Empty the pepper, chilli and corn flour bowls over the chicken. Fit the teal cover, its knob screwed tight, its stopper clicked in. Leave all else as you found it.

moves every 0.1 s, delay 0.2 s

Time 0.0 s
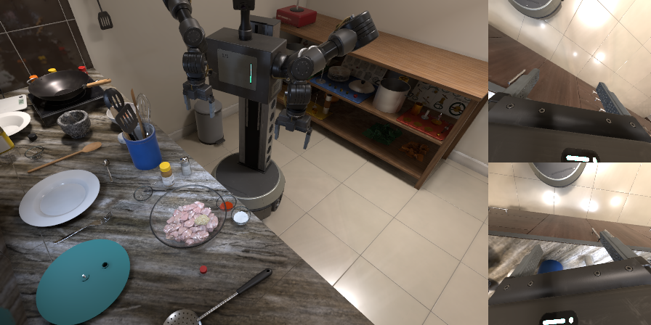C544 R455664496500600500588500453110e431566554 L547674460500600500588500453110e596579491

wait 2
L502499499
L504497497499499501500
L507495494497497502500
L510493492496496503500
L513492491496496504500
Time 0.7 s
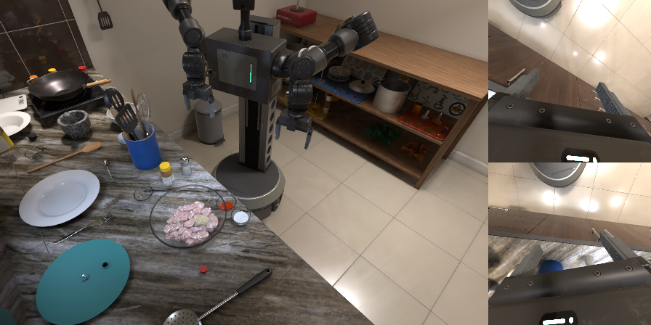C544 R455664496500600500588500453110e431566554 L549673458499600498589500454110e599579493

L515492489496496505500e522505513
L517491488495495506500e525507515
L519491488494494506500e528510516
L521492487494494507500e530514516
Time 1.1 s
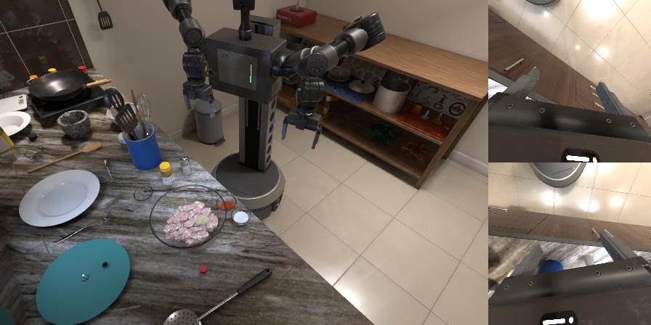C544 R455664496500600500588500453110e431566554 L555669454491599491592505460110e608582498

L523493487494494508500e531518517
L523495487494494508500
L521497487493494509500
L519499487493494510500
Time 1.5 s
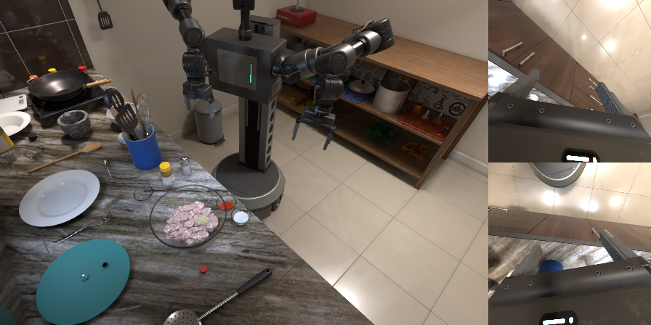C544 R455664496500600500588500453110e431566554 L565666448481596482594512468110e622589505

L517502488494495510500
L513505488495496510500
L508508487495497510500
L501510486495499510500
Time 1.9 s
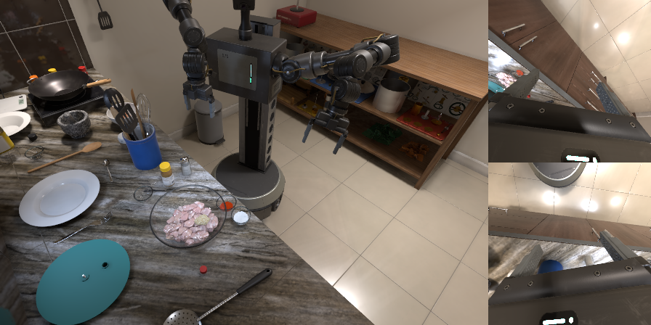C544 R455664496500600500588500453110e431566554 L572667443468590471593524473110e634605510

L495511485495500510500e510544494
L488511485496502509500e507547489
L481510484495504508500e500543484
L474508483495505508500e494541479
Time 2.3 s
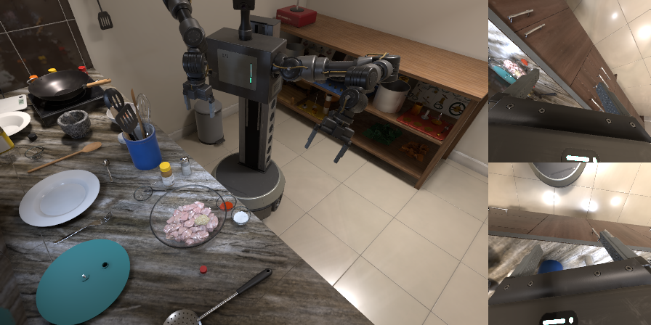C544 R455664496500600500588500453110e431566554 L570671437455582466589536471110e639624508

L467505484495506507500e489538476
Re500500500 L462501484495507506500e484532473
L457497484494508505500e479527469
L454492485492509503500e476519468
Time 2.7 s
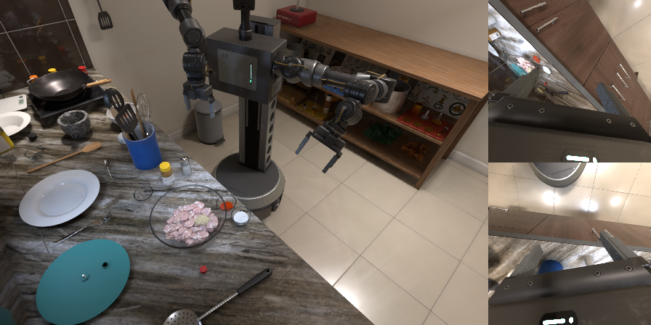C544 R455664496500600500588500453110e431566554 L557674429444575465581543460110e635640498

L452489488492510502500e473512468
L451484489492511501500e471504469
L451481491491510500500e469501470
L453478493490510499500e468496471
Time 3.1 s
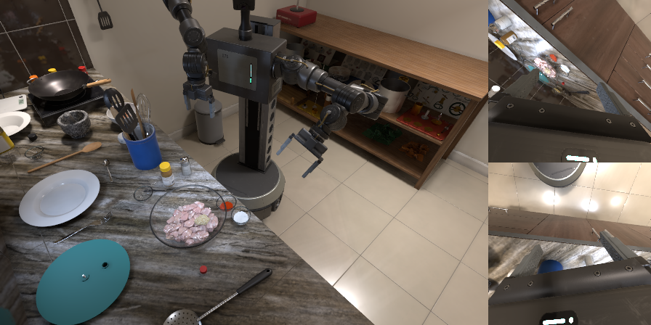C544 R455664496500600500588500453110e431566554 L537669424436569466573540444110e623646484

L455476495490510497500e468489474
L458475497490509497500e470486478
L461474499490508497500e472484480
L465475501490508496500e473481484
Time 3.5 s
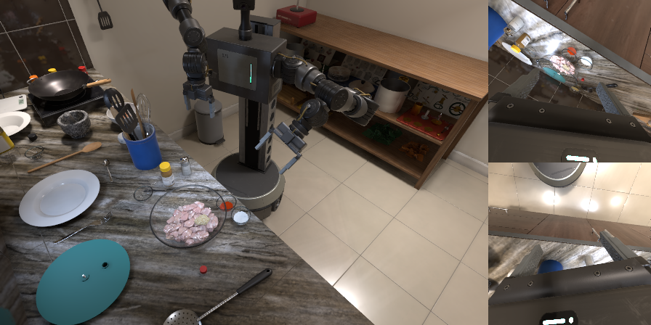C544 R455664496500600500588500453110e431566554 L518660421433566466564528429110e609642473

L470475501490507496500e476481487
L473477502491506496500e476480489
L476478502491505496500e479482491
L480481502492504496500e483482494
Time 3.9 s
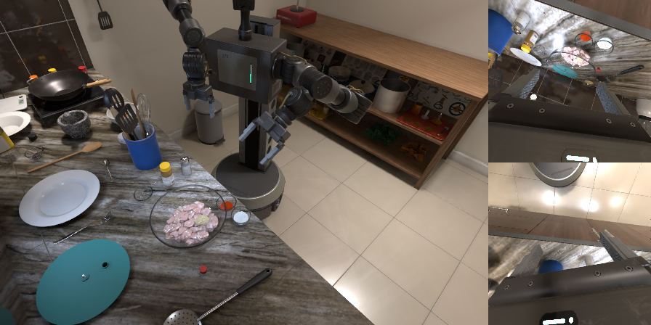C544 R455664496500600500588500453110e431566554 L504649421433565464557514419110e598634466

L484484503494503497500e486483496
L488487502495502498500
L492490502496502498500
L495494501
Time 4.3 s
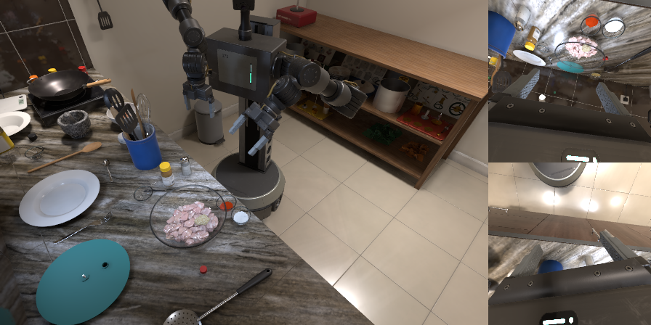C544 R455664496500600500588500453110e431566554 L497642422435564460554503416110e592627464

L497497500499501499500
L499499500499500500500
hold
hold
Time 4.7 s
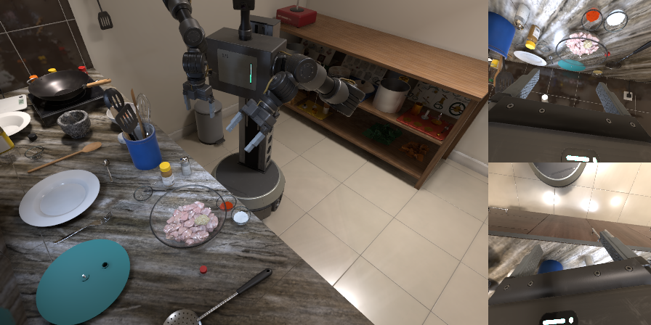C544 R455664496500600500588500453110e431566554 L495641422435564460553500415110e590626464

hold
R491495505499502501500
R481490511497505503500
R468484518495508505500e484485526
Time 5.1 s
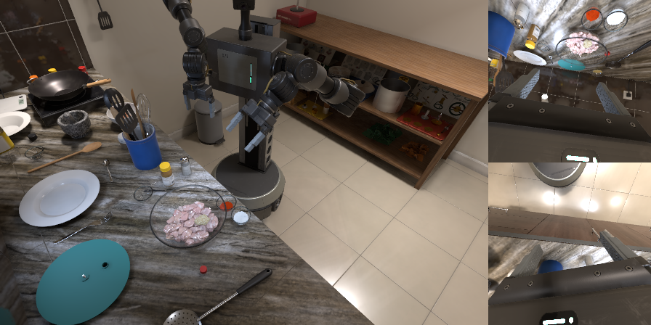C544 R454663496499600500588500452110e431565555 L495641422435564459553500415110e590626464

R459479524493510507500e471486531
R453475526492511508500e460490533 L499499501
R450474527492511508500e459493533
R450475527493512508500e460498532
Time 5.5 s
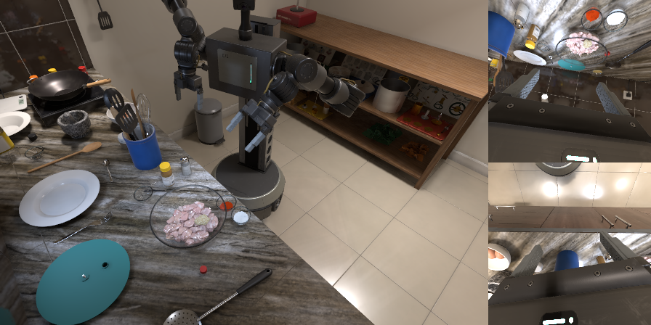C544 R437655506490599491580503440110e419560568 L495640422435564459553500415110e590626464

R451475527493512509500e462501531
R451474527493512509500e469500533
R450474528492512509500
R450474528492512509500
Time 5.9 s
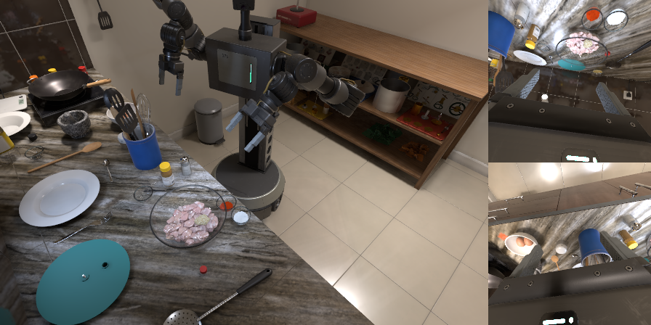C544 R416644517476595482568504427110e402559582 L495640422435564459553500415110e590626464

R451474528493512509500
R452473528493512509500
R454476526493511508500e494498537
R463481521494509506500
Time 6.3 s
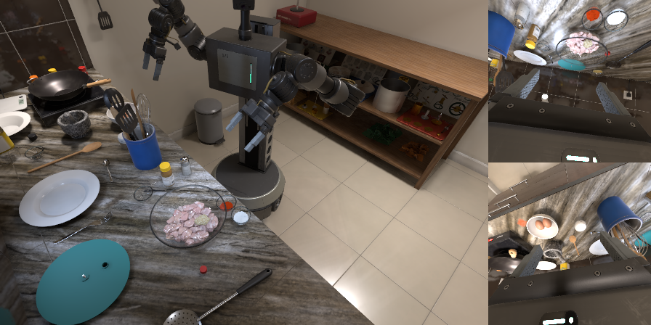C544 R395633529461589477554502416110e396558600 L495640422435564459553500415110e590626464

R475486515496507505500
R487492507
hold
hold
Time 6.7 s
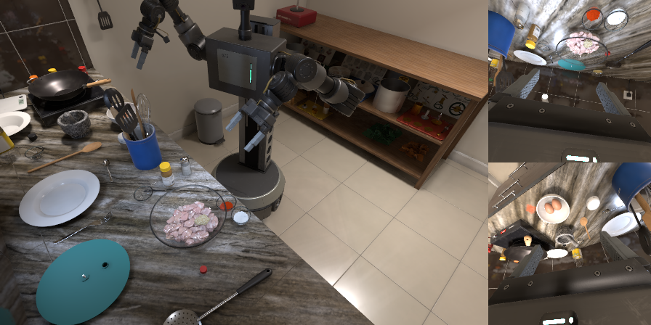C544 R383627536453585476545499411110e394558609 L495640422435564459553500415110e590626464

hold
L500499501
R500497501e501496500 L500496501e501495501
R500490500e501489500 L500490500e501488501
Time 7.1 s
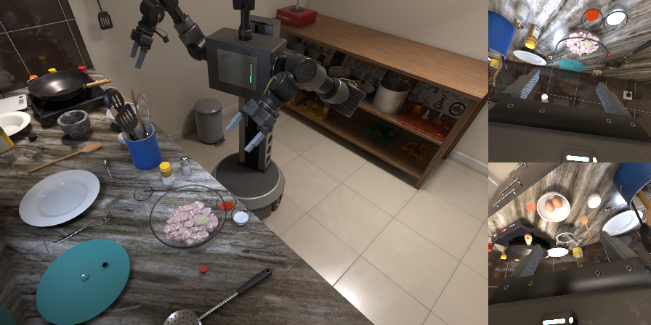C544 R383627535453585476545500411110e395558609 L495640422435564459553500415110e590626464

R501482500e501482499 L500482500e500482500
R501477500e501478500 L500477500e499478500
R500472501e502477501 L500472501e498475500
R499475501e501478501 L500475501e499476500
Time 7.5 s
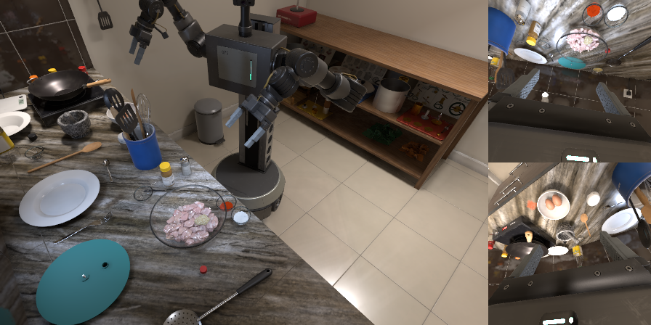C544 R384620535453585476545500411110e395551609 L495633422435564459553500415110e590619464

R499477500e500478500 L500477500e500477500
R500479500e500478499 L500479500e500478500
R500478500e500478499 L500478500e500478500
R500477500e500478500 L500478500e500478500
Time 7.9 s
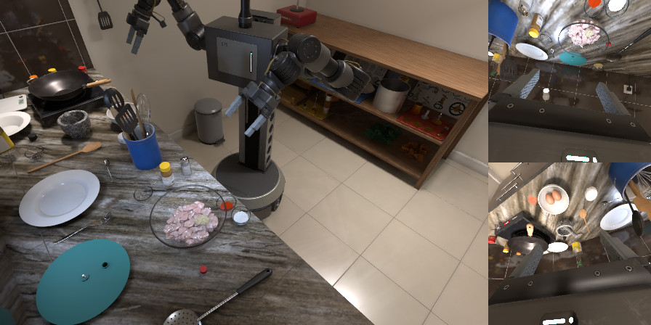C544 R383609535453585476545500411110e395542610 L495623422435564459553500415110e590609464

R500478500e500479500 L500478500e500478500
R500479500e501479500 L500479501e500479500
R500480500e500479499 L500479501e500480500
R500482500e499479499 L500482500e500481500
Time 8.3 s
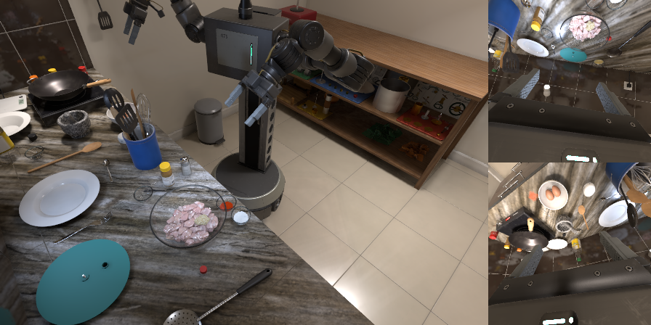C544 R383600535453585476545500411110e396532610 L495613422435564459553500415110e590599464

R500487500e497481498 L500487500e502484500
R500494501 L500494500
hold
R500500500
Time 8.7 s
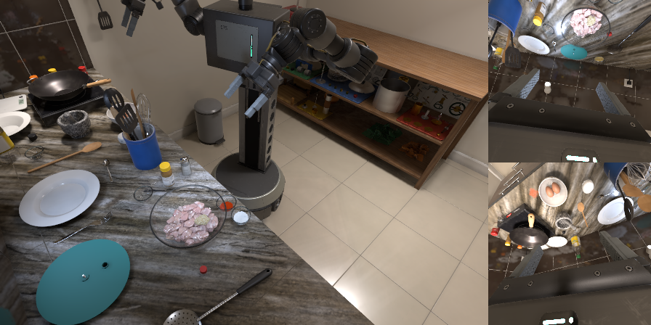C544 R383594535453585476545500411110e395525609 L495608422435564459553500415110e590593464

hold
hold
hold
B506500499
B517500496
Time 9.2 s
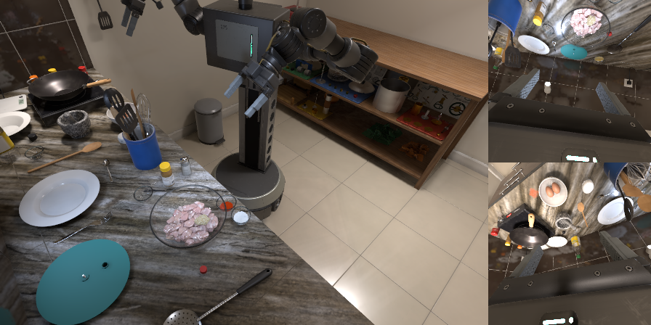C544 R383594535453585476545500411110e395525609 L495608422435564459553500415110e590593464

B530500492
B542500489
B551499487
B557499486
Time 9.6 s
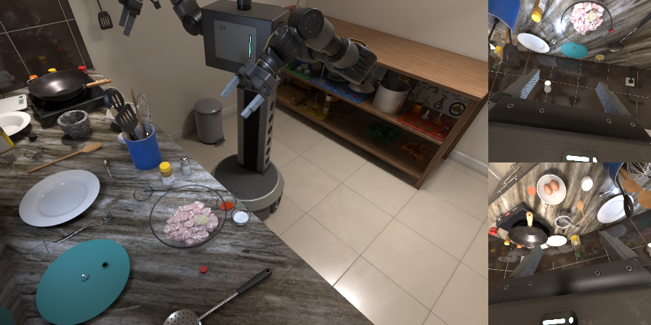C544 R379594530452584476544500410110e389525601 L489607416434564460552500414110e582593452

B561499486
B562499487
B560499486
B555499487
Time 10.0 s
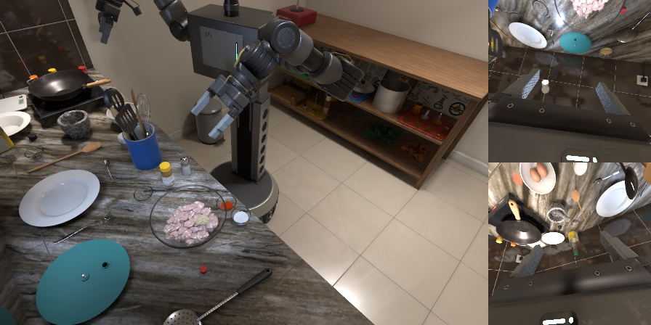C544 R363594513451585479540500408110e377525583 L468608393433564463548500412110e563593426

B547500489
B537500492
B524500494
B512500496
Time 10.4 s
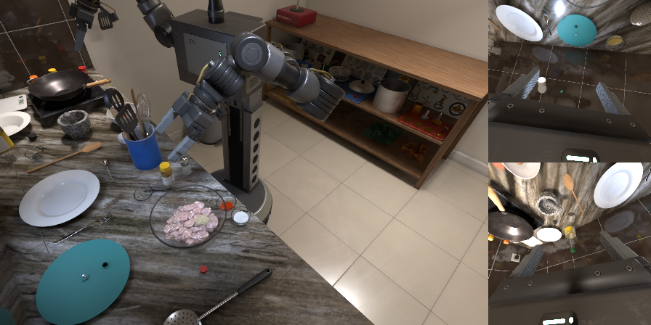C544 R348595497451585481537500407110e366525569 L449609374432565466545500411110e547593406

hold
hold
hold
hold
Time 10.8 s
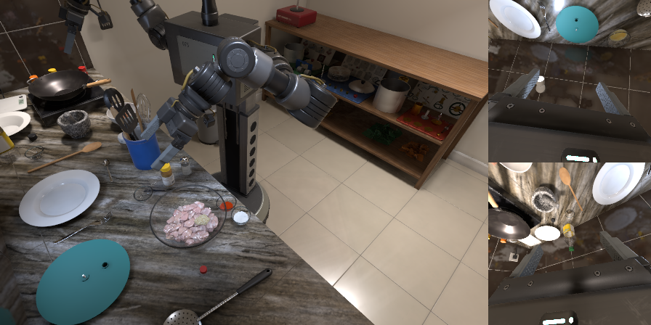C544 R346594496451585481536500407110e365525568 L445608371431564466544500410110e544593403

hold
hold
hold
hold
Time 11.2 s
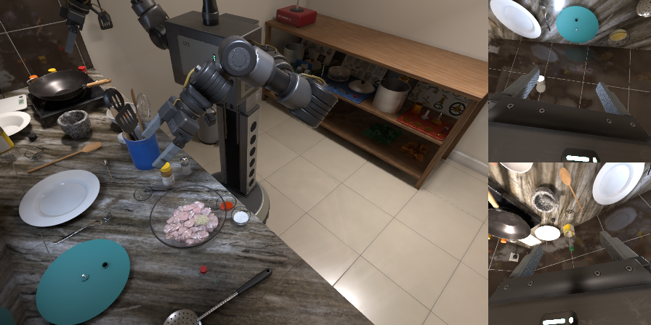C544 R346595495451585481536500407110e365525568 L445608371431564466544500410110e544593403

hold
hold
R494506497495507497460
R488512494490515492460
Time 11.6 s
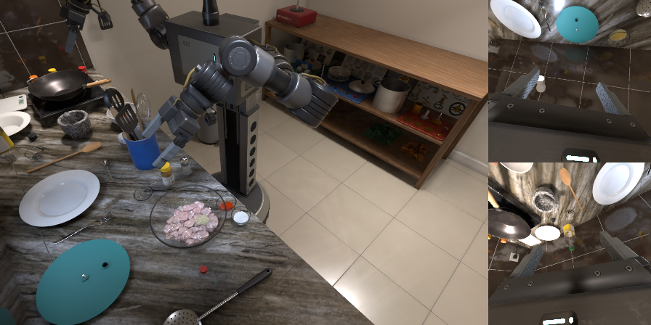C544 R346594496450585481536500407110e365525568 L446608372431564466544500410110e544593403

R480520489483525487460
R473526486477534483460
R469530485476539480460
R469531484477541479460e459536499
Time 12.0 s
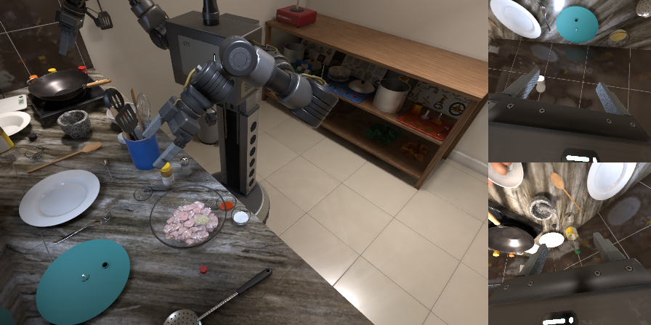C544 R340601492457587478507479403073e354533567 L446608372431564466544500410110e544593403

R470531485479542478500e461539499
R471531485480542476500e466538502
R471532485480542475500e471537504
R471532485481542475500e471542505
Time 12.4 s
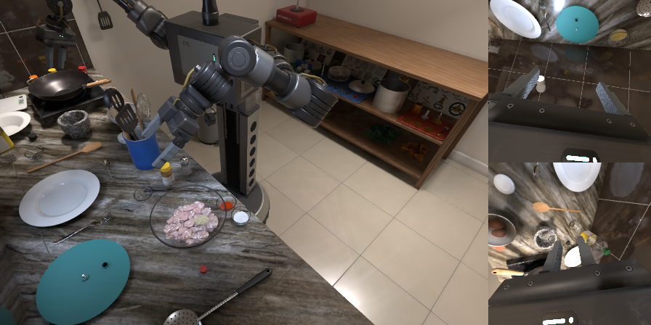C544 R327614486470591471442459430026e338548566 L445608372431564466544500410110e544593403

R470532486483542475500e472545504
R471533487484542474500
R473534489487542473500
R475535491490541471500
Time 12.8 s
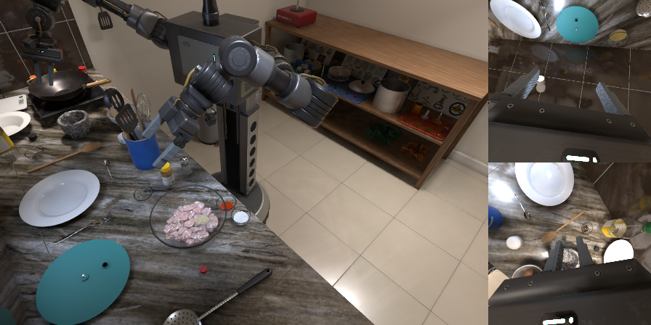C544 R314628479484591462403479490026e327566567 L445608372431564466544500410110e544593403

R475536491491541469500
R475536492492541469500
R476538493494541468500
R477538495495540468500
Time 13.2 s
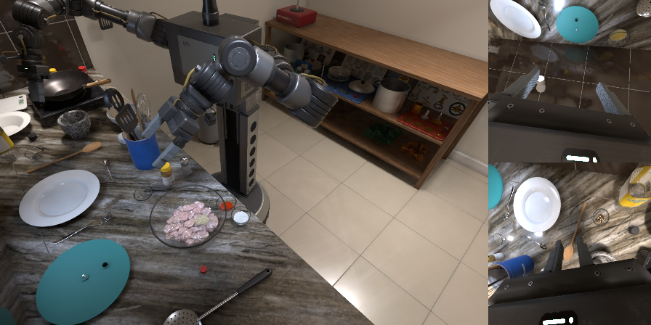C544 R303644475498589455416523549026e321581566 L446608372431564466544500410110e544593403

R479540497498540467500e493531495
R482540499500539466500e495529491
R484540500501538465500
R484540502502537465500
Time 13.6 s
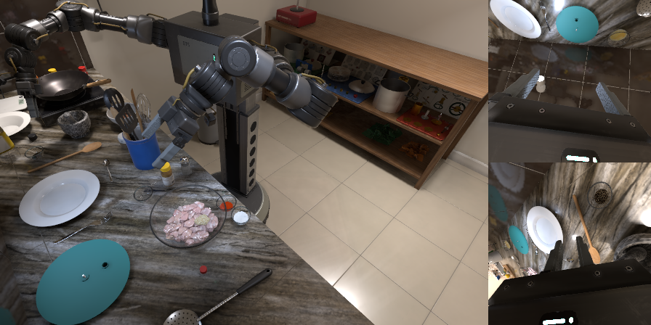C544 R294661474511585448477553582026e318594563 L445608372431564466544500410110e544593403

R484540503504536465500
R485539503505533466500
R489534502505526473500
R493528501504517482500
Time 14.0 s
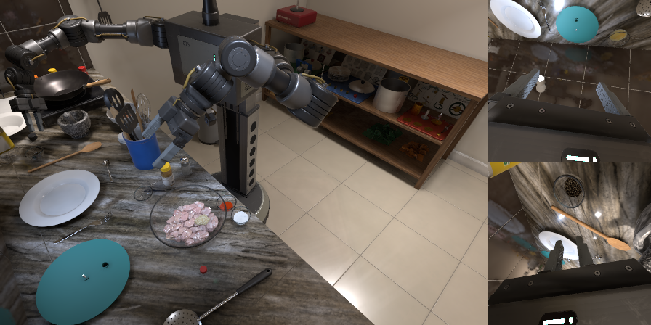C544 R287678475524578442549541577026e317609556 L445608372431564466544500410110e544593403

R496518500502509491500
R498510499
hold
hold
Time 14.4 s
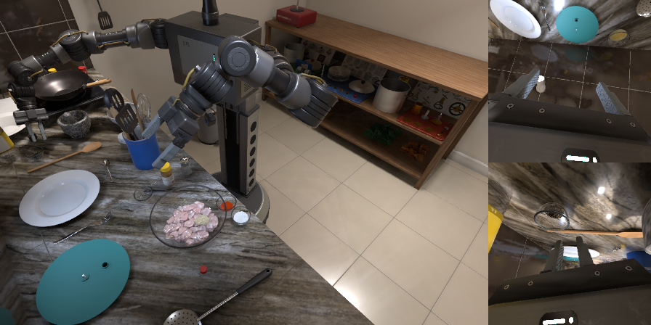C544 R284688475529574440573523565026e319616549 L445608371431564466544500410110e544593403

hold
R500504501
R500510502
R499518501
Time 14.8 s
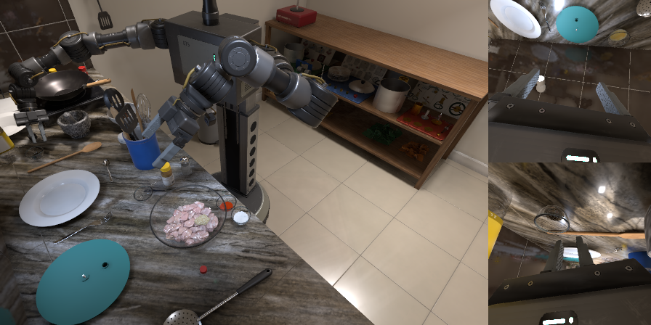C544 R284689475529574440572524565026e319617549 L445608372431564466544500410110e544593403

R498522499
R497520498
R498514498
R499507499
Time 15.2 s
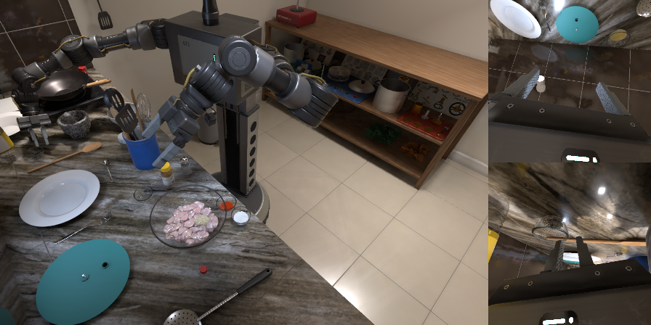C544 R283697475529574440572524565026e320622545 L445608372431564466544500410110e544593403

hold
hold
R500499500500500500474
hold
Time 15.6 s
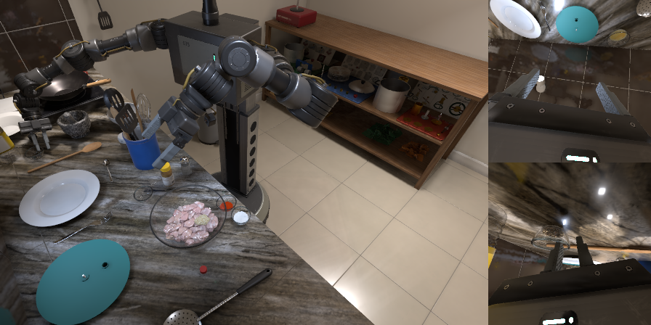C544 R283700475529574440572524565026e321623544 L445608372431564466544500410110e544593403

hold
hold
hold
hold
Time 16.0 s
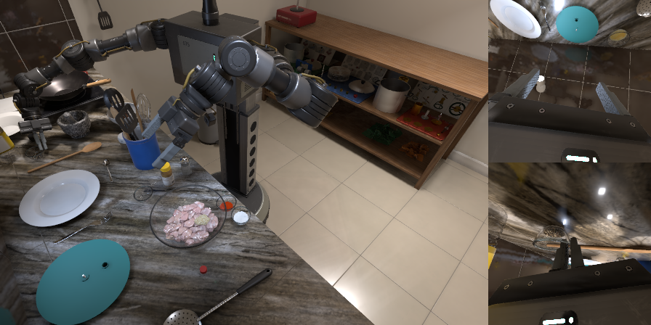C544 R283699474529575440572524565006e321623543 L445608372431564466544500410110e544593403

hold
R500495500
R500490500
R500480501
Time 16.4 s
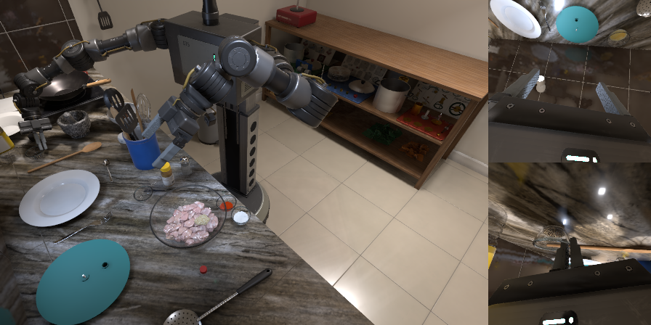C544 R283699474529575440572524565005e321623544 L445608372431564466544500410110e544593403

R500472501
R500464500
R500460500
R501466500
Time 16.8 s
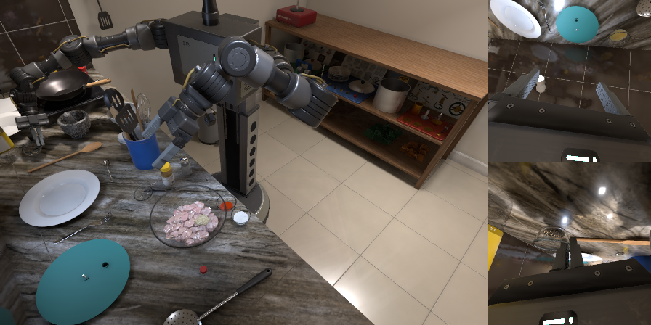C544 R283690475529575440572524565005e319616548 L445608372431564466544500410110e544593403

R501476500
R500488500
R500496500
hold
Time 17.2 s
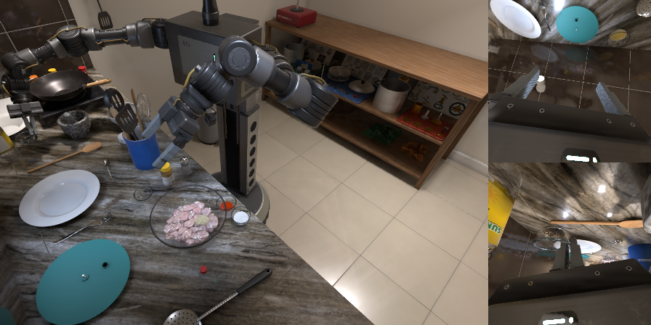C544 R283677474529575440572524565005e318609550 L446608372431564466544500410110e544593403

hold
R502488501499499500500 L501501501503500495500e492489500
R504475501499498500500 L502502501505500489500e484474501
R506460502500497500500 L503503503508500482500e473457504
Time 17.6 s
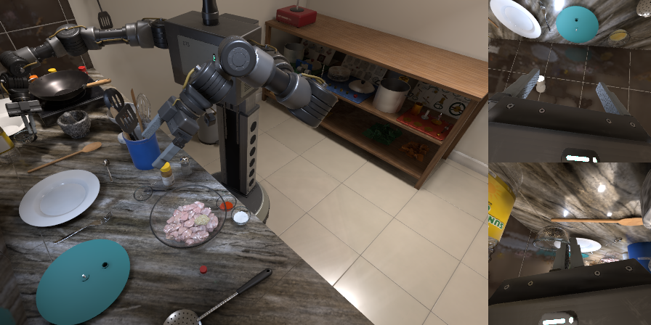C544 R283677475529575440572524565005e318608550 L445608372432565467544500410110e543591403

R509450503500496500500 L504504504511500477500e466442511
R510442503500495500500 L505503503510500479500e465445514
R511438503500495500500 L505500501507500484500e471458514
R512436503501495500500 L504500500504500491500e482477509
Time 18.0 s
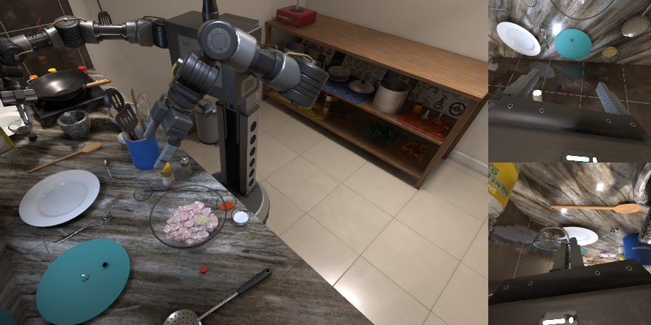C544 R286659475532574441569525568005e318596553 L447610372452585477543500410110e531571407

R513436502501495500500 Le493491504
R514436501500494500500e515456486
R514437502500494500500e518455487
R520443505500495500500e516459502 L500500501
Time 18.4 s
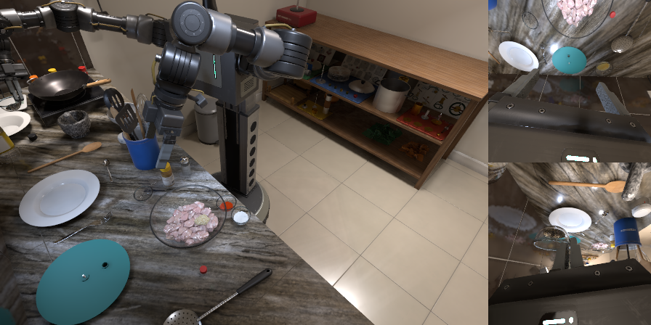C544 R290632476536574444564524573005e323578549 L448610373462591482544500410110e527565409

R529449508500495500500e513465517
R540458511500495500500e507475535
R549465512500495499500e504483544
R556474513500495499500e500494548
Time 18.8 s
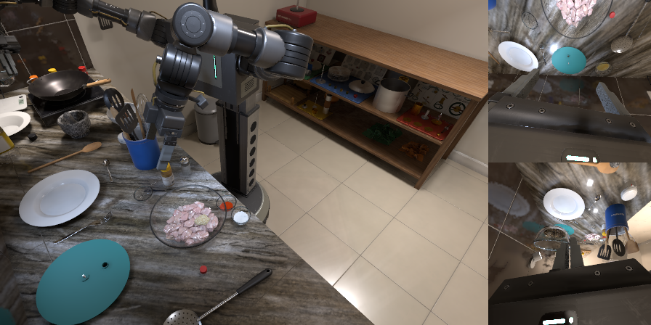C544 R300609479540575446558524577005e328563556 L448610373462591482544500410110e527565409

R559483513500495500500e498505545
R561491514500494500500e496513540
R562497514500494499500e495517533
R562501514500495499500e495518528
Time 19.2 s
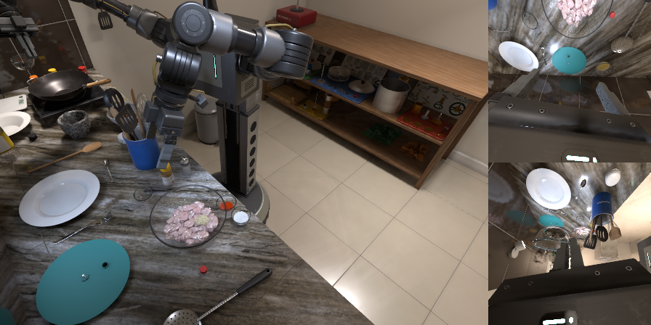C544 R324599484543575449553525581005e328564575 L448610373462591482544500410110e527565409

R563503514500495499500e495519522
R563502514500494499500
R560500514500494499500
R547498511500496499500
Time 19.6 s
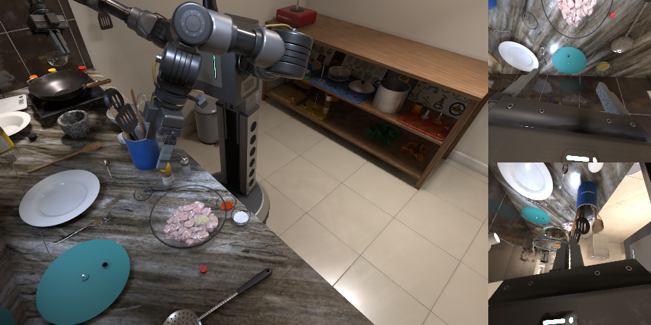C544 R351600490547575453547524585005e326571584 L448610373462591482544500410110e527565409

R533497508500497499500
R518497504
hold
hold
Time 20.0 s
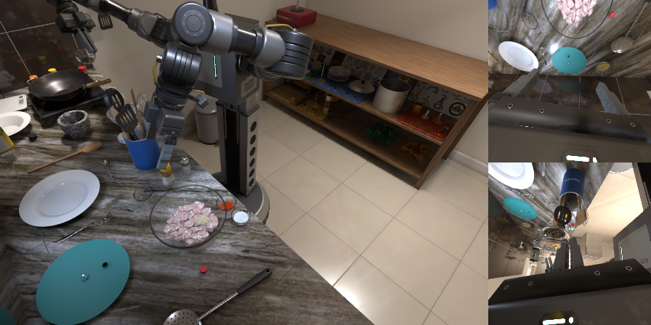C544 R368599495549575455542524587005e326572586 L448610373462591482544500410110e527565409

hold
hold
hold
B500500498
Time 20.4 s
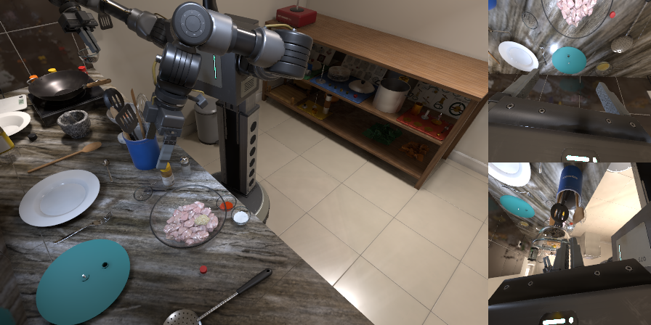C544 R369599495550575456542524587005e326572586 L448610373462591482544500410110e527565409

B500500492
B500500483
B500500473
R499500502 B500500464
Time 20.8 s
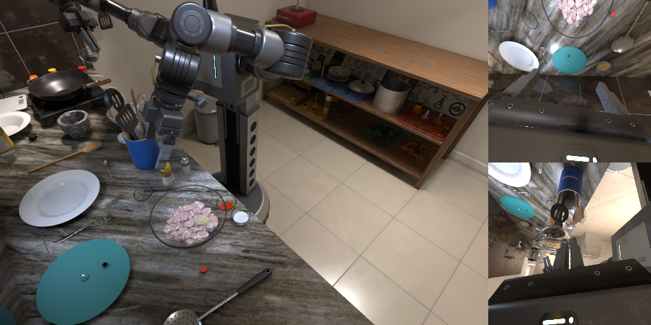C544 R368599496549575455544524587005e327572590 L445610373461590482542500409110e523565408

L498499501 B500500455
B500500447
L499500501 B500500441
R500500501 B500500436
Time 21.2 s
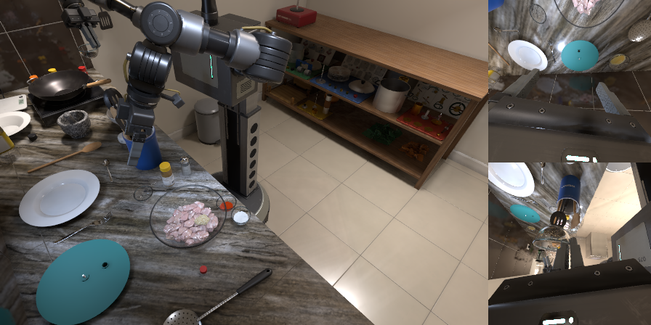C544 R363599509543575449554524581005e334572609 L425610378459590487531500405110e505565403

L500500501 B500500429
R500500502 B500500425
B500500423
B500500422
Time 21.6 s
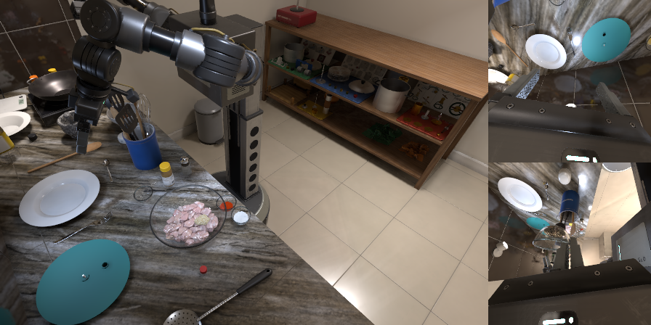C544 R358599533532575442569524568005e351573638 L392610392458591495511500401110e474565400

R501499500 L500499500 B500500419
B500500419
B500500422
L501500501 B500500425
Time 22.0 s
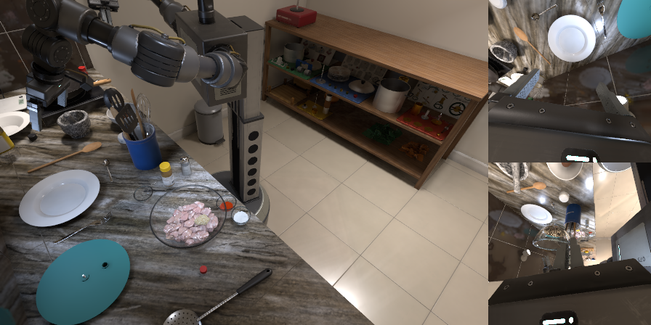C544 R359599562517575436583524550005e377573665 L357610417458591506487500401110e439565405

B500500428
L501500499 B500500432
B500500439
B500500446
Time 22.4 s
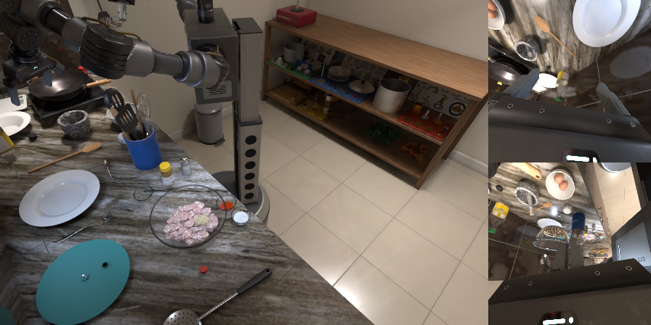C544 R366599588502575433593524530005e406573683 L331610447460591515465500406110e409565416

L501500499 B500500454
R500499498 L501500498 B500500461
B500500470
B500500479
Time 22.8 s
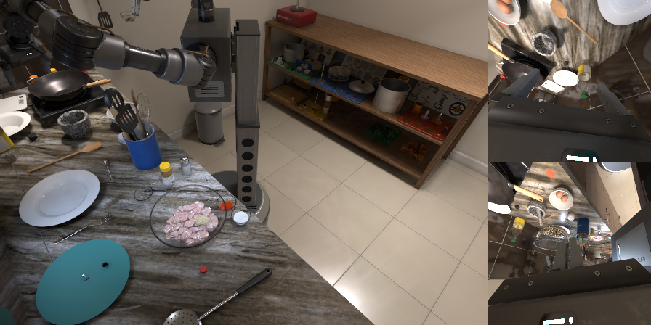C544 R374599604492574434596524515005e427573692 L318610470463591521451500413110e391565427

R500500499 B501500490
R499500498 L501500498 B498500497
R499500498 B491500500
B481500501
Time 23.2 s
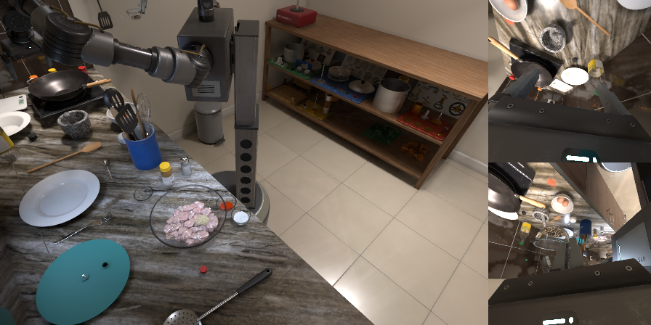C544 R377599610488574434597524510005e433572694 L314610479464591523446500416110e387565430

B472500501
L506496500 B462500500
B454500500
B447500500
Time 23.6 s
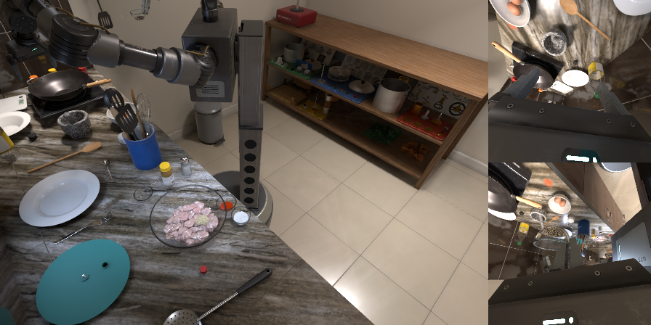C544 R386599609488575434597523510005e445572693 L323610478465591523446500416110e399565430

B441500500
B438500499
B434500499
B433500499
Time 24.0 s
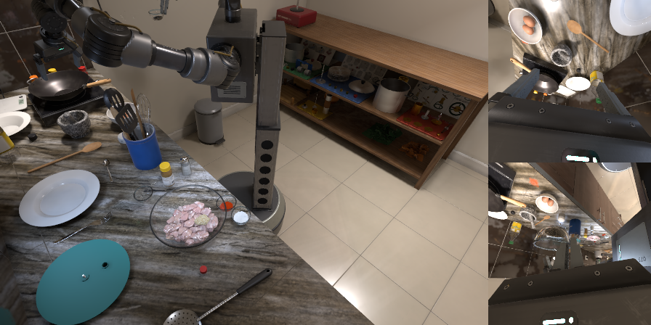C544 R410599608488575434597524509005e470572692 L347610477464591523446500416110e424565429

B433500499
B434500499
B437500500
B442500500
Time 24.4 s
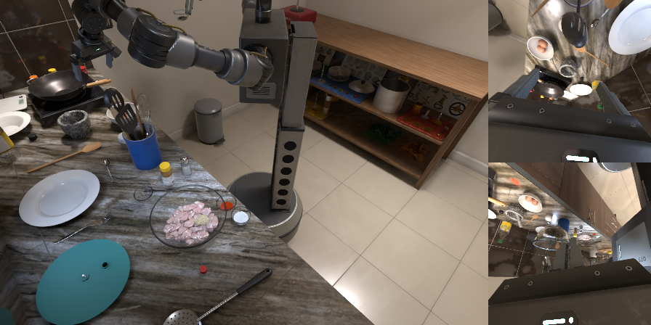C544 R441599607488575435597524509005e500572691 L377610476464590523446500416110e453565427

B447500500
B456500499
B464500499
B472500500
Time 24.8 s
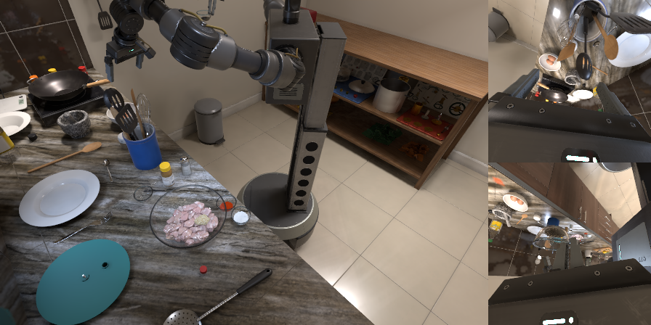C544 R466599605488575435597524509005e523572690 L403609475464590523446500416110e476565426

B481500500
B492500500
B499500504
B501500512
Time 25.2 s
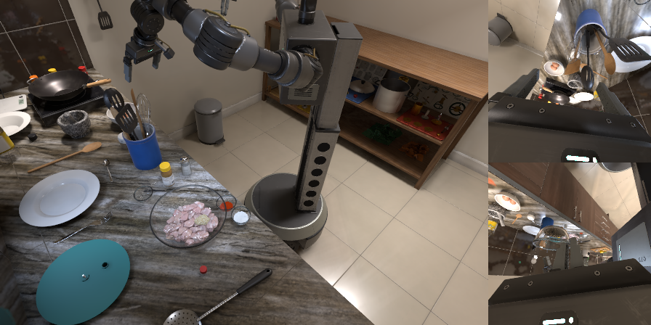C544 R477599605487575435597524509005e532572689 L413609474464590523446500416110e485565426

B500500522
L501500498 B500500532
L503499497500499500500 B500500542
L502499497 B500500551
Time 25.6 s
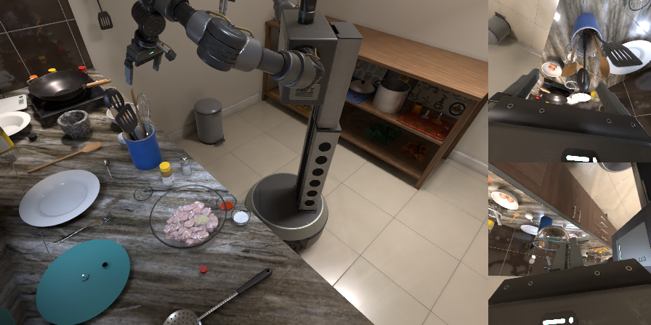C544 R472599601491574434596524513005e523572687 L415610468464591521449500414110e492565421

R499500498 B500500558
B500500564
L500500499 B500500570
R501499499 B500500574
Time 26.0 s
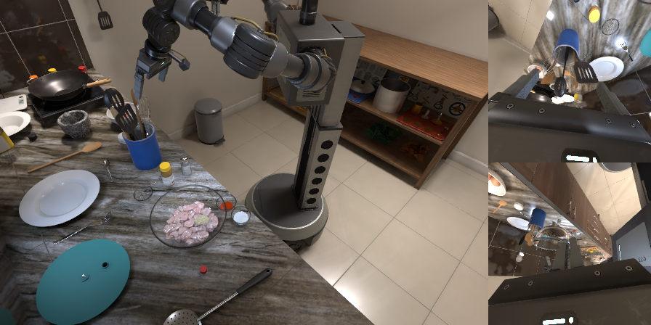C544 R464599583501575433593524529005e498572675 L429610442461591515465500406110e513565408

B500500578
B500500580
L501500500 B500500579
B500500579
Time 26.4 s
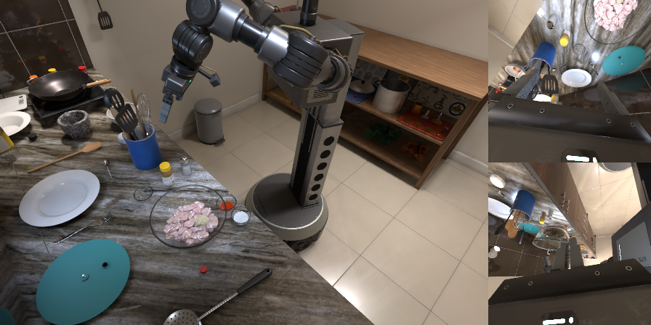C544 R457599557517575436584524549005e469572654 L456610412458591505487500401110e546565398

B500500578
B500500574
B500500568
B500500563
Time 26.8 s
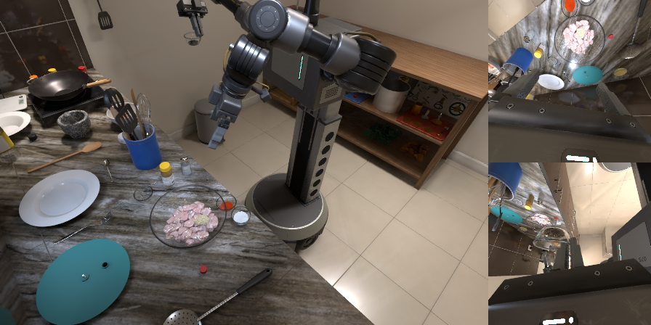C544 R456599529532575441570524568005e445572626 L489610388458591495511500401110e580565395

B500500556
B500500548
L499500501 B500500539
R499500502499500500500 B500500530
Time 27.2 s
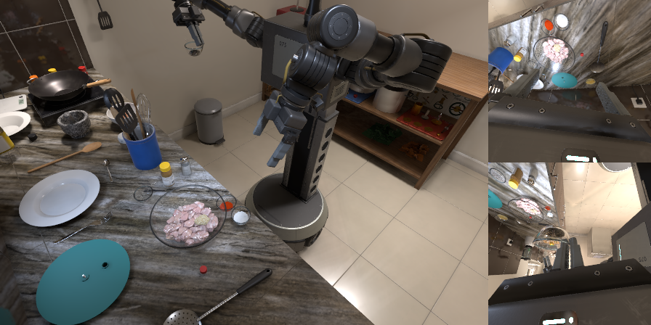C544 R461599507542575448556524579005e432572603 L519610375460591488529500404110e605565399

L499500501 B500500520
L498499501 B500500510
hold
hold
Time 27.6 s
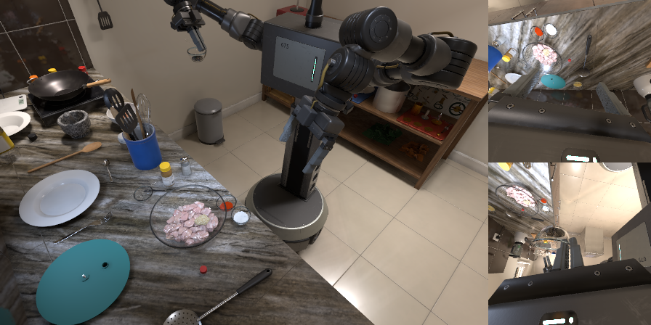C544 R464599498546574451549524584005e428573593 L533610371461591485537500407110e614565401

R500499501 L499500501
hold
L501500500
hold
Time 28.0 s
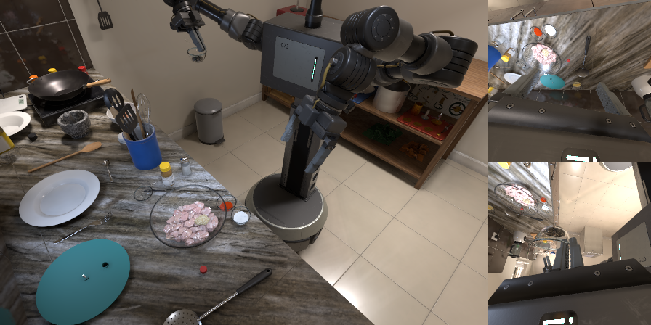C544 R463599499546574451549524584005e428573594 L532610371461591484537500407110e613565401

hold
R499501499
R498505490500502500500
R495511479500505500500
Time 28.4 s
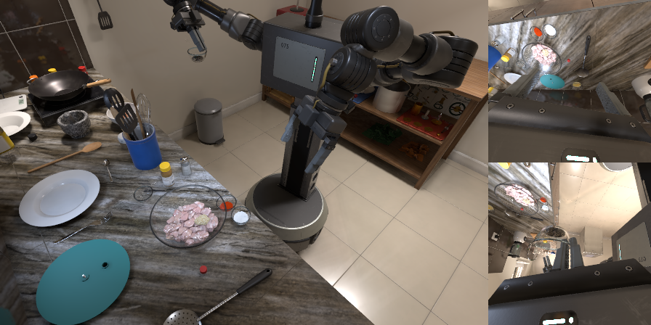C544 R464599499546574451549524584005e428573593 L532610371461591484537500407110e614565401

R491519463500509500500
R488526451500513500500
R488530444499514500500
R488531443499515500500e495500459
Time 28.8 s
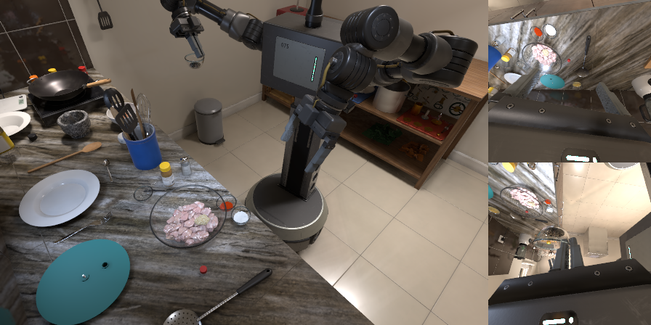C544 R461605487541574448557524579005e426572584 L532610371461591484537500407110e614565401

R488532444499515500500e497500456
R489532444499515501500
R491532445499515501500
R493534444499515500500
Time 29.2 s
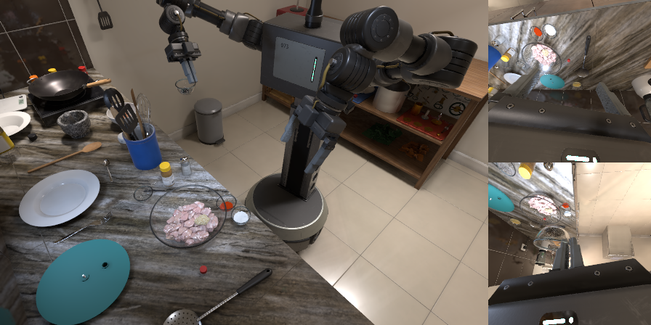C544 R456618463530574440572524565005e424573564 L532610371461591484537500407110e614565401

R495535445499514500500
R498536446500514500500e509511445
R500536447500515501500e512512446
R502537448499515501500e515516446
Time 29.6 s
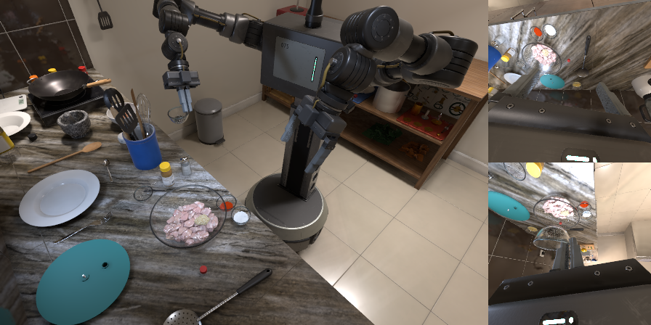C544 R453633440517574435584524549005e426578542 L532610371461591484537500407110e614565401

R505538449499515501500
R508539450499515500500
R511540453499515500500
R513541455499514500500
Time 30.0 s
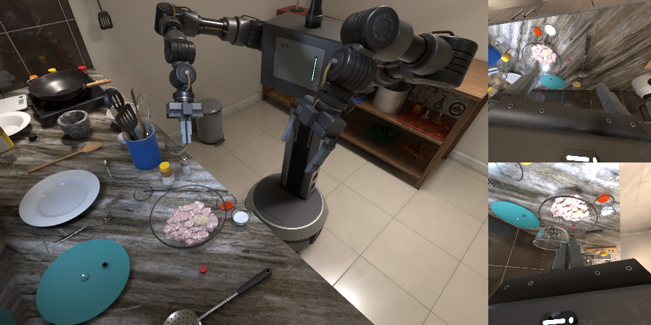C544 R455650418503575433592524530005e434586518 L532610371461591484537500407110e614565401

R515539456499514500500e537526449
R516536456498515498500
R513525457495515492500
R510515459492515485500
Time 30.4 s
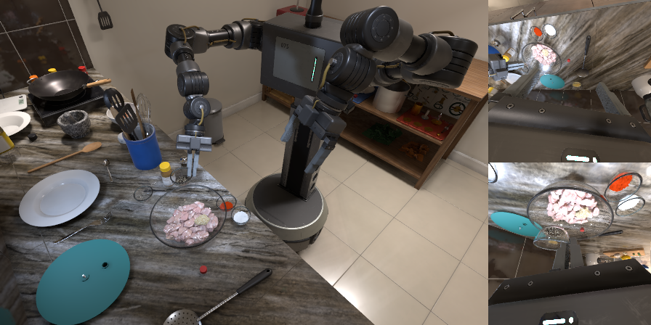C544 R461667398490574434597523511005e448598497 L532610371461591484537500407110e613565401

R503503465488515479500
R500496473485515475500
R497491483484515473500e489524510
R496490491484514473500
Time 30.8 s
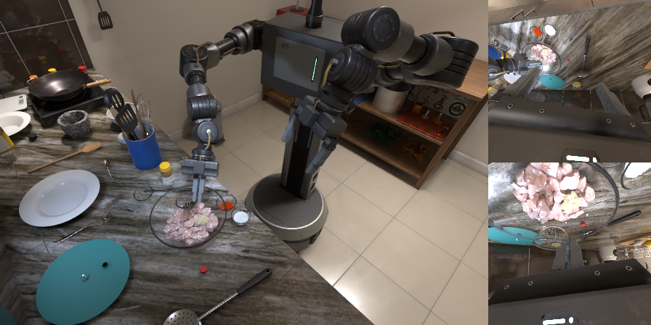C544 R464672382492568427599499487005e454612492 L532610371461591484537500407110e614565401

R495490496484514473500
R494492499484515473500
R494491500484515473500
R493492500484514473500e492532517
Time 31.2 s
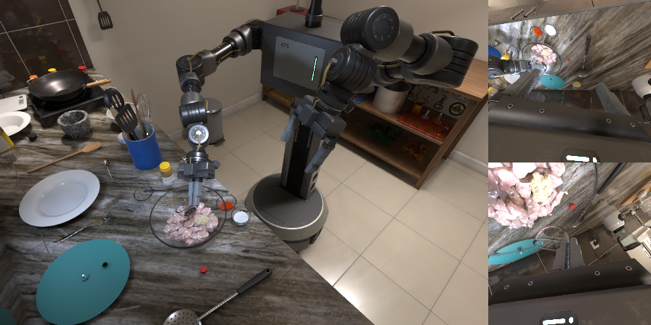C544 R463669378498552414585456472005e448623499 L532610371461591484537500407110e614565401

R493494501485513475500e496531514
R494494501486513477500e500530513
R493495502487513478500e503529511
R494496502487512478500e505527510
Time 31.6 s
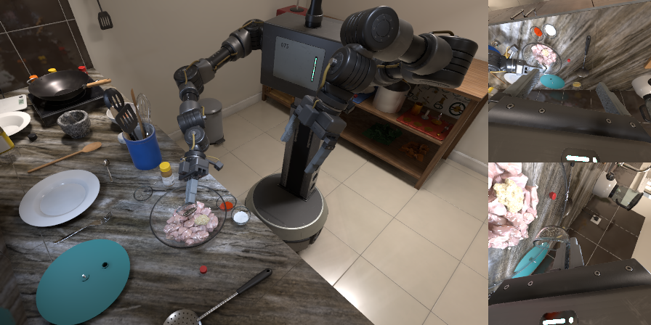C544 R460666378496533406555422470005e446637505 L532610371461591484537500407110e614565401

R494498503488511479500
R494498503488511480500
R494499503488511481500
R495499503489510481500
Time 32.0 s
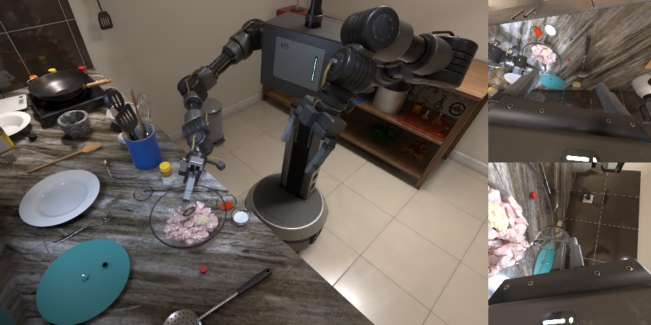C544 R457665379487519403522405479005e449648508 L532610371461591484537500407110e614565401

R494500503489510482500e514520501
R495500503489510482500
R495501504489510482500e523525500
R495501504490511482500e526525499
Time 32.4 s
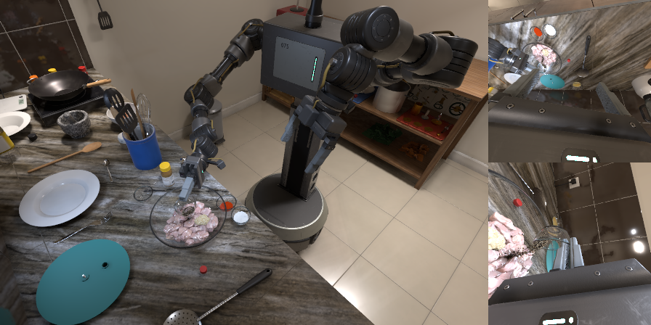C544 R455665380476508403492401494005e455657509 L532610371461591484537500407110e613565401

R496501504490511482500e528522497
R496501504489510482500e531521496
R496503504489510482500e534520495
R496504505489510482500e536518494
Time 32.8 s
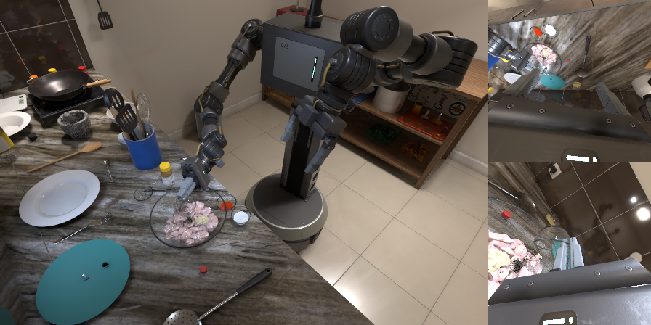C544 R452665382462502407465407512005e467667508 L532610371461591484537500407110e614565401

R497503505489510482500
R497503505490510483500
R498502503492508486500
R499502502495505491500
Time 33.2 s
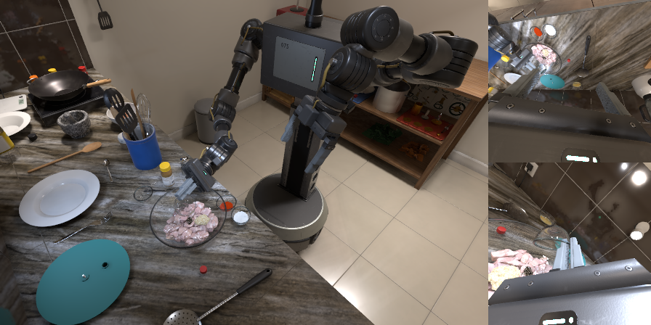C544 R451667384450500414445423532005e480673506 L532610371461591484537500407110e614565401

R500500501497503495500
hold
hold
hold
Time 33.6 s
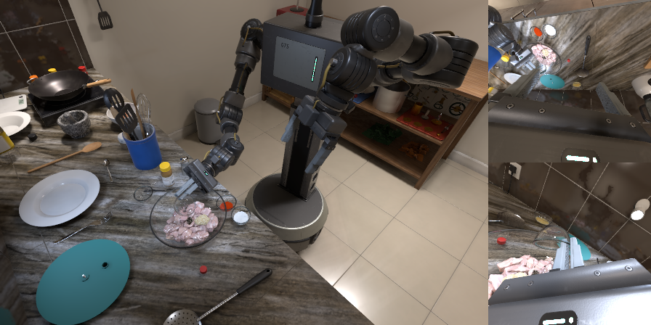C544 R450668384444501417439432541005e485673504 L532610371461591484537500407110e614565401

hold
hold
R501498499504496507500
R502496497509492515500
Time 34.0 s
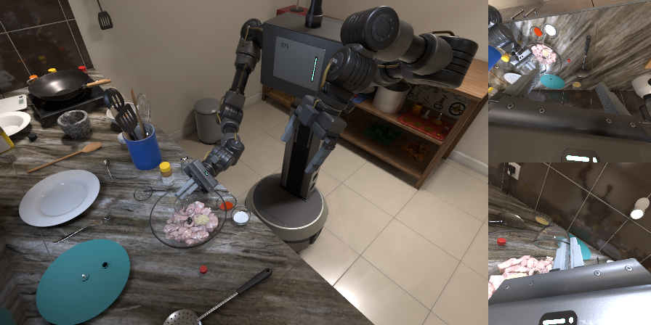C544 R450667384444501417439432541005e485673504 L532610371461591484537500407110e614565401

R504494494514486525500e463492512
R507493493518481533500e452485513
R509495493521479538500e448477513
R511497493522478539500e452469508
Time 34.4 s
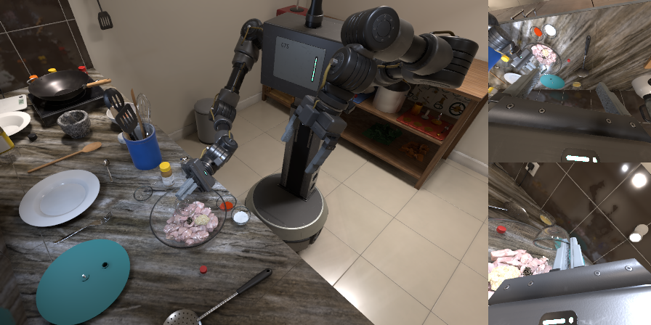C544 R452665382460501409462409516005e471670508 L532610371461591484537500407110e614565401

R512499493523478539500e457462503
R513501494523478539500e464457497
R513503495523478540500e471453492
R512505496523478539500e480450486
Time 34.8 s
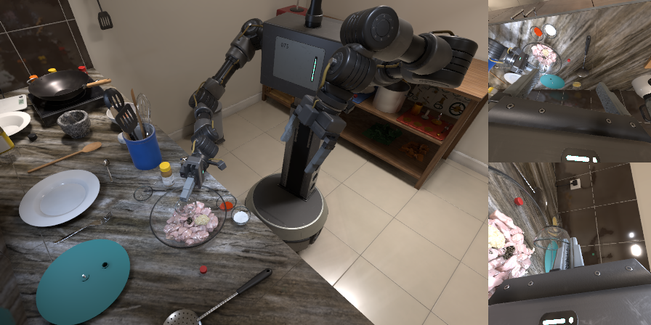C544 R457665379485516402519404481005e453655509 L532610371461591484537500407110e614565401

R511507498523478540500e488448481
R510508500523478540500e496447479
R509510502523479539500e506449474
R508510504523479539500e514451473
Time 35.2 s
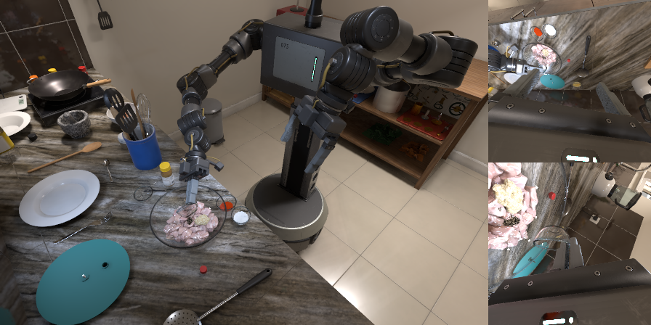C544 R462668378499543410576441471005e448634502 L532610371461591484537500407110e614565401

R505510513522480539500e514456478
R502507523522480538500
R500495530519483531500
R499479530514488523500
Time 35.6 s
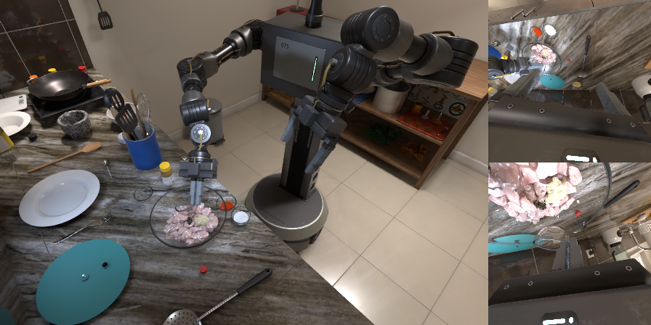C544 R464672383491568427599501489005e452616493 L532610371461591484537500407110e614565401

R499460520508493513500
R500445508503497505500e502459501
R502438501e506458500
R503436499e509460500
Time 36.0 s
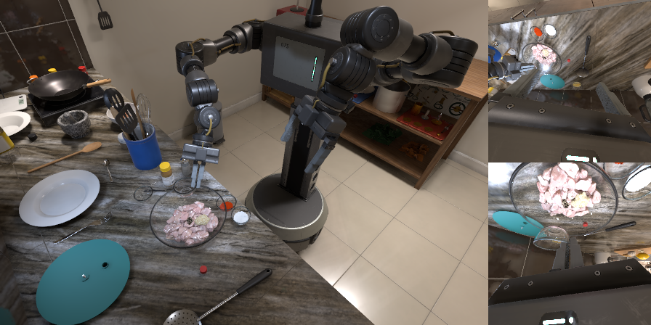C544 R463657392483574435597525503005e452599494 L532610371461591484537500407110e614565401

R502436499e511461501
R500436500
R500436500
R501437500
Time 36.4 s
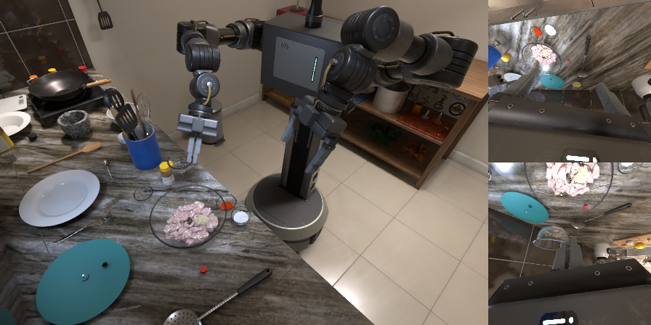C544 R464630391484574435597524503005e456582494 L532610371461591484537500407110e614565401

R501440500
R501447500
R500462500
R500477500
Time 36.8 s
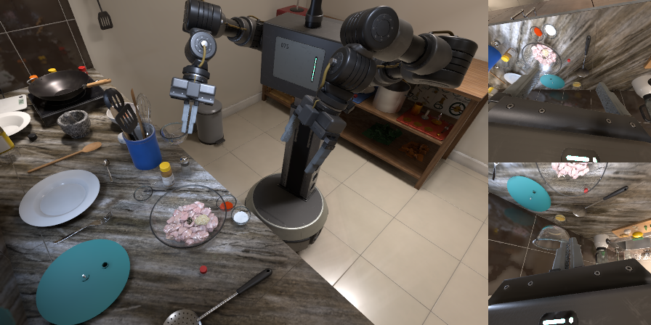C544 R464605392484574435597524503005e466568494 L532610371461591484537500407110e614565401

R499490500
hold
hold
hold
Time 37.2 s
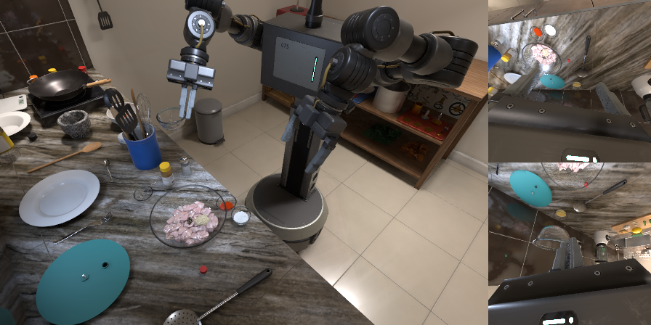C544 R464599392484574435597524503005e470565494 L532610371461591484537500407110e614565401

hold
B500500495
B500500486
R499500501 B500500476
R497500502 L497500502 B500500466
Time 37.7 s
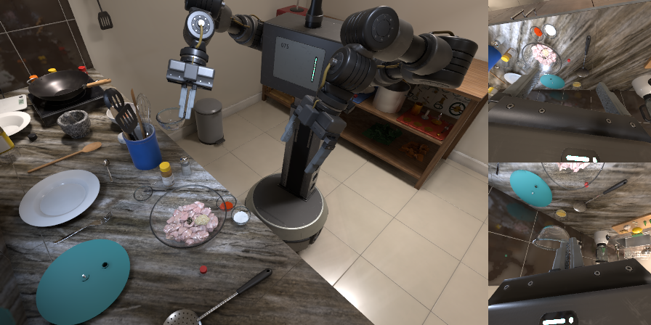C544 R463599392483574435597524502005e469565496 L531610371460591485536500407110e611565400

B500500457
R498500502 B500500449
R499500502 L499499501 B500500442
L499499501 B500500435
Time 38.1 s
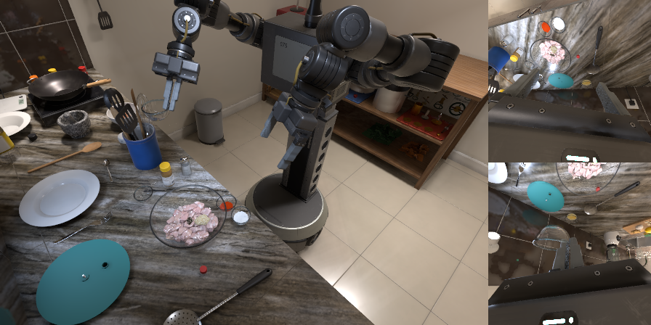C544 R446599406476574438597524491005e464565509 L512610377459591489525500403110e593565397

R499499502 B500500430
B500500425
R499499502500501500500 B500500422
B500500421
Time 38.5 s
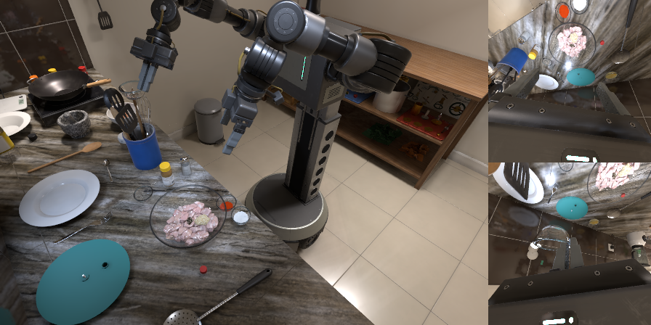C544 R422599435464574444593524472005e459565534 L480610393458591498505500400110e562565396

B500500421
B500500421
B500500423
B500500426
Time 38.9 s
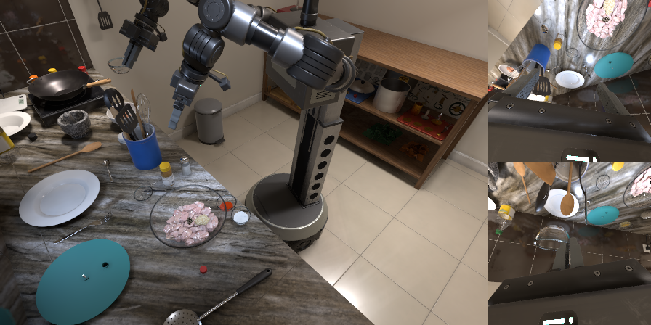C544 R401599474451574454583524450005e461565561 L447610420459591508481500402110e528565403

B500500431
B500500435
R502499499 B500500443
B500500450
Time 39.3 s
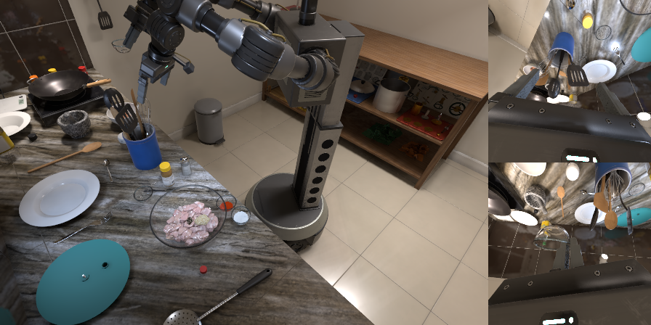C544 R390599514442574466570524433005e469565584 L424610451461591517460500408110e500565416

R501499498 B500500459
L501500498 B500500468
B500500477
R501500498 B500500487
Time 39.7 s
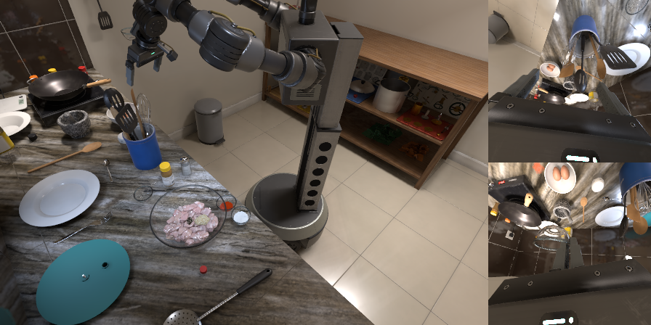C544 R389599541438574475560524423005e475565597 L413610473464591522447500415110e484565426

R501500497 L501500498 B501500496
B507500500
B516500500
R497501500500499500500 B525500500
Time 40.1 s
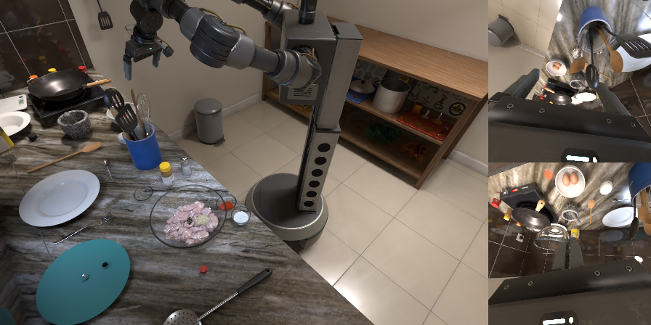C544 R389599546437574477557524421005e476565599 L411610478465591523444500417110e481565428

B533500500
B540500500
B547500500
B554500500
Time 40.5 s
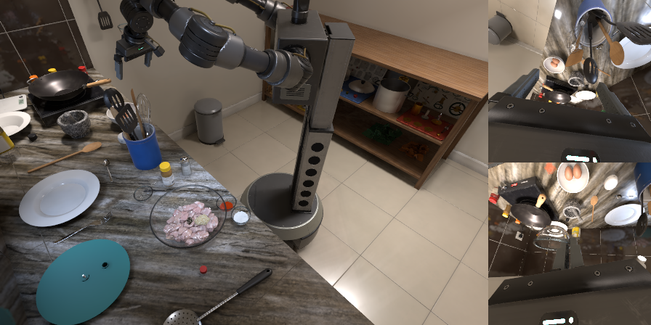C544 R377599547437574477558524422005e462565601 L399610479465591523444500417110e467565429

B558500500
B561500500
B563500499
B565500499
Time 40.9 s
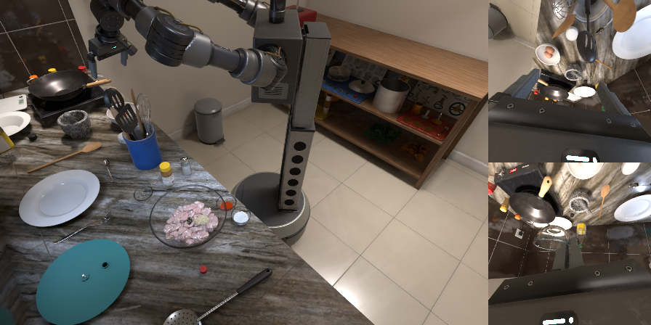C544 R353599549437574477558524422005e437565603 L375610481465591524444500417110e442565431

B564500499
B561500499
B559500499
B553500500
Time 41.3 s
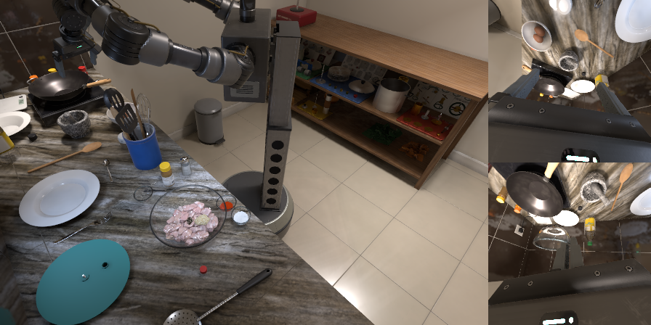C544 R324599552437574477557524422005e409565605 L346610483465591524444500417110e414565434

B549500500
B541500500
B534500499
B526500499
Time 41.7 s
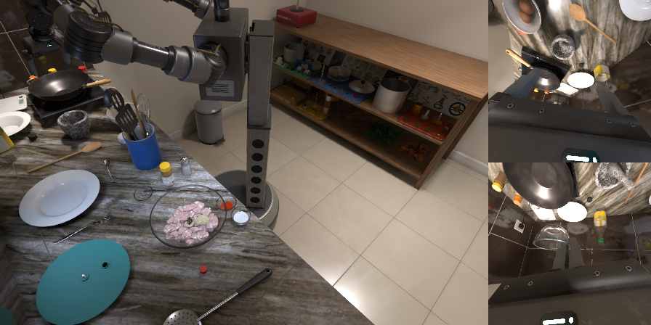C544 R301599553437574477557524422005e388565607 L323610485465591524444500417110e392565435

B517500500
hold
B501500504
B500500511
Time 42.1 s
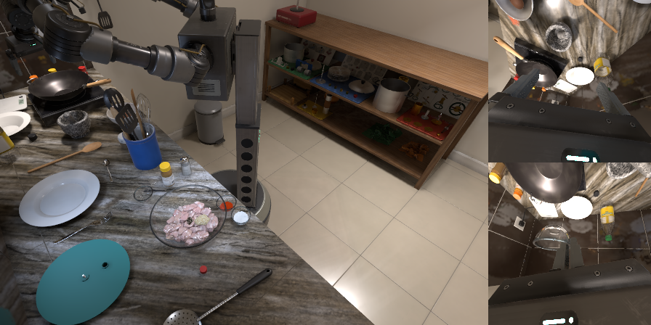C544 R291599554438575477557524422005e380565607 L313611486465591524444500417110e384565436

B500500521
L499500498 B500500531
R498501497 L499501497 B500500539
B500500547
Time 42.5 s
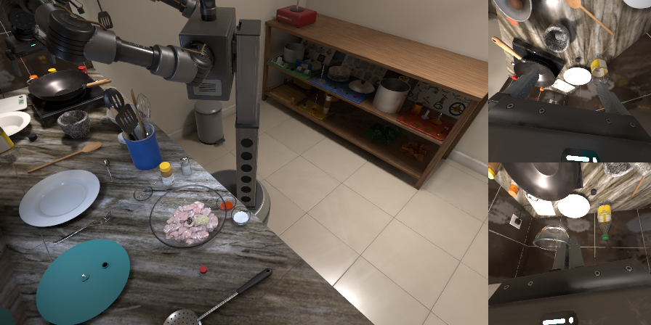C544 R292598547438574474561524424005e377565602 L317610480464591522448500415110e391565431

B500500554
L503499499 B500500561
R502499499 L502499499 B500500567
B500500572
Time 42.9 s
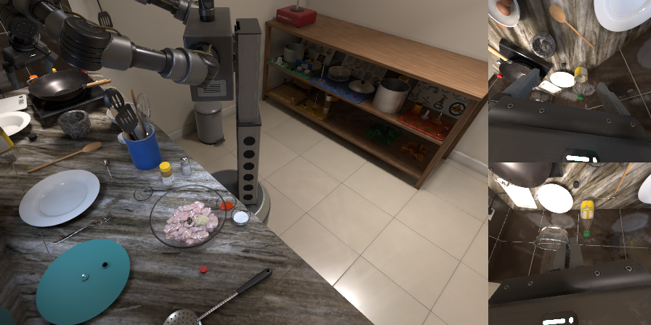C544 R294599519443574465571524434005e369565585 L328610456461591516461500408110e411565418

B500500576
L501500499 B500500578
B500500581
B500500581
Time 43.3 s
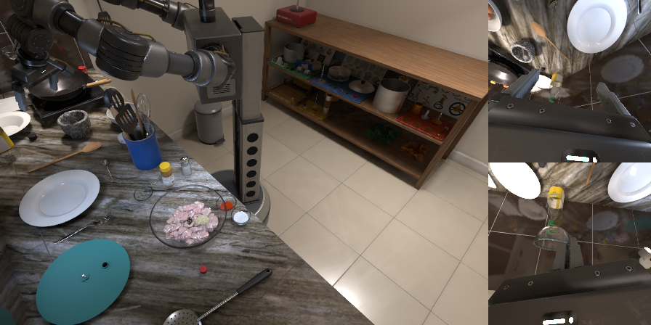C544 R305599478452574453584524452005e364565559 L352610425459591508482500402110e442565407

B500500580
B500500578
B500500575
R500499501 B500500572
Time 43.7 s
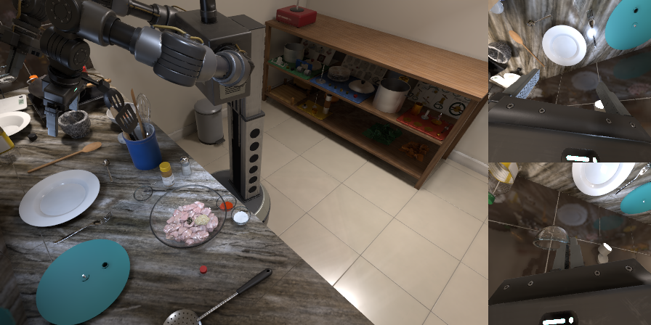C544 R327599438465574443593524474005e364565531 L387610398458591497507500400110e477565402

B500500567
R500499501 B500500562
B500500555
L499499501 B500500547
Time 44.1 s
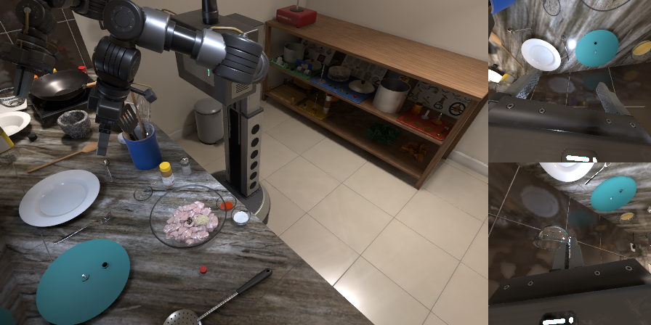C544 R354599409478574437597524494005e370565508 L420610382459591488528500404110e507565406

R498500502 B500500539
L498500502 B500500530
R498499502 L498500501 B500500521
L498500501 B500500513
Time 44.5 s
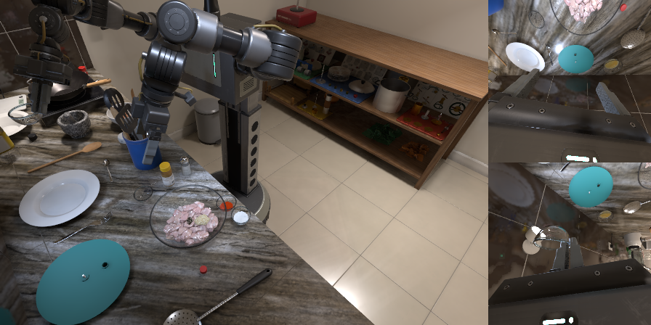C544 R374599394486574435597524507005e375565496 L443610376461591483541500409110e524565410

R498499501 L498499501
R498500501
hold
hold
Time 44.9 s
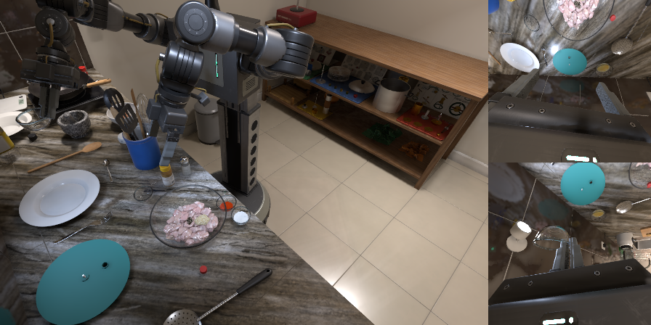C544 R379599391489574434596524511005e376565493 L448610375462591482544500410110e527565412

hold
hold
R493505507500499500500
R484512514500497500500
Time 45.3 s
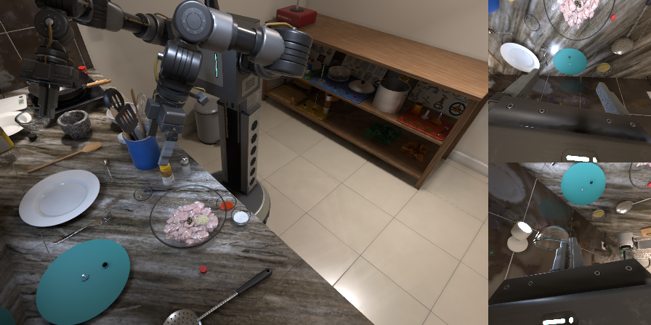C544 R378599391489574434597524511005e376565493 L448610376462591482544500410110e527565412

R472522524500495500500
R464529531500493500500
R459532536500492499500
R459533536500492499500
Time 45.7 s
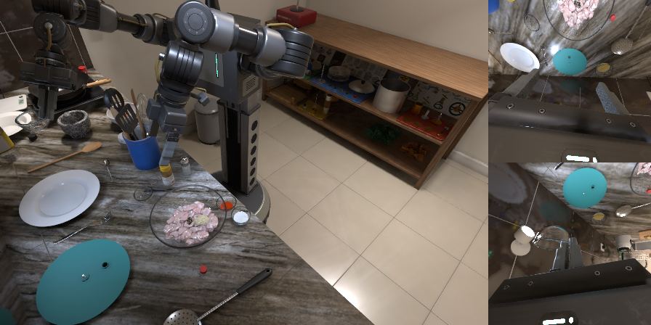C544 R370605398491574433596525515005e357571502 L448610375462591482544500410110e527565412

R460533536500492500500e454526540
R461532536500492500500
R461532536500492500500
R460533536501493500500
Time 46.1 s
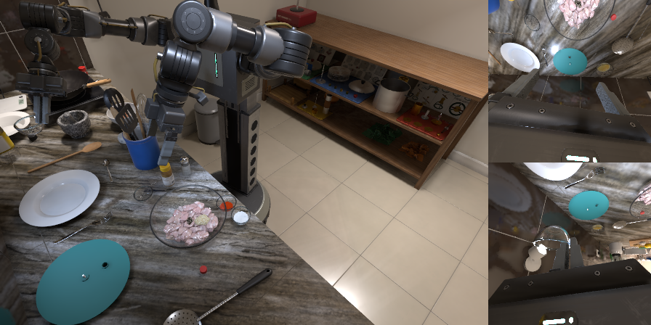C544 R353620413500574433593524526005e336583519 L448610376462591482544500410110e527565412

R459533536501493500500
R459533535500492500500
R460533535500492500500e482521540
R460532536500493500500e486516538
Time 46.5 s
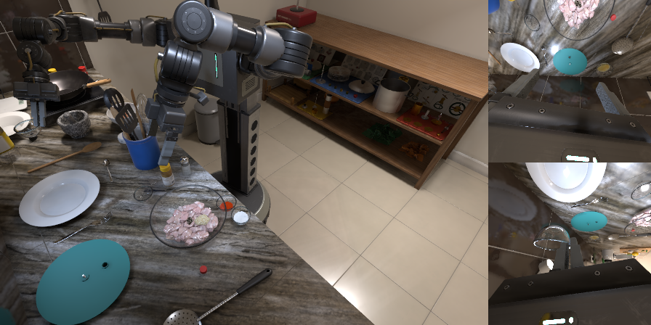C544 R335634429507574434590524537005e325595537 L448610376462591482544500410110e527565412

R460532536500493500500
R460533536500493500500
R460532535500493500500
R460533535500493500500
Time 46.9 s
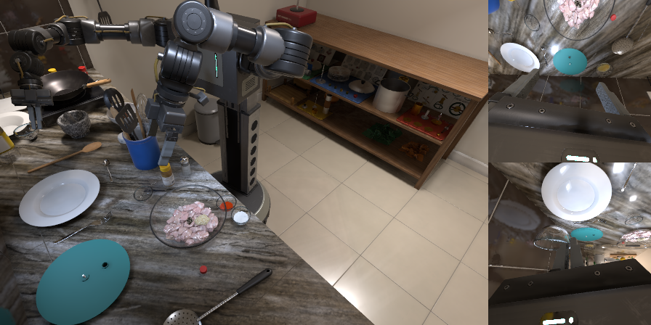C544 R318648444515574435585524547005e320602551 L448610376462591482544500410110e527565412

R459534536500493500500
R460532536500493501500
R460533536500492501500
R461533534500493501500
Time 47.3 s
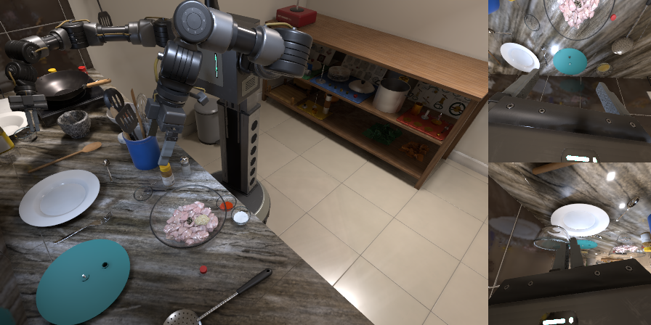C544 R300663459522574437580524556005e319607557 L448610376462591482544500410110e527565412

R468536528501494501500
R475540522501496501500e506515475
R486541511500498501500e506522480
R495541504500499500500e507526484
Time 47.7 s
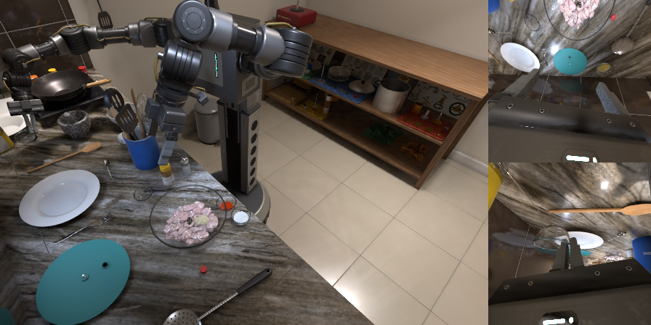C544 R285678473528574439573524564005e321612548 L448610376462591481544500410110e527565412

R499537501e506525487
R500530500
R500521500
R501513500500500500521
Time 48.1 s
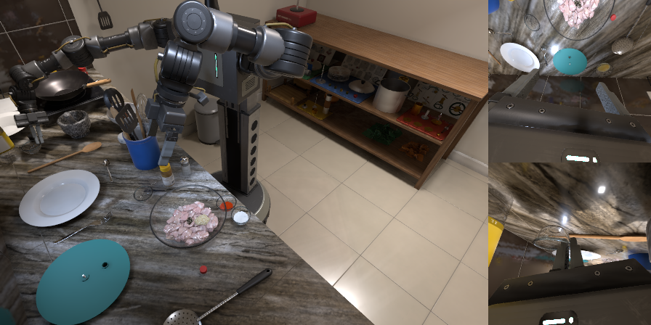C544 R283694475529574440572524565005e323622542 L448610376462591482544500410110e527565412

R500505500
hold
hold
R501500500
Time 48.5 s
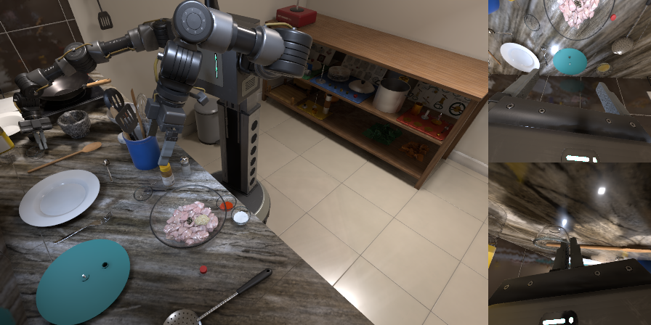C544 R283699475529574440572524565018e324625540 L448610376462591482544500410110e527565412

hold
hold
hold
R501492501 L506509505500505500460e512503499
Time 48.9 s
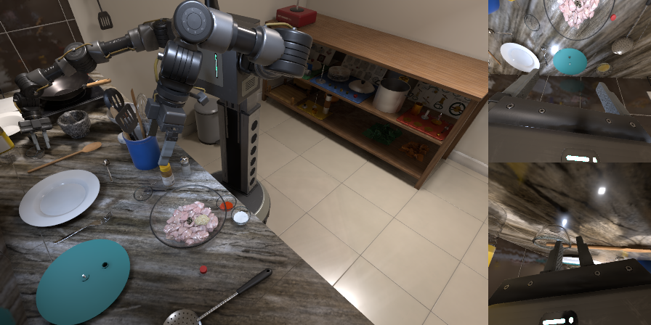C544 R283699475529574440572524565026e324625540 L448610376462591482544500410110e527565412

R503481503 L512520510500511501460e525507499
R505465504 L521534516500517502460e539517498
R506455505 L529544522499523502500e546529496
R504459503 L532550525499526503460e549537497
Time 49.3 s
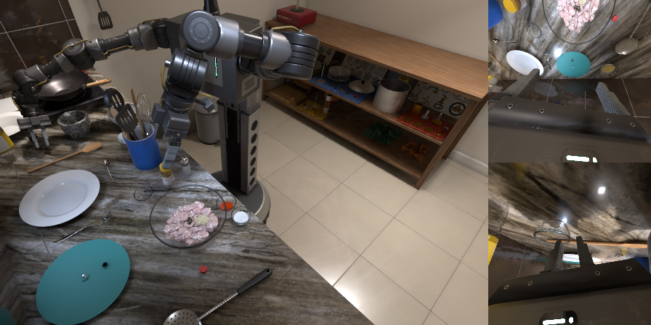C544 R284692476529574440572524565026e322619547 L452618379459590487530500405094e536569411

R502472501 L532552525499527504460e548539501
R500486499 L532555525499528505460e546539505
R499496500500500500500 L531553525499527506500
L531553526498527507500
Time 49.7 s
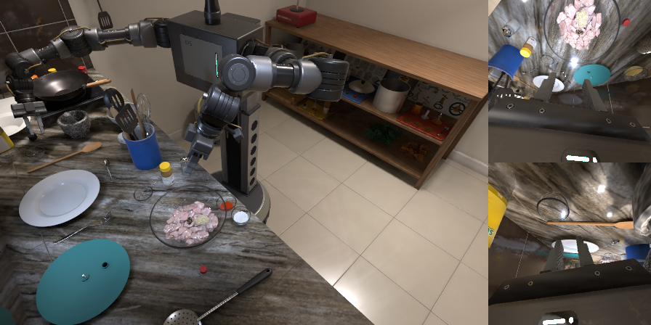C544 R285679476529574440572524565026e320611552 L466640390452588502491498400037e556584411

L532552527497526508500
R501499500 L532551527497526509500
L532551526497525510500
L531550524497524510500
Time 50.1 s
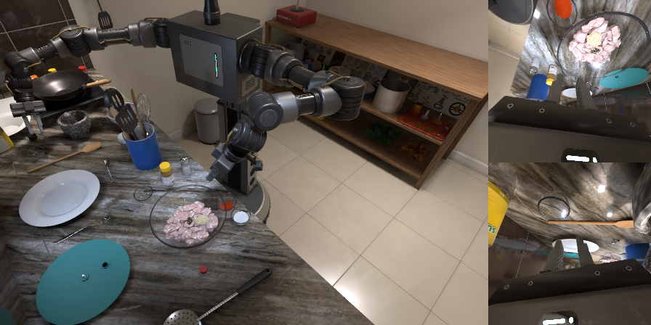C544 R285679477529574440572524565026e320611552 L479663402447582519454491412026e572600417

L530549523497523510500
L523542518497518509500
L515533511497512507500
L507521506498507503500e499503499
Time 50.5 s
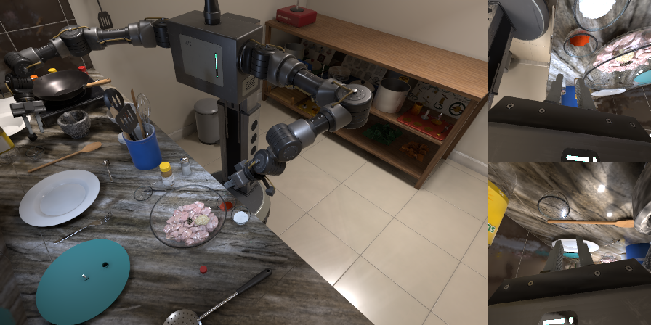C544 R285679476529574440572524565026e320611552 L491683411443575533431479431026e580608422

L501511501
L499504499500500500500
hold
hold
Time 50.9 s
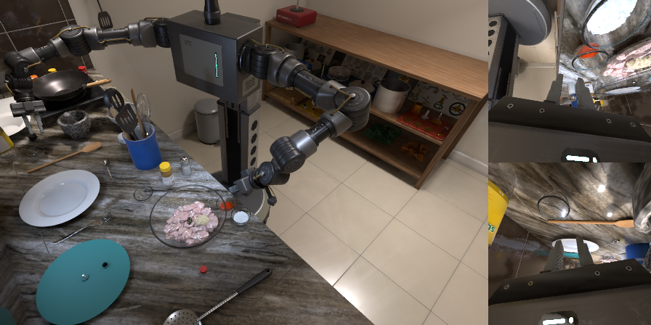C544 R285679476529574440572524565026e320611552 L493689412443574536427476436026e579610422

hold
hold
L499504499
L498510498
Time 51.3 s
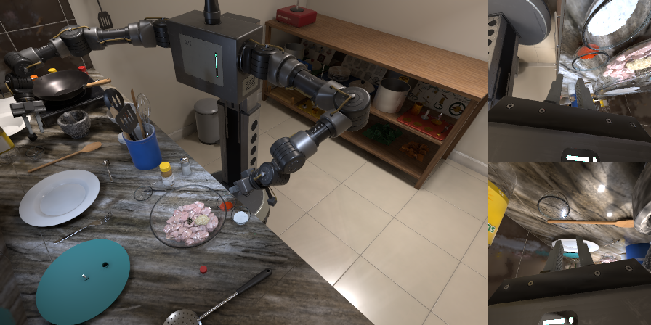C544 R285679476529574440572524565026e320611552 L493689412443574536428476435026e579610422

L497518498
L497522497
L497519497
L498513498
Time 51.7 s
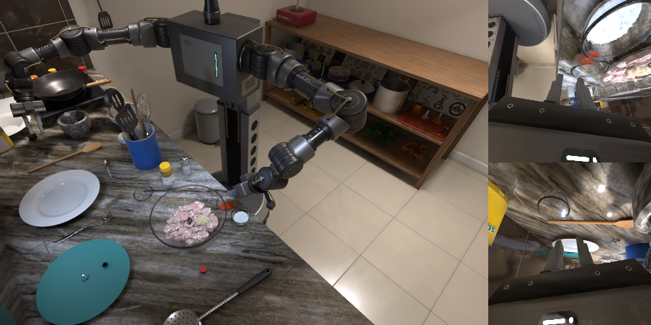C544 R285679476529574440572524565026e320611552 L492696411443574536428476435026e576612419

L499507499
hold
hold
L500500500500500500474
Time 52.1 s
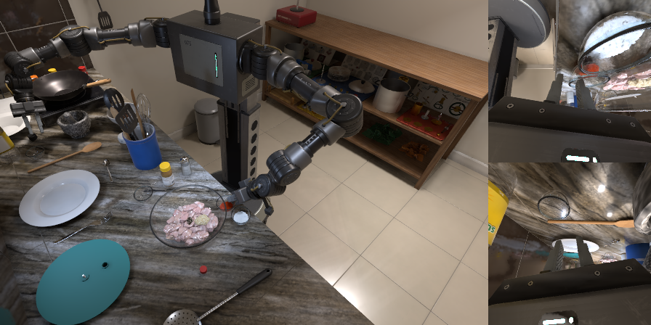C544 R285679476529574440572524565026e320611552 L491699410443574536428476435026e575613418

hold
hold
hold
L501500501
hold
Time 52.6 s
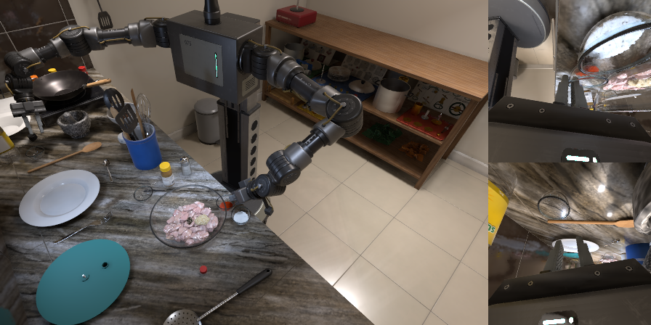C544 R285679476529574440572524565026e320611552 L491699410443574536428476435006e574613418

L501499501
L502496502
L505490504
L508482506
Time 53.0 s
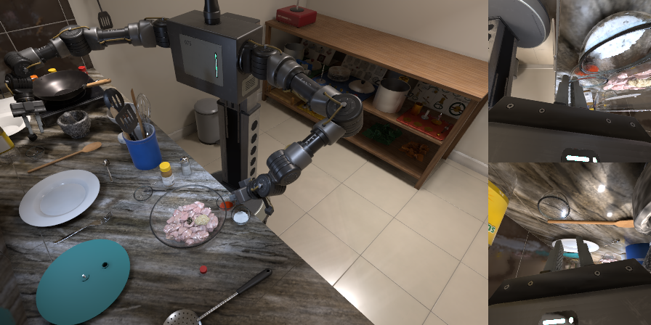C544 R285679476529574440572524565026e320611552 L491699411443574536428476435006e575613419

L510474507
L508465506
L504460504
L501465502
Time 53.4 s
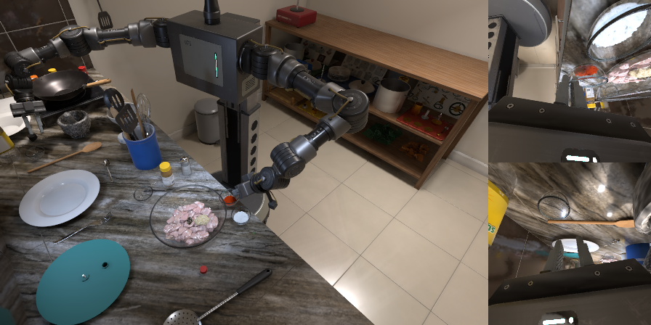C544 R285679476529574440572524565026e320611552 L495690413443574535428476435006e582610424

L500474501
L500486500
hold
hold
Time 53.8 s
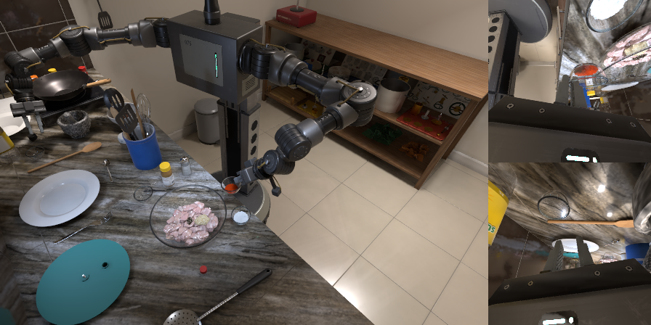C544 R285679476529574440572524565026e320611552 L495677414443574535428476435006e584608426

hold
hold
L496490497500495500500
L490479493500489500500
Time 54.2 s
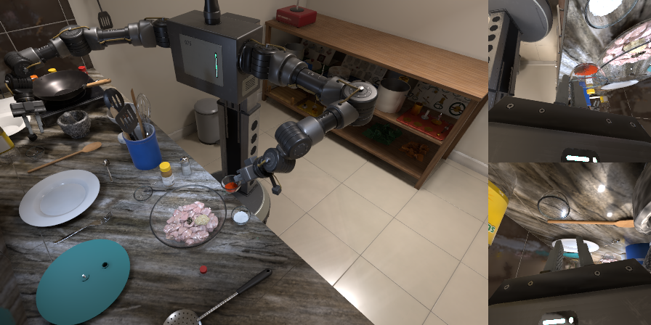C544 R285679476529574440572524565026e320611552 L496677414443574536428476435006e584608426

L478471487500482500500
L466471480500477500500
L456482473500474500500e483492486
L450496469500473501500e475491479
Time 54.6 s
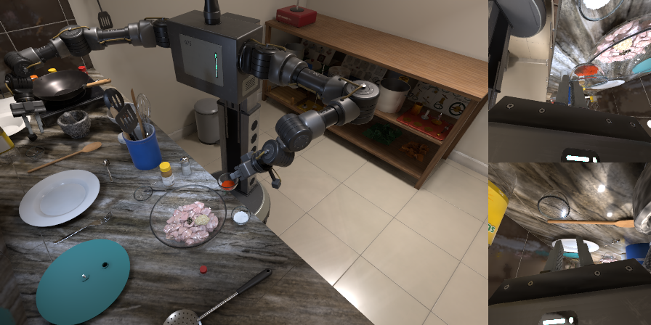C544 R285679477529574440572524565026e320611552 L489668410438574524442476422006e584606426

L452512470502473500500
L457522474505474499500
L463519478513479497500
L467510482521484496500
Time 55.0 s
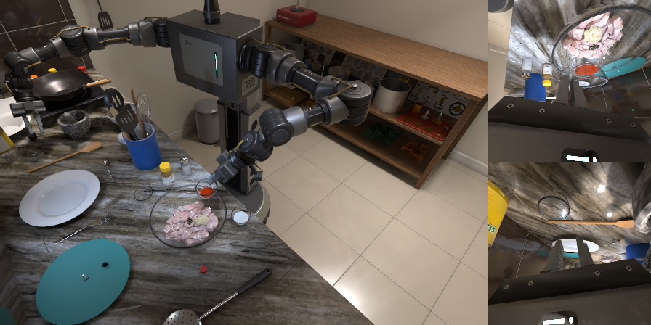C544 R285679476529574440572524565026e320611552 L469668397434575501475479405006e571604416

L474502487527486496500
L482496492529488496500
L490492495531489496500e474496490
L496492496531489496500e477496493
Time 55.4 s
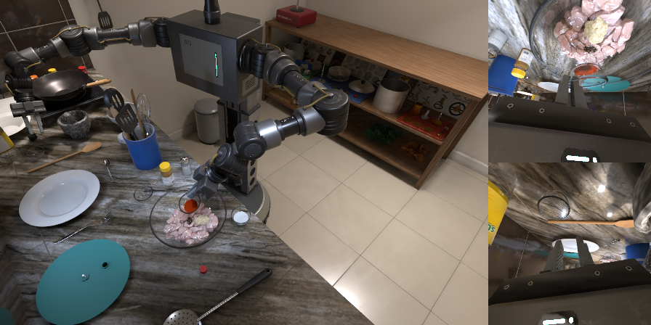C544 R285679476529574440572524565026e320611552 L456672390437577510499512401006e555604408

L498492496531489496500e480502493
L497493495531489496500
L497495495530489496500
L497495495527490496500
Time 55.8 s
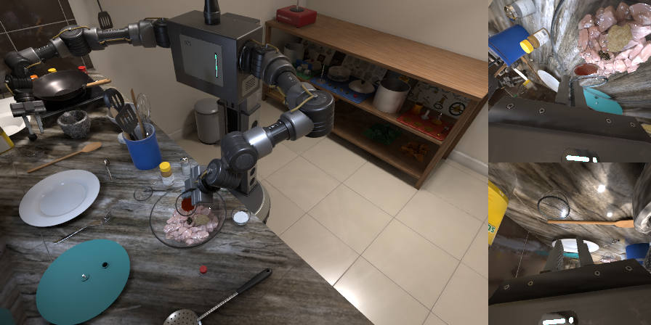C544 R285678477529574440572524565026e320610552 L454668388438570535516555418006e545604404

L497495495526491497500
L498497495525491497500
L498498494524491497500
L499498494523492497500
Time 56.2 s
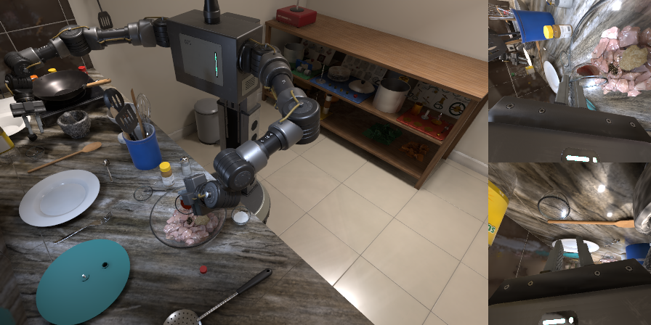C544 R285679476529574440572524565026e320611552 L453666386435556551530581450006e537609402

L499498494522492497500e484512498
L499499494522492497500e486513499
L499500494522492498500e486515499
L499500494521492498500e486515500
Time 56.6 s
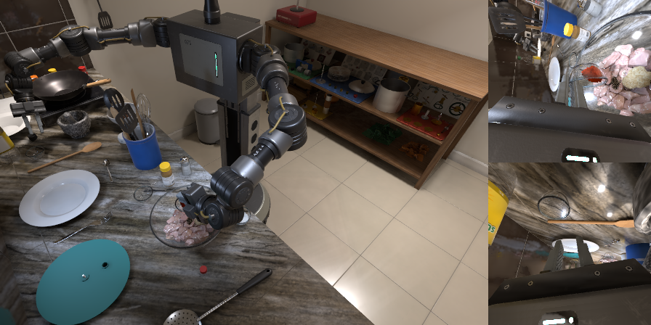C544 R285679476529574440572524565026e320611552 L452666383430540559538591484006e529614402

L499501494521492497500e487516501
L500501494521493497500e488515500
L500502495522493497500
L500502495522492498500
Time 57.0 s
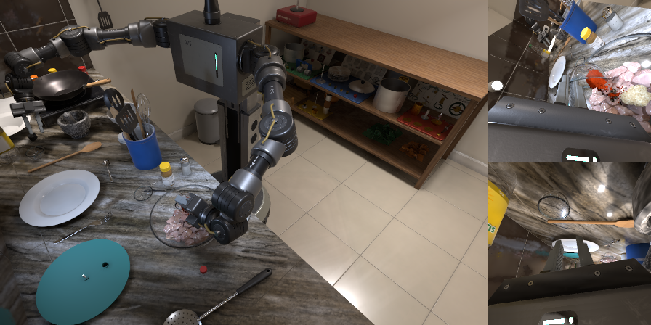C544 R285679476529574440572524565026e320611552 L452666381424523561542589518006e523621402

L500503495521492498500
L500502495520493498500
L500502496516494498500
L500501497511496499500
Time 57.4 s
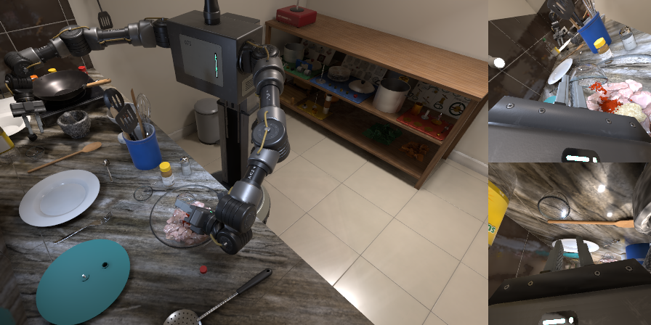C544 R285679476529574440572524565026e320611552 L452667378418507557541576550006e520628403

L500500499505498499500
hold
hold
L501500500
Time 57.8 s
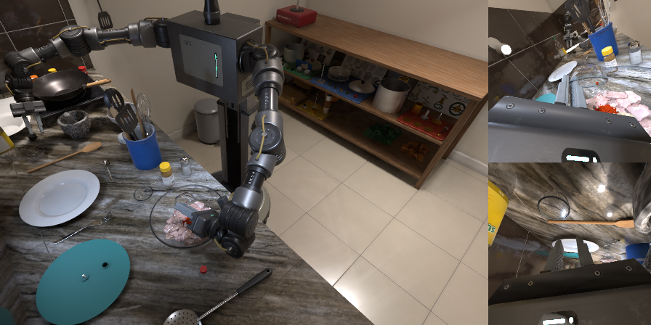C544 R285679476529574440572524565026e320611552 L452667377415501553540568562006e519630404

hold
hold
hold
hold
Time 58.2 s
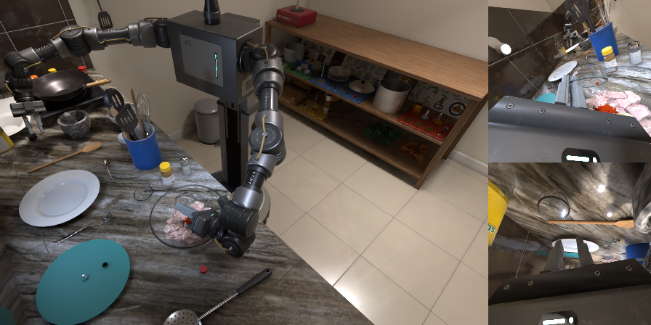C544 R285679476529574440572524565026e320611552 L452667377415501553540568562006e519630404

hold
hold
hold
hold
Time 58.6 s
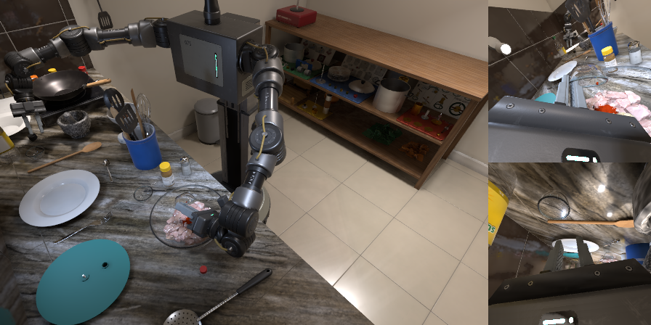C544 R285679476529574440572524565026e320611552 L452667377415501553540568562006e519630404

hold
hold
hold
hold
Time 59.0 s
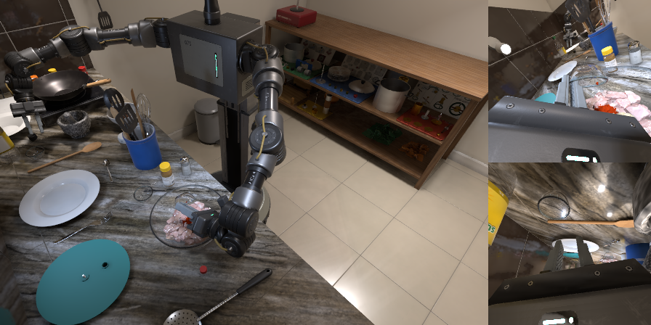C544 R285679476529574440572524565026e320611552 L452667377415501553540568561006e519630404

hold
hold
hold
hold
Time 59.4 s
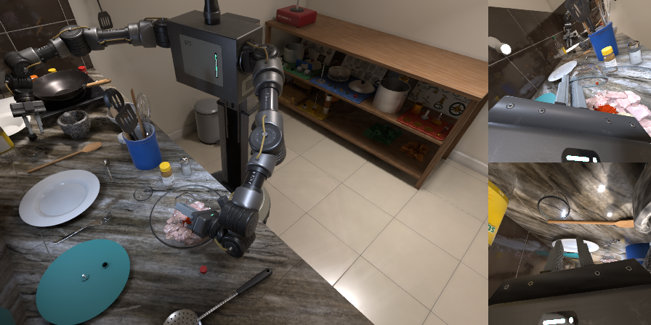C544 R285679476529574440572524565026e320611552 L452667377415501553540568561006e519630404

hold
L500500500501500500500
Le511503501
Le519504501
L501499500e520504502
L501497500501500502500e512504502
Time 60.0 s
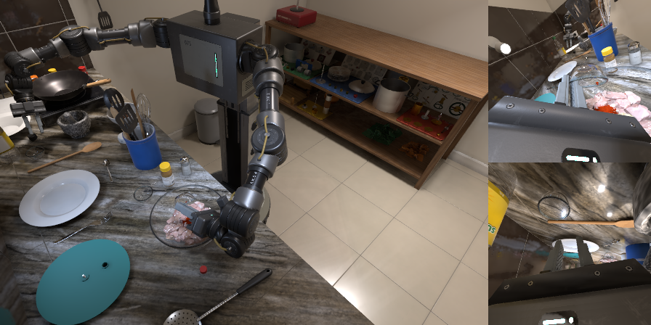C544 R285679476529574440572524565026e320611552 L452668377415501553540568562006e523631404

L501495500504500504500
L501491499508499506500
L501487498511500509500
L502488498511500509500
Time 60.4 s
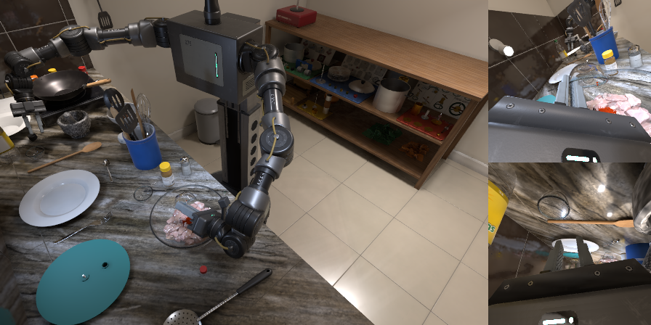C544 R285679476529574440572524565026e320611552 L452665377415494553536566566006e525633405

L501490499509500507500
L501495500505500504500
L500498500502500502500
L500499500
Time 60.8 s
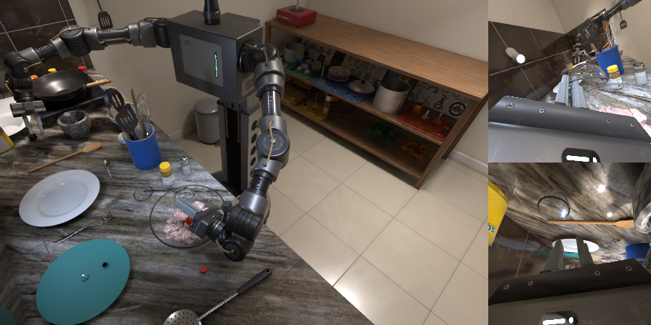C544 R285679476529574440572524565026e320611552 L452662376417479551530560574006e523637406

hold
hold
L505491494
L511480487e509489496
L502481497e512491497
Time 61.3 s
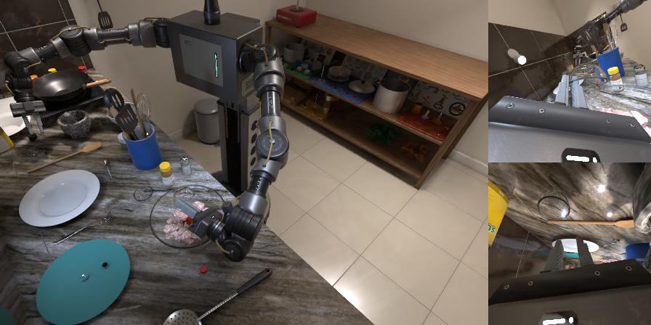C544 R285679476529574440572524565026e320611552 L453661376417478551530560574006e523636405

L485490518e508500500
L491496512
L511499488
L509500490
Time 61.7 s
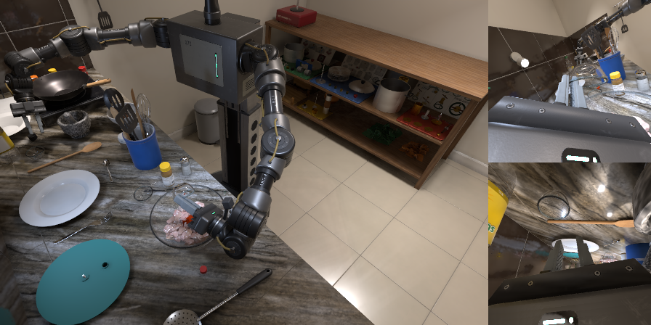C544 R285679476529574440572524565026e320611552 L451655378417478551529560574006e526634405

L489500513
L487501516
L501500501
L507501493
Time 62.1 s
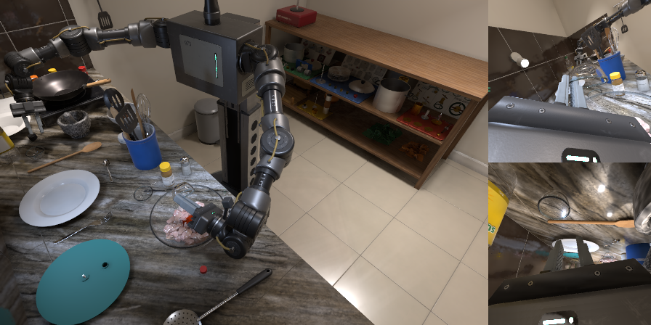C544 R285679476529574440572524565026e320611552 L451655378417478551529560574006e526635405

hold
hold
L501500500
hold
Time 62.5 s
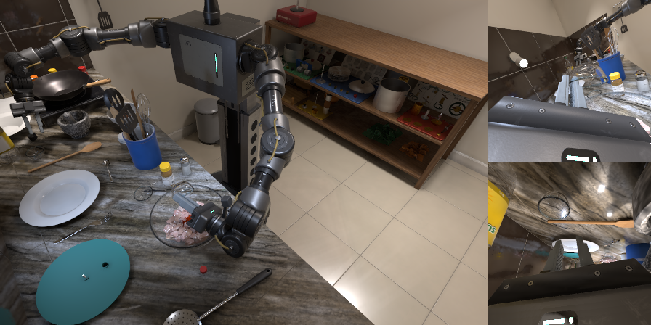C544 R285679476529574440572524565026e320611552 L452655376417478551530560574006e526634405

L499504501495500497500
L498511503488501493500e501488497
L498515506476503492500e500478495
L499517508464507493500
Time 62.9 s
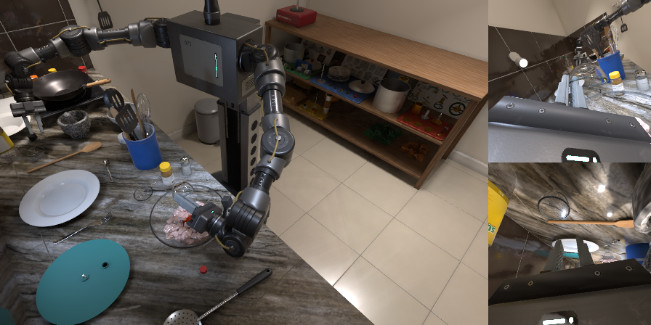C544 R285679476529574440572524565026e320611552 L452657377416483552532563571006e526632404

L499514511457511497500
L500510513453514503500
L502507513453516506500
L503507513453517506500
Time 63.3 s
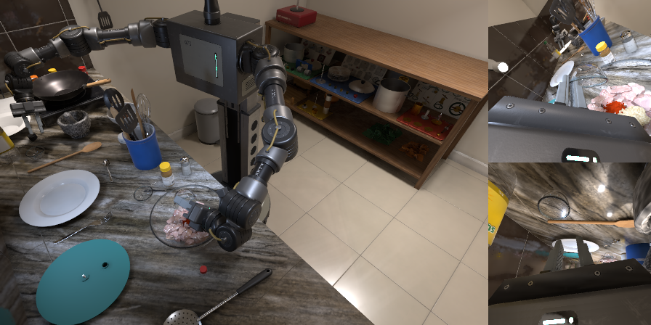C544 R285679476529574440572524565026e320611552 L451663380423520561542588524006e530618402

L503507513453517505500
L504506512453517505500
L505506510453517506500
L505508509453517506500
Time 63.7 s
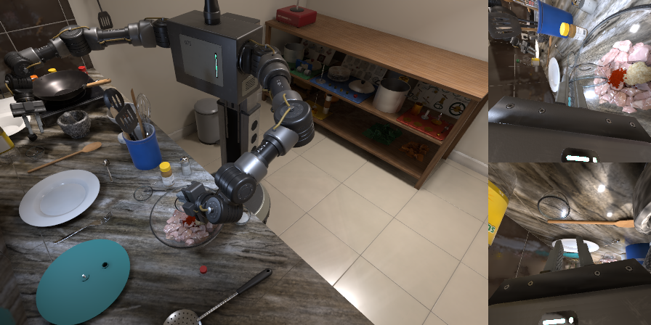C544 R285679476529574440572524565026e320611552 L452667386434555552530582451006e540604403

L507510508453517506500e530484510
L510510507453517506500
L519506510456517506500
L529500514461517506500
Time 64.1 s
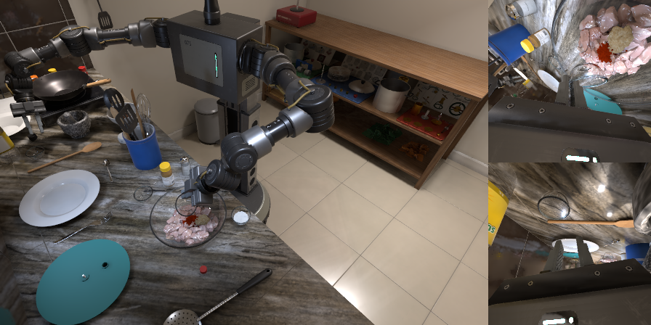C544 R285679476529574440572524565026e320611552 L455671390438576521506531405006e553598407

L538490520471519506500
L542480524483523504500
L546481528492527502500
L550489531498529501500
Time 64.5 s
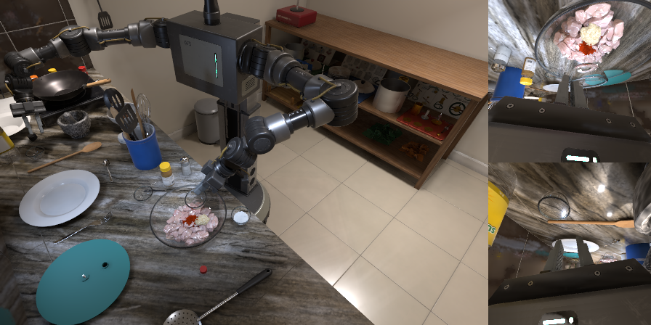C544 R285679476529574440572524565026e320611552 L468669397433575499479480404006e574600418

L548506530501528500500
L543524526501527499500
L532540519501523499500
L518549510501516499500
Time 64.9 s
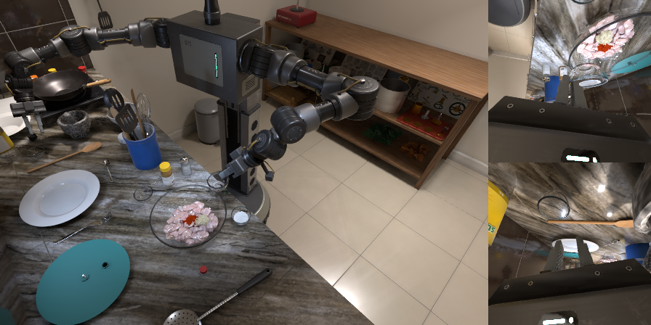C544 R285679477529574440572524565026e320611552 L488668409437574522443475422006e586604427

L507550504501509499500
L500545499500504500500
L495536496
L492527494
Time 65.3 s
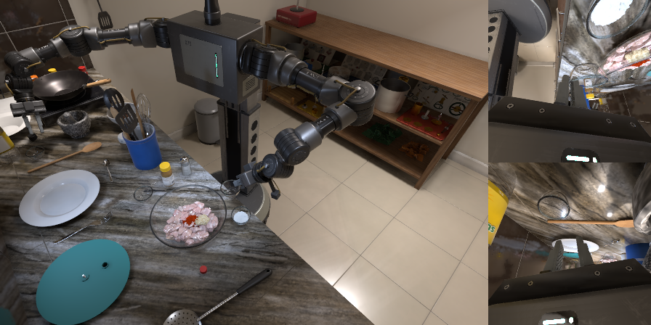C544 R285679476529574440572524565026e320611552 L495688413443574536428476435006e580608422

L492518493
L493511494500499500520
L495505497
hold
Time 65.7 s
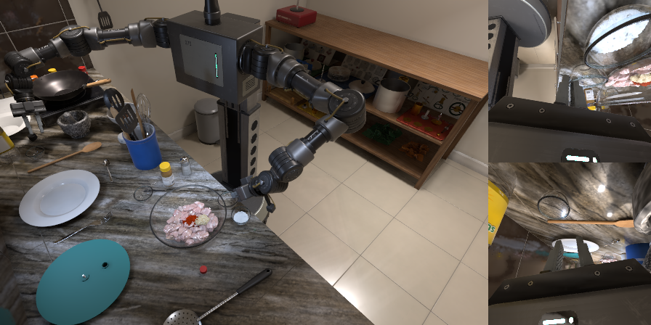C544 R285679476529574440572524565026e320611552 L492698411443574536427476436006e574610418

hold
L501500500
hold
hold
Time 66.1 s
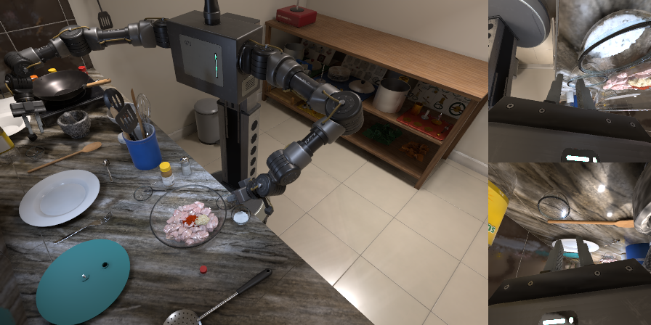C544 R285679476529574440572524565026e320611552 L491699410443574536428476435026e574611418

L501493502
L503483503500499499500
L505471500502495498500
L506463495505489497500
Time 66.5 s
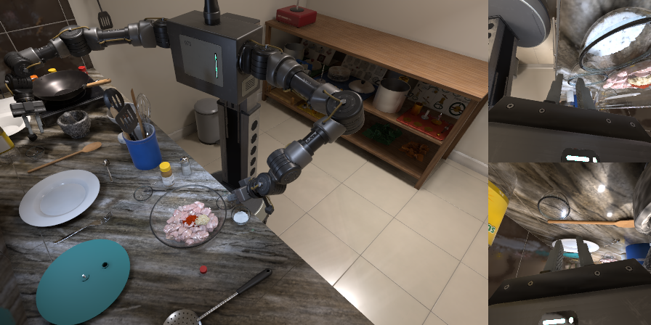C544 R285679476529574440572524565026e320611552 L492696411443574535428476435026e576610419

L507463482509478495500
L508469468514468493500
L509482456517462493500
L510493449518460494500
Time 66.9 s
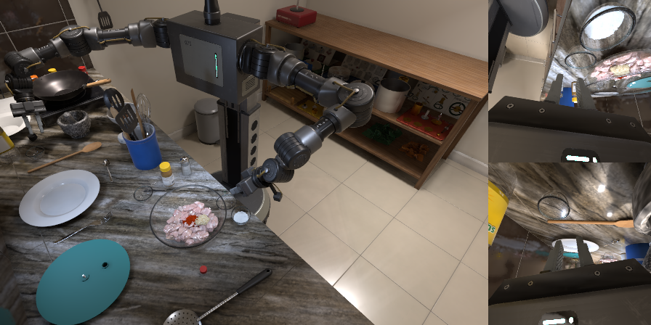C544 R285679477529574440572524565026e320611552 L495681403439575526451490413026e583607425

L510506449518461495500
L509515456517465497500
L506520470512474499500
L503520485507484499500
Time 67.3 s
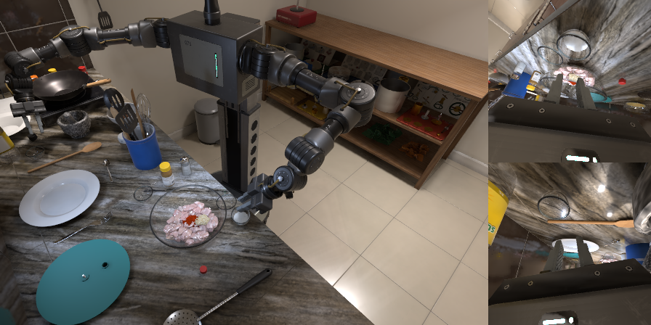C544 R285679476529574440572524565026e320611552 L499682383434574510505518402026e582608424

L501515496503492500500
L500509500
hold
L500501501
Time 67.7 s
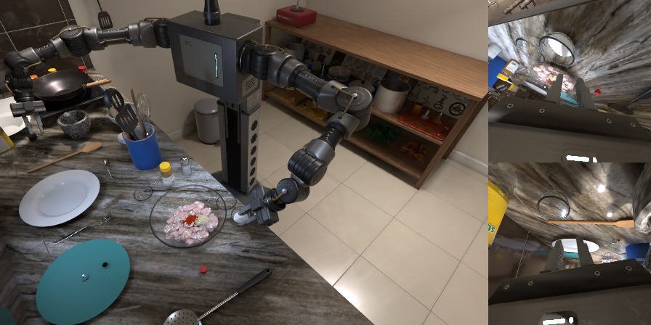C544 R285679476529574440572524565026e320611552 L500689379433574505520524405026e581610423

hold
hold
L500505501e498496499
L500510503e498499498
L499517504
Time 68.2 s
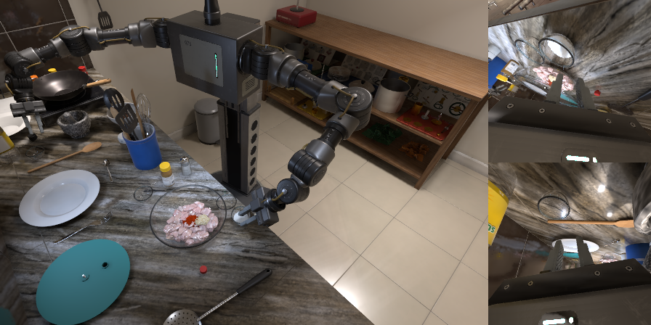C544 R285679476529574440572524565026e320611552 L500690379433574505520524405026e581610423

L499522506
L500519505
L500513503
L500507502
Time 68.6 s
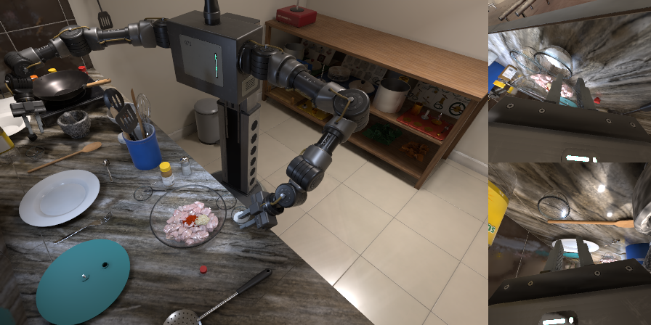C544 R285679476529574440572524565026e320611552 L499698381433574505520524405026e580612422

hold
hold
L500499500500500500474
hold
hold
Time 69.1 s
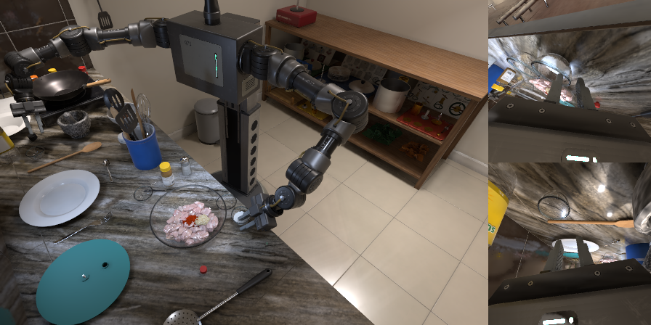C544 R285679476529574440572524565026e320611552 L499699382433574505520524405026e579613422

hold
hold
hold
hold
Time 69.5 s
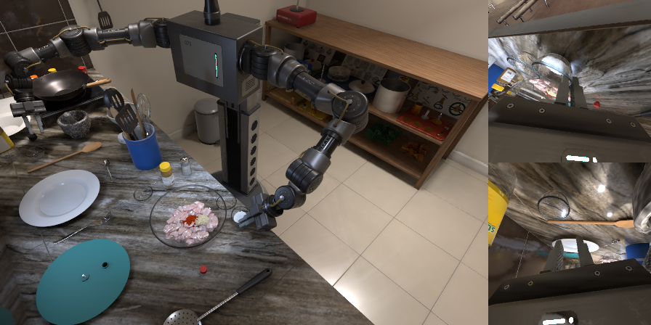C544 R285679476529574440572524565026e320611552 L499699382433574505520524405006e579613422

L500496500
L500490500
L500480500
L500471500
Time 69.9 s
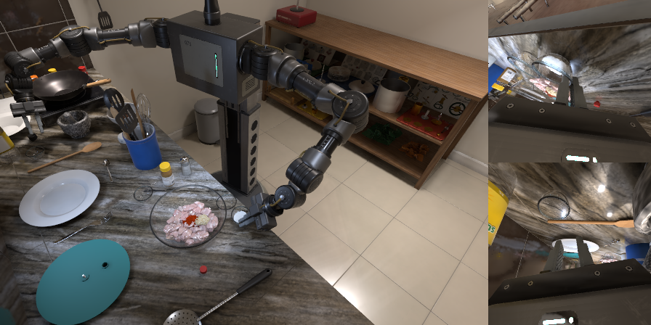C544 R285679476529574440572524565026e320611552 L499697382433574505520524405006e580612422

L500463501
L500461501
L500467500
L500477500
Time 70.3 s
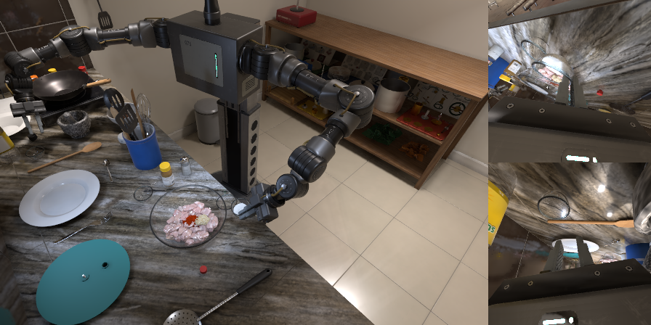C544 R285679476529574440572524565026e320611552 L499683382433574504520524405006e584609426

L499488500
hold
L500499500
hold
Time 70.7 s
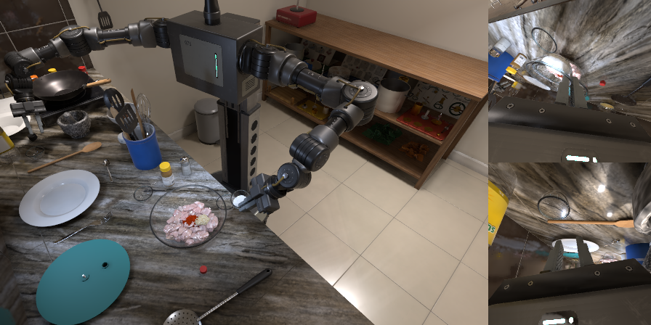C544 R285679476529574440572524565026e320611552 L499677382433574505520524405006e585608426

hold
L495490500500505500500
L488480500500512500500
L474472499500521500500e465481474
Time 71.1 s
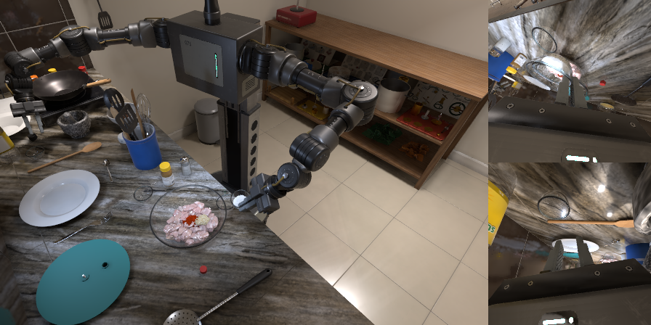C544 R285679476529574440572524565026e320611552 L499675382433574506517524404006e584607426

L461471498500527499500
L449479496500530499500
L442493496500531500500
L442508496500531500500
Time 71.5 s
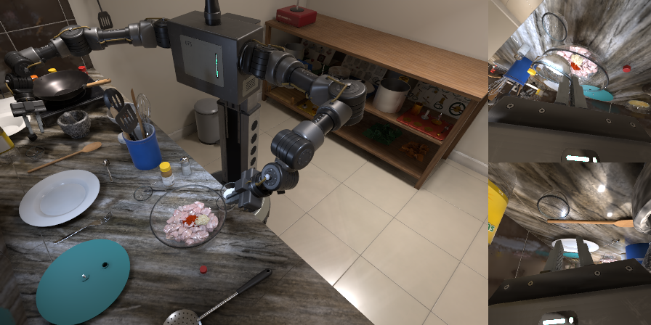C544 R285679476529574440572524565026e320611552 L484665381440574530482524405006e563598412

L448518496497529500500
L453520495490524502500
L459517496482519505500
L469508497475513507500
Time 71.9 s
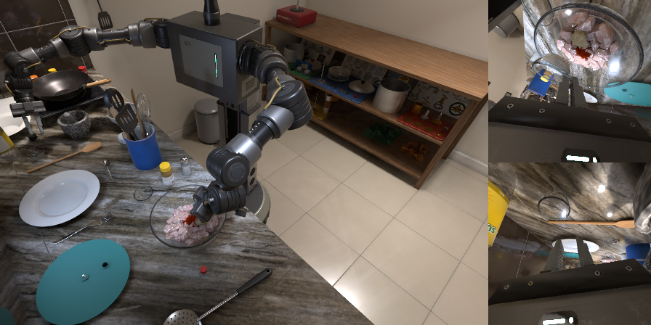C544 R284679476529574440572524565026e320611552 L461670378457576548444519420006e523595402

L477498497470509510500e529491502
L488492499468507512500e545489505
L495490502467507513500
L499491504468506513500
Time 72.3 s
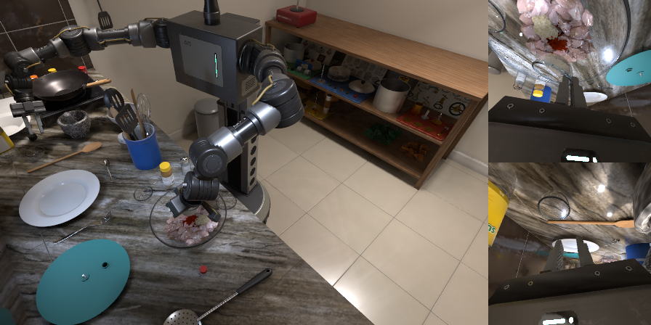C544 R285679476529574440572524565026e320611552 L450672377453585522431480431006e530592403

L500490504469506512500
L501492505470506511500
L501493505472507511500
L501495506473507510500
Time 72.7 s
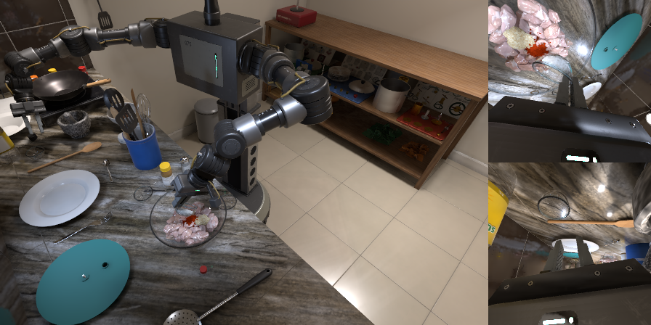C544 R285679476529574440572524565026e320611552 L450669379440579489432441457006e548594406

L501496505475506510500e524516507
L502497506476505509500
L502498506477505509500
L502499506477505509500
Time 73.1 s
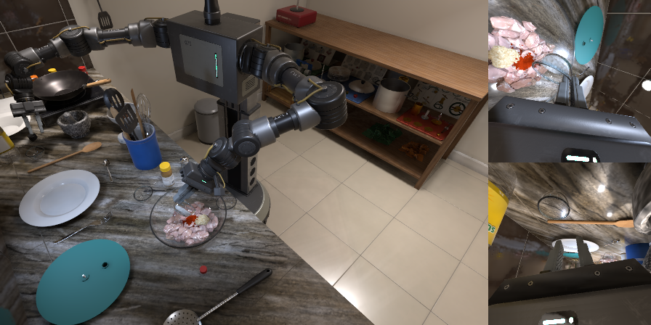C544 R285679476529574440572524565026e320611552 L450667381428561468438422490005e559600410

L502498505478506508500
L502499505478506508500
L502499505477505509500
L502500506477505509500
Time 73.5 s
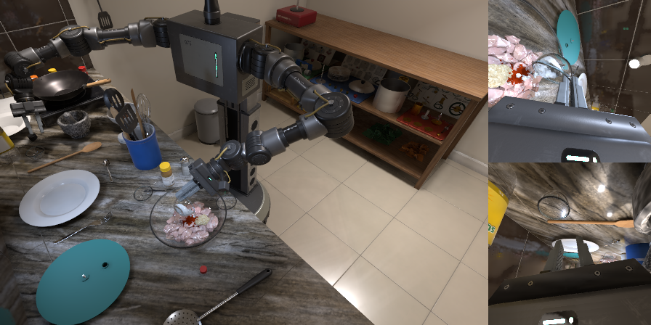C544 R285679476529574440572524565026e320611552 L451667384419540457448417521005e565611413

L502501505478505508500e497524501
L502501505478505508500
L501501505479505508500
L501501505483504507500
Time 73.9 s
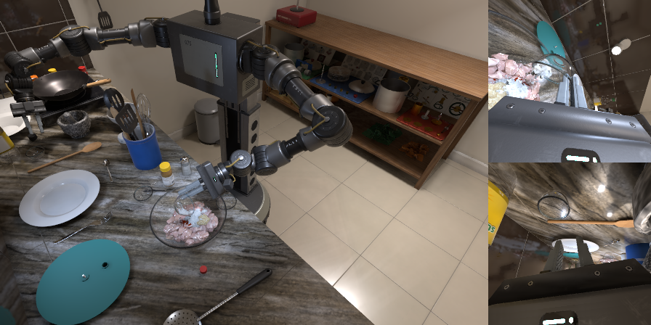C544 R285679476529574440572524565026e320611552 L452667386412516454460424551005e565622414

L501501503488503505500
hold
L500500501498501501500
hold
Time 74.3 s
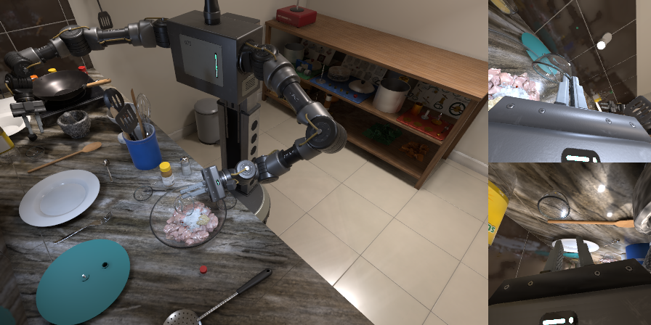C544 R285679476529574440572524565026e320611552 L453667387410501456468432565005e563628414

hold
hold
hold
hold
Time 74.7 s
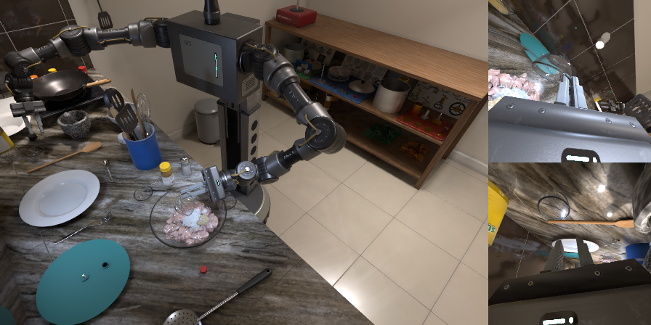C544 R285679476529574440572524565026e320611552 L452667387410501457468432566005e563629414

hold
hold
hold
hold
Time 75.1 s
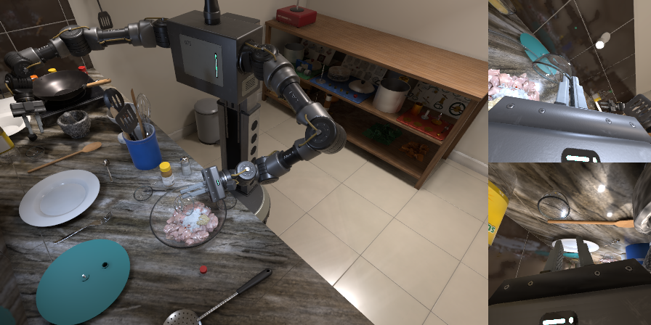C544 R285679476529574440572524565026e320611552 L452667387410501457468432566005e563629414

hold
hold
hold
hold
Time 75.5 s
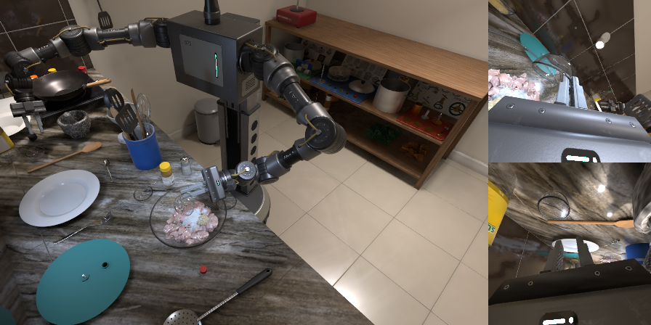C544 R285679476529574440572524565026e320611552 L452667387410501457468432566005e563629414

hold
hold
hold
hold
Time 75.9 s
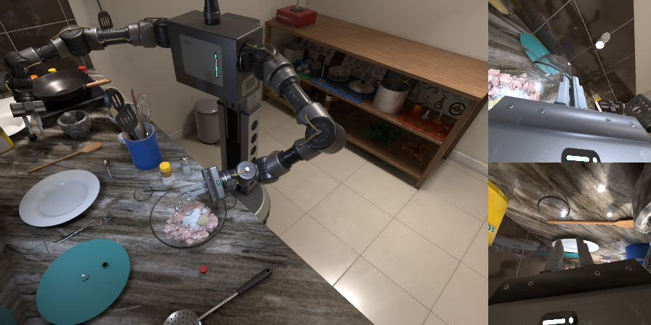C544 R285679476529574440572524565026e320611552 L452667387410501457468432566005e563628414

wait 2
L500499500501499499500
L499499498508498497500
L498498496516496494500
L497498495526495491500
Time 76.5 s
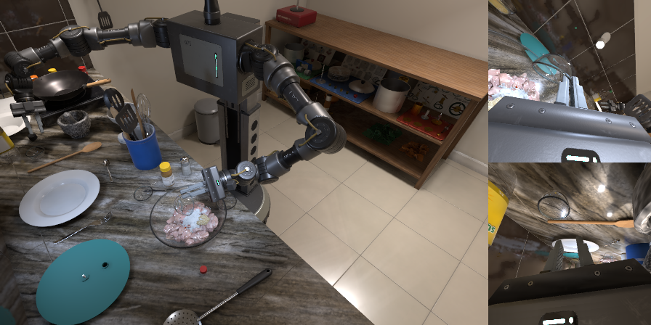C544 R285679476529574440572524565026e320611552 L452667387410503456467431564005e564627414

L496498494534493488500e504457496
L497499492537492486500
L497500491538491485500
L498503490540491485500
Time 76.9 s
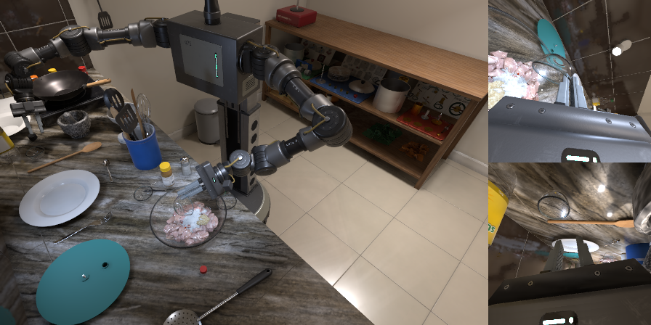C544 R285679476529574440572524565026e320611552 L451667384416533456452417529005e565612412

L500505489544490483500e464457487
L500506490546489482500e454463486
L500508492547488482500e447475486
L501510494547489482500e443487487
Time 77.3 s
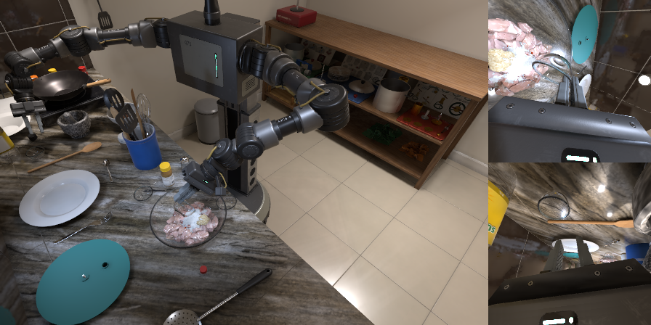C544 R285679477529574440572524565026e320611552 L450668380433570478435429472005e552595407

L505510496547489483500e438497489
L512508499546489484500
L525502503541488487500
L536493506533485491500
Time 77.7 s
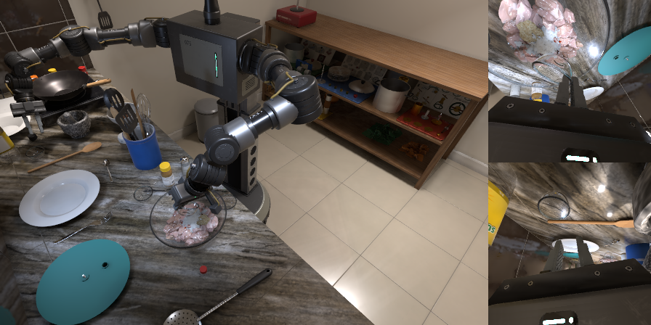C544 R285679476529574440572524565026e320611552 L452672377453585524433483428005e528593403

L544483507522479496500
L550479507511474499500
L556485507504471500500
L558495506502470500500
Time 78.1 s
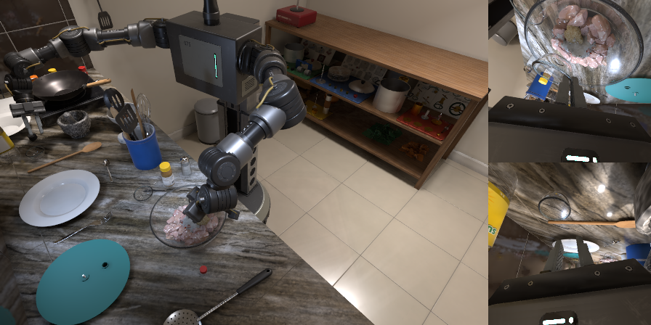C544 R284679476529574440572524565026e320611552 L467667379452575545455522414005e541595404

L554509505501470501500e583520539
L547523503500471501500
L534537502500475500500
L522546501500481500500
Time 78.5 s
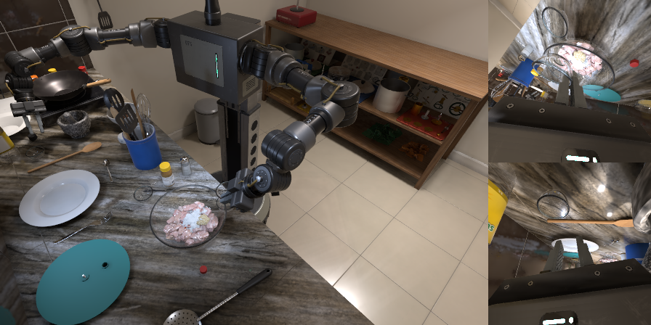C544 R285678476529574440572524565026e320611552 L491668381436574521496524403005e576603420

L511550500500489500500
L504548500500495500500
L501540500
L500530500
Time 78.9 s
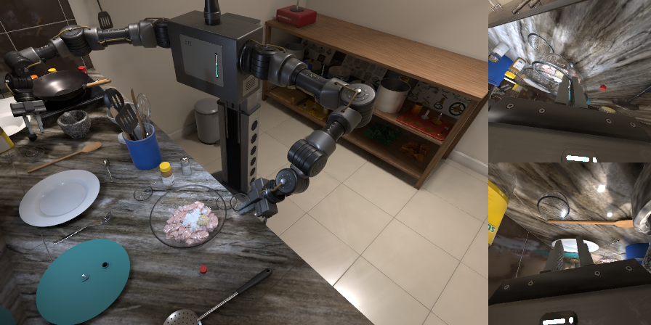C544 R285679477529574440572524565026e320611552 L499687382433574505520524405005e582611424

L500520500
L500511501500500500521
L500505501
L500501500
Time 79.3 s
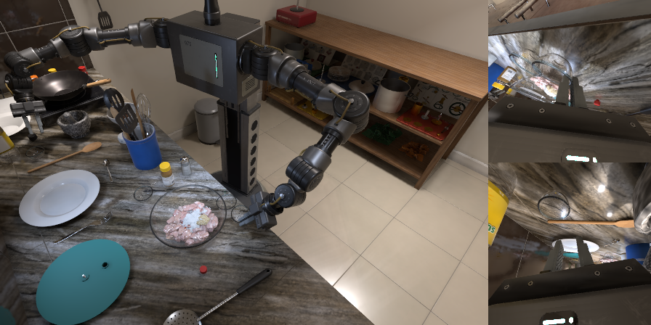C544 R285679476529574440572524565026e320611552 L499698382433574505520524405005e580614422

hold
hold
hold
R500494508502498506530 L500491498
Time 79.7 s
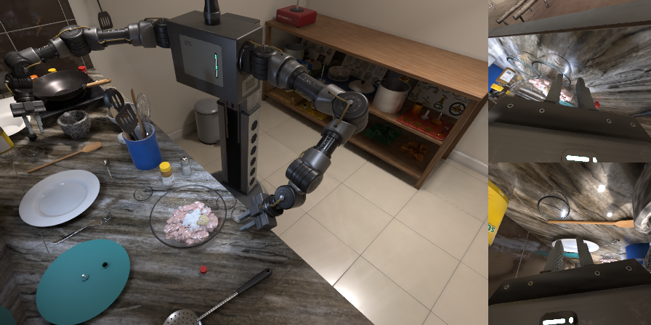C544 R285679476529574440572524565026e320611552 L499699382433574505520524405026e580614422

R499489519505494514500 L501481496
R495485535509490523500 L501466496
R489486545513487530500 L502457496e507486506
R475492545517484533500 L501460496e506487503
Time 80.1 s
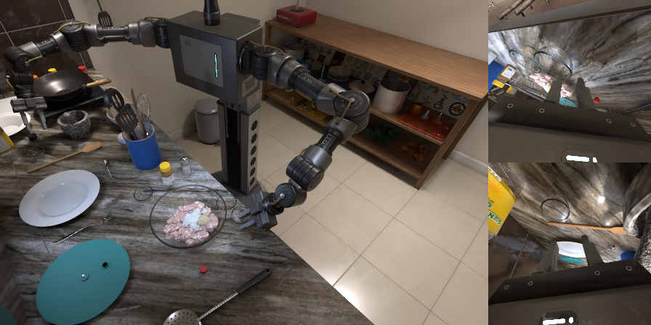C544 R284675484518583447561532572056e318605562 L499691380433574505520524405026e581612423

R461501536520482531500 L500472499
R450511522523482530500 L499486498
R446520509525482528500
R452528502525483525500
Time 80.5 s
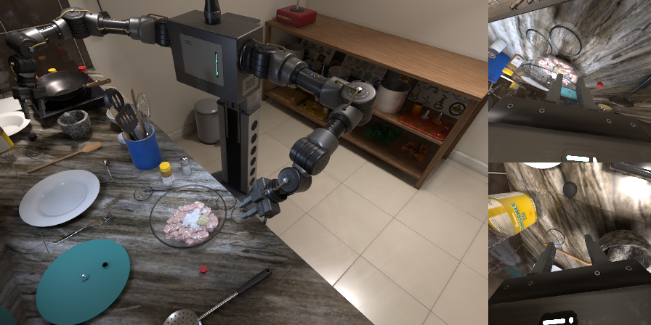C544 R269675500486595473525530592056e319597564 L500678379433574504521524405026e583608425

R464533500523485521500
R478530500516490514500
R488524500508495508500
R495516500
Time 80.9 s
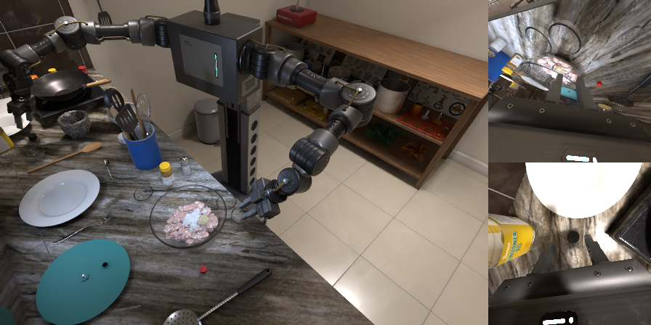C544 R253687500462593497498503600056e322603543 L500679379433574505520524405026e583608425

R499510500501500501500
hold
L501500500
hold
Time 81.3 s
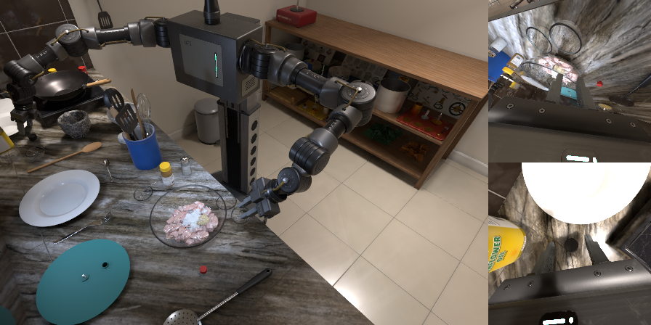C544 R252692501460591499497500600056e323607541 L500679379433574505520524405026e583608425

R500500500
R500501500
R501504500
R502507500
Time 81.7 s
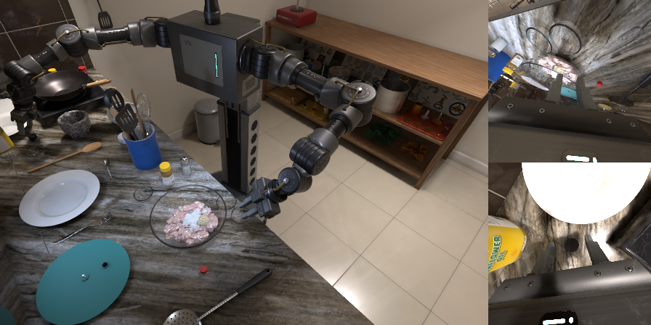C544 R252692501459591499497500600056e323607541 L500678379433574505520524405026e583608425

R502512500
R501516500
R501518500
R500517500
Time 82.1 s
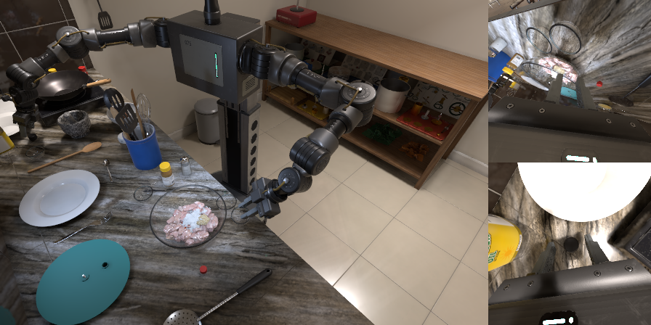C544 R253697501460591499497500600056e323610540 L500679379433574505520524405026e583608425

R500514500
R500509500
R500504501
hold
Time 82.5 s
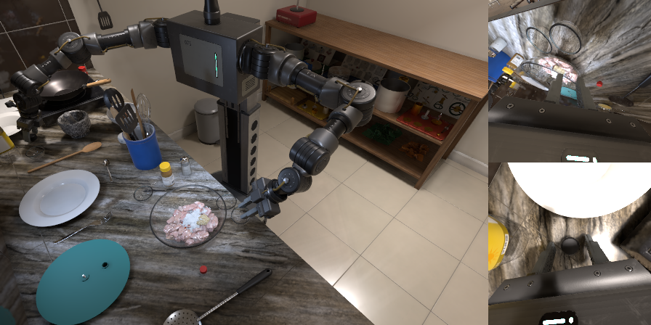C544 R253703500460591499497500600056e324614539 L500679379433574505520524405026e583608425

hold
R500500500500500500460
R500500500500500500460
R500500500500500500460
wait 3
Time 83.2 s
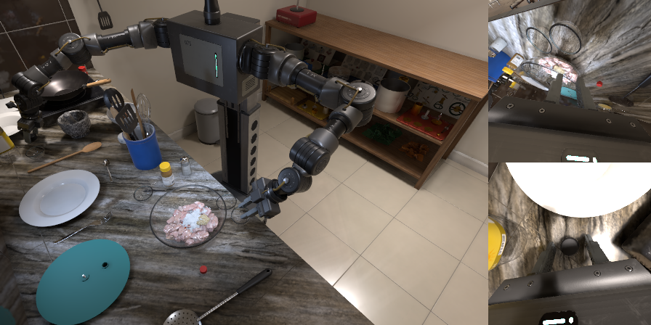C544 R253703501459591499497500600056e324615539 L500679379433574505520524405026e583608425

R500500500500500500460
R500500500500500500490
R500499500500500500490
R500494500500500500490
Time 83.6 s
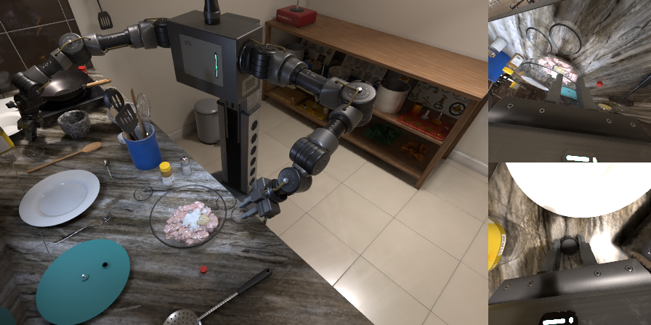C544 R253703501459591499497500600033e324615539 L500679379433574505520524405026e583608425

R500487500
R500479501
R500473500
R501476500
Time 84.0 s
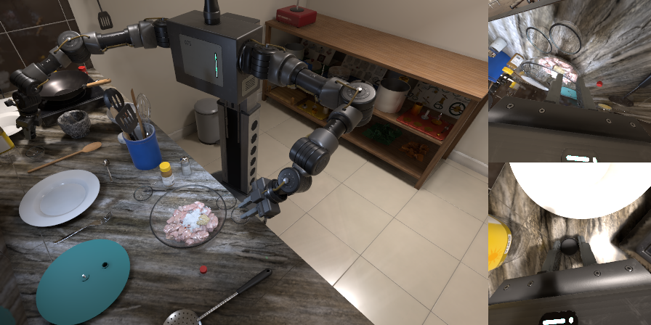C544 R253698501459591499497500600033e323611540 L500679379433574505520524405026e583608425

R501484500
R500492500
R499497500
hold
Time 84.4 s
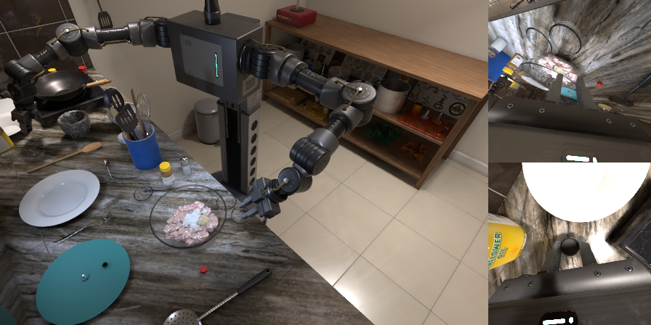C544 R253691501459591499497500600032e322606542 L500679379433574505520524405026e583608425

hold
R501490501
R502478502
R503463503
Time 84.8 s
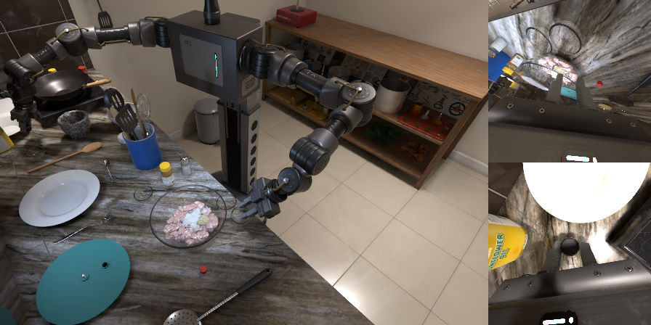C544 R253689501459591499497500600032e322605542 L500679379433574505520524405026e583608425

R504451504
R505445505
R507445507
R512451514
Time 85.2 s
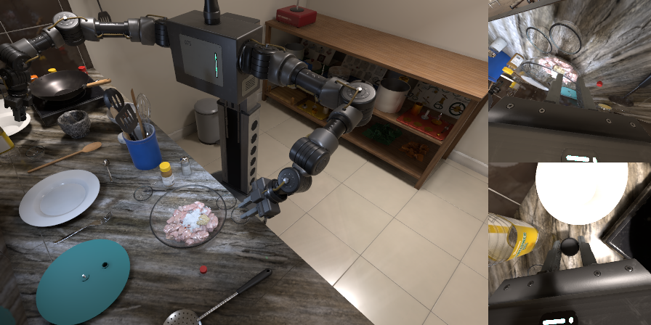C544 R254670502459591499497500600032e322593548 L500679379433574505520524405026e583608425

R519460522
R526475531
R530488536
R526496531
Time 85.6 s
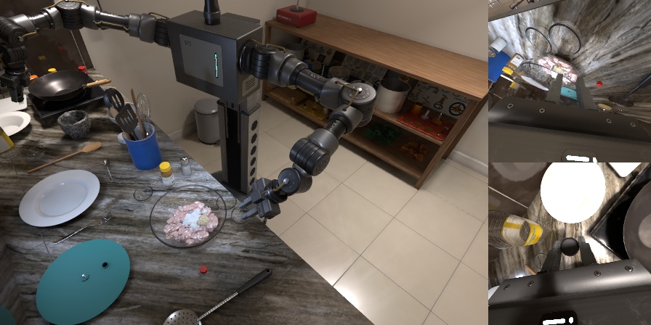C544 R262653511459591499497500600032e322584562 L500679379433574505520524405026e583608425

R519499521
R510501510
hold
hold
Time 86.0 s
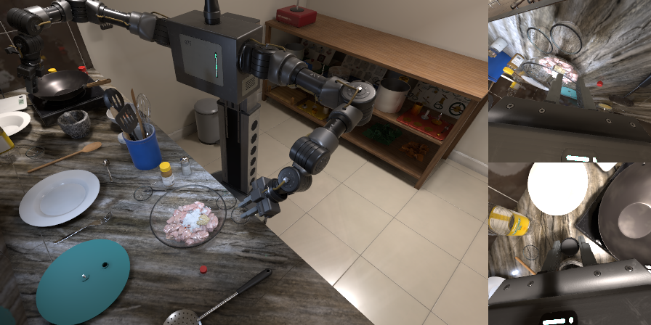C544 R270652520459591499497500600032e321584576 L500678379433574505520524405026e583608425

hold
B500500501
B500500504
B500500511
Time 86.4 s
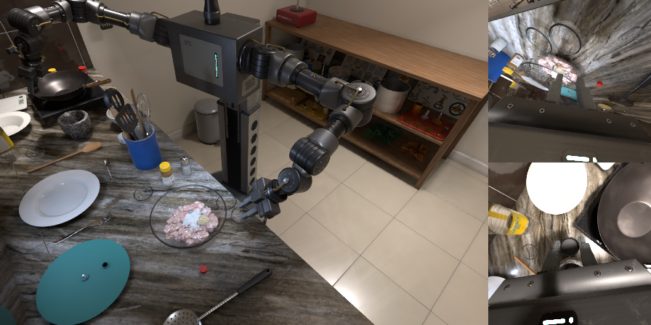C544 R270652520459591499497500600032e321584576 L500678379433574505520524405026e583608425

B500500520
B500500528
R501499498 L502500500 B500500535
B500500542
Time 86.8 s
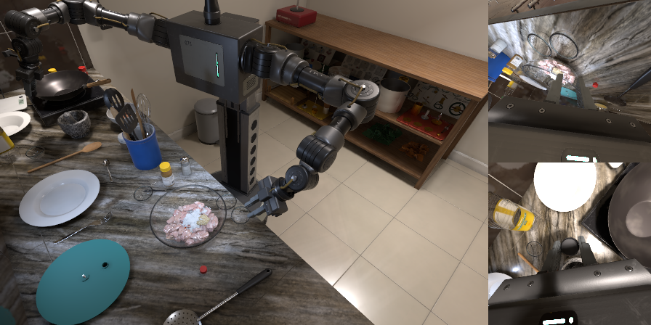C544 R272652509460591497492500600032e320584567 L509678381433575501525524406026e590608431

R501499499 B500500549
B500500555
L501500500 B500500560
B500500566
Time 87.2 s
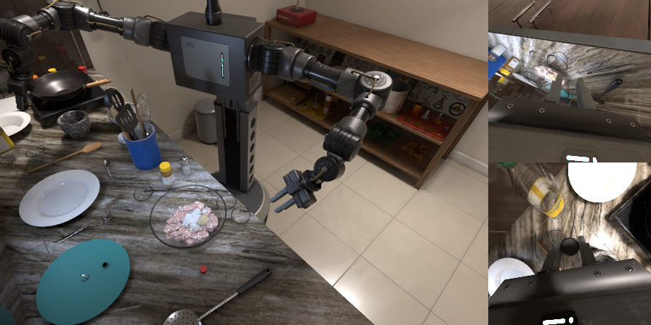C544 R280652480460591491477500597032e319584544 L533678387434574491539524411026e606608449

R501499499 B500500570
Re501497500 L501500501 B500500574
B500500578
B500500580
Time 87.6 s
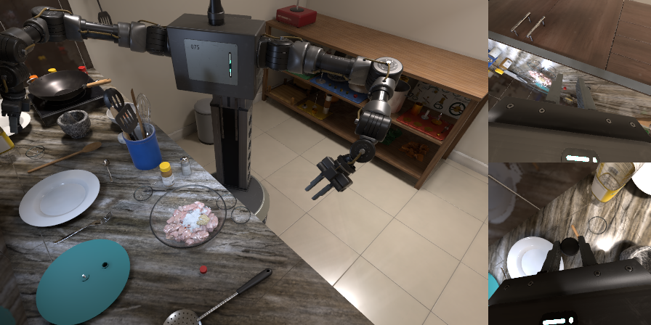C544 R299652439463591483457500590032e323584510 L566678403437574478557524421026e624608478

B500500581
R500500500500499500500 B500500582
B500500582
B500500581
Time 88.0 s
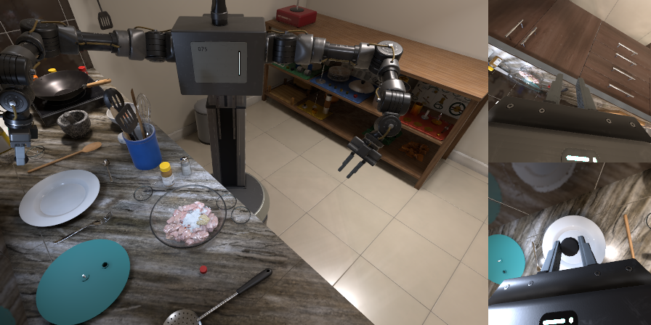C544 R331652398469591474436500577032e337583474 L599679429445574463574524438026e636608517

B500500580
B500500579
B500500576
B500500572
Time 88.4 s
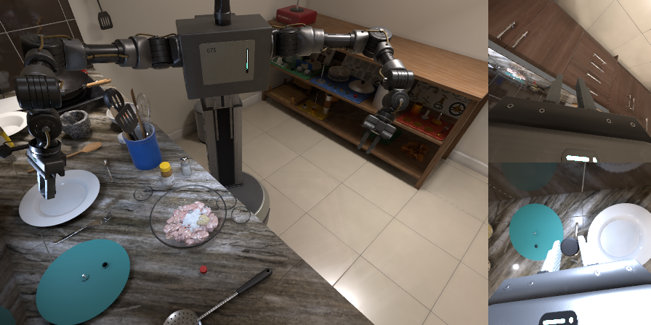C544 R371652368476591467419500559032e359583442 L624679462455574450587524458026e639608556

B500500567
B500500562
B500500557
R499500501 B500500551
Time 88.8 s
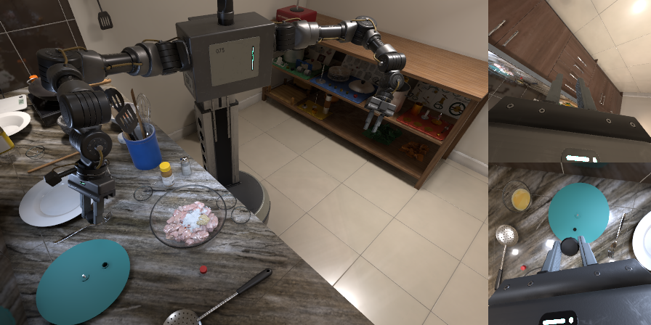C544 R411652350483591463409500540032e384583420 L638679495466574442594524477026e633608590

L500500499 B500500543
R498500500 B500500536
B500500529
L499500499 B500500522
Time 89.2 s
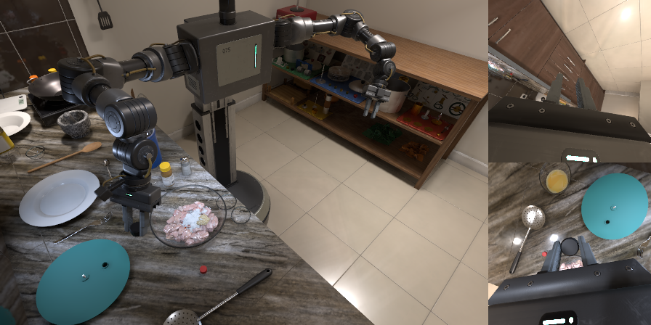C544 R438652343489591461404500527032e402583409 L644679517475574438596524490026e626608611

R499500500 B500500514
R498500500500501500500 L499499499
R498500500 B505500501
B514500500
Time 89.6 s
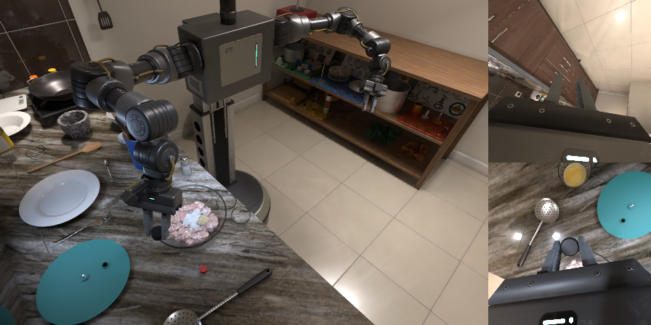C544 R448652341490591461403500524032e408583405 L645679525478574437597524494026e623608618

L501501498 B526500500
B536500500
B545500500
B553500501
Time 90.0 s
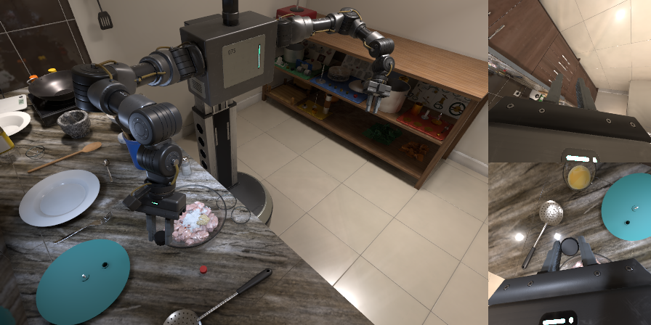C544 R454652334490591460403500524032e415583397 L651678517478574437597524494026e629608610

B559500501
B564500501
B566500501
B567500502
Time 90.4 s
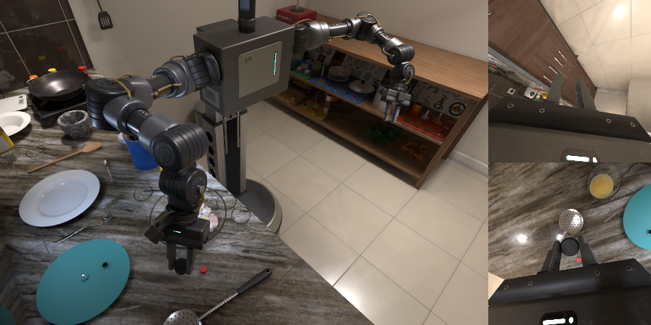C544 R470652314490591461403500524032e431583378 L667678498478574437597524495026e645608591

B565500502
B561500502
B556500501
B548500501
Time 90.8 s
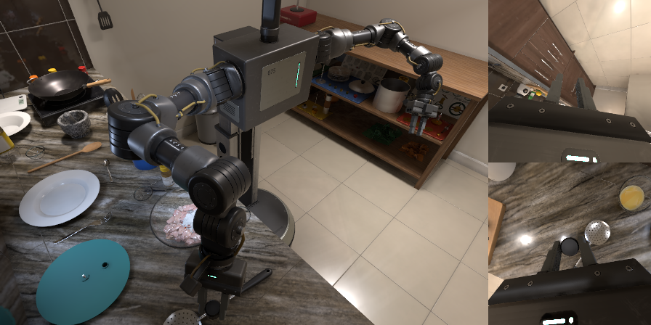C544 R491653292490591461403500523032e450583356 L686679477478575437597524495026e664608570

B540500501
B529500501
B519500500
hold
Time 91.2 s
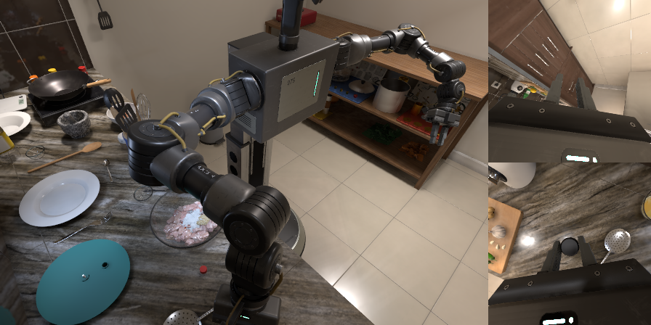C544 R503653278490592461403499523032e462583342 L698679464478575437597524495026e675608557

B501500494
B500500483
B500500470
R499502498 L500500497500501500500 B500500459
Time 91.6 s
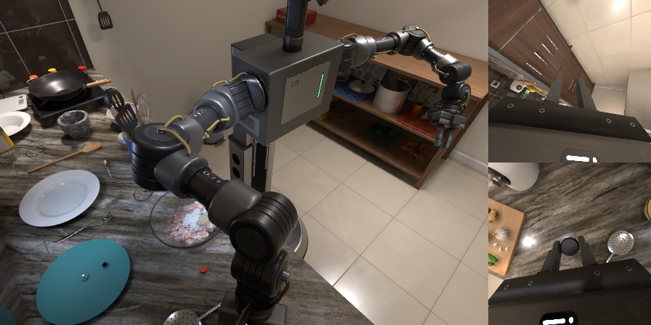C544 R499652278490591461403500525032e461583342 L699678459477574437597524493026e678608552

R498502499 B500500448
L499500498 B500500439
R498499501 B500500432
R498499501 B500500427
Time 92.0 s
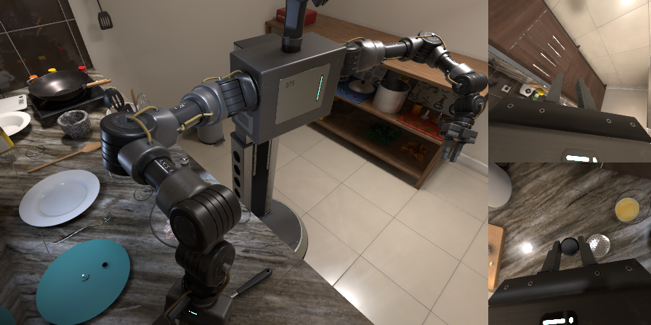C544 R469653285484591463408500539032e440584354 L693679433467574442594524478026e687608529

B499500425
B499500423
L499499500 B500500425
B501500429
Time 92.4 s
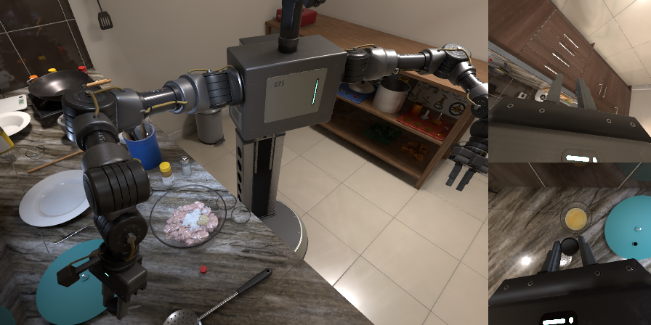C544 R425652304476591467419500559032e413584379 L678679398455574450587524457026e693608492

B500500436
B500500444
L502500501 B500500452
R501499500 B500500464
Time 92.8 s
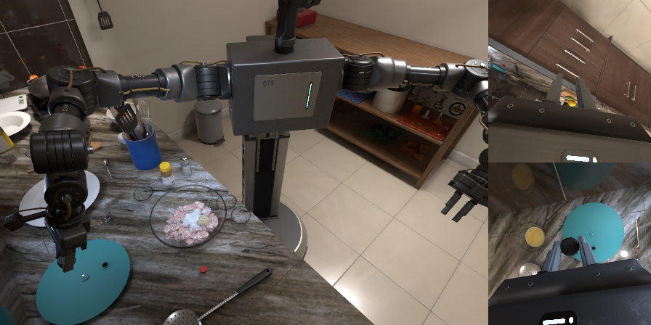C544 R391653329470591473432500574032e394584404 L657679370446574461577524441026e691608460

R502499499 L501500501 B500500476
B500500488
R502499499 L502501501
hold
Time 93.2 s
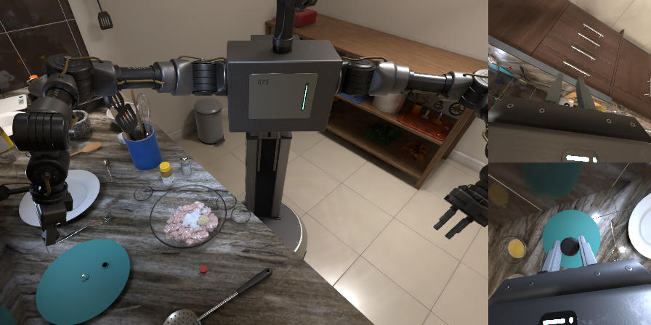C544 R380652340468591475439500579032e389584415 L648678361443574465572524435026e689608447

L501500501
R500500500
hold
hold
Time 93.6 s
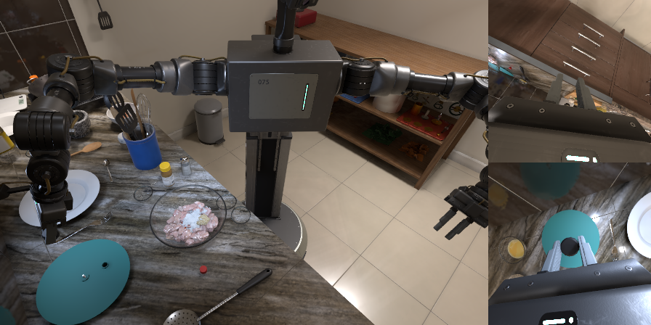C544 R380652340468591475439500579032e389583415 L649679361443574465572524435026e689608447

hold
R503509499500504500500
R507521498500508500500
R511535497500514500500
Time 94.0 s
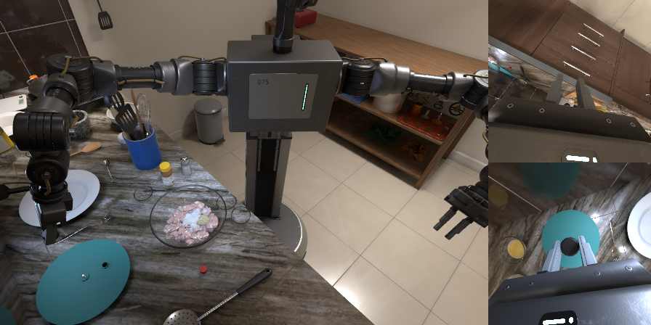C544 R380654340467591476440500580032e389584414 L649678361443574465572524435026e689608447

R515545496500518500500
R515549496500519500500
R514544496500516500500
R509533498499511500500
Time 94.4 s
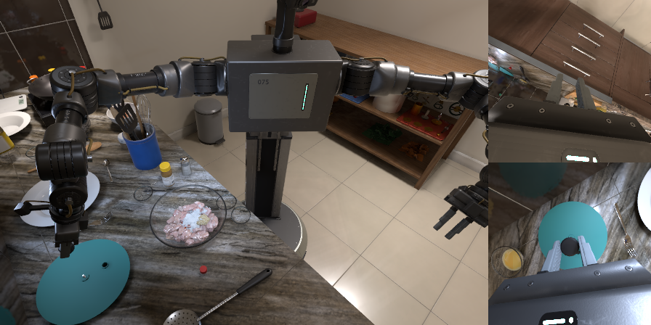C544 R386671338463591485461500592033e395591404 L649679361443574465572524435026e689608448

R504523500499505500500
R501514501
R500508501
R500503500500500500500
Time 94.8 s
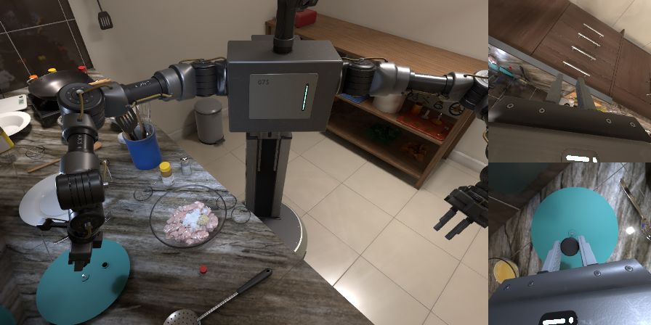C544 R389682338461591488471500596032e398597399 L649679361443574465572524435026e689608447

hold
hold
hold
hold
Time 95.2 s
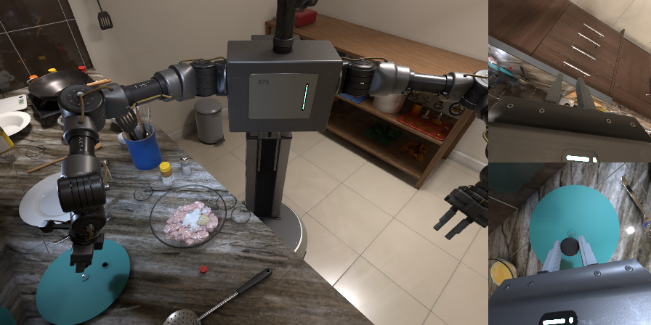C544 R389683338461591488471500596032e398597399 L649679361443574465572524435026e689608447

hold
R497504499
R493508498e501501499
R488515498
R486519498
R488520499
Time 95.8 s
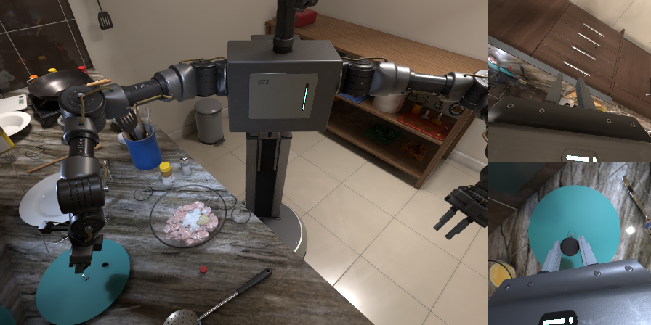C544 R387686337461591488471500596032e399598398 L649679361443574465572524435026e689608448

R493517499
R497515499
R500514500
R501511500
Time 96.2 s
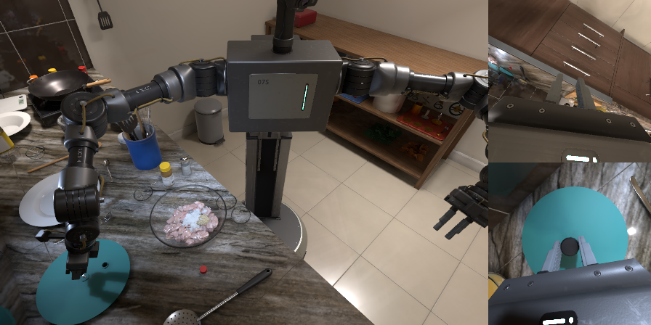C544 R382694336461591488471500596032e399603397 L649678361443574465572524435026e689608448

R500509500
R500507500
R500505500
hold
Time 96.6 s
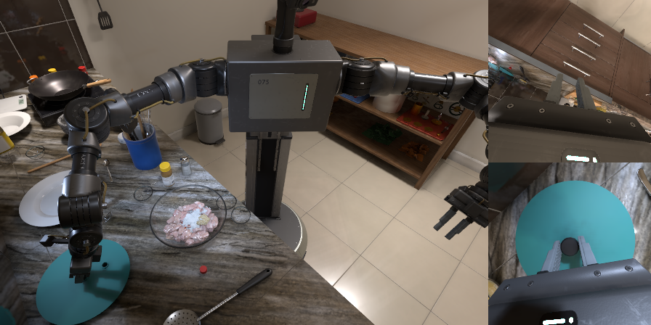C544 R382699336461591488471500596032e399606397 L649679361443574465572524435026e689608448

hold
hold
R500502500500500500510
hold
hold
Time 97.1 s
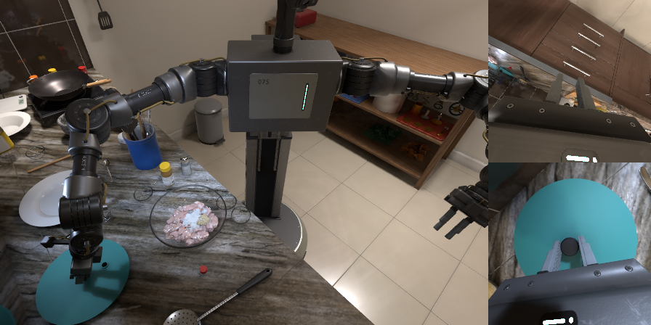C544 R382699336461591488471500596032e399606397 L649679361443574465572524435026e689608447

hold
R501500500500500499500
R501499501501500494500
R502499501503500489500
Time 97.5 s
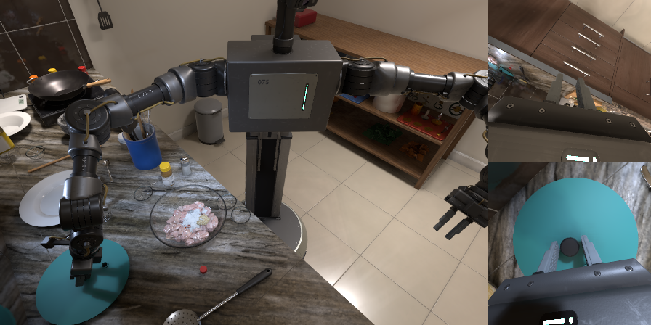C544 R382700336461591488471500596042e400606397 L649679361443574465572524435026e689608447

R502501501506500482500
R502501501508500476500
R503500500507500478500
R503499500504498485500
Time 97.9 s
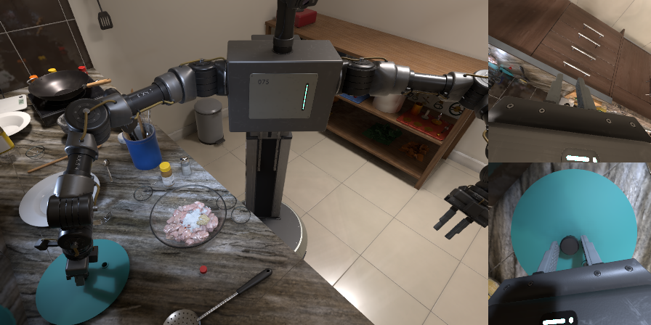C544 R383700337481598494471500596042e401608395 L649678361443574465572524435026e689608448

R502499500502486492500
R500499501501472498500
R500499501500463500500
R500500500500459500500e501499500
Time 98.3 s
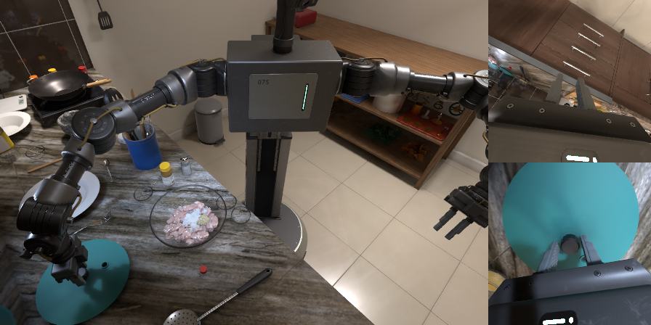C544 R384700337500600500458500591042e404609392 L649679361443574465572524435026e689608448

R500500500500460500500
R500501500500465500460e500502499
R500500500500480500460
R500500501500493500460
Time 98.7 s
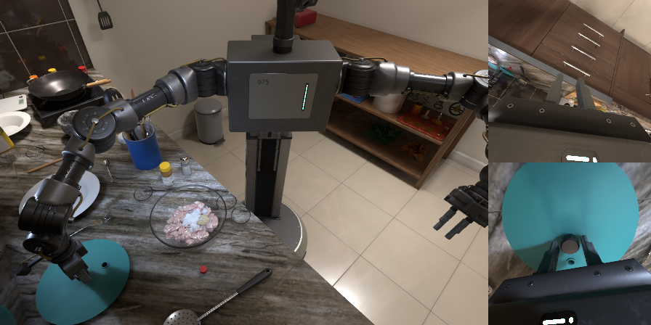C544 R384700337500600500415500552042e404608392 L649679361443574465572524435026e689608448

R500499500500499500466
hold
R500502500
R500505500500503501500
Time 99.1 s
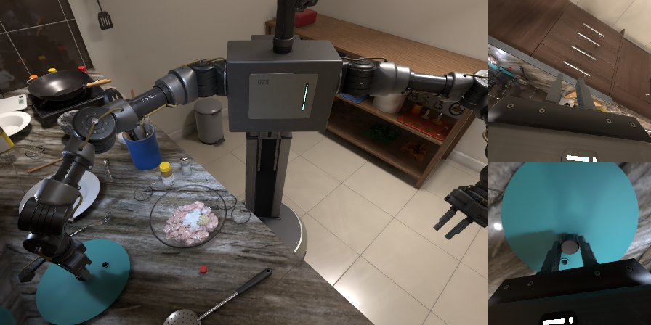C544 R384700337501600500409500542034e405609392 L649679361443574465572524435026e689608448

R500505500500518500500
R500505500500536500500
R500505500500548500500
R500505500500554500500
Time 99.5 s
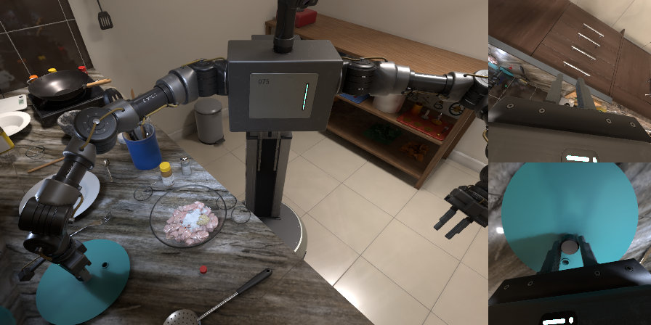C544 R384700337500600500418500557034e405610392 L649679362443574465572524435026e689608447

R499505500500555499500
R499505500500555499500
R499505500500556500500e501505500
R499505500500557499500e500501501
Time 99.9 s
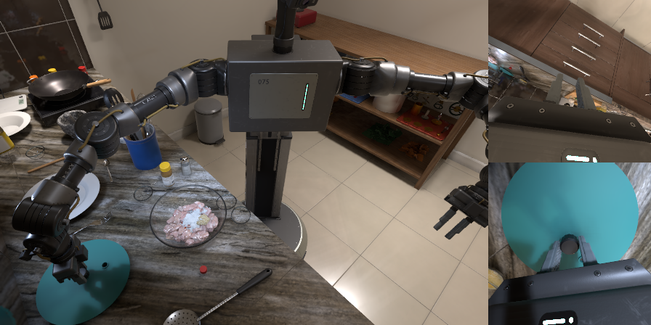C544 R384700337500600500482500598034e406614391 L649679362443574465572524435026e689608448

R499505501500556499500e499502501
R500505501500556500500e498503501
R500505501500556499500e498502501
R500505501500556499500e499501501
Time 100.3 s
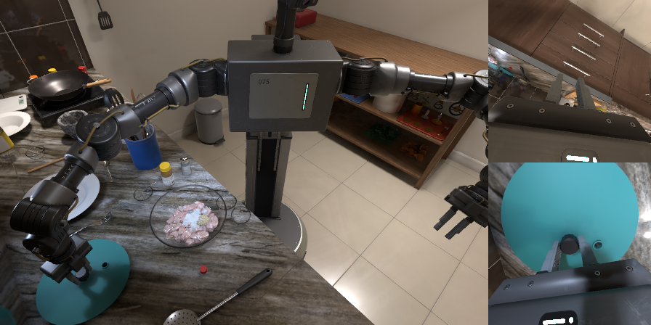C544 R384700337500600500560500580034e406614391 L649679362443574465572524435026e689608448

R500505501500556500500e499503500
R500505501500556500500e499504500
R499505501500556499500e499502500
R499505501500556499500e499502499
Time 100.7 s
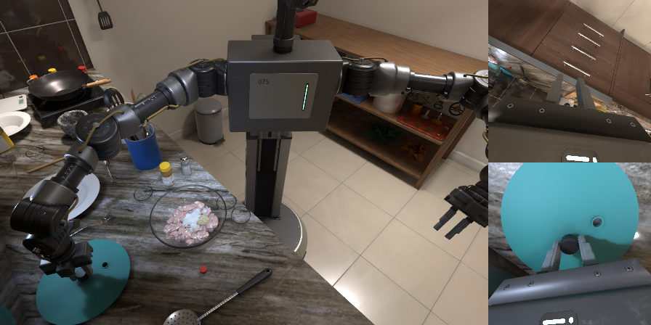C544 R384700337500600500599501511034e406614391 L649679361443574465572524435026e689608447

R500505501500556500500e499504500
R500505501500556499500e500506500
R500505501500551499500e501507499
R500505500500544499500e502507499
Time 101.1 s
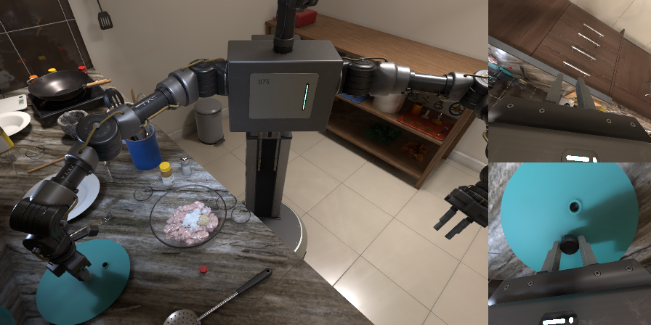C544 R384700337499600500575500434034e406615391 L649679361443574465572524435026e689607447

R500505500500527499500
hold
R500505500500502500500
hold
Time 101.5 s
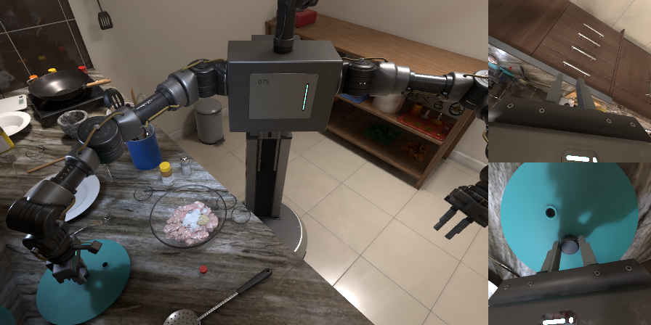C544 R384700337500600500533500406034e407616390 L649679362443574465572524435026e689608448

hold
R500502500
R500500500500500499510
R499499500500500499508
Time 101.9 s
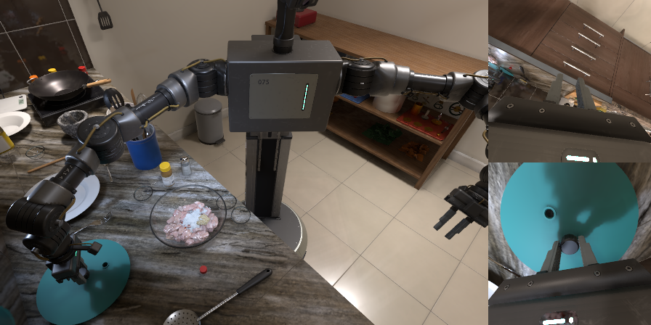C544 R384700337499600500533500406034e406616391 L649679361443574465572524435026e689608448

hold
hold
R501500501500497500500
R501500501500481500500
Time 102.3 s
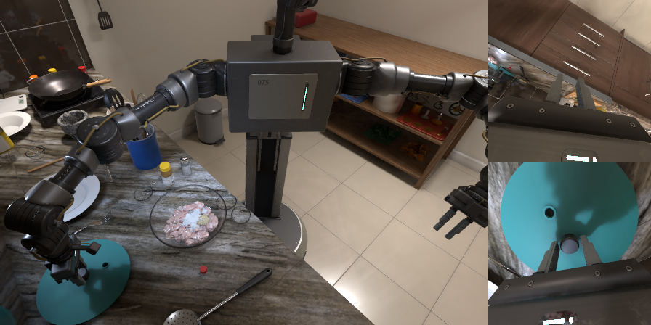C544 R384700337500600500533500406042e407616391 L649678361443574465572524435026e689608448

R500500500500462500500e497491502
R499500500500450500500
R500500501500443500500
R500500500500442500500
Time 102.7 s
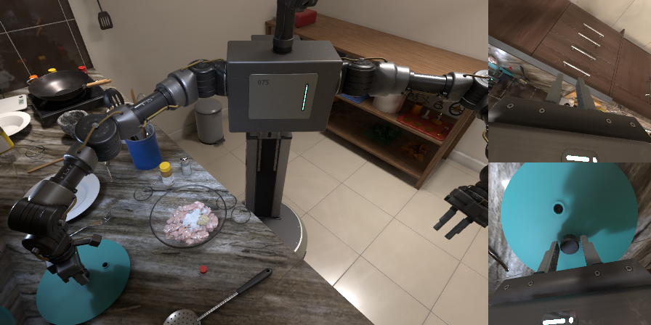C544 R384700337500600500573500432042e405613391 L649678361443574465572524435026e689608448

R500499500500441500500
R500500500500440500500
R500500500499440500500
R500500500499441500500e497497501
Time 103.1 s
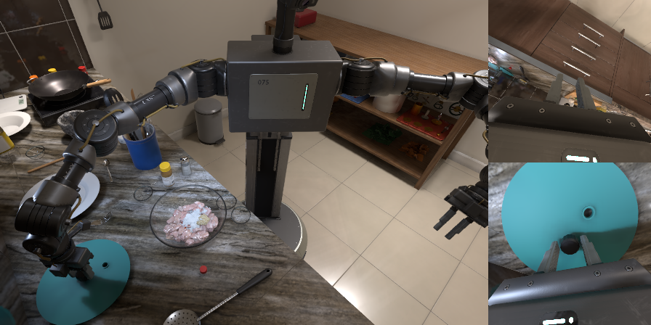C544 R384700337500600500599500512042e405610392 L649679361443574465572524435026e689608448

R500499500500441501500
R500500500500441501500e500501499
R500500500500441500500
R499501501500441500500e499503500
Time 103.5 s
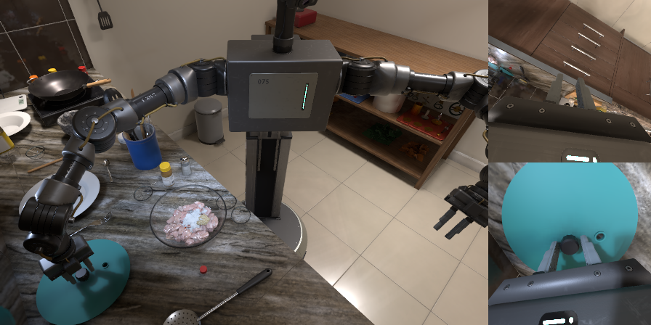C544 R384700337500600500553500585042e405609392 L649678361443574465572524435026e689607447

R500500500500440500500
R500500500500441500500e501500499
R500499500500441500500e501500500
R500500500500441501500e500501500
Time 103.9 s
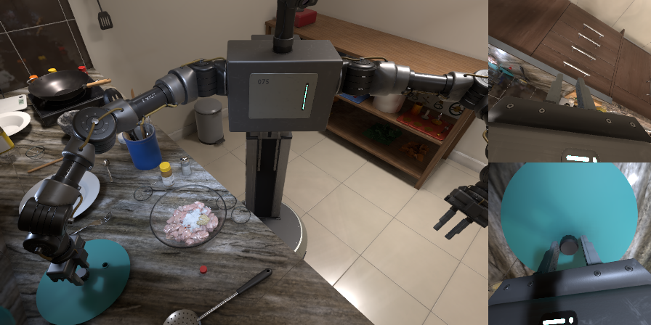C544 R384700337500600500469500595042e405609392 L649679361443574465572524435026e689608447

R500500500499441501500
R500500500500440500500e500500500
R500500501500441500500e500503501
R500500500500441500500
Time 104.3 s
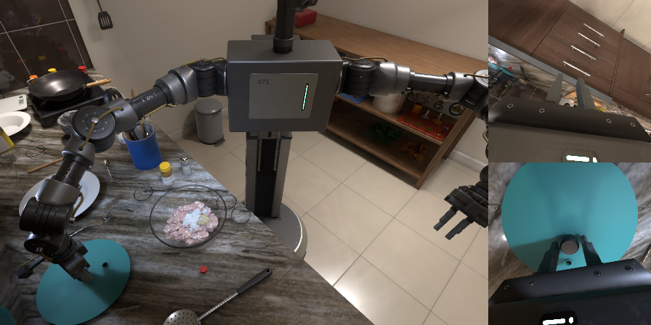C544 R384700337500600500407500537042e404608392 L649679361443574465572524435026e689608447

R499500500500441500500e500500499
R500500500500440500500e500503500
R500500500500441500500
R500499500500446500500e501500500
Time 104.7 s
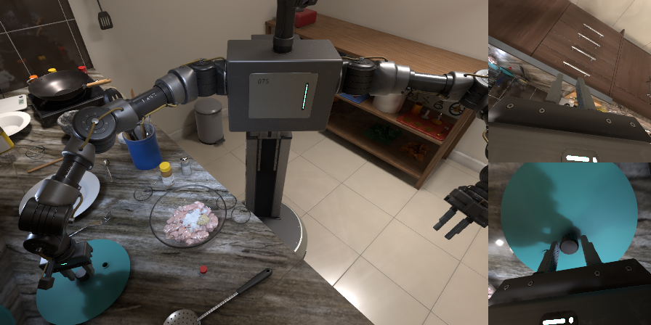C544 R384700337500600500413500451042e404609392 L649679361443574465572524435026e689608448

R500500500500453500460
R500501501500472500460
R501500500500489500460
R500500501500499500461
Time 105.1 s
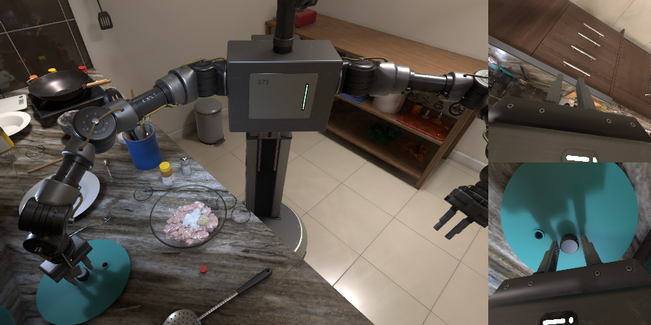C544 R384700337500600500460500408039e405608392 L649679361443574465572524435026e689608448

hold
hold
R500500500500500500500
R500502500
R500505500500503500500
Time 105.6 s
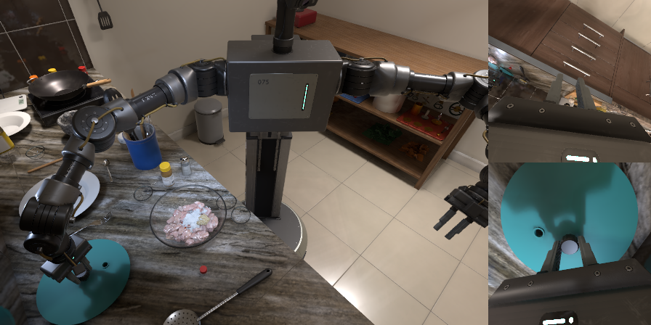C544 R384700337500600500461500408033e404608392 L649679361443574465572524435026e689608447

R500505500500520500500
R500505500500538500500
R500505499500551500500
R500505499500557500500
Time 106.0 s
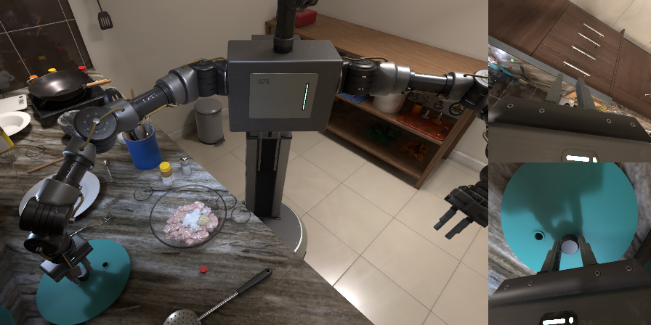C544 R384700337500600500437500422033e405610392 L649679362443574465572524435026e689608447

R499505499500560499500
R499505499500560499500
R499505499500560500500
R499505500500560500500e499503501
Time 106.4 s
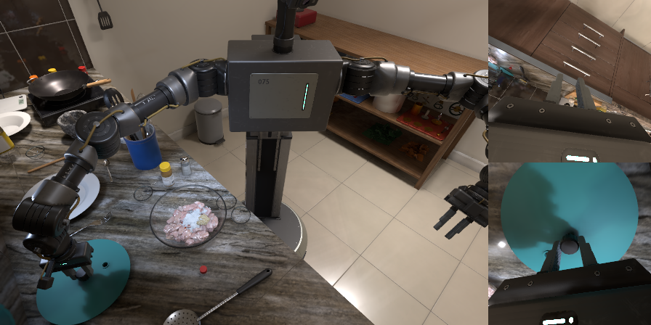C544 R384700337500600500400500496033e406614391 L649679362443574465572524435026e689608447

R499505500500560500500e498499502
R499505500500560500500e499501501
R499505500500560499500e499502500
R499505500500560499500e500503500
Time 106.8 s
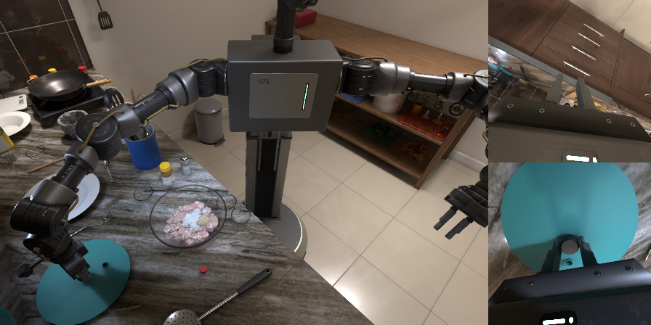C544 R384700337500600500434500575033e405614391 L649679362443574465572524435026e689608448

R499505500500560500500e500503500
R499505500500560500500e500502500
R499505500500561499500e500501500
R499505500500560499500e500501501
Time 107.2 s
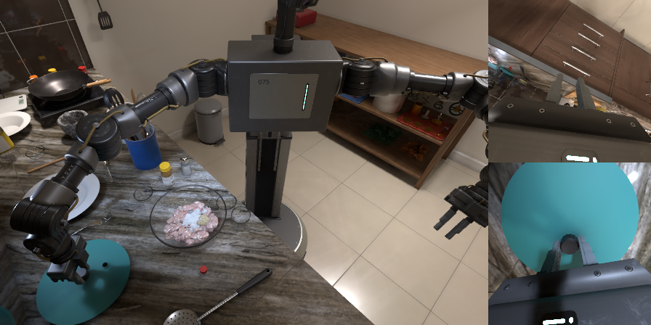C544 R384700337500600500516500599033e406614391 L649678362443574465572524435026e689608448

R499505500500560500500e500502501
R499505501500560500500e499504501
R499505501500560500500e500504501
R499505501500560500500e499502501
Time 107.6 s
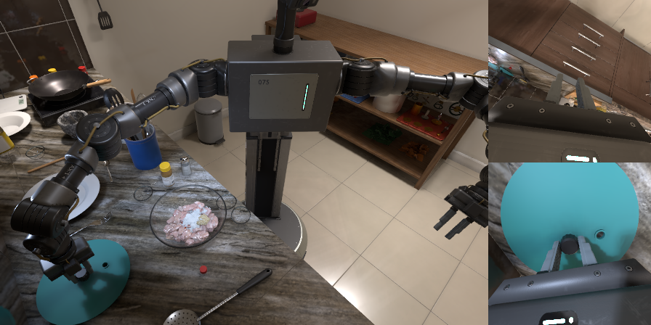C544 R384700337500600500587500550033e406614391 L649678361443574465572524435026e689608448

R499505501500560499500e499501500
R499505501500561499500e500503501
R500505501500561500500e498502501
R500505501500560500500e499504501
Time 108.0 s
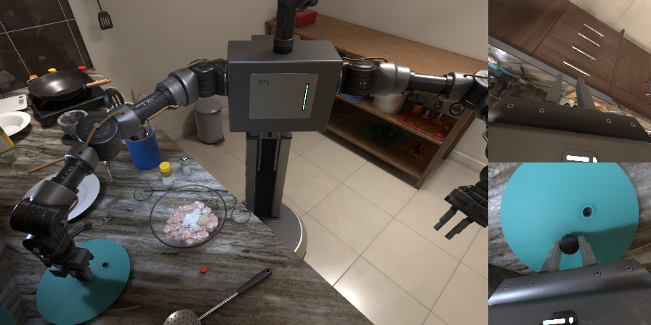C544 R384700337500600500594500465033e406614391 L649679361443574465572524435026e689608448

R500505501500555499500e500505500
R500505501500547499500
R500505501500528499500
R500505501500511499500
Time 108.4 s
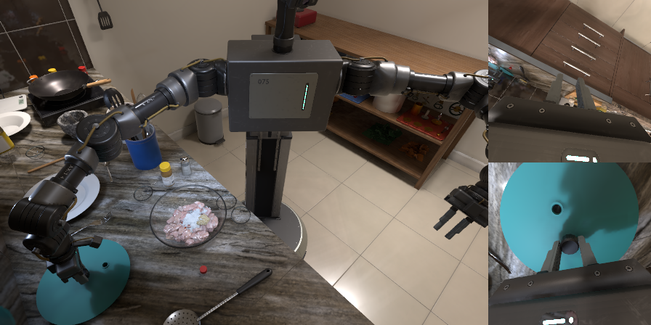C544 R384700337499600500540500408033e406615391 L649679362443574465572524435026e689608447

hold
hold
R500502500
R500500500500500499510
R500499500500500500509
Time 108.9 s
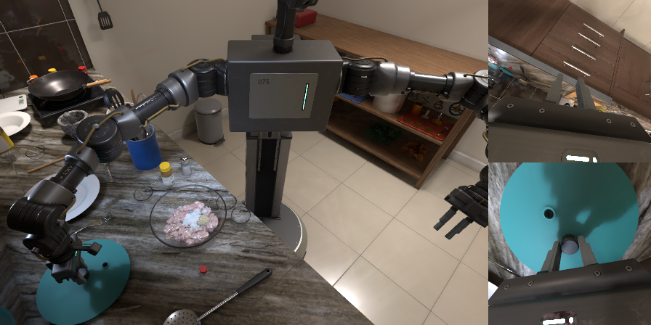C544 R384700337500600500531500405033e406615391 L649679362443574465572524435026e689608447

hold
hold
R500500501500497499500
R500500500500480500500
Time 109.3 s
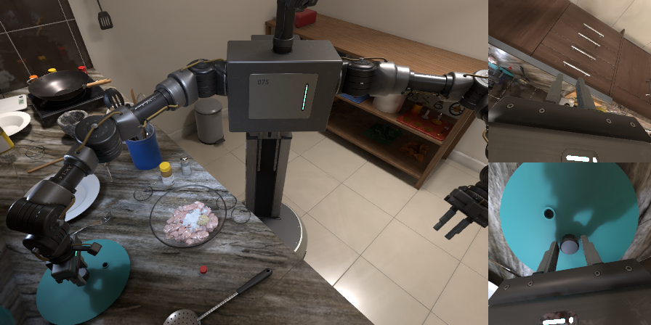C544 R384700337500600500531500405042e406615391 L649678361443574465572524435026e689608448

R500500500500462500500
R500500500500449500500
R500500500500443500500
R500500500500441500500e499489501
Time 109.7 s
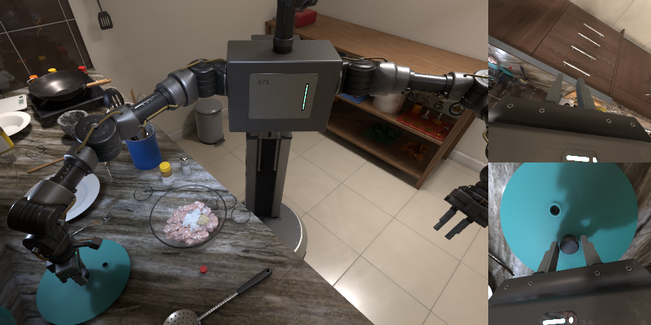C544 R384700337500600500564500423042e405614391 L649678361443574465572524435026e689608448

R500500500500441501500
R500500501500441501500
R500500501500441500500
R500500500500440500500e500498500
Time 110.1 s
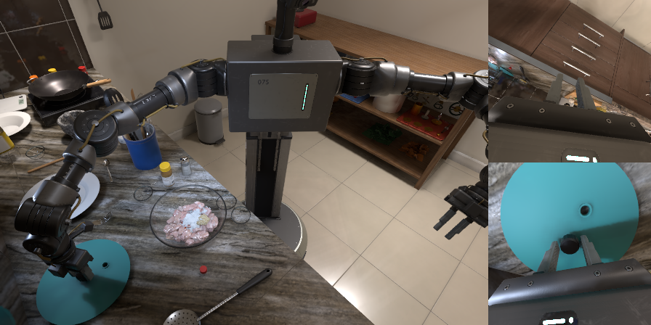C544 R384700337500600500600500500042e404610392 L649679361443574465572524435026e689608448

R500499500500440500500
R500500500500441500500e501501500
R500500500500441500500e502503500
R499501500500441501500e501503500
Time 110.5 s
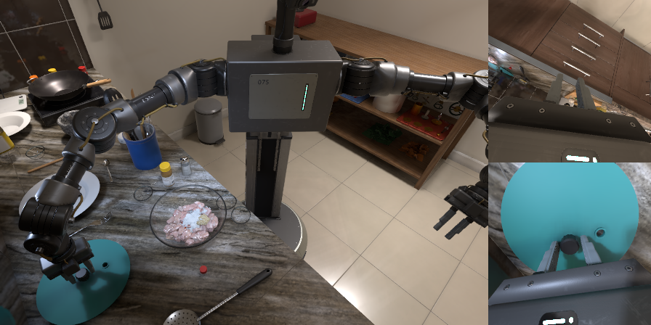C544 R384700337500600500563500578042e404609392 L649679361443574465572524435026e689608448

R499500500500440501500
R500499500500441500500e500500500
R501499500500441500500
R500501501500441500500e500501500
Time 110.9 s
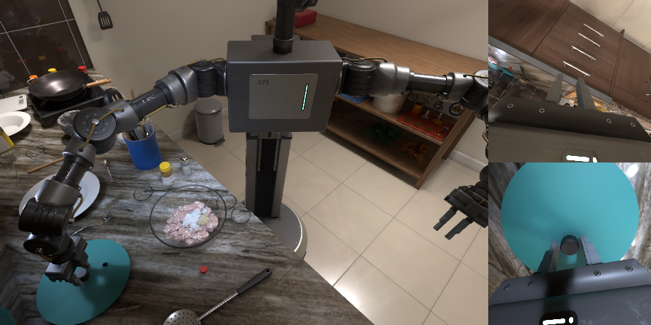C544 R384700337500600500480500598042e405609392 L649679361443574465572524435026e689608448

R500500500500440500500e501502499
R500500500500440500500e500502500
R500500500500440500500e500501500
R499499500500441500500e500500500
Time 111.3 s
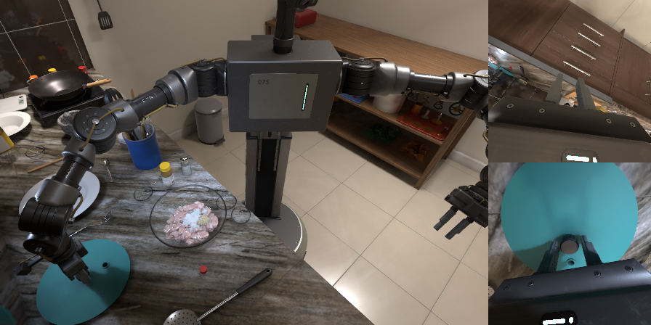C544 R384700337500600500412500547042e405609392 L649678361443574465572524435026e689608448

R500500500499440500500e498499502
R500500500500440500500e500500500
R500500500500441500500e500499499 Le500499498
R500500500500446500500
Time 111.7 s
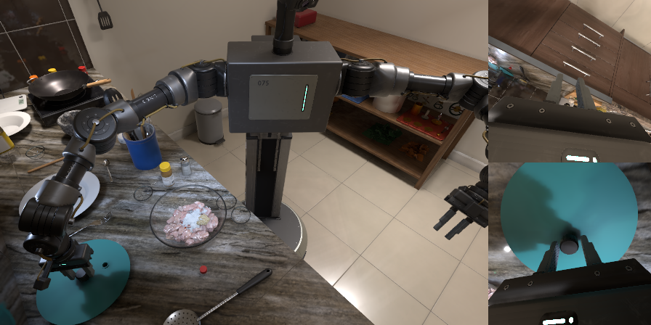C544 R384700337500600500408500461042e405609392 L649678361443574465572524435026e689608448

R500500500500453500460
R500501501500471500460
R500499500500490500460
R500499500500499500467
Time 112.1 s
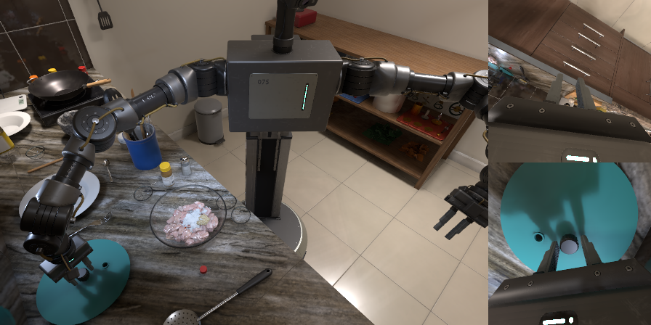C544 R384700337500600500458500409036e405607392 L649679361443574465572524435026e689608447

R500500500
R500502500
R500504500500503500500
R500505500500520500500
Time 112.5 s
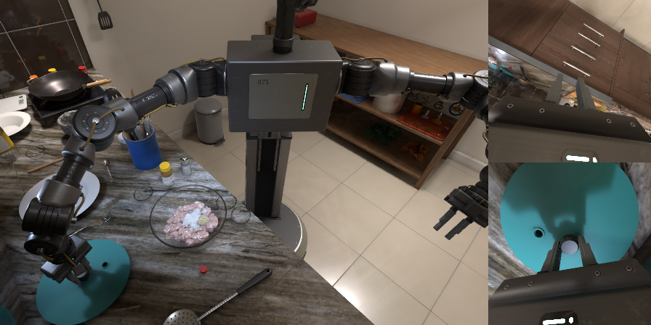C544 R384700337500600500461500408032e405607392 L649679361443574465572524435026e689608448

R500505500500538500500
R500505500500551500500
R500505500500558500500
R500505500500560500500
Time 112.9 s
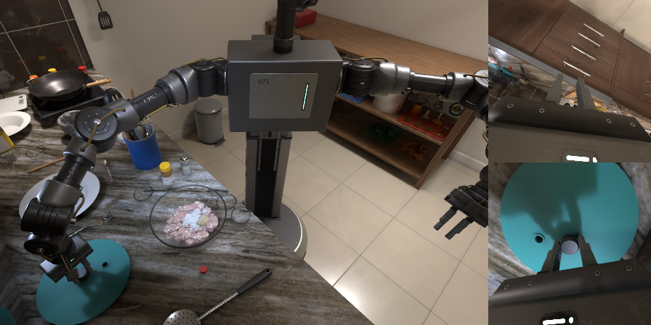C544 R384700337500600500430500428032e405610391 L649679362443574465572524435026e689608448

R500505500500561500500
R500505500500560500500
R500505500500560500500e500506501
R500505500500561500500e500503502
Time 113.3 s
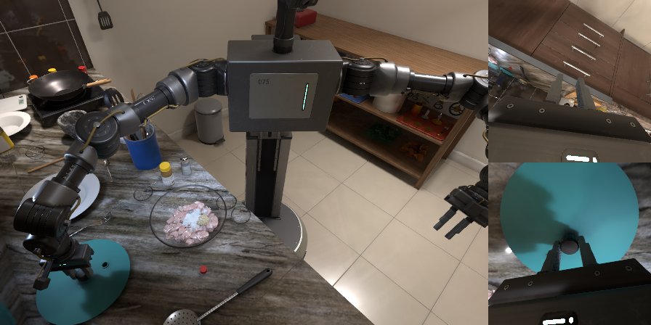C544 R384700337500600500400500508032e406614391 L649679362443574465572524435026e689608448

R499505500500561500500e500502501
R499505500500560500500e500502501
R499505500500560500500e499502502
R499505500500560500500e499502502
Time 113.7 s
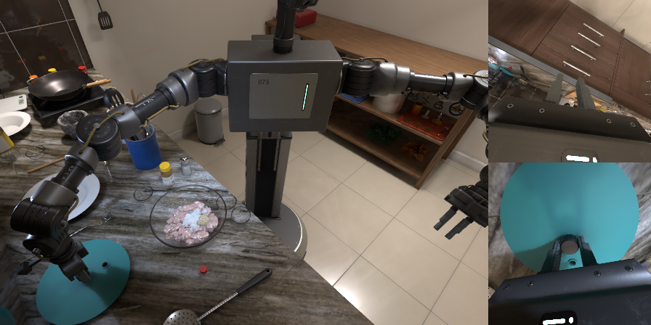C544 R384700337500600500443500582032e406614391 L649679362443574465572524435026e689608448

R499505500500561500500e500503501
R499505500500560500500e500503501
R499505500500560500500e500502501
R499505500500560500500e500501502
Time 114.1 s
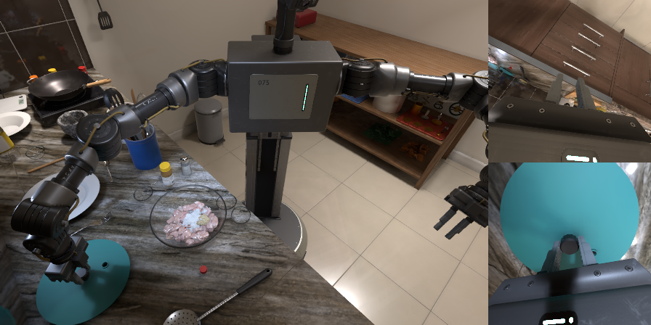C544 R384700337500600500527500596032e406614391 L649678362443574465572524435026e689608448

R499505500500561500500e500501502
R499505501500561500500e499503502
R499505501500560500500e500505502
R499505501500560500500e499503501
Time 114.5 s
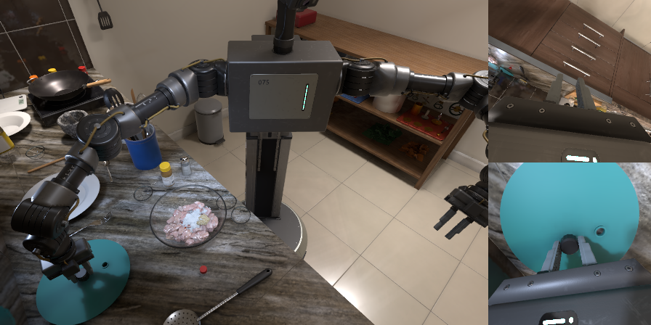C544 R384700337500600500592500540032e406614391 L649679362443574465572524435026e689608448

R500505501500561500500e499503502
R500505501500561500500e498501502
R499505500500559500500e500503501
R499505500500555500500e502506500
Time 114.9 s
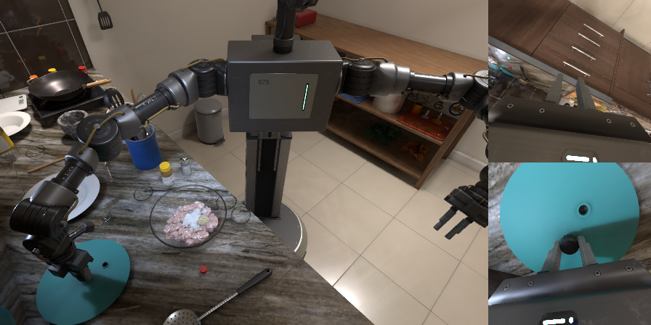C544 R384700337500600500589500454032e406614391 L649679361443574465572524435026e689608448

R499505500500548500500e502507500
R500505500500529500500e501505501
Re501505501
R500505500500502500500
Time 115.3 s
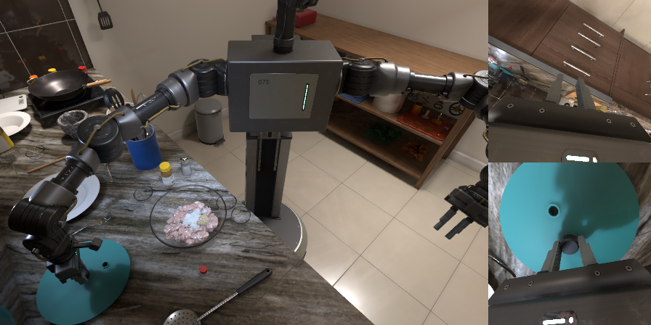C544 R384701337500600500535500406032e407616390 L649679362443574465572524435026e689608448

hold
hold
R499502500
R499500500500500500510
R500499500
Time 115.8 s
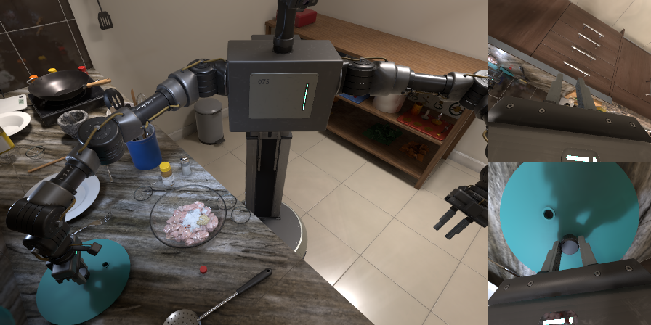C544 R384701337500600500531500405032e407616390 L649679362443574465572524435026e689608448

hold
hold
hold
hold
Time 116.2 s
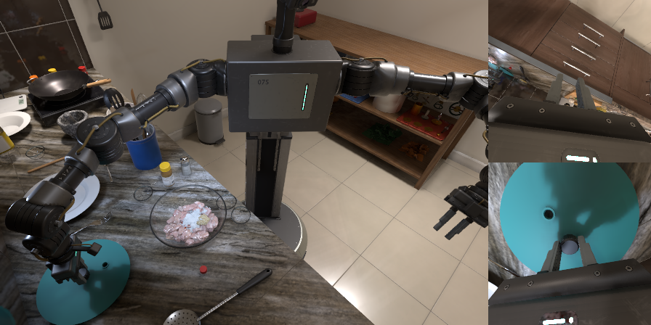C544 R384700337500600500532500405032e406616391 L649678361443574465572524435026e689608448

R499500500500497500500
R499500500500481500500
R500500500500462500500e497493501
R500500500500449500500
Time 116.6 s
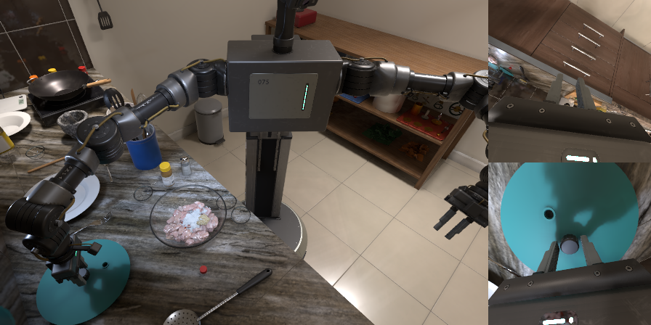C544 R384700337500600500536500407042e406616391 L649679361443574465572524435026e689608448

R500500501500444500500
R500500500500441500500
R500500500500441500500
R500500500500441500500
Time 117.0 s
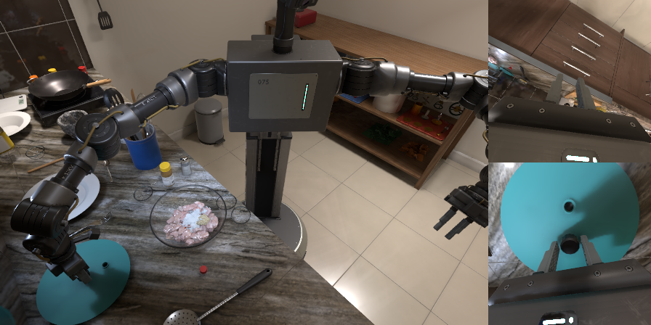C544 R384700337500600500591500457042e405612391 L649679361443574465572524435026e689608448

R500500501500440500500
R500500500500441500500
R500500500500441500500e500498500
R500499500499441500500e498501502 Le500499500
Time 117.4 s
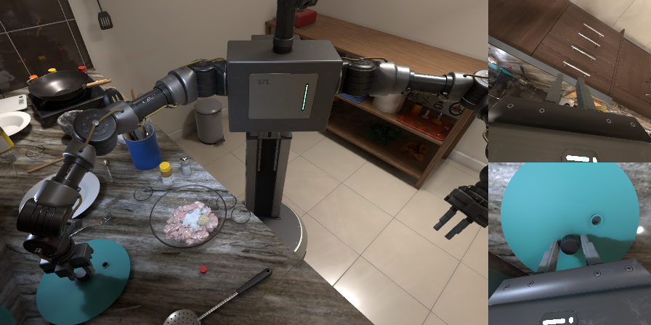C544 R384700337500600500590500543042e405609392 L649679361443574465572524435026e689608448

R500500500500441500500
R499500500500441501500e501500500
R500501500500440501500
R500499500500440500500e499501501
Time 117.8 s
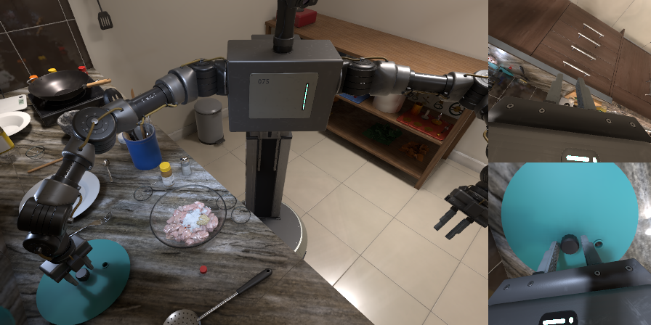C544 R384700337500600500525500597042e405609391 L649678361443574465572524435026e689608447

R501499500500441500500e500502500 Le500497500
R500501501500441500500
R499500500500441500500e501499499
R500500500500441500500e500502499
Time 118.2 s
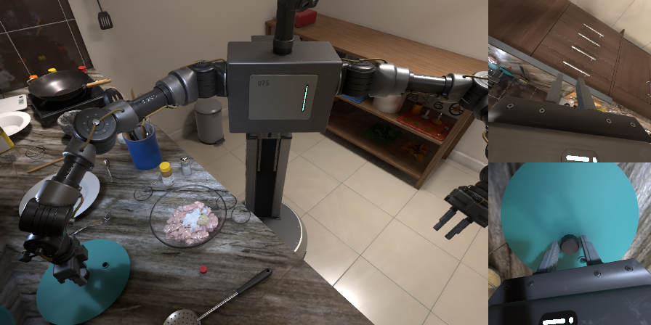C544 R384700337500600500441500581042e405609392 L649678361443574465572524435026e689608448

R500500500500440500500
R500500500500441500500e500500500
R500499500499440500500e498502502
R500500501500441500500 Le500500500
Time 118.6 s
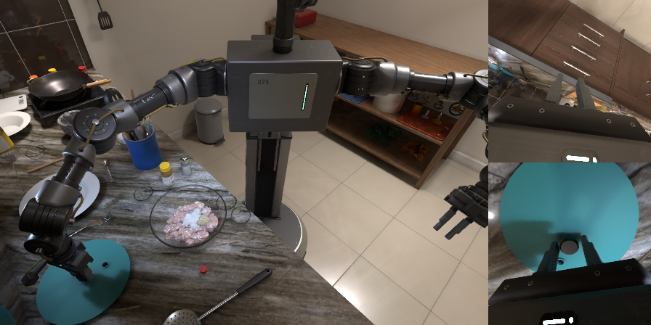C544 R384700337500600500400500505042e405609392 L649679361443574465572524435026e689608447

R499500500500442500500e501500500
R500501500500445500500
R500499500500454500460
R501499500500472500460
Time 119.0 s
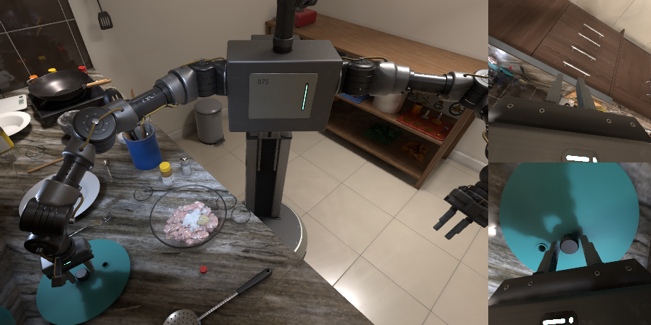C544 R384700337500600500432500427042e404609392 L649679361443574465572524435026e689608448

R500500500500490500462
hold
hold
R500503500
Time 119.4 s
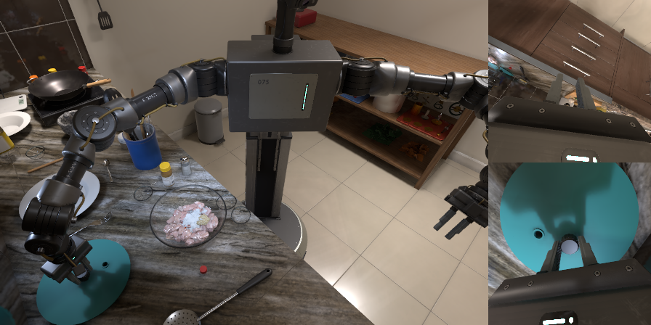C544 R384700337500600500460500408033e405607392 L649679361443574465572524435026e689608448

R500505500500503500500
R500506500500519500500
R500506500500538500500
R500506500500551500500
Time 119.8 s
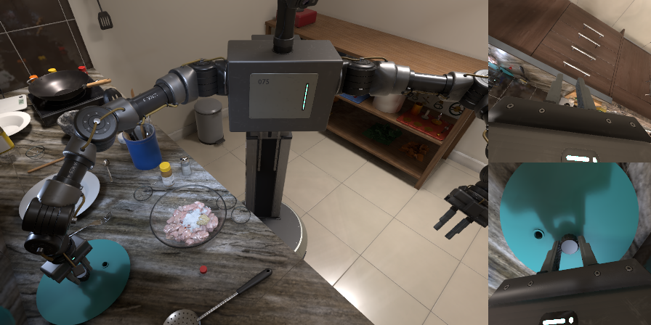C544 R384700337500600500450500413033e405608391 L649679362443574465572524435026e689608447

R500506500500557500500
R500506500500560500500
R499506500500561500500
R499506500500561499500
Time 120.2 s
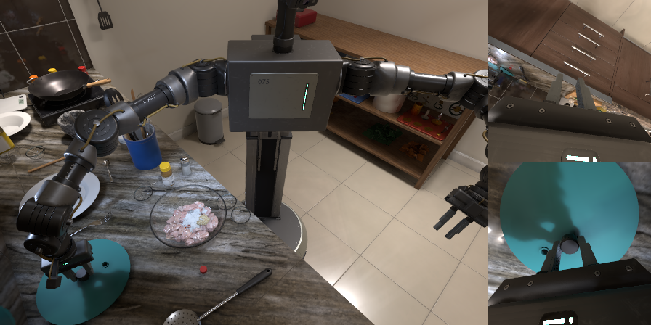C544 R384700337500600500403500475033e405612391 L649679362443574465572524435026e689608447

R499506499500560500500e501506500
R499506499500560500500e500502501
R499506499500560500500e500503500
R499506500500560500500e500504501
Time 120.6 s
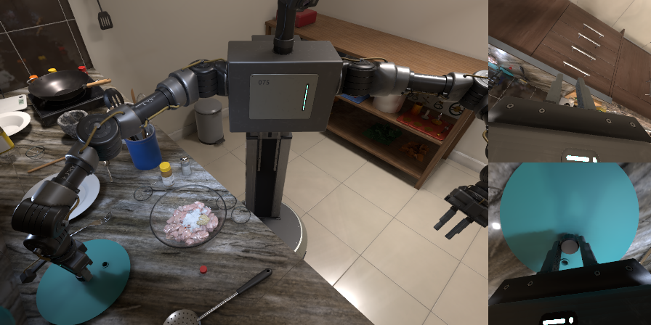C544 R384700337500600500420500560033e406614391 L649679362443574465572524435026e689608448

R498506500500561500500e500503501
R498506500500561500500e501502501
R498506500500560500500e500502501
R498506500500560500500e500502501
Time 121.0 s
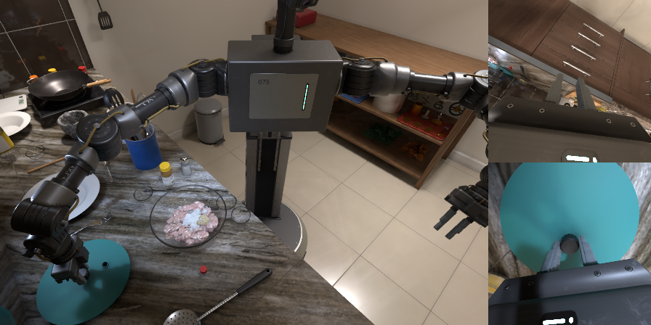C544 R385700337500600500495500600033e406614391 L649679362443574465572524435026e689608448

R498506500500560500500e500502501
R498506500500560500500e500503501
R498506501500561500500e500503501
R499506501500560500500e500503502
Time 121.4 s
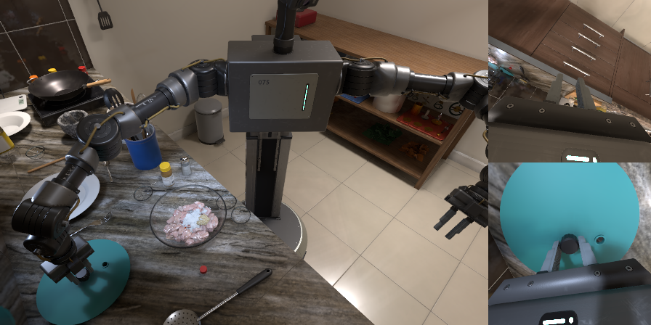C544 R384701337500600500574500567033e406614391 L649679362443574465572524435026e689608448

R499506501500560500500e499502502
R499506501500561500500e499503502
R499506501500561499500e500504500
R499506501500560499500e500503501
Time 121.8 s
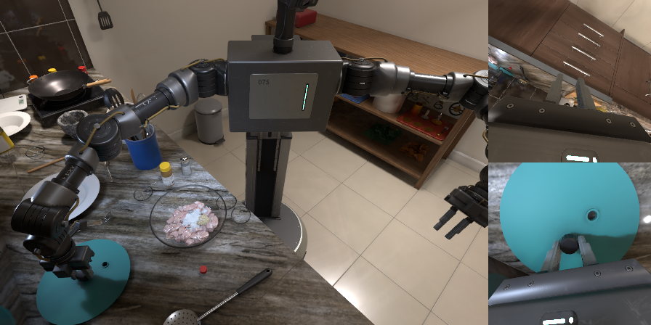C544 R384701337500600500599500485033e406614391 L649679362443574465572524435026e689608448

R499506501500560500500e499502500
R500506501500556500500
R500506501500548499500
R500506501500529499500
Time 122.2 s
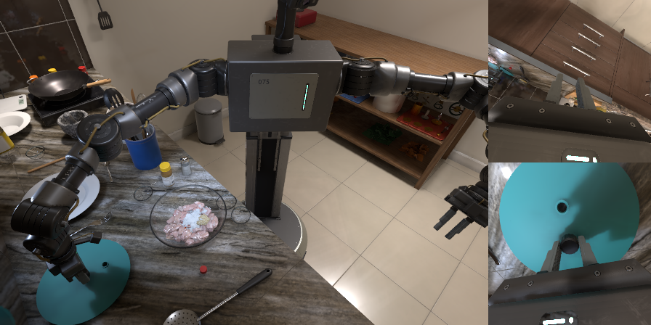C544 R384701337499600500554500416033e406615391 L649679362443574465572524435026e689608447

R500506501500511500500
hold
hold
R500503501
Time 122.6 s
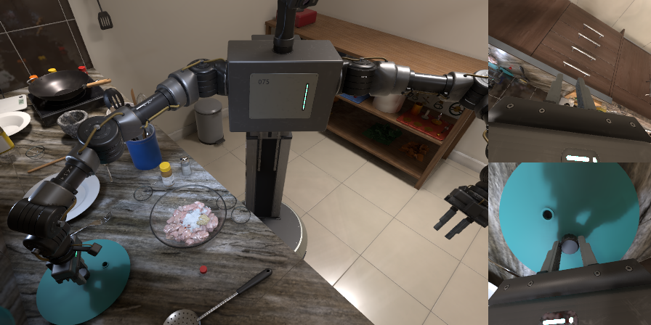C544 R384701337499600500530500405033e407616391 L649679361443574465572524435026e689608447

R500500501500500499510
R500500500500500499509
hold
hold
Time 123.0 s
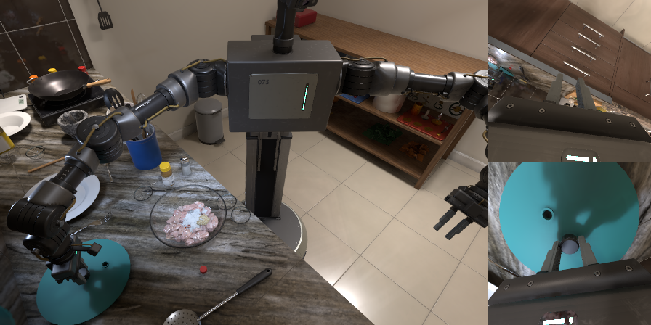C544 R384701337500600500530500405034e406616391 L649679361443574465572524435026e689608447

R500499501500497500500
R500500500500481500500
R499500500500462500500
R500500500500450500500
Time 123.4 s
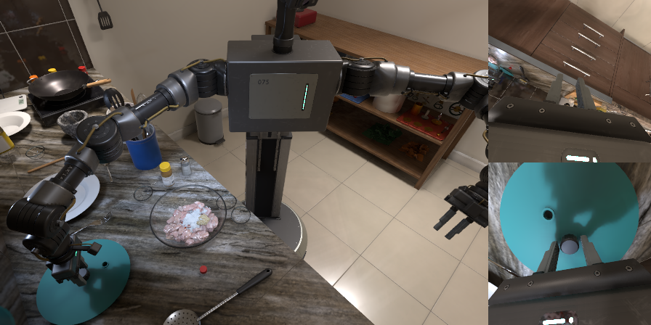C544 R384701337500600500541500409042e406615391 L649678361443574465572524435026e689608448

R500500500500444501500
R500500501500441501500
R500499500500440500500e498488502
R500500500500441500500
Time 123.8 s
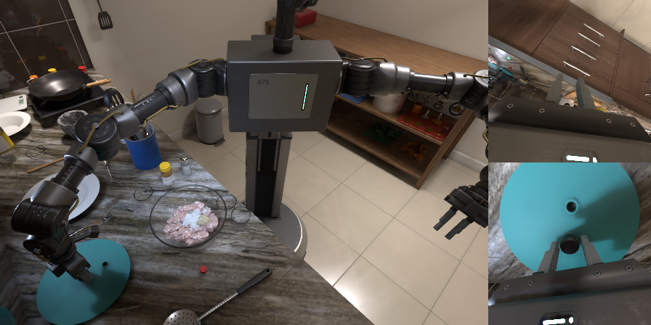C544 R384701337500600500594500467042e405613392 L649679361443574465572524435026e689608448

R500500500500441500500
R500500501500441500500e499498502
R500500500500441500500
R500500500500440500500e501501500
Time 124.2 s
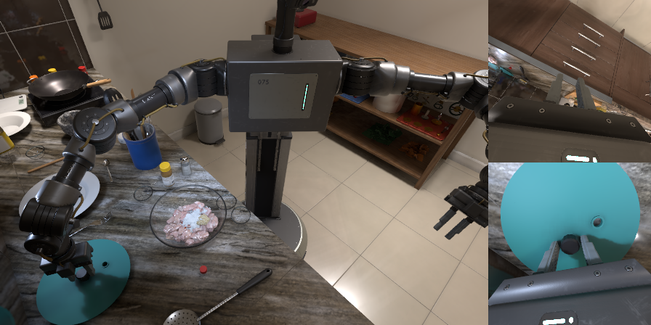C544 R384700337500600500586500551042e405609392 L649679361443574465572524435026e689608447

R500500499500440500500e501502499
R500500500500441501500e500502500 Le500500500
R500499500500441501500
R500500501500440500500e500499500
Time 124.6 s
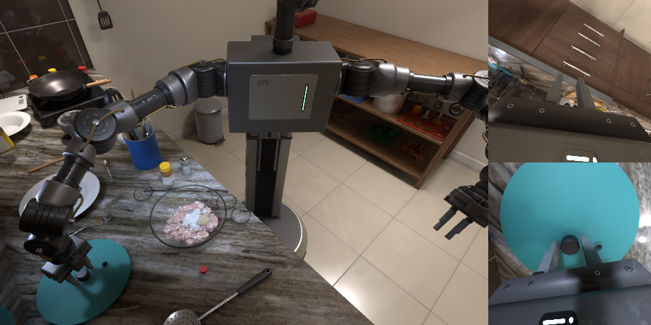C544 R384701337500600500515500599042e405610392 L649679361443574465572524435026e689608448

R500501501500441500500
R499500500500441500500e500501500
R500499500500441500500e500502500
R500500500500441500500e500503499
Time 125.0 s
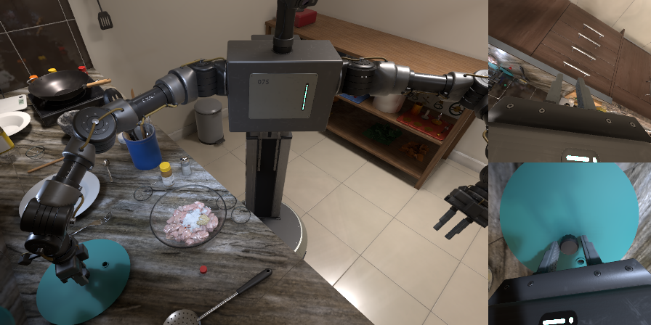C544 R384700337500600500433500574042e405609392 L649679361443574465572524435026e689608447

R500500500500441500500
R500501500500440500500e501500500
R500500500500440500500e500502500
R500500500500441500500e500502500
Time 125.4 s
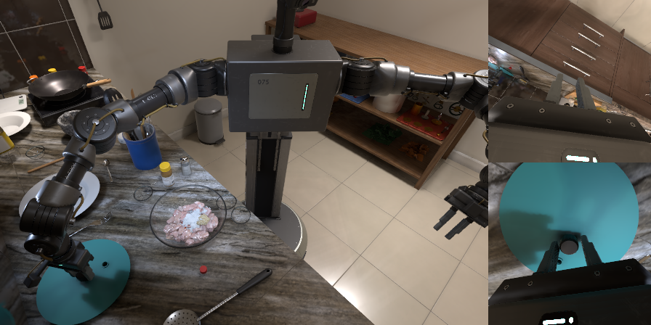C544 R384701337500600500400500495042e405609392 L649679361443574465572524435026e689608447

R500499500500441500500
R500499500500445500500e501499500
R500500501500453500460
R500501501500471500460
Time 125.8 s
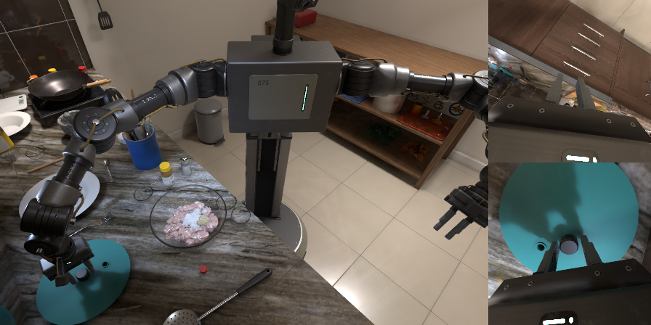C544 R384700337500600500437500422042e405609392 L649678361443574465572524435026e689608448

R500500500500490500462
R500500500
hold
R500503500
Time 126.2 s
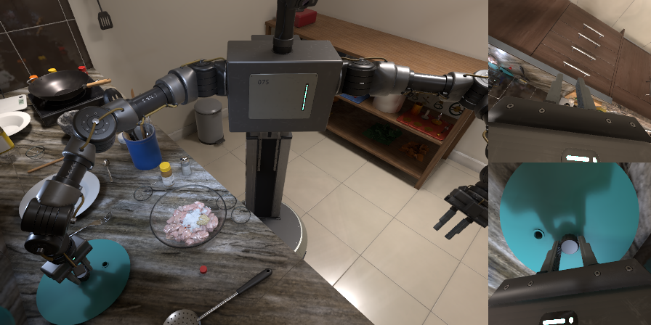C544 R384701337500600500459500409034e405608392 L649679361443574465572524435026e689608447

R500505500500504500500
R500506500500520500500
R500506500500538500500
R500506500500550499500
R499506500500557499500
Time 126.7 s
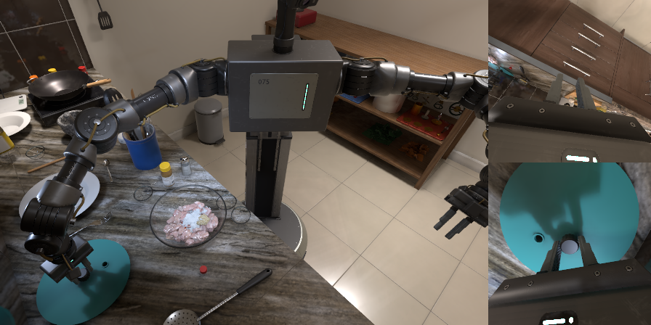C544 R384701337500600500435500424034e405610391 L649679362443574465572524435026e689608447

R499506500500560500500
R499506499500560500500
R499506499500560500500
R499506499500560500500e500503501
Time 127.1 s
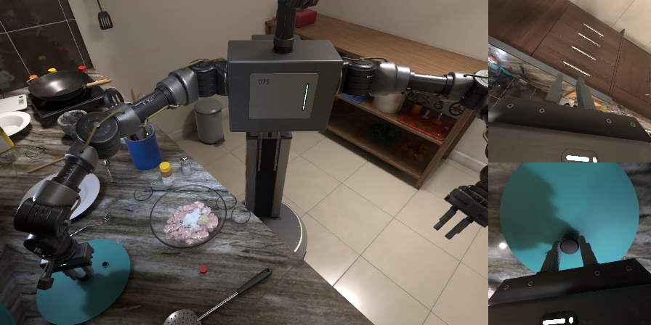C544 R384701337500600500400500499034e406614391 L649679362443574465572524435026e689608448

R499506499500560500500e499500502
R499506499500560500500e500501501
R499506500500561500500e500504501
R499506500500560500500e500504500
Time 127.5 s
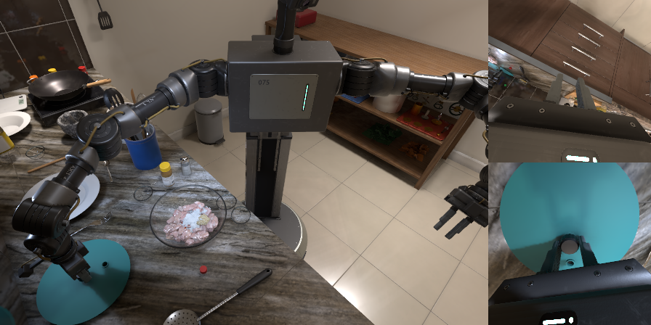C544 R384701337500600500436500576034e406614391 L649679362443574465572524435026e689608448

R498506500500560500500e500503501
R498506500500560500500e500502501
R498506500500560500500e500502501
R499506500500561500500e500502501
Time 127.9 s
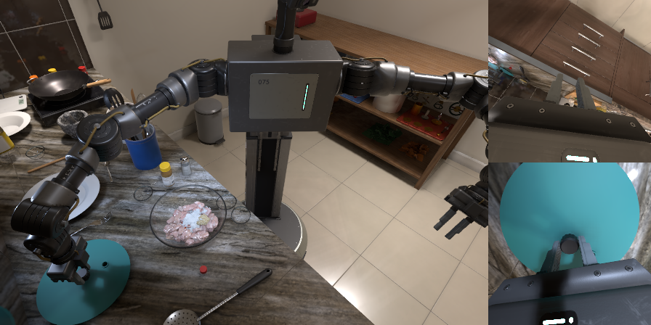C544 R384701337500600500517500598034e406614391 L649679362443574465572524435026e689608448

R499506500500561500500e500502502
R499506500500559500500e499503502
R499506500500559500500e499503502
R499506501500561500500e500503502
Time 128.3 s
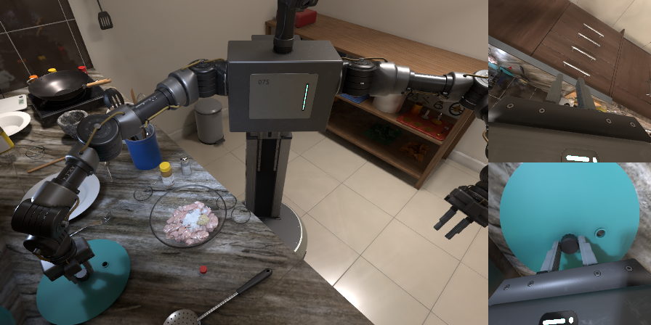C544 R384701337500600500587500549034e406614391 L649679362443574465572524435026e689608448

R499506501500561500500e500503501
R499506501500560500500e500503500
R499506501500561500500e500504503
R499506500500561500500e500503501
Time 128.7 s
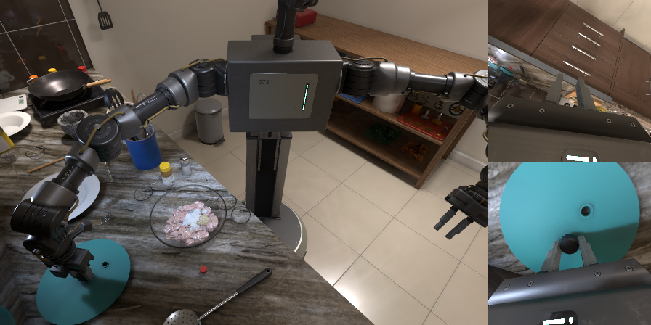C544 R384701337500600500594500465034e406615391 L649679362443574465572524435026e689608447

R499505500500556500500e501505499
R499504501500548500500
R500504500500531500500
hold
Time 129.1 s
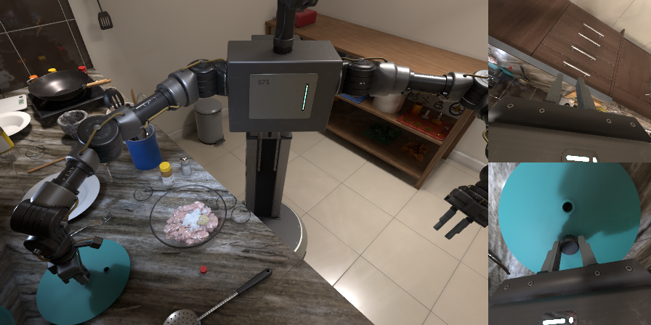C544 R384701337500600500540500408033e406616391 L649678361443574465572524435026e689608448

hold
hold
R499500500
R499495501
R500485501
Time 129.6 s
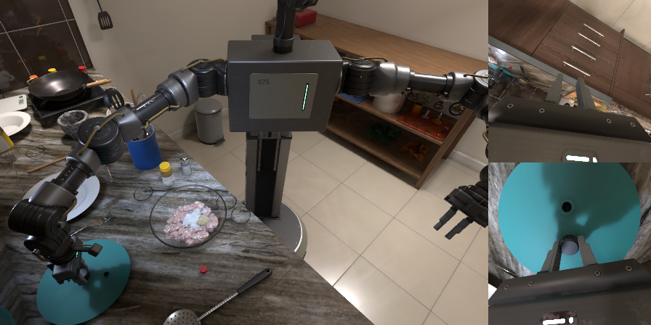C544 R384701337500600500531500405033e407616390 L649679361443574465572524435026e689608448

R502473501500499500500
R506460504500494500500e487472511
R512454508500489499500e481463517
R517450513500483499500e480455523
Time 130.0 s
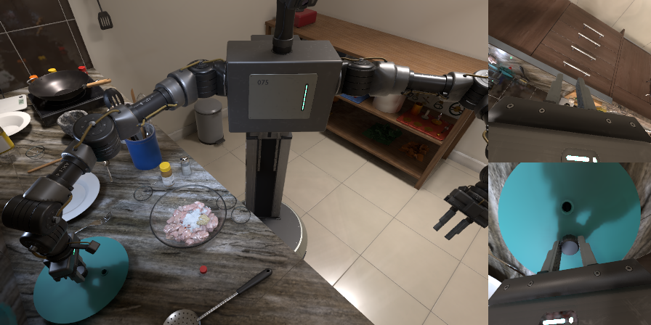C544 R384694337500600500532500405033e403609393 L648678361443574465572524435026e689608447

R522449516500478500500e484452524
R526450519500476500500e488456523
R530454521501476500500e493458522
R537465526501475499500e493466522
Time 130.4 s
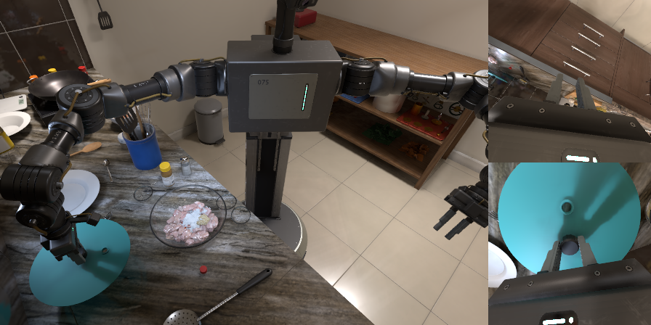C544 R392672342499600499556500417033e395590403 L649678361443574465572524435026e689608447

R542476530501475499500e493474521
R547483532501475500500e495479518
R550486533501475500500e497484513
R551490534501475499500e499490508
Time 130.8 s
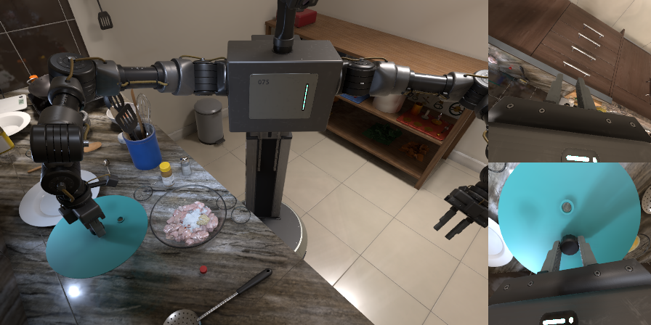C544 R408659354500600499582500443033e392578412 L649679361443574465572524435026e689608447

R552494533501475499500e502491503
R552498532501475499500e507492496
R553502530501475499500e511492490
R551509527501475499500e515494483
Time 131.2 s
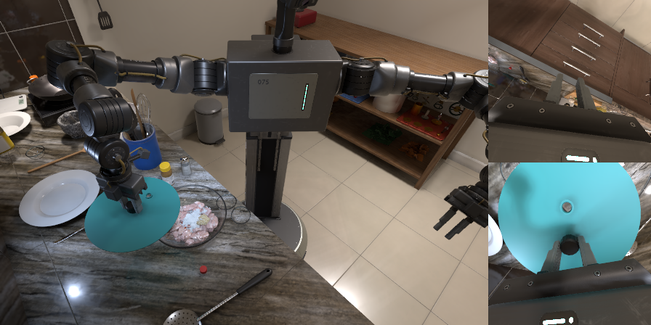C544 R430655368499600500597501476033e393574414 L649679361443574465572524435026e689608447

R549517525501475500500e519497476
R540527518500477499500e520504474
R529534512500480499500e517513474
R517531507501487499500
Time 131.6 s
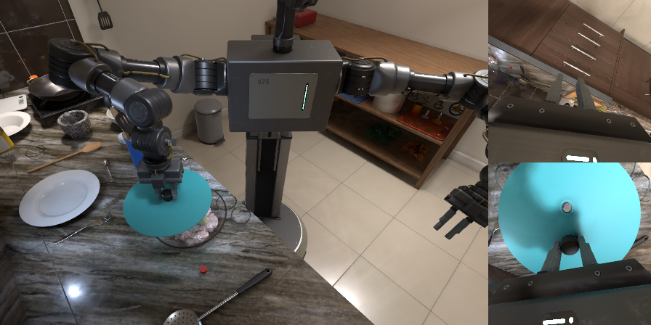C544 R450661379499600500599501512033e401573405 L649678361443574465572524435026e689608447

R508524503501493499500
R503516501e501516492
R501509501
R500503500499500500500
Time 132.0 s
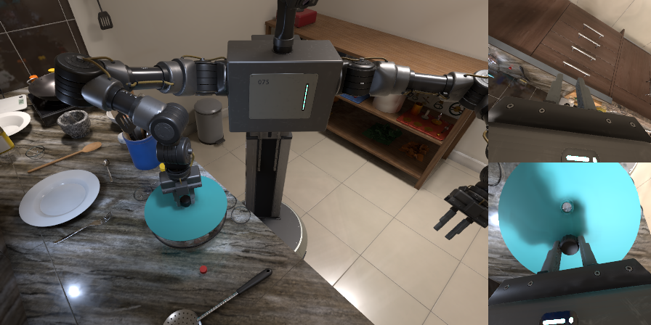C544 R457673382500600501596500529033e404579398 L649679361443574465572524435026e689608447

hold
hold
R500502500
R500506500
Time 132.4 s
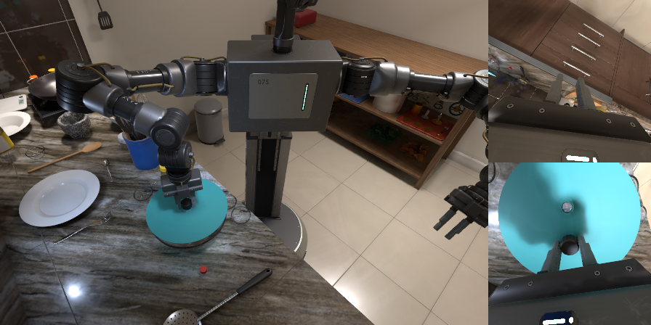C544 R457674382500600500596500529033e403581398 L649679361443574465572524435026e689608447

R500509500
R500511500
R500510500
R500508500
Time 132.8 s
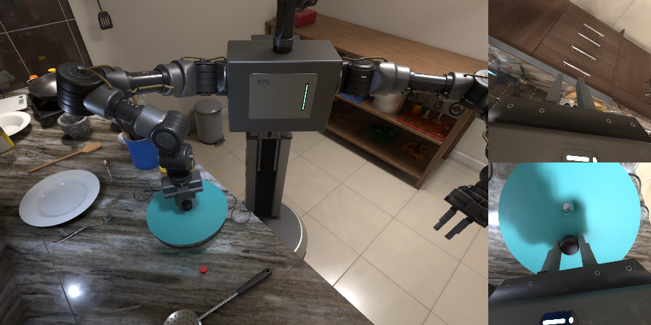C544 R457677382500600500596500529033e404583397 L649679361443574465572524435026e689608447

R500508500
R500507500
R500505500
R500504500
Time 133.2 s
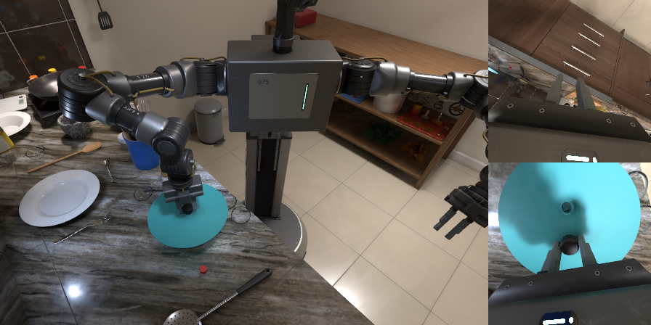C544 R457681382500600500596500529033e404586396 L649679361443574465572524435026e689608447

hold
hold
hold
R500503500
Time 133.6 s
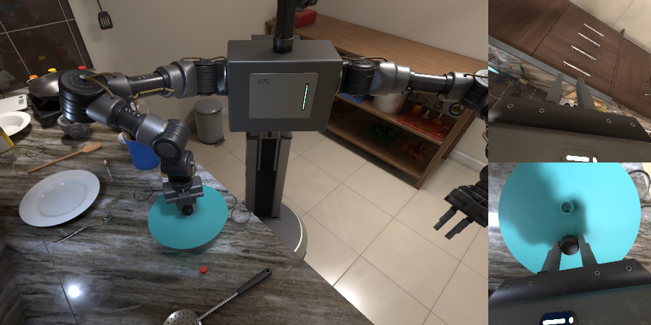C544 R457682382500600500596500529033e404586396 L649679361443574465572524435026e689608447

R500502501
R500501501
R500500500500500500524
hold
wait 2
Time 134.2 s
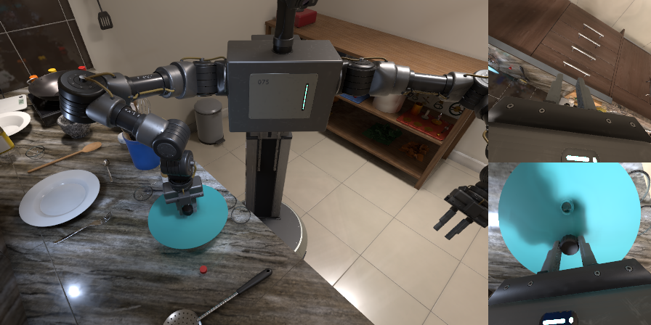C544 R457682382500600500596500529037e404586396 L649679361443574465572524435026e689608447

hold
hold
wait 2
R500491501
R501482499501500500488
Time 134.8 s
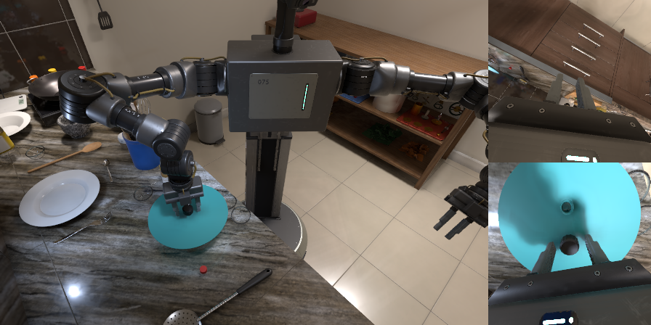C544 R457682382500600500596500529057e404586396 L649679361443574465572524435026e689608447

R503471493
R506466484503500501500e512474500
R513471468505500502500e526476488
R518481454507500502500e538485476
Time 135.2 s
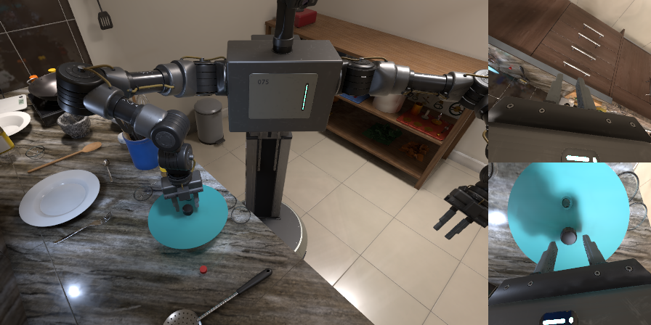C544 R458671379500600502596500529045e406578397 L649678361443574465572524435026e689608447

R522493446508500503500e548494468
R522505445508500503500e553503466
R519520453507500502500e553515467
R514533461507500502500
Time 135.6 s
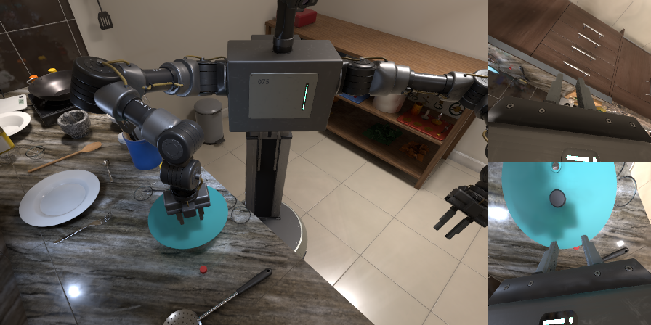C544 R467667357496599513596500529045e425575385 L649679361443574465572524435026e689608448

R509544474506500503500
R505549484505500502500
R502542492503500501500
R500531496501500501500
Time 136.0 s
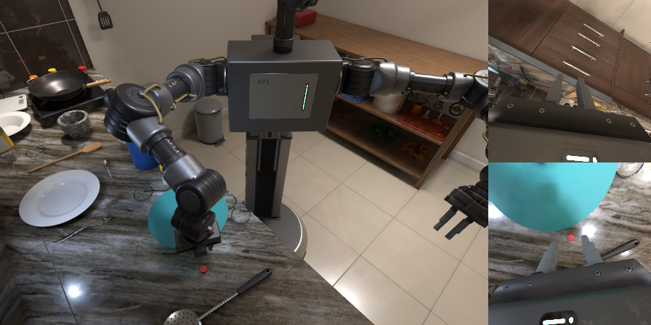C544 R472683345493597524596499529045e443588374 L649679361443574465572524435026e689608448

R499519499500500501500
R500510500
R500504500
hold
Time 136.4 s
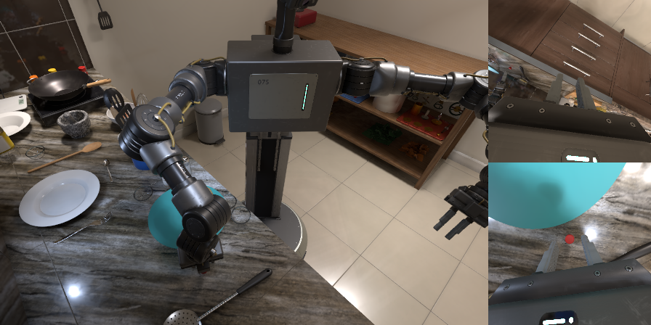C544 R472692344493597525596500529045e447595372 L649678361443574465572524435026e689608447

hold
hold
hold
R499504502
R498510502
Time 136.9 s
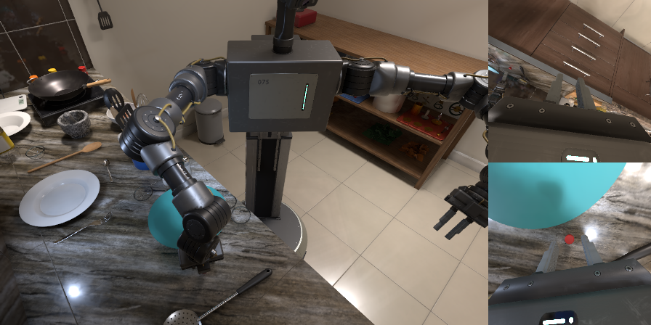C544 R472693344492597525596500529045e447595372 L649679361443574465572524435026e689608447

R498517502
R498520501e503509498
R499518501e503509499
R500512500
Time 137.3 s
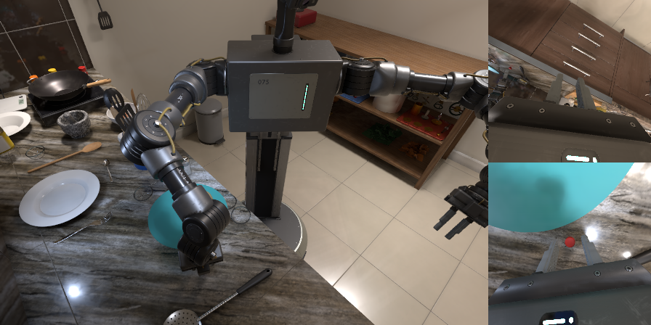C544 R471699345492597525596500529045e447599371 L649678361443574465572524435026e689607447

R500506500
hold
hold
R499500501500500500460
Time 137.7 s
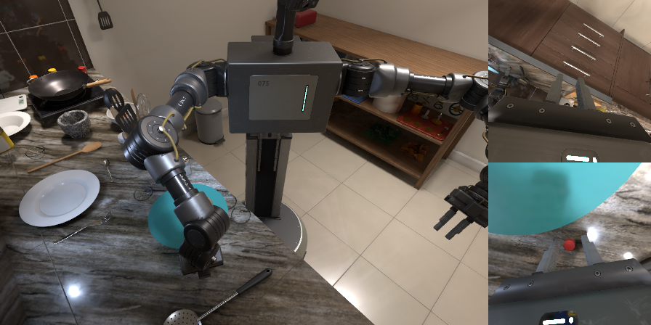C544 R471702344492597525596500529045e447601371 L649679361443574465572524435026e689608448

R500500501500500500460
R500500500500500500460
R500500500500500500468
hold
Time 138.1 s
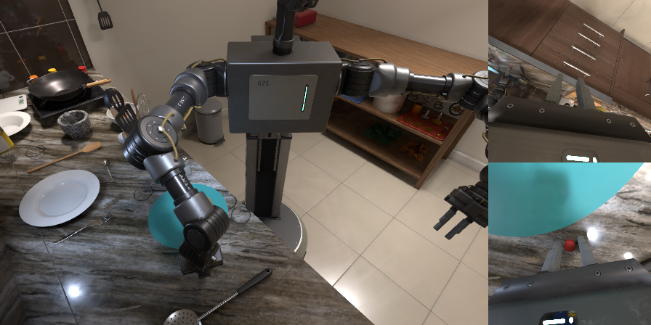C544 R471702345492597525596500529021e447601371 L649679361443574465572524435026e689608448

hold
R500499500
R500494500
R500487500
R499479500
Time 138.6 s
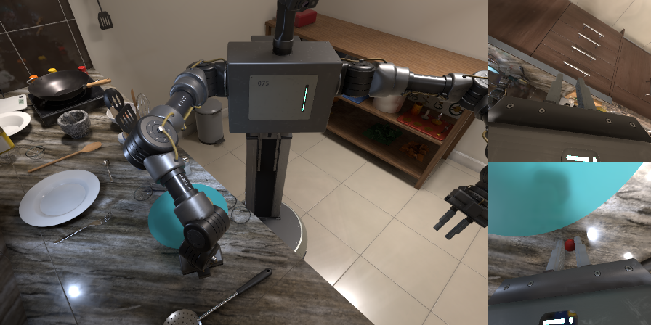C544 R471702345492597525596500529020e447601371 L649679361443574465572524435026e689608448

R499474500
R500477500
R500483501
R500491500
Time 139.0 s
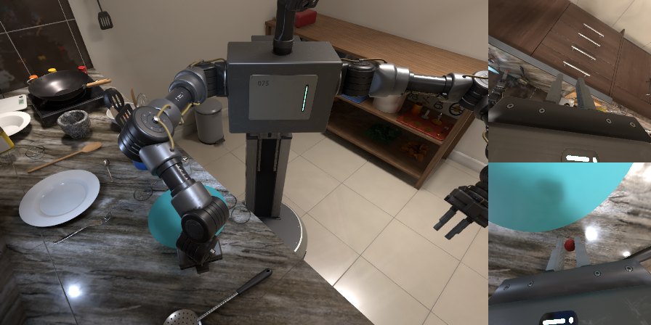C544 R471692344492597525596500529020e446594372 L649679361443574465572524435026e689608448

R500497500
hold
hold
R498489501
R495476502
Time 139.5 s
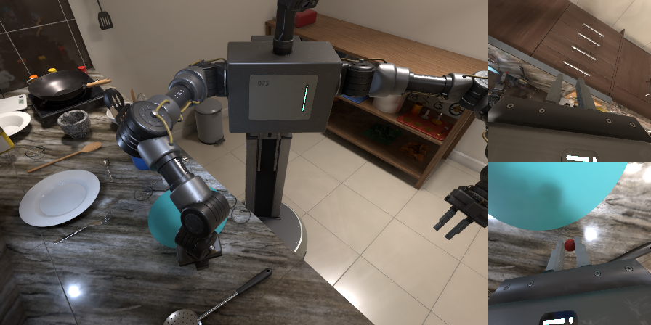C544 R471690345492597525596500529020e445593373 L649679361443574465572524435026e689608448

R491459503
R487447506e490459514
R482443510e488452519
R476447516e481458523
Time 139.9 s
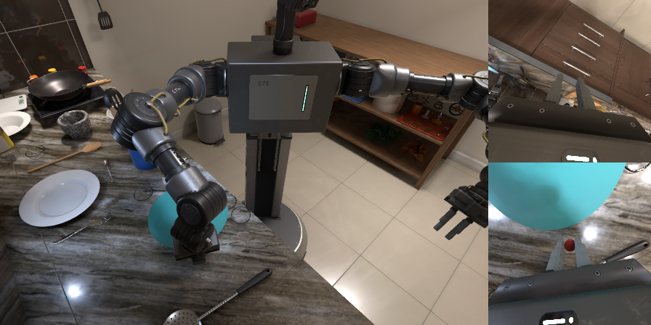C544 R469677345493597524596500529020e441581377 L649679361443574465572524435026e689608448

R471461526e471466527
R468474537e463471531
R475489549e459482531
R485500557e458494528
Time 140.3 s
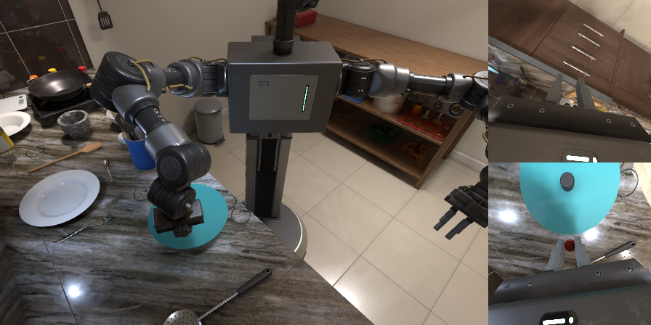C544 R458657354492597524596500529020e429565388 L649679361443574465572524435026e689608448

R496509561e464502523
R504516559e471510515
R508525551e479520504
R508532541
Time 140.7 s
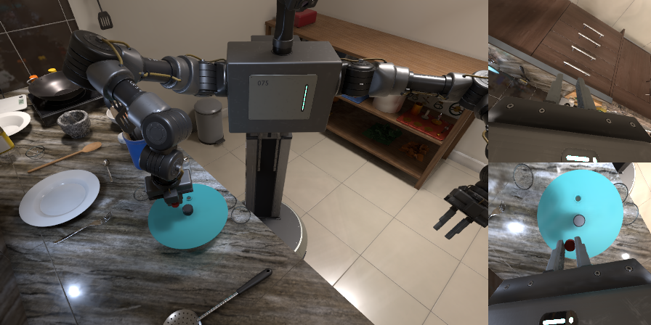C544 R453658378492597524596501529020e413565398 L649678361443574465572524435026e689608448

R506531526
R504525514
R502516506
R501509502
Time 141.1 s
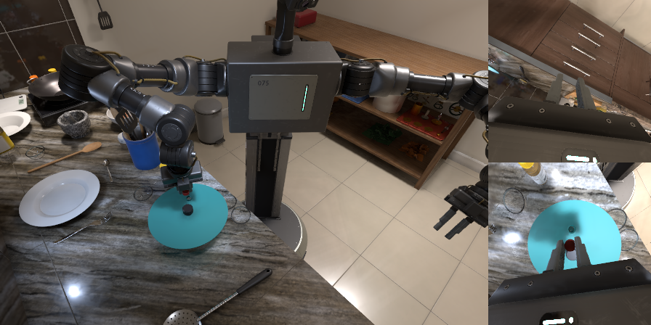C544 R455670393492597525596500529020e410574396 L649679361443574465572524435026e689608448

R500504500
hold
hold
hold
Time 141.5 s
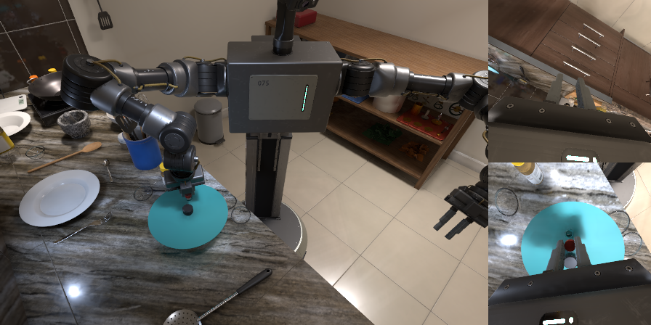C544 R456674394492597525596500529020e410576395 L649679361443574465572524435026e689608448

R499502504
R498505507
R497509509
R497512509
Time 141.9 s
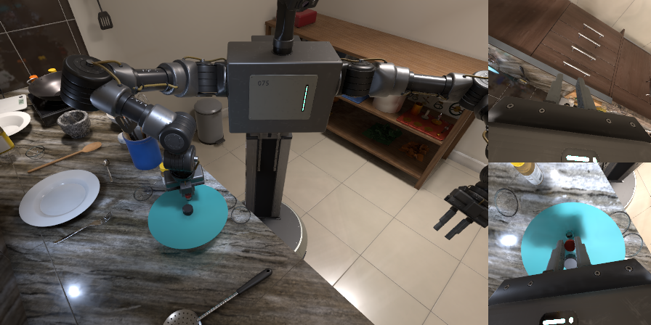C544 R455675395492597525596500529020e410577395 L649679361443574465572524435026e689608448

R498513506
R499513503
R500512501
R500510500
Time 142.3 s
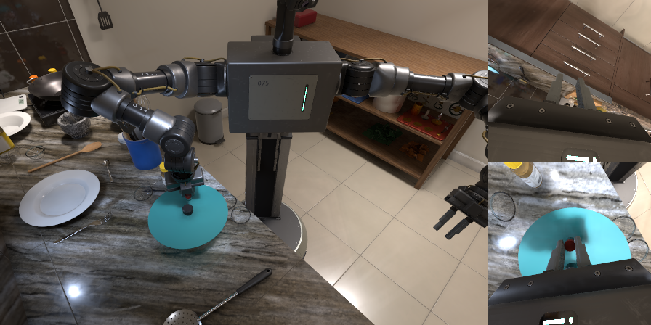C544 R454680398492597525596500529020e409581394 L649679361443574465572524435026e689608448

R500510500
R500512500e502505497
hold
hold
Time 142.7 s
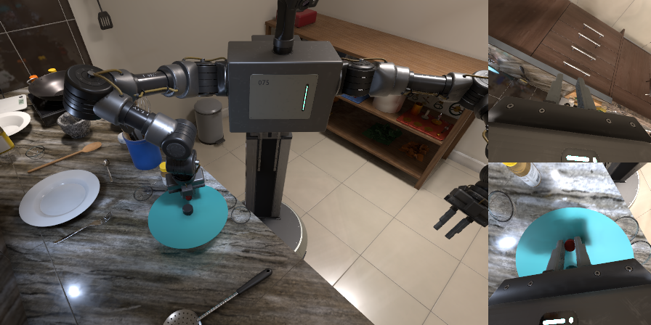C544 R454682398492597525596501529021e410582393 L649679362443574465572524435026e689608448

hold
hold
hold
hold
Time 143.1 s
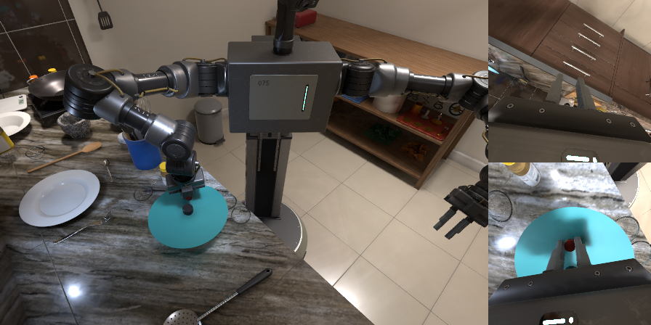C544 R454682398492597525596501529020e410582393 L649679362443574465572524435026e689609448

hold
hold
hold
R500507499
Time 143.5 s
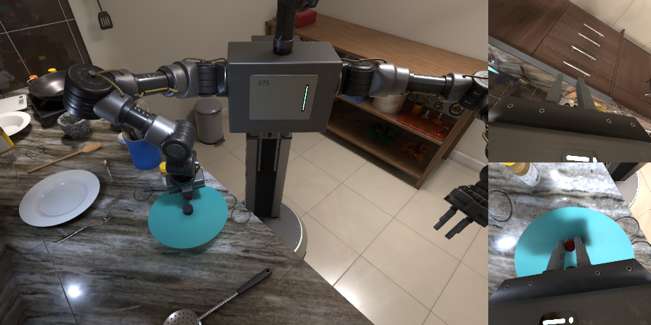C544 R454682398492597525596501529020e410582393 L649679362443574465572524435026e689609448

R500504499
R500501500
R500497500
R500495500
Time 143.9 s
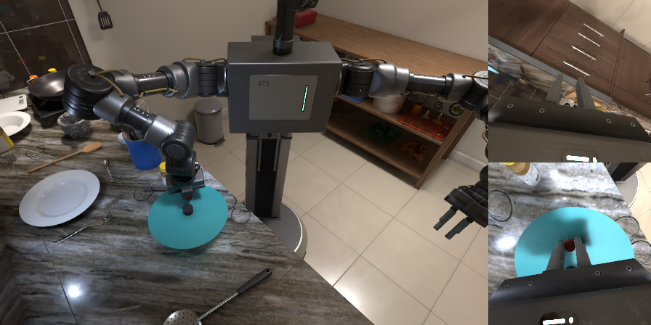C544 R454682398492597525596500529020e410582393 L649679361443574465572524435026e689609448

R500494500
hold
R500498500
hold
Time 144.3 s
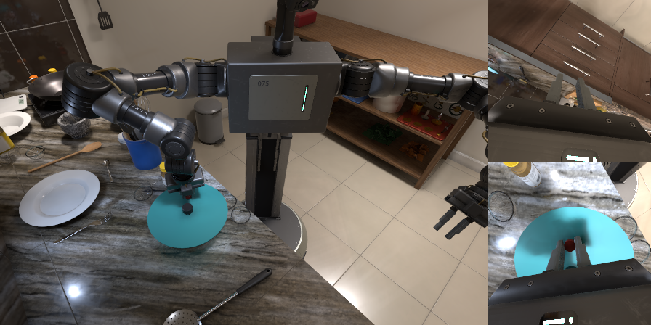C544 R454680398492597525596500529020e409580394 L649678361443574465572524435026e689609448

hold
hold
R500501500
R500502500
R500504500
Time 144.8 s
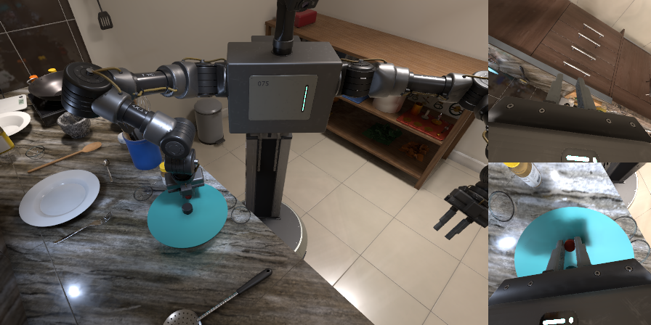C544 R454680398492597525596500529020e409581394 L649678361443574465572524435026e689609448

R500505500
R500504500
R500502500500500500520
R500502500
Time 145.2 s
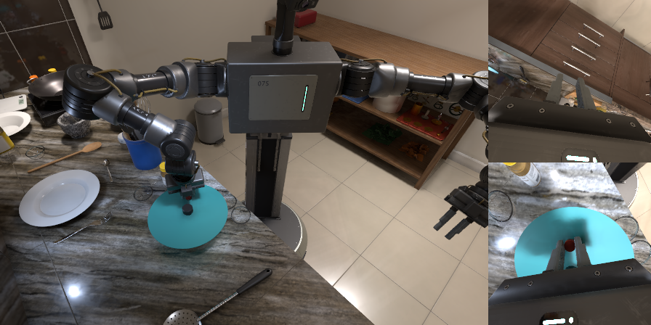C544 R454682398492597525596500529020e409582393 L649679361443574465572524435026e689609448

hold
hold
hold
hold
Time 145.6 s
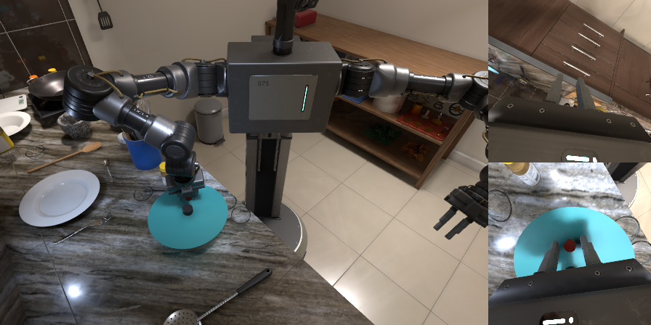C544 R454682398492596525596500529040e410582393 L649679361443574465572524435026e689609448

R500493501
R500485500
R500474500
R500465500500500500540
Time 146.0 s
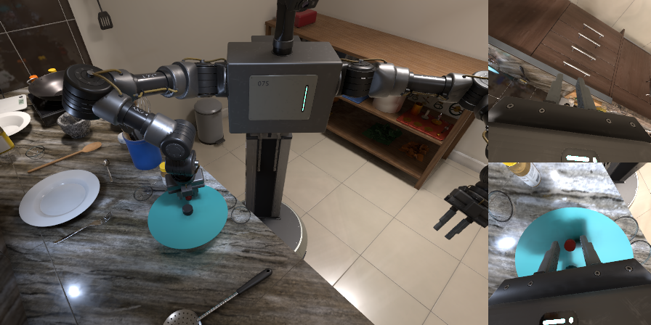C544 R454679398492597525596500529040e409580394 L649679361443574465572524435026e689609448

R501458499e499469517
R503455497e502467517
R509459492e508471511
R514468486
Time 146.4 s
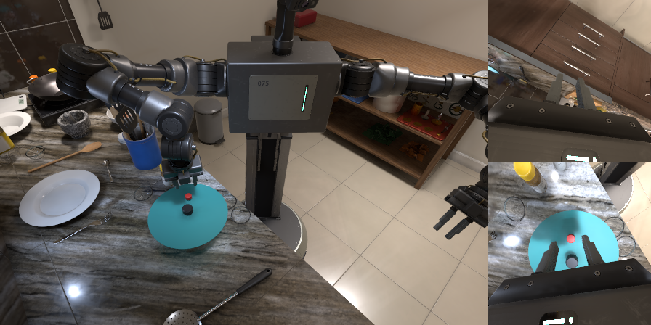C544 R455662397493597524596500529060e408568401 L649678361443574465572524435026e689608448

R515480484
R513491485
R508498491
hold
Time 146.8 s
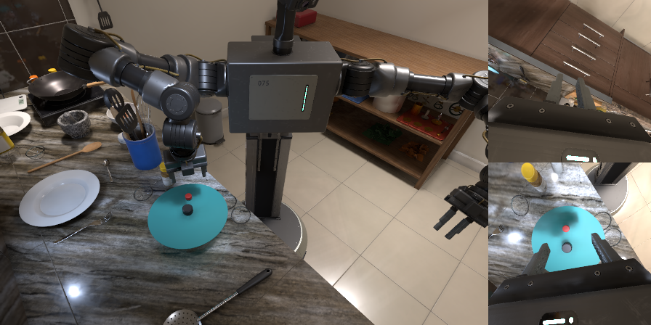C544 R461653391492597525596500529080e414561400 L649679361443574465572524435026e689609448

hold
R499500501
hold
hold
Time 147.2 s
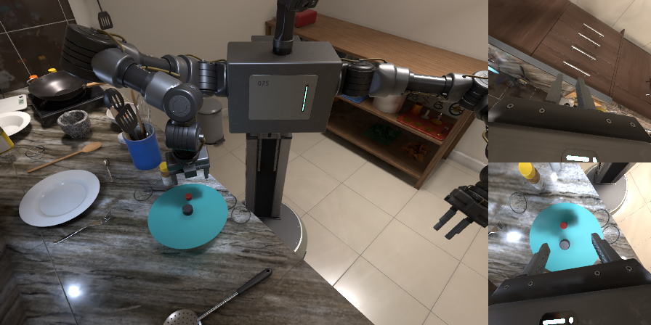C544 R461653391492597525596500529080e415561400 L649678361443574465572524435026e689608448

hold
hold
hold
hold
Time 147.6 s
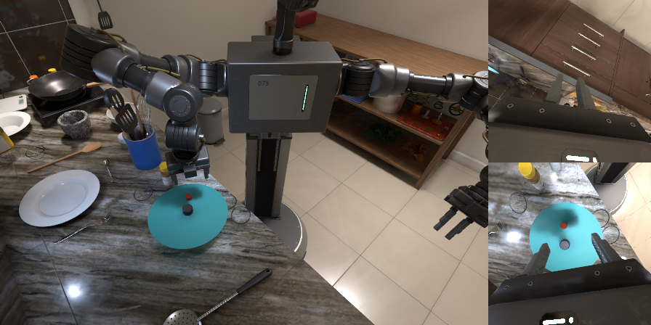C544 R462653390492597525596500529080e415561400 L649679361443574465572524435026e689608448

hold
hold
hold
hold
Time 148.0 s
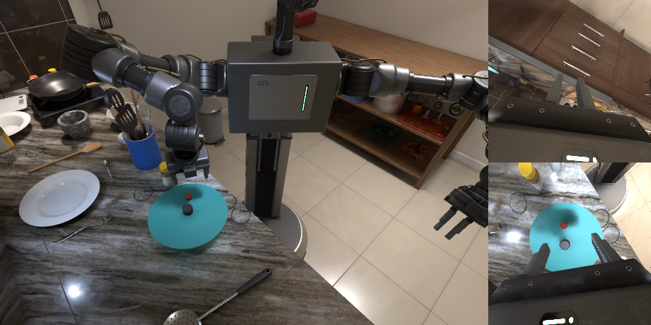C544 R461653390492597525596500529080e415561400 L649679361443574465572524435026e689608448

hold
hold
hold
hold
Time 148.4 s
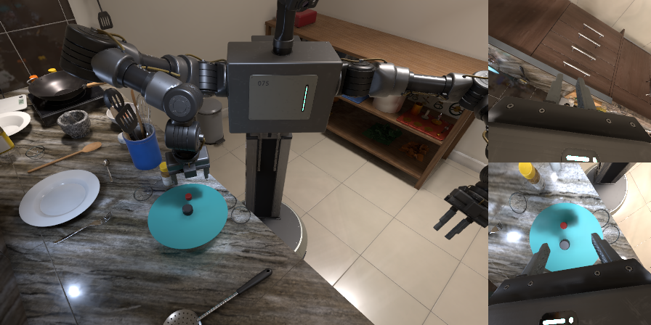C544 R462653390492597525596500529080e415561400 L649679361443574465572524435026e689608448

done
